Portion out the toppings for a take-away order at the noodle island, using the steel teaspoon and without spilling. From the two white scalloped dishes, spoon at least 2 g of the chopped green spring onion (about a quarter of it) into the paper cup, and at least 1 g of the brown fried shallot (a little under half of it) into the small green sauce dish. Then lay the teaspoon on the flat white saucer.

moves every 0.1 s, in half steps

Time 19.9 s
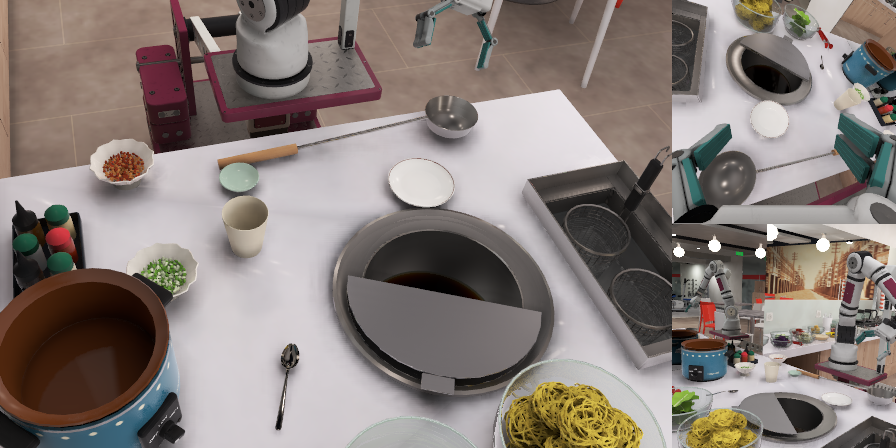C550 R566672496482565426408463490120e512577523

R498496500
R498502500
R498514500e502516500
R500530498e502532500
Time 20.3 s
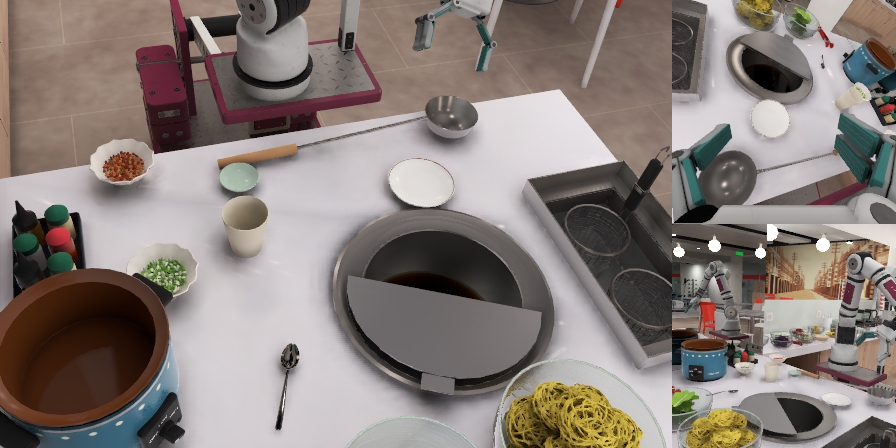C550 R567675496482565426408463490120e513578522

R500542498e505542497
R498548500e509542494
R497544503e507540494
R498538502e505540495
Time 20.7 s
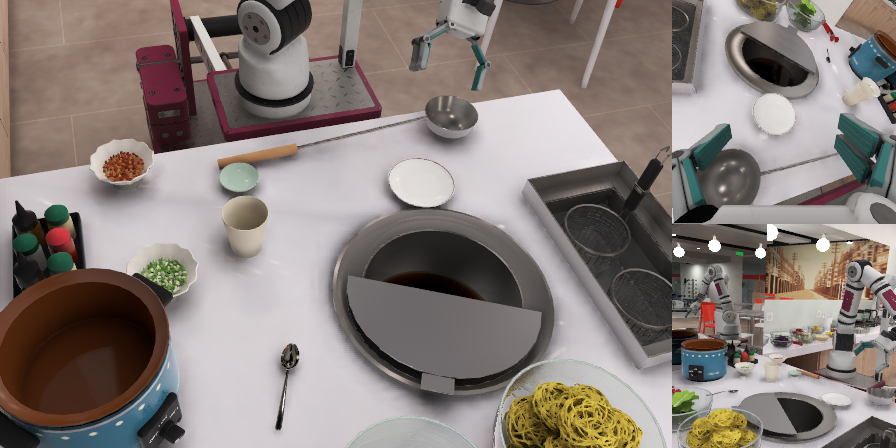C550 R567686496482565426408463490120e515587521

R498534502e501538496
R498534502e500538498
R497532503e498538498
R497524503e492536502
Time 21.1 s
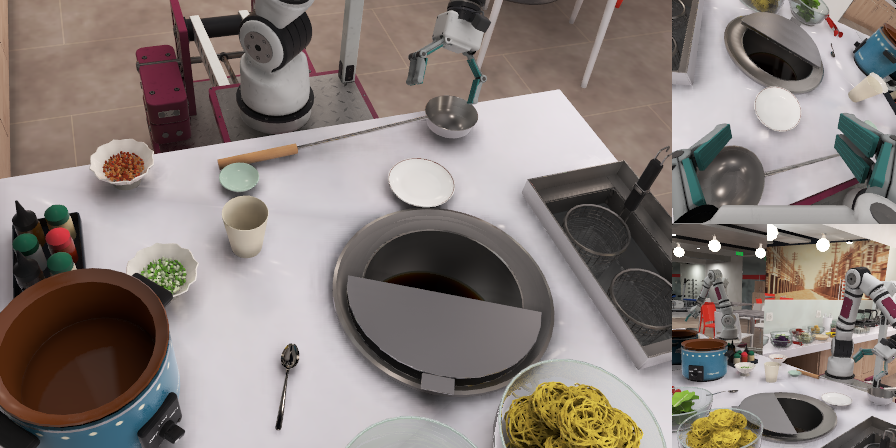C550 R566694496482565426408463490120e515596521

R497510505e493522504
hold
R498496502
hold
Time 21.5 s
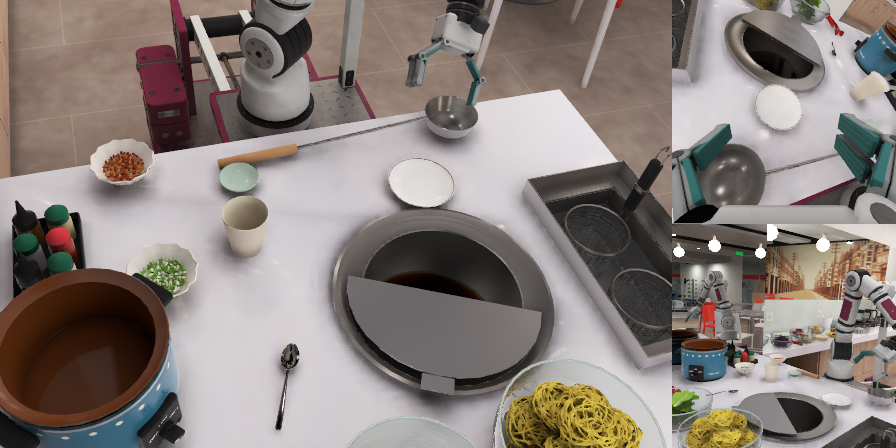C550 R566694496482565426408463490120e513598521

hold
R494498493502500498500
R490498484503500495496
R482496467505500493500
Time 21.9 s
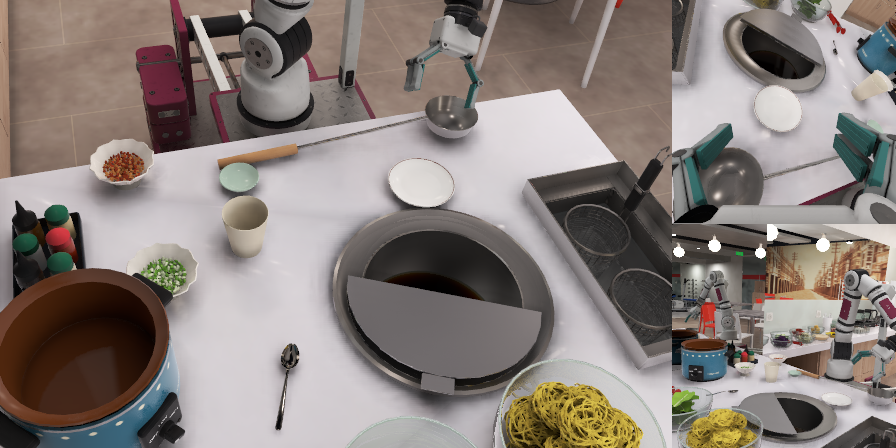C550 R565695494483566427407465490116e511598522

R474496450508500490493
R464496432511502487500
R458496421515502484495
R454496414516500482500
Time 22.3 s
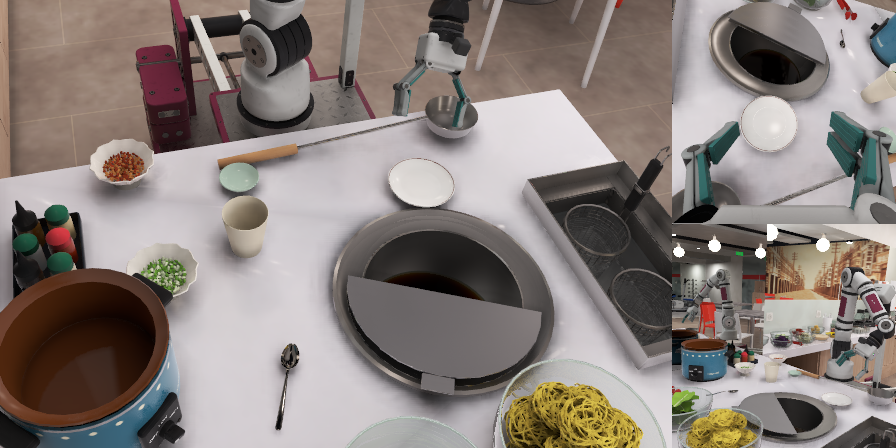C550 R557695478490575434404476488106e498594527

R453494410516500480494
R453494410516502480500
R453494408516502482495
R452494404518502481500
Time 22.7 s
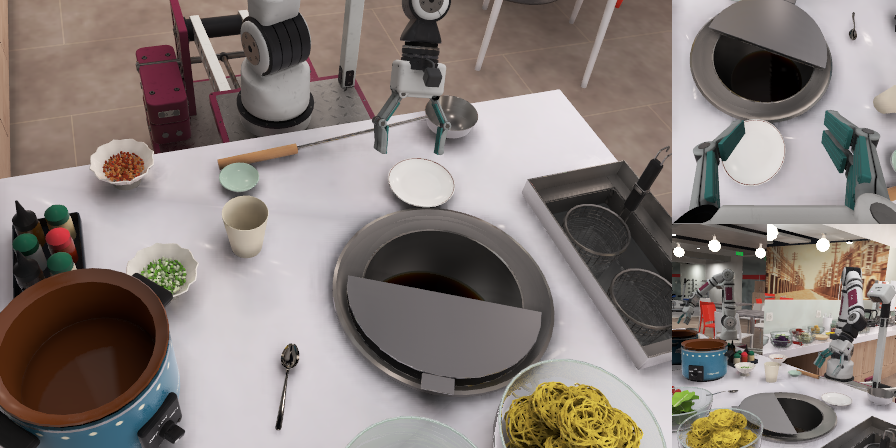C550 R547694458500583444401491487095e488594533

R455496408518502481495
R452496406516502482500
R453494408516504482493
R453496410515504484500
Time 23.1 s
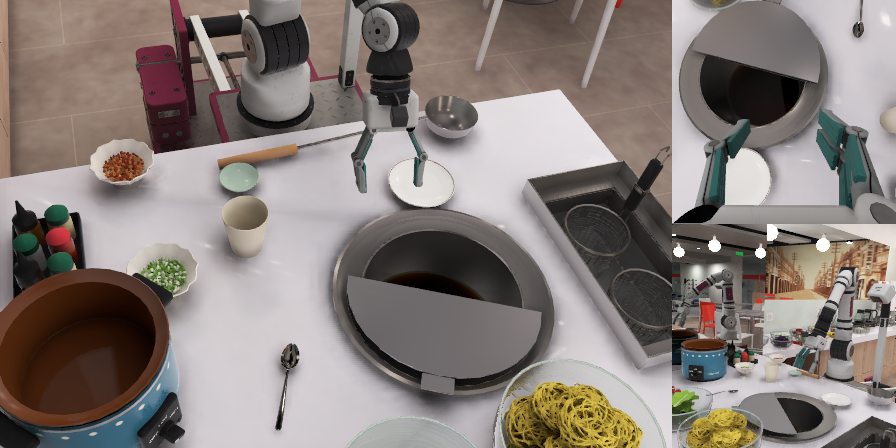C550 R537694437511589456401507489083e488594527

R453498408516504488492
R452502406515504493500
R453504408513504495490
R453506410515506501500
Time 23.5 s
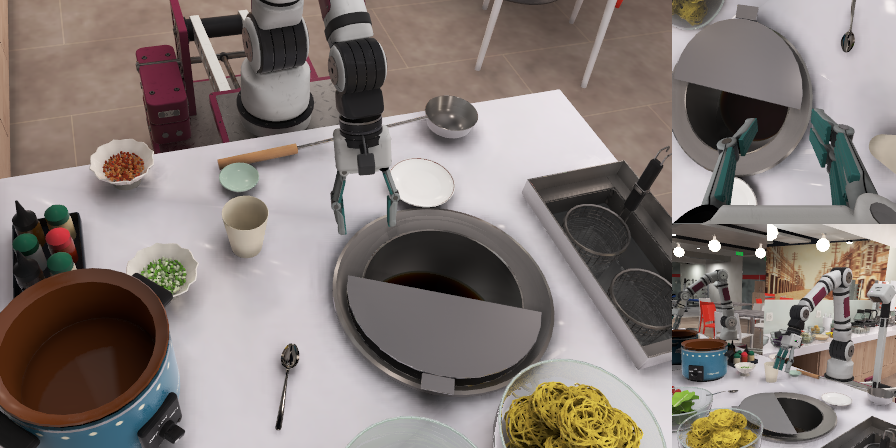C550 R526695416514593466401513494066e492596512

R453508408515508503490
R453512410513508505500
R453512410512508506490
R455510410512508506500
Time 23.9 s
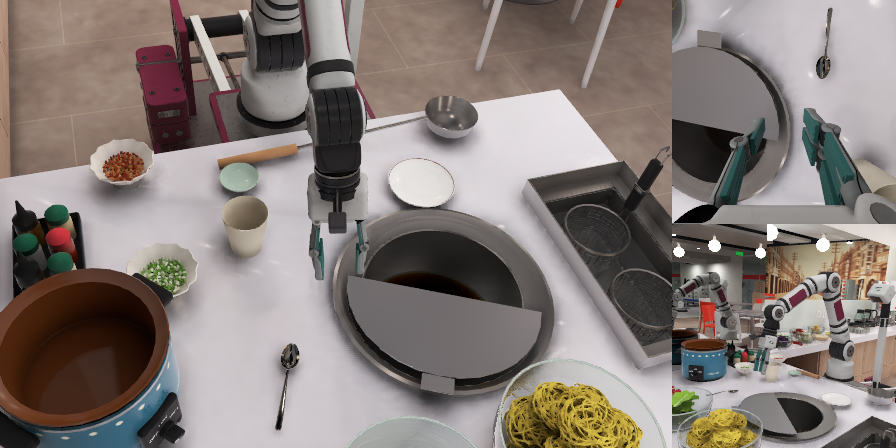C550 R517698398509596475400510500048e495602491

R453510408512508508492e493550403
R453516410512508508500e484558403
R454520414513508505495e478566402
R460524423513506503500
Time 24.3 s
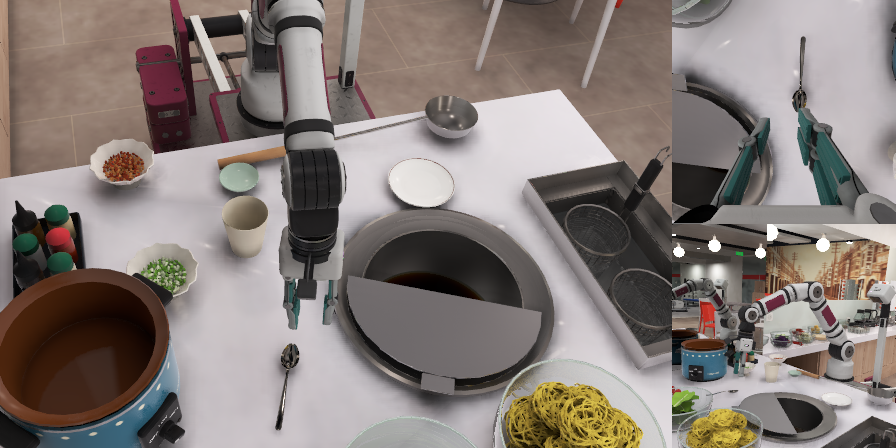C550 R506703376503599487400504508036e493615470

R461528427511506502500
R464532430513506501500
R467532436513506501496
R471532445511504502500
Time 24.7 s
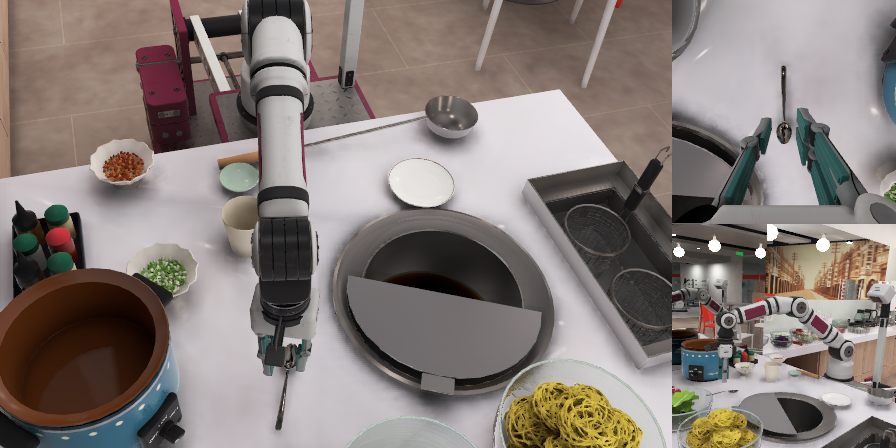C550 R498710361501600498401502512032e490634451

R478524458509504502500
R486514474504502501500
R491506486502502502500
R494500493
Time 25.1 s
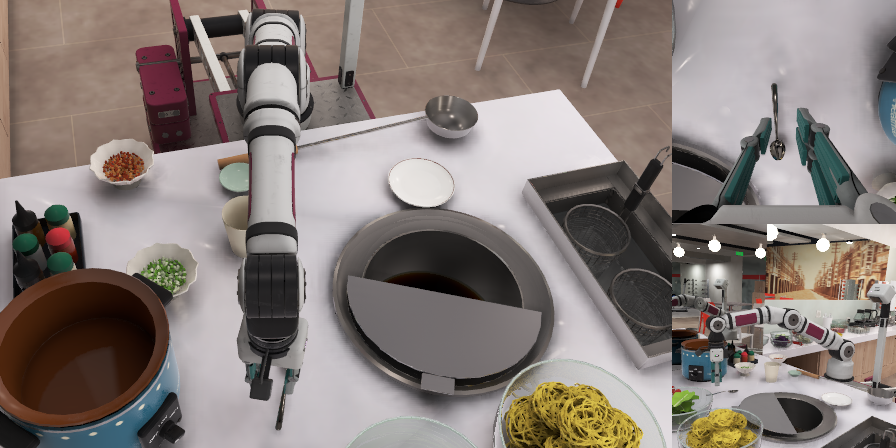C550 R495714356500600502401500514032e489648442

R500498498500500500500
hold
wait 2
R498496500
hold
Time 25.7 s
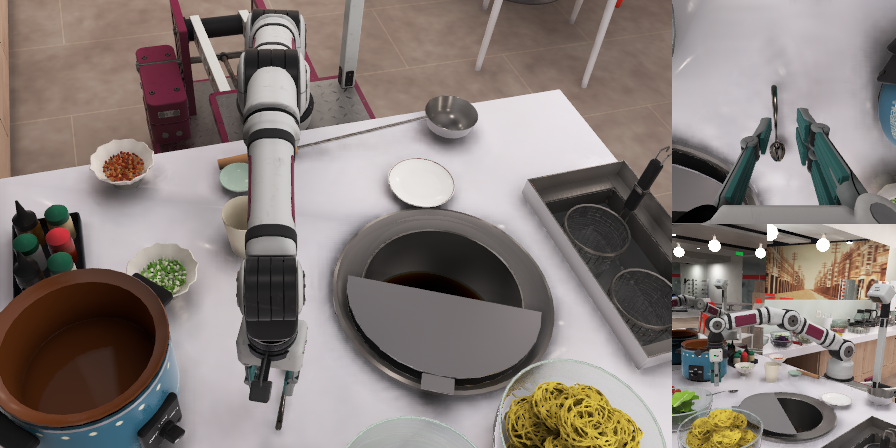C550 R495714355500600502401500514032e489649442

R503502505502500500496
R510510510504498499500
R515522511508498498493
R517532513510498498500
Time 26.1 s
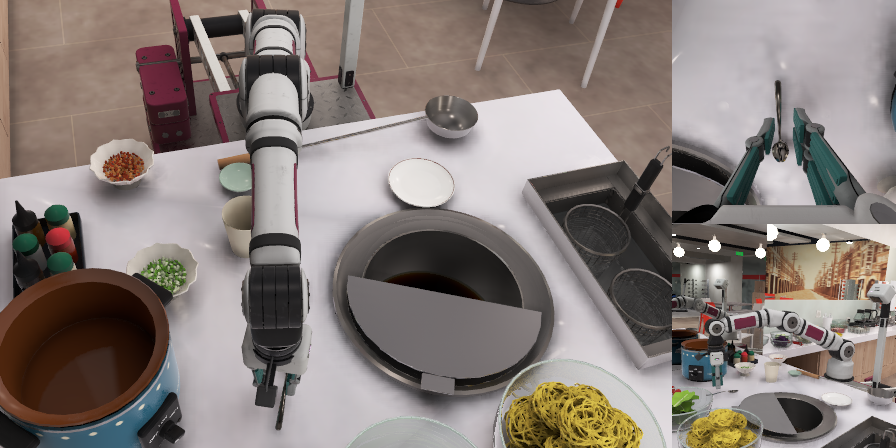C550 R497718357501600506401500513023e490651441

R515534511
R508526506502500500500
R500514502
R500510500
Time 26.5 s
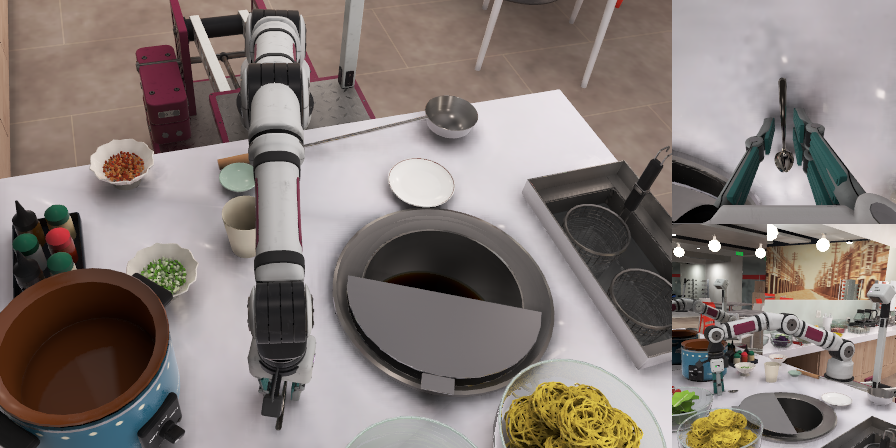C550 R499724358501600508401500513023e491654440

hold
R500502502
hold
hold
R502500502502500500500
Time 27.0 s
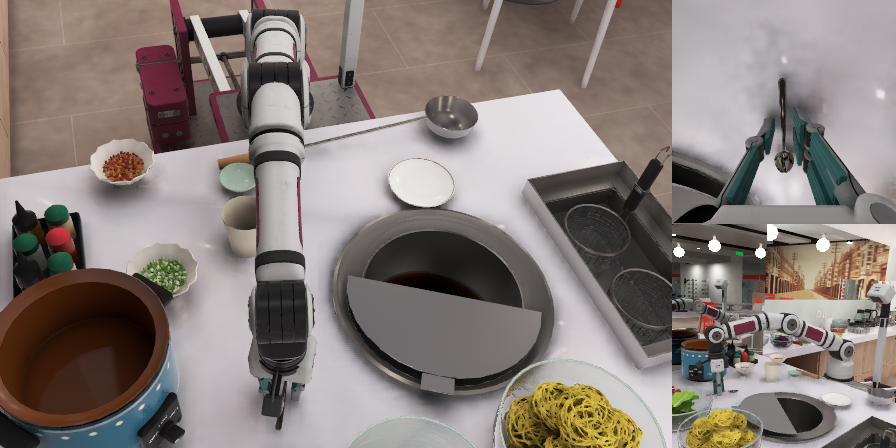C550 R499724358501600508401500513023e491654440

R502500502502500500476
hold
hold
hold
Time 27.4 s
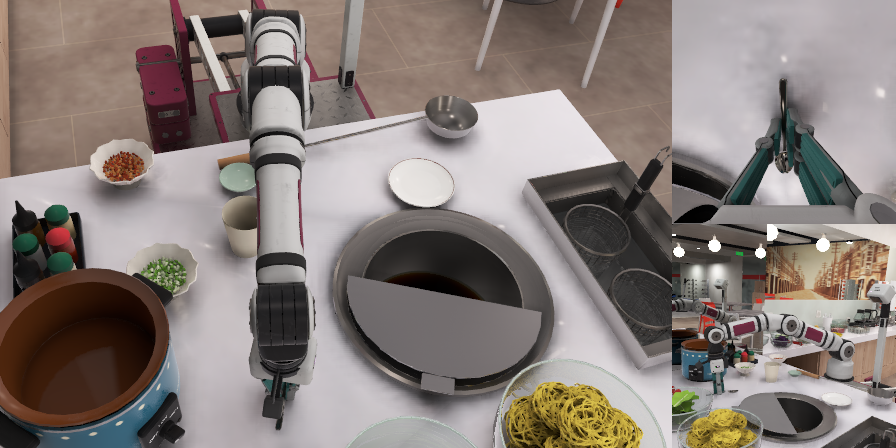C550 R499724358501600509401500513006e491655439

R500496502
R501488504
R501480506
R498466509
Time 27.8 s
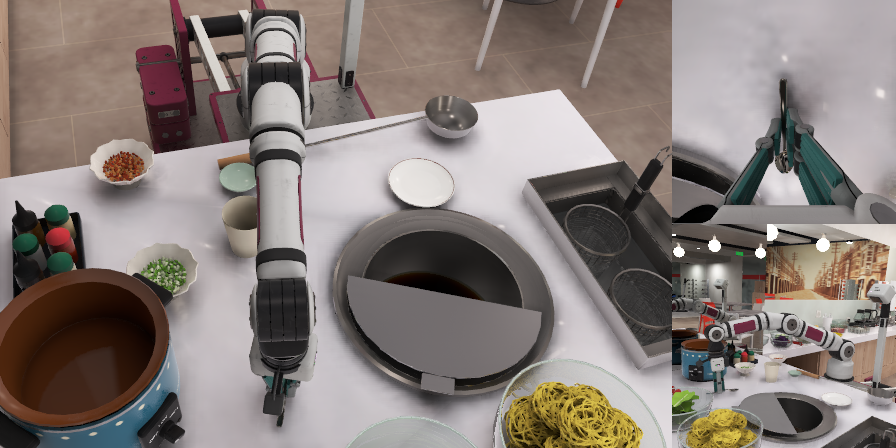C550 R499723358501600509401500513006e491654440

R499454513
R499444515
R499444515
R497452513
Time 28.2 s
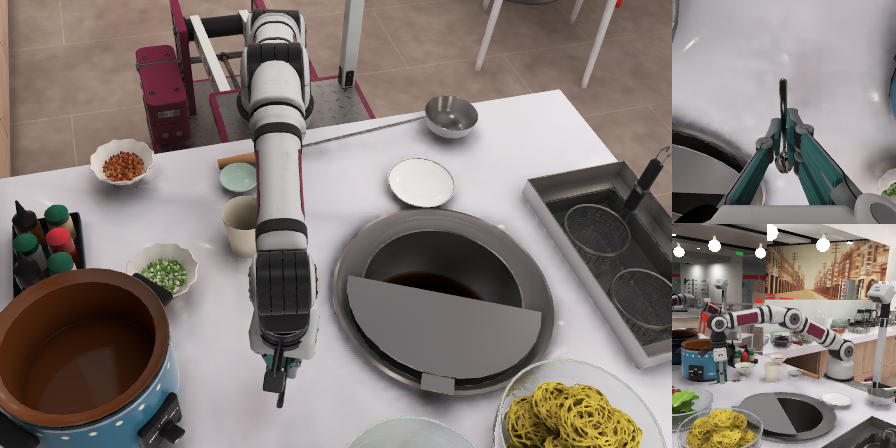C550 R499711361501600508401500513006e491647443

R498464511
R499480506
hold
hold
hold
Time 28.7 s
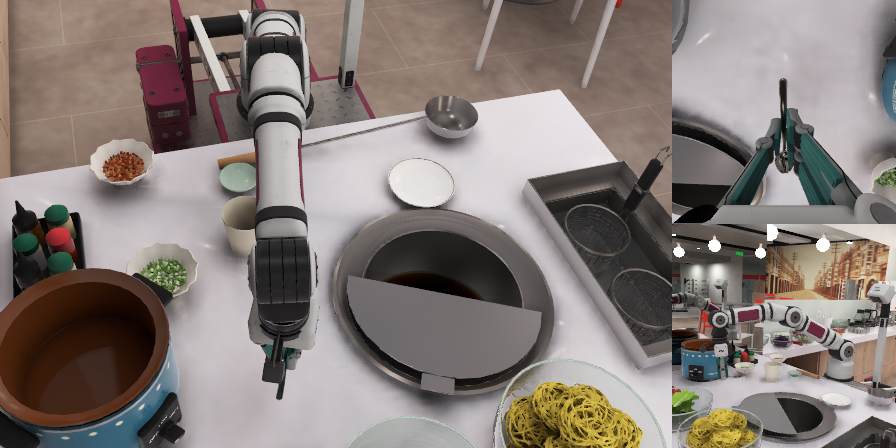C550 R499708362501600509401500513006e490645444

hold
R498494502
R498492502
hold
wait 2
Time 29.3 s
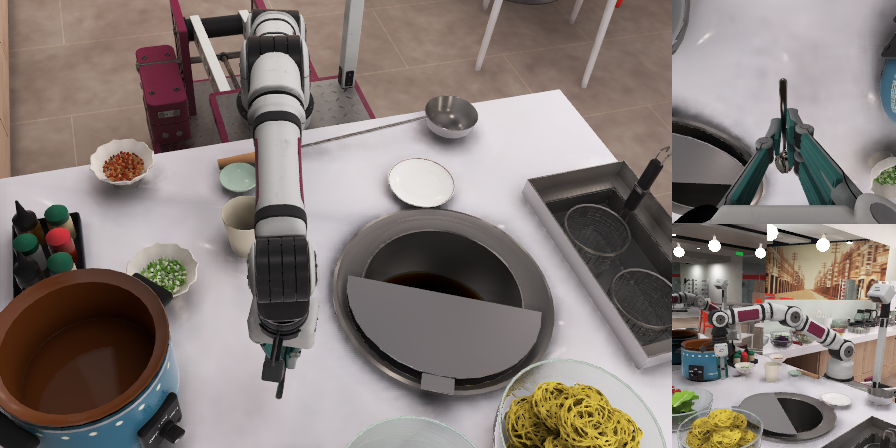C550 R499708362501600509401500513006e490645444

R493492504496504501500
R481488506490512502500
R466482512480522504500
R455478518475532506500
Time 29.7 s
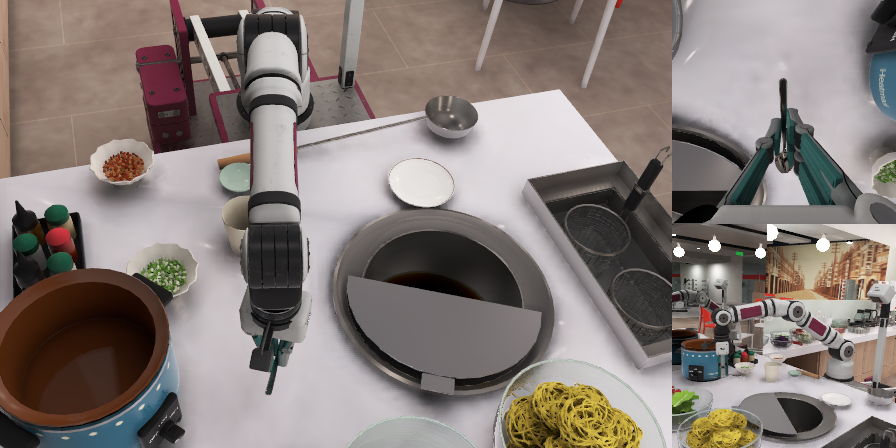C550 R495706363500600501402500522006e489636449

R446472524469538509500
R443472527468540511500
R443472531468542513500
R444472535469542517500
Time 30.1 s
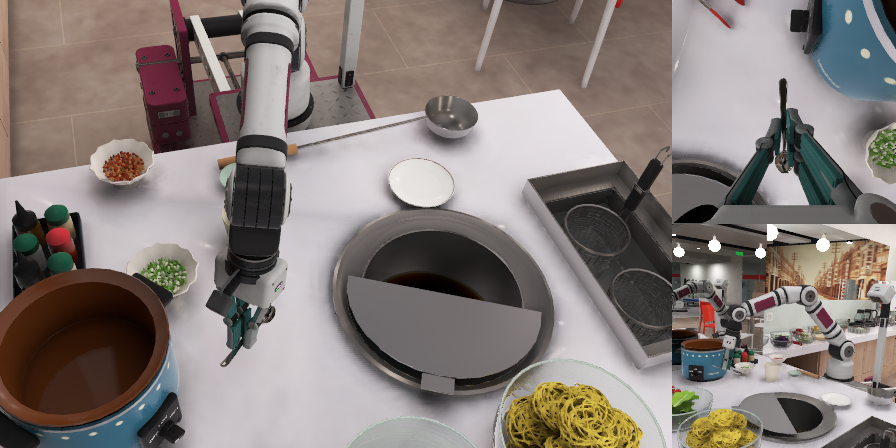C550 R483701368490597479413502550006e489618466

R451474536472542521500e545456562
R455474537474542522500
R459478536477540524500
R461478537478542528500
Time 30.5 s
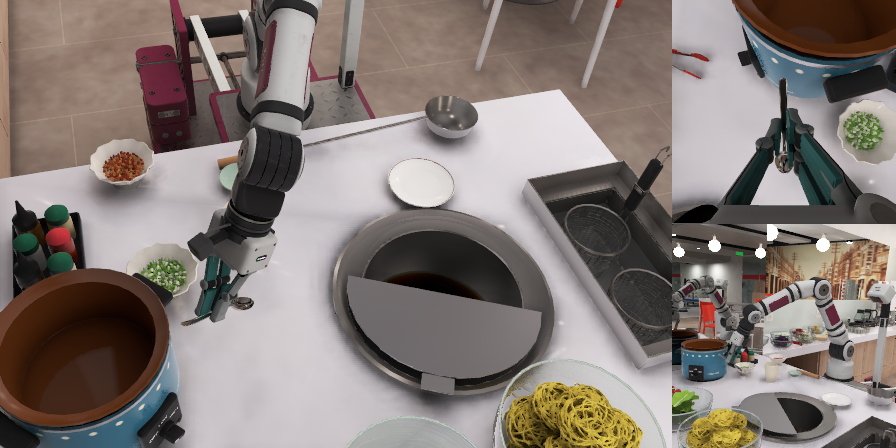C550 R472697376467588466433503574006e499610478

R467478536480542529500
R470480538482542531500
R471482537485544532500
R477480534487542534500
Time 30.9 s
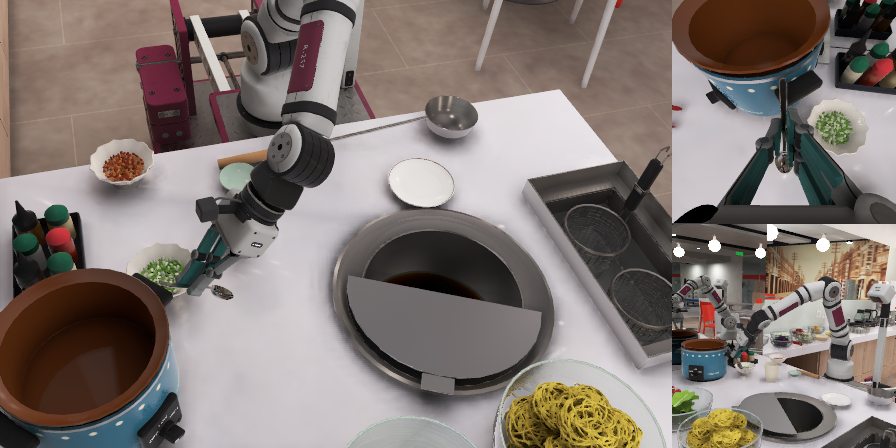C550 R465693384439574470459503591006e512611482

R482482529489540533500
R485484526491538531500e570548476
R489488517495528524500
R494492510497516515500
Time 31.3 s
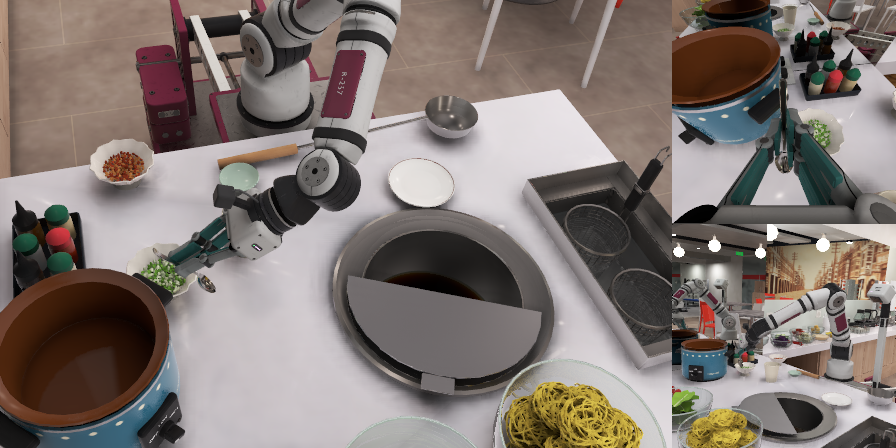C550 R462691390420557484483503598006e525619478

R497494507500508508500
R499496504501504504500
hold
hold
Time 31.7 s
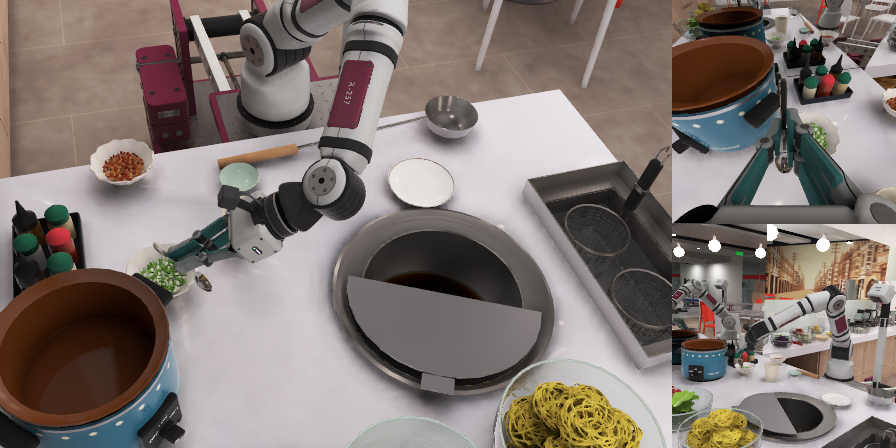C550 R461690390417554487487503599006e527621477

hold
R500496502
R500494502e500504502
Re498508502
Re497510505
Re495514505
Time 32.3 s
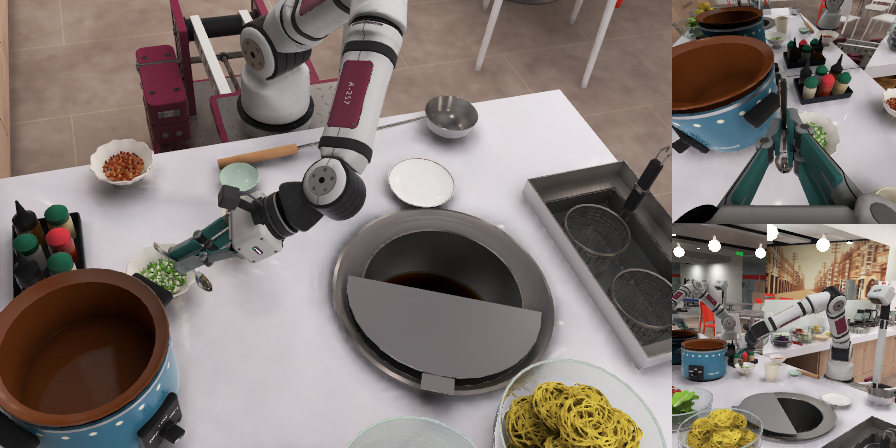C550 R462690390417554487487503599006e527622478

Re494518508
R498494500e492520508
Re492522508
Re492524508
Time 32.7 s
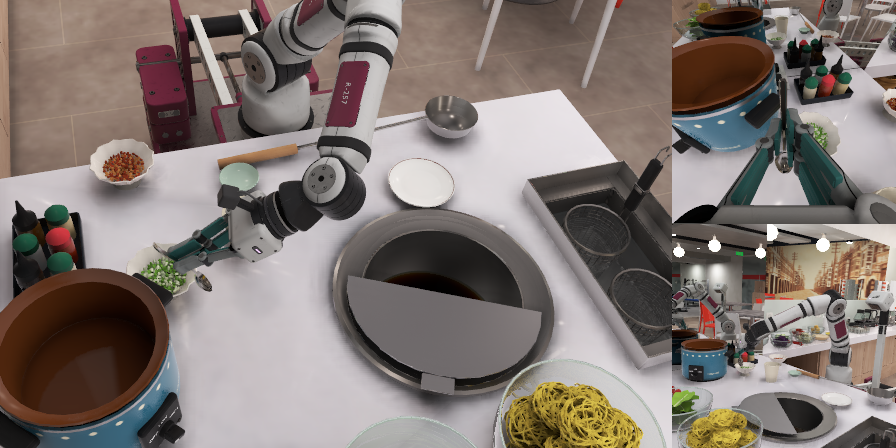C550 R461690390417554487487503599006e525626480

Re492526508
Re492528508
Re492530508
Re492530508
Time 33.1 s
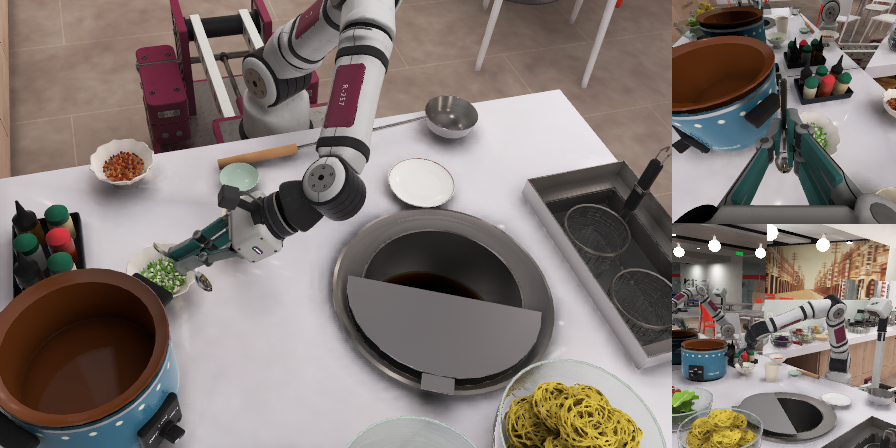C550 R462690390417554487487503599006e523632482

Re492532508
R500496500e491530506
Re493524504
R498498500e495520503
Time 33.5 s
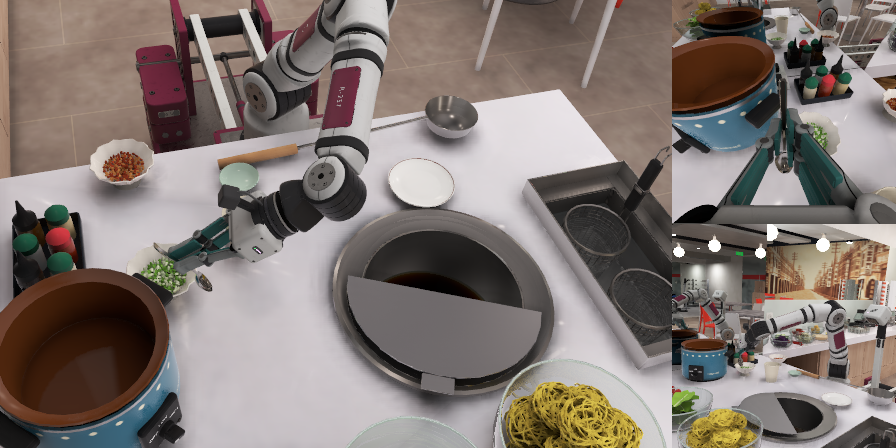C550 R462690390417554487487503599006e521638483

Re497518503
hold
R500496502
hold
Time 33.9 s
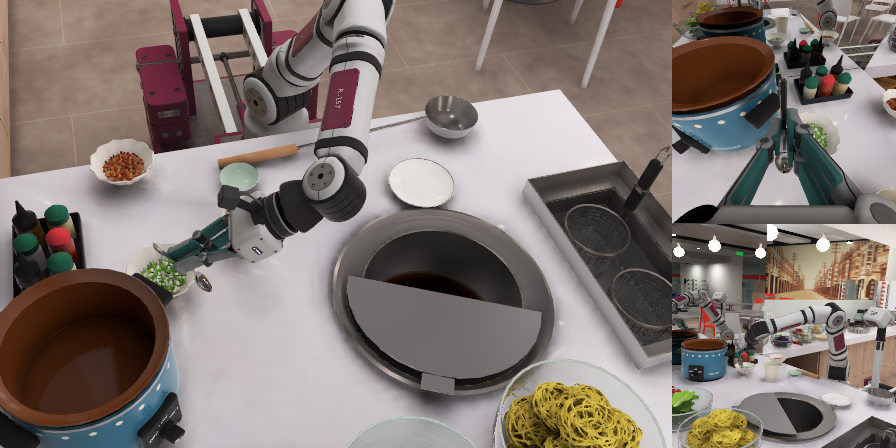C550 R461690390417554488487503599006e520640484

hold
R485484507500494500500
R469472515498486500500
R448474524498476500500
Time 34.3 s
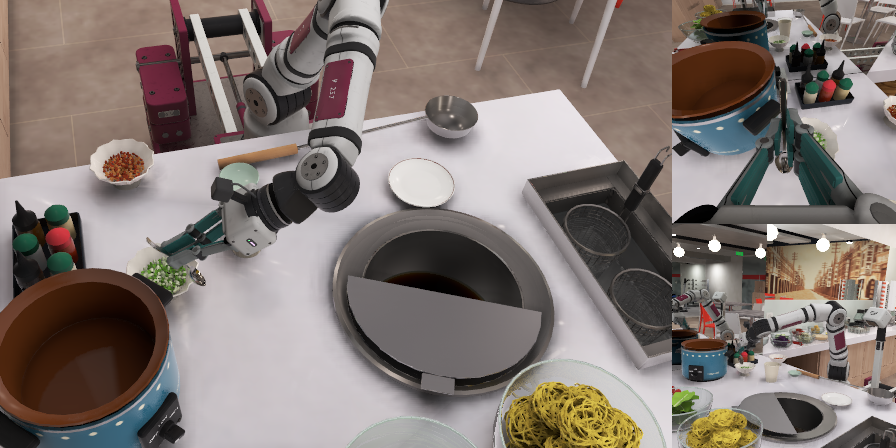C550 R458687392417554483482503598006e518637488

R435488529500468502500
R429500532500466500500
R439514530500468500500
R454534525500478500500
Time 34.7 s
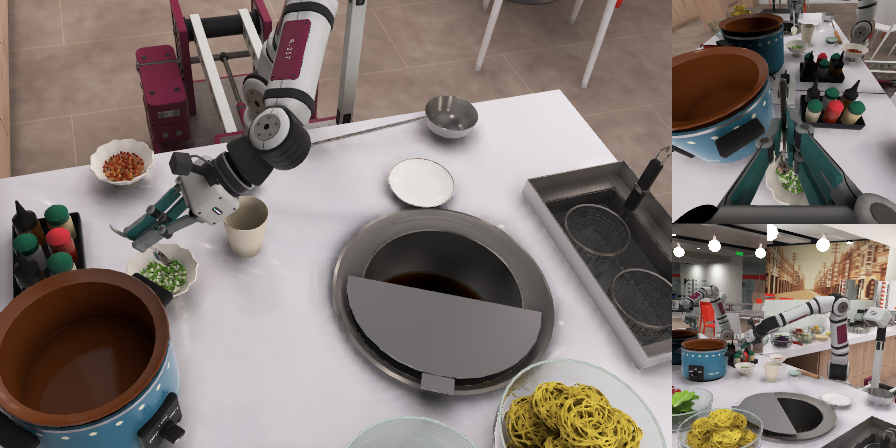C550 R444688398423553464459503591006e504628502

R469550517500488500500
R480548513500494500500
R486536509
R490524508500500498500
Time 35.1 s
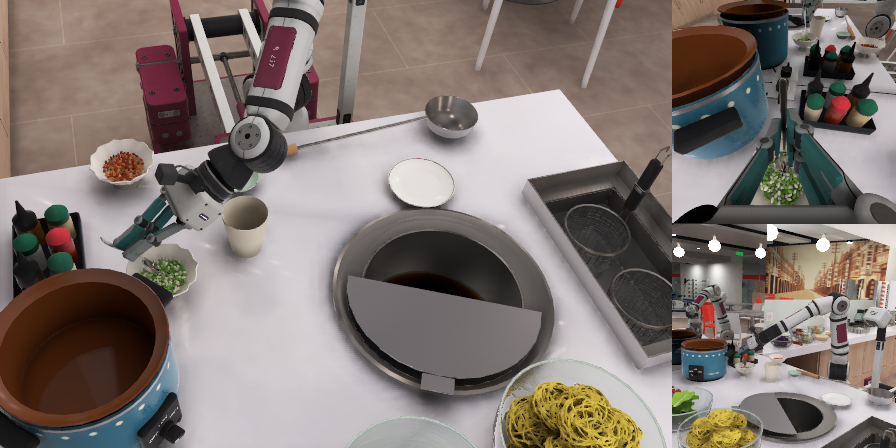C550 R439698401426553459453503588006e503628503

R492516508501502496500
R493510514503500493500
R493506516505500493500
R498502517504500491500
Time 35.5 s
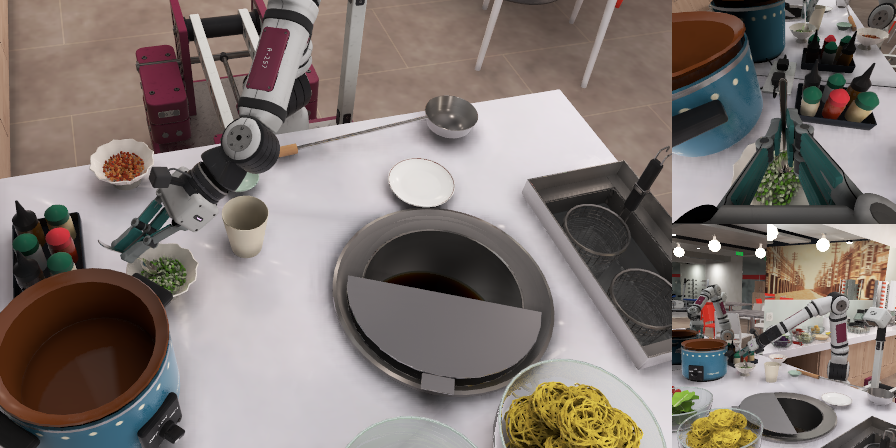C550 R437702403428557461454503589006e501627503

R504502516504500491500
R509500514
R516498509
R519498502
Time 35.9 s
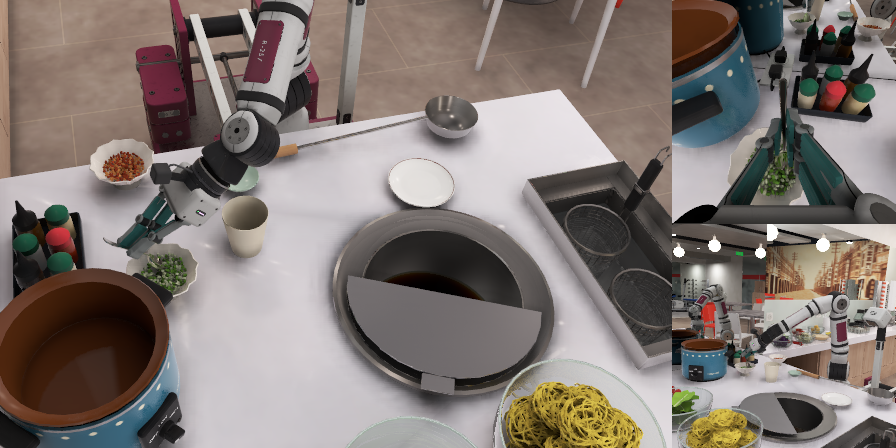C550 R439703405430560461454503589006e498626506

R516498496
R508496488
R500496482
R500498482
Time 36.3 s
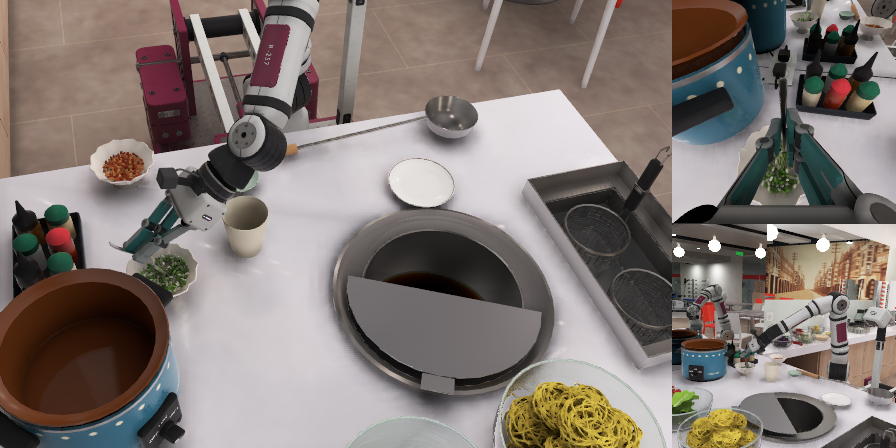C550 R441703403430561462454503589006e501627503

R503498487
R510496498
R514496507502500498500
R508500508506500490500
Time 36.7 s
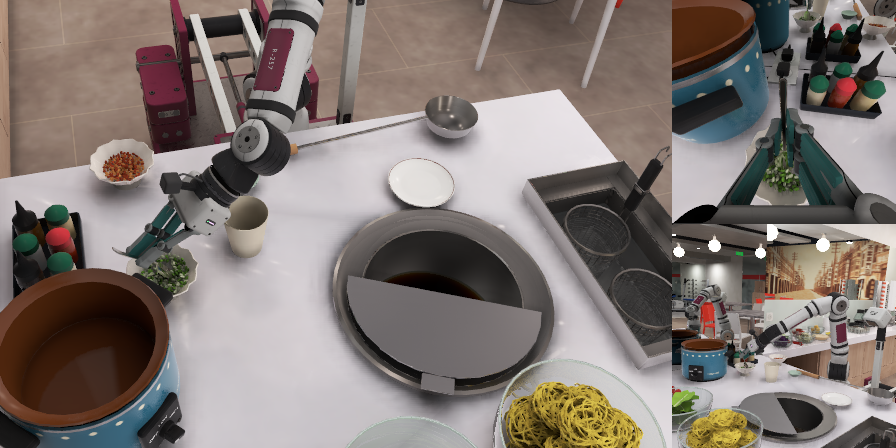C550 R443703402431561462454503589006e501628503

R498504502512500481500
R491506498514500472500
R487508495515500468500
R485512495517500467500
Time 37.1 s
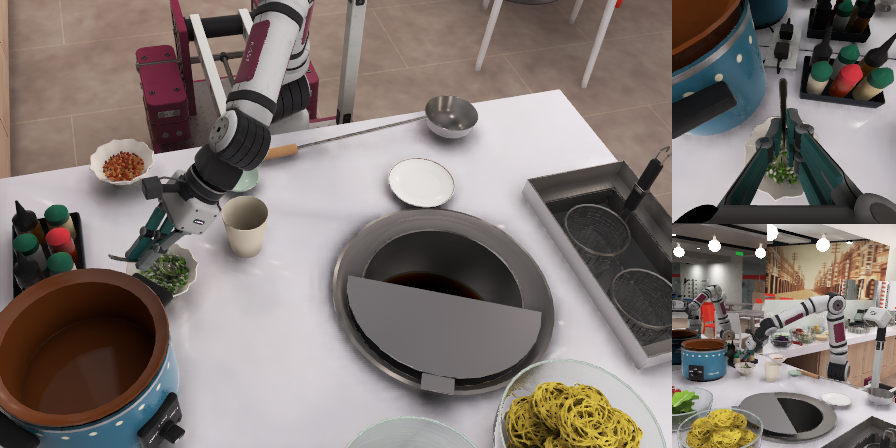C550 R442705401443576469455502589006e497628500

R484514493517500467500
R488514494517500467500
R489514496517500467500e480522455
R494510499515500468500
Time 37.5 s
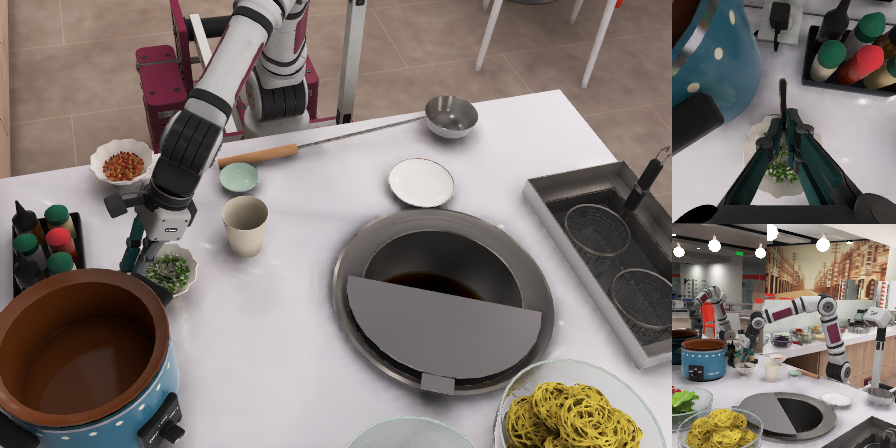C550 R439709400464591481456501590006e492631491

R498504500514498470500
R498498502513498475500
R500498502512500479500
R503498503510500481500
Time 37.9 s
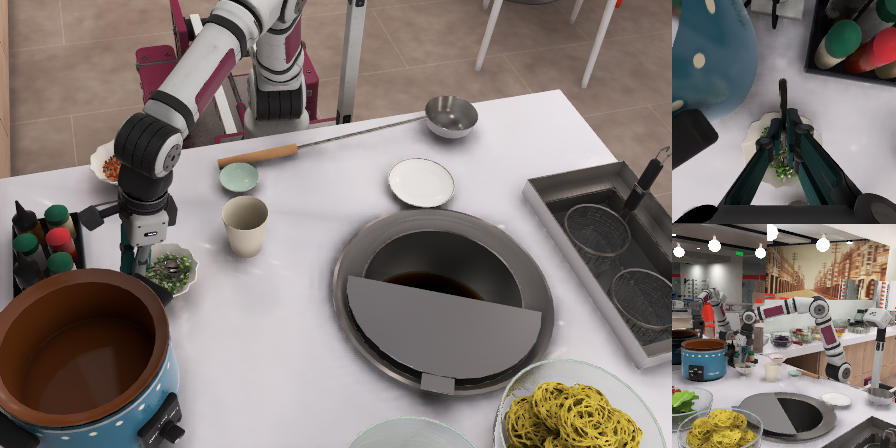C550 R439710400482598490455501589006e487634484

R503496503508500482500
R496496501511500477500
R491494498516500472500
R489494498513500477500
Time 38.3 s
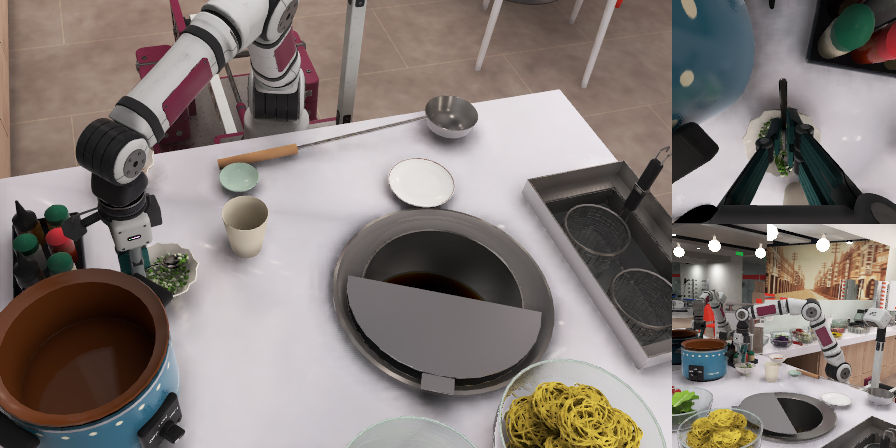C550 R439709399500600499455501589006e482639476

R494490499509500484500
R498476502507500486500
R506464507507500486500
R519458518504502491500
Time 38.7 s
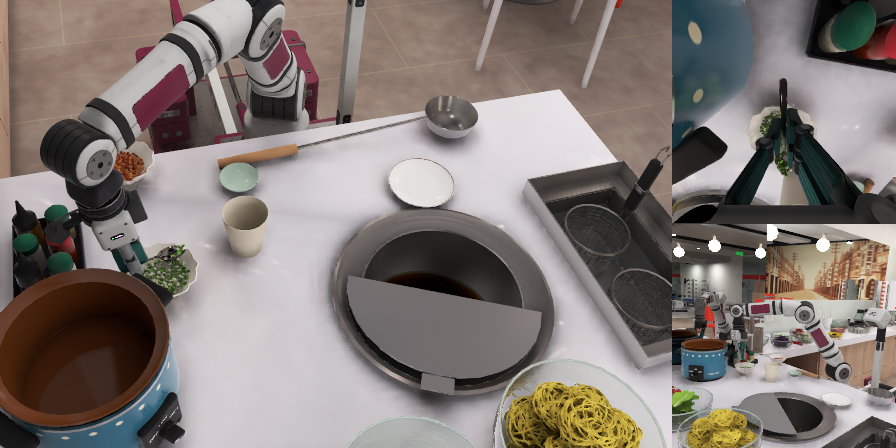C550 R438705400511599505455500589006e477642472

R536458533503500495500
R551470546
R559486550500500502500
R559488550497500507500
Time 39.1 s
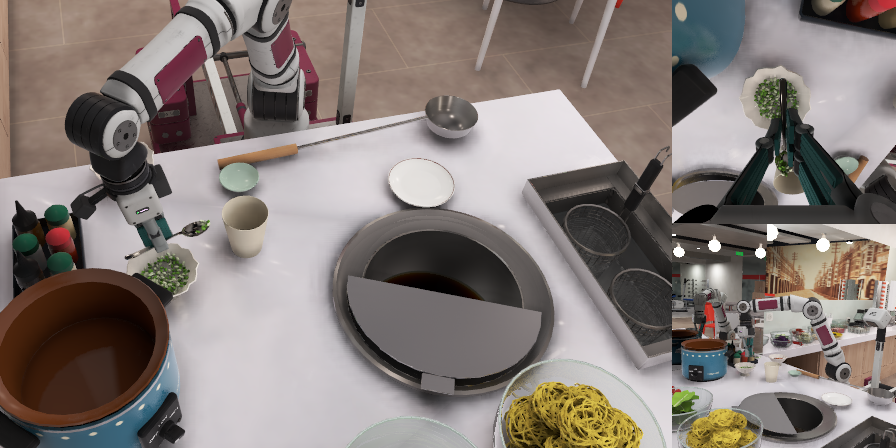C550 R449700408512599506455500589006e481635482

R554484547493500514500
R549478542488500521500
R539474534487500525500
R528478524488500521500
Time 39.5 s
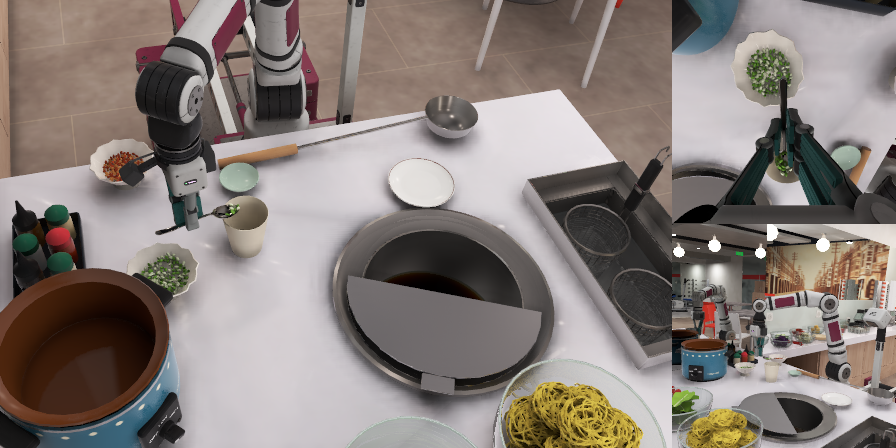C550 R459696417498600498455501589006e486627501

R518486514493500514500
R510492508
R503494503
R498496502500500500500
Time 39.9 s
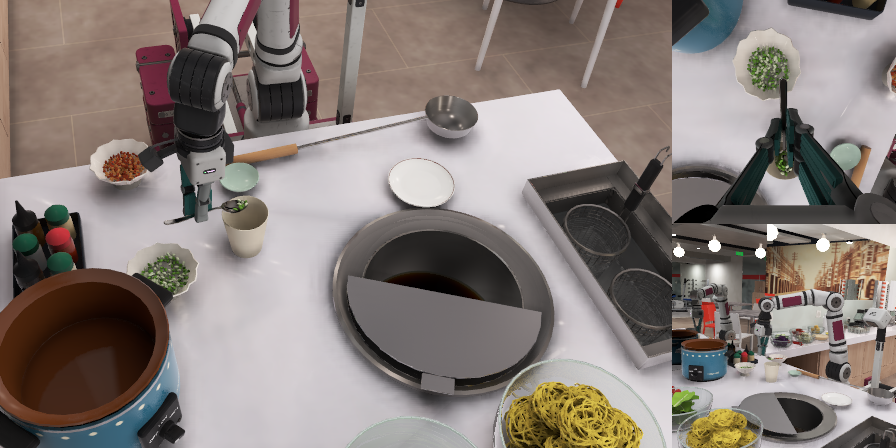C550 R462695419492600495455501589006e487626507

hold
hold
hold
R494494499497500505500
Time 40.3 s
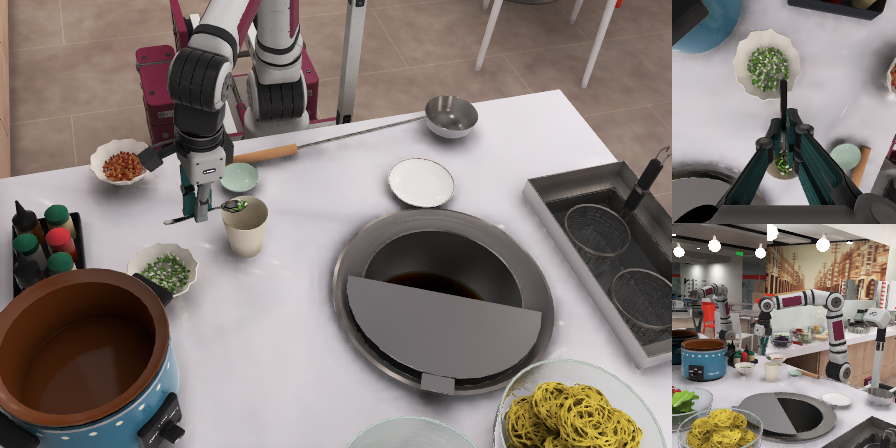C550 R462695419492600495455501589006e487626507

R489492498494500512500
R496488501487500523500
R506484507480500537500
R512478510475500545500
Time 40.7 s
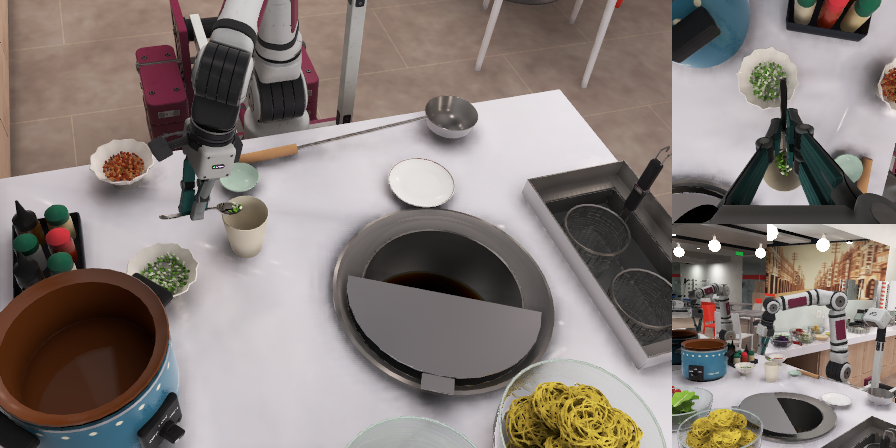C550 R460694419478597488455501589006e486625514

R517478511476500547500
R519478512476500547500
R522480514473500545500
R524480515473500545500
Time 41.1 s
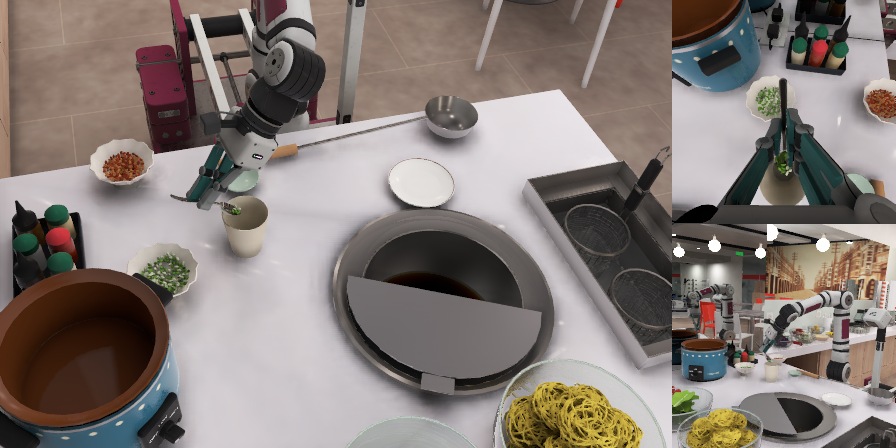C550 R465690421444577469455502589006e484624524

R526482515476500547500
R526484515476500547500
R526486515475500545500
R524488515478500540500
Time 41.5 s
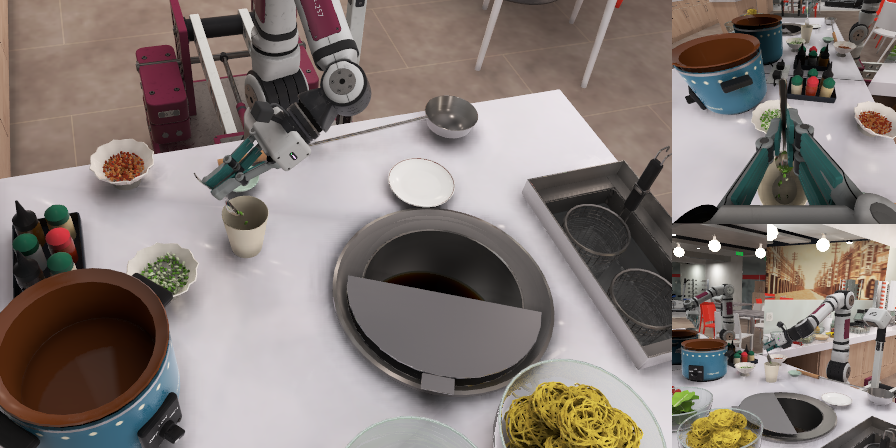C550 R470687424424550459454503589006e486624524

R519492512484502528500
R510492506491500516500
R500490502
R494480501503500495500
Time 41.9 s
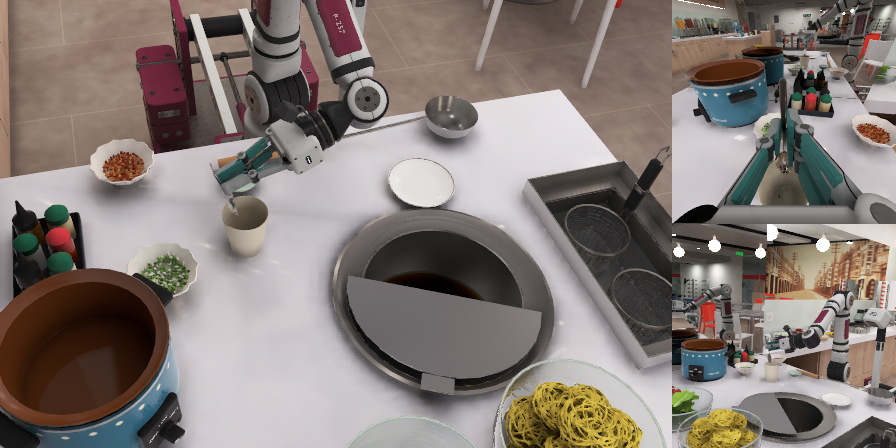C550 R474685425417531454453503588006e488624522

R491472498504502489500
R483476496504508491500
R470484493503518493500
R446488488502534491500
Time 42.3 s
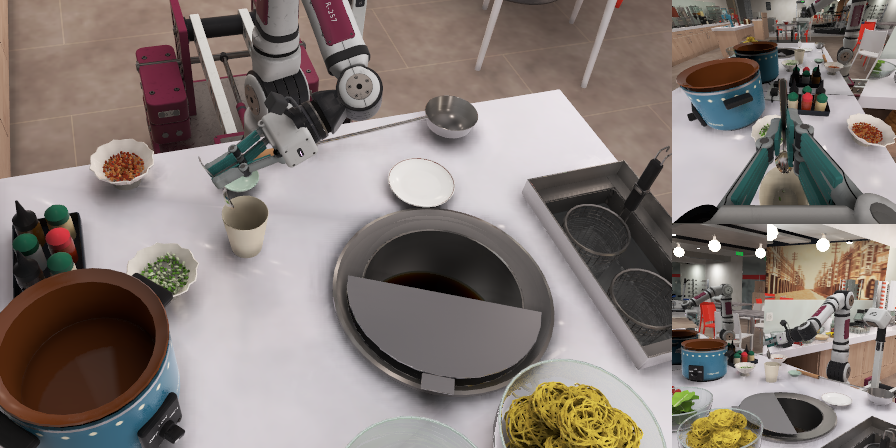C550 R471681425417538459457503590006e488624522

R424492482504546489500
R412496481503554487500
R412502483503554485500
R419518487501550485500e522520415
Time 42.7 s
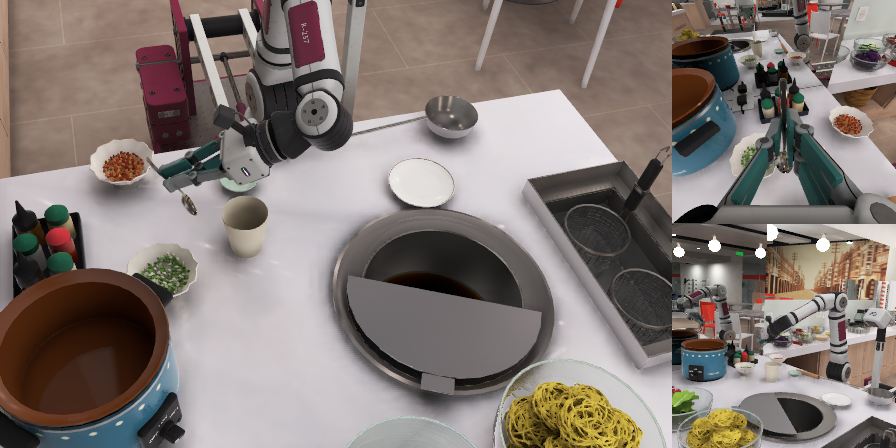C550 R452681420412548497498503600006e493627505

R432532491498542490500
R456536494499528494500
R477528499499514496500
R492516500
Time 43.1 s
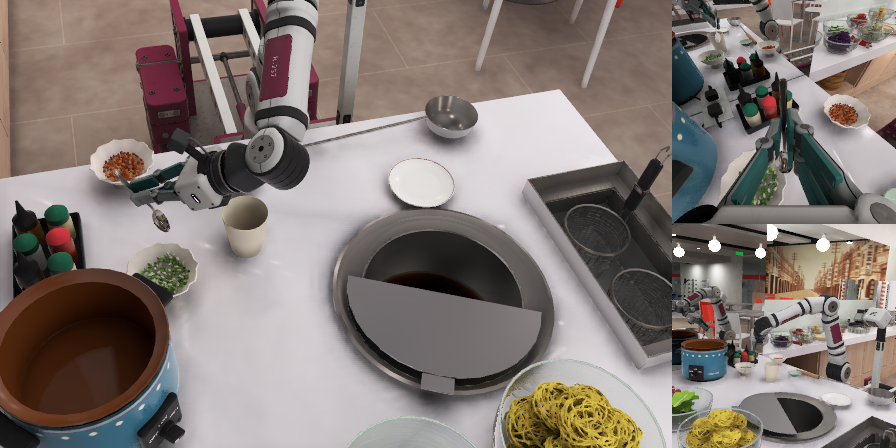C550 R442688419416553516520503598006e495631493

R496504501
hold
R498496502500502498500
R500496502
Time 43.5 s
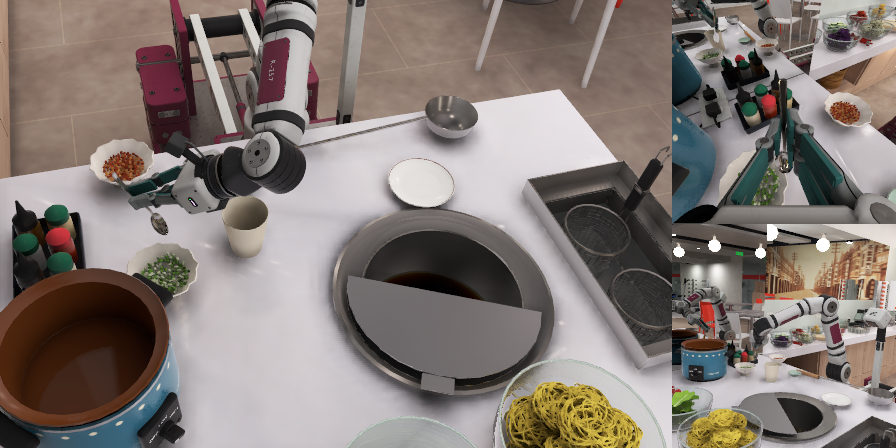C550 R441689418417554517522503598006e495631492

R500498502500500500500
hold
R500496502
R500496498500498500500
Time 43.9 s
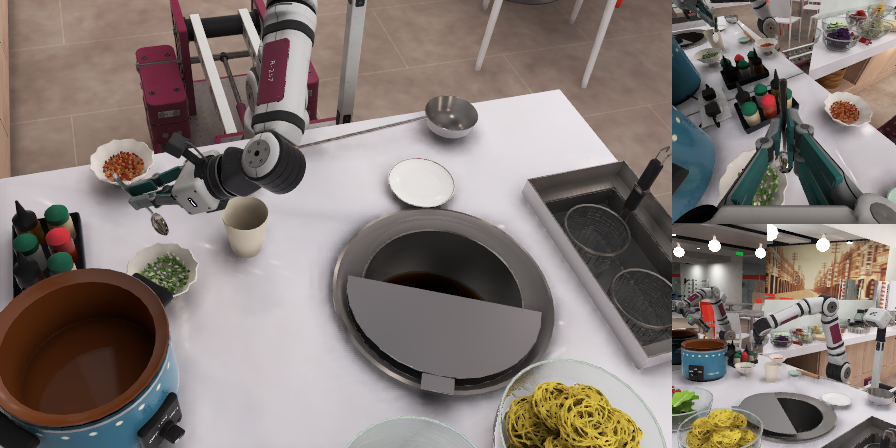C550 R441690418417553517522503598006e495631492

R493504477500490500500
R488512456498480500500
R486524448498478500500
R487532452498480498500
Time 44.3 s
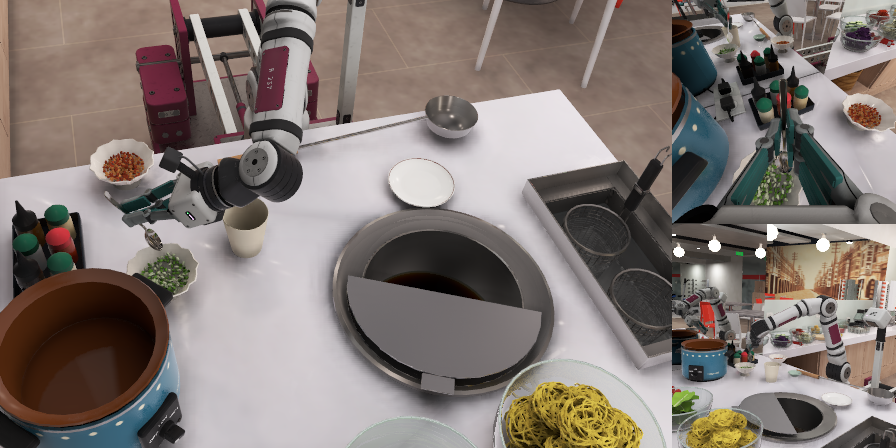C550 R439693410416553507511503599006e495632489

R490534465500486498500
R494532483
R495524497
R495518505499500496500
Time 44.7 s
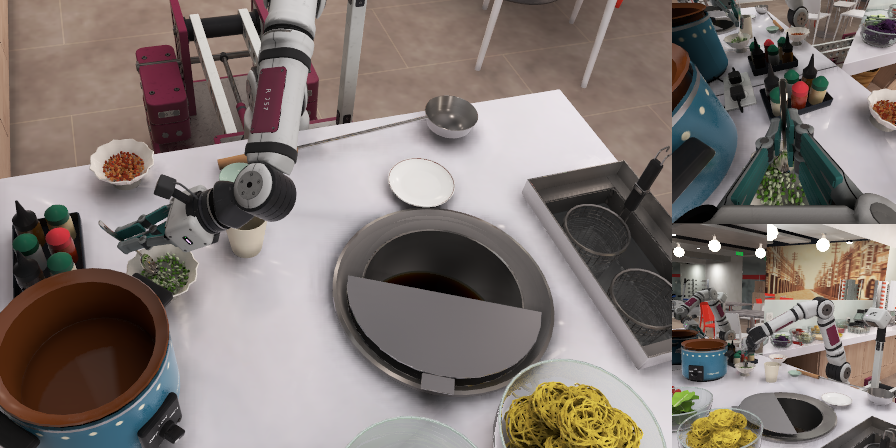C550 R437700405416554502505503600006e496634485

R493510516498500492500
R492506520500500490500
R498504519500500490500
R506502517500500492500
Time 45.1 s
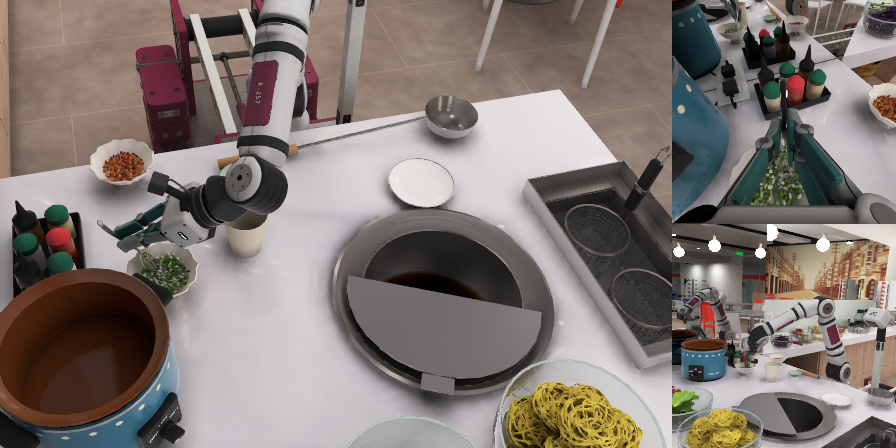C550 R436703408419559502505504600006e494632488

R513500513
R518498508500500498500
R523498503
R522496499
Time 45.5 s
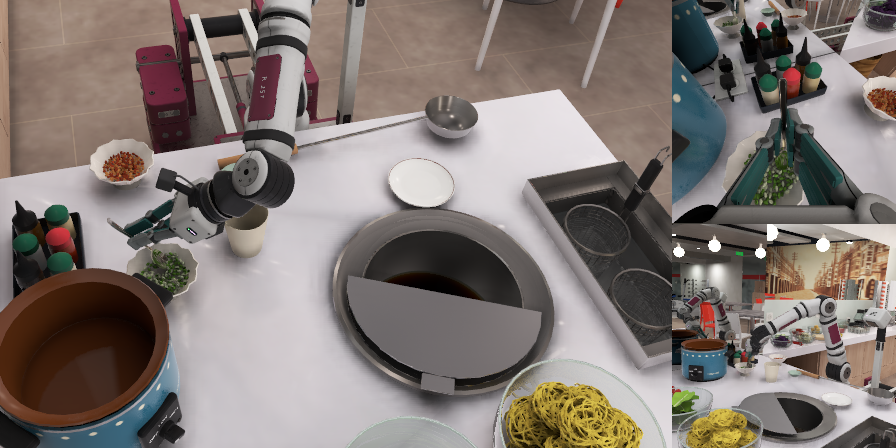C550 R439703410421561501505504600006e494632490

R519496492
R513496487
R503498485
R491498486
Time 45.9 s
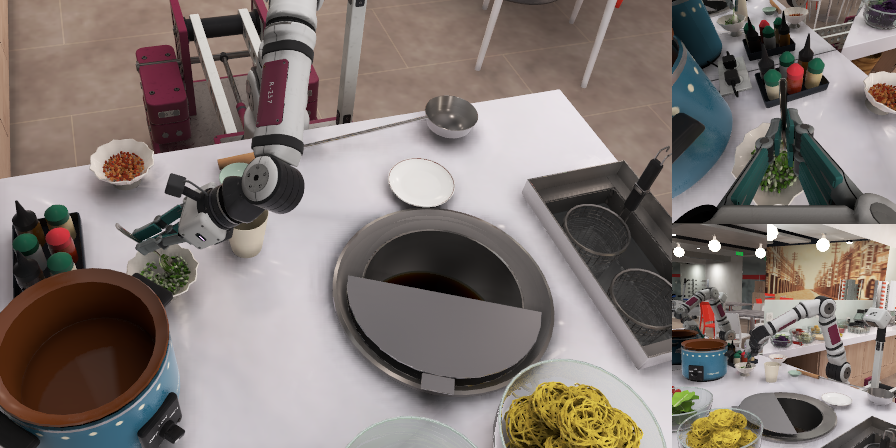C550 R443703408421561502505504600006e495633487

R488496484
R493496485
R506496492
R516496500500500498500
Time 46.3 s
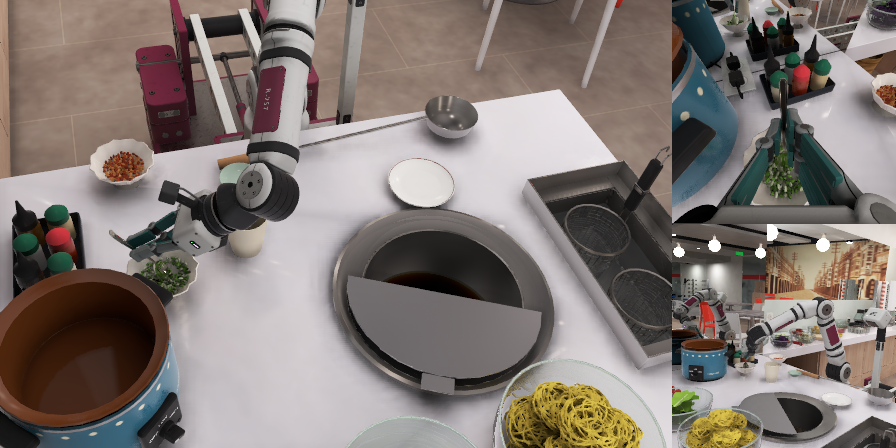C550 R442703404421561502505503600006e496634485

R513500503500500490500
R498504502499500478500
R488508503499500467500
R484510504498500464500
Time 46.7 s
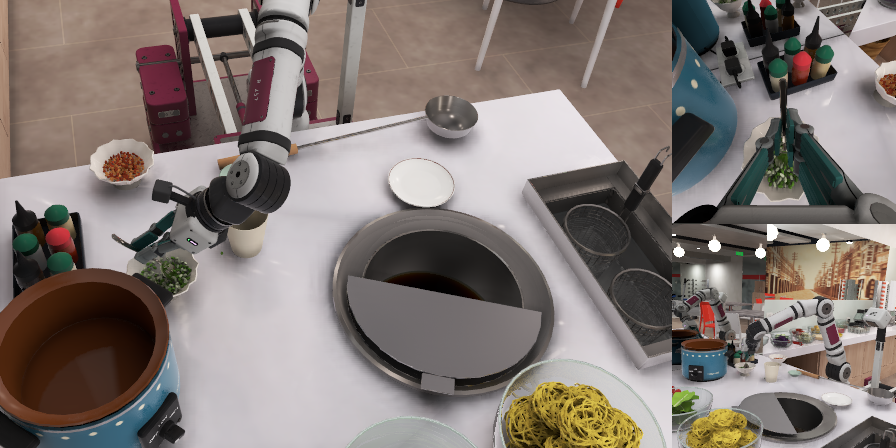C550 R442705404431572502505503600006e493633486

R484512504498500464500
R484512502500500463500
R486512501500500463500
R488514503498500464500
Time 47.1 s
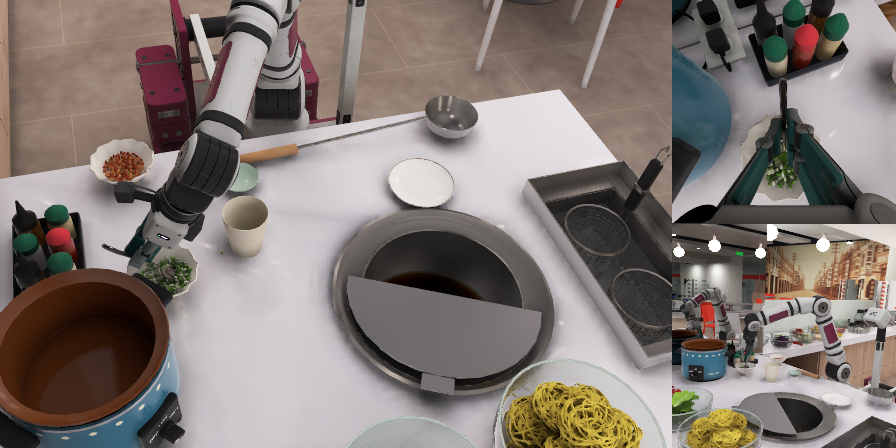C550 R439708405450587501506502600006e486632487

R492510502498500464500
R497504503499500467500
R500500502498500472500
R500498502499500476500
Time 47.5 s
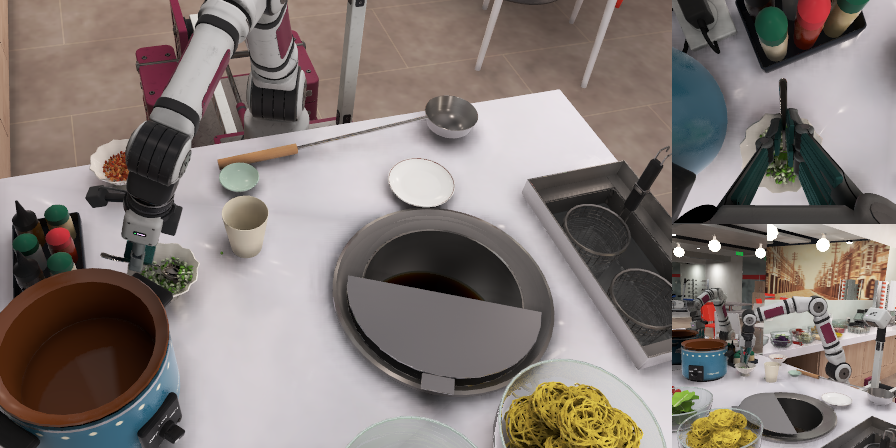C550 R438711405474596500507502600006e480633486

R503496503499500480500
R503496503500500482500
R497494503499500476500
R490492500499500467500
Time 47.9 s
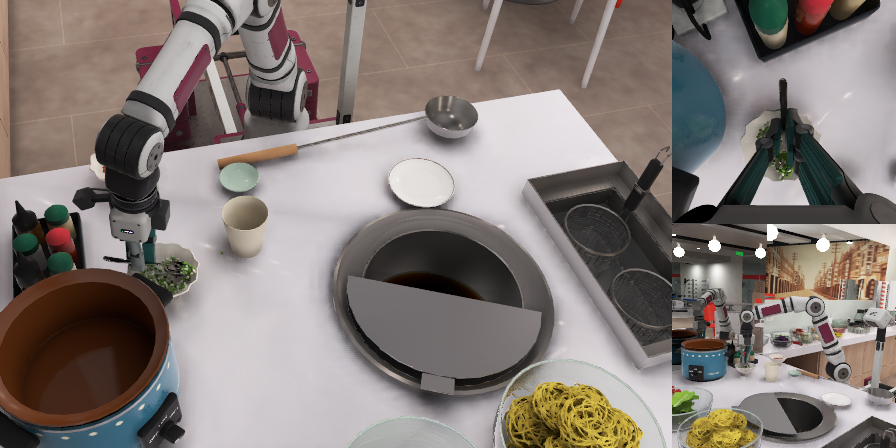C550 R438710405492600499507501600006e476634485

R490492502498500472500
R495490503499500480500
R497476507499500486500
R502464510499500486500
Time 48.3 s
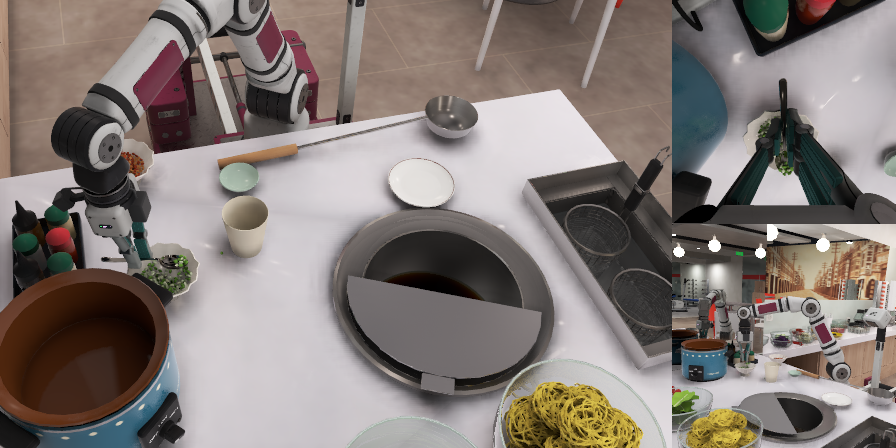C550 R437708405509600499507501600006e471635484

R516456525499500488500
R531458538
R542470552
R550486558
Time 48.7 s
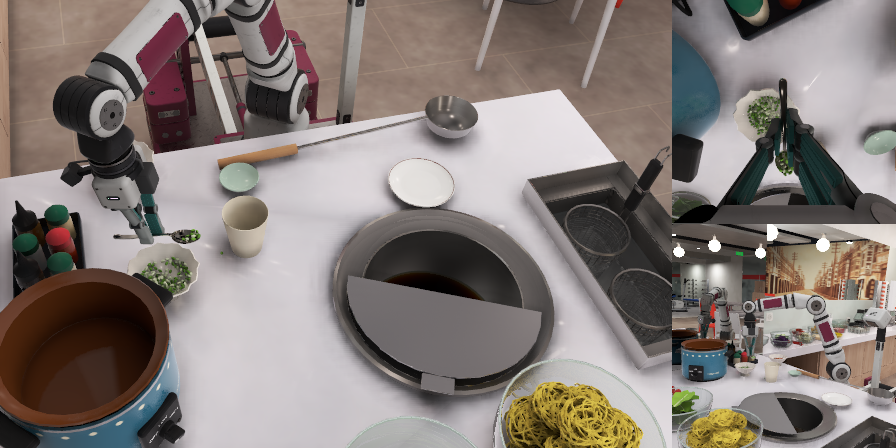C550 R443701413514599498507501600006e473631492

R552488560502500508500
R547484555502500516500
R544478548501500524500
R535476537502500528500
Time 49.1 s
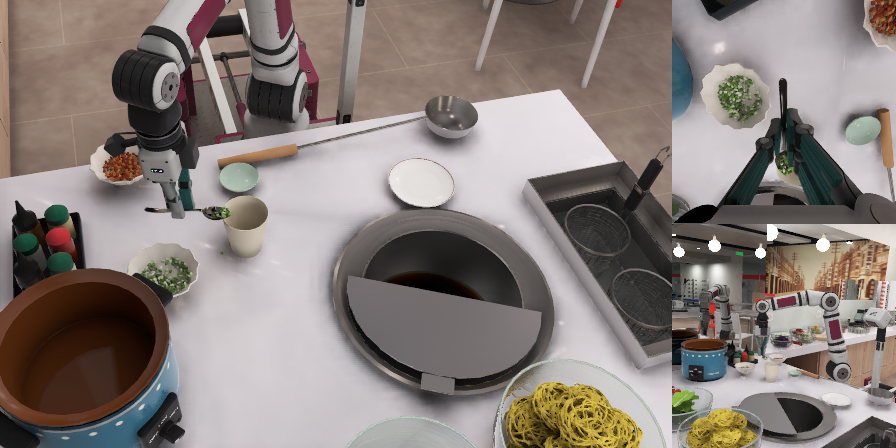C550 R454698424504600498507501600006e480626507

R527478527501500524500
R516486517500500516500
R506492509
hold
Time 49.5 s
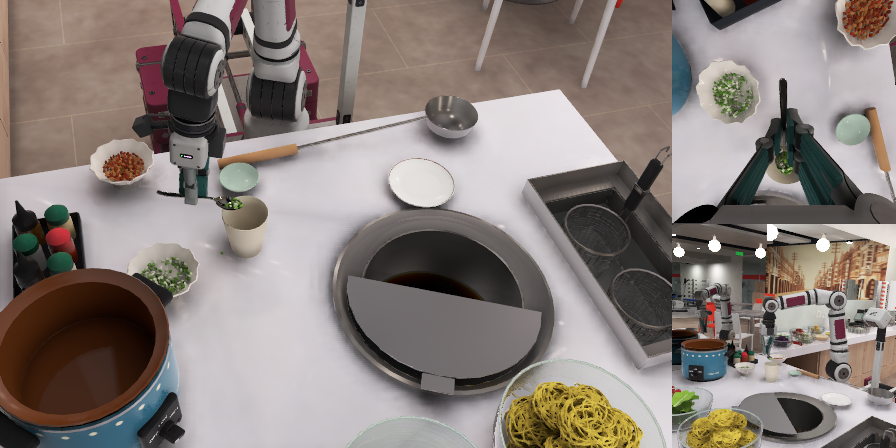C550 R458696428490600499507502600006e483625514

hold
hold
R500496502500500502500
R505492503502500516500
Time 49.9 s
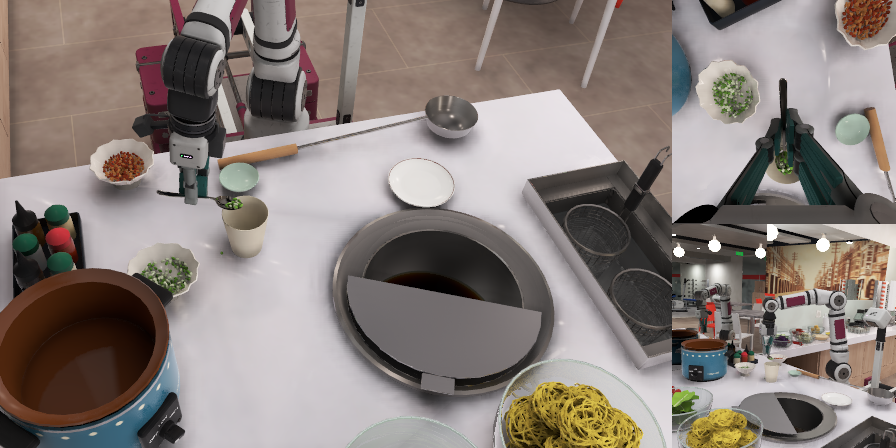C550 R458695428490599499507502600006e483625514

R511488504503500530500
R515482503502500545500
R517480502502500553500
R523478501501500557500
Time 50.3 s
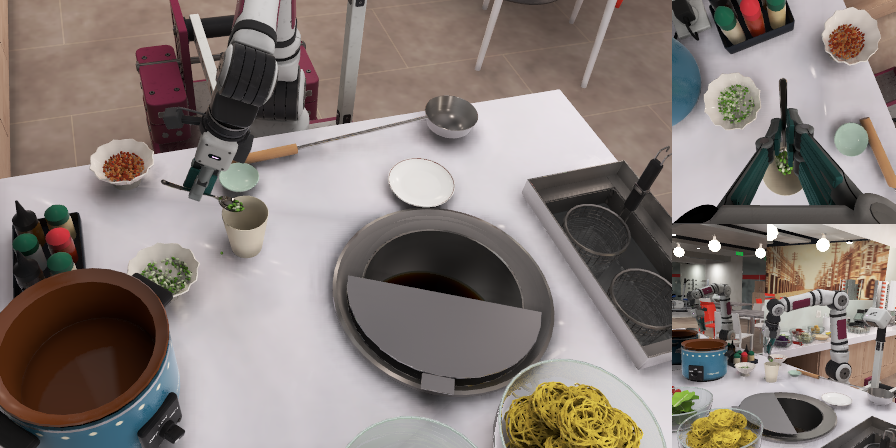C550 R461693428460592501506502600006e486625515

R525478501503500557500
R527478502503500559500
R529480502501500559500
R533482501501500559500
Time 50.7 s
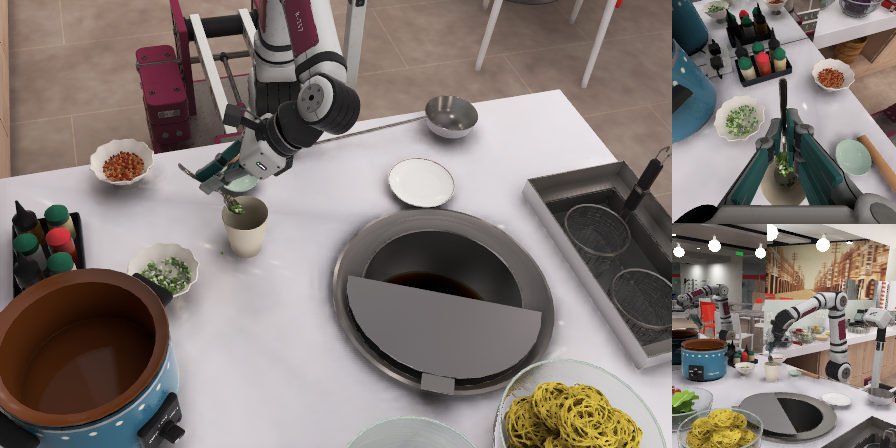C550 R467689428425566502505503600006e490626509

R533486501502500555500
R529490502503500549500
R523492501503500538500
R515492501501500522500
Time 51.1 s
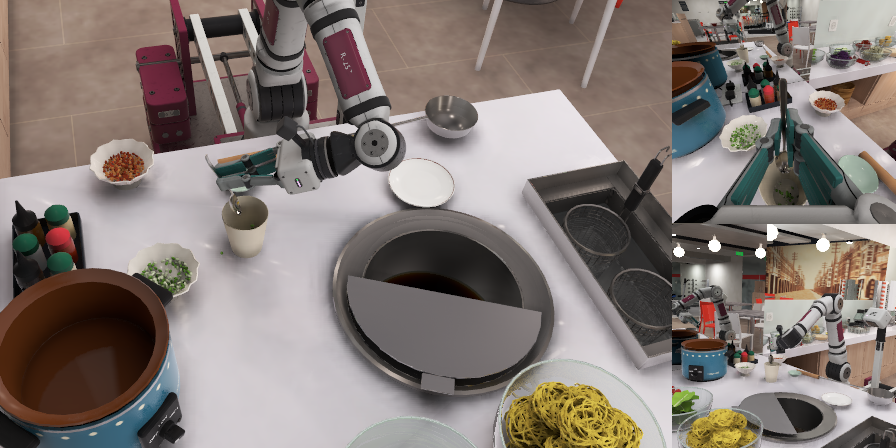C550 R473687428406535502503503600006e496629499

R502490502
R495480503501502494500
R490472502499502488500
R484476500500500490500
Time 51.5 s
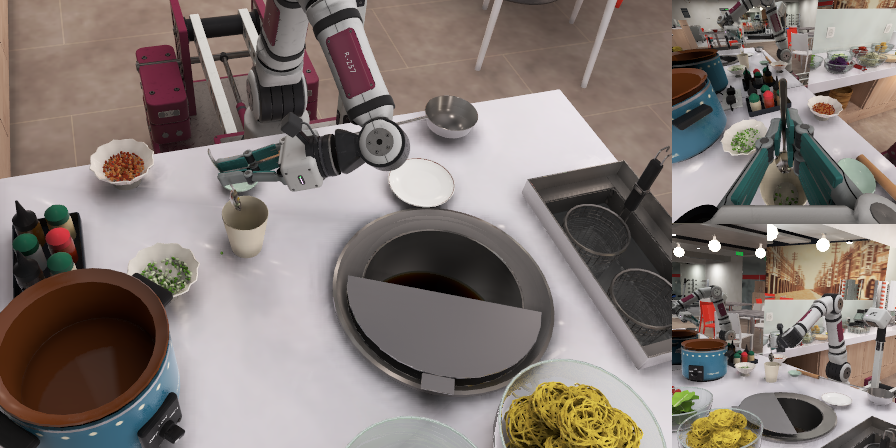C550 R474684428406535503504503600006e495628500

R474486496
R454490488499500494500
R432490480498500490500
R417492476499498488500
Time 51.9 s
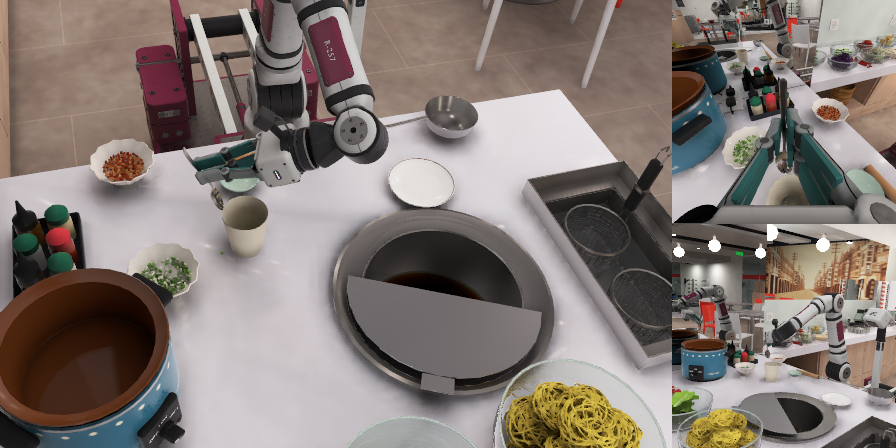C550 R463681425409541503505503600006e492627502

R412498475499498488500
R413502477499498486500
R417508478499498488500
R430522481500500490500
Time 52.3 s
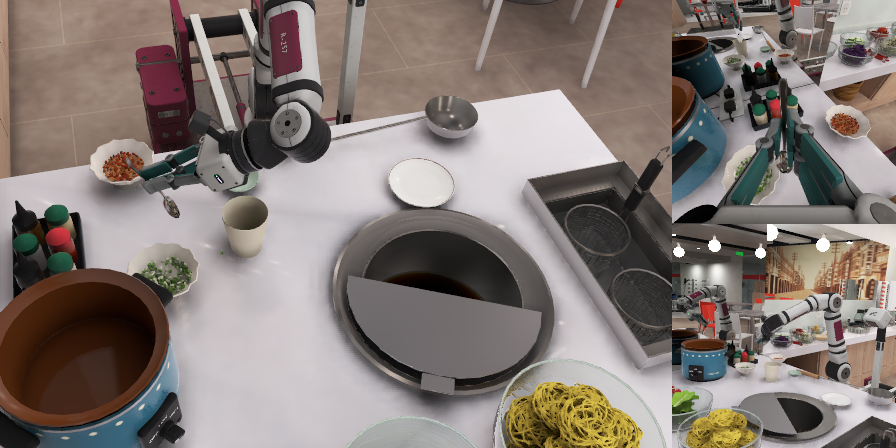C550 R447682420413549502504503600006e488627502

R443534484498500492500
R463532490499498494500
R481524496499498496500
R492514500
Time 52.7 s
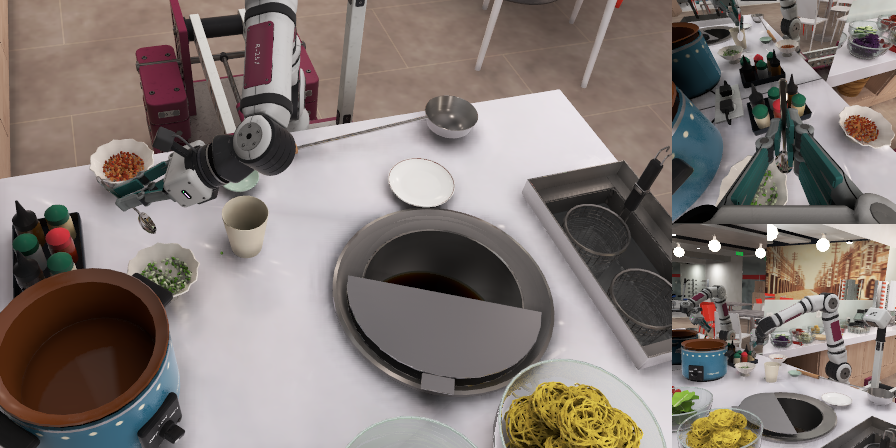C550 R436689417416553502504503600006e486628499

hold
hold
hold
hold
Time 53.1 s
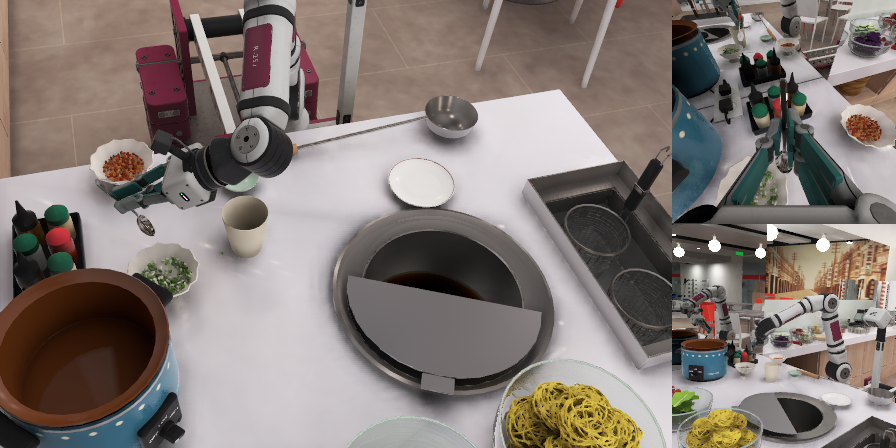C550 R435690417416554502504503600006e486628499

hold
R504504481500512500500
R508512461500522500500
R508522455500524500500
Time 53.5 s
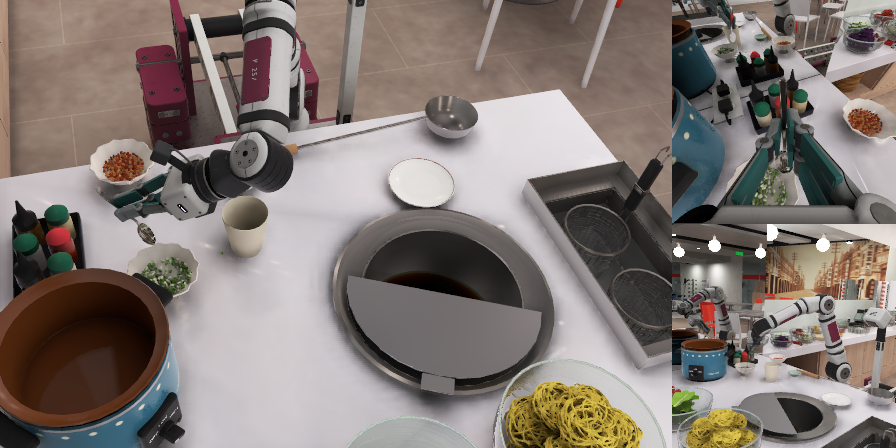C550 R436692412416554509513503599006e487631490

R507528459498520500500
R506532470
R504532483
R498524492500500498500
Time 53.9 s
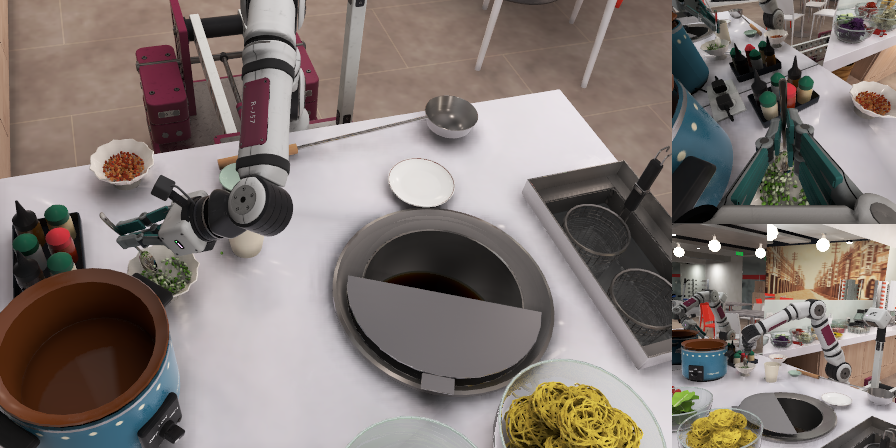C550 R437699406417554516522504598006e487637478

R491518496499500496500
R486510493498500492500
R485506489498500490500
R489504486496500491500
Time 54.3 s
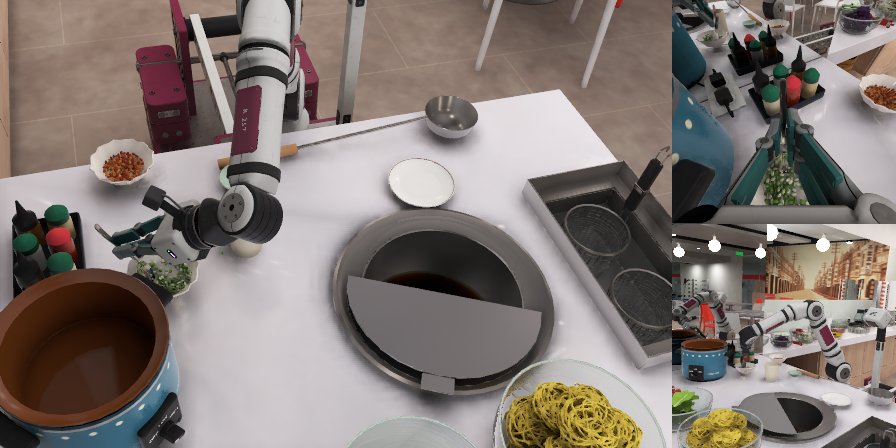C550 R435703403420558516522503597006e486638476

R497504486496498493500
R507500486
R511498487
R516498490
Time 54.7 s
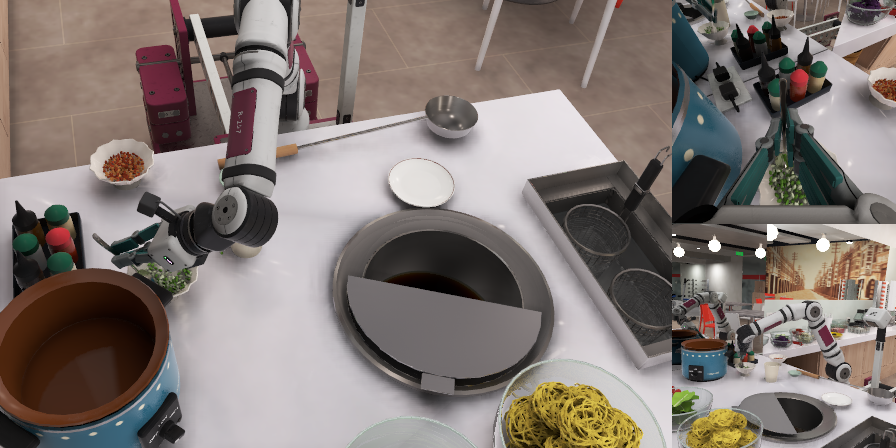C550 R436703400422561515522504598006e486639475

R519498494500500500500
R520498498
R519498502
R511498512
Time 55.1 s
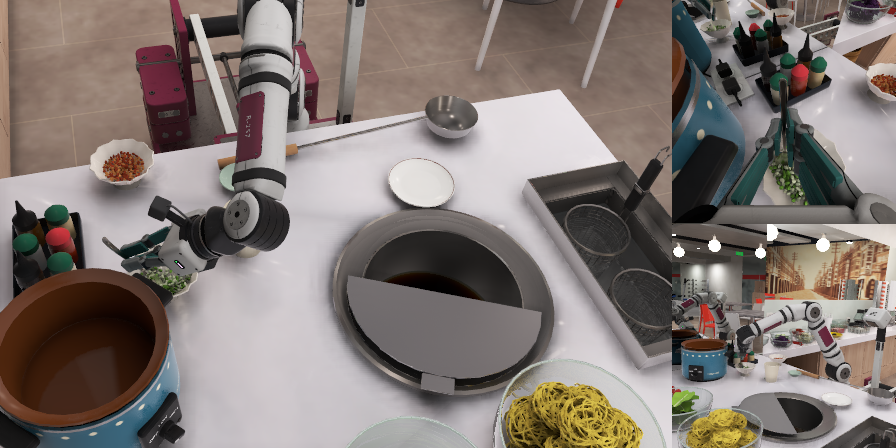C550 R440703399422561515522504598006e487640474

R502498520
R499496523
R502496520
R510496506
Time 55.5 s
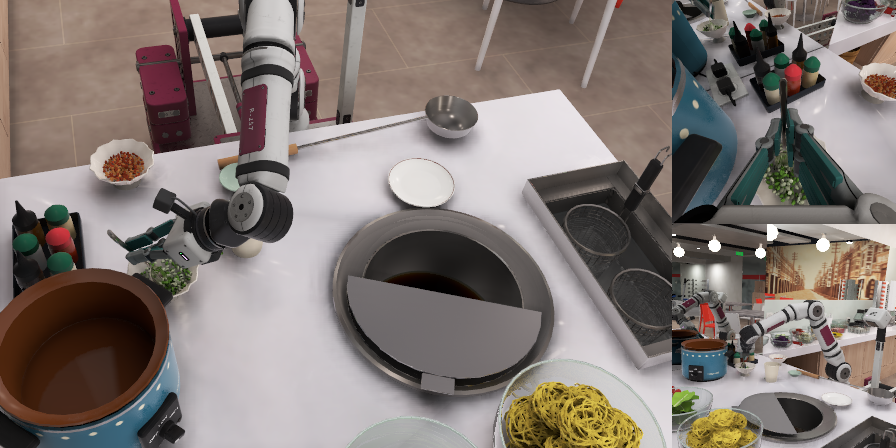C550 R441704403422561515522504598006e487638477

R515498495502502498500
R508500492499502488500
R499504494495500479500
R488508501493500469500
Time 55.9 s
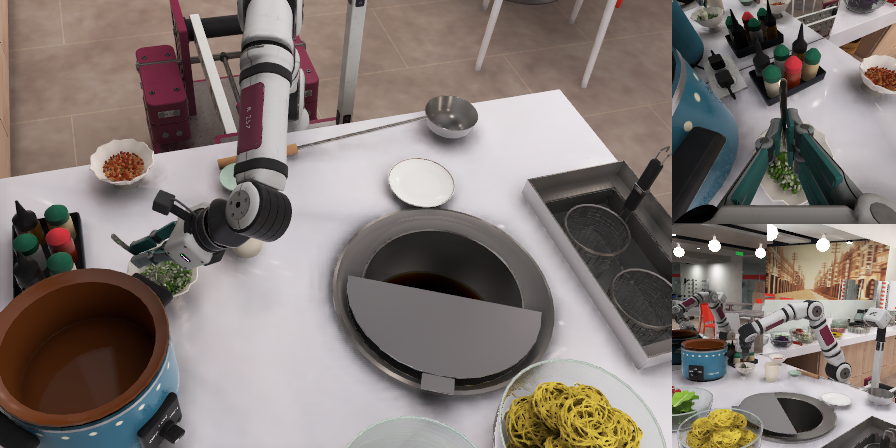C550 R442704401427567515523503597006e486638476

R484510504492500465500
R482512504492500465500
R484512504492500465500
R486512503492500463500
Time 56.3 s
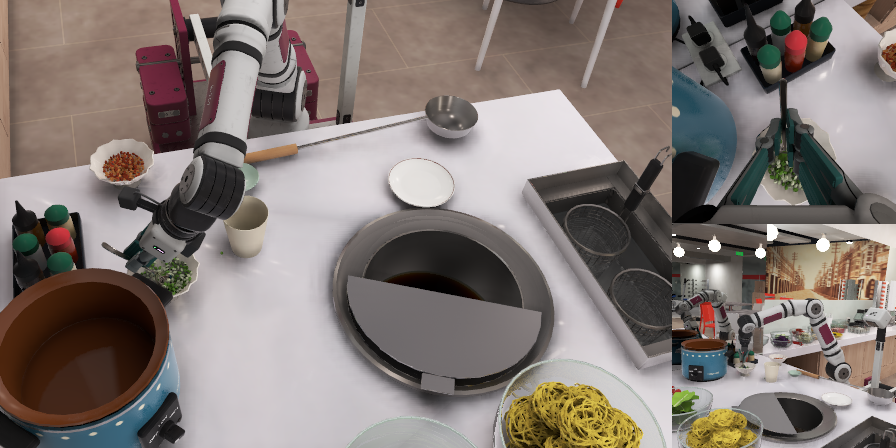C550 R439708402448585511523502597006e479636480

R488510503492500465500
R490506500493500467500
R494504499493500469500
R500500498493500471500
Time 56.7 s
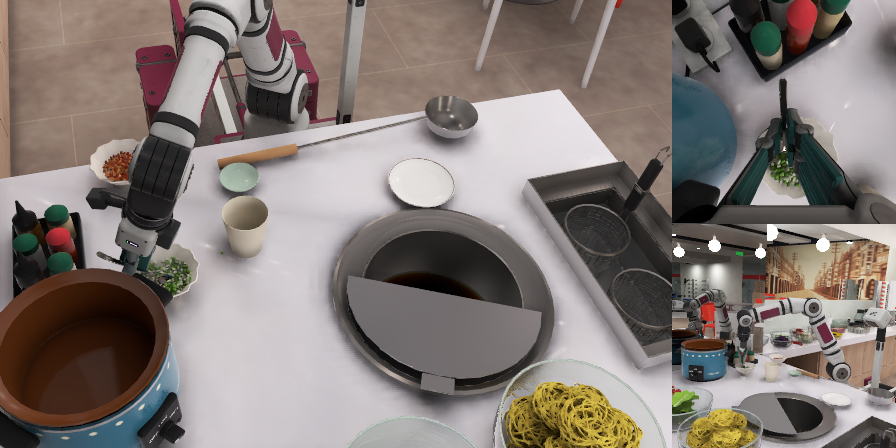C550 R437710402471596505524502597006e473635483

R501498496494500475500
R502496498496500480500
R500498500496500480500
R497494503494500475500
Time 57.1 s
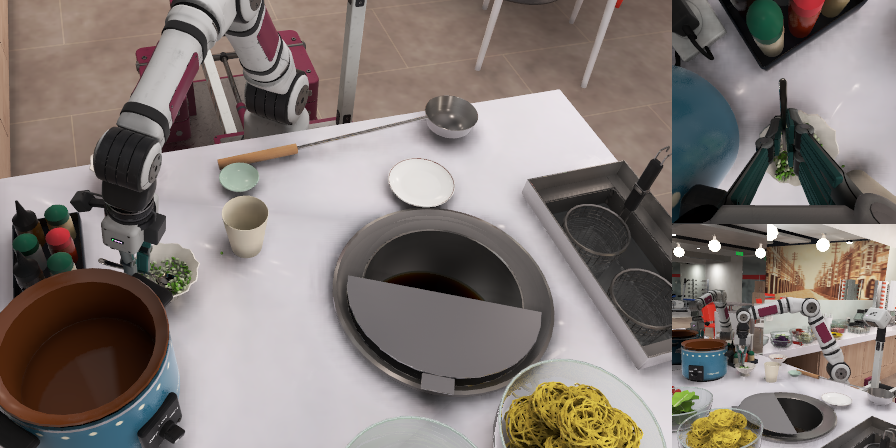C550 R437711401488599502524501597006e469636483

R491492504493500469500
R493492504494500475500
R495490505496500484500
R498482509497500486500
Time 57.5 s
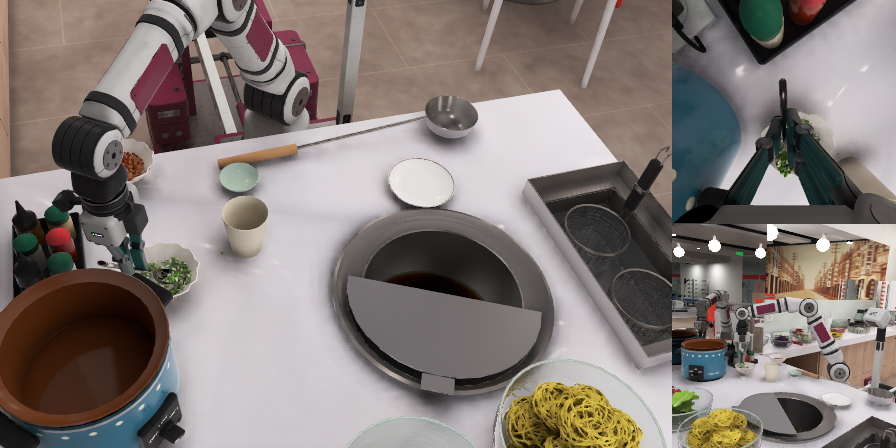C550 R436710401505600498524501597006e463637484

R501472514496500484500
R512460524497500488500
R524454535499500494500
R534466550
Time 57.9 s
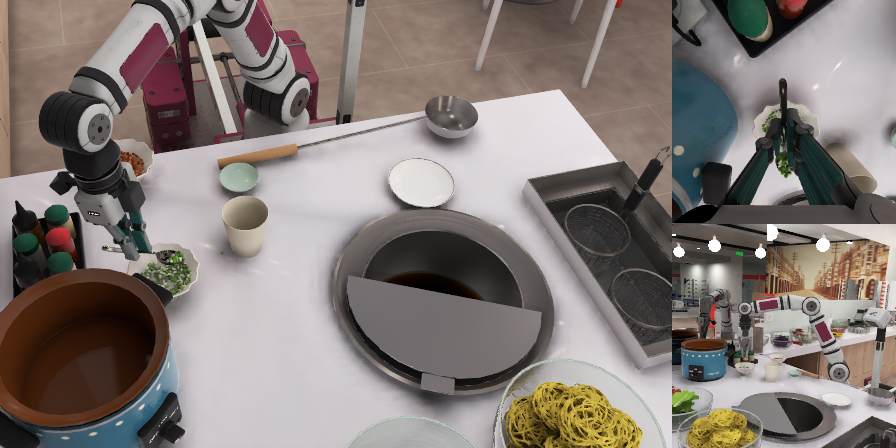C550 R438702406514599496524501597006e464634489

R542482558
R545490562
R548490565502500502500
R544488560504500509500
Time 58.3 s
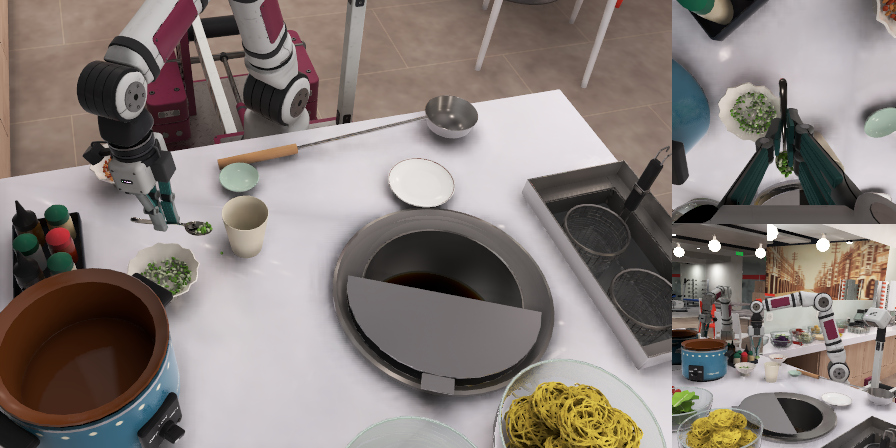C550 R448700419513599496525501597006e472628502

R541484556506500517500
R538478549505500523500
R533476538506500525500
R525480529505500521500
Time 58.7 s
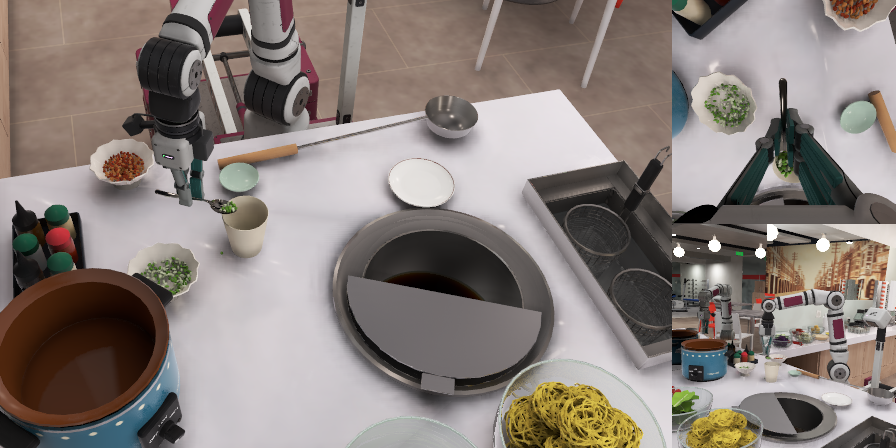C550 R456697430497600499524501597006e481625514

R514488517503500514500
R506492509
R501494504500500502500
hold
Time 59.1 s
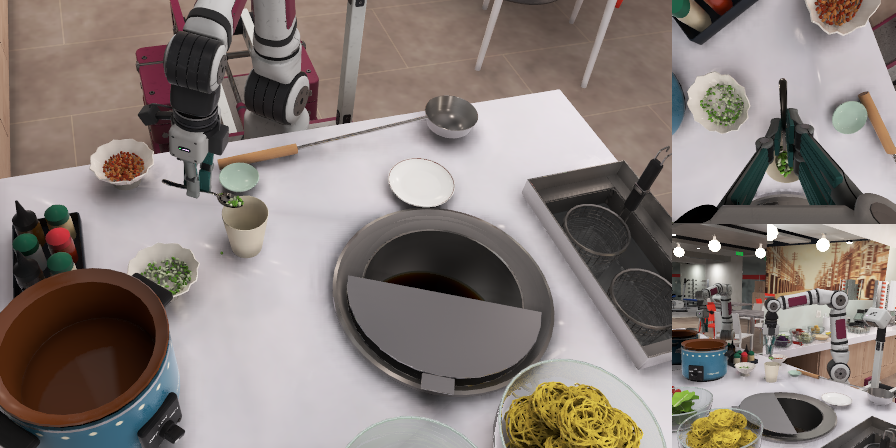C550 R458695432490600501524502597006e483624516

R500498502
hold
hold
hold
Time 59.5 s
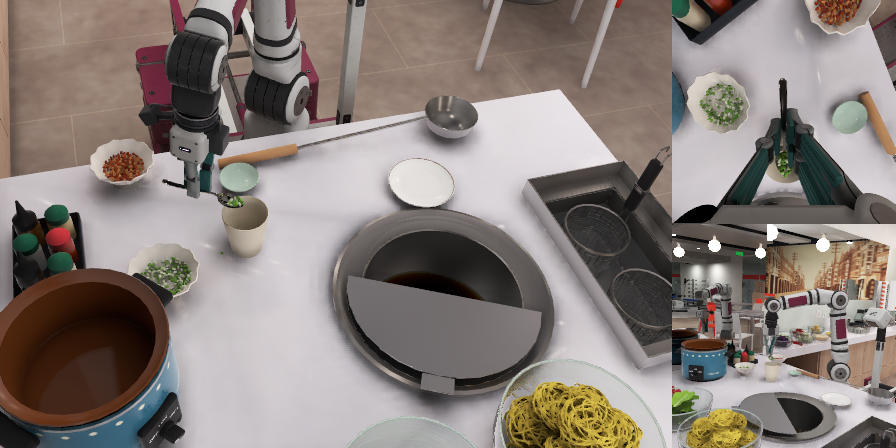C550 R458696432490600501524502597006e483624516

R504492501504500516500
R509488502507500531500
R513484501510500545500
R516480498509500551500
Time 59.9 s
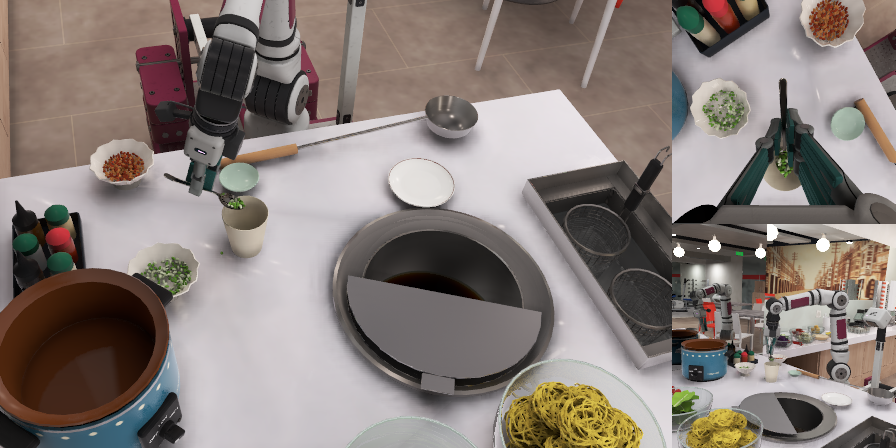C550 R460694432471596506524502597006e484625515

R520478498510500555500
R522478497513500557500
R526478496513500559500
R530480495511500557500
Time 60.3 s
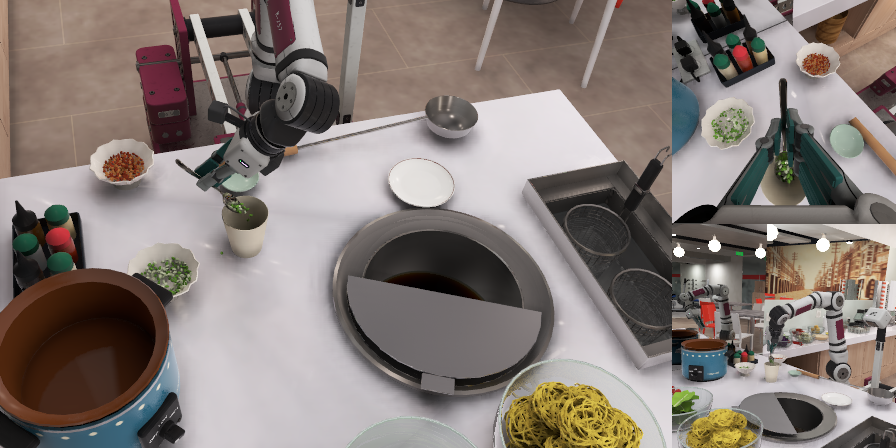C550 R465690431434574513523503597006e486626506

R534482494511498557500
R534484494513500557500
R528490496511502549500
R522494497508500537500
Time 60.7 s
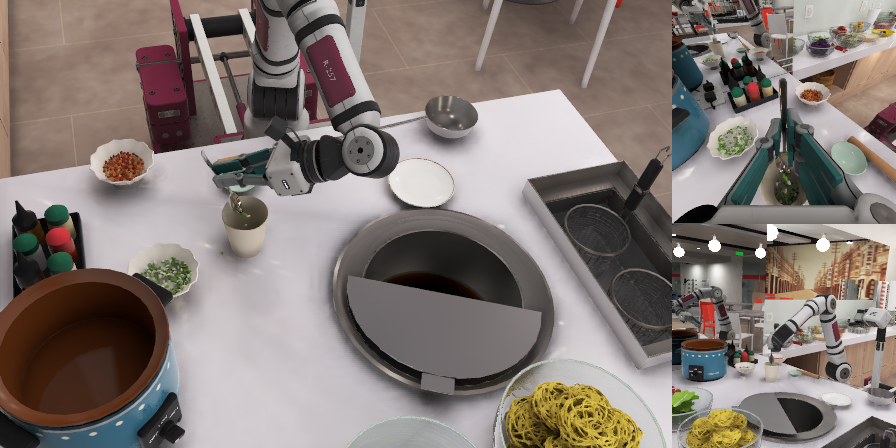C550 R472687429411541518521504598006e490631492

R512492499505500521500
R502488502
R495480503499500496500
R490474502500500490500
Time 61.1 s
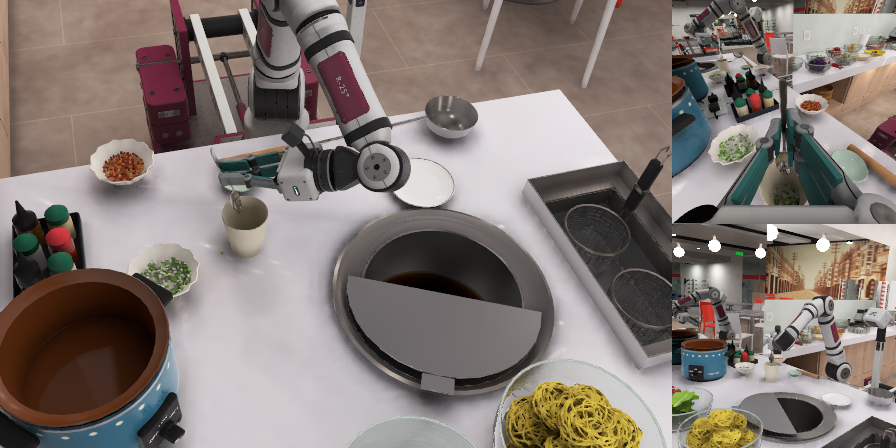C550 R474686429407532518521504598006e491632489

R485476497498496490500
R475484491498492492500
R452488480498484490500
R433492468499476486500
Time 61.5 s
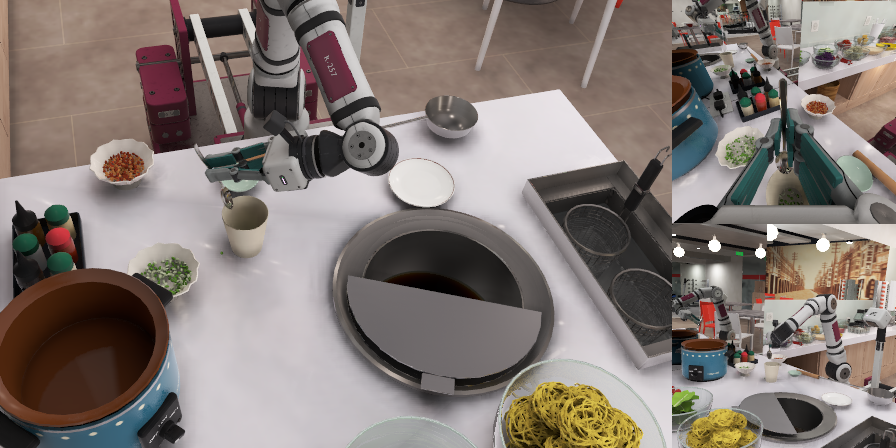C550 R467682426409540512515504599006e489629495

R421498460498470484500
R419506457498468484500
R432522464499472486500
R446534471499476488500
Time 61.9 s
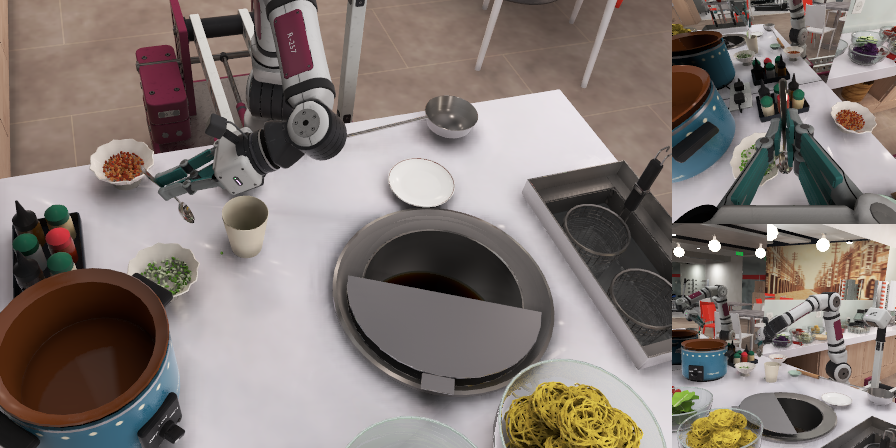C550 R451684418414550494495503600006e485627503

R465534481500484492500
R482526492501492494500
R495514497
hold
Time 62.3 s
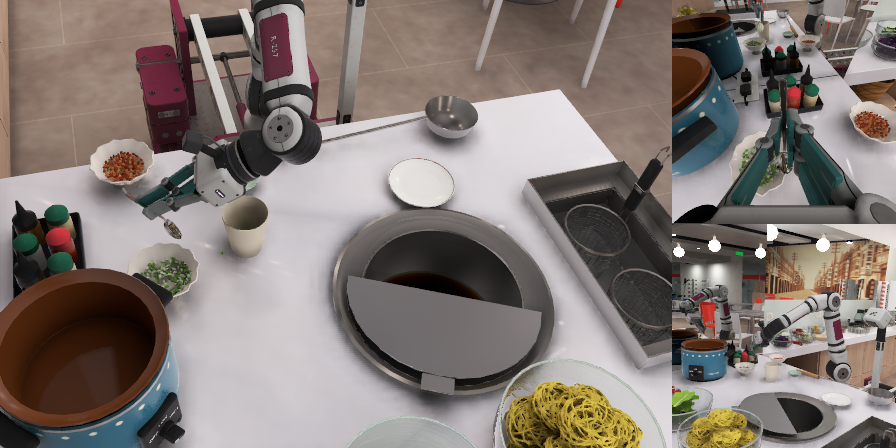C550 R446690415417554487487503599006e484627504

hold
hold
R498498502
hold
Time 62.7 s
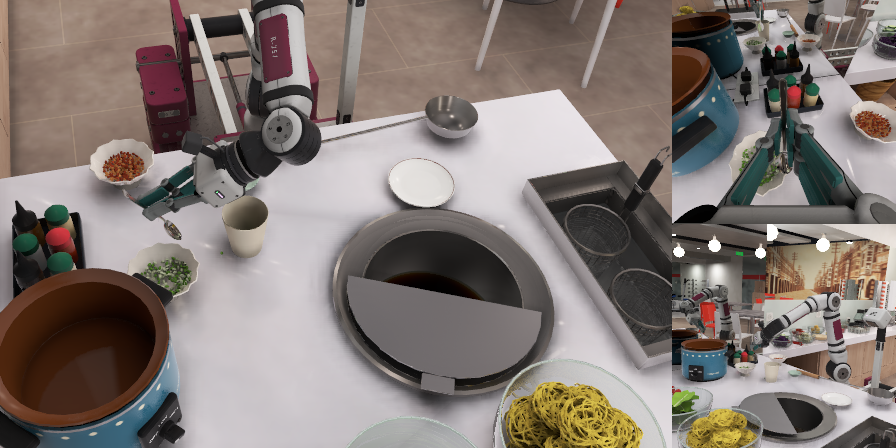C550 R446691415417554487487503599006e484627504

hold
hold
R493498485498492500500
R484502467496482501500
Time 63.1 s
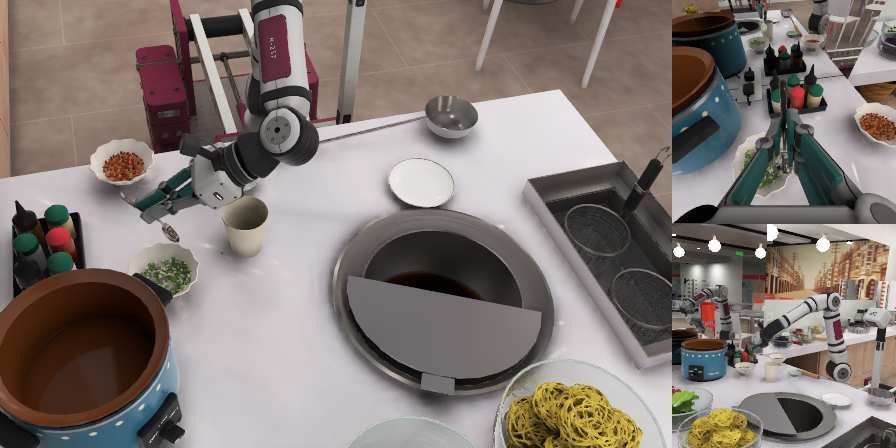C550 R445691412417554484483504598006e484627504

R475508452496476501500
R472512447496472501500
R475520454496476501500
R485528471498486498500
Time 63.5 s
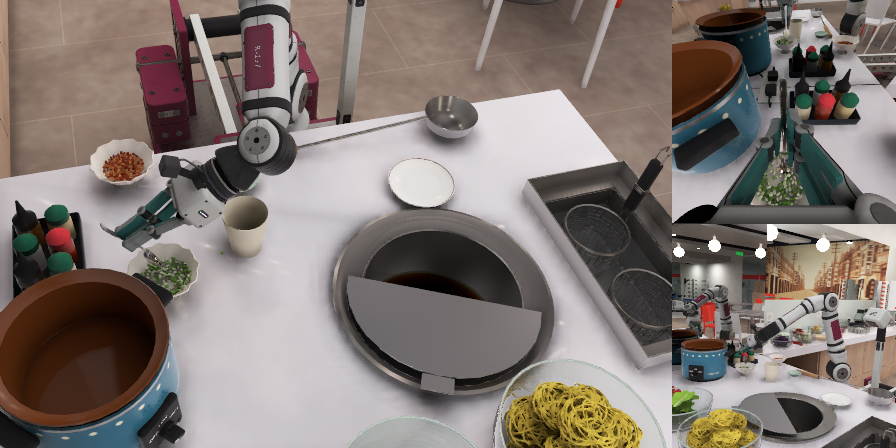C550 R439695402421553469467506594006e482627502

R490528482
R493524489
R494520493
R496514493499500496500
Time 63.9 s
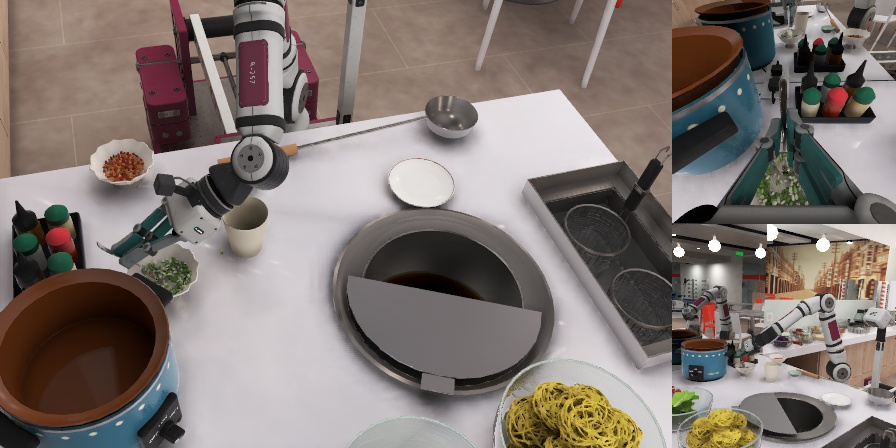C550 R438701399422553468466506594006e481629497

R497510488501500494500
R498506484502500491500
R505504485504498491500
R512502489502498491500
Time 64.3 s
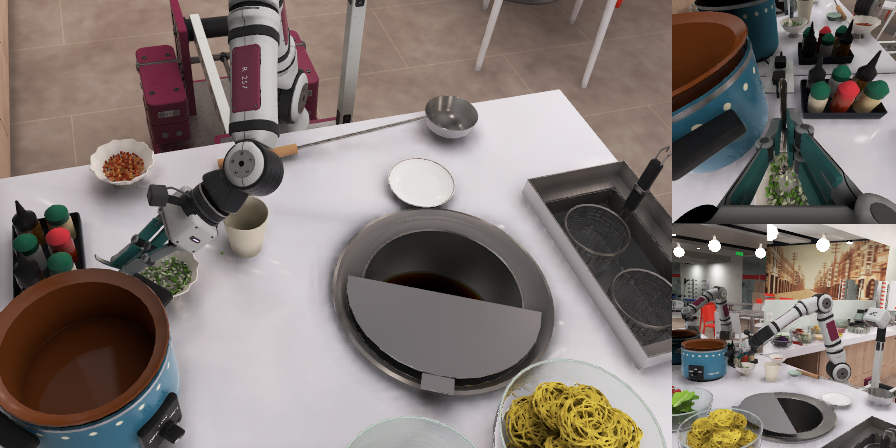C550 R438703396425558469466506594006e480630494

R516500496
R519498502
R522496507
R521496512
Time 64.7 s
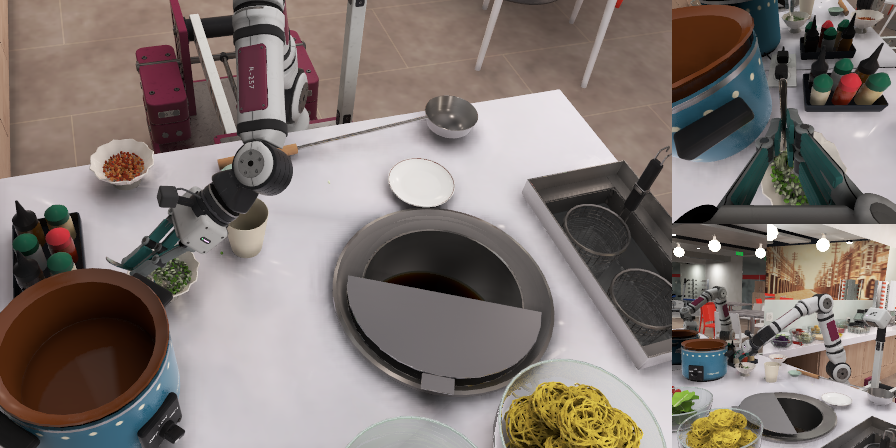C550 R443704396426560468465507594006e480630494

R516496515
R508498519
R496498517
R485496516502502500500
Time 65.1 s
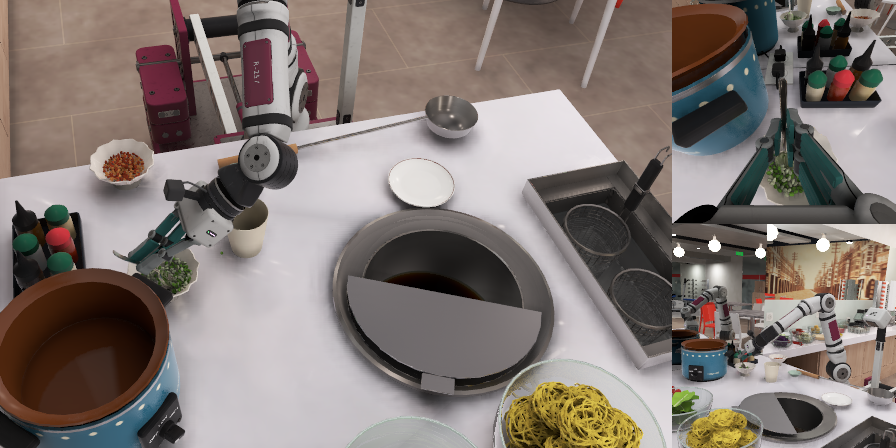C550 R444704399426560468466507594006e481629497

R483496516
R491496514
R503496512
R512498510500500498500
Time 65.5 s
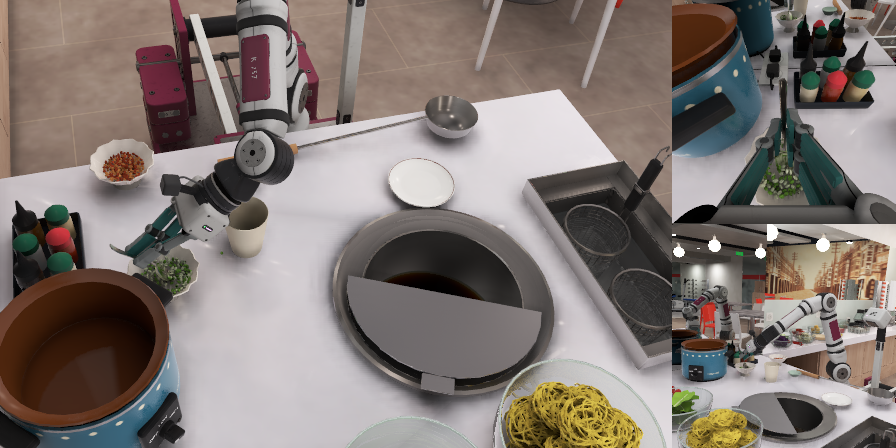C550 R443704402426560469466507594006e481628499

R511500504504500489500
R502504500508500480500
R491508498510500471500
R485510497511500467500
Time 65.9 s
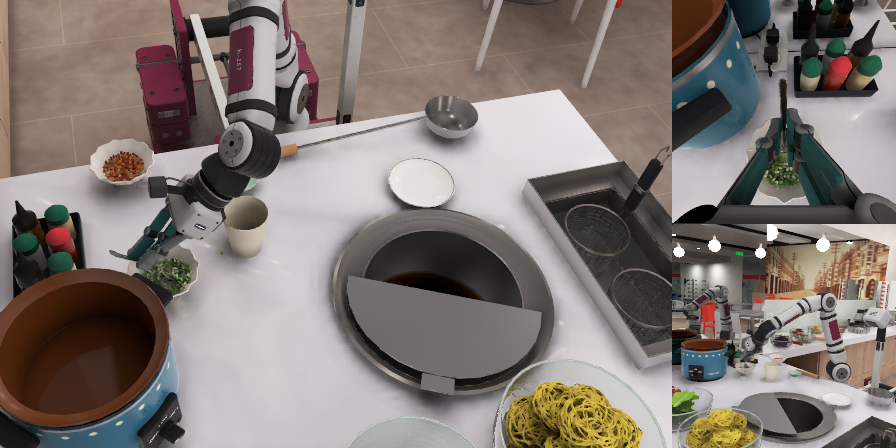C550 R442705401438574473468507594006e480628500

R485512495511500465500
R485514495511500465500
R487514497511500467500
R487512499511500465500
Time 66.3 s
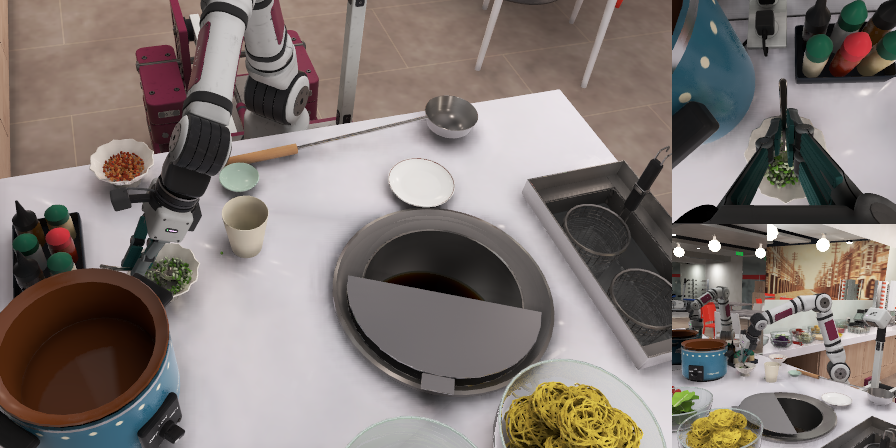C550 R440709400460589481470507595006e475629496

R492508500511500467500
R498504498509500469500
R502500500508498474500
R502498502507498476500
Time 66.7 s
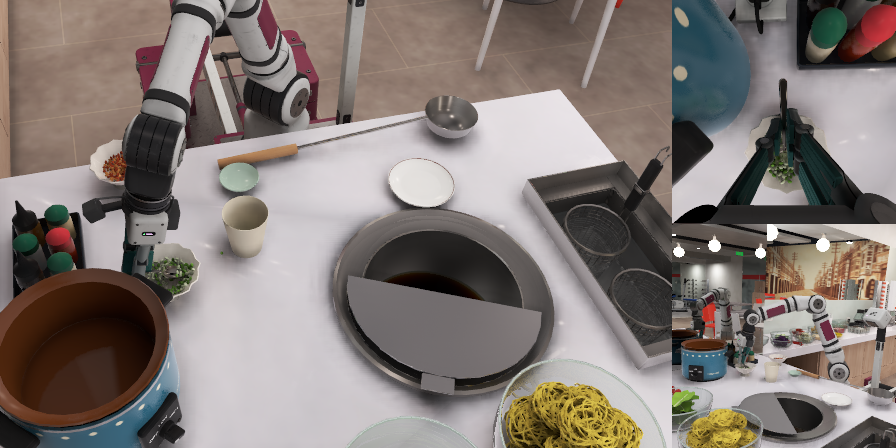C550 R439711400478597486470507595006e468632492

R503498503506500480500
R500498502506502482500
R496494501509500475500
R492492500509500469500
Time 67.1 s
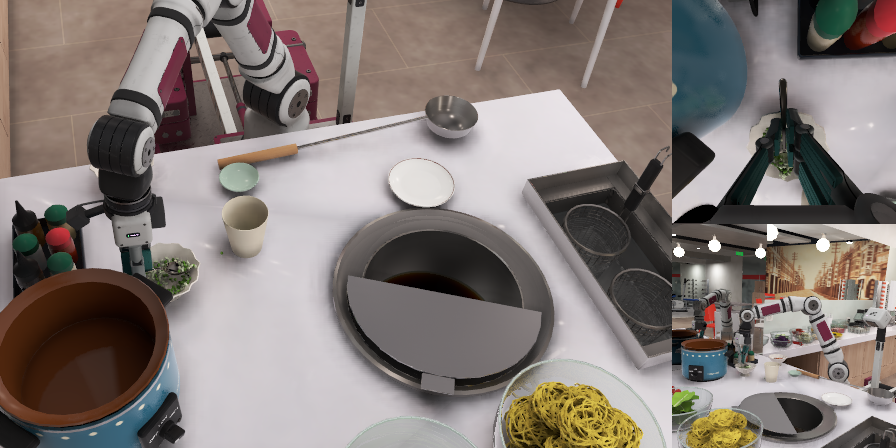C550 R439711400497600493472506596006e463635489

R490492500506500474500
R494490499504500483500
R499476504505500487500
R502464510505500487500
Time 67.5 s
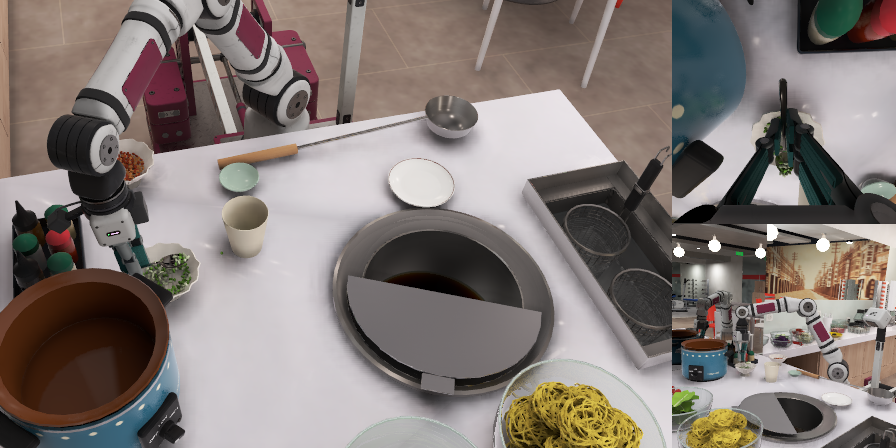C550 R438707400511599497473506596006e457638486

R515456521504500489500
R531458536
R544468551
R552484560
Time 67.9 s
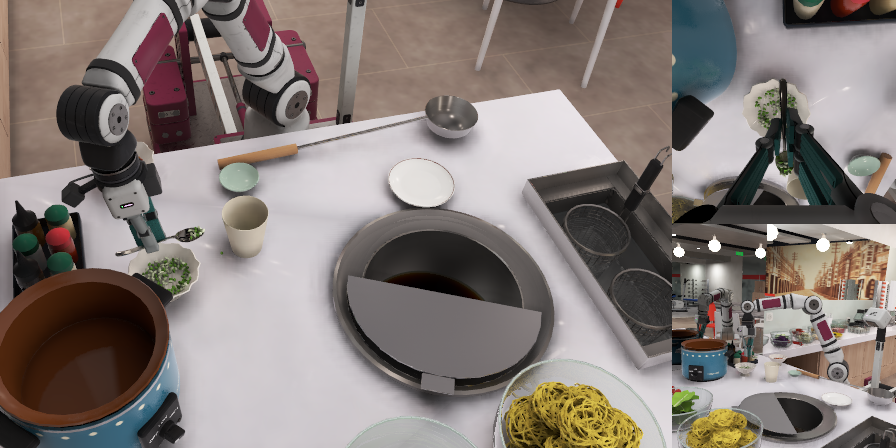C550 R444701407515599497473506596006e460634492

R554488559499500506500
R549484553497500515500
R544478548493500524500
R535476537492500526500
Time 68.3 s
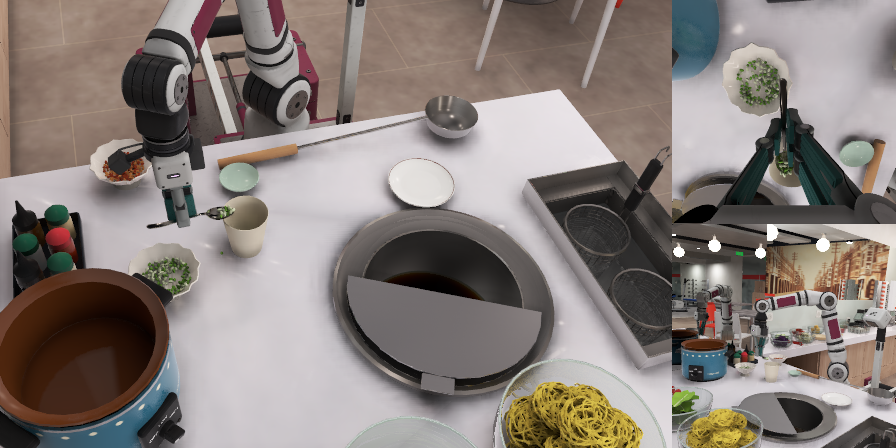C550 R455698418504600494472507596006e473627506

R527480527493500522500
R516486517495500515500
hold
R501496504
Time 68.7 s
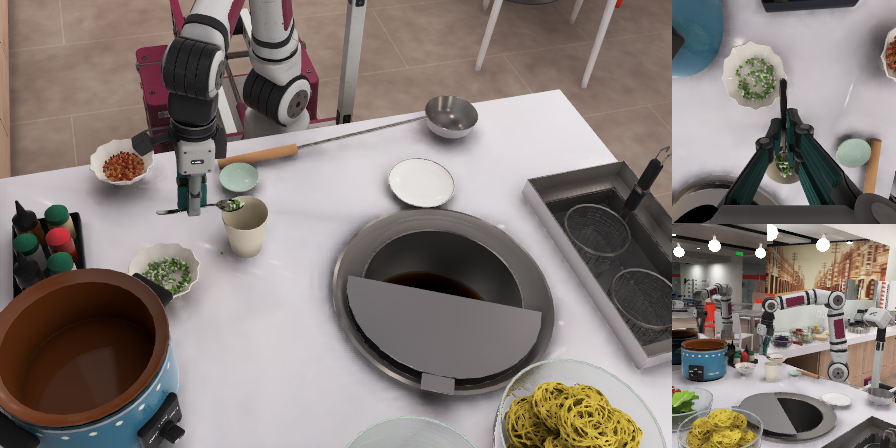C550 R459696422492599490472507596006e480625513

R500496502
hold
hold
R503492503495500515500
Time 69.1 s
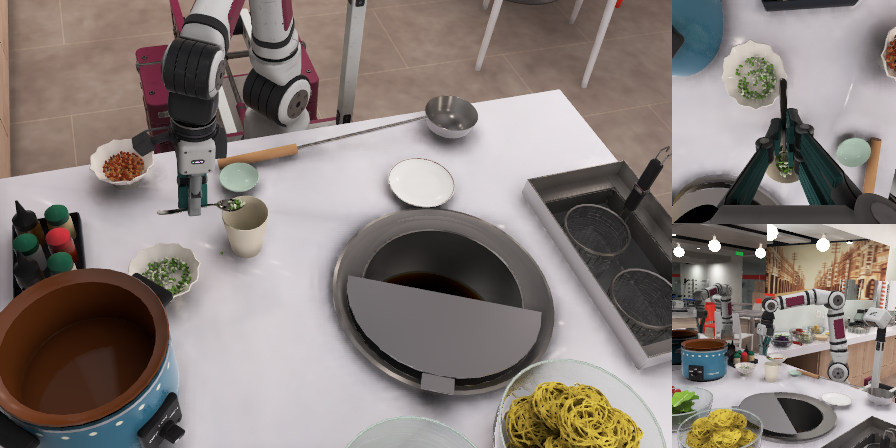C550 R459695422491599490472507596006e480625513

R507488505491500531500
R515482505485500544500
R518480506482500549500
R520476508481500553500
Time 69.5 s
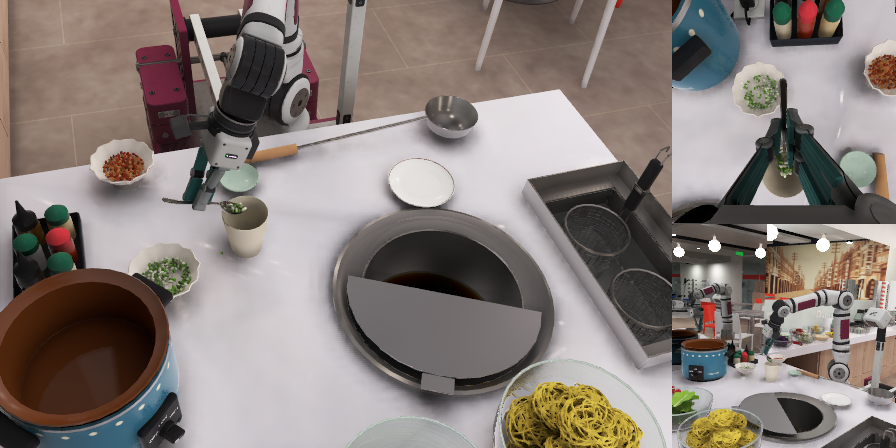C550 R462692423459589480469507595006e487624521

R521478510482500555500
R525480511482500555500
R529478512482500555500
R531480511482500555500
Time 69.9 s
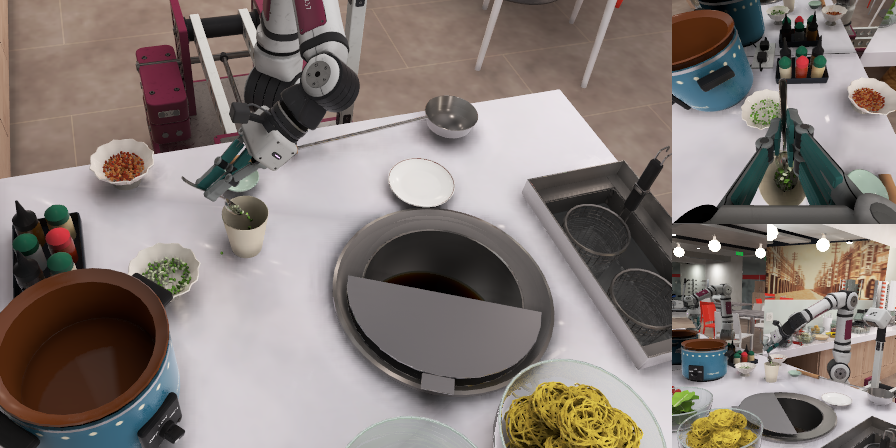C550 R468688425427561469466506594006e492624525

R531484511481500553500
R527488510483500545500
R523490509488500538500
R512492506493500522500
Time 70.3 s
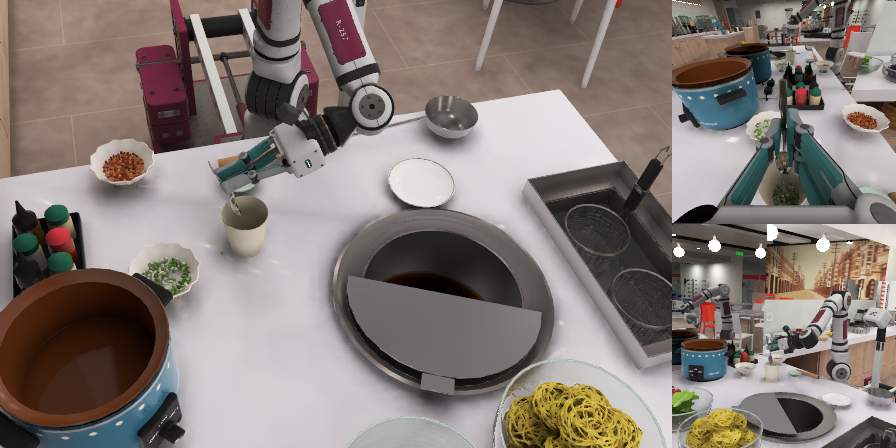C550 R474687427412532464464505593006e490624517

R502490502
R496480499501502494500
R490472500504502489500
R480476504504504491500
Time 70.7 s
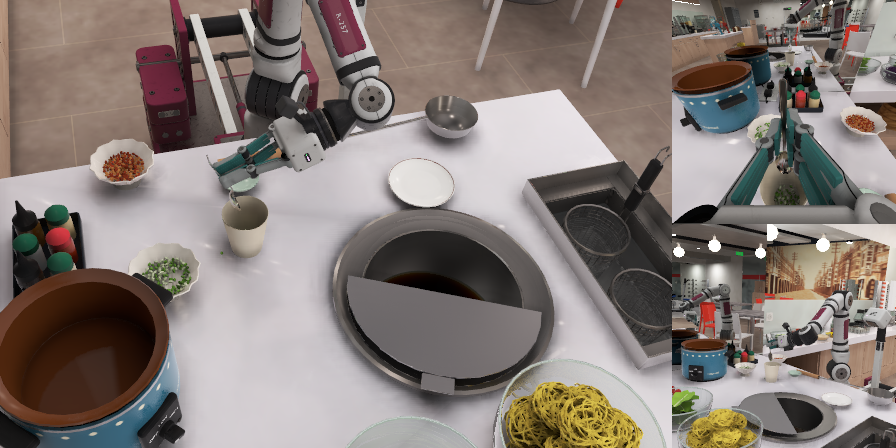C550 R473683427413535465465506593006e490624519

R469486509503510495500
R446488514501520494500
R423490522500528492500
R408492527502532491500
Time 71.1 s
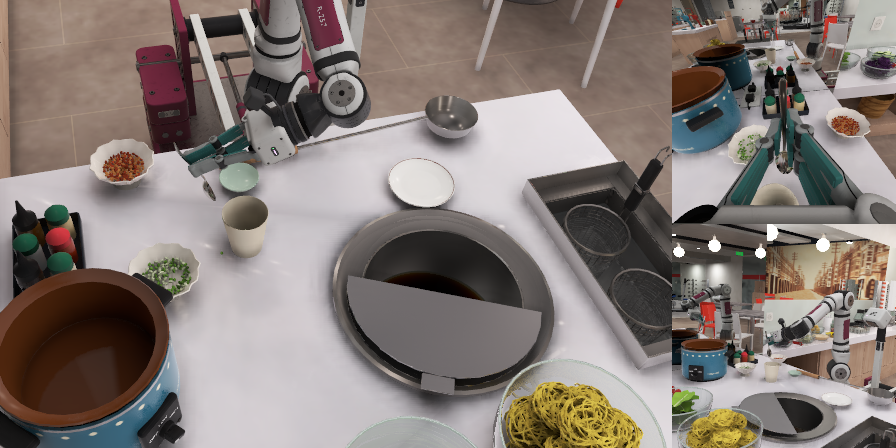C550 R459681430411540480481506598006e490624520

R404496530502536491500
R403498532500536492500
R405500532498536492500
R405502532498536490500
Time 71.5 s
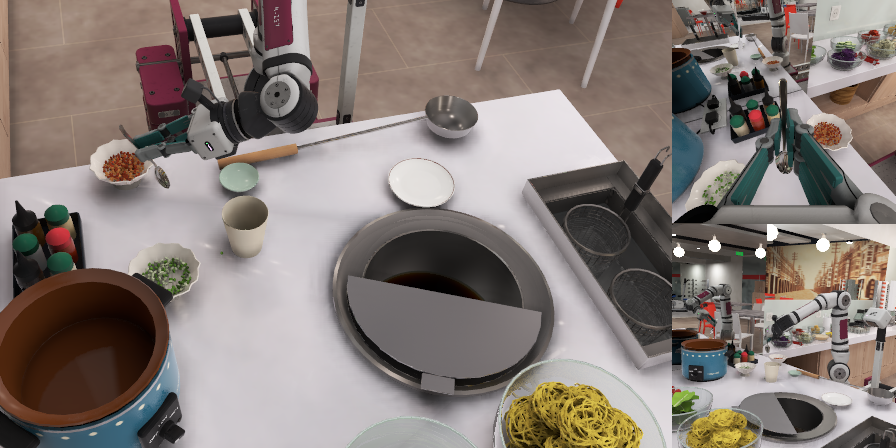C550 R438681437412547505509507599006e487624517

R409508531498534490500
R421522530498530492500
R432534526499526494500e460506470
R456530516499516496500
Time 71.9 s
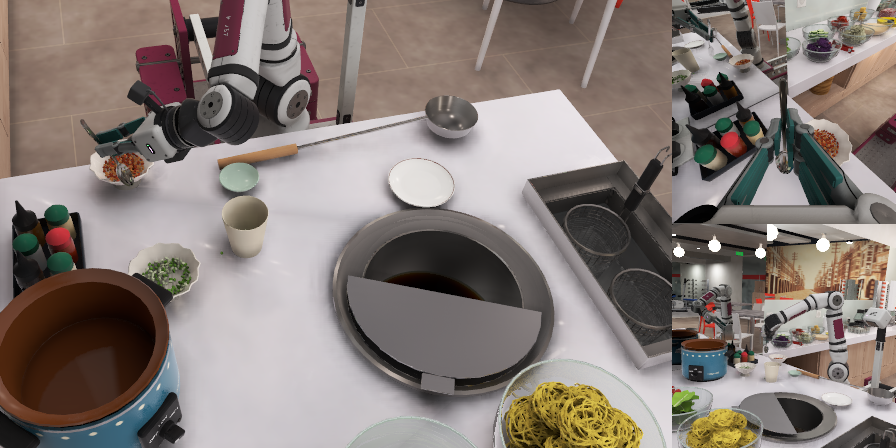C550 R423686442417552522529507595006e480625511

R474522512500510498500
R493510506
R497504503
hold
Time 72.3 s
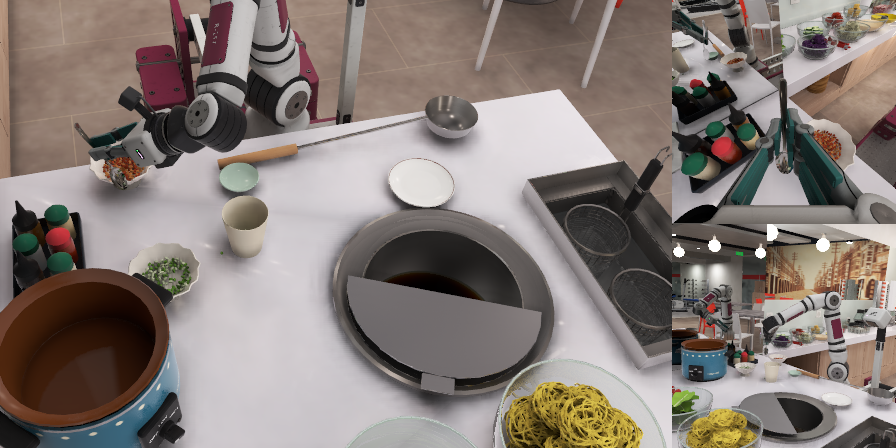C550 R420690443419552525533506594006e477626509

hold
hold
hold
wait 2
Re508500498
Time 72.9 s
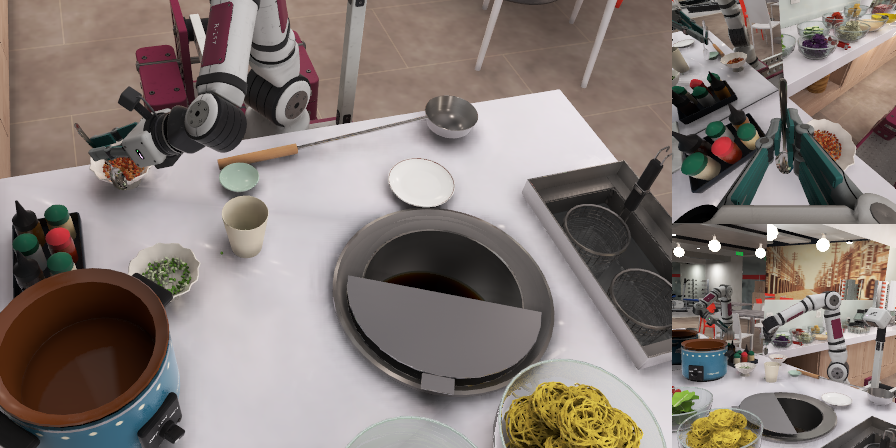C550 R420690443419552525533506594006e477626509

hold
Re510500498
hold
Re510500498
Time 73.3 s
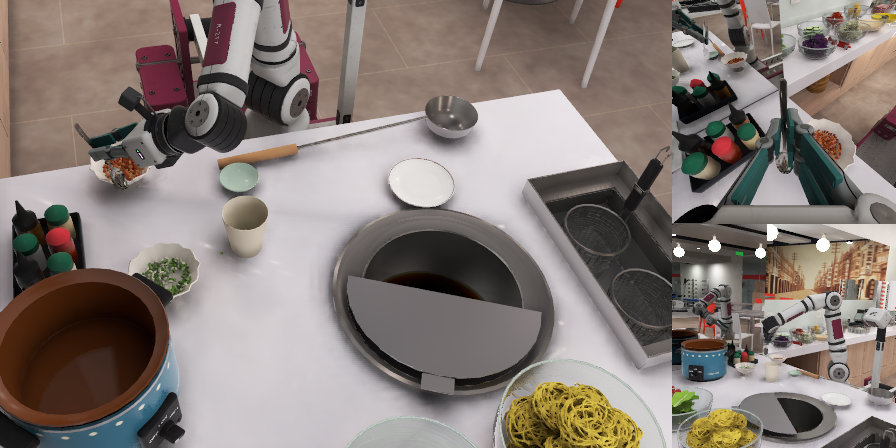C550 R420690443419552525533506594006e479626509

hold
R497498507500498498500
R485500526500488498500
R479502542498478500500
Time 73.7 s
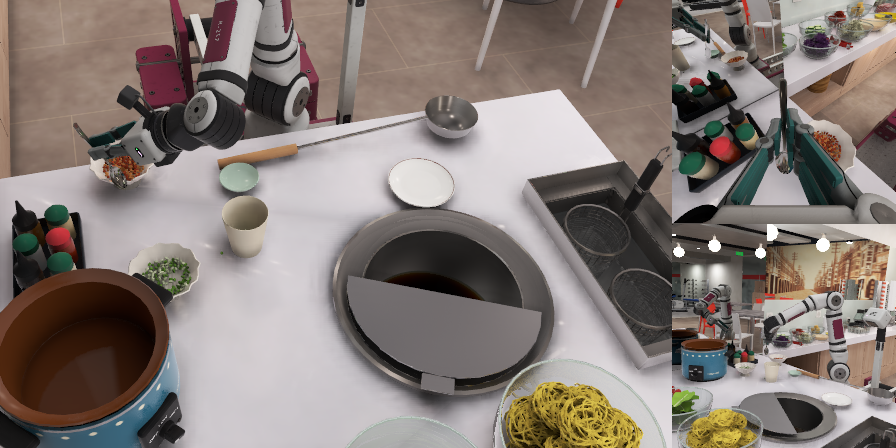C550 R418691445418553522530506595006e481625512

R478502546498476500500
R481502541500478498500
R480500539500480498500
R479504542500480500500e522500561
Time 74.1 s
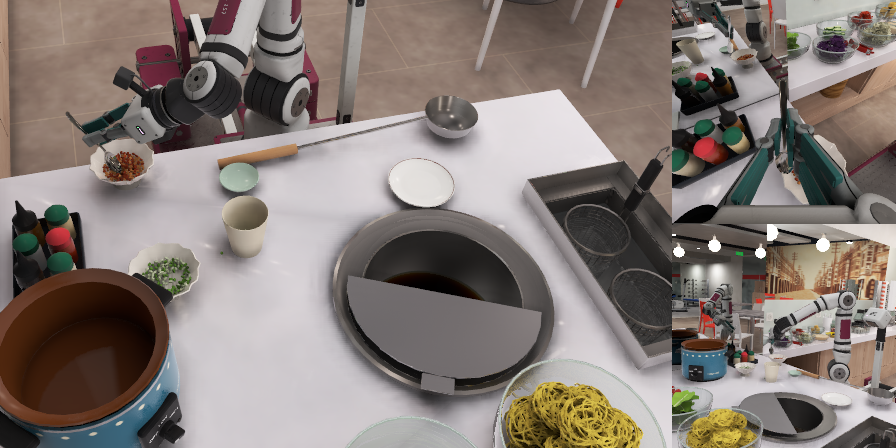C550 R414692454416553509515507599006e488624527

R478512546500478500500
R478522548500478500500
R484530536500488500500
R491532523500496498500
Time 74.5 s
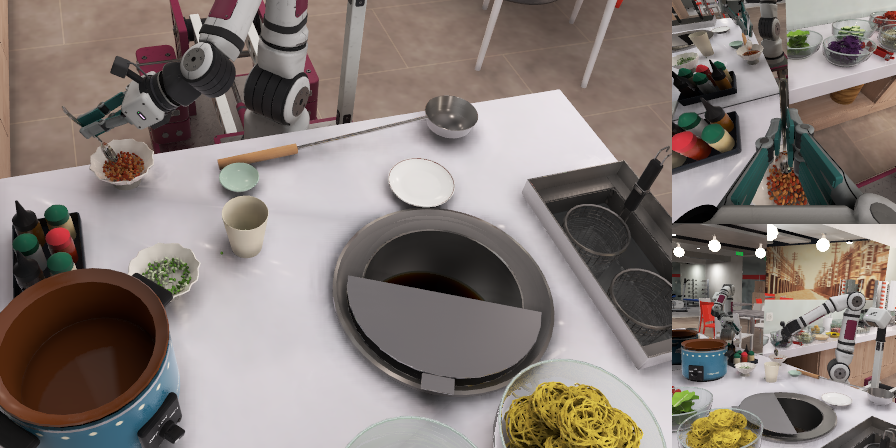C550 R409697464415553496499507600006e492624537

R492524512
R492516510499500496500
R489512513498500492500
R487506517500500490500
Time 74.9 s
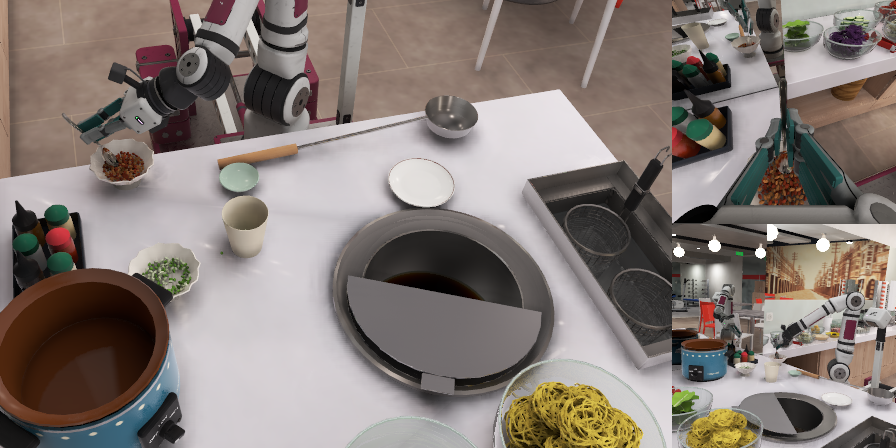C550 R407702466417556495499507600006e492624537

R494504518500500492500
R502502518500500492500
R510500516
R515498513
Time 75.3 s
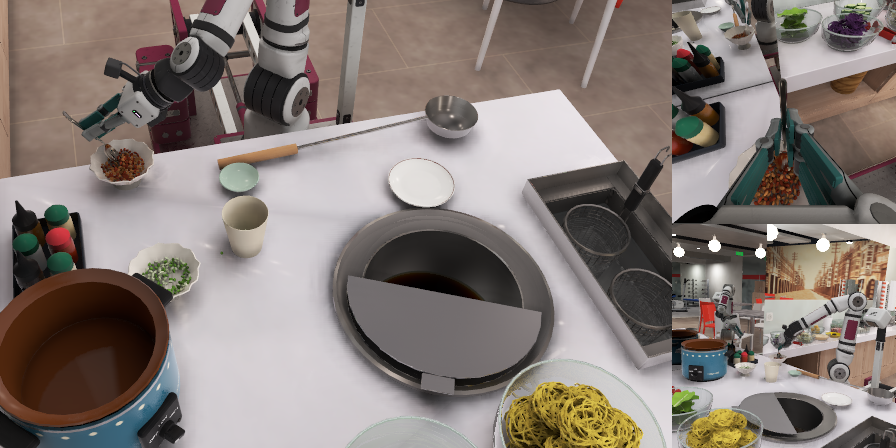C550 R408703469420560495499507600006e493625540

R518498508500502500500
R520498506
R521498501
R518496496
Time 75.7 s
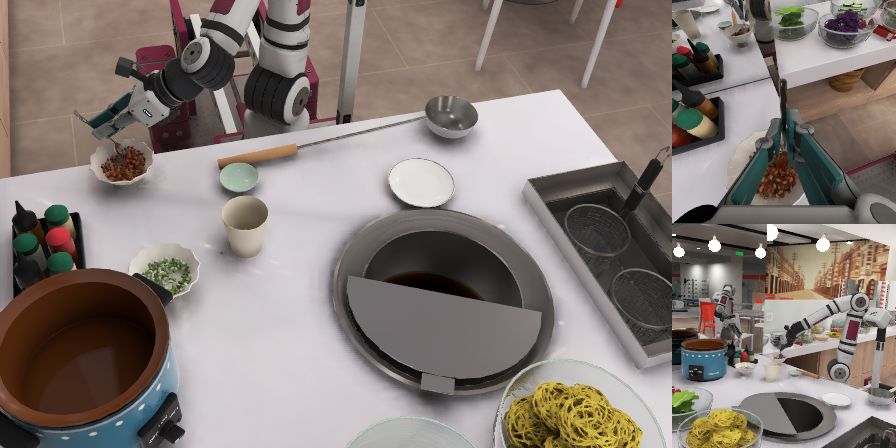C550 R412703470420560496500507600006e495625543

R506496488
R496498482
R496498480
R501496485
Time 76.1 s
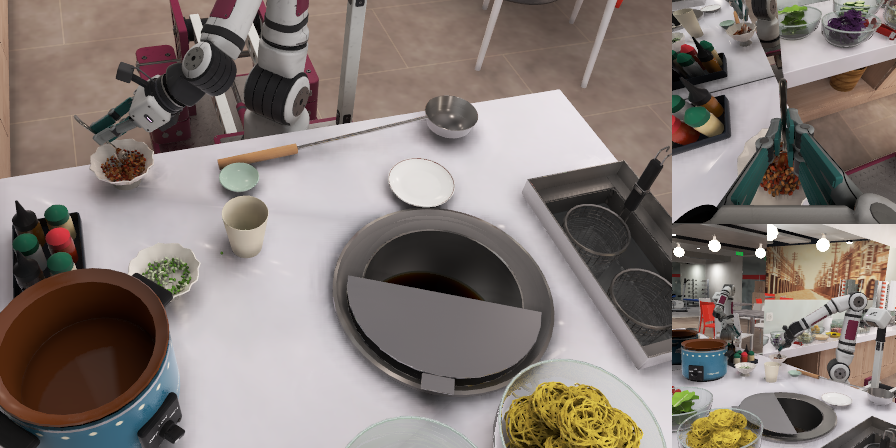C550 R412703467420560496500507600006e493625540

R510496498
R514498507500500498500
R508502508499500488500
R498506509499500476500
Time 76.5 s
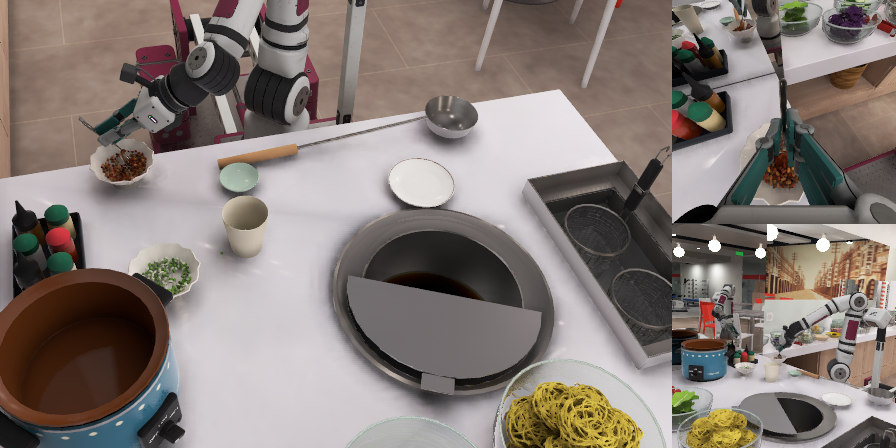C550 R415704467423563496501507600006e493625541

R489508507499500467500
R484510504500500463500
R482512502500500463500
R482512504498500464500
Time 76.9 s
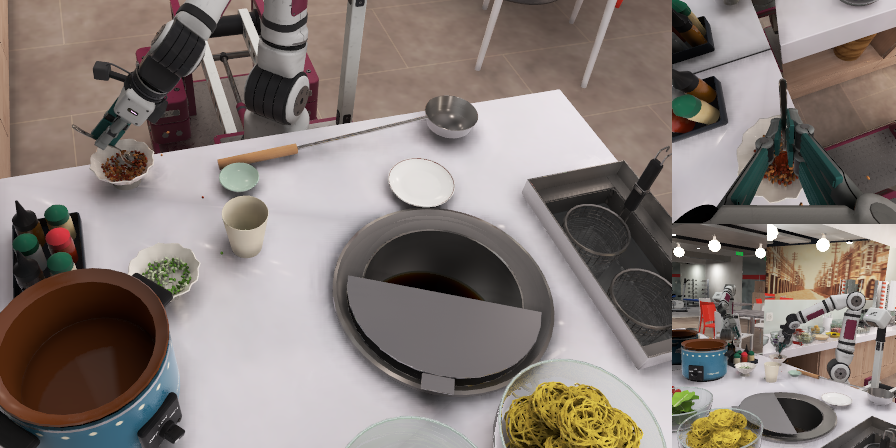C550 R412707468442581496503507600006e490625539

R486512503498498464500
R488512503498498464500
R493508504498500466500
R497504505499500467500
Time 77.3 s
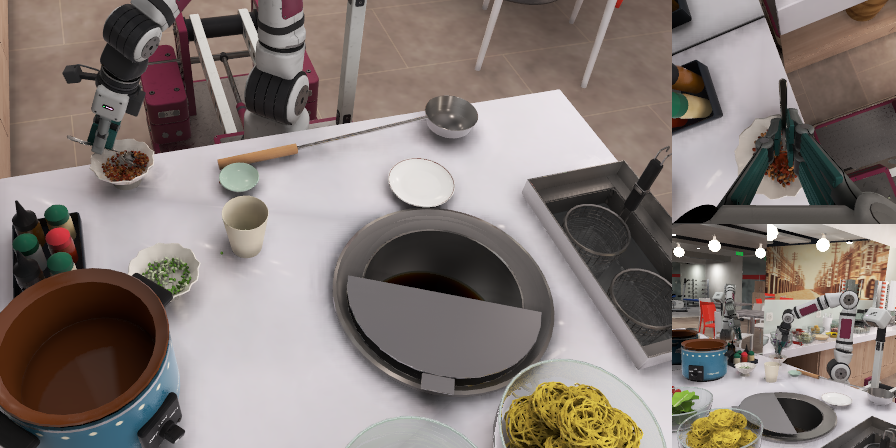C550 R409710468466594494504508600006e485624534

R499500506500500471500
R501498506499500478500
R503498505499500480500
R501498506499500480500
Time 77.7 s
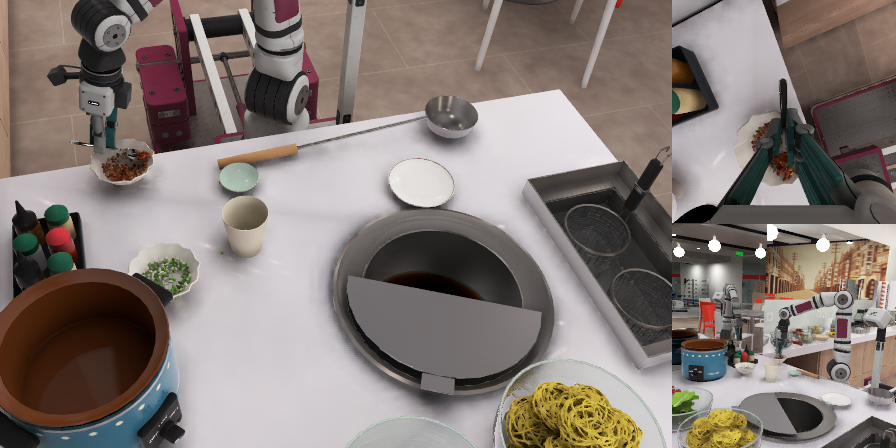C550 R409710469484598494506507600006e482624528

R495496503500500473500
R490494500499500467500
R491494498499500476500
R498494498498500484500
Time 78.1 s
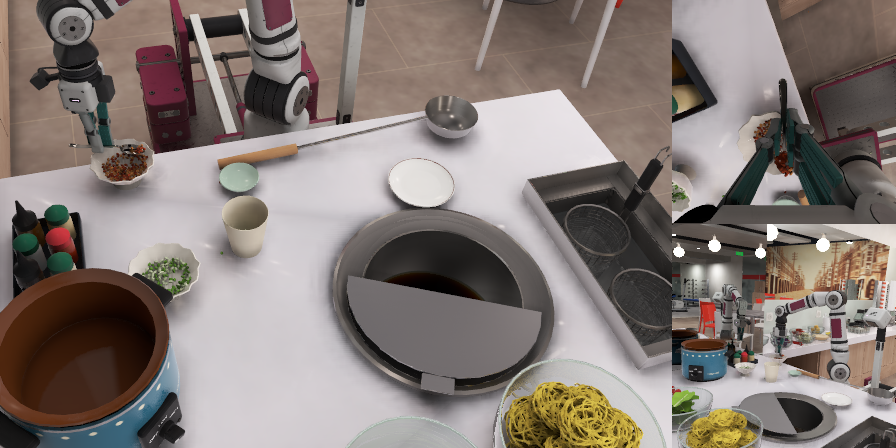C550 R408710469502600493507507600006e476625519

R512492499498500484500
R531492499500500484500
R557494497500500490500
R579494496
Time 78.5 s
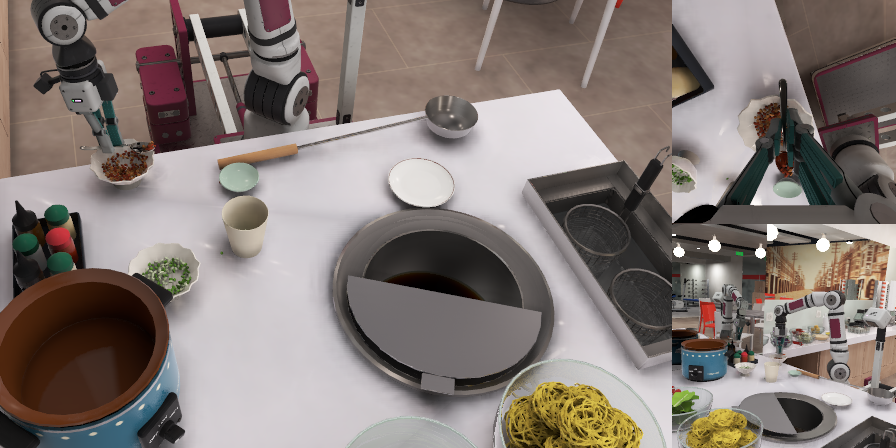C550 R415709468514599492508507599006e477624520

R585494497
R590496498
R592496498
R589496496500500500500
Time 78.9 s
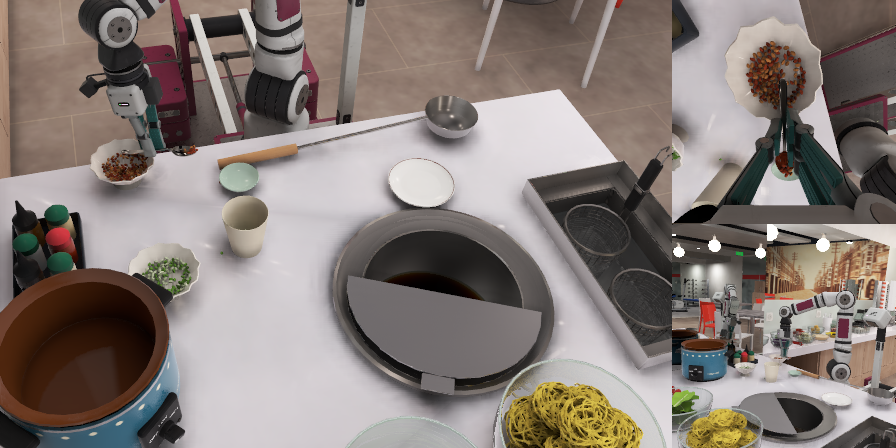C550 R432709467513599492508507599006e484624533

R581500496501500506500
R565506498501500514500
R549510499501500524500
R535512500500500529500
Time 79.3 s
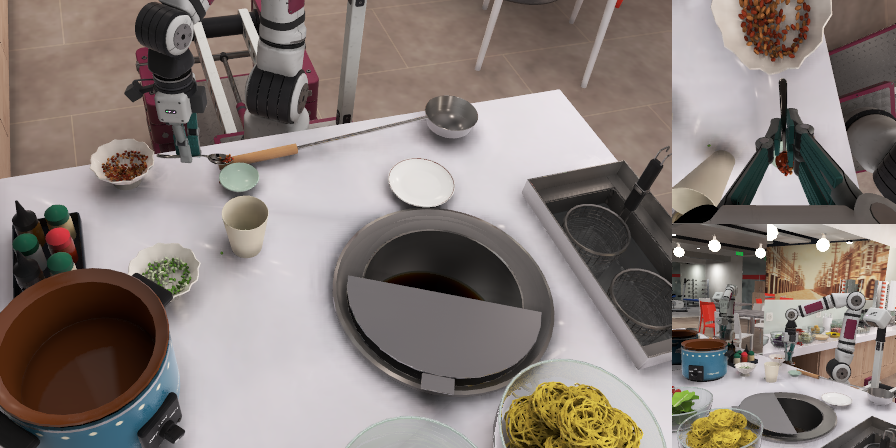C550 R449711466502600493507506600006e488625544

R523510501499500523500
R513504501499500515500
R504500501
hold
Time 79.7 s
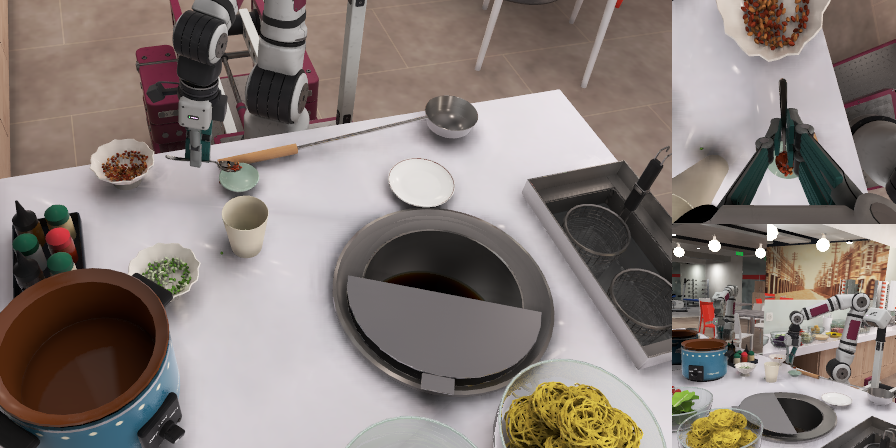C550 R453712465490599493506507600006e490626547

hold
hold
R500496502
R500494502500500510500
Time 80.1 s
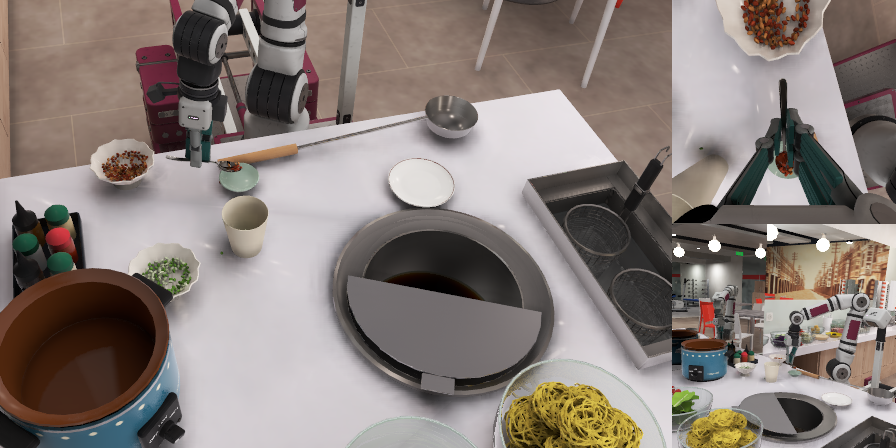C550 R453712465490599493506507600006e490626547

R500492502501500524500e519504512
R505488503501500539500e526506517
R509484504501500549500e529506518
R513480503502500555500
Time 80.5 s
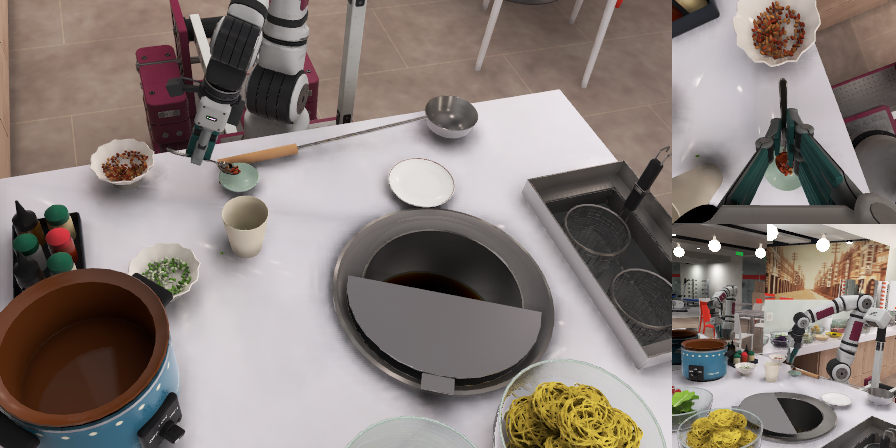C550 R454711466469595494504508600006e495627551

R519478502503500557500
R525478501503500557500
R527480500503500557500
R531482501501500557500
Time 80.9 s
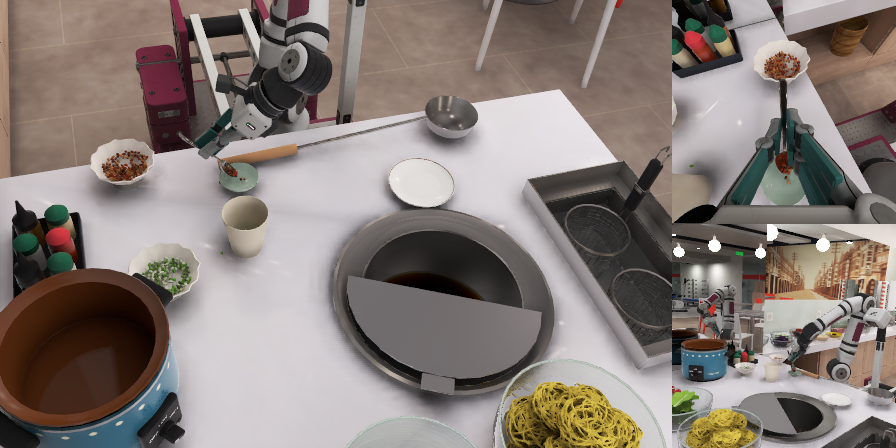C550 R459707466432573496501507600006e499627547

R533484501501500557500
R529488502501502551500
R525492501501502543500
R518492500500500529500
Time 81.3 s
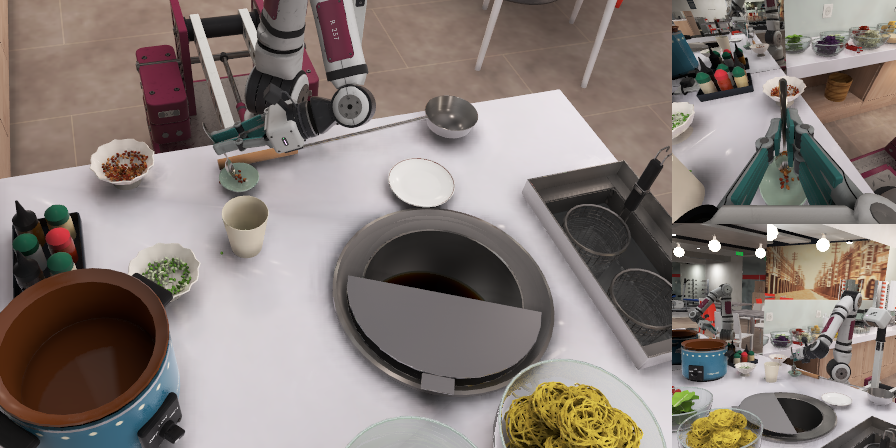C550 R466704466408540496498506600006e494624527

R506492501501500512500
R498486502500502500500
R492476502500502492500
R488470503500502490500
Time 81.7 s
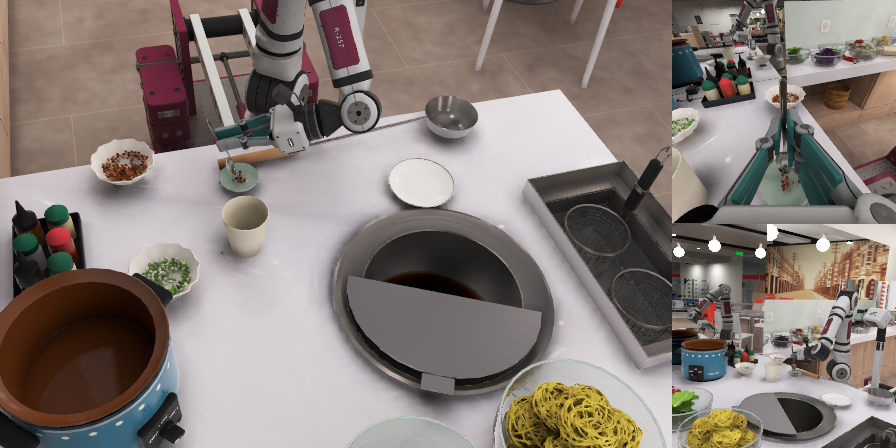C550 R467701465406533496498506600006e494624527

R489468505501504494500
R479462507499514496500e515504531
R462454513499526496500
R447456518499536494500
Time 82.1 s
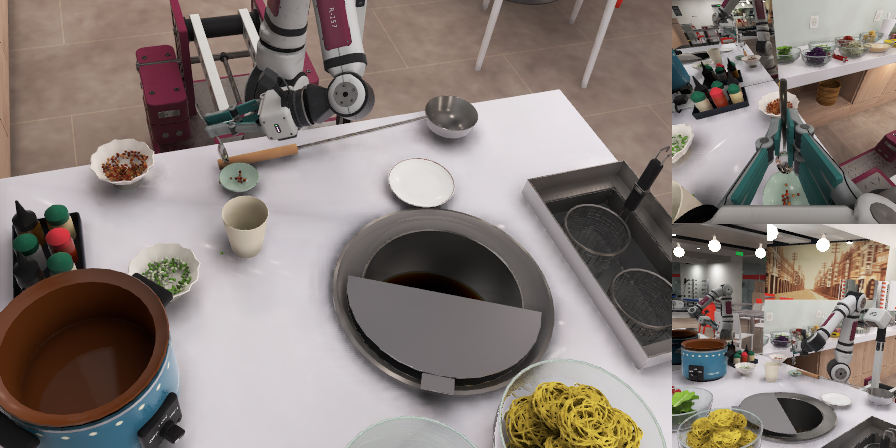C550 R462693467408538507510506599006e497625535

R435472521498544492500
R428486525498550492500
R422494526496554493500
R422496528494556493500
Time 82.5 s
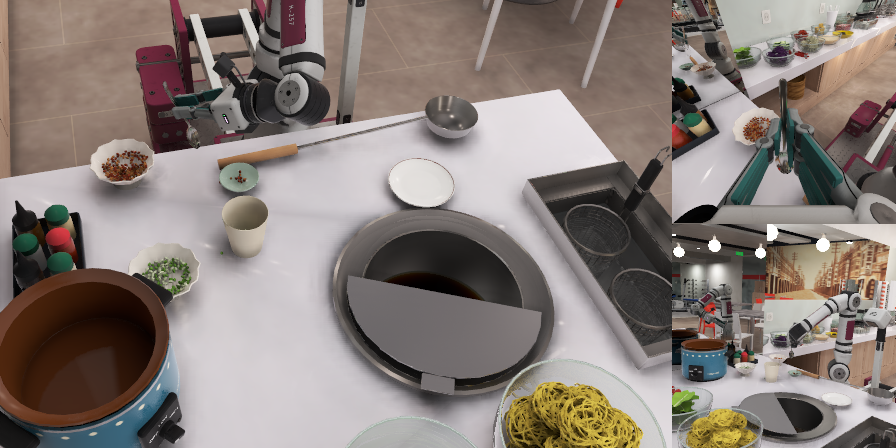C550 R447690471419544538545506589006e493624527

R425498529494556493500
R432498528494552493500
R434498527493550495500
R446496523493542497500
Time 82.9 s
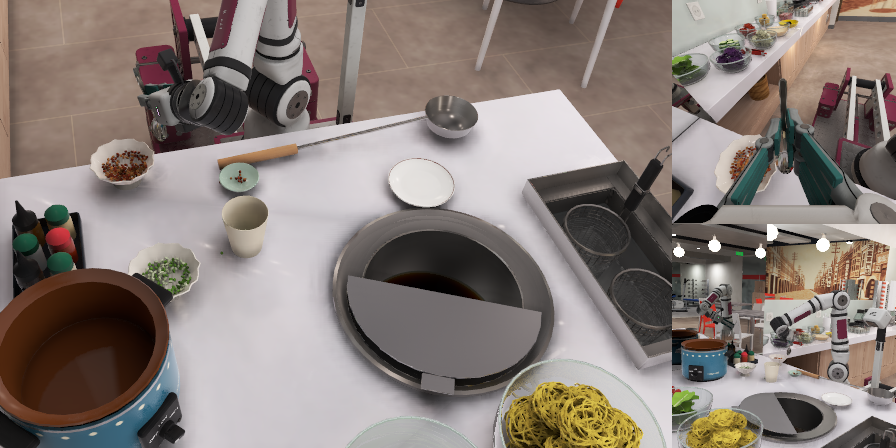C550 R431690478443551565578506563006e483625517

R465496516495528497500
R483498508498514498500
R493498504
hold
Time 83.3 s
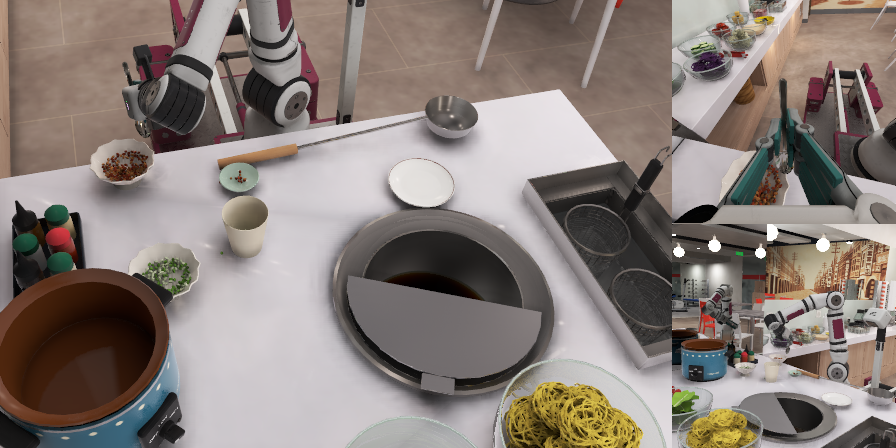C550 R426690480454553571586507551006e479625514

R498496502500500500500
hold
hold
hold
hold
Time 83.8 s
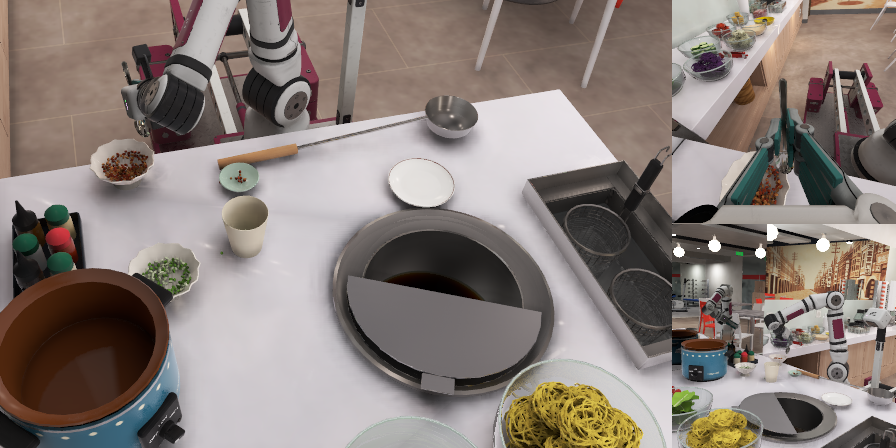C550 R426690480454553571586506551006e479625514

R479504490
R460510476
R453522474498502500500
R456530477
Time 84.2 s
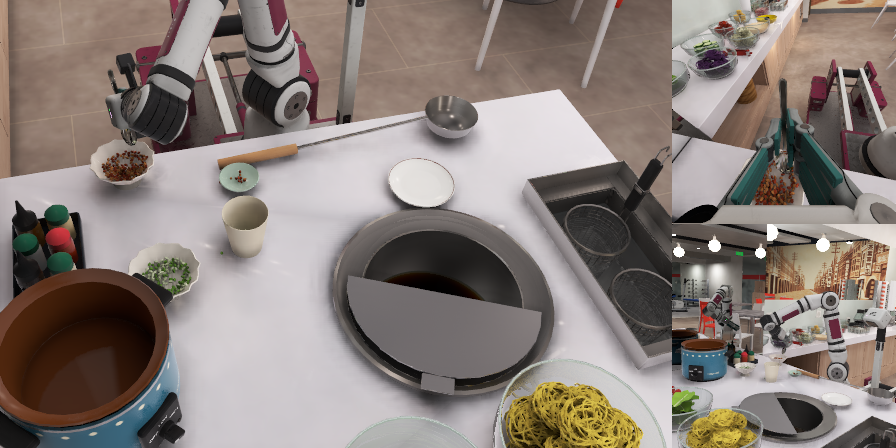C550 R419693475455553571586507550006e473627508

R470532484
R484530491
R490524500498498500500
R489518505496498499500
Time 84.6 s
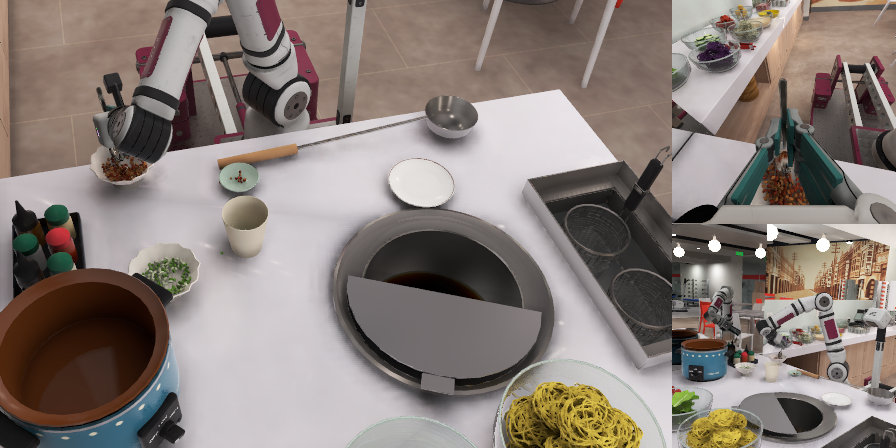C550 R414700473454553571586507550006e468628504

R485510505493500497500
R480506504493500495500
R483504498490500494500
R488504490491500496500
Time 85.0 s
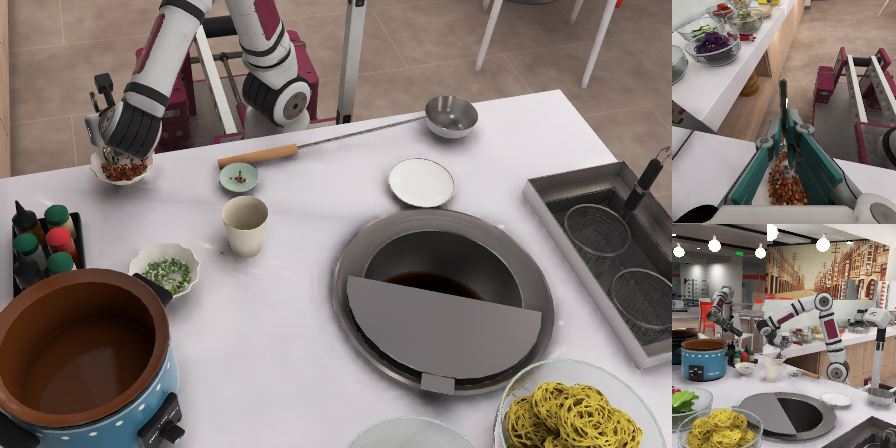C550 R410703473455558568586507550006e467628504

R495500485e485504495
R500498482
R506498482
R510498481
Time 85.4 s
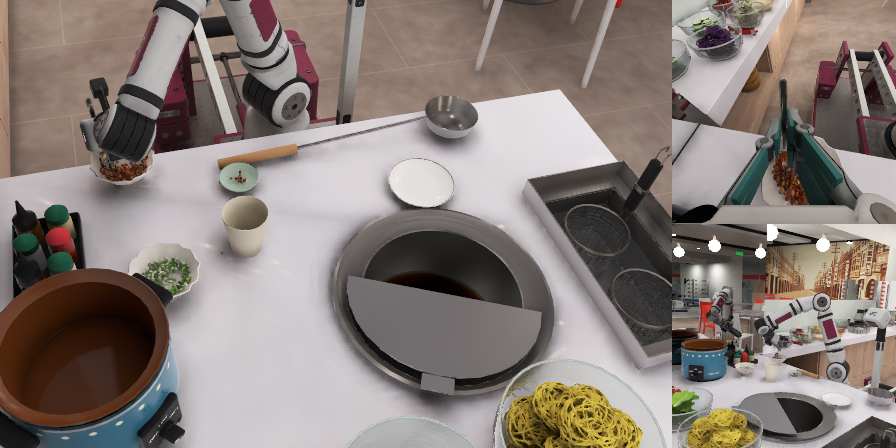C550 R410703469456560567586508550006e465629503

R513498487
R517496492
R515496503
R514496515
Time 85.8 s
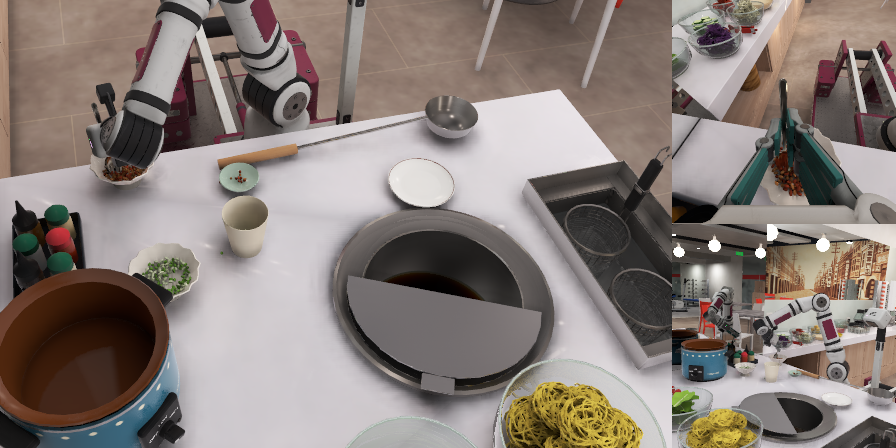C550 R413703467456560567586508550006e465630502

R514496517
R513496511
R510498498500500498500
R508498488498500498500
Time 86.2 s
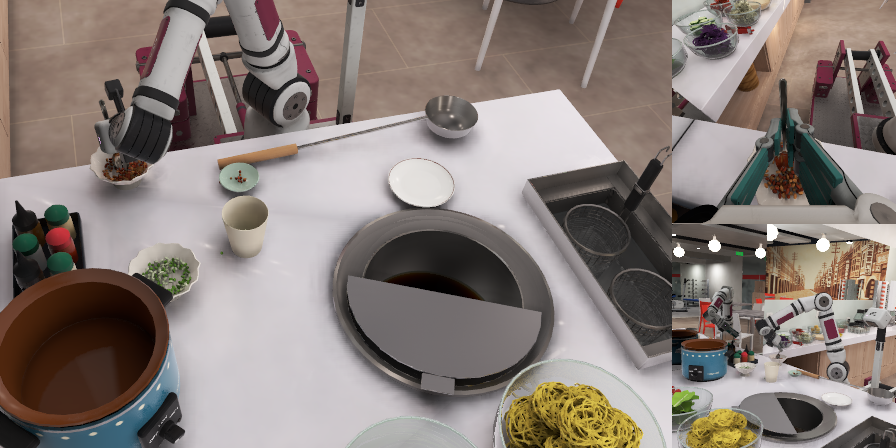C550 R415703469456560567586508550006e467629503

R502500489490500494500
R496504499481500488500
R492508510472500484500
R493510514467500483500
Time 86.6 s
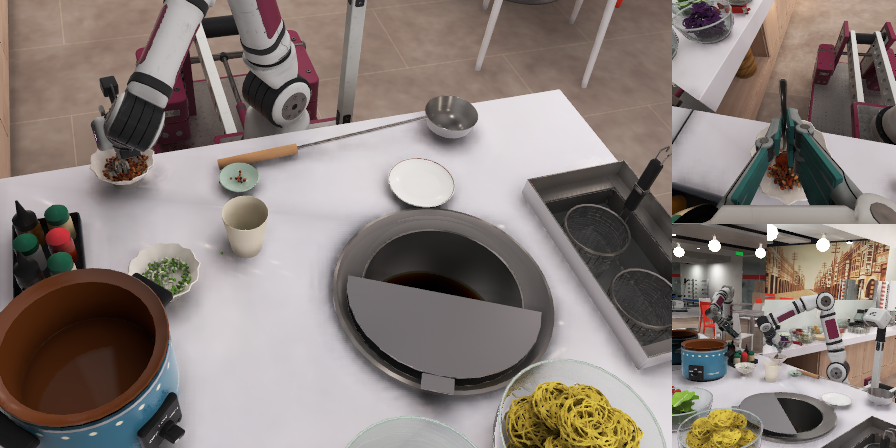C550 R415705468461572558587507549006e469627507

R491510516467500483500
R491512516467500483500
R493514514465500483500
R494512512470500484500
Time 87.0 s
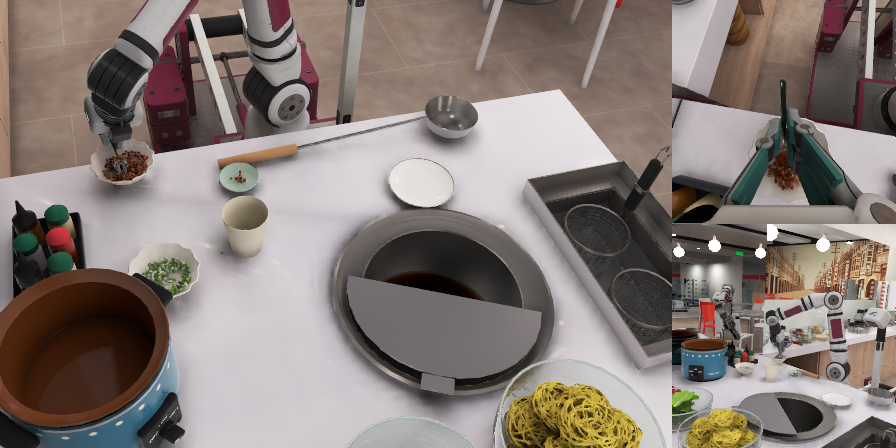C550 R414708471470586541588508547006e476625516

R495504505481500490500
R498500502
hold
R500496502
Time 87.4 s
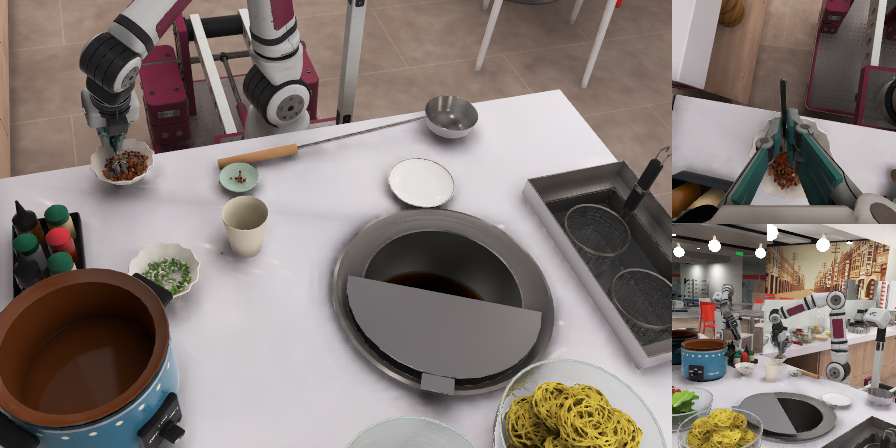C550 R413710471476592531588508546006e478625519

hold
hold
hold
hold
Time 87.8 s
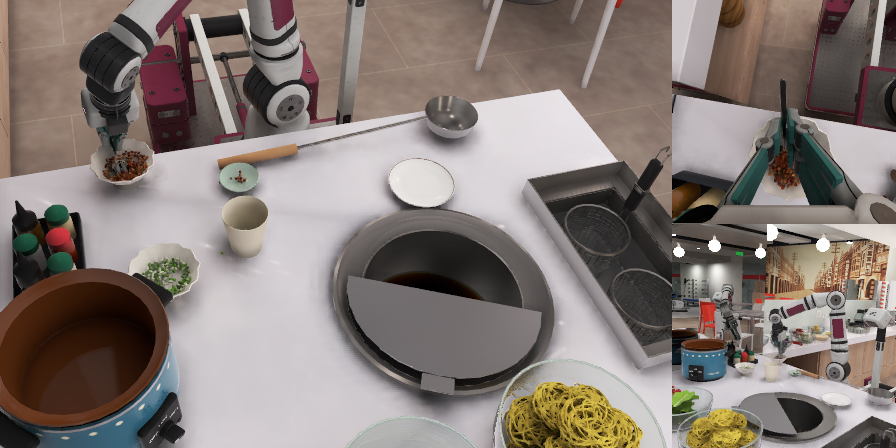C550 R413709471476592531588508546006e478625519

hold
hold
hold
hold
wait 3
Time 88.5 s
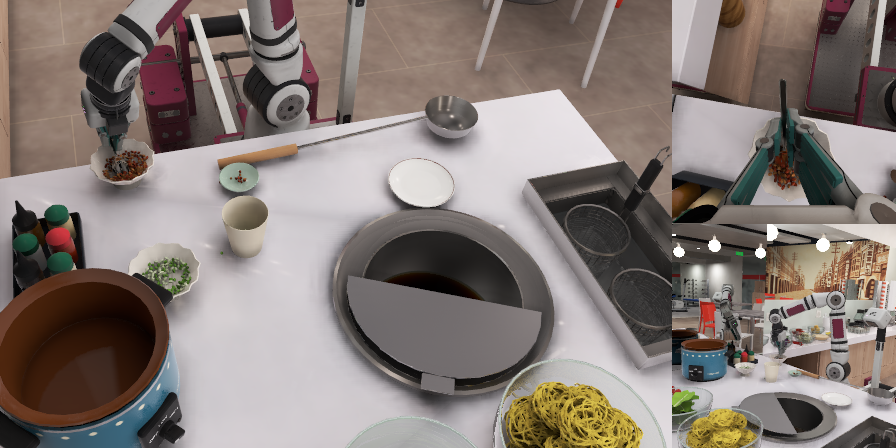C550 R413710471476592531588508546006e478625519

R498500502488500494500
R497502503477500487500
R496500501475500487500
R500498498477500489500e507498521
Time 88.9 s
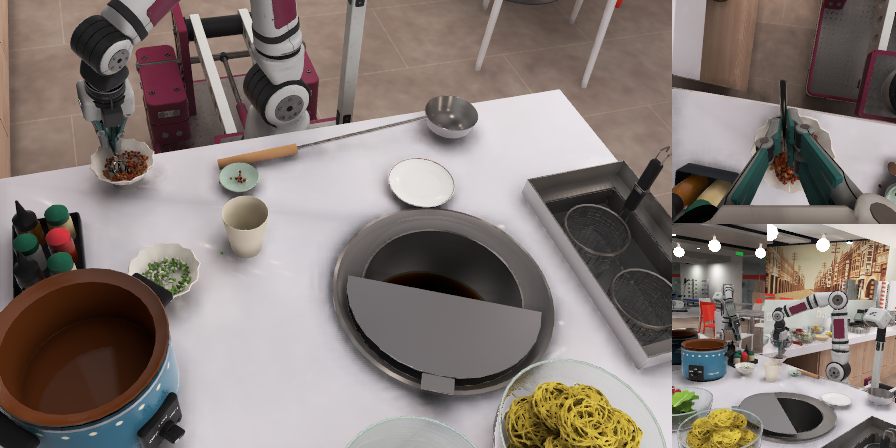C550 R412710471483597517589508545006e480624521

R502498498481500490500
R502498498477498487500
R497496505469500482500
R494492512470500484500
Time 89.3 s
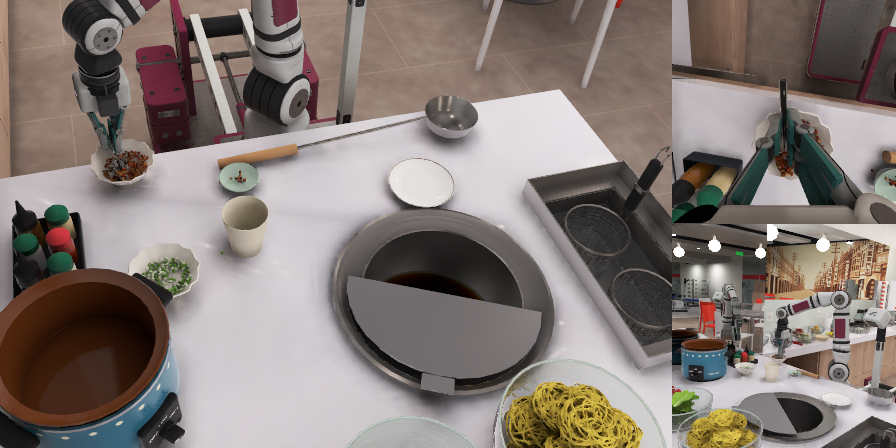C550 R412710471491600502589507545006e481624525

R496492511479500488500
R499492506486500493500
R504492507486494493500
R510490508486488491500
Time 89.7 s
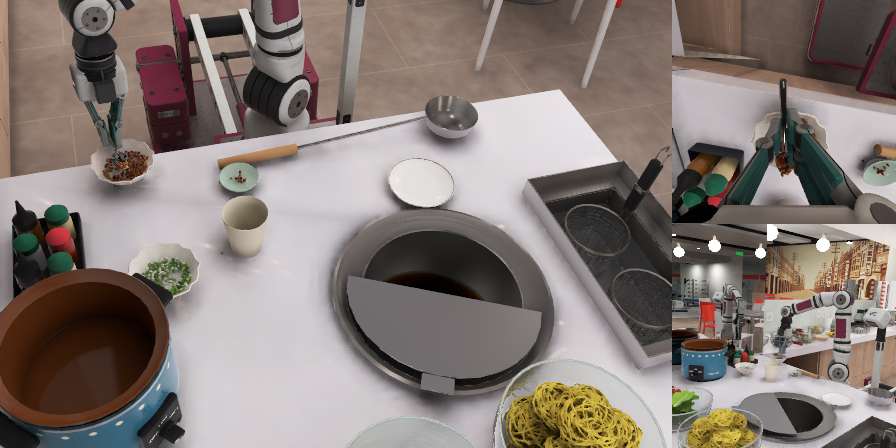C550 R413709473499599487588507546006e482624528

R522492505490478494500
R533494501495470497500
R539496499498466498500
R540496497500464498500
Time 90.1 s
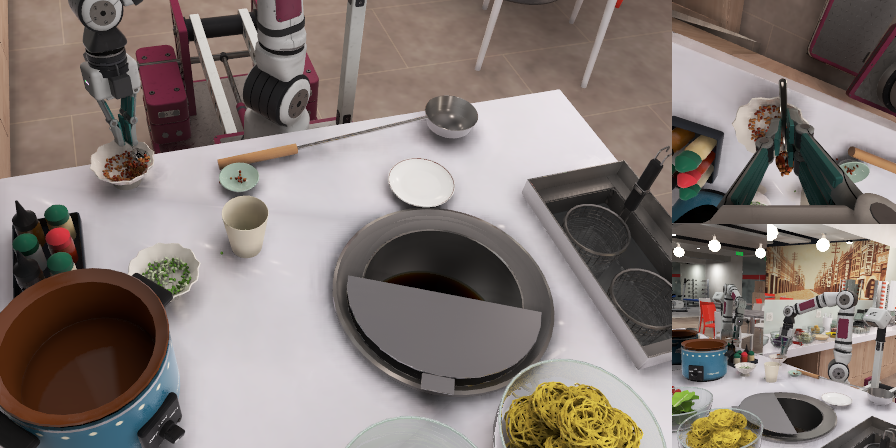C550 R420709473504599484576507565006e485624532

R542498495502464500500
R544498494500464500500
R544496494500464498500
R546496494500464498500
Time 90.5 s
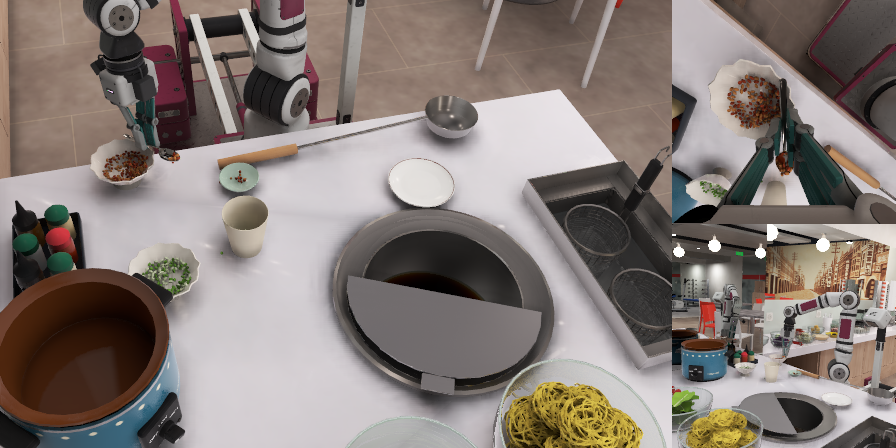C550 R428709471508599486558506581006e487624535

R547498491500464500500
R547498491500464500500
R549496491500464500500
R549498491500466502500
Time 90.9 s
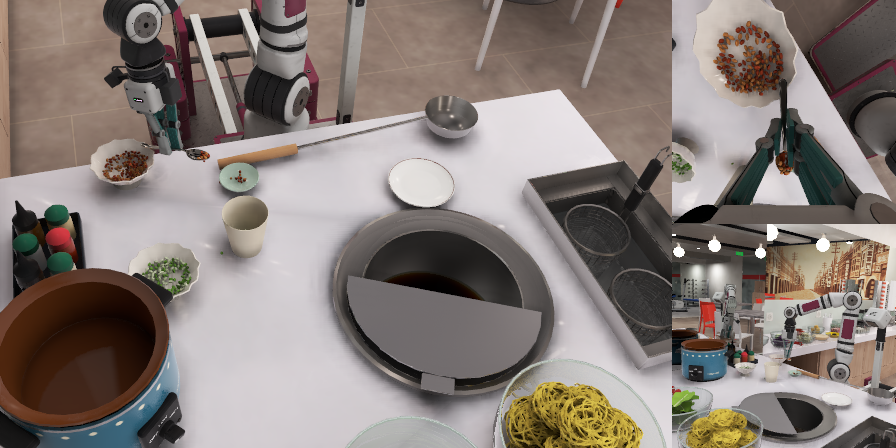C550 R439709469511599489533506594006e489624538

R545504492502470510500
R539508491502476516500
R531512493501480522500
R528514496502484526500
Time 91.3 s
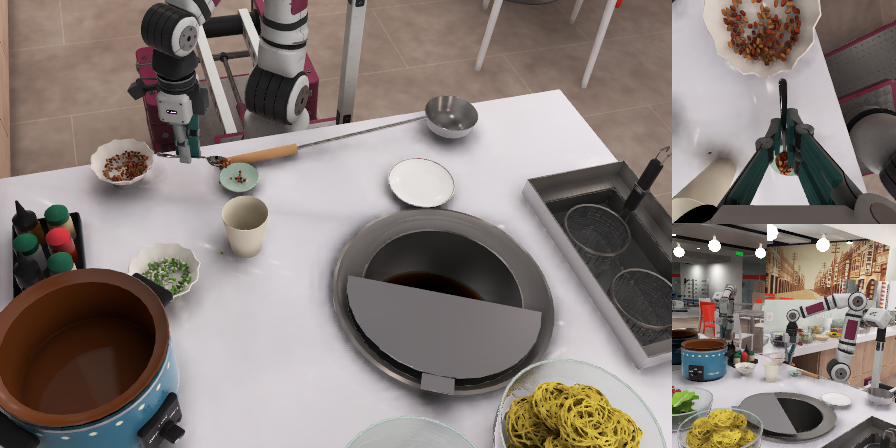C550 R449712466499600493511507599006e491625543

R520510498501490522500
R514506499501492514500
hold
hold
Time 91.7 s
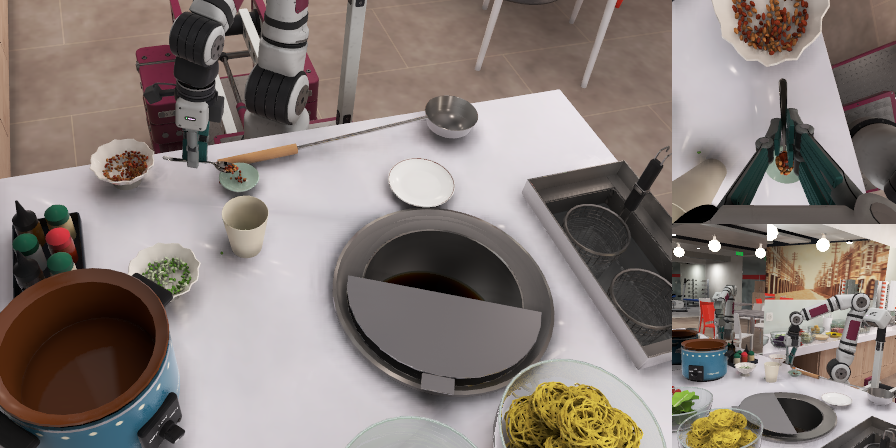C550 R451713466490599493506507600006e493626546

hold
hold
hold
hold
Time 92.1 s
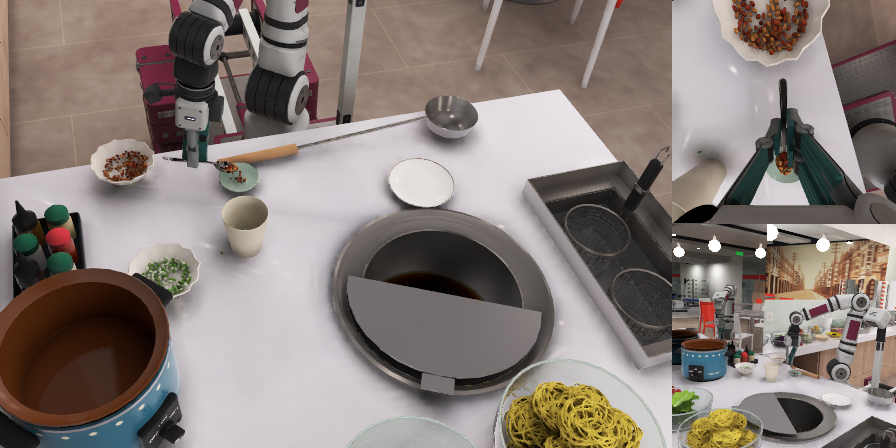C550 R451713466490599493506507600006e493626546

hold
R503492505500500516500e519504512
R508486508499500533500
R512480510500500545500e527512537
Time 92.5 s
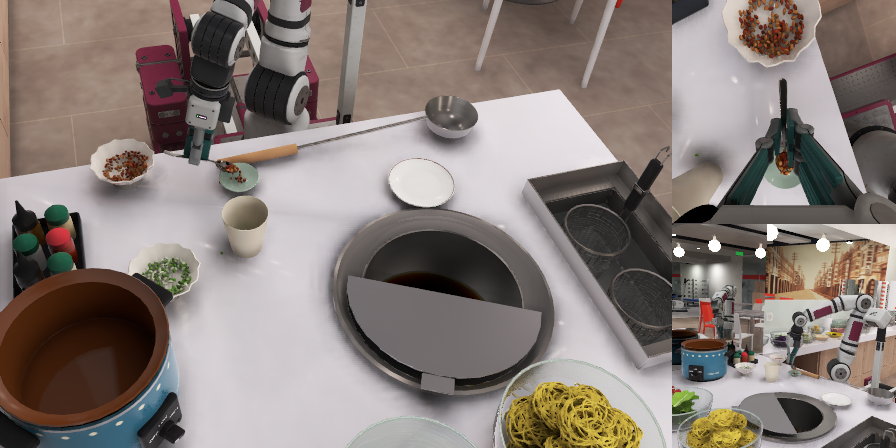C550 R452712467478597493505508600006e496627549

R516478509502500553500e517510531
R520476506503500557500e516506517
R521476503501500557500e504500499
R525480501500502555500e498494480
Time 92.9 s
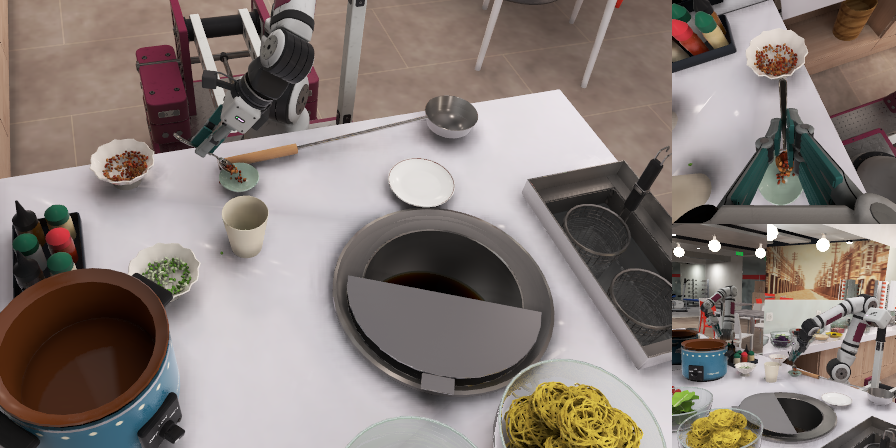C550 R457707468436577495501508600006e499628553

R531482501501502557500
R533482501503500557500
R533484501502500555500
R527490500500502547500
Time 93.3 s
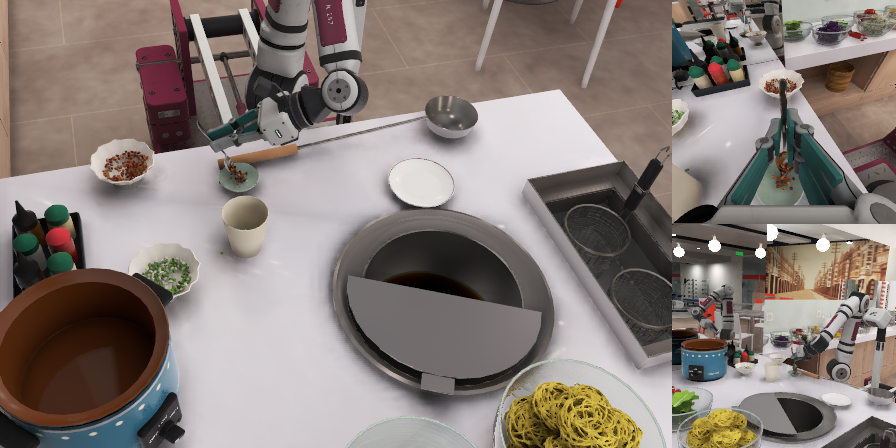C550 R465704467410544495498507600006e497625540

R522492499500502537500
R513492501501500520500
R502490502
R494480501501502496500
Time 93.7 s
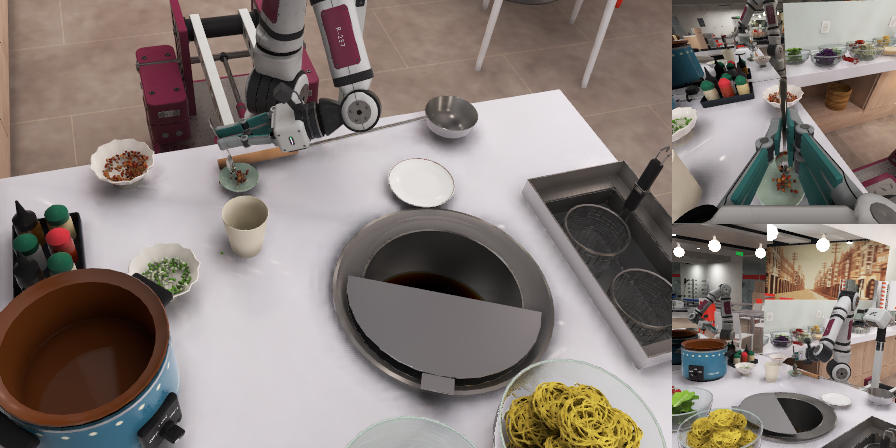C550 R467703467405532495497506600006e494624526

R490472502500502490500
R487468505500502490500
R483466506
R469458507499506496500
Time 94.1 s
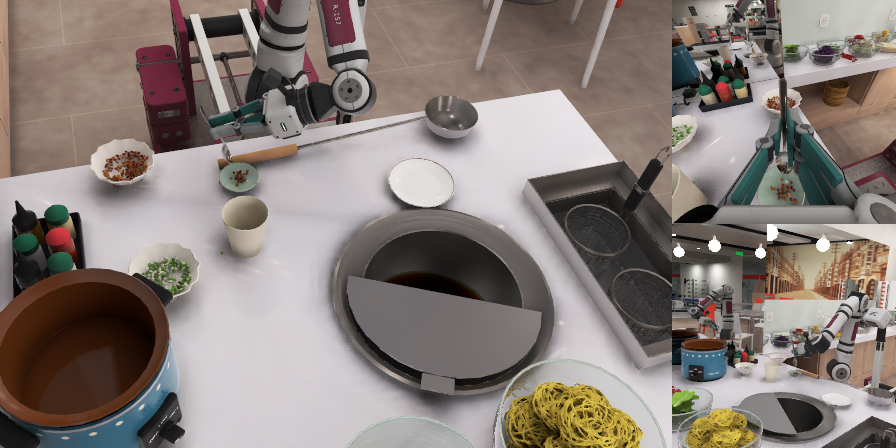C550 R464696468407537497499506600006e497625538

R449452511499512494500
R427466514498516492500
R412482518498520490500
R401492522499522488500
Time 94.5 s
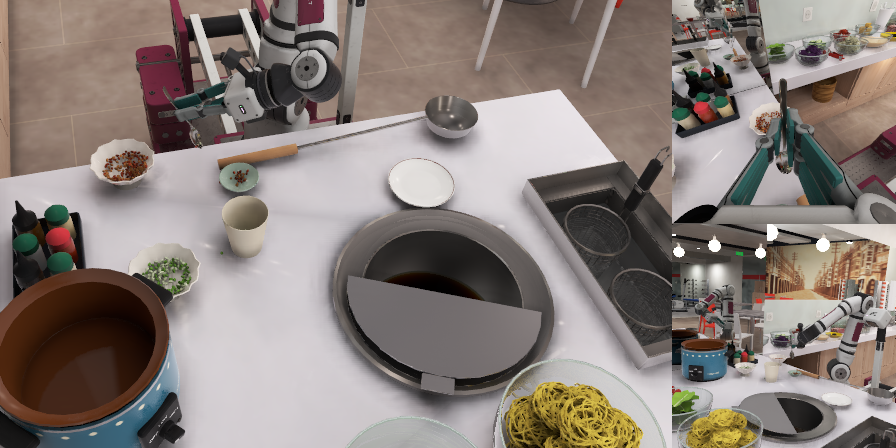C550 R447690471411544509514507599006e500626545

R397496523497524488500
R401498522496522491500
R407500523496520491500
R432498517498516492500
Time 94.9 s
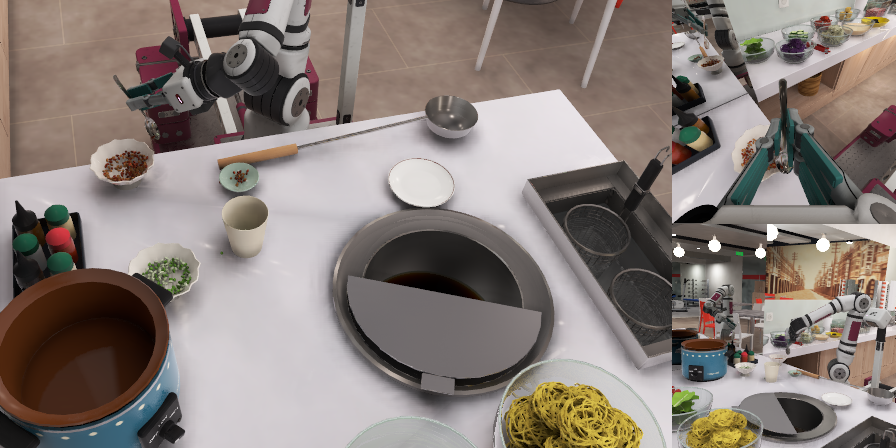C550 R428690475417551521529507596006e498626541

R459498511499510496500
R480498504
R493498504
hold
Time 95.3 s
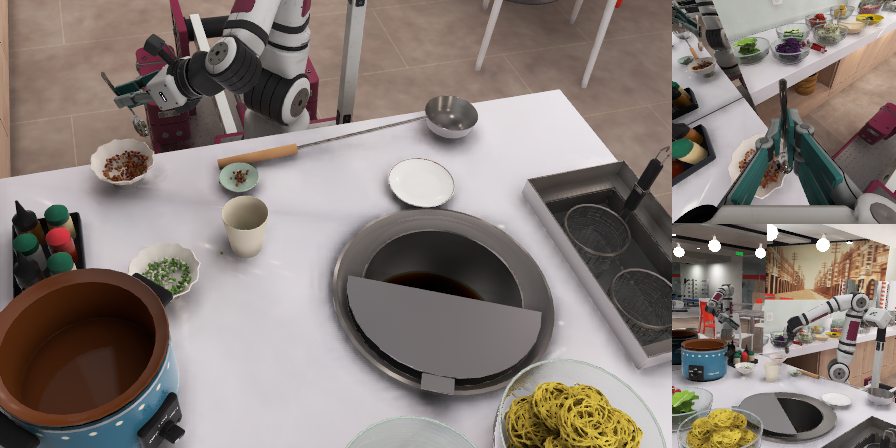C550 R422690477419553525533507594006e497625539

R498498502500500498500
hold
hold
hold
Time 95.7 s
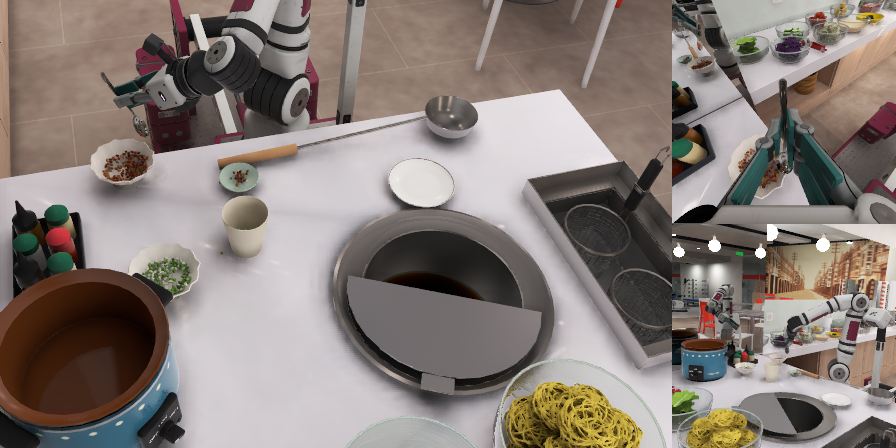C550 R422690477419554525533507594006e497625539

hold
hold
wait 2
Re486500503
hold
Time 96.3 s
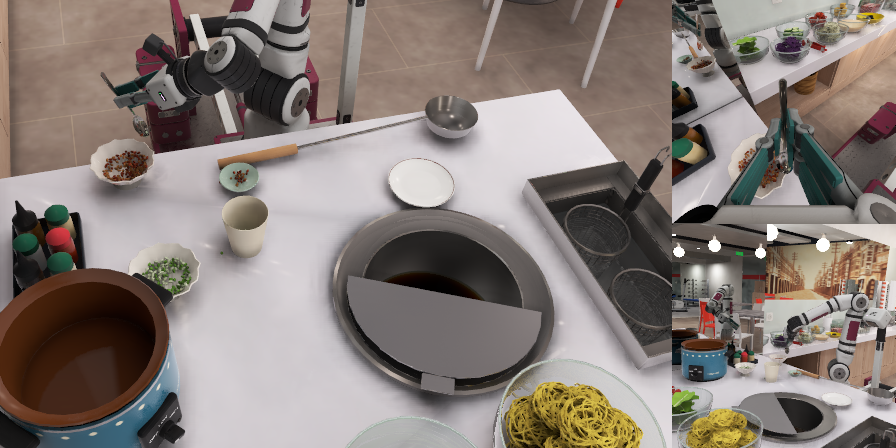C550 R422690477419554525533507594006e495625540

R491498496e482498494
R470504484498502500500
R455514471
R450524470
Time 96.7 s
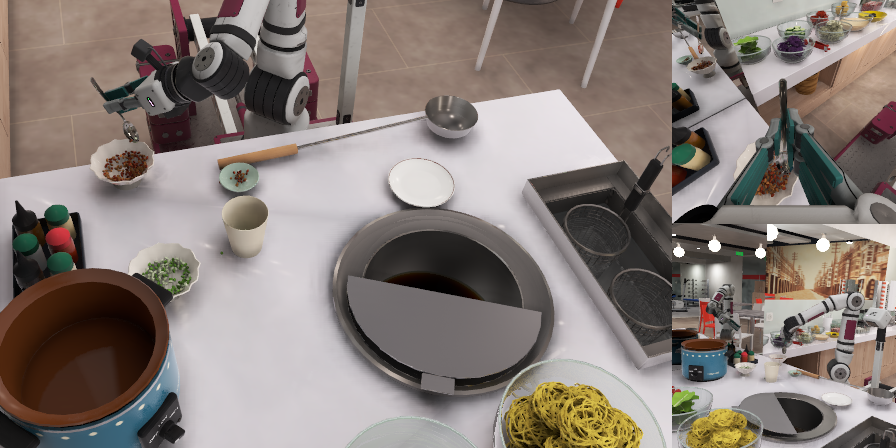C550 R417692473420554525534507594006e491624534

R457530475
R470534484
R484530493
R495522503
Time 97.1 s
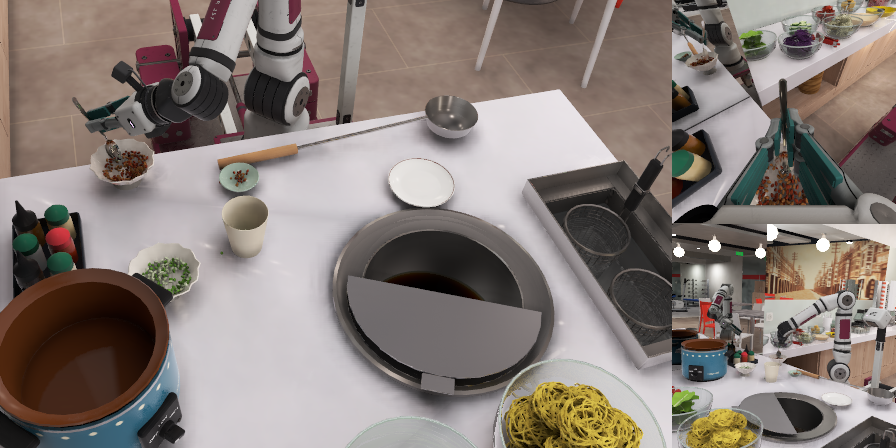C550 R410699469419553525534508594006e486624525

R496516511497500497500
R498510517496500493500
R502506520496500491500
R508504517496500491500
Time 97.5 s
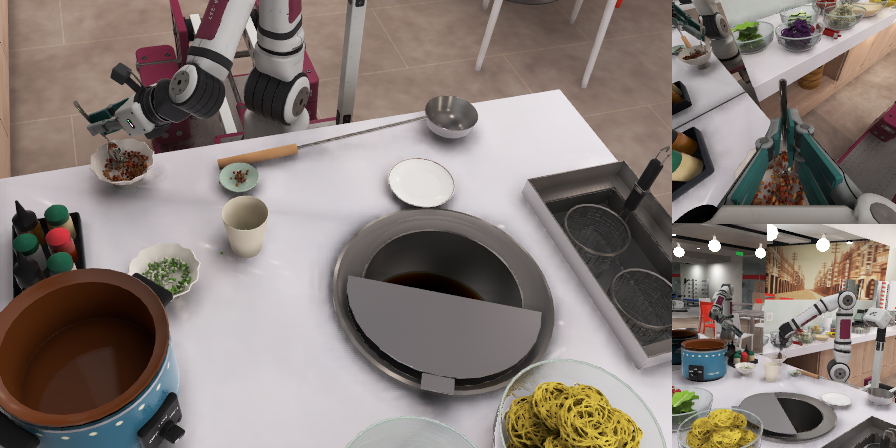C550 R410703472422557524534508594006e487624528

R513502513498500492500
R518500506
R520496499
R521498493
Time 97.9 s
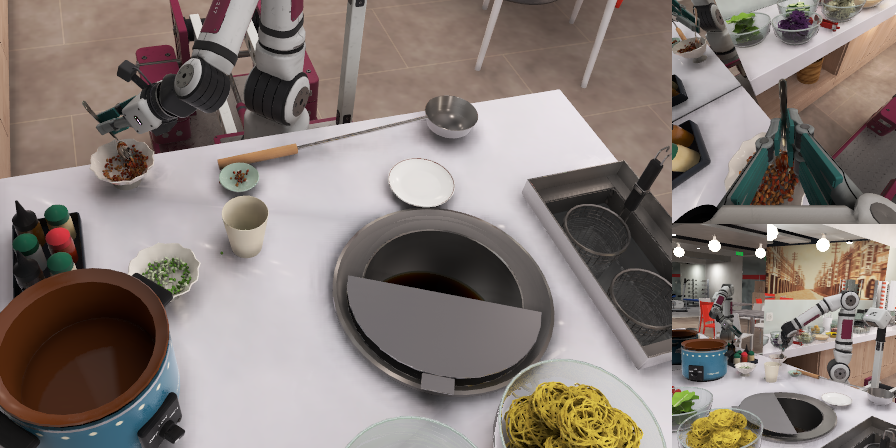C550 R414703473423560523534508594006e489624530

R518498490
R513498485
R503496485
R491496486
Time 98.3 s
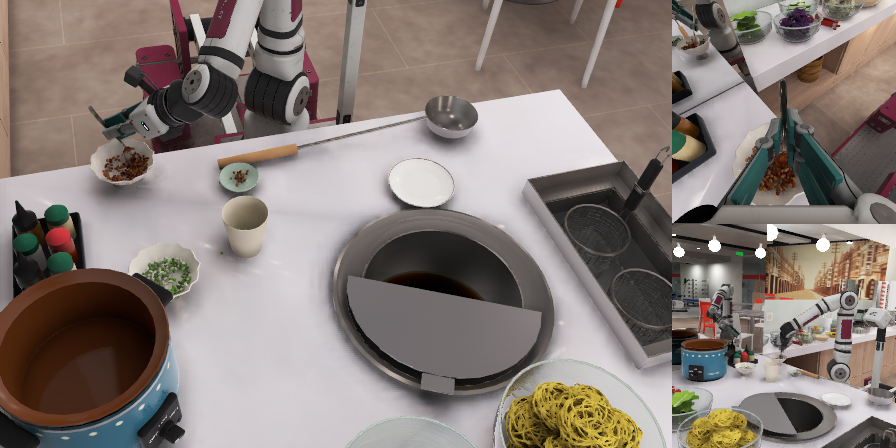C550 R416704470424560523534508594006e488624528

R483498489
R483498489
R493496489
R508496492
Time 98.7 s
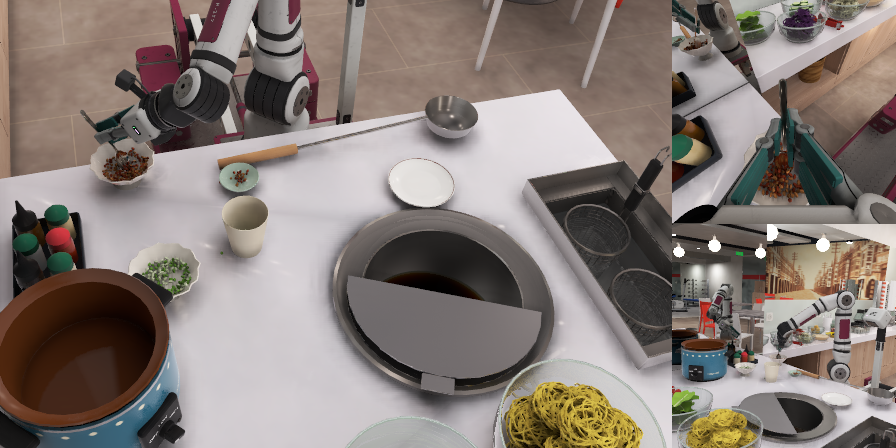C550 R414704467424560523535508594006e486624525

R516498496497500497500
R508502500495500485500
R497506503490500476500
R489508507487500468500
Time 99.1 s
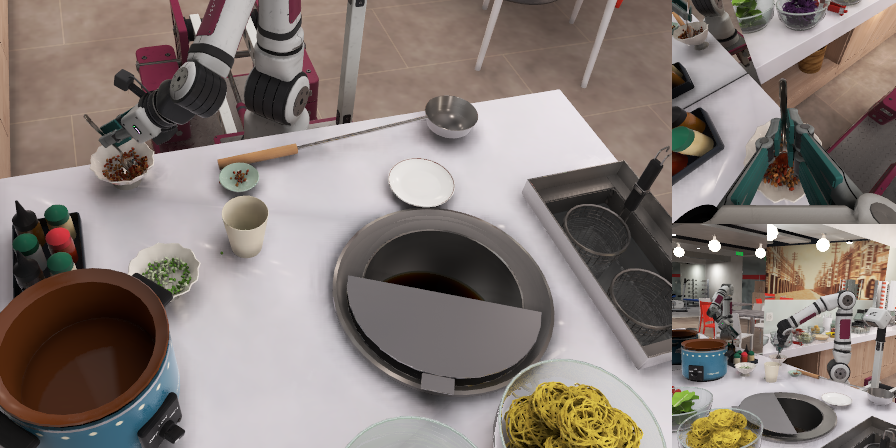C550 R415705466430568521536508593006e487624527

R485510507486500466500
R483512508486498466500
R485514507486498466500
R489514507486500466500
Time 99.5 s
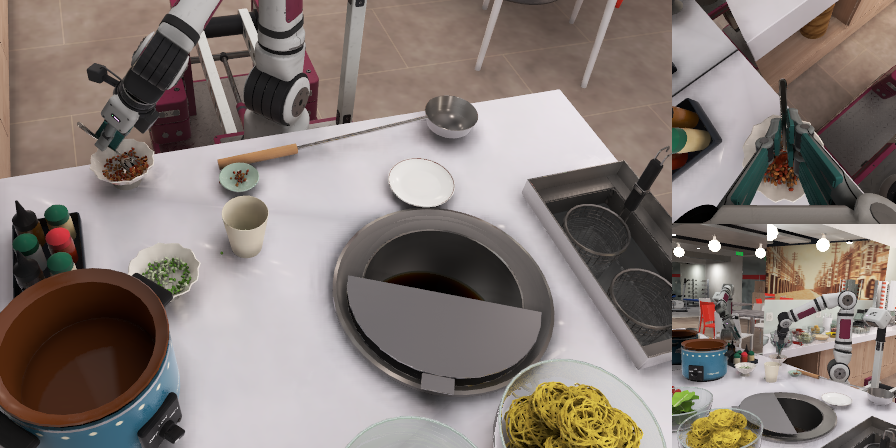C550 R412708468450586512537508593006e486624529

R491512506487500468500
R493508504487500468500
R497504503487500470500
R500500502490500476500
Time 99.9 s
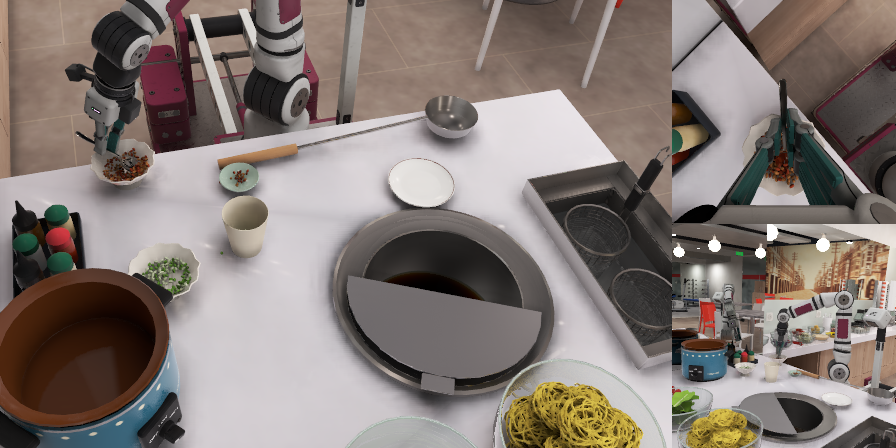C550 R411710468469595505539508592006e484624528

R504498501491500479500
R504498501494500481500
R500496502492500481500
R495496503490500474500
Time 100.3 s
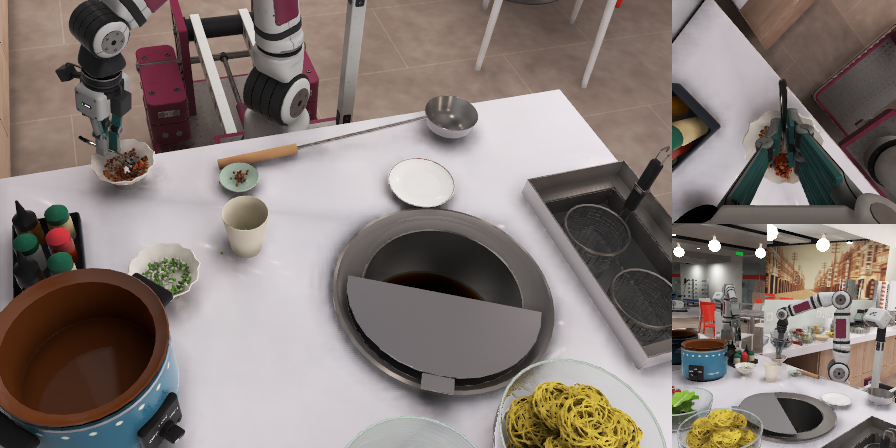C550 R411711468486599498540508591006e482624526

R491494504487500470500
R493492504491500477500
R499492504495498485500
R513490503495496485500
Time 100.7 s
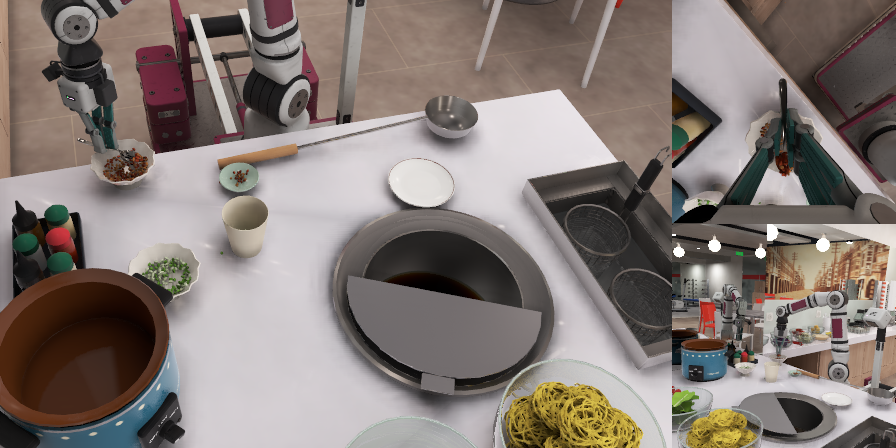C550 R410710469504599491541507591006e477624521

R531490501495492487500
R555494500496486493500
R575496497499482496500
R583496496500480498500
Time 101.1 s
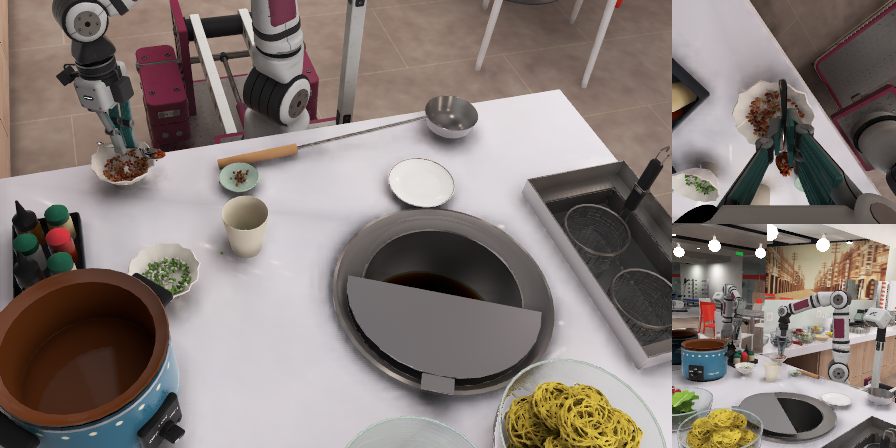C550 R421709468511599489532507594006e481624526

R581496496500480500500
R583496496500478500500
R581498496500480502500
R573504498502482508500
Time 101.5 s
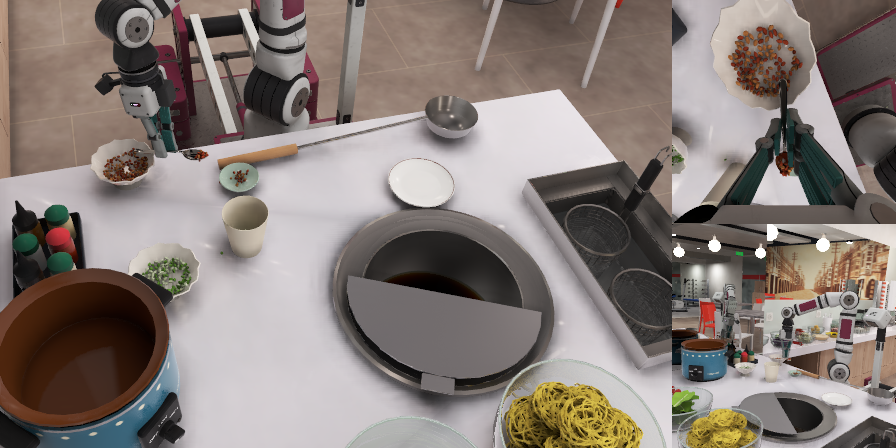C550 R439709467512599491517507598006e488624535

R557508499502486516500e530504534
R543512499501490524500
R529514500500494527500
R518510500501496522500
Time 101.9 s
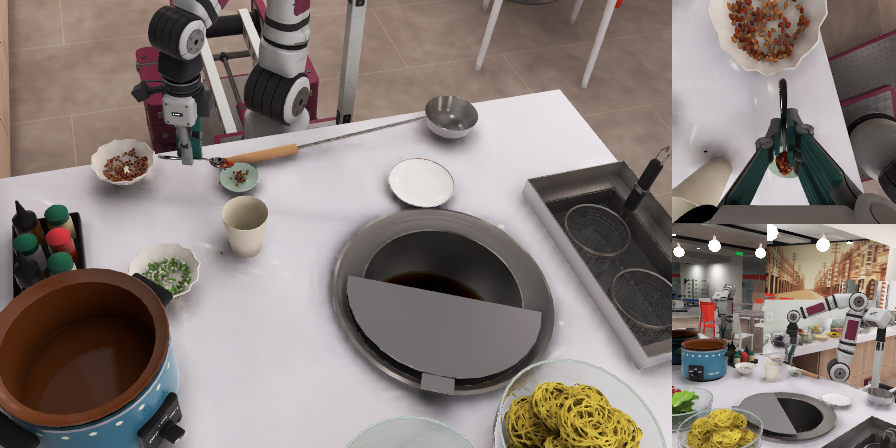C550 R449712466498600493508507599006e494625543

R510504500501498512500
R506500501499500506500
hold
hold
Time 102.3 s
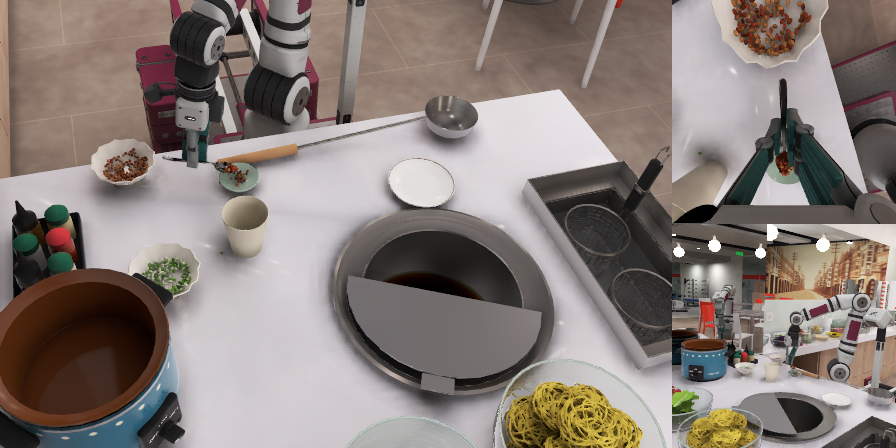C550 R451713466489599493507508599006e495626545

hold
hold
hold
R502492500501500514500
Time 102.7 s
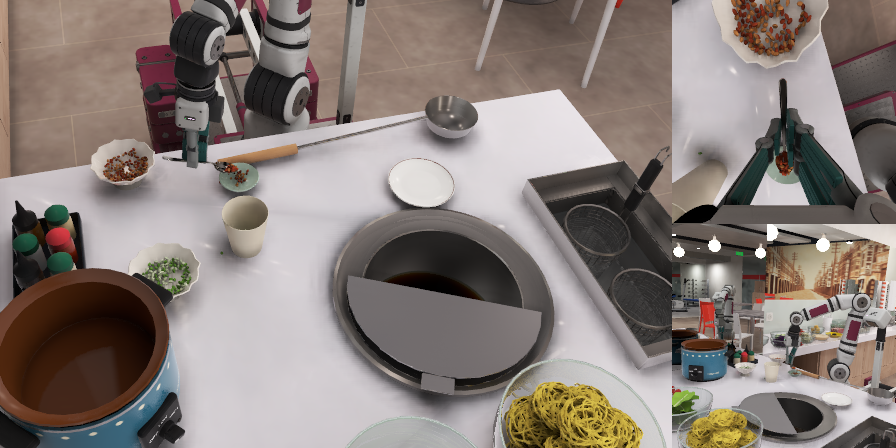C550 R451713466489599493507508599006e495626545

R507484496503500530500e507506521
R513478495502500545500e510508526
R518476496502500553500e507506523
R520476498501500557500e511504512
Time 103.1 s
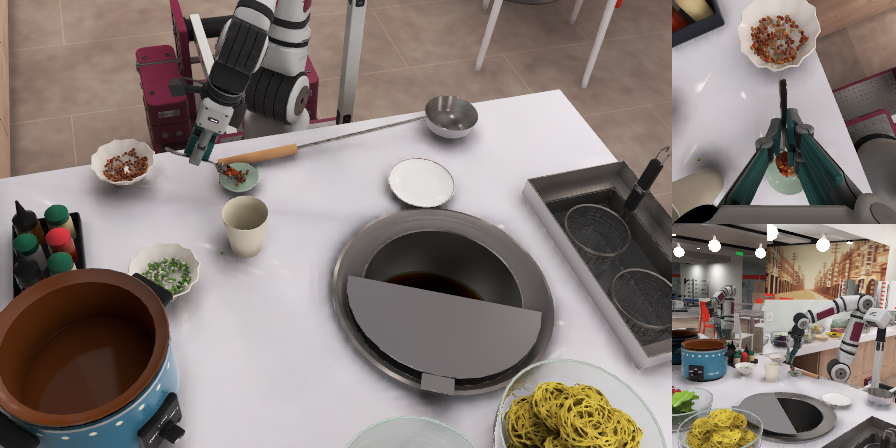C550 R453710465464593495505508600006e497627549

R522478499500500555500
R527478502503500557500
R529482502503500557500
R531484499501500557500
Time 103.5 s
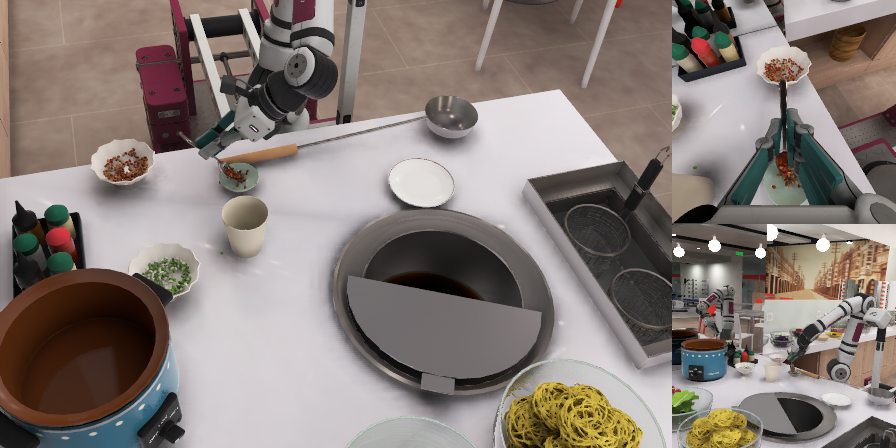C550 R460706464425566496501507600006e500627545

R533486501500500555500
R531488501500502547500
R523490501500502537500
R510492500501502520500
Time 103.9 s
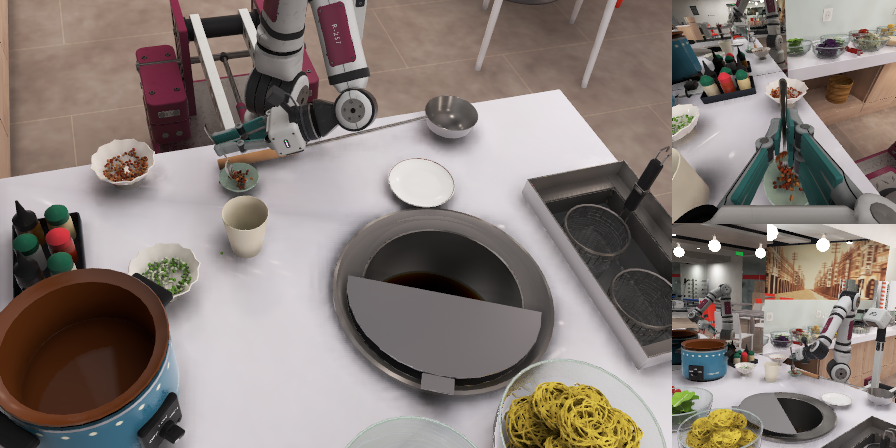C550 R467704464406534495498507600006e493624525

R500490502
R494480501501500496500
R490472502500500490500
R489470505500502490500
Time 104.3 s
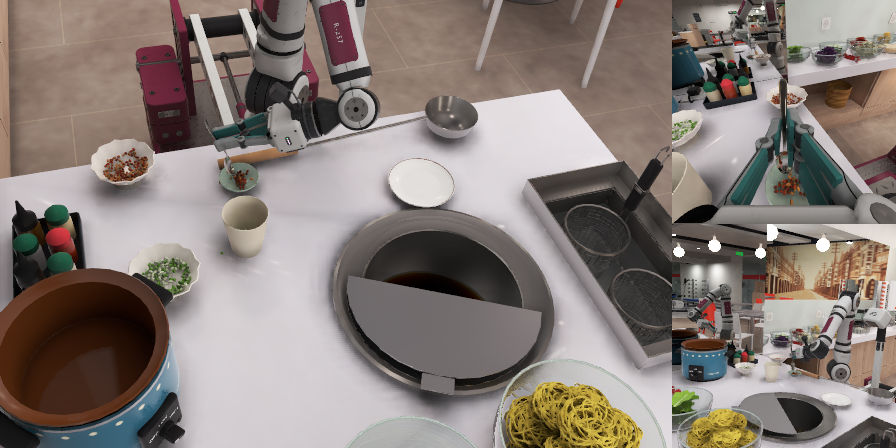C550 R466700464406535496498507600006e495624530

R483470506501502496500
R465460510500506498500
R446450516499510496500
R427462523498512492500e513508548
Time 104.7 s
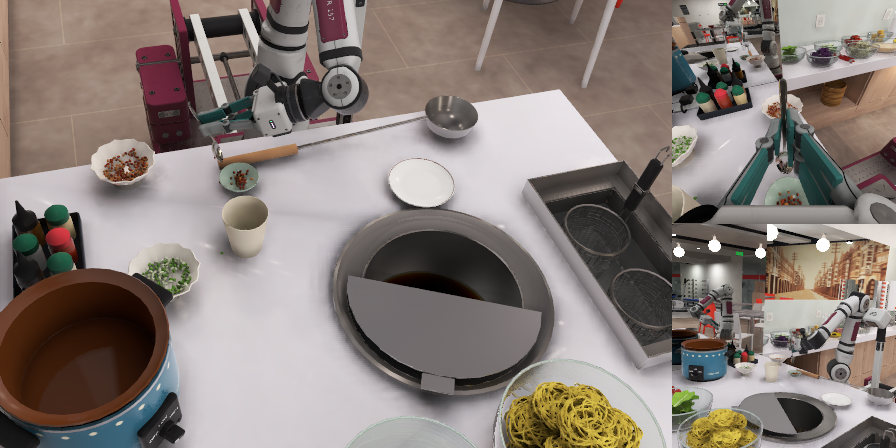C550 R461693466408538500502507600006e499626541

R412480528498516492500e503504530
R405492532500518492500e499502515
R405496532498518490500e495500505
R403498532498518490500
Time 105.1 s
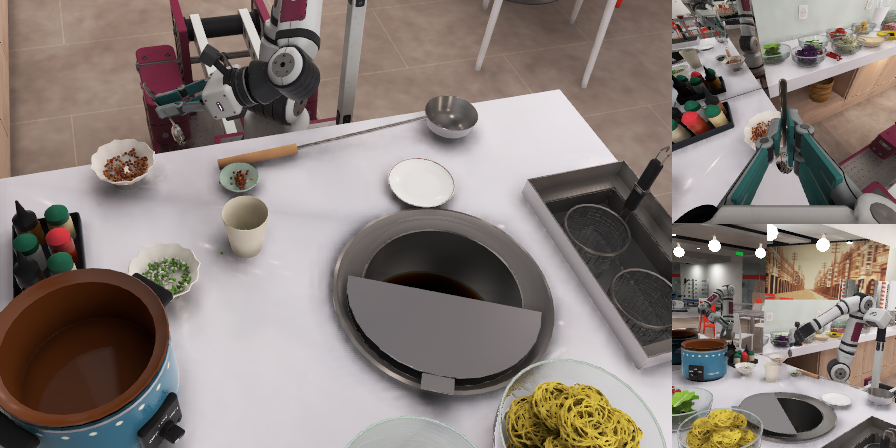C550 R439690472412546512517507598006e499626545

R403500532498516492500
R405500532496516493500
R412500530496516493500
R435500523499512494500
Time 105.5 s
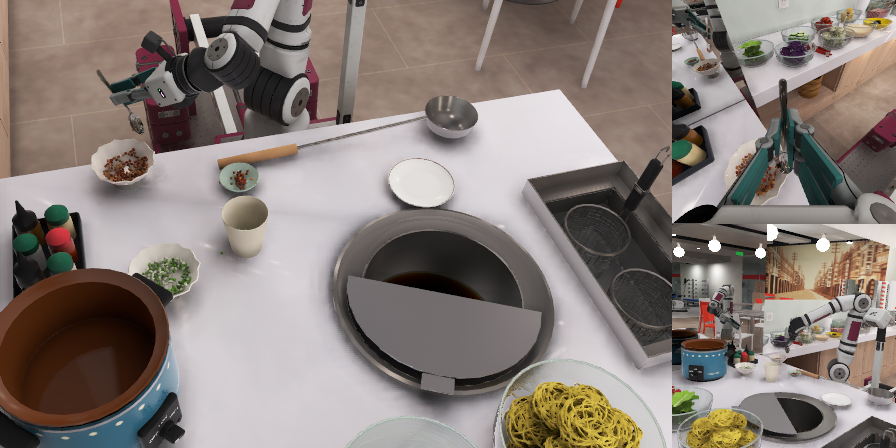C550 R418690479417552522530507595006e497626542

R460498515499508496500
R481498506
hold
R498498502
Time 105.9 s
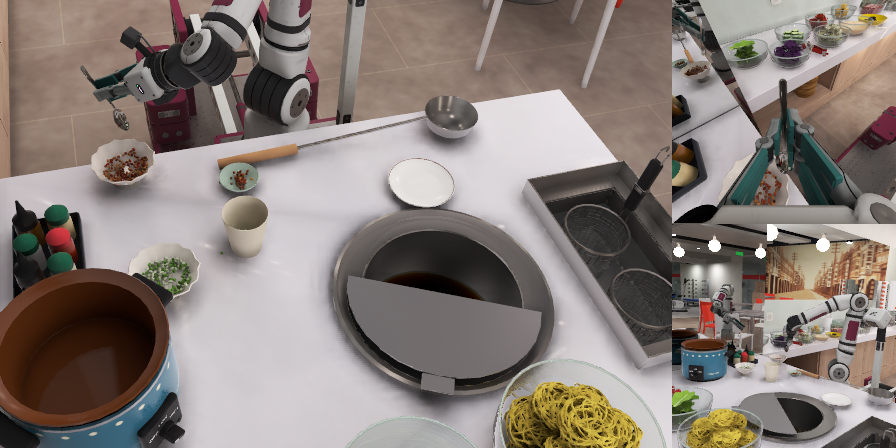C550 R413690481419553525533507594006e496625540

hold
hold
hold
R498496502e492500502
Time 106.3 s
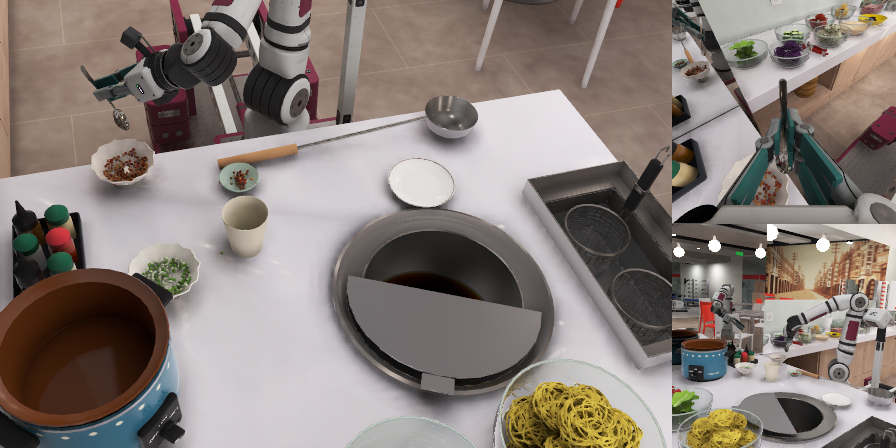C550 R413690481419553525533507594006e496625540

Re486500503
hold
Re486500503
R499500494498504500500
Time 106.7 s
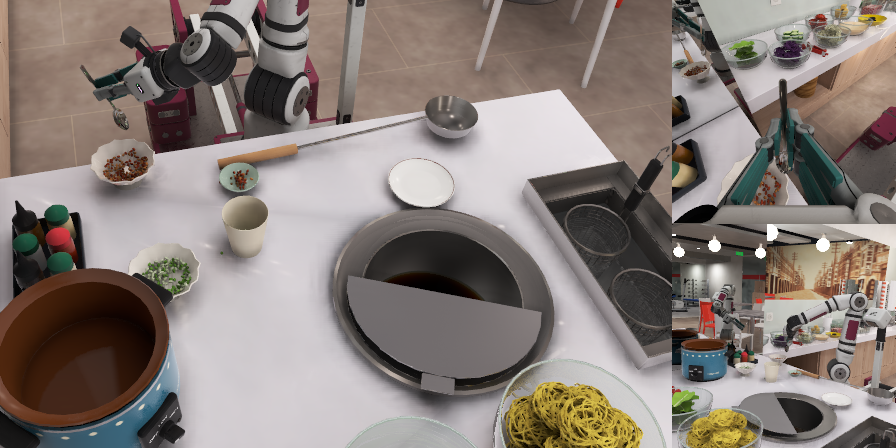C550 R413690481419553525534507594006e494625541

R494506475498512500500
R489514459498518500500
R487526454496518501500
R491532461496512501500
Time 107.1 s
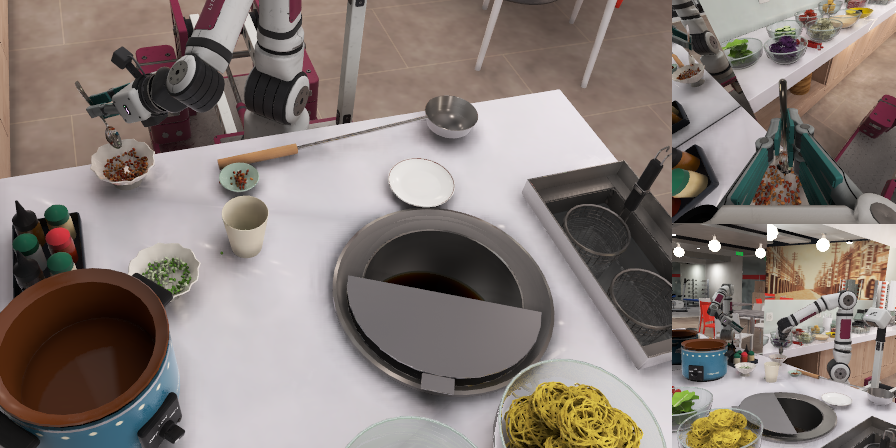C550 R410695472422554533545509589006e487624527

R494532473
R495528487
R493522495498500498500
R489516498497500497500
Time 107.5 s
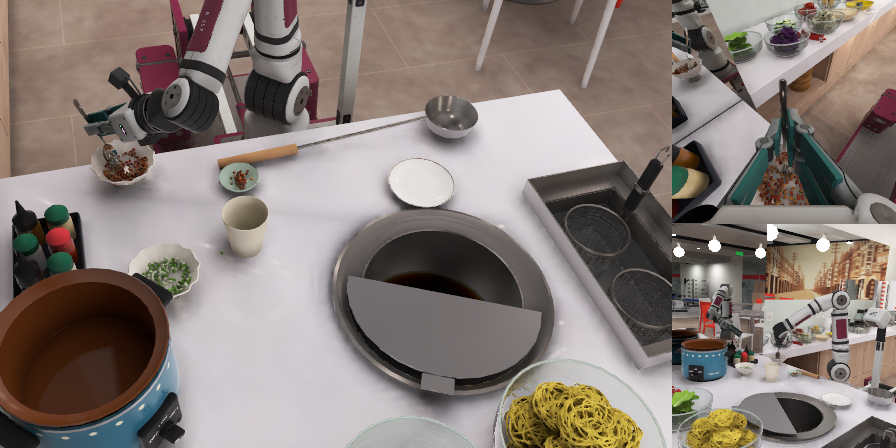C550 R409701469423554534546510588006e483624520

R487510495496500493500
R485506489494500493500
R491504486494500491500
R499502486496500493500
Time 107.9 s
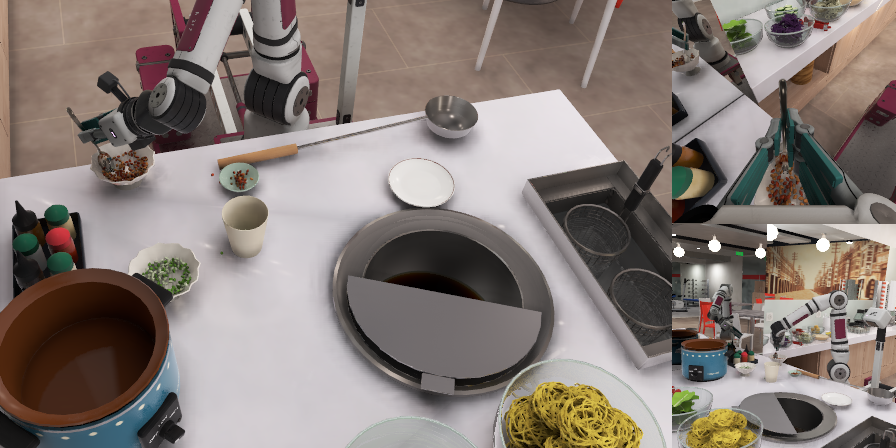C550 R407703466427560532547510588006e482624518

R509500486
R515498486
R520498489
R520496496
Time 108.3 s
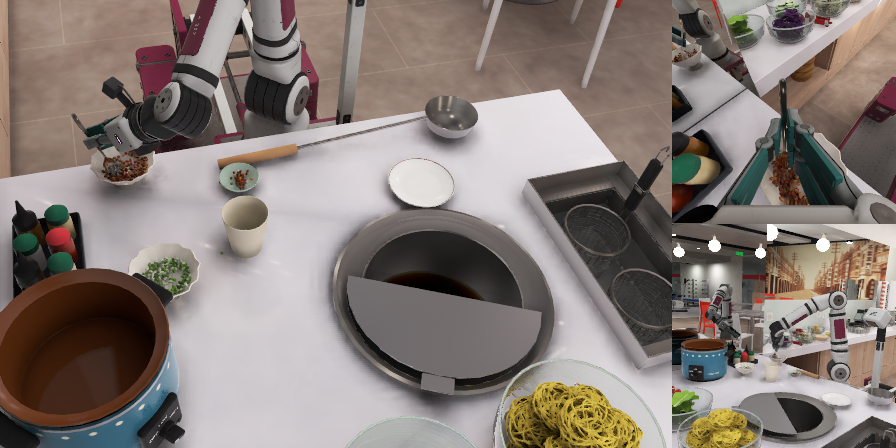C550 R410704463427560532547510588006e481624516

R518496500
R516496507
R508498517
R501498522
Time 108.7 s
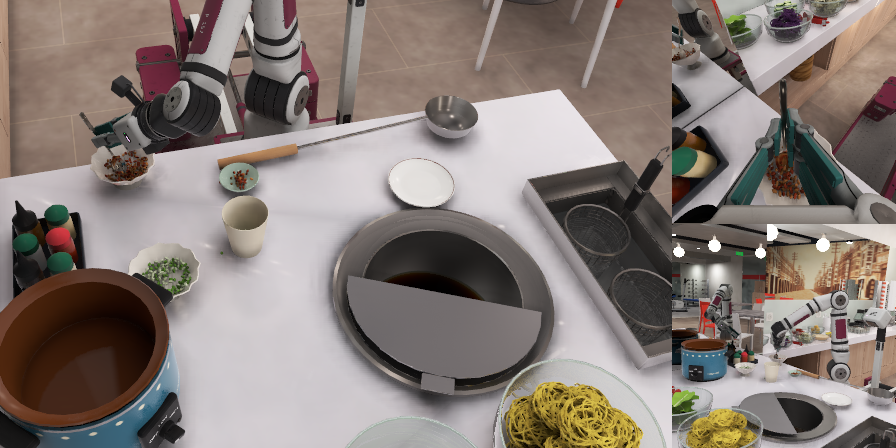C550 R413704465427560532547510588006e483624518

R501496522
R505496515
R511498502
R513498493497500497500
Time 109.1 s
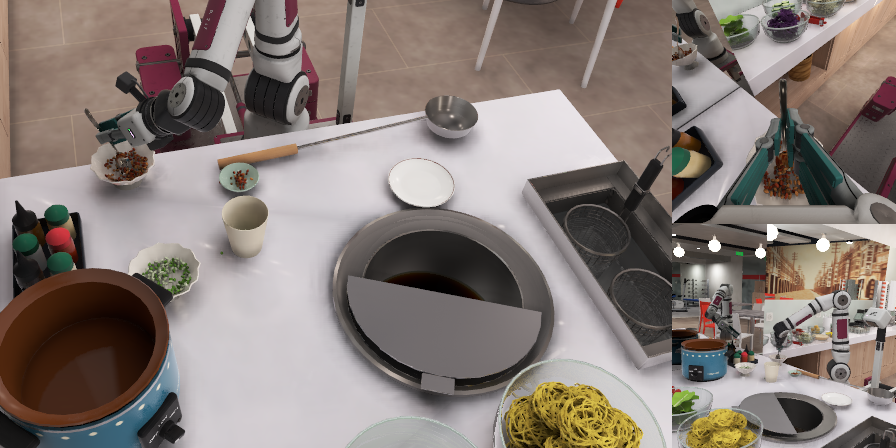C550 R415704467427561532547510588006e484624520

R507502496493500487500
R498506502486500476500
R489510507481500471500
R486510509481500469500
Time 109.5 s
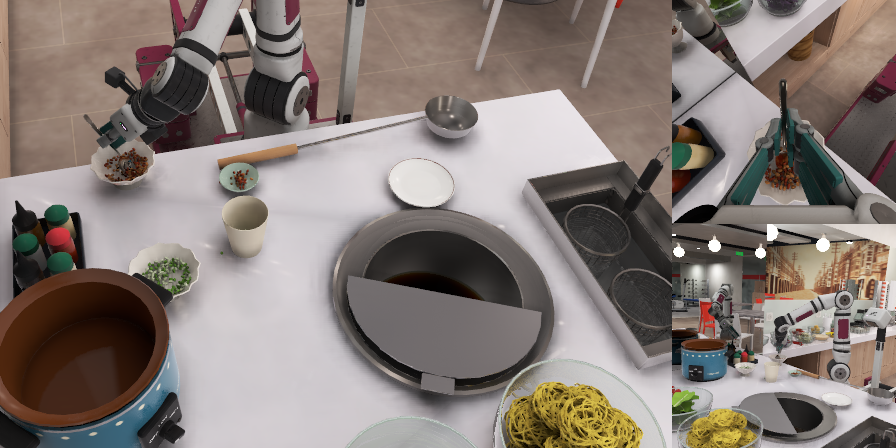C550 R414706467439576524549511587006e485624524

R486512511480500468500
R486514509481500469500
R488514509481500469500
R491512506481500469500
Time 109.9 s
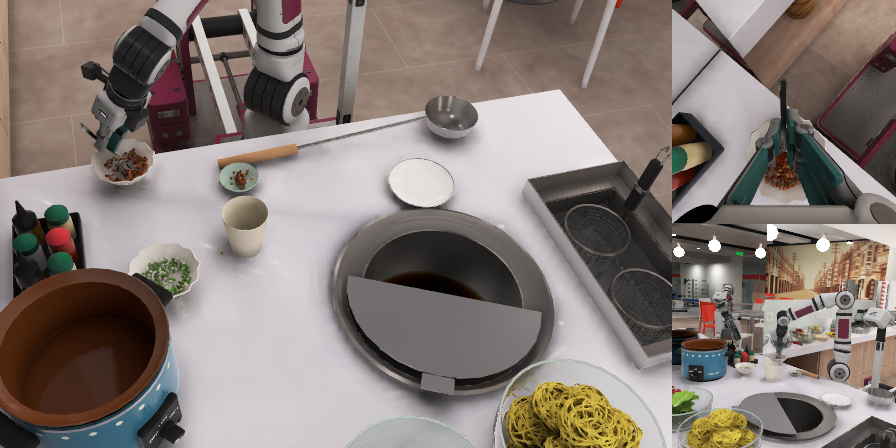C550 R411710469459590512552512585006e485624527

R495508503482500473500
R497504503482500475500
R500500500485500477500
R502496500487500480500
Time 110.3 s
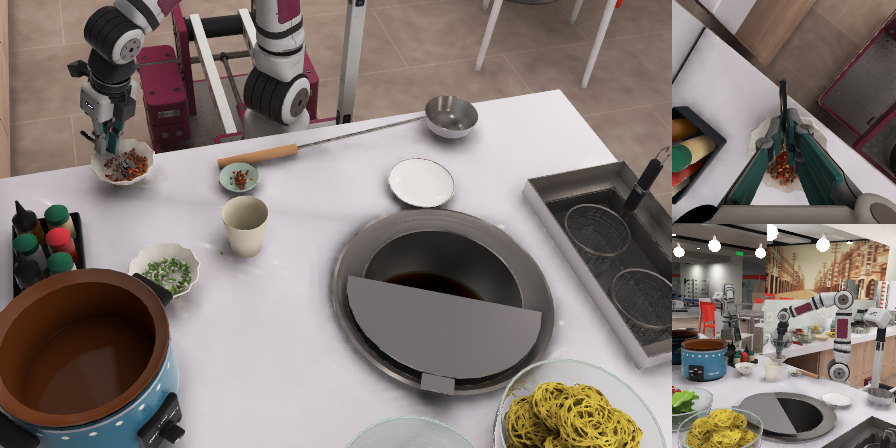C550 R411711469476597501554513583006e484624528

R502496500490500484500
R502498502490500482500
R497496505486500474500
R491494506483500471500
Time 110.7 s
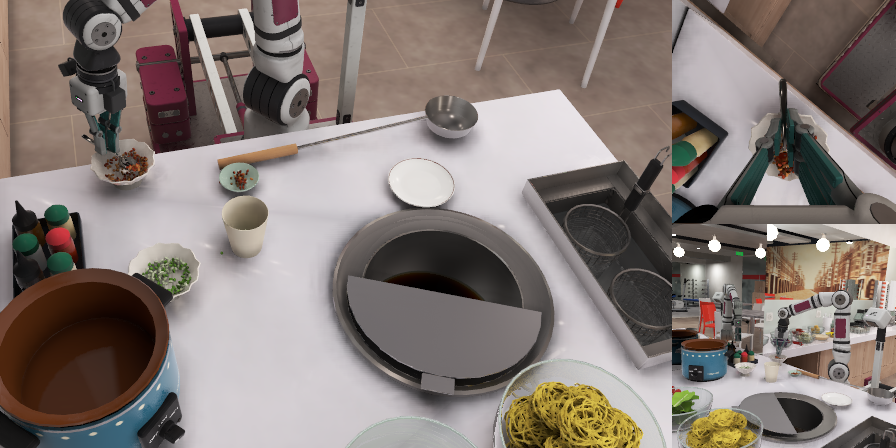C550 R411711469489599493555512582006e482624526

R491492506485500479500
R499492504491498488500
R513490505493492487500
R533490503493486487500
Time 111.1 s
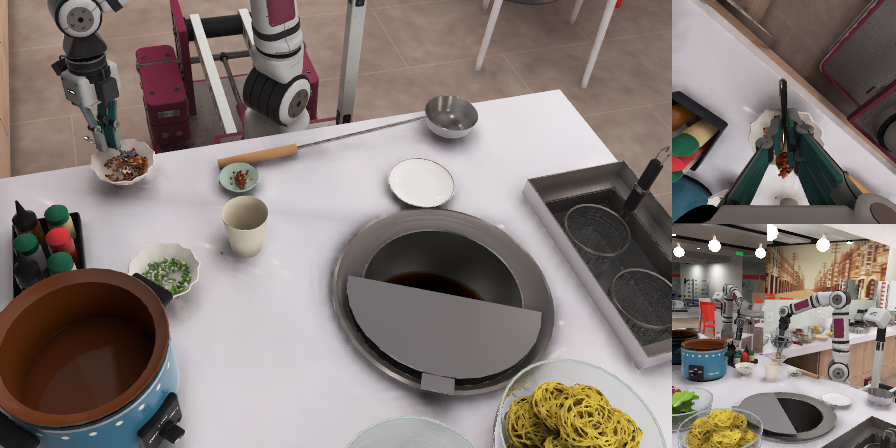C550 R412709470505599484554511584006e479624525

R555492500496478493500
R573496498499472496500
R581496496500470498500
R581496496500470498500
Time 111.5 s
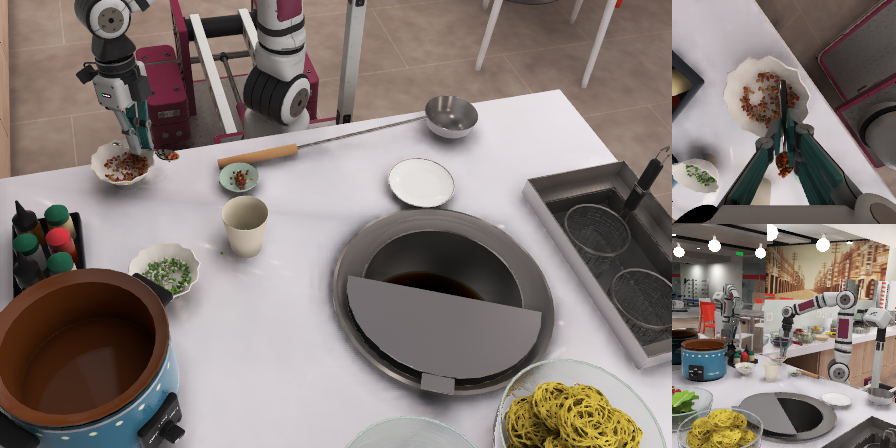C550 R428709468510598484535511593006e485624532

R581496494500472500500
R579498495500472502500
R573504496502474508500
R559508497502480516500
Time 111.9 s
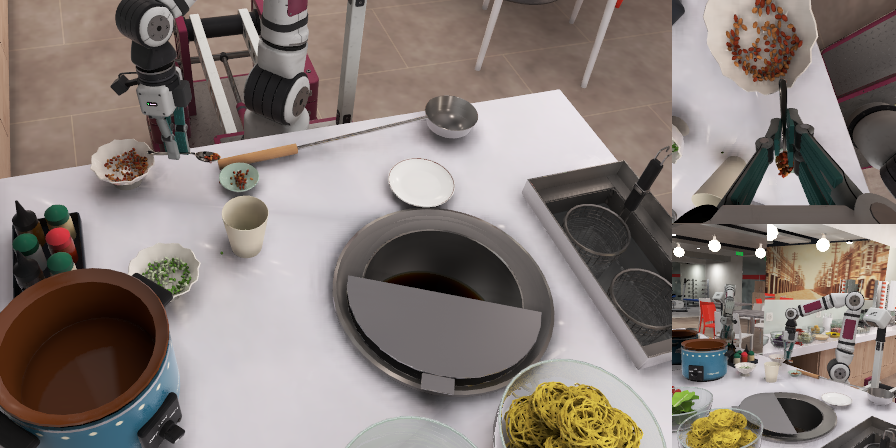C550 R445710467508599487515511598006e490625540

R544512496502486526500
R529512500500490527500
R518510500501494520500
R512506499501496512500
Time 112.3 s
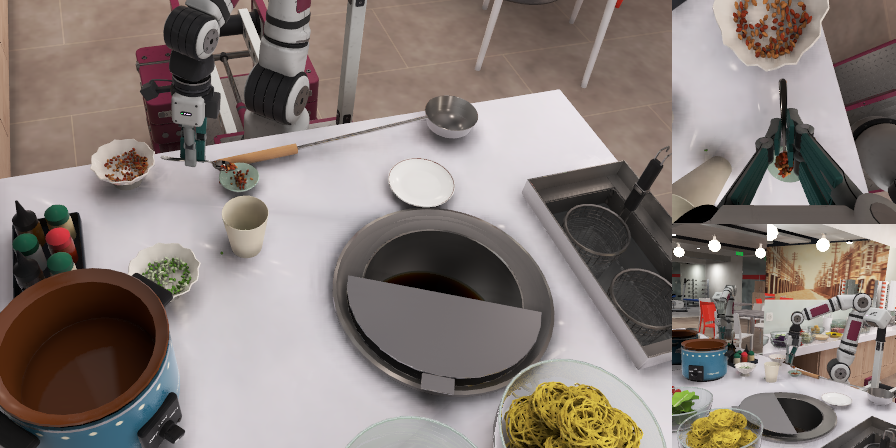C550 R451713466491599488507512599006e495626547

hold
R500498502498500502500
R498496502
hold
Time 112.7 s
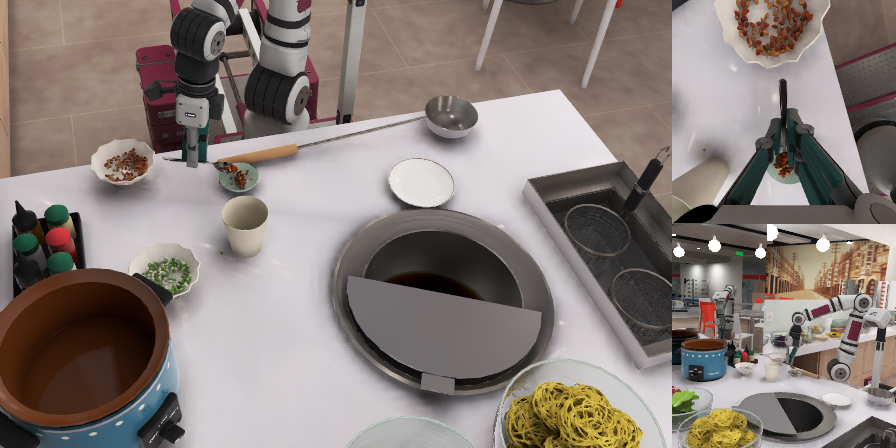C550 R451713466490599488506513599006e495626548

hold
hold
hold
R502490502501500514500
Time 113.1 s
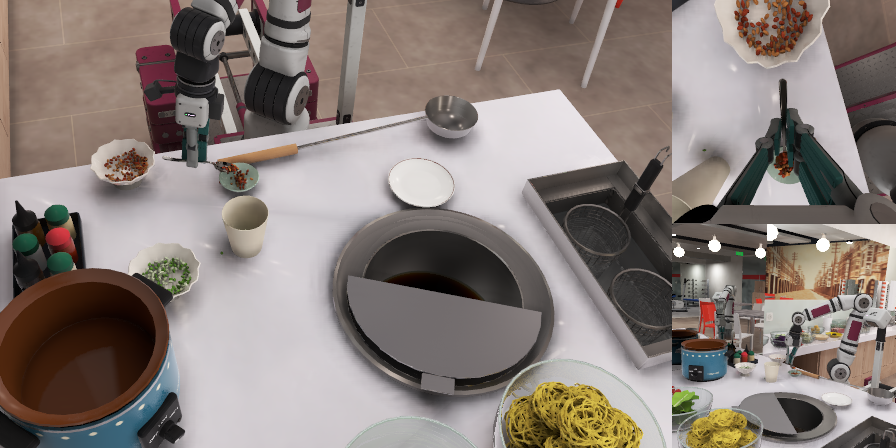C550 R451713466490599488506513599006e495626548

R507484503503500532500e512508526
R513478503502500545500e508510535
R516474500502500553500e515510529
R518474500500500555500e514506515
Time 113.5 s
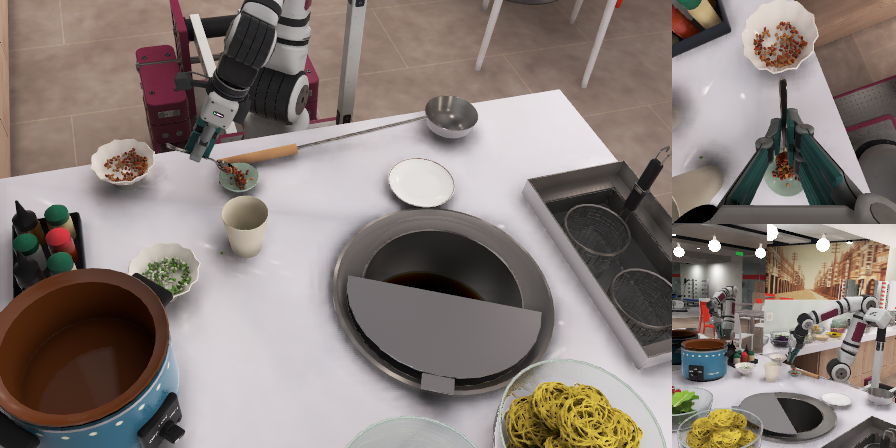C550 R454710466460591490502512599006e498628554

R523478501501500557500e506500501
R527480502503500557500e496494480
R529480502503500557500e488488456
R533482499501500557500e487482431
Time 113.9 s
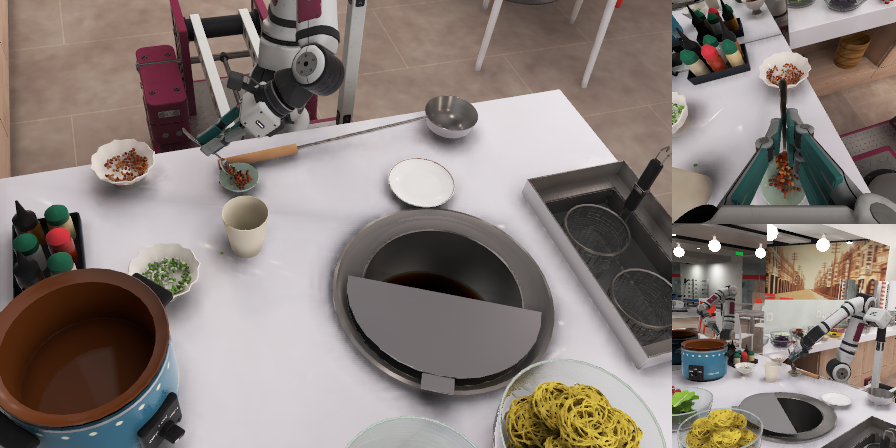C550 R460705466425565491497510599006e498627550

R533484499500502555500e485482407
R529490500501502549500
R523492501502500536500
R513492501501500520500
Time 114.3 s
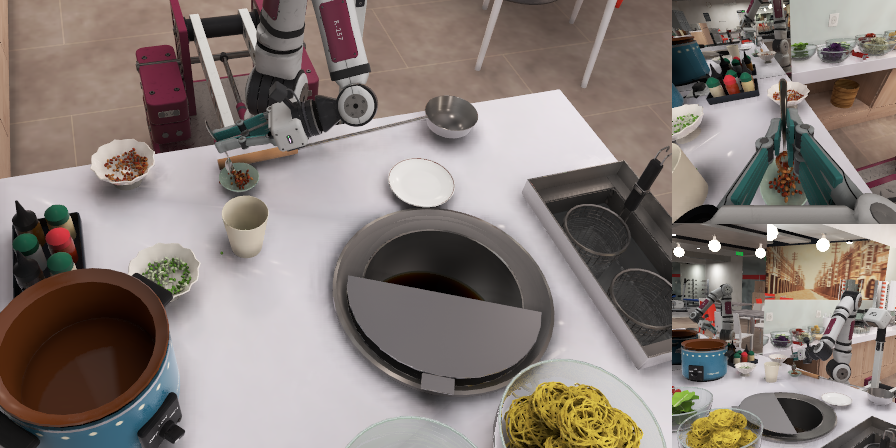C550 R467703466406533490492508599006e494624531

R500490502
R492480502501502494500
R488472503500502490500
R487468505500500492500
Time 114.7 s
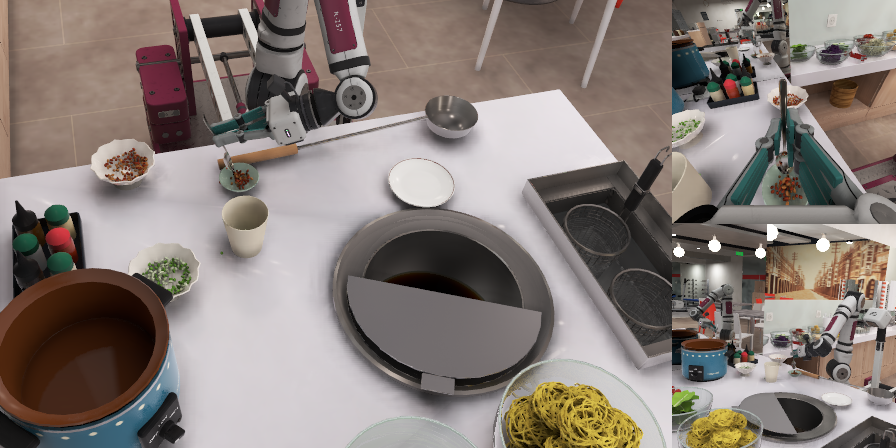C550 R465699466407536491494508599006e495625535

R481468506501500496500
R459458509499500496500
R438450514499500494500
R418464518498500492500e499514570
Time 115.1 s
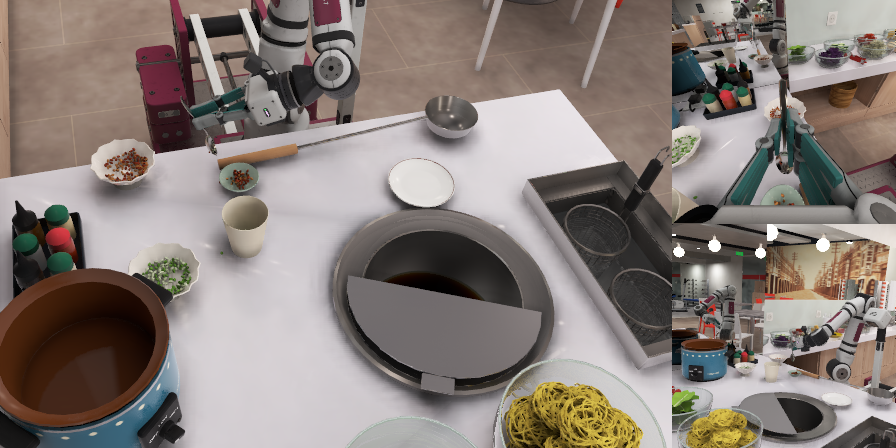C550 R455690468409540492495509599006e498627549

R402482522500498492500
R397494523500498492500
R397498523498500492500
R397500523498500492500
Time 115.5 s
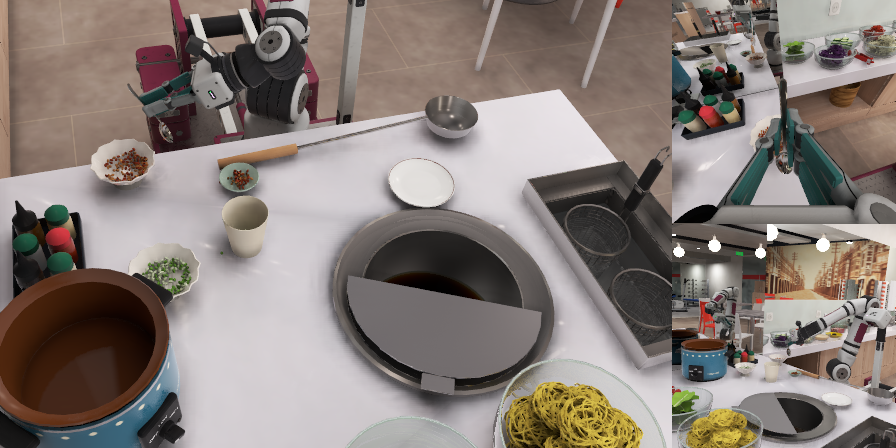C550 R432690472412546491495509599006e498630558

R395500524500500490500
R397500523500500490500
R401500522500500492500
R426498519499498496500
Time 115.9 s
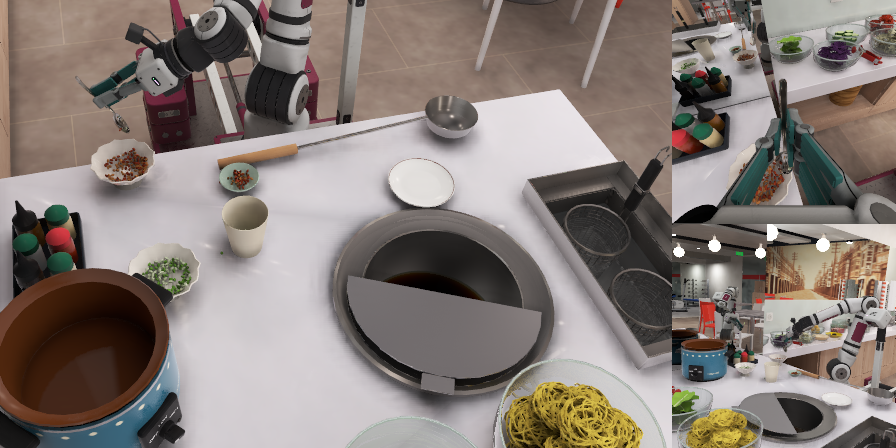C550 R411690477415553492496509599006e497629558

R454498513500498498500
R479498507500500498500
R492498502
hold
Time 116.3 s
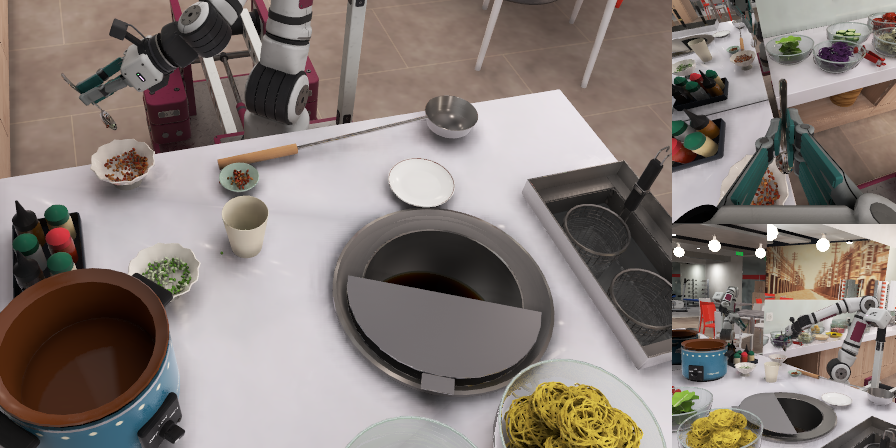C550 R407690478416554491495510599006e497629557

R498498502
hold
hold
hold
R502500483500488500500
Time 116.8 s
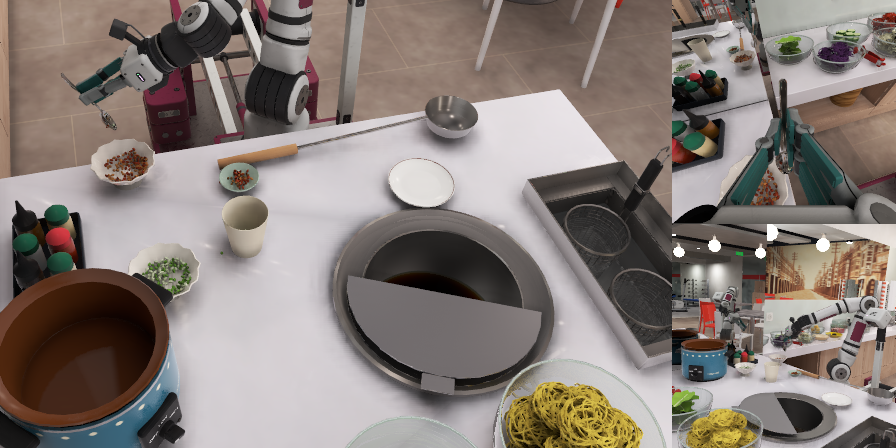C550 R407690478416554491495510599006e497629557

R505502466500478500500
R505504466500476500500
R504504470498478500500
R504502472498480500500
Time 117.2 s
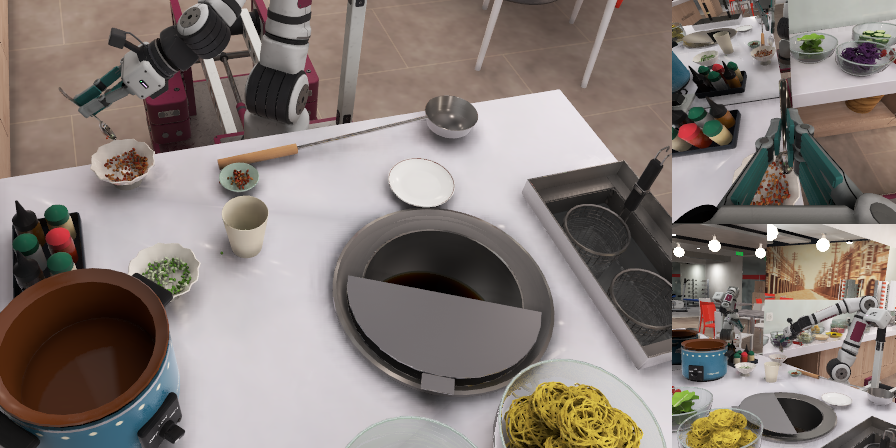C550 R407692471418553477479510597006e495629558

R506504470500480500500
R506512464500478500500
R508524461500478500500
R506530472500484500500
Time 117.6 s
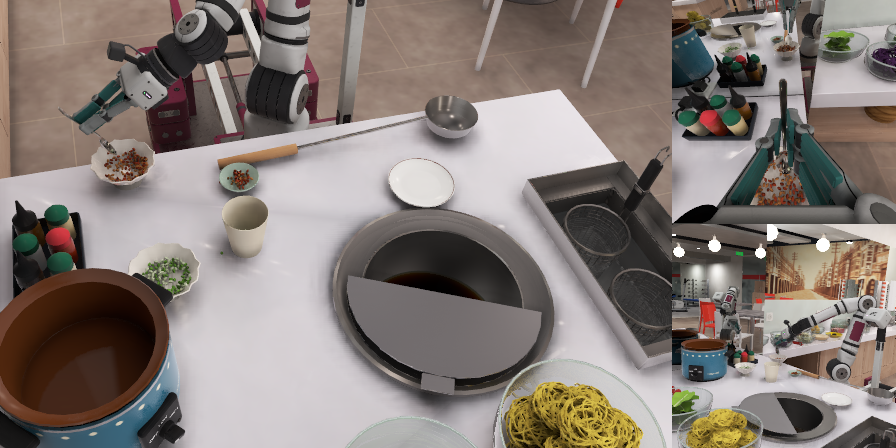C550 R409695463423553465464509593006e493628556

R502532483
R500526492500500498500
R498518492499500496500
R495510489501500494500
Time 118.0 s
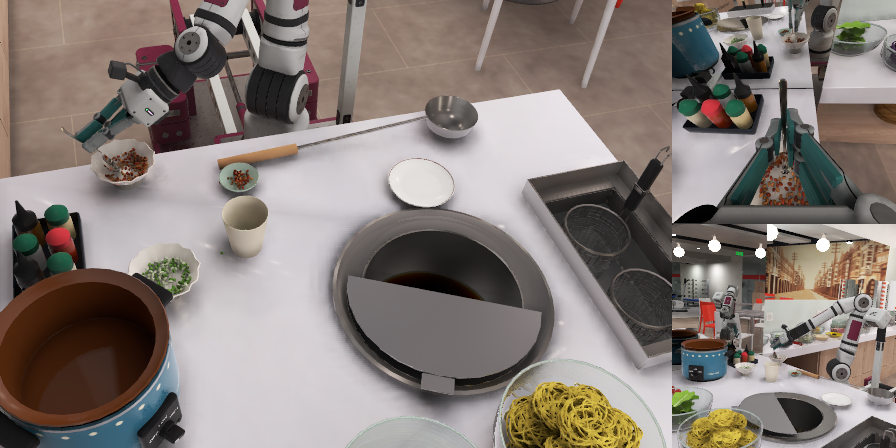C550 R409702460425554463462510592006e492627551

R498506482502500491500
R504504483504500491500
R510504490502500491500
R516500496
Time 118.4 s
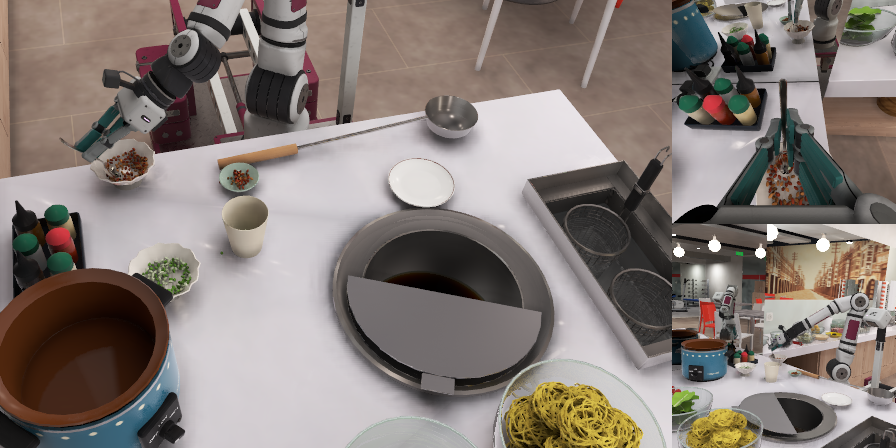C550 R410703456428559464462510592006e490626547

R521498501
R522496507
R517496513
R514498515
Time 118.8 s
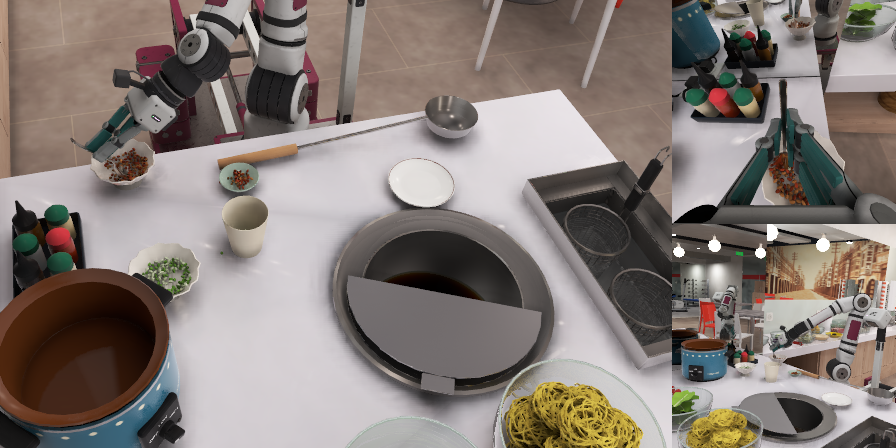C550 R414703457428560464462511592006e491627550

R508498517502500500500
R498496517
R487496515
R485498516
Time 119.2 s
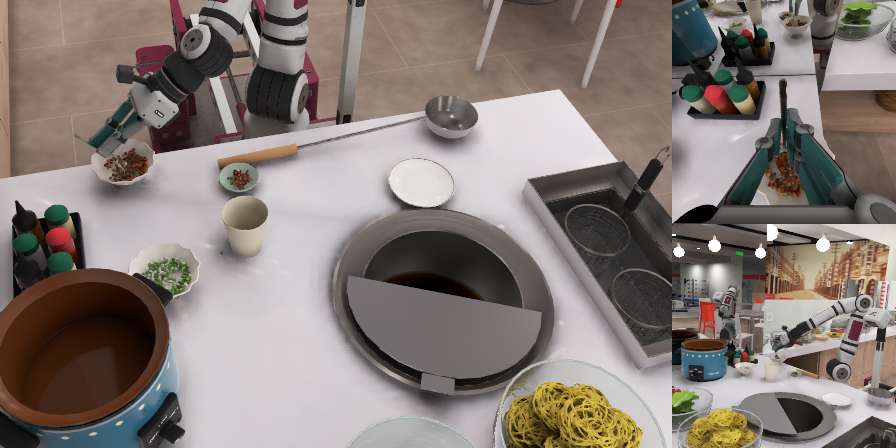C550 R415704460429560464462510592006e492627553

R489498517
R503496512
R512496508500500498500
R509500504504500489500
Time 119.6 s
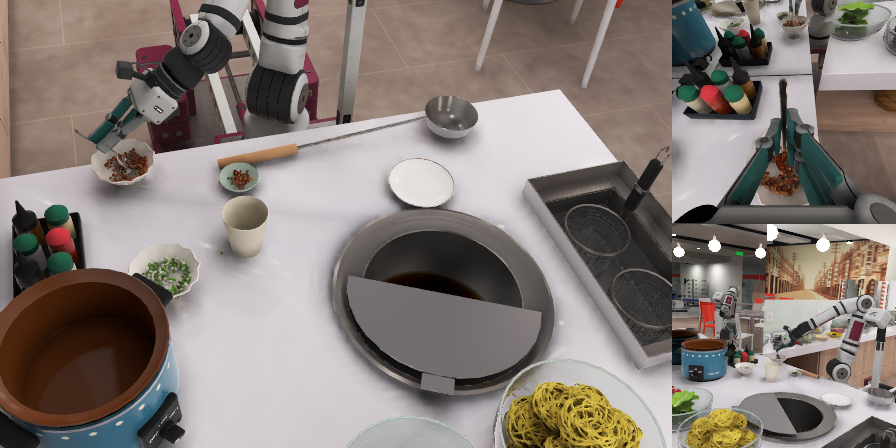C550 R414704463429560464462510592006e492628556

R500506502507500478500
R491508498510500471500
R487510495511500467500
R485512495511500465500
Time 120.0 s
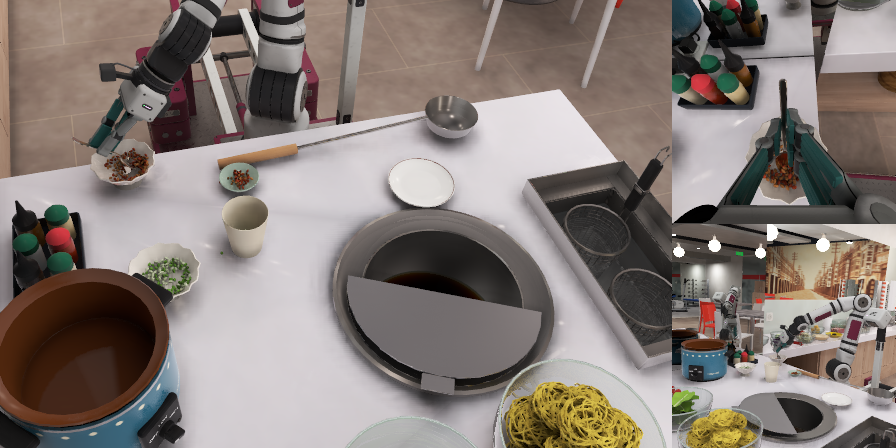C550 R413706462443576469465511593006e486627554

R485514495511500465500
R487514497512500464500
R489514498513500466500
R494510499511500469500
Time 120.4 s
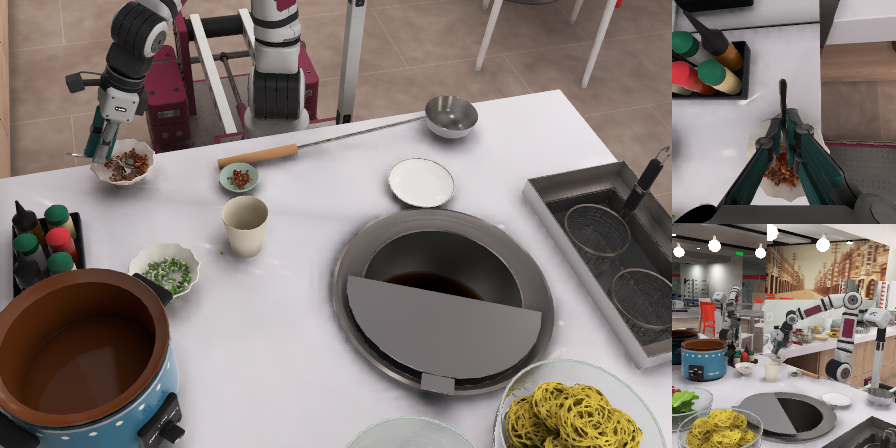C550 R411709461462589476468512594006e478626544

R498506498509500469500
R500502500508500474500
R502498502507500478500
R505496503506500480500
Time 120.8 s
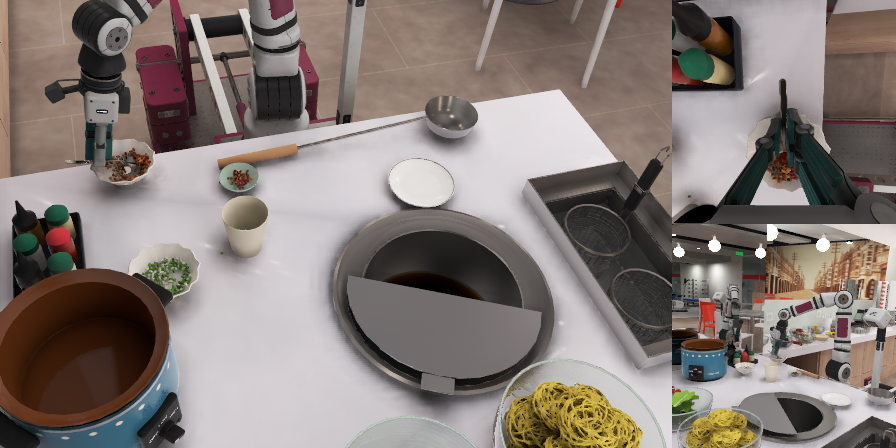C550 R410711461483597483471512595006e477624532

R502496502504500483500
R496496501507500476500
R492496500511500469500
R491494498508500474500
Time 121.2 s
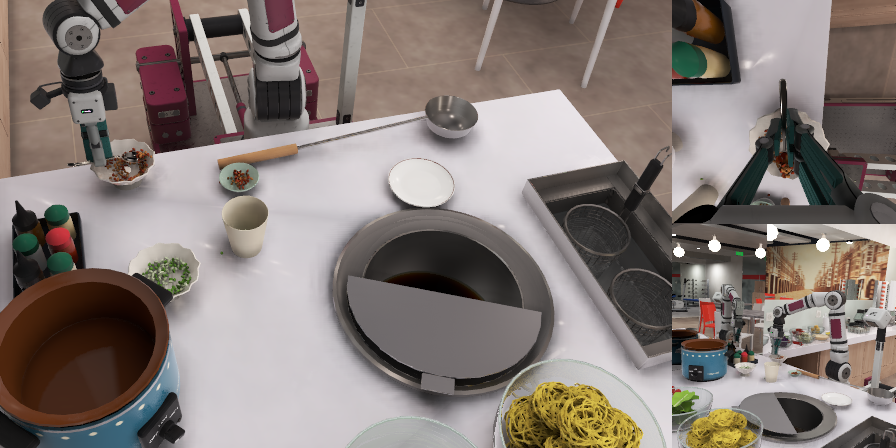C550 R410710461503599489473511596006e479625513

R496494499504500483500
R507492503505504485500
R524490505505508487500
R549492509504512491500
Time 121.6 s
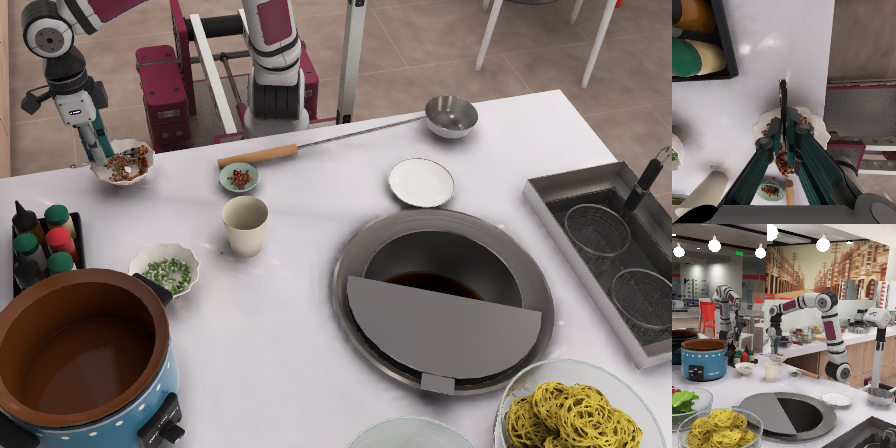C550 R412709461515599492477511597006e478627504

R572494512501516496500
R581496514500520498500
R584494516500520498500
R584496516500520498500
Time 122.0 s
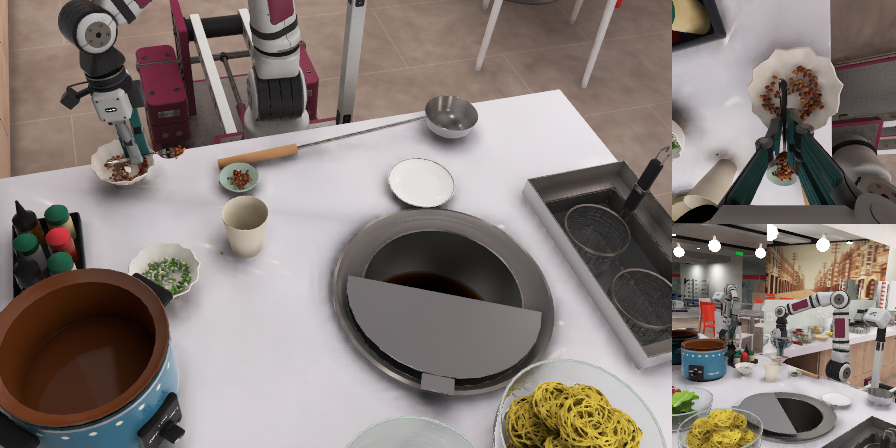C550 R428709463516598491491511599006e477624530

R584496516500520502500
R577500513500518508500
R564506510499516515500
R545512508499512521500
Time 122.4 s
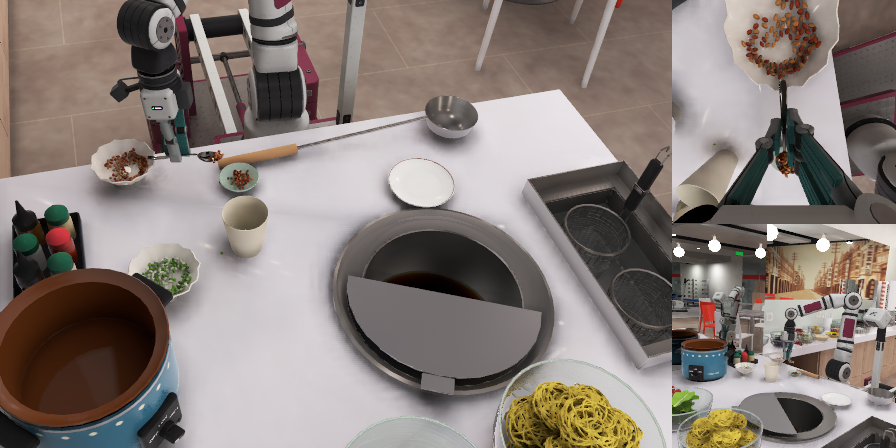C550 R445710465507599488504511599006e475627550

R532514507500508527500
R521510503501504522500
R513506501499502515500
R507500503
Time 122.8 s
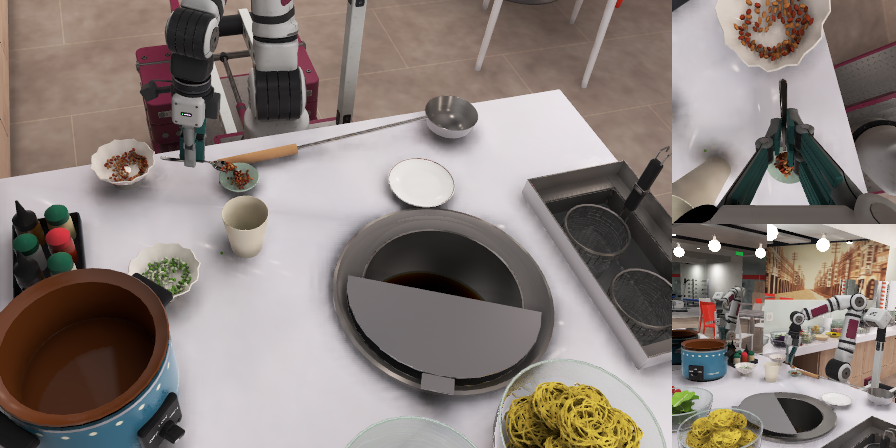C550 R450713466492599489506512599006e477628555

hold
R500496502500500500500
hold
hold
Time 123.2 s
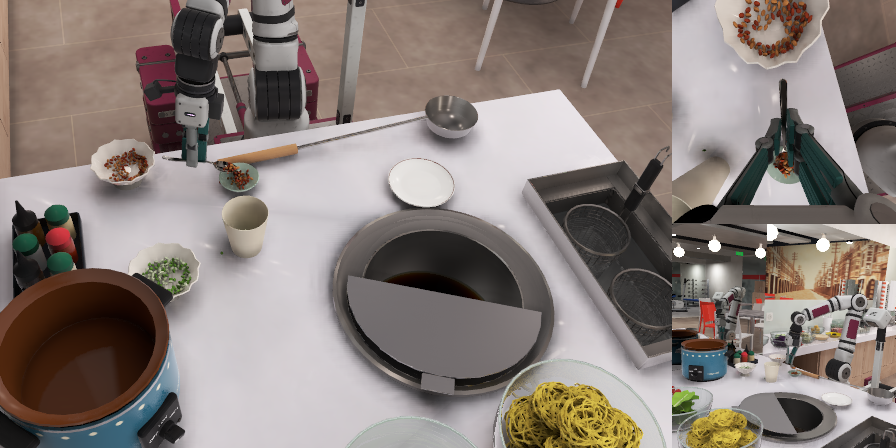C550 R451713466490599488506512599006e477628555

hold
R503490503502500516500
R508482506501500533500
R512478510500500545500
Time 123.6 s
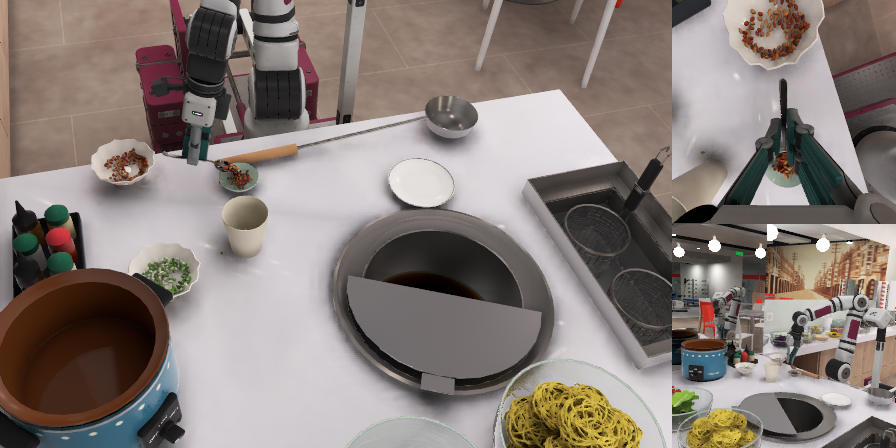C550 R452712467478597489504512599006e479629557

R516476509502500553500
R522476505502500555500
R523478501502500555500
R527480500501500557500
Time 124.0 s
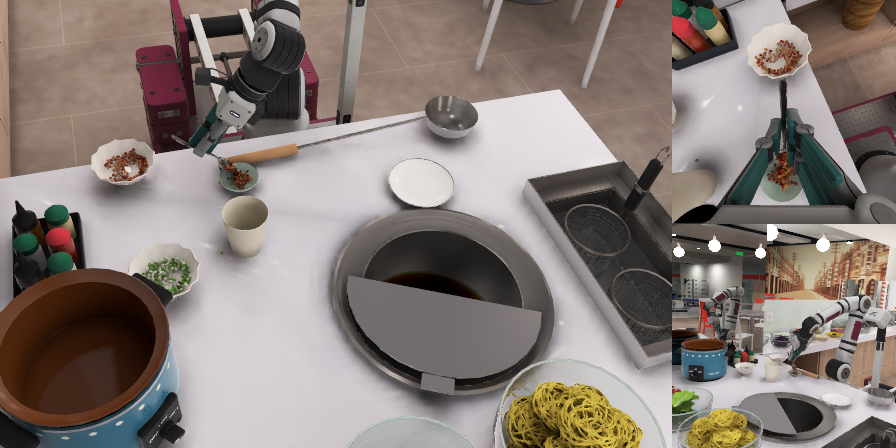C550 R456707468441580490499512599006e484628556

R531480499501500559500
R533482501503500557500
R533486501502502553500
R529490500500502547500
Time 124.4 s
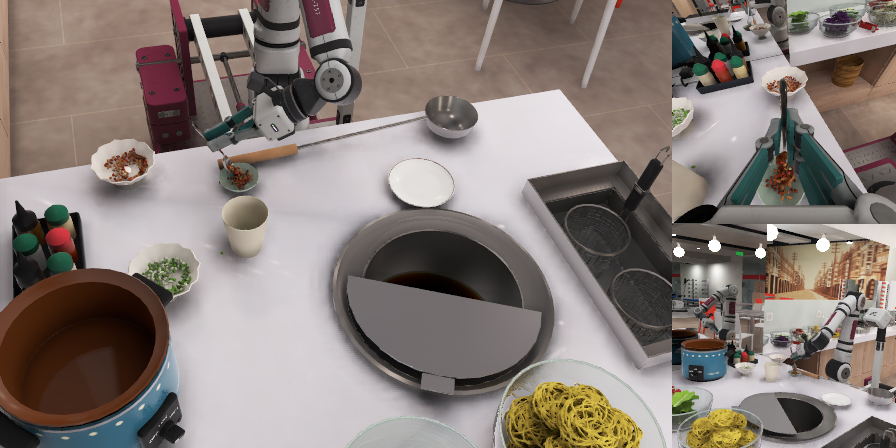C550 R464704467413548491494509599006e488625539

R523492501501500539500
R511492502501500522500
R502490502501502506500
R496480501501502494500
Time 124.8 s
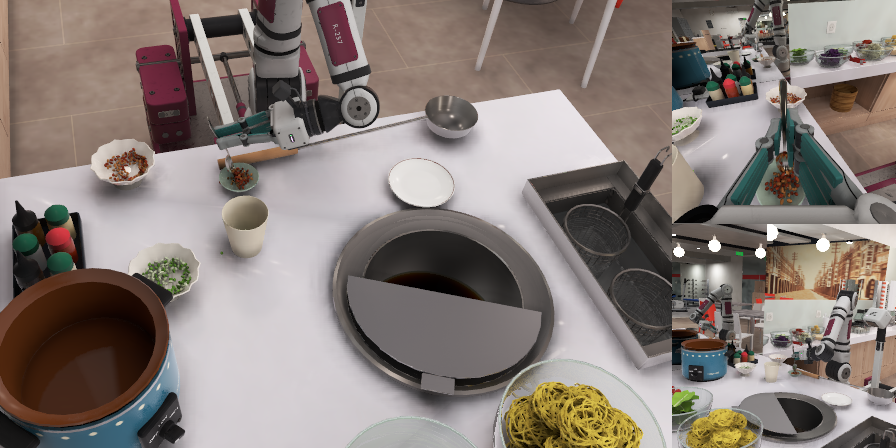C550 R467702467405531491493508599006e490624527

R490472502500500490500
R484472500500496490500
R474476494501494494500
R451474482500486492500
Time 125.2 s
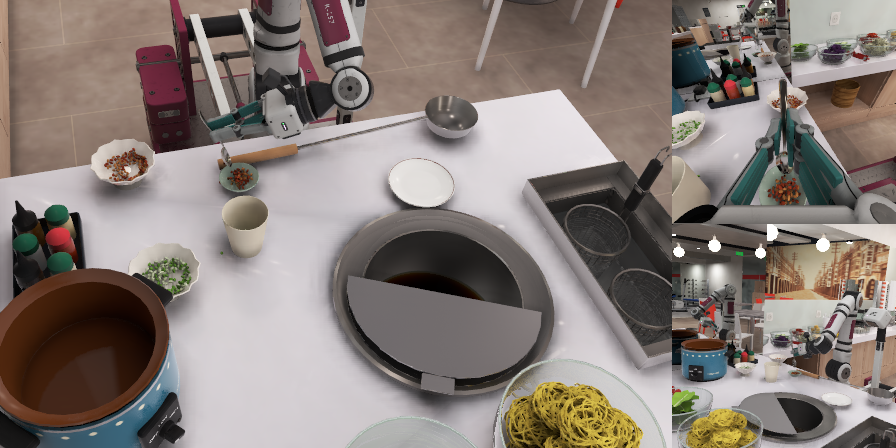C550 R463697466408537489492508599006e489624538

R428472473500480490500
R413474468499476488500
R410480465501472487500e499516568
R407482461501470485500
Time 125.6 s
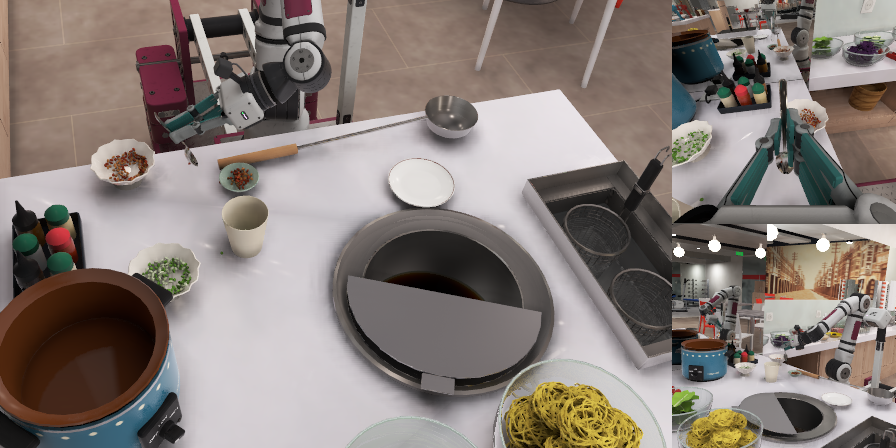C550 R446693459415546475476508597006e487627553

R412484464501472487500
R433486474502480489500
R460490485501488494500
R480494492500492498500
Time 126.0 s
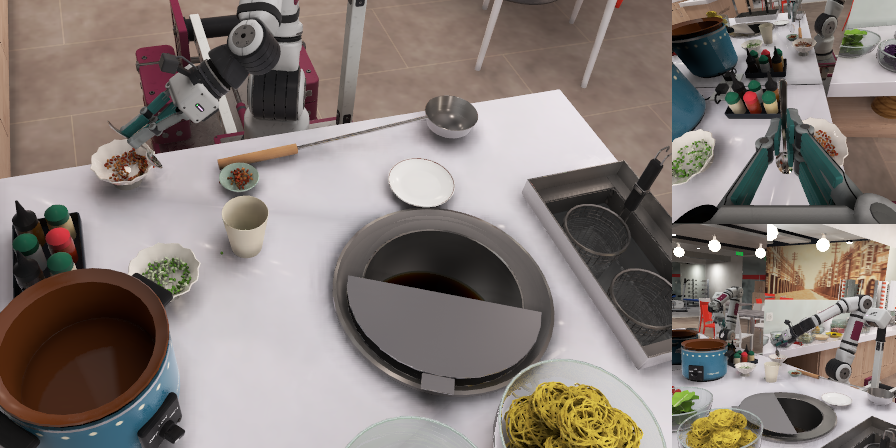C550 R431691453423553464463509592006e486628557

R491496498
hold
hold
hold
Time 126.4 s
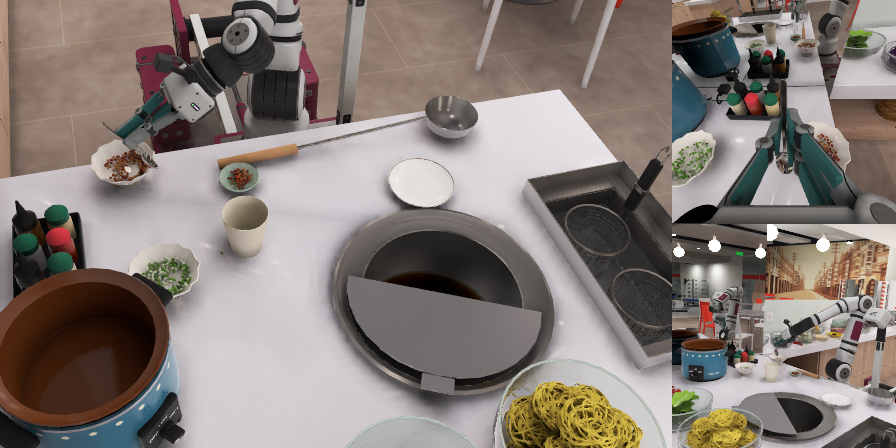C550 R430690453424553462461509592006e486629558

hold
R477500509
R453504521
R435506529
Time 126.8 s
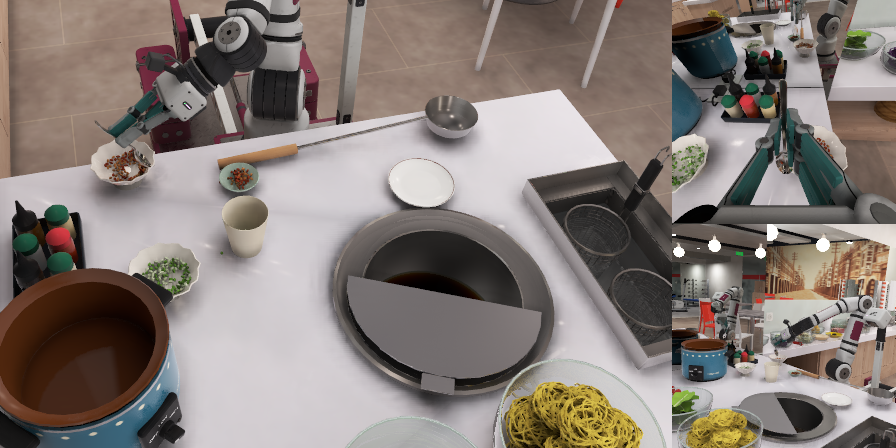C550 R427691454424553463461509592006e486629559

R427508531
R435518529500502500500
R450526524
R469530515
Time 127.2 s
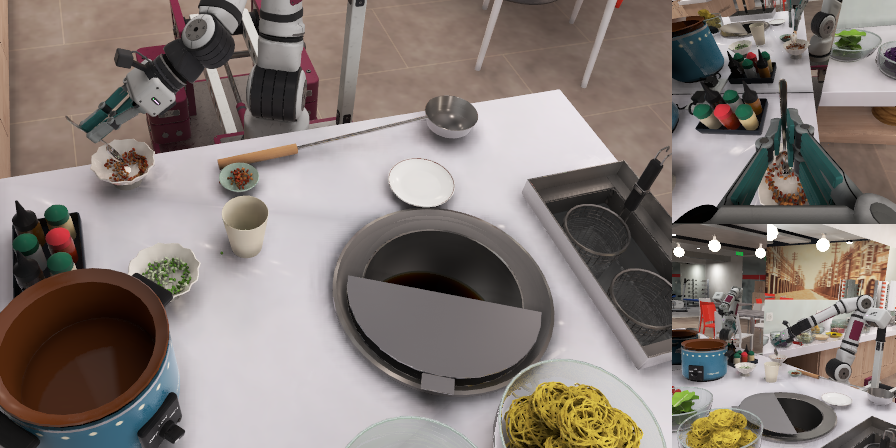C550 R413695460424553463462510592006e487629558

R484530510
R489526507500500498500
R489518505501500496500
R485510507503500493500
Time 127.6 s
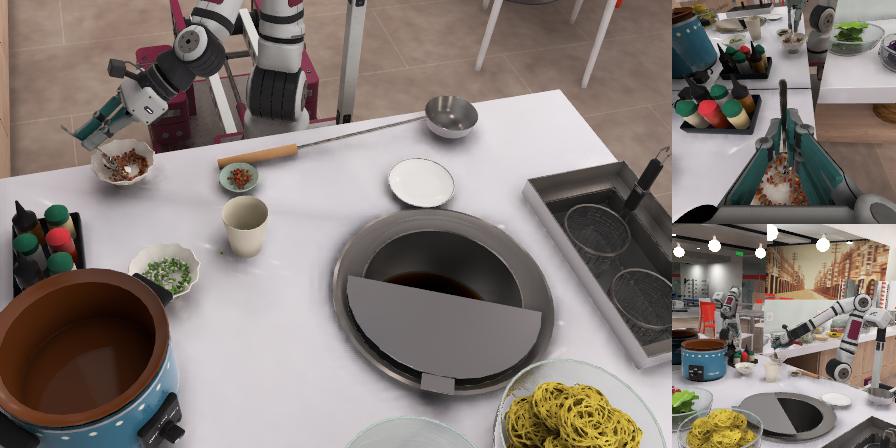C550 R408702461424554463462510592006e486628555

R482506512502500491500
R487504515502500491500
R496502517502500491500
R504500518
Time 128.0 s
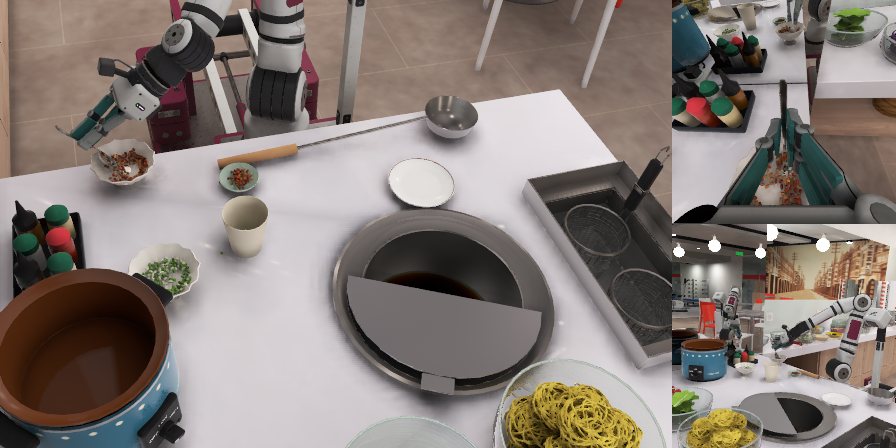C550 R406704464428560464463511592006e486628556

R510498516
R516498515
R517496513
R519498510
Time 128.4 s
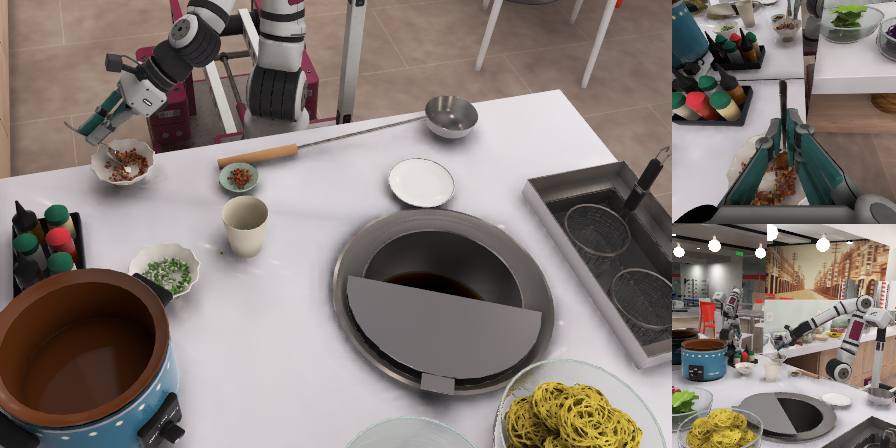C550 R409704467428560464463511592006e487630561

R519498504
R511496493
R502498483
R504498481
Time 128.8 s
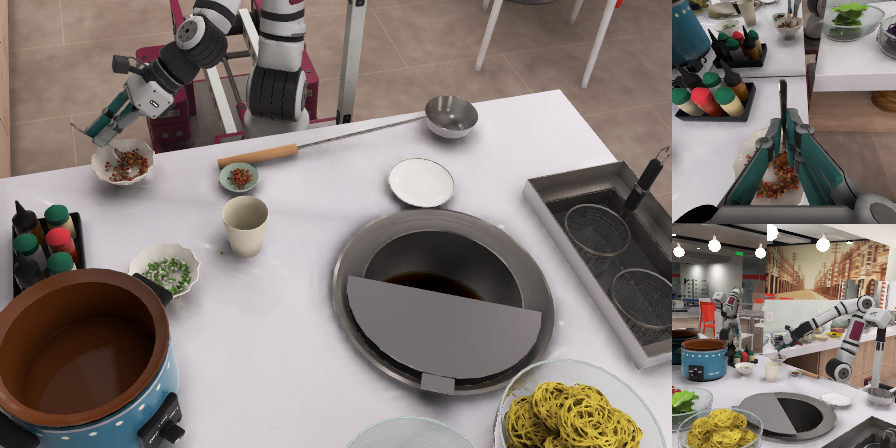C550 R412704466428560465463510592006e487629560

R507496486
R510496498
R510498510500500498500
R505500513504500489500
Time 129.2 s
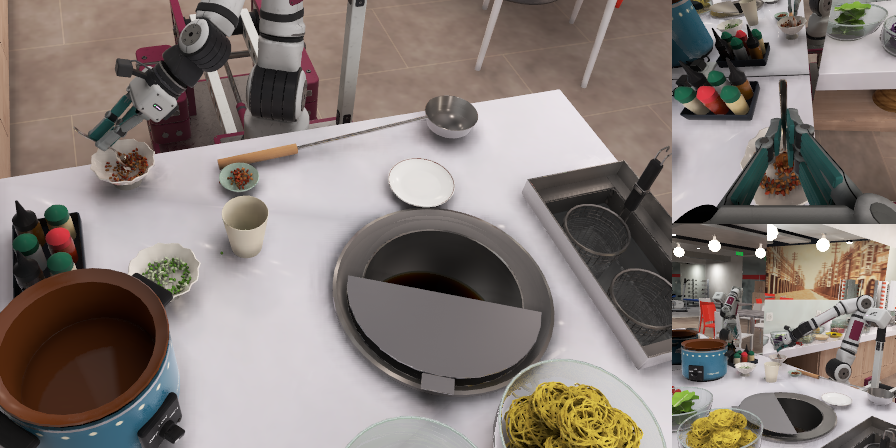C550 R413704464428560464463511592006e487629560

R498504509507500478500
R488508503510500471500
R483510498511500467500
R483512496511500465500
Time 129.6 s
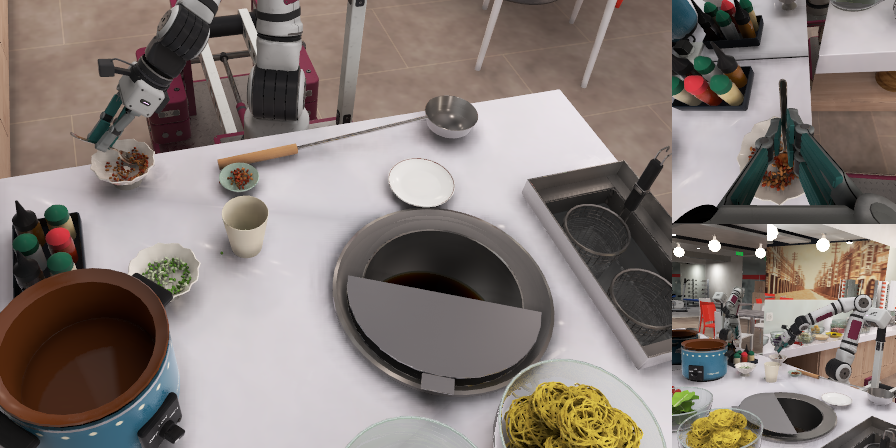C550 R412706465443576469466512593006e481629559

R485514497511500467500
R487514499513500466500
R490512500511500467500
R492508502511500467500
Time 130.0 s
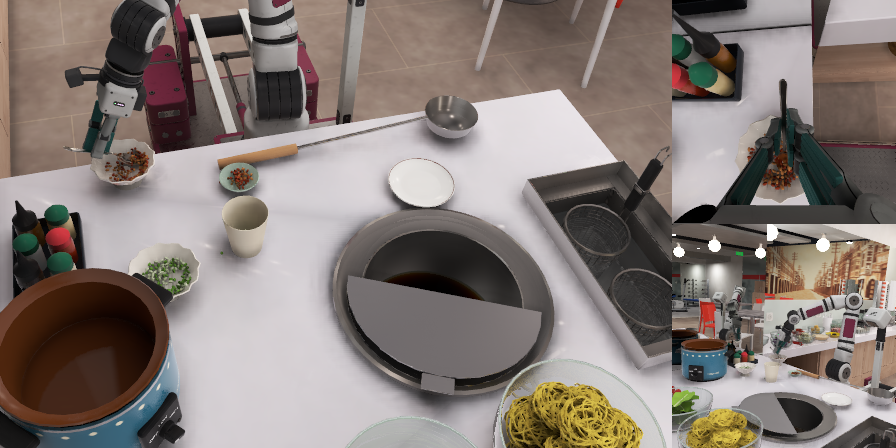C550 R409710464464590477469512594006e473627551

R495504503509500469500
R497500505508498474500
R499498506507498478500
R501498506506500480500
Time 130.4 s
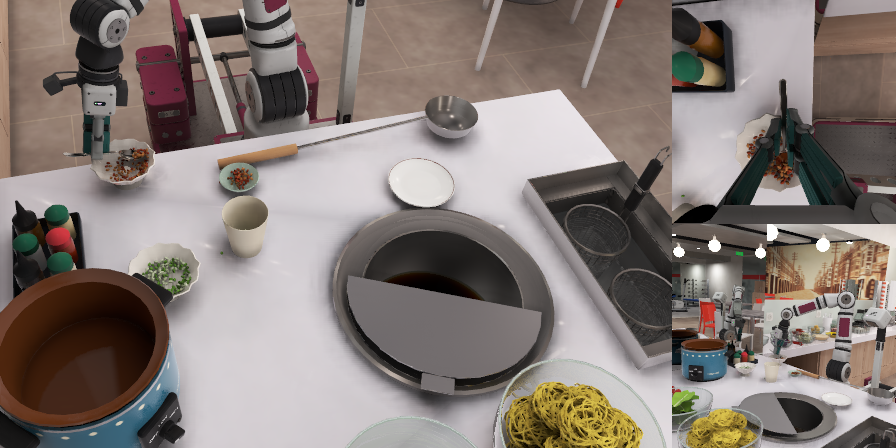C550 R408711465482597482470512595006e470626542

R501498506506502482500
R499496504507500484500e494498464
R498494500505500485500e481502471
R496492499504500483500
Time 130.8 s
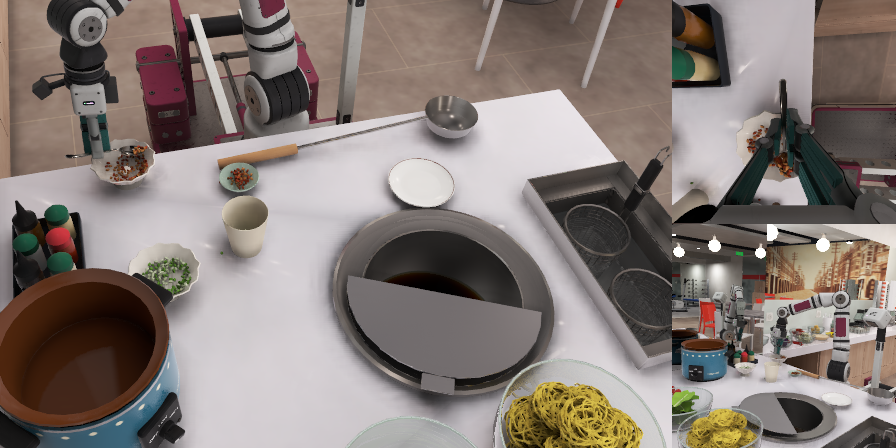C550 R408711465497599487472512595006e468626535

R496494499506500482500e443512503
R496496499505500485500
R496496499503500487500
R508492500505504487500
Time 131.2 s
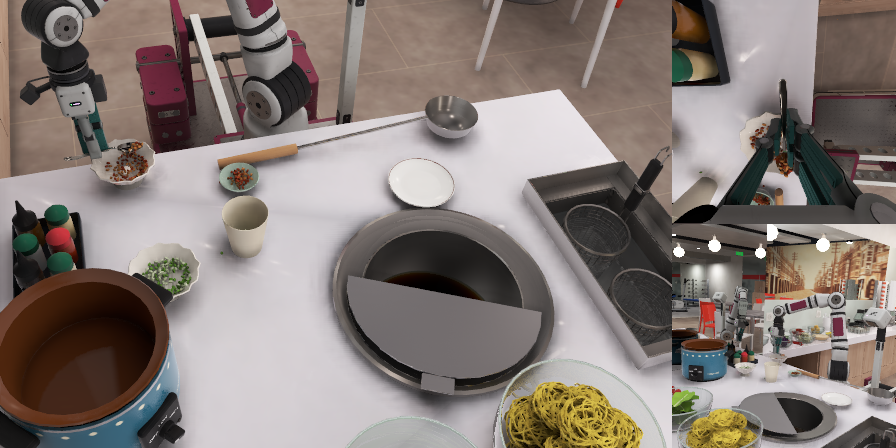C550 R407710465509599491474511596006e456629536

R527490500505508485500
R548492502504512489500
R564494504501514496500e579478476
R564498504500514498500e585478479
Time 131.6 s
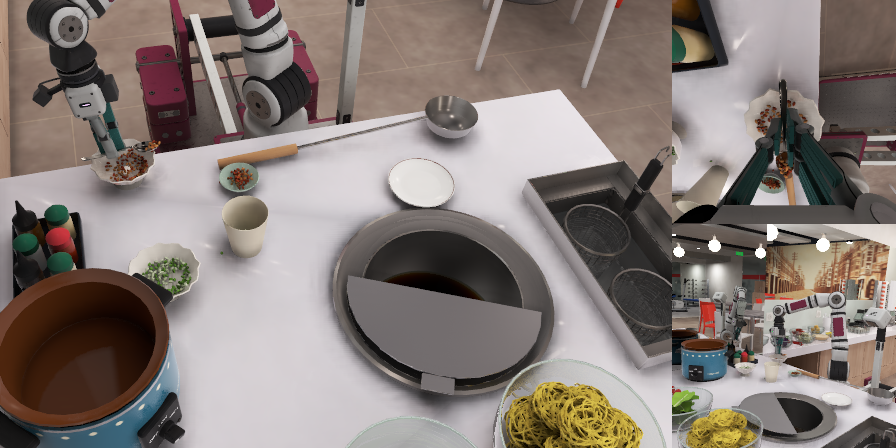C550 R417709465516598492483511598006e463627534

R556500504502514498500e546490504
R548498505502512498500e507502539
R550496505500510498500
R567496505498514500500
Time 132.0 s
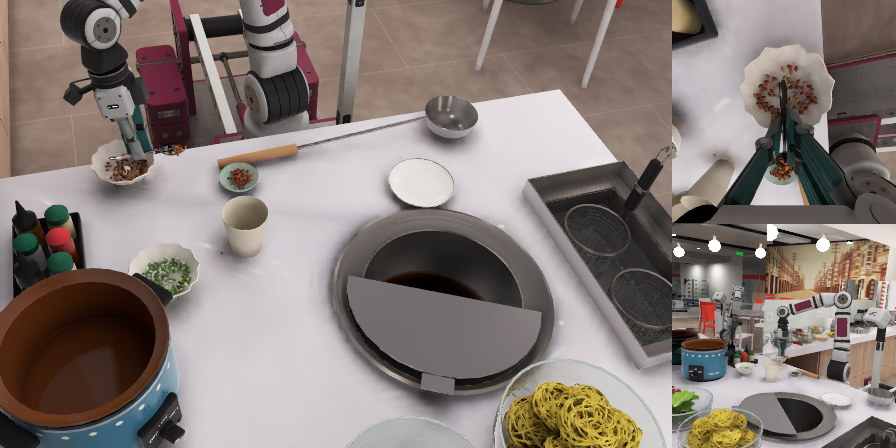C550 R428709465516598491492510599006e468626539

R581496506498518502500
R577500507499518506500
R567506505501516512500
R550510505501510520500
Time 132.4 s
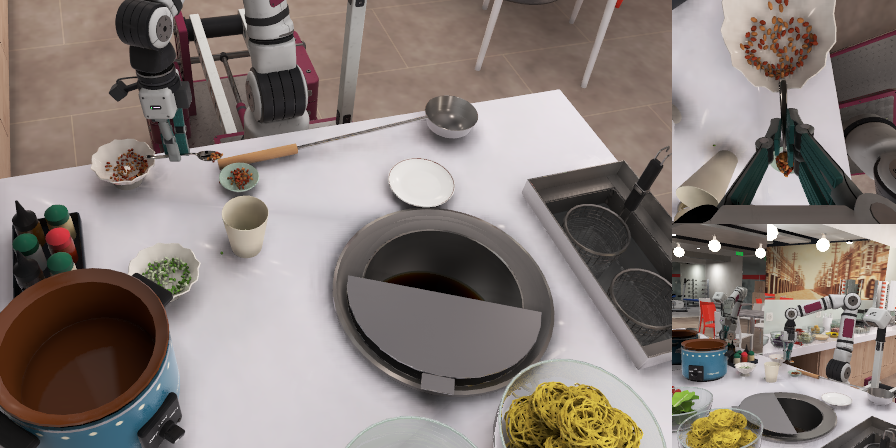C550 R445710466508599489505511599006e470628552

R538514504500506529500
R523512503499504525500
R513506501499502515500
R506500501
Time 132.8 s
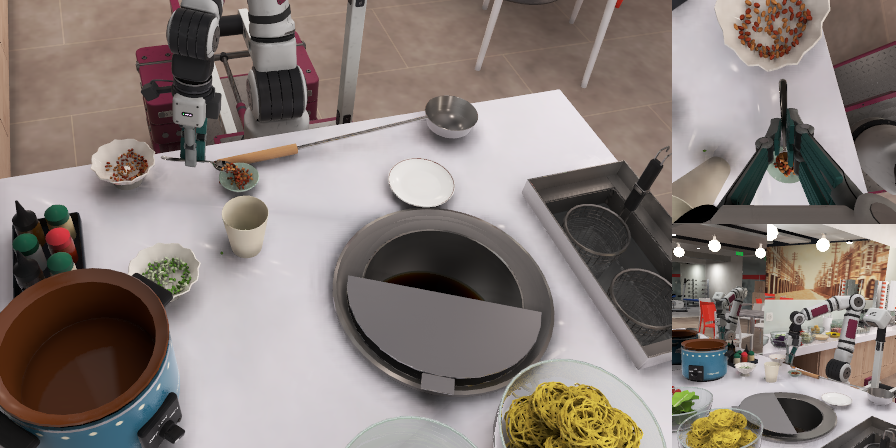C550 R451713466491599489506512599006e473629556

R502498502498500502500
hold
hold
hold
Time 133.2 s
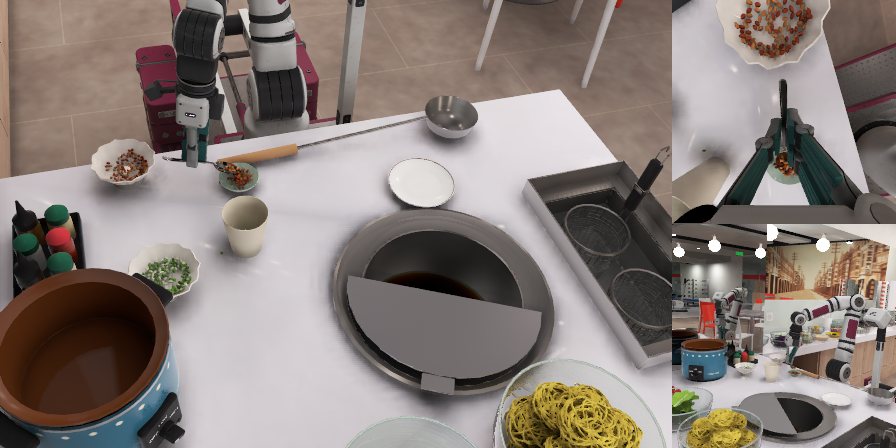C550 R451713466489599488506512599006e473629556

hold
hold
R504490499501500514500
R507482496503500532500
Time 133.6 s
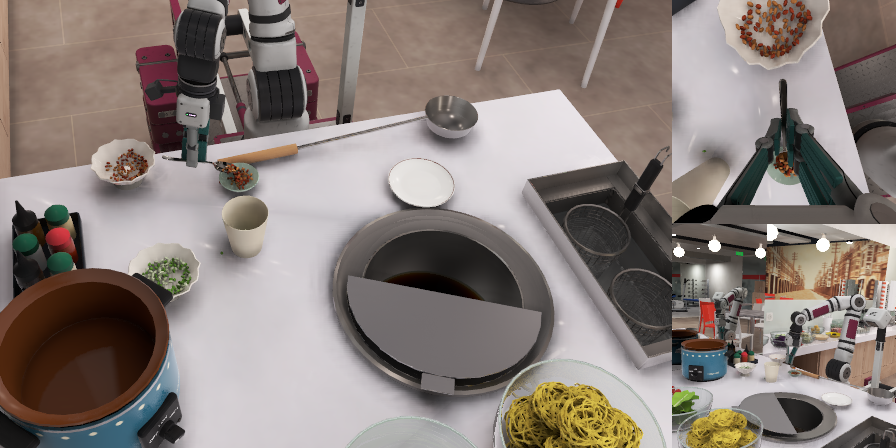C550 R451713466486598489505512599006e474629556

R513476495502500545500
R515474495502500553500
R520474496501500557500
R522478499500500555500
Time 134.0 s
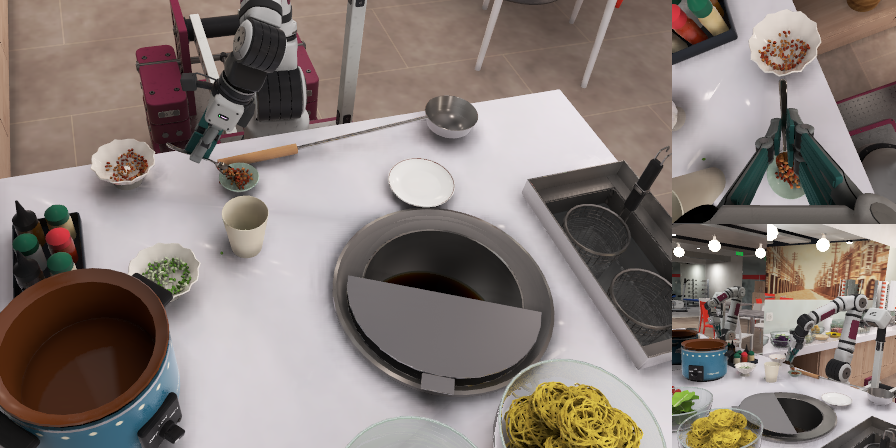C550 R455708464450586490501512599006e479628553

R527478500501500557500
R531480499503500557500
R533482501501500559500
R531486501500502555500
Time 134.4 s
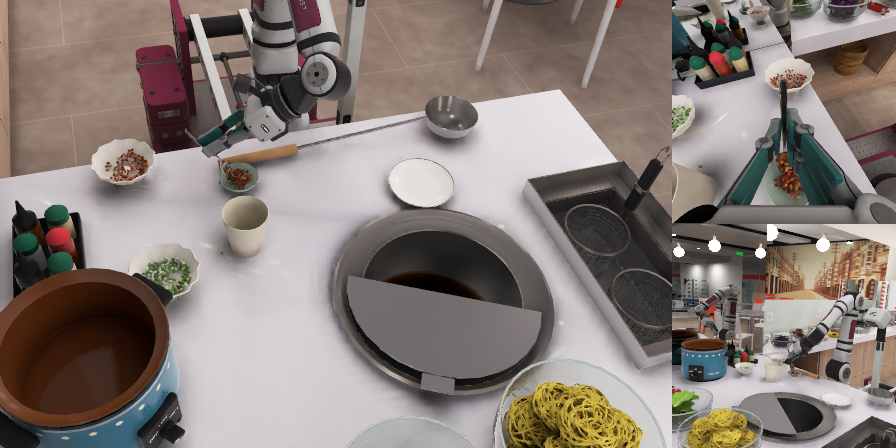C550 R462704464418556491496510599006e485625540

R529490500502502547500
R525492501503502538500
R513492501501500522500
R502490502
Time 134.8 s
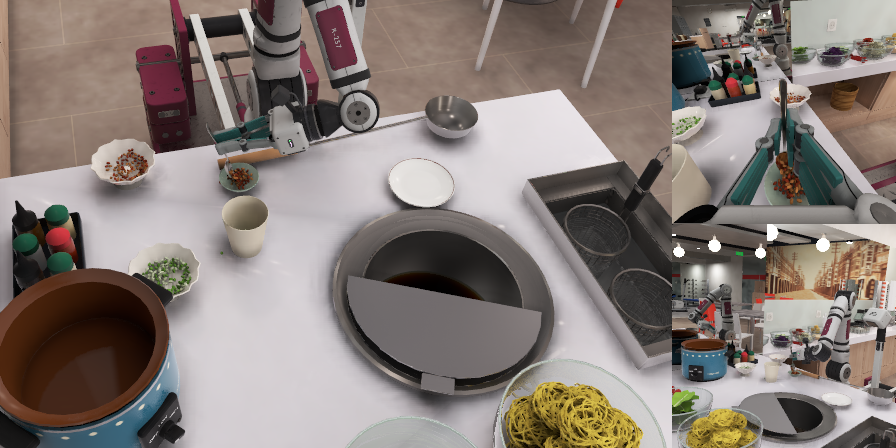C550 R467703464405531491493508599006e490624524

R494480501501500494500
R490472502499500488500
R487470505500502490500
R481470506499504496500
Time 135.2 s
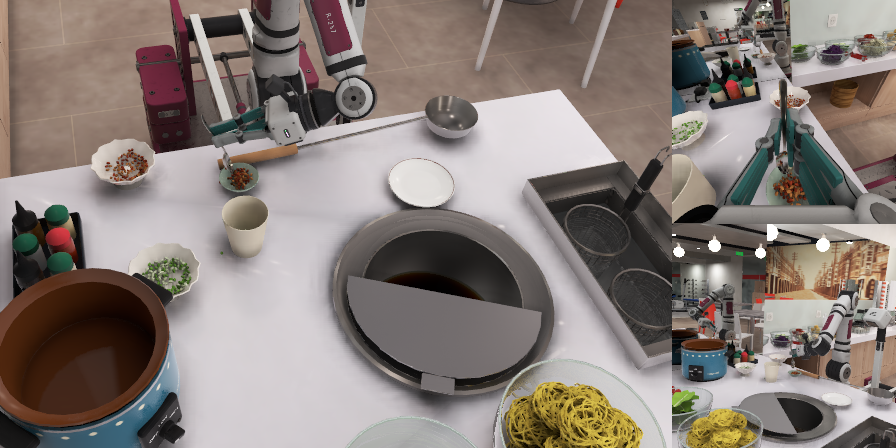C550 R465698464407536492494508600006e488624531

R464466512500506498500
R446464516499510496500
R427470523498514492500
R410480528498516492500
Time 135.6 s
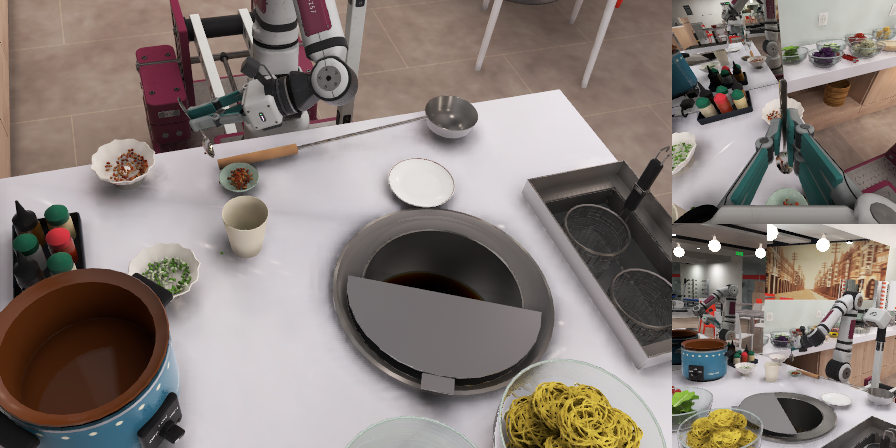C550 R456692467408539497501509600006e485625541

R404490530498518492500
R405496532498518490500
R403496532498518490500
R405496532498518490500
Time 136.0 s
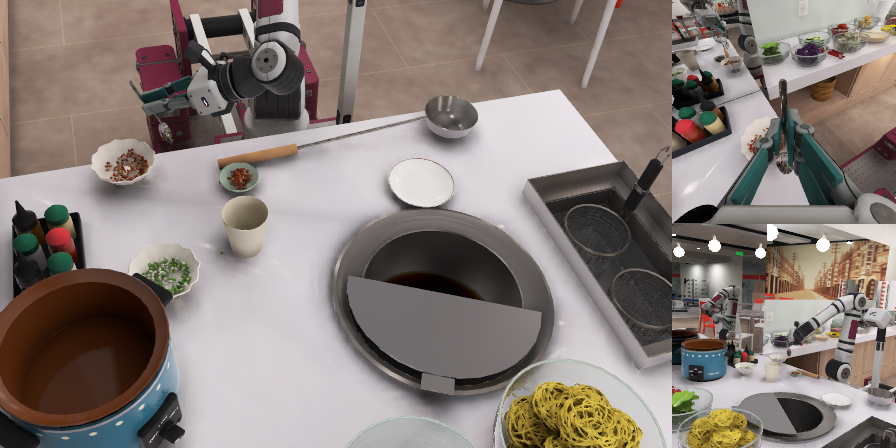C550 R432691474412547511517509598006e484626548

R411496530496516493500
R418496529496514493500
R439496520497510495500
R464498512500508498500
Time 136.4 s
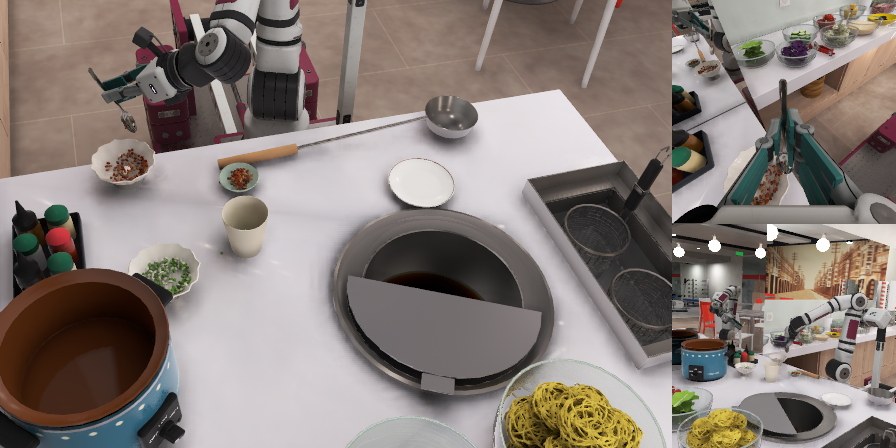C550 R417690480417552519528510596006e484626548

R481498508500504500500
R493498504
hold
hold
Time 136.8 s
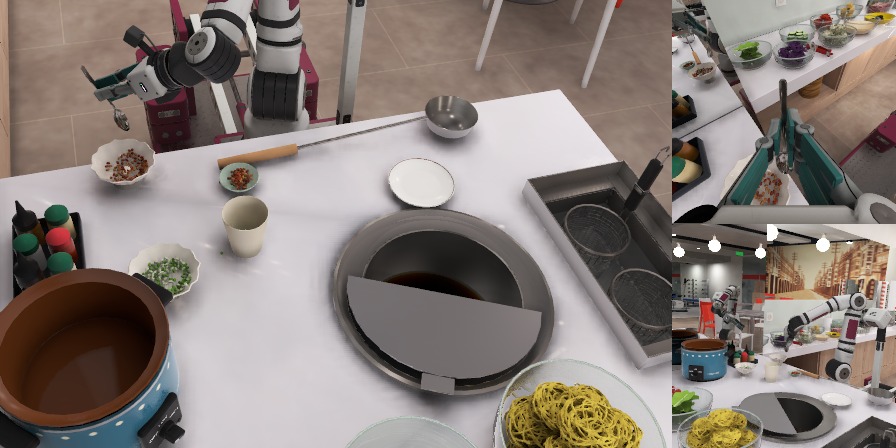C550 R413691481418553521530510595006e484626547

hold
hold
R493502479500490498500
R488510458500478498500
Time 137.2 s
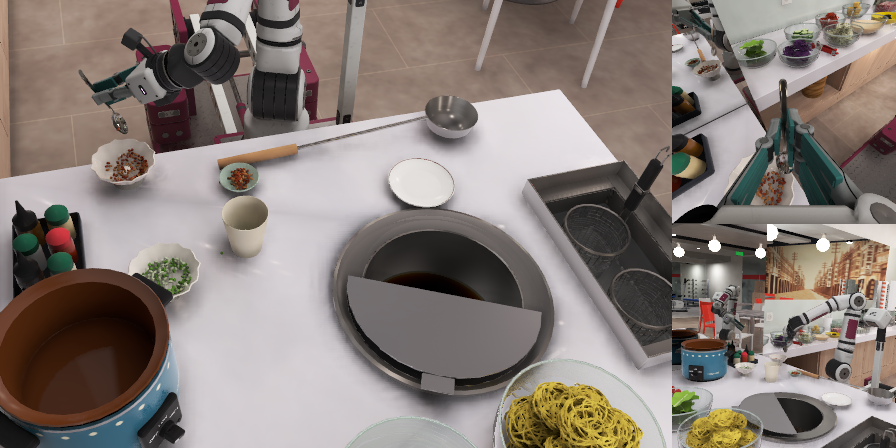C550 R412691477417553517525509596006e484626546

R487520450500476498500
R487528452498478498500
R490534463498486498500
R496532482
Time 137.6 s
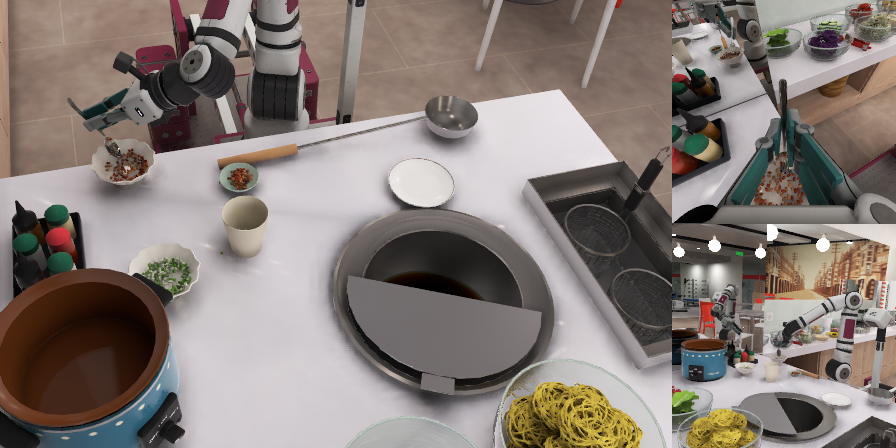C550 R410698468416554506513510599006e484625540

R497526497500498498500
R495518507499500496500
R495512515499500494500
R496508519498500492500
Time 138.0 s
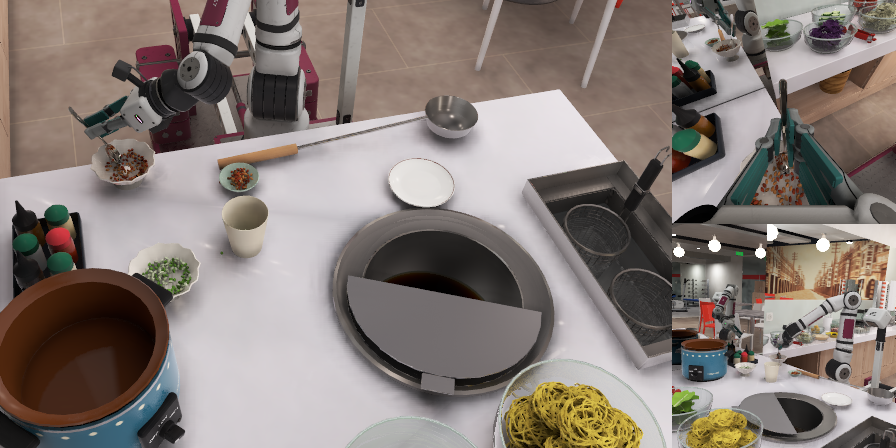C550 R409703470418556505513510599006e483625538

R502504520498500490500
R508502517498500490500
R515500511
R519498504
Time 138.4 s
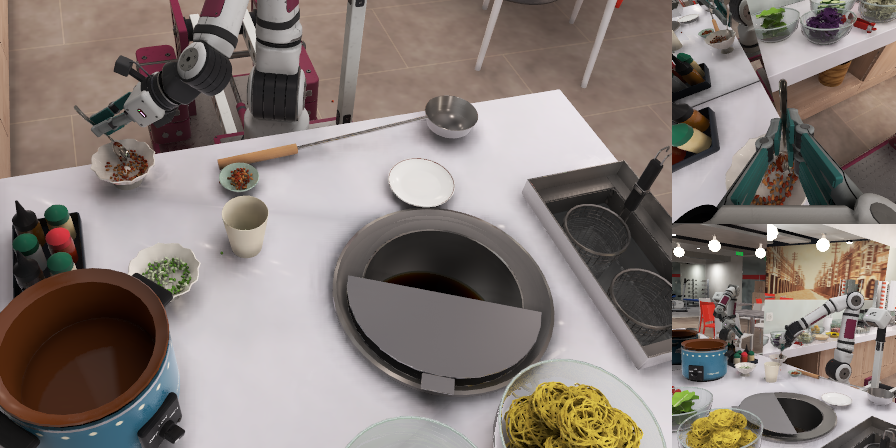C550 R411704472421561504513510599006e483625543

R520498499
R520498496
R518496490
R511496485
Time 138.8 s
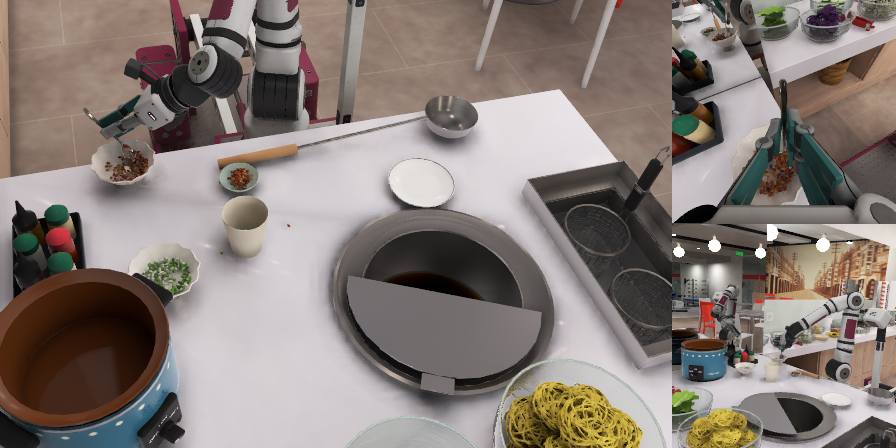C550 R415704471421561504514510599006e483625543

R498498484
R487498487
R485498487
R491496488
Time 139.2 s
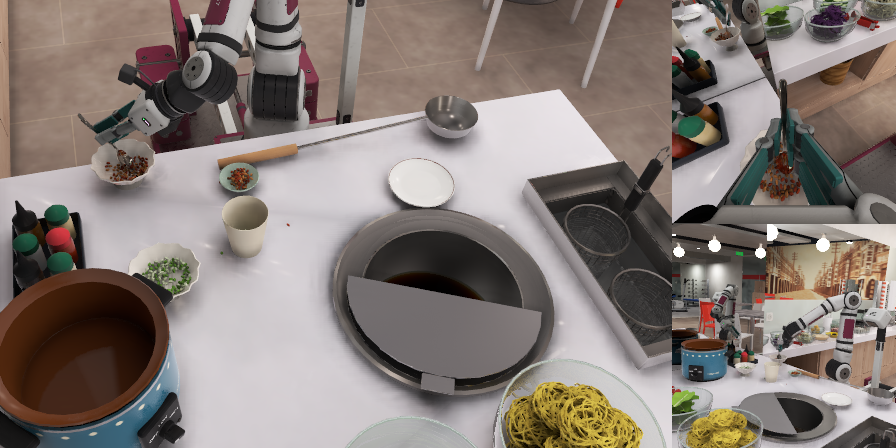C550 R413704467421561505514510599006e483625539

R506496490
R516498496500500498500
R511502502497500488500
R501504504495500477500
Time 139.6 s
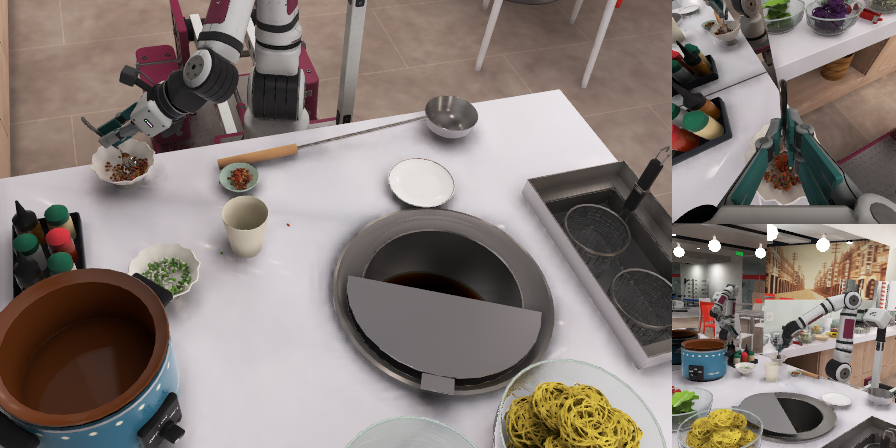C550 R415704466425565504514511598006e483625538

R491508504493500469500
R485510505493500467500
R483512506492500465500
R485514505492500463500
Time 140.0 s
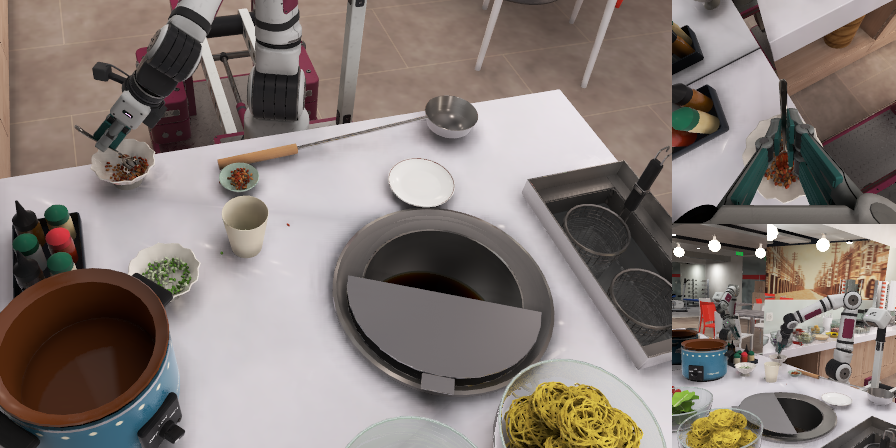C550 R412708467444583500518512598006e482625541

R486514503492500465500
R489514505492500465500
R493510504493500467500
R497504503493498469500
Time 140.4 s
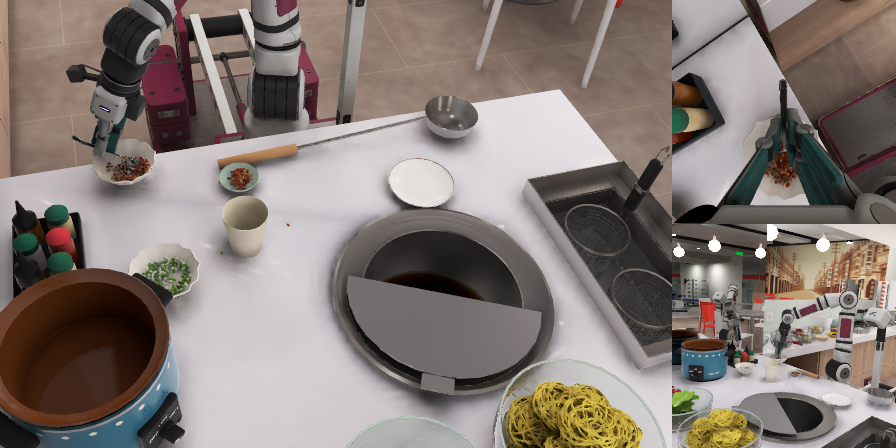C550 R410711467467594495521512597006e480625538

R500500502494498473500
R502498502495500477500
R504496501496500480500
R504496501496500484500
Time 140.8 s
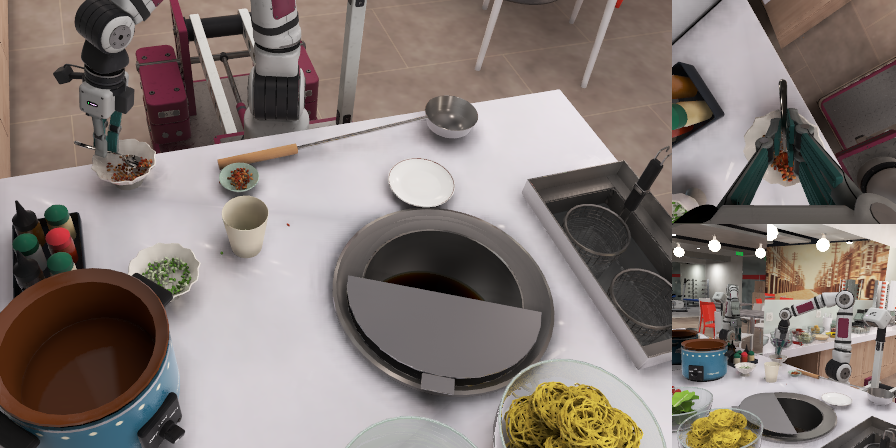C550 R411711467483598491522513597006e479624534

R500496502498500484500
R495496503498500480500
R493498504495500479500
R493498504496500480500
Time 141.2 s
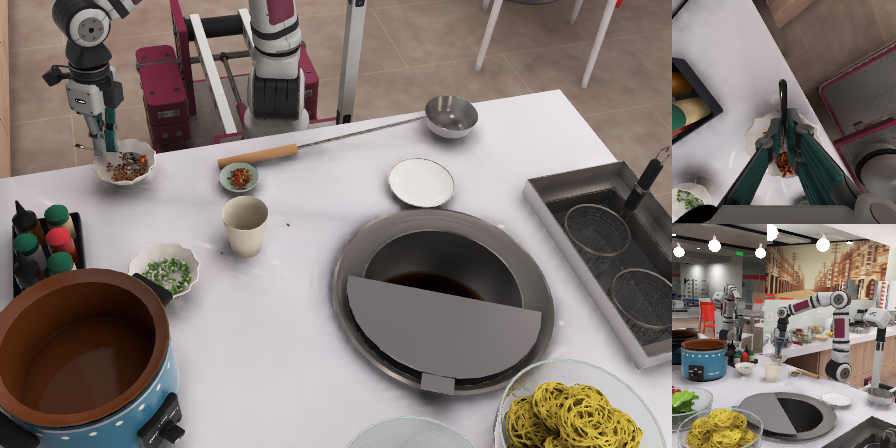C550 R410711468498599488524512596006e478624527

R495494503496500484500
R497492503497500486500
R508490500497500486500
R525490501496498484500
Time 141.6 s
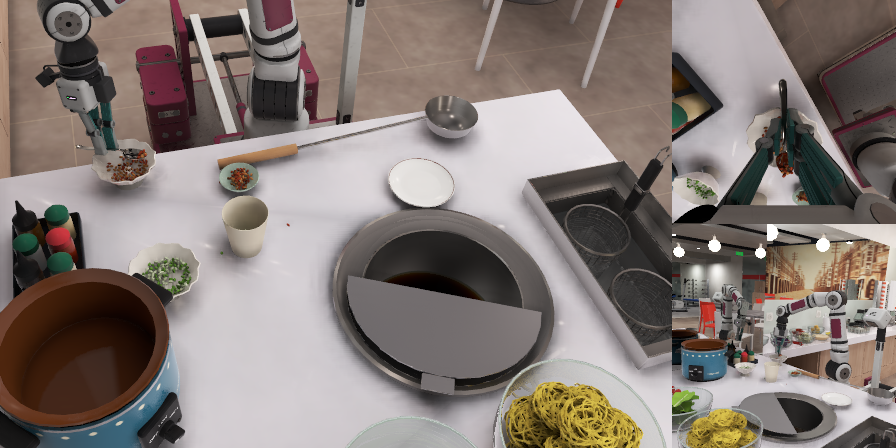C550 R411710467509599486525511596006e478625519

R549492501498494490500
R570494501499490494500
R582496500500490498500
R588496499500490500500
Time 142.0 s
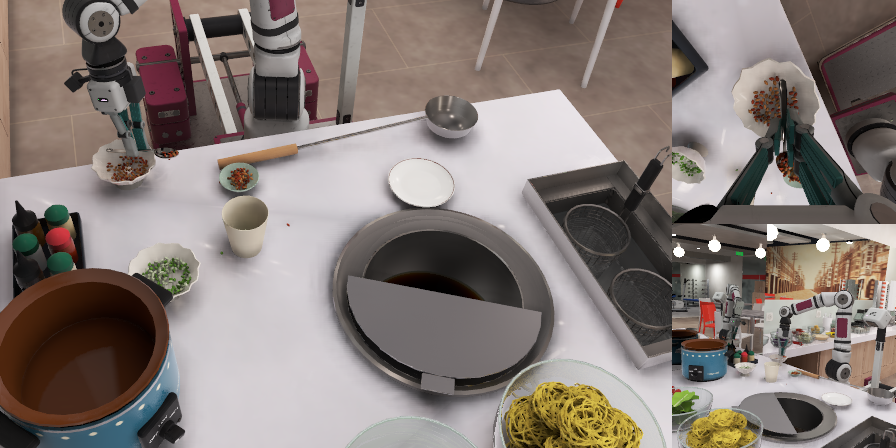C550 R424709467513598486520511597006e478624533

R588496501500488500500
R584496501500490500500
R574500500501492506500
R559506499501492514500
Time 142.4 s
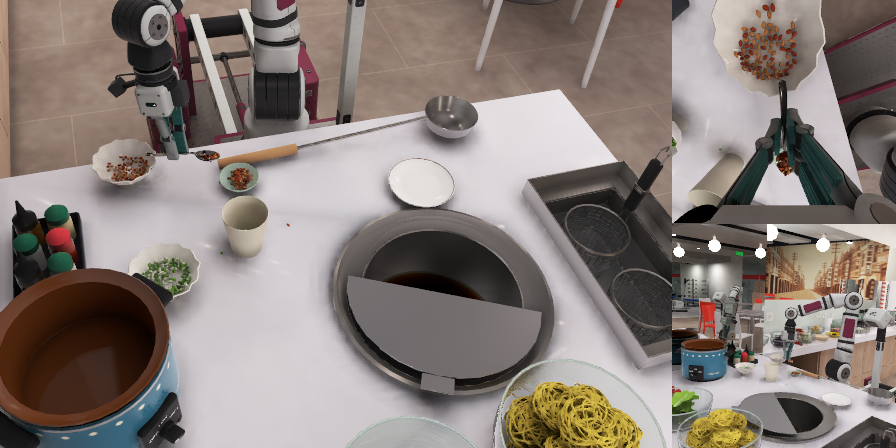C550 R444710466509599488511511599006e478626547

R543512501501494522500
R531514501500496527500
R521510501501498522500
R513504501500498516500
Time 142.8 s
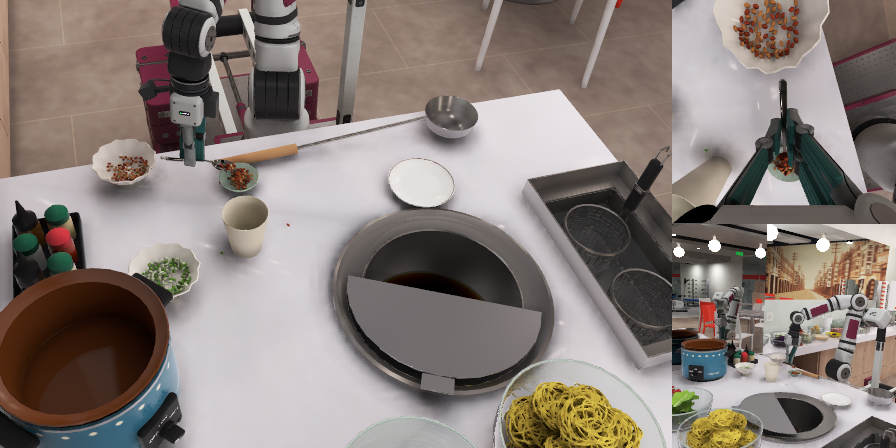C550 R450713466492599489507512599006e480628553

R506500501
hold
hold
hold
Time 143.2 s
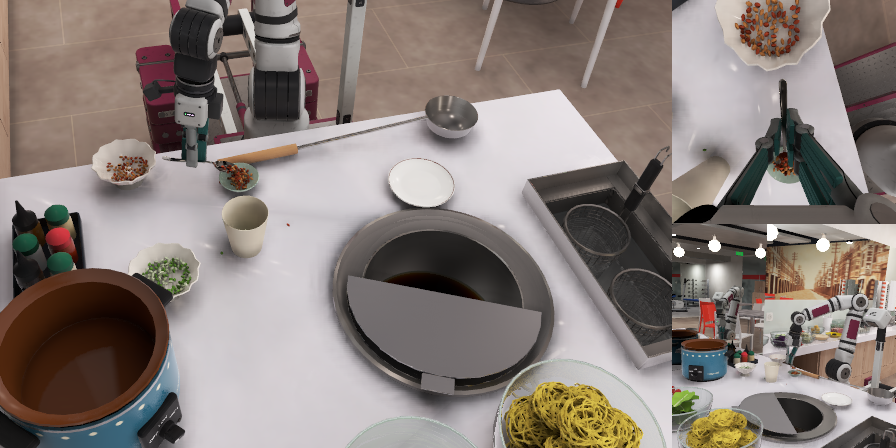C550 R451713466491599488506512599006e480628554

hold
R502490502502500516500
R506480501501500533500
R513474501500500545500
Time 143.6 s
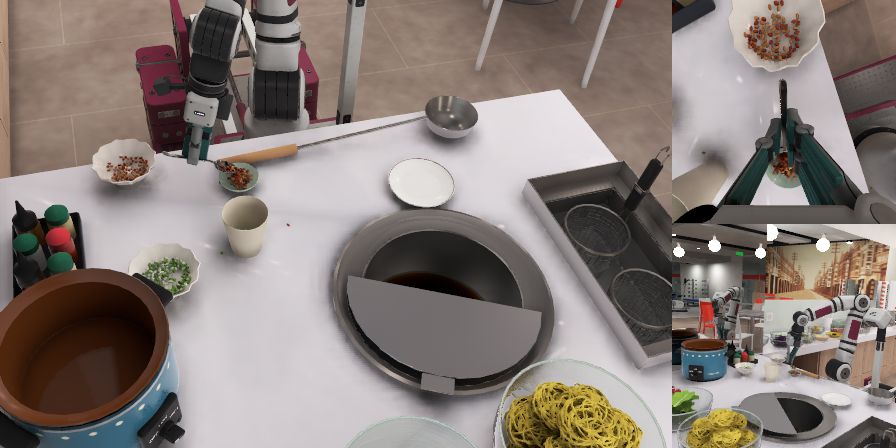C550 R452712466479597489504512599006e482628555

R518472500502500553500
R521476501502500555500
R523478501501500557500
R527478500501500557500
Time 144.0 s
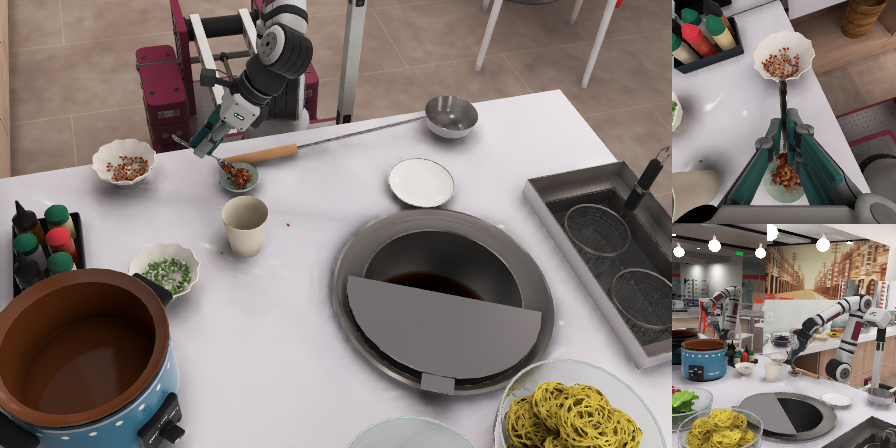C550 R457706466437577490498512599006e487628555

R531480499503500557500
R531482501503500557500
R533484501501500557500
R531488499500502547500
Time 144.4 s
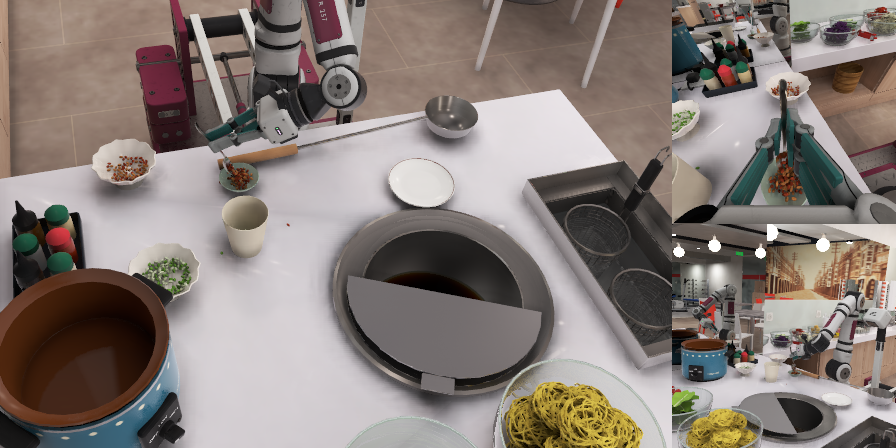C550 R465703466411544490493509599006e490625539

R523494501502502536500
R511494502501502520500
R502490502
R494480501501500494500
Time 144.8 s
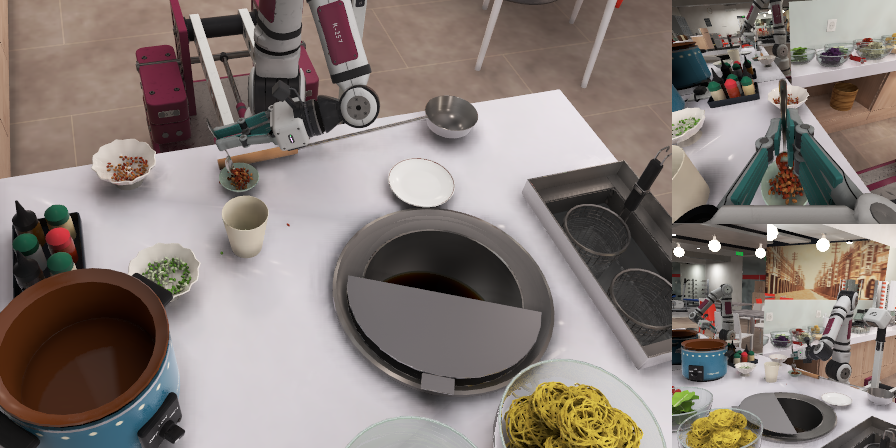C550 R467701465406533491493508599006e491624527

R490472502500500490500
R487468505500504492500
R483470506499510496500
R469466509499522496500
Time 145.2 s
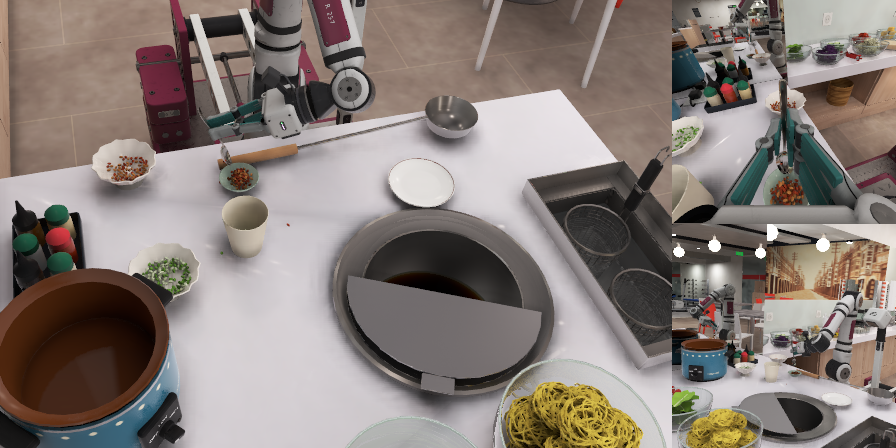C550 R463695466408538496499509600006e490624536

R452462515499532494500
R437470522499542494500
R430484526499548494500
R426494527496554493500
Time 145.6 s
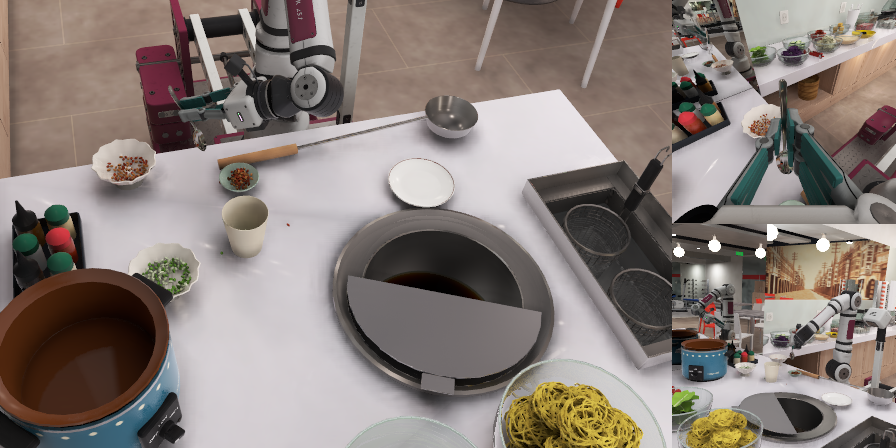C550 R449690471414543526533509594006e490624533

R426496527494556491500
R430496528494554493500
R431496530494552493500
R434498527493550495500
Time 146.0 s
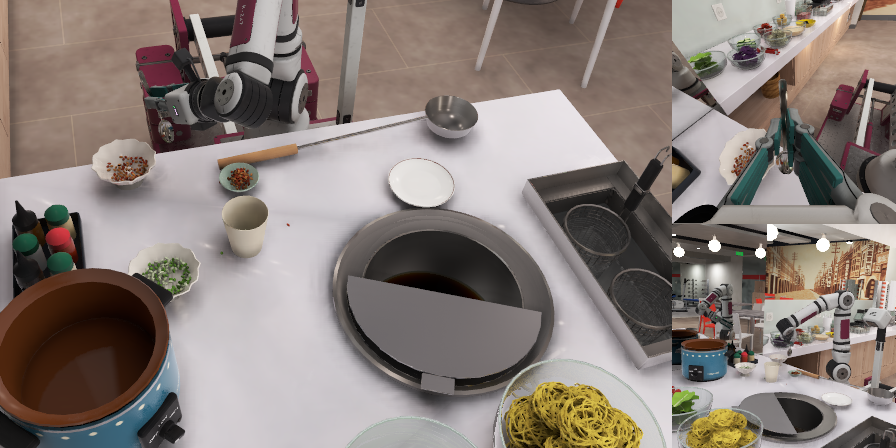C550 R434690477434550556569509572006e486624523

R444498525493546497500
R459498519495534497500
R474496512498520498500
R489496505498510500500
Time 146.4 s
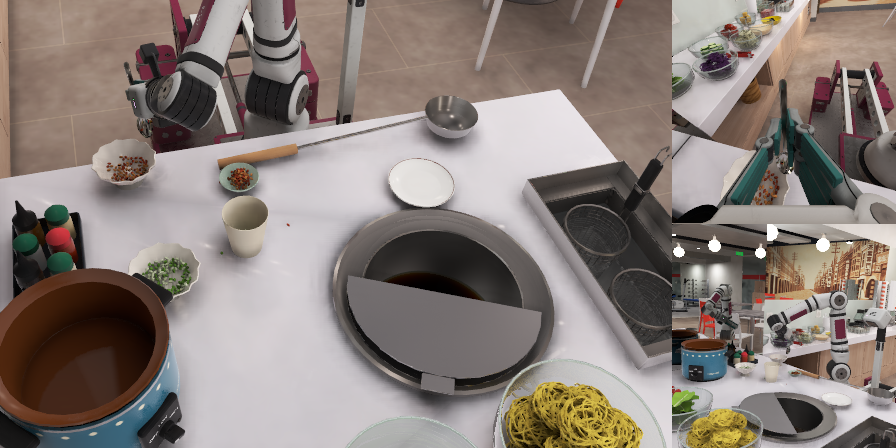C550 R426690480449553568583510555006e482625516

R497498503
R498498502500500500500
hold
R500496502
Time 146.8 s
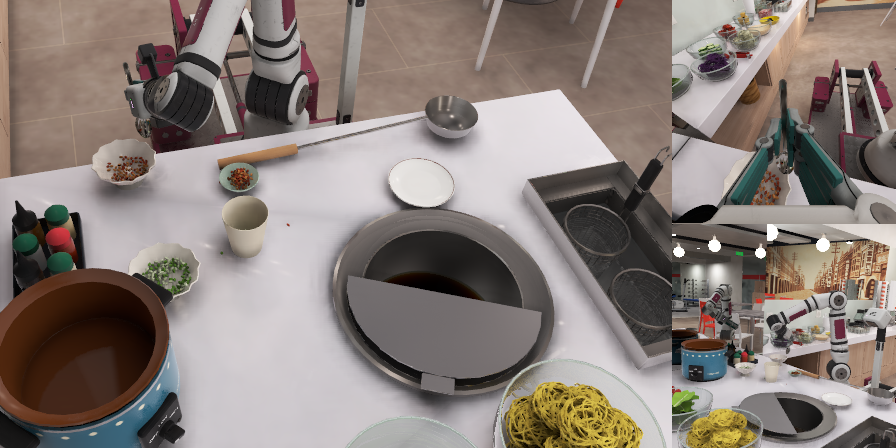C550 R426691480450553568584510554006e482625516

hold
hold
hold
R483504489
R470512476
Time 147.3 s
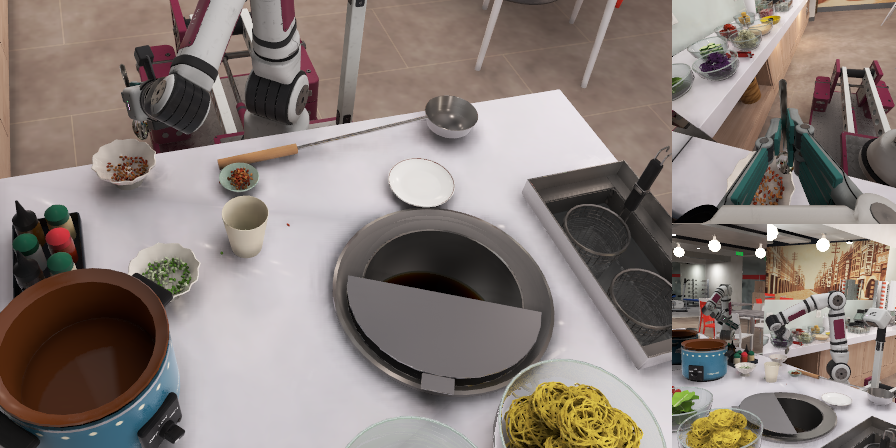C550 R424691478450553568584510554006e481625514

R465524473
R470532476
R478534483
R488528492
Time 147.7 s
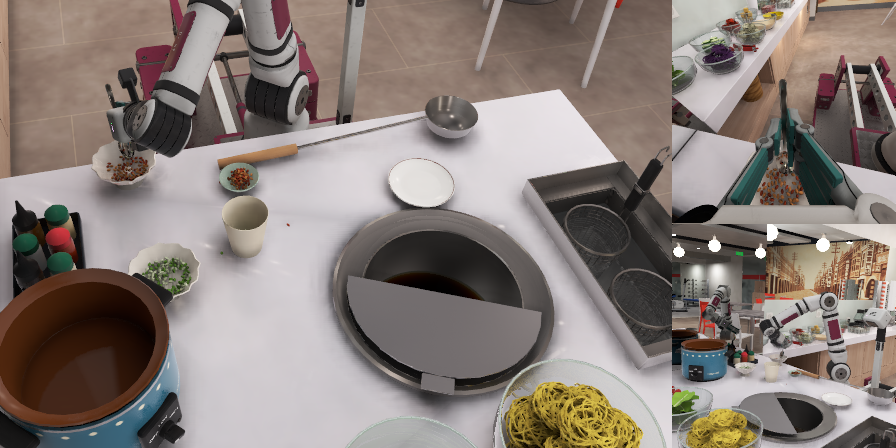C550 R418699474450553569584510554006e477627505

R498520500498500498500
R505514505495500497500
R510510508493500497500
R514508509491500496500
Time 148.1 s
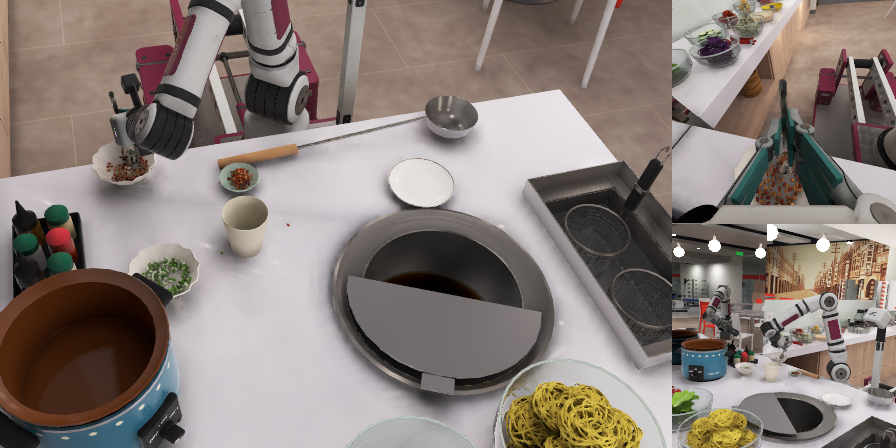C550 R419703474451556567584511553006e477627505

R516506507491500496500
R514502499493500495500
R512500491
R507498484498500498500
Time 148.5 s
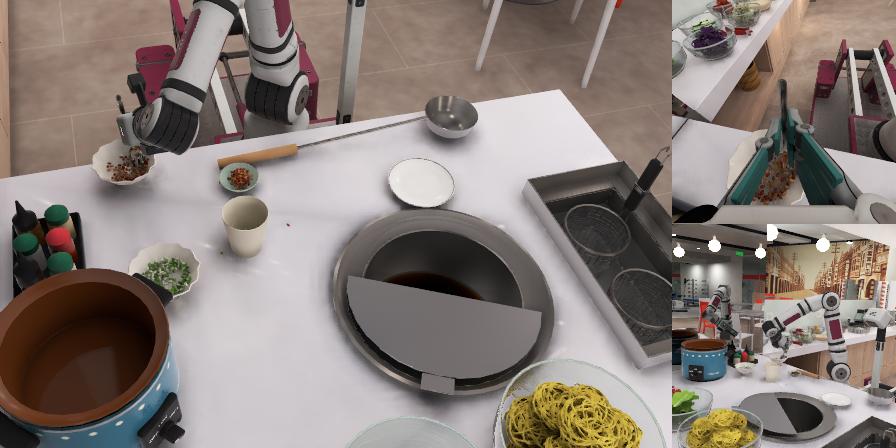C550 R422704473452560564584511553006e478626508

R500498482
R495498485
R486498493
R480496501
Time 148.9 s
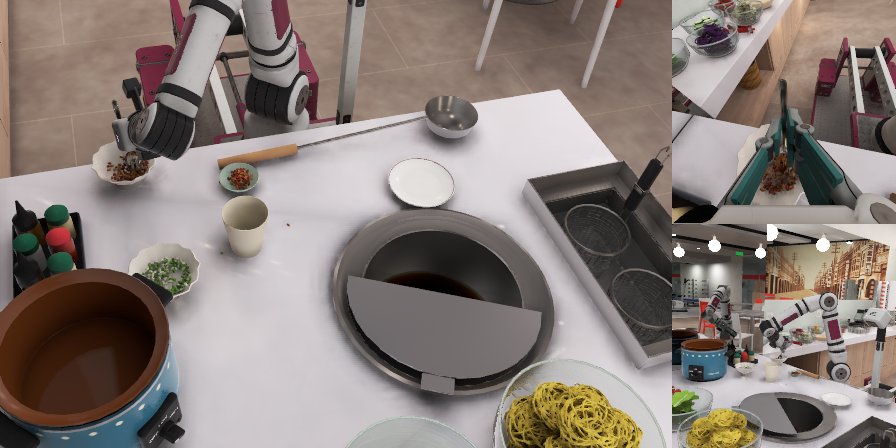C550 R420704470452561564584511553006e477627505

R480496502
R484498500
R496498493
R507498486
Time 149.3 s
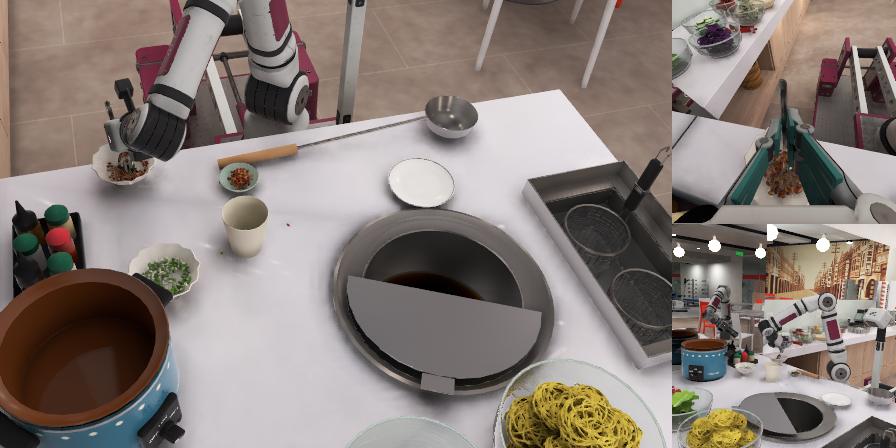C550 R418704469452561564584511553006e476627504

R506500492490500494500
R500504502479500488500
R496508511472500486500
R493510516469500482500
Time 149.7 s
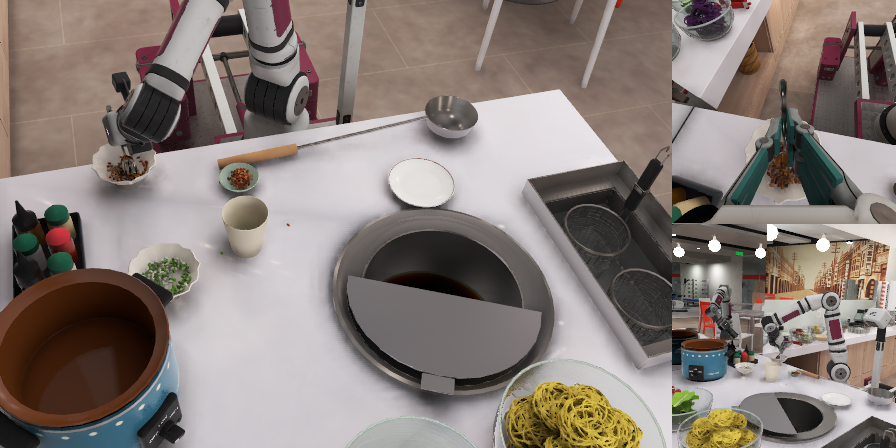C550 R418705469457571555585512551006e477626509

R493512516467500483500
R493514516467500483500
R493514514467500483500
R494514512467500483500
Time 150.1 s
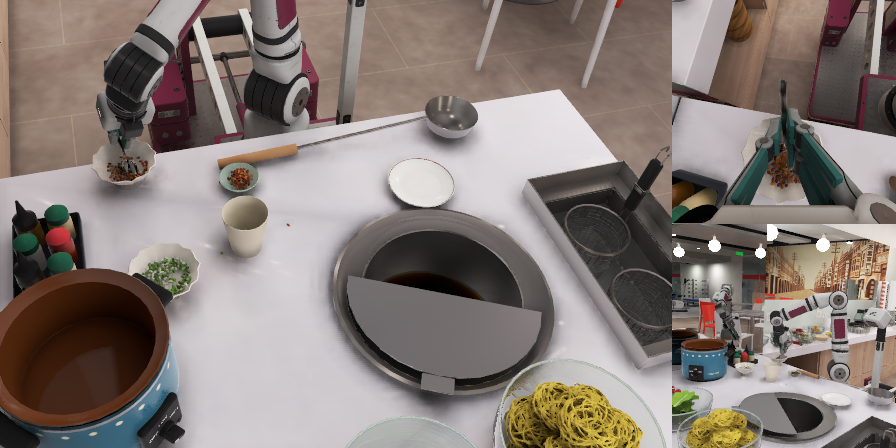C550 R417709472469589533587513548006e481624519

R498510509470500484500
R499506506470500484500
R500500502475500487500
R502498500477500489500
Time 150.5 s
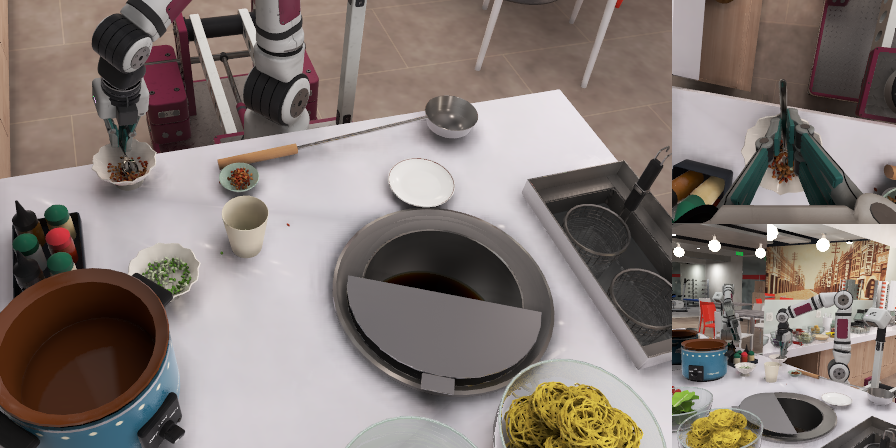C550 R416711473478596516588513545006e484624527

R502496498481500490500
R502496500484500491500
R499496504479500488500
R494494510472500484500
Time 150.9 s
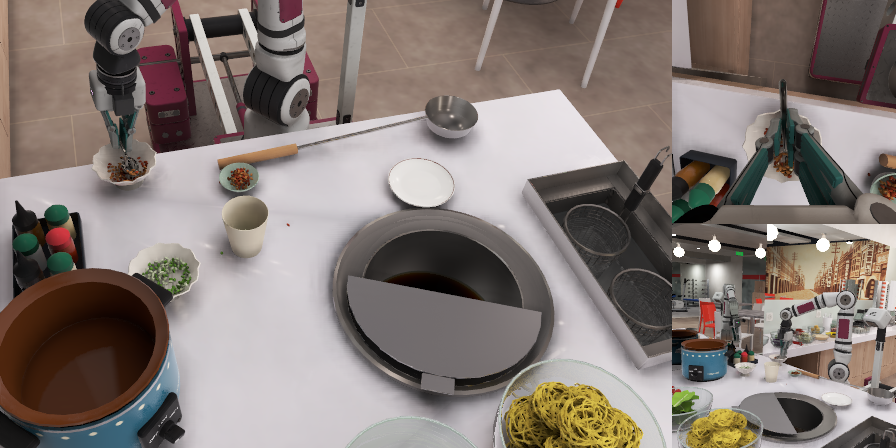C550 R416711473487599498589512543006e485624530

R494492510475500487500
R497492507484498491500
R503492505488494492500e509500504
R510490506486488491500
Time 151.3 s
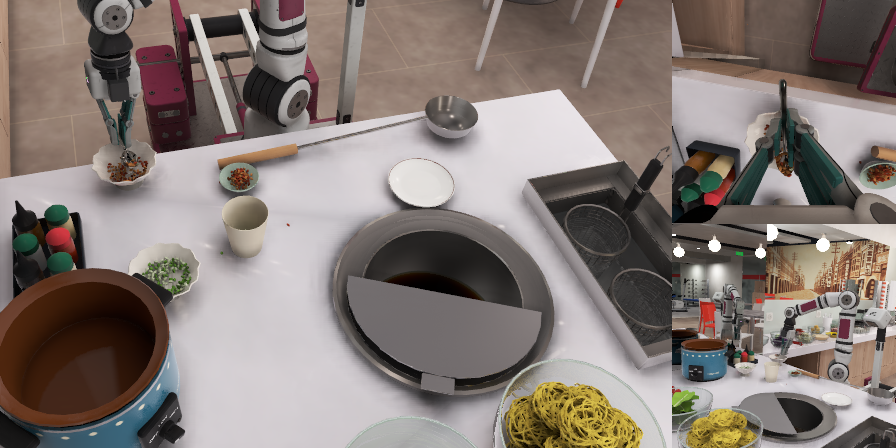C550 R417710474495599485589512545006e487624533

R517492504490478494500
R527494500495470497500
R532496497500466498500
R534496496500464498500
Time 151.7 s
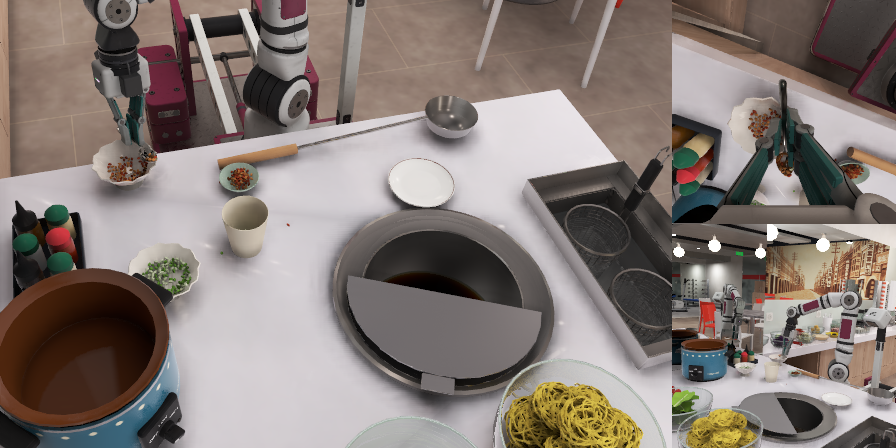C550 R422709474500598481579511561006e489624536

R536498494500464500500
R538498494500466500500
R541496491500464498500
R542496488500462498500
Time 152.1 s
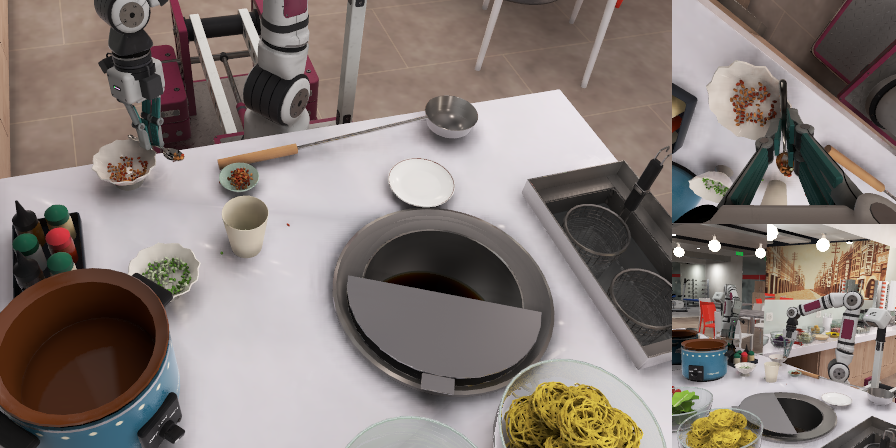C550 R430709472506598482559511580006e490625539

R542496488500462500500
R545496490500464500500
R543498490500466500500
R544500488500466502500
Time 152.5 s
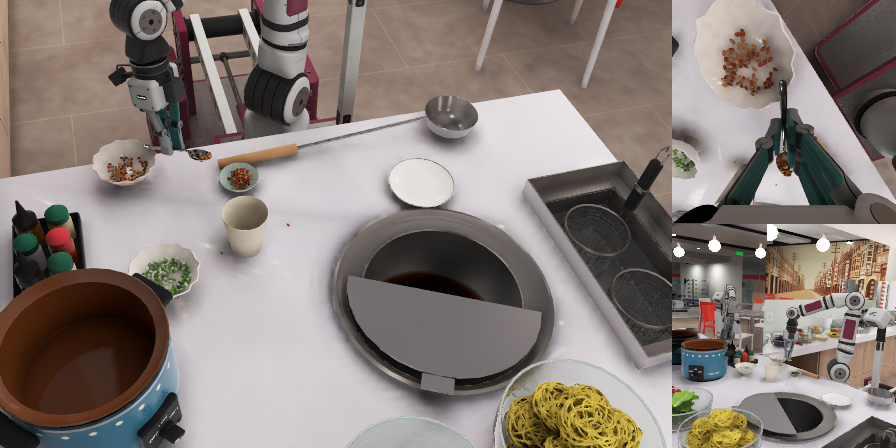C550 R441709469510598485532511594006e490625541

R541502489500470508500
R535506492502476516500
R529510493501480524500
R525512494502484526500
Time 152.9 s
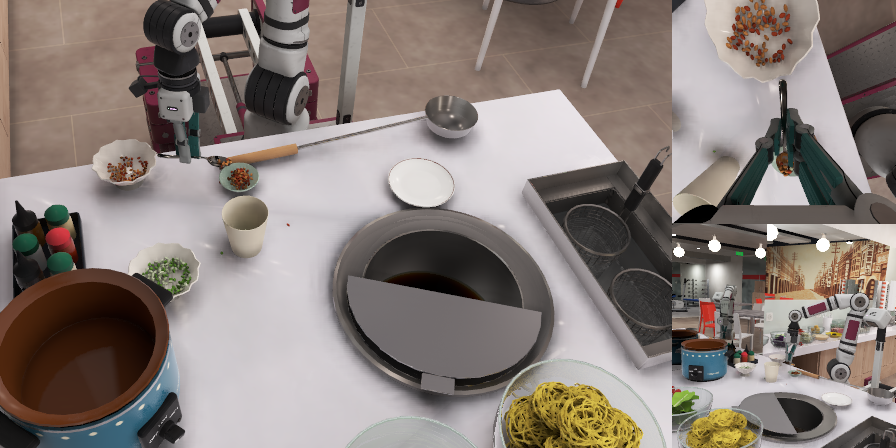C550 R448711467501599487514512598006e492626545

R518510498501488520500
R512506499501492514500
hold
hold
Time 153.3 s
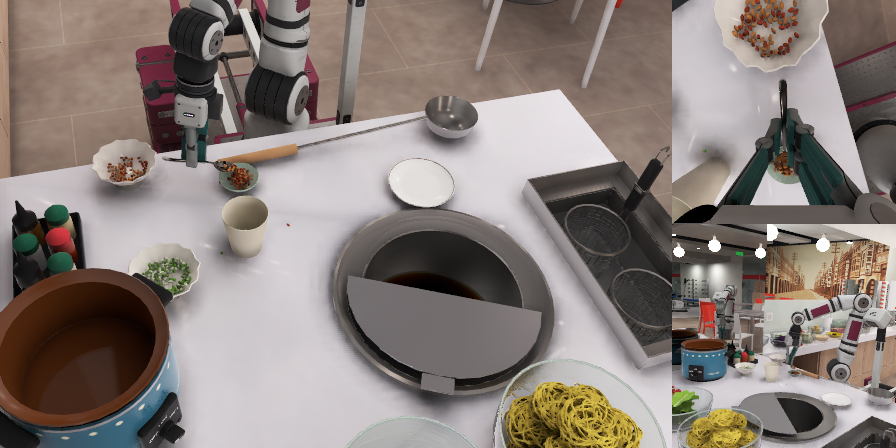C550 R451713466490599488507512599006e494626548

hold
hold
hold
R503490503500500516500
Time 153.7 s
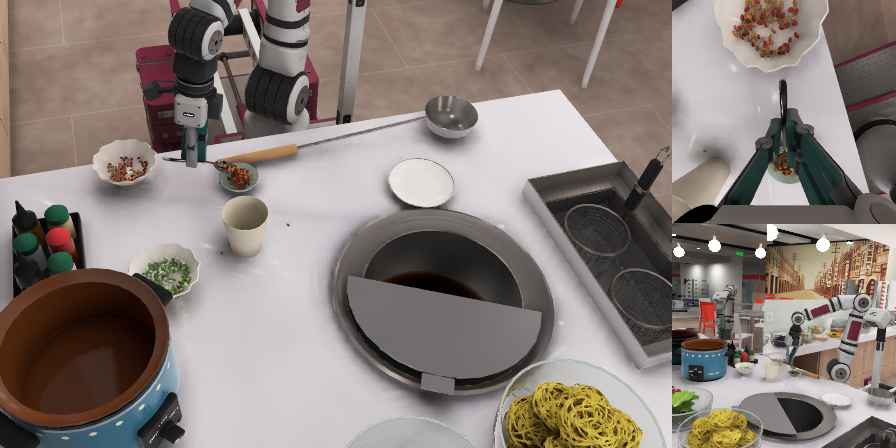C550 R451713466489599488507512599006e494626548

R508480506499500533500
R514472509500500547500e518512543
R516472509502500553500e511512539
R519474504502500555500e517508519
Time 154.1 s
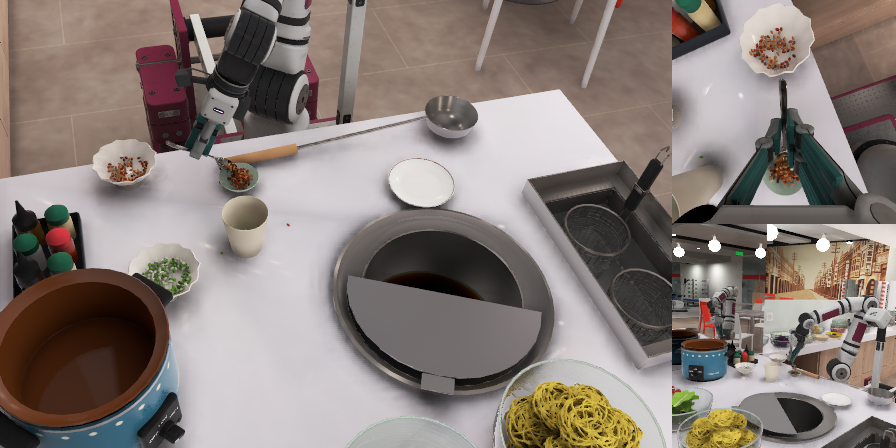C550 R454708467455589489502513599006e498629556

R523476503503500557500e509502502
R527478502503500557500e490492484
R531480499501500559500e483486459
R531482499501502557500
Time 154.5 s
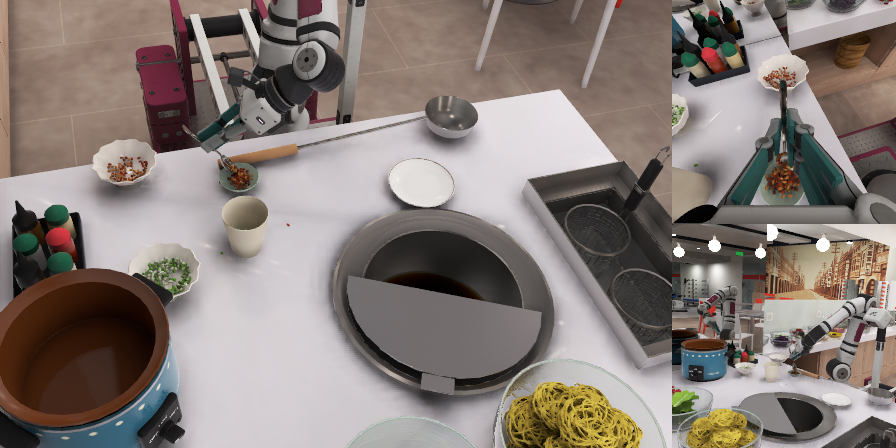C550 R461704467421561490496511599006e497628553

R531484501500502555500
R529488502501500549500
R523492501502500536500
R513492501501502520500
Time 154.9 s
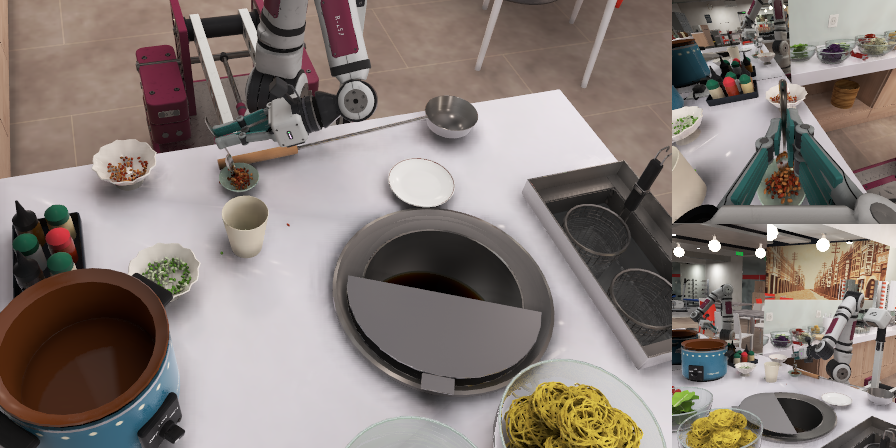C550 R467702467406532490492508599006e495625534

R502490502
R494482501501502494500
R490474502501500487500
R492476502499500486500
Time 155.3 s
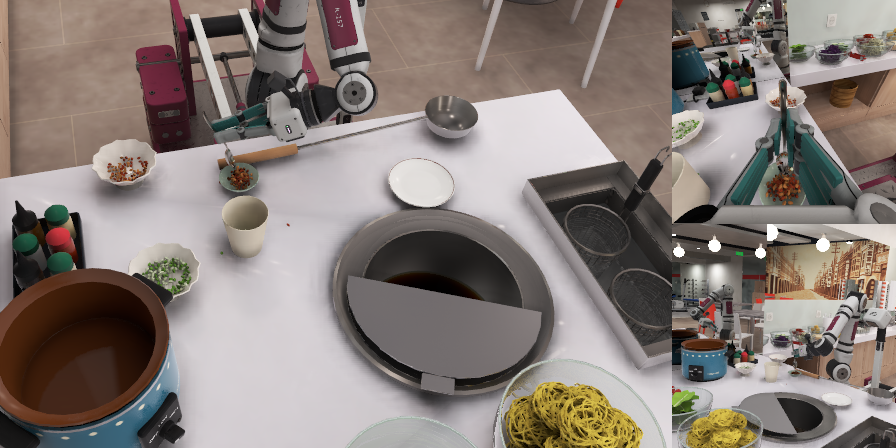C550 R466698467407537491494509599006e496625538

R497482503499500486500
R511484504500500482500
R528484504498498474500
R552486503499498469500
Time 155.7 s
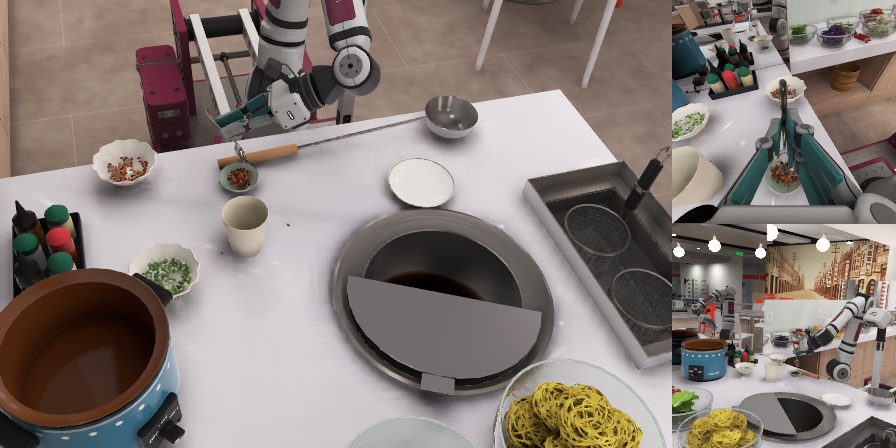C550 R470695467415551490494511599006e497627548

R570492503499500467500e484500512
R579500503499500467500e479496499
R580506502499500469500e488498494
R583510504499500469500
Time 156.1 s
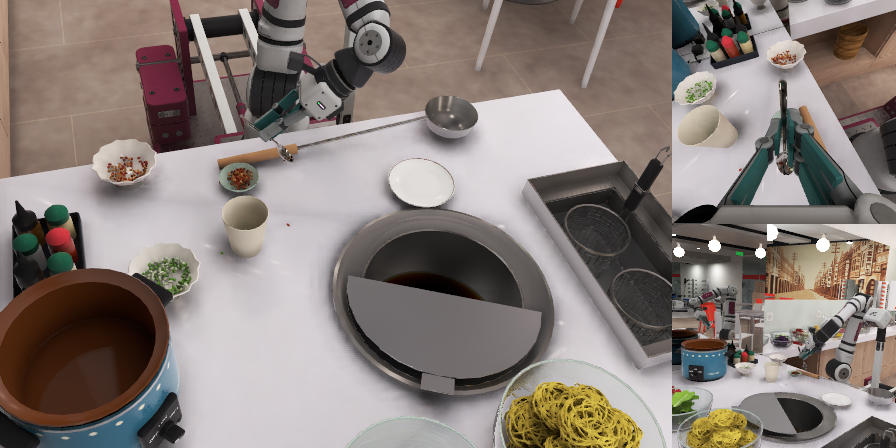C550 R486696467427568489496513599006e494627550

R585512503499500467500
R585514503498500466500
R589514504498500466500
R589514504499500467500
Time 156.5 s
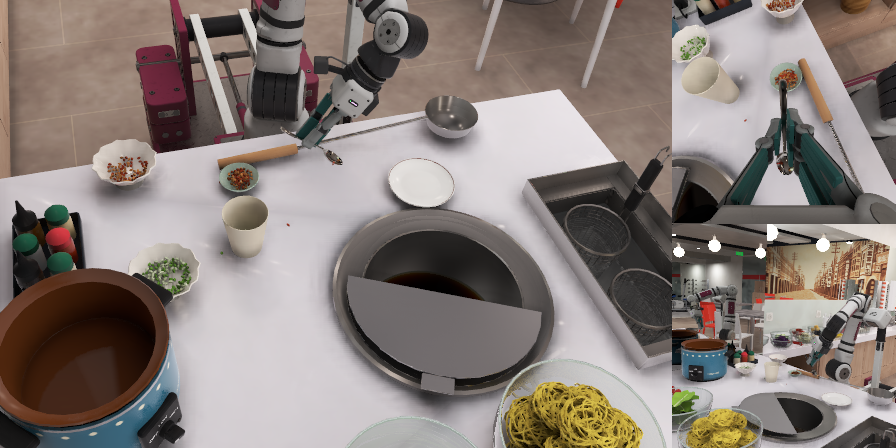C550 R507699468448584487500515599006e493626548

R591516504501500467500
R591518502500500465500
R591518502498500466500
R589518504497500468500
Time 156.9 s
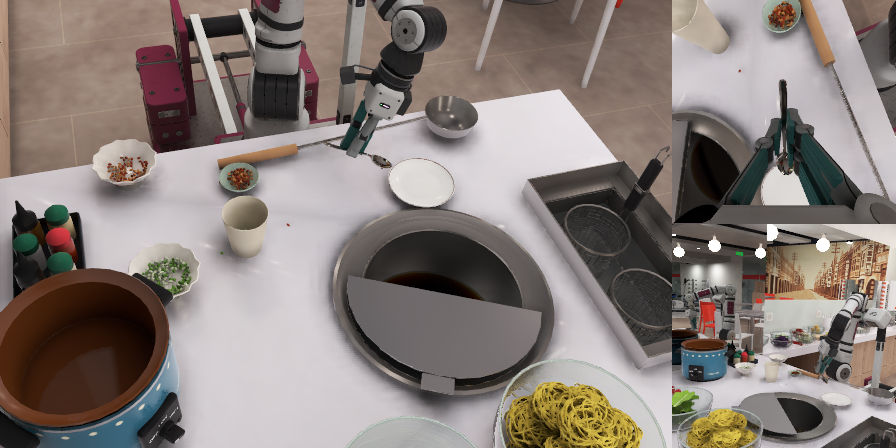C550 R527704468470594486503516599006e492625543

R593518504499500467500
R593518504499500467500
R595520503499500467500
R591518504499498467500
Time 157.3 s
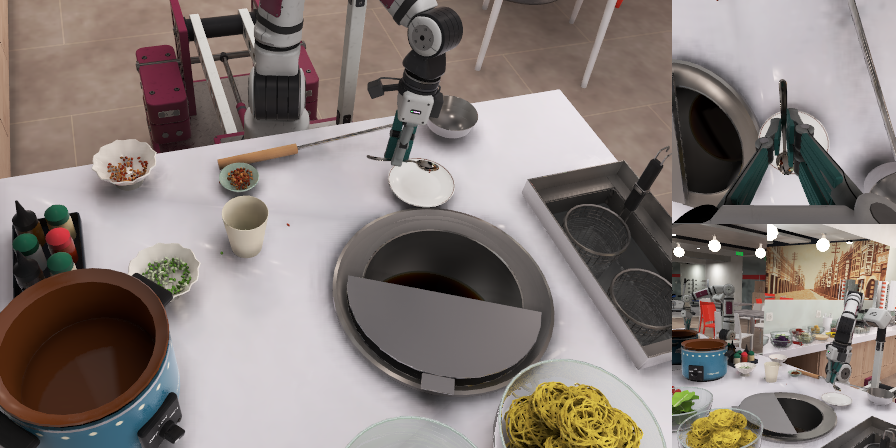C550 R548708468492599485507516599006e492625538

R585516503499500469500
R560510503499500478500
R535506502499500488500
R517502502499500494500
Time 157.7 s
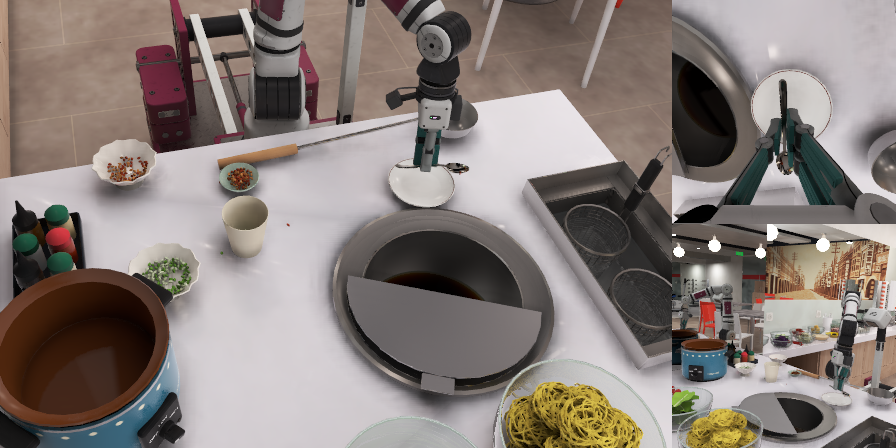C550 R560711469505599484508515598006e492624533

hold
R500498500500500498500
hold
hold
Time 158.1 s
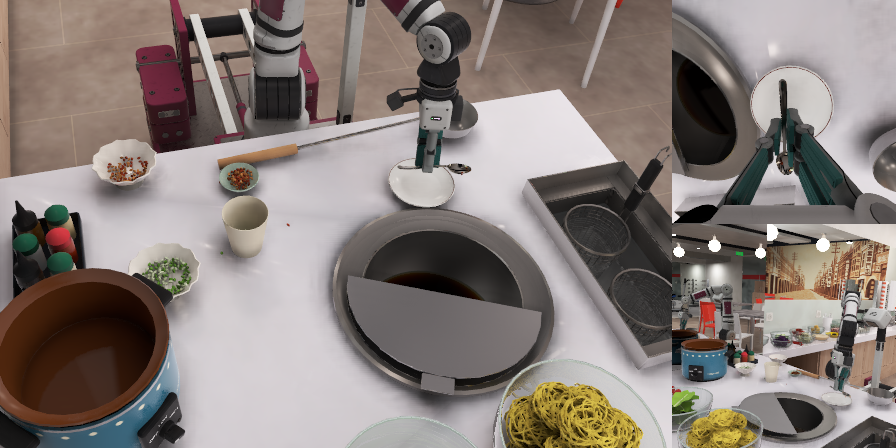C550 R560711469506598484509516598006e492624533

hold
hold
hold
R495506503502500500500
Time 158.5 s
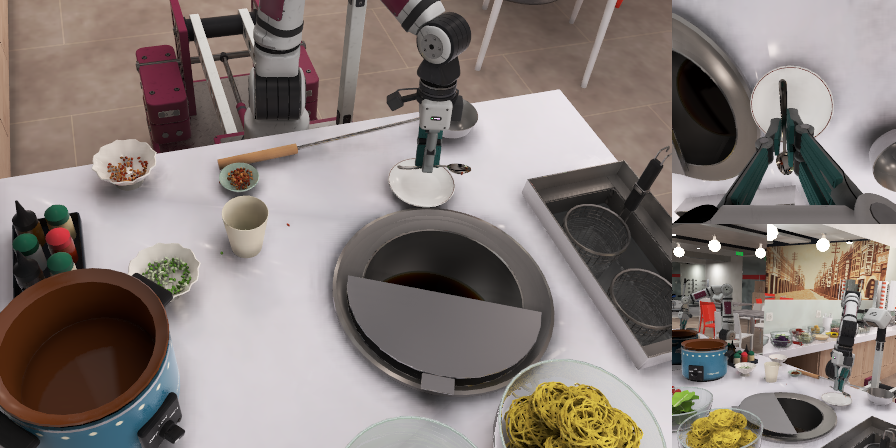C550 R560711469506599484509515598006e492624533

R493516504504500501500
R489524505504500501500
R487530507504502501500
R491524504
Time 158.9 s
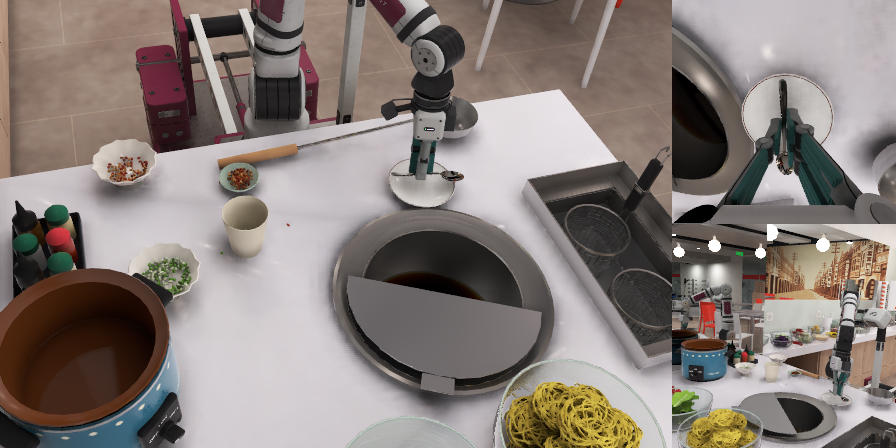C550 R558718469505599487509512599006e492624530

R497516503
R498510502
R498506500500500500520
R498502500
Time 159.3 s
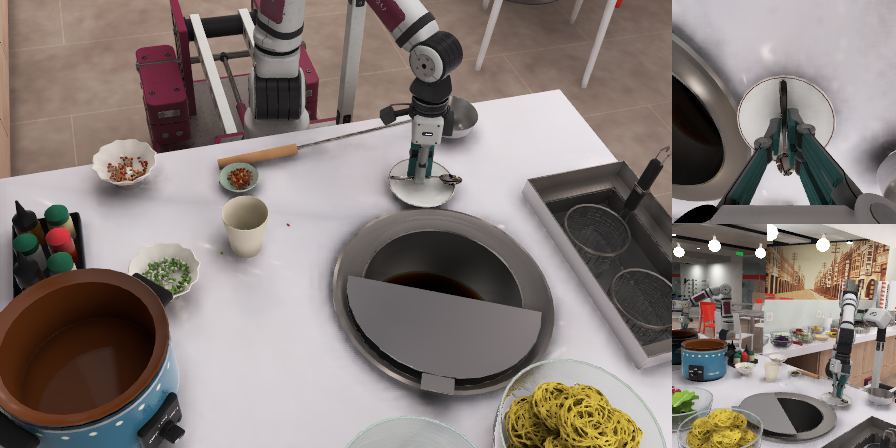C550 R558720469505599488509512599016e493624529

hold
hold
hold
hold
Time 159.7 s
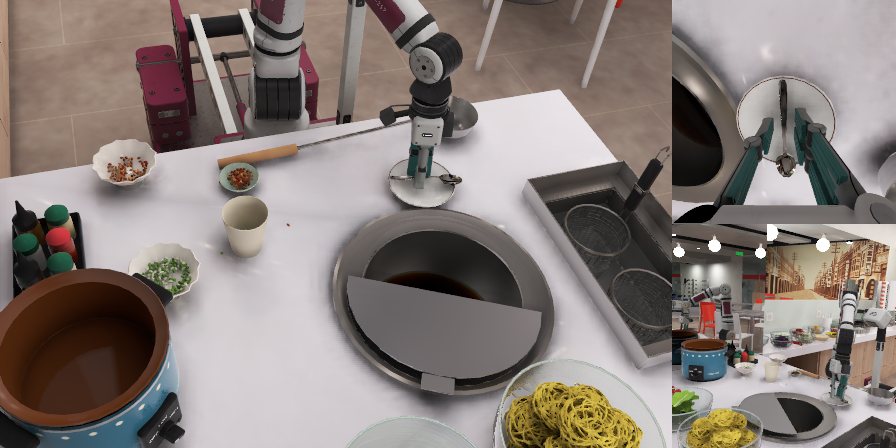C550 R558720469505599488509512599026e493624528

R498492502
R498484502500500500503
R498472500
R498460500500500498518
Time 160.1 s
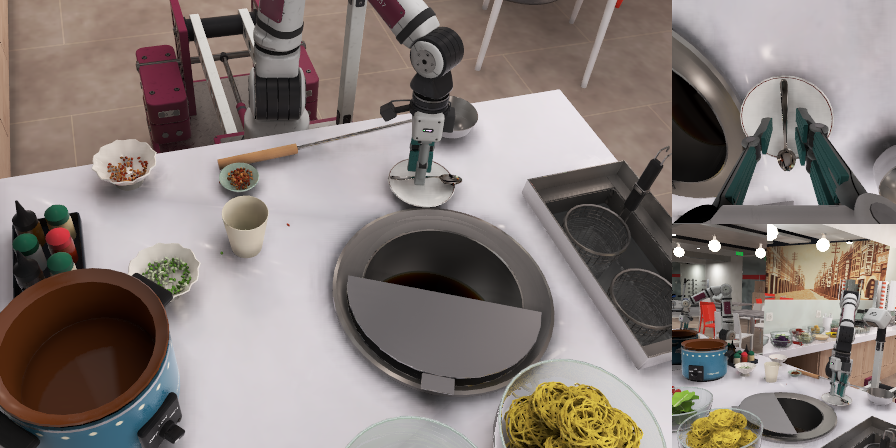C550 R558718469505599488509512599029e492624530

R497446503497500495500e498502548
R495436505493498489540e497504568
R492424508492498481535e490510584
R490416510490500476540
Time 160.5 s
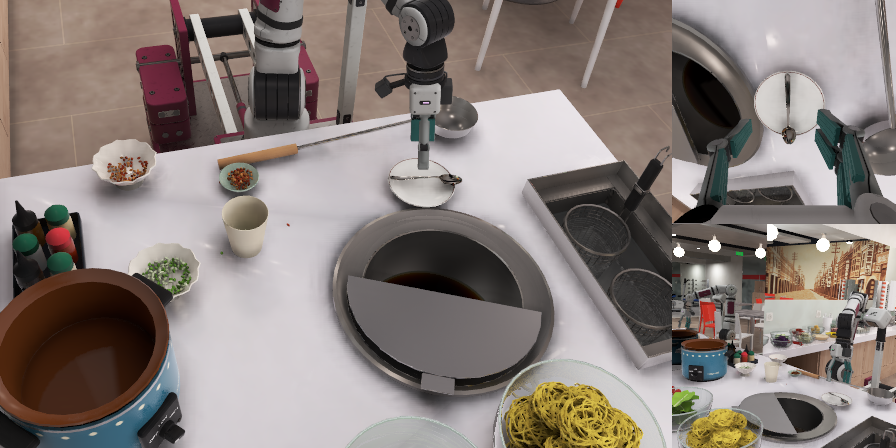C550 R557704470514598483510515598080e491625545

R490420510488500476530
R490430508489498480523
R491450506493498485500
R495468503496500491500
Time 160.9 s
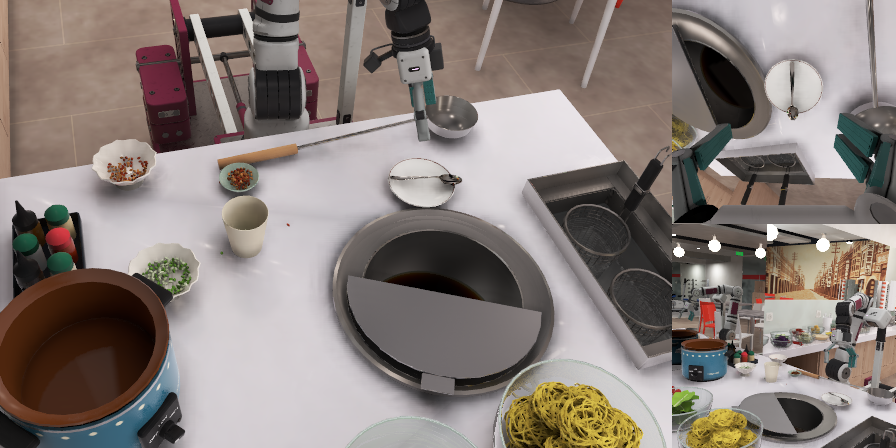C550 R555689472530592476512521597119e487629558

R497484503
hold
hold
R500496500
hold
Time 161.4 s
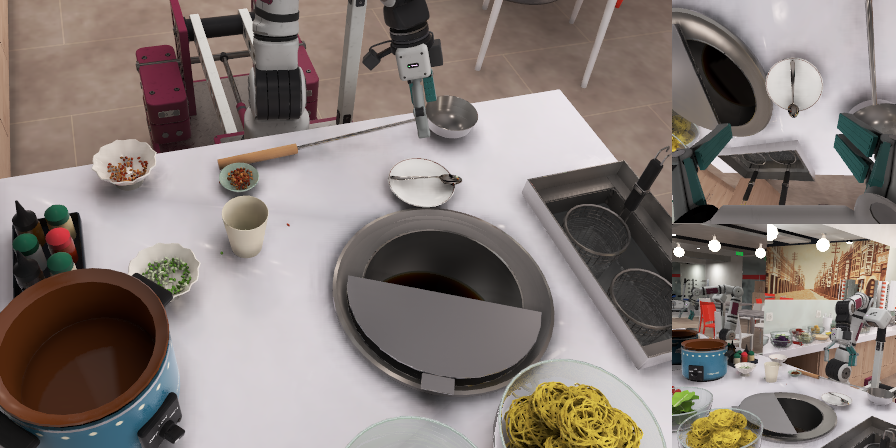C550 R554688472530592476512521597119e486629559

hold
R498496502498500498500
hold
R498496502500500500500
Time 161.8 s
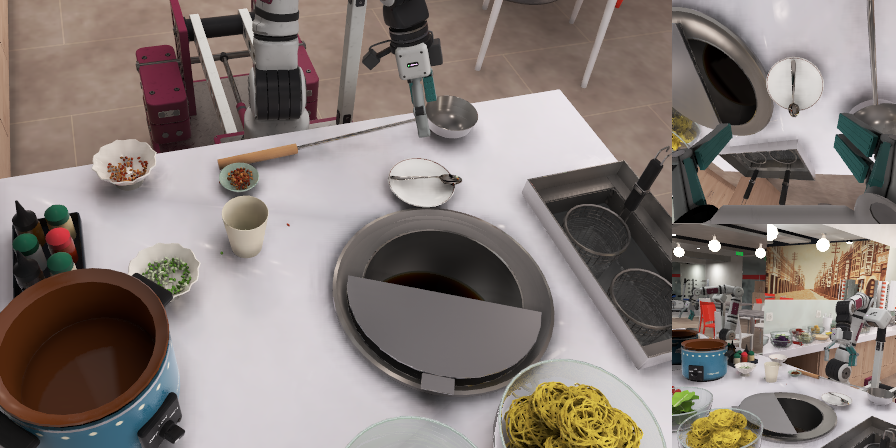C550 R554688472531592475512522597119e486629560

hold
hold
hold
hold
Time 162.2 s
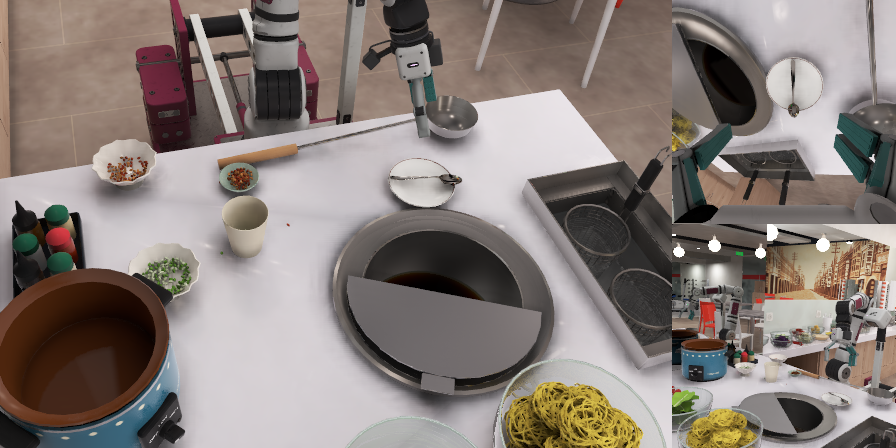C550 R554688472531592475512522597119e486629560

hold
hold
hold
hold
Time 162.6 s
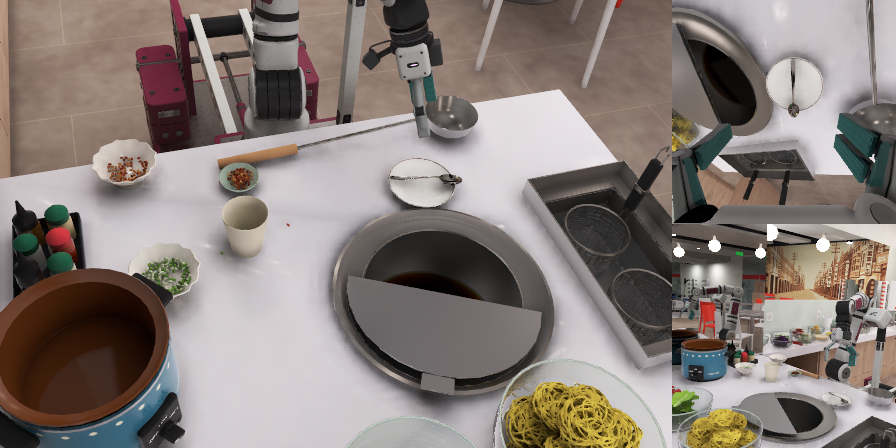C550 R554688472531592475512522597119e486629560

done
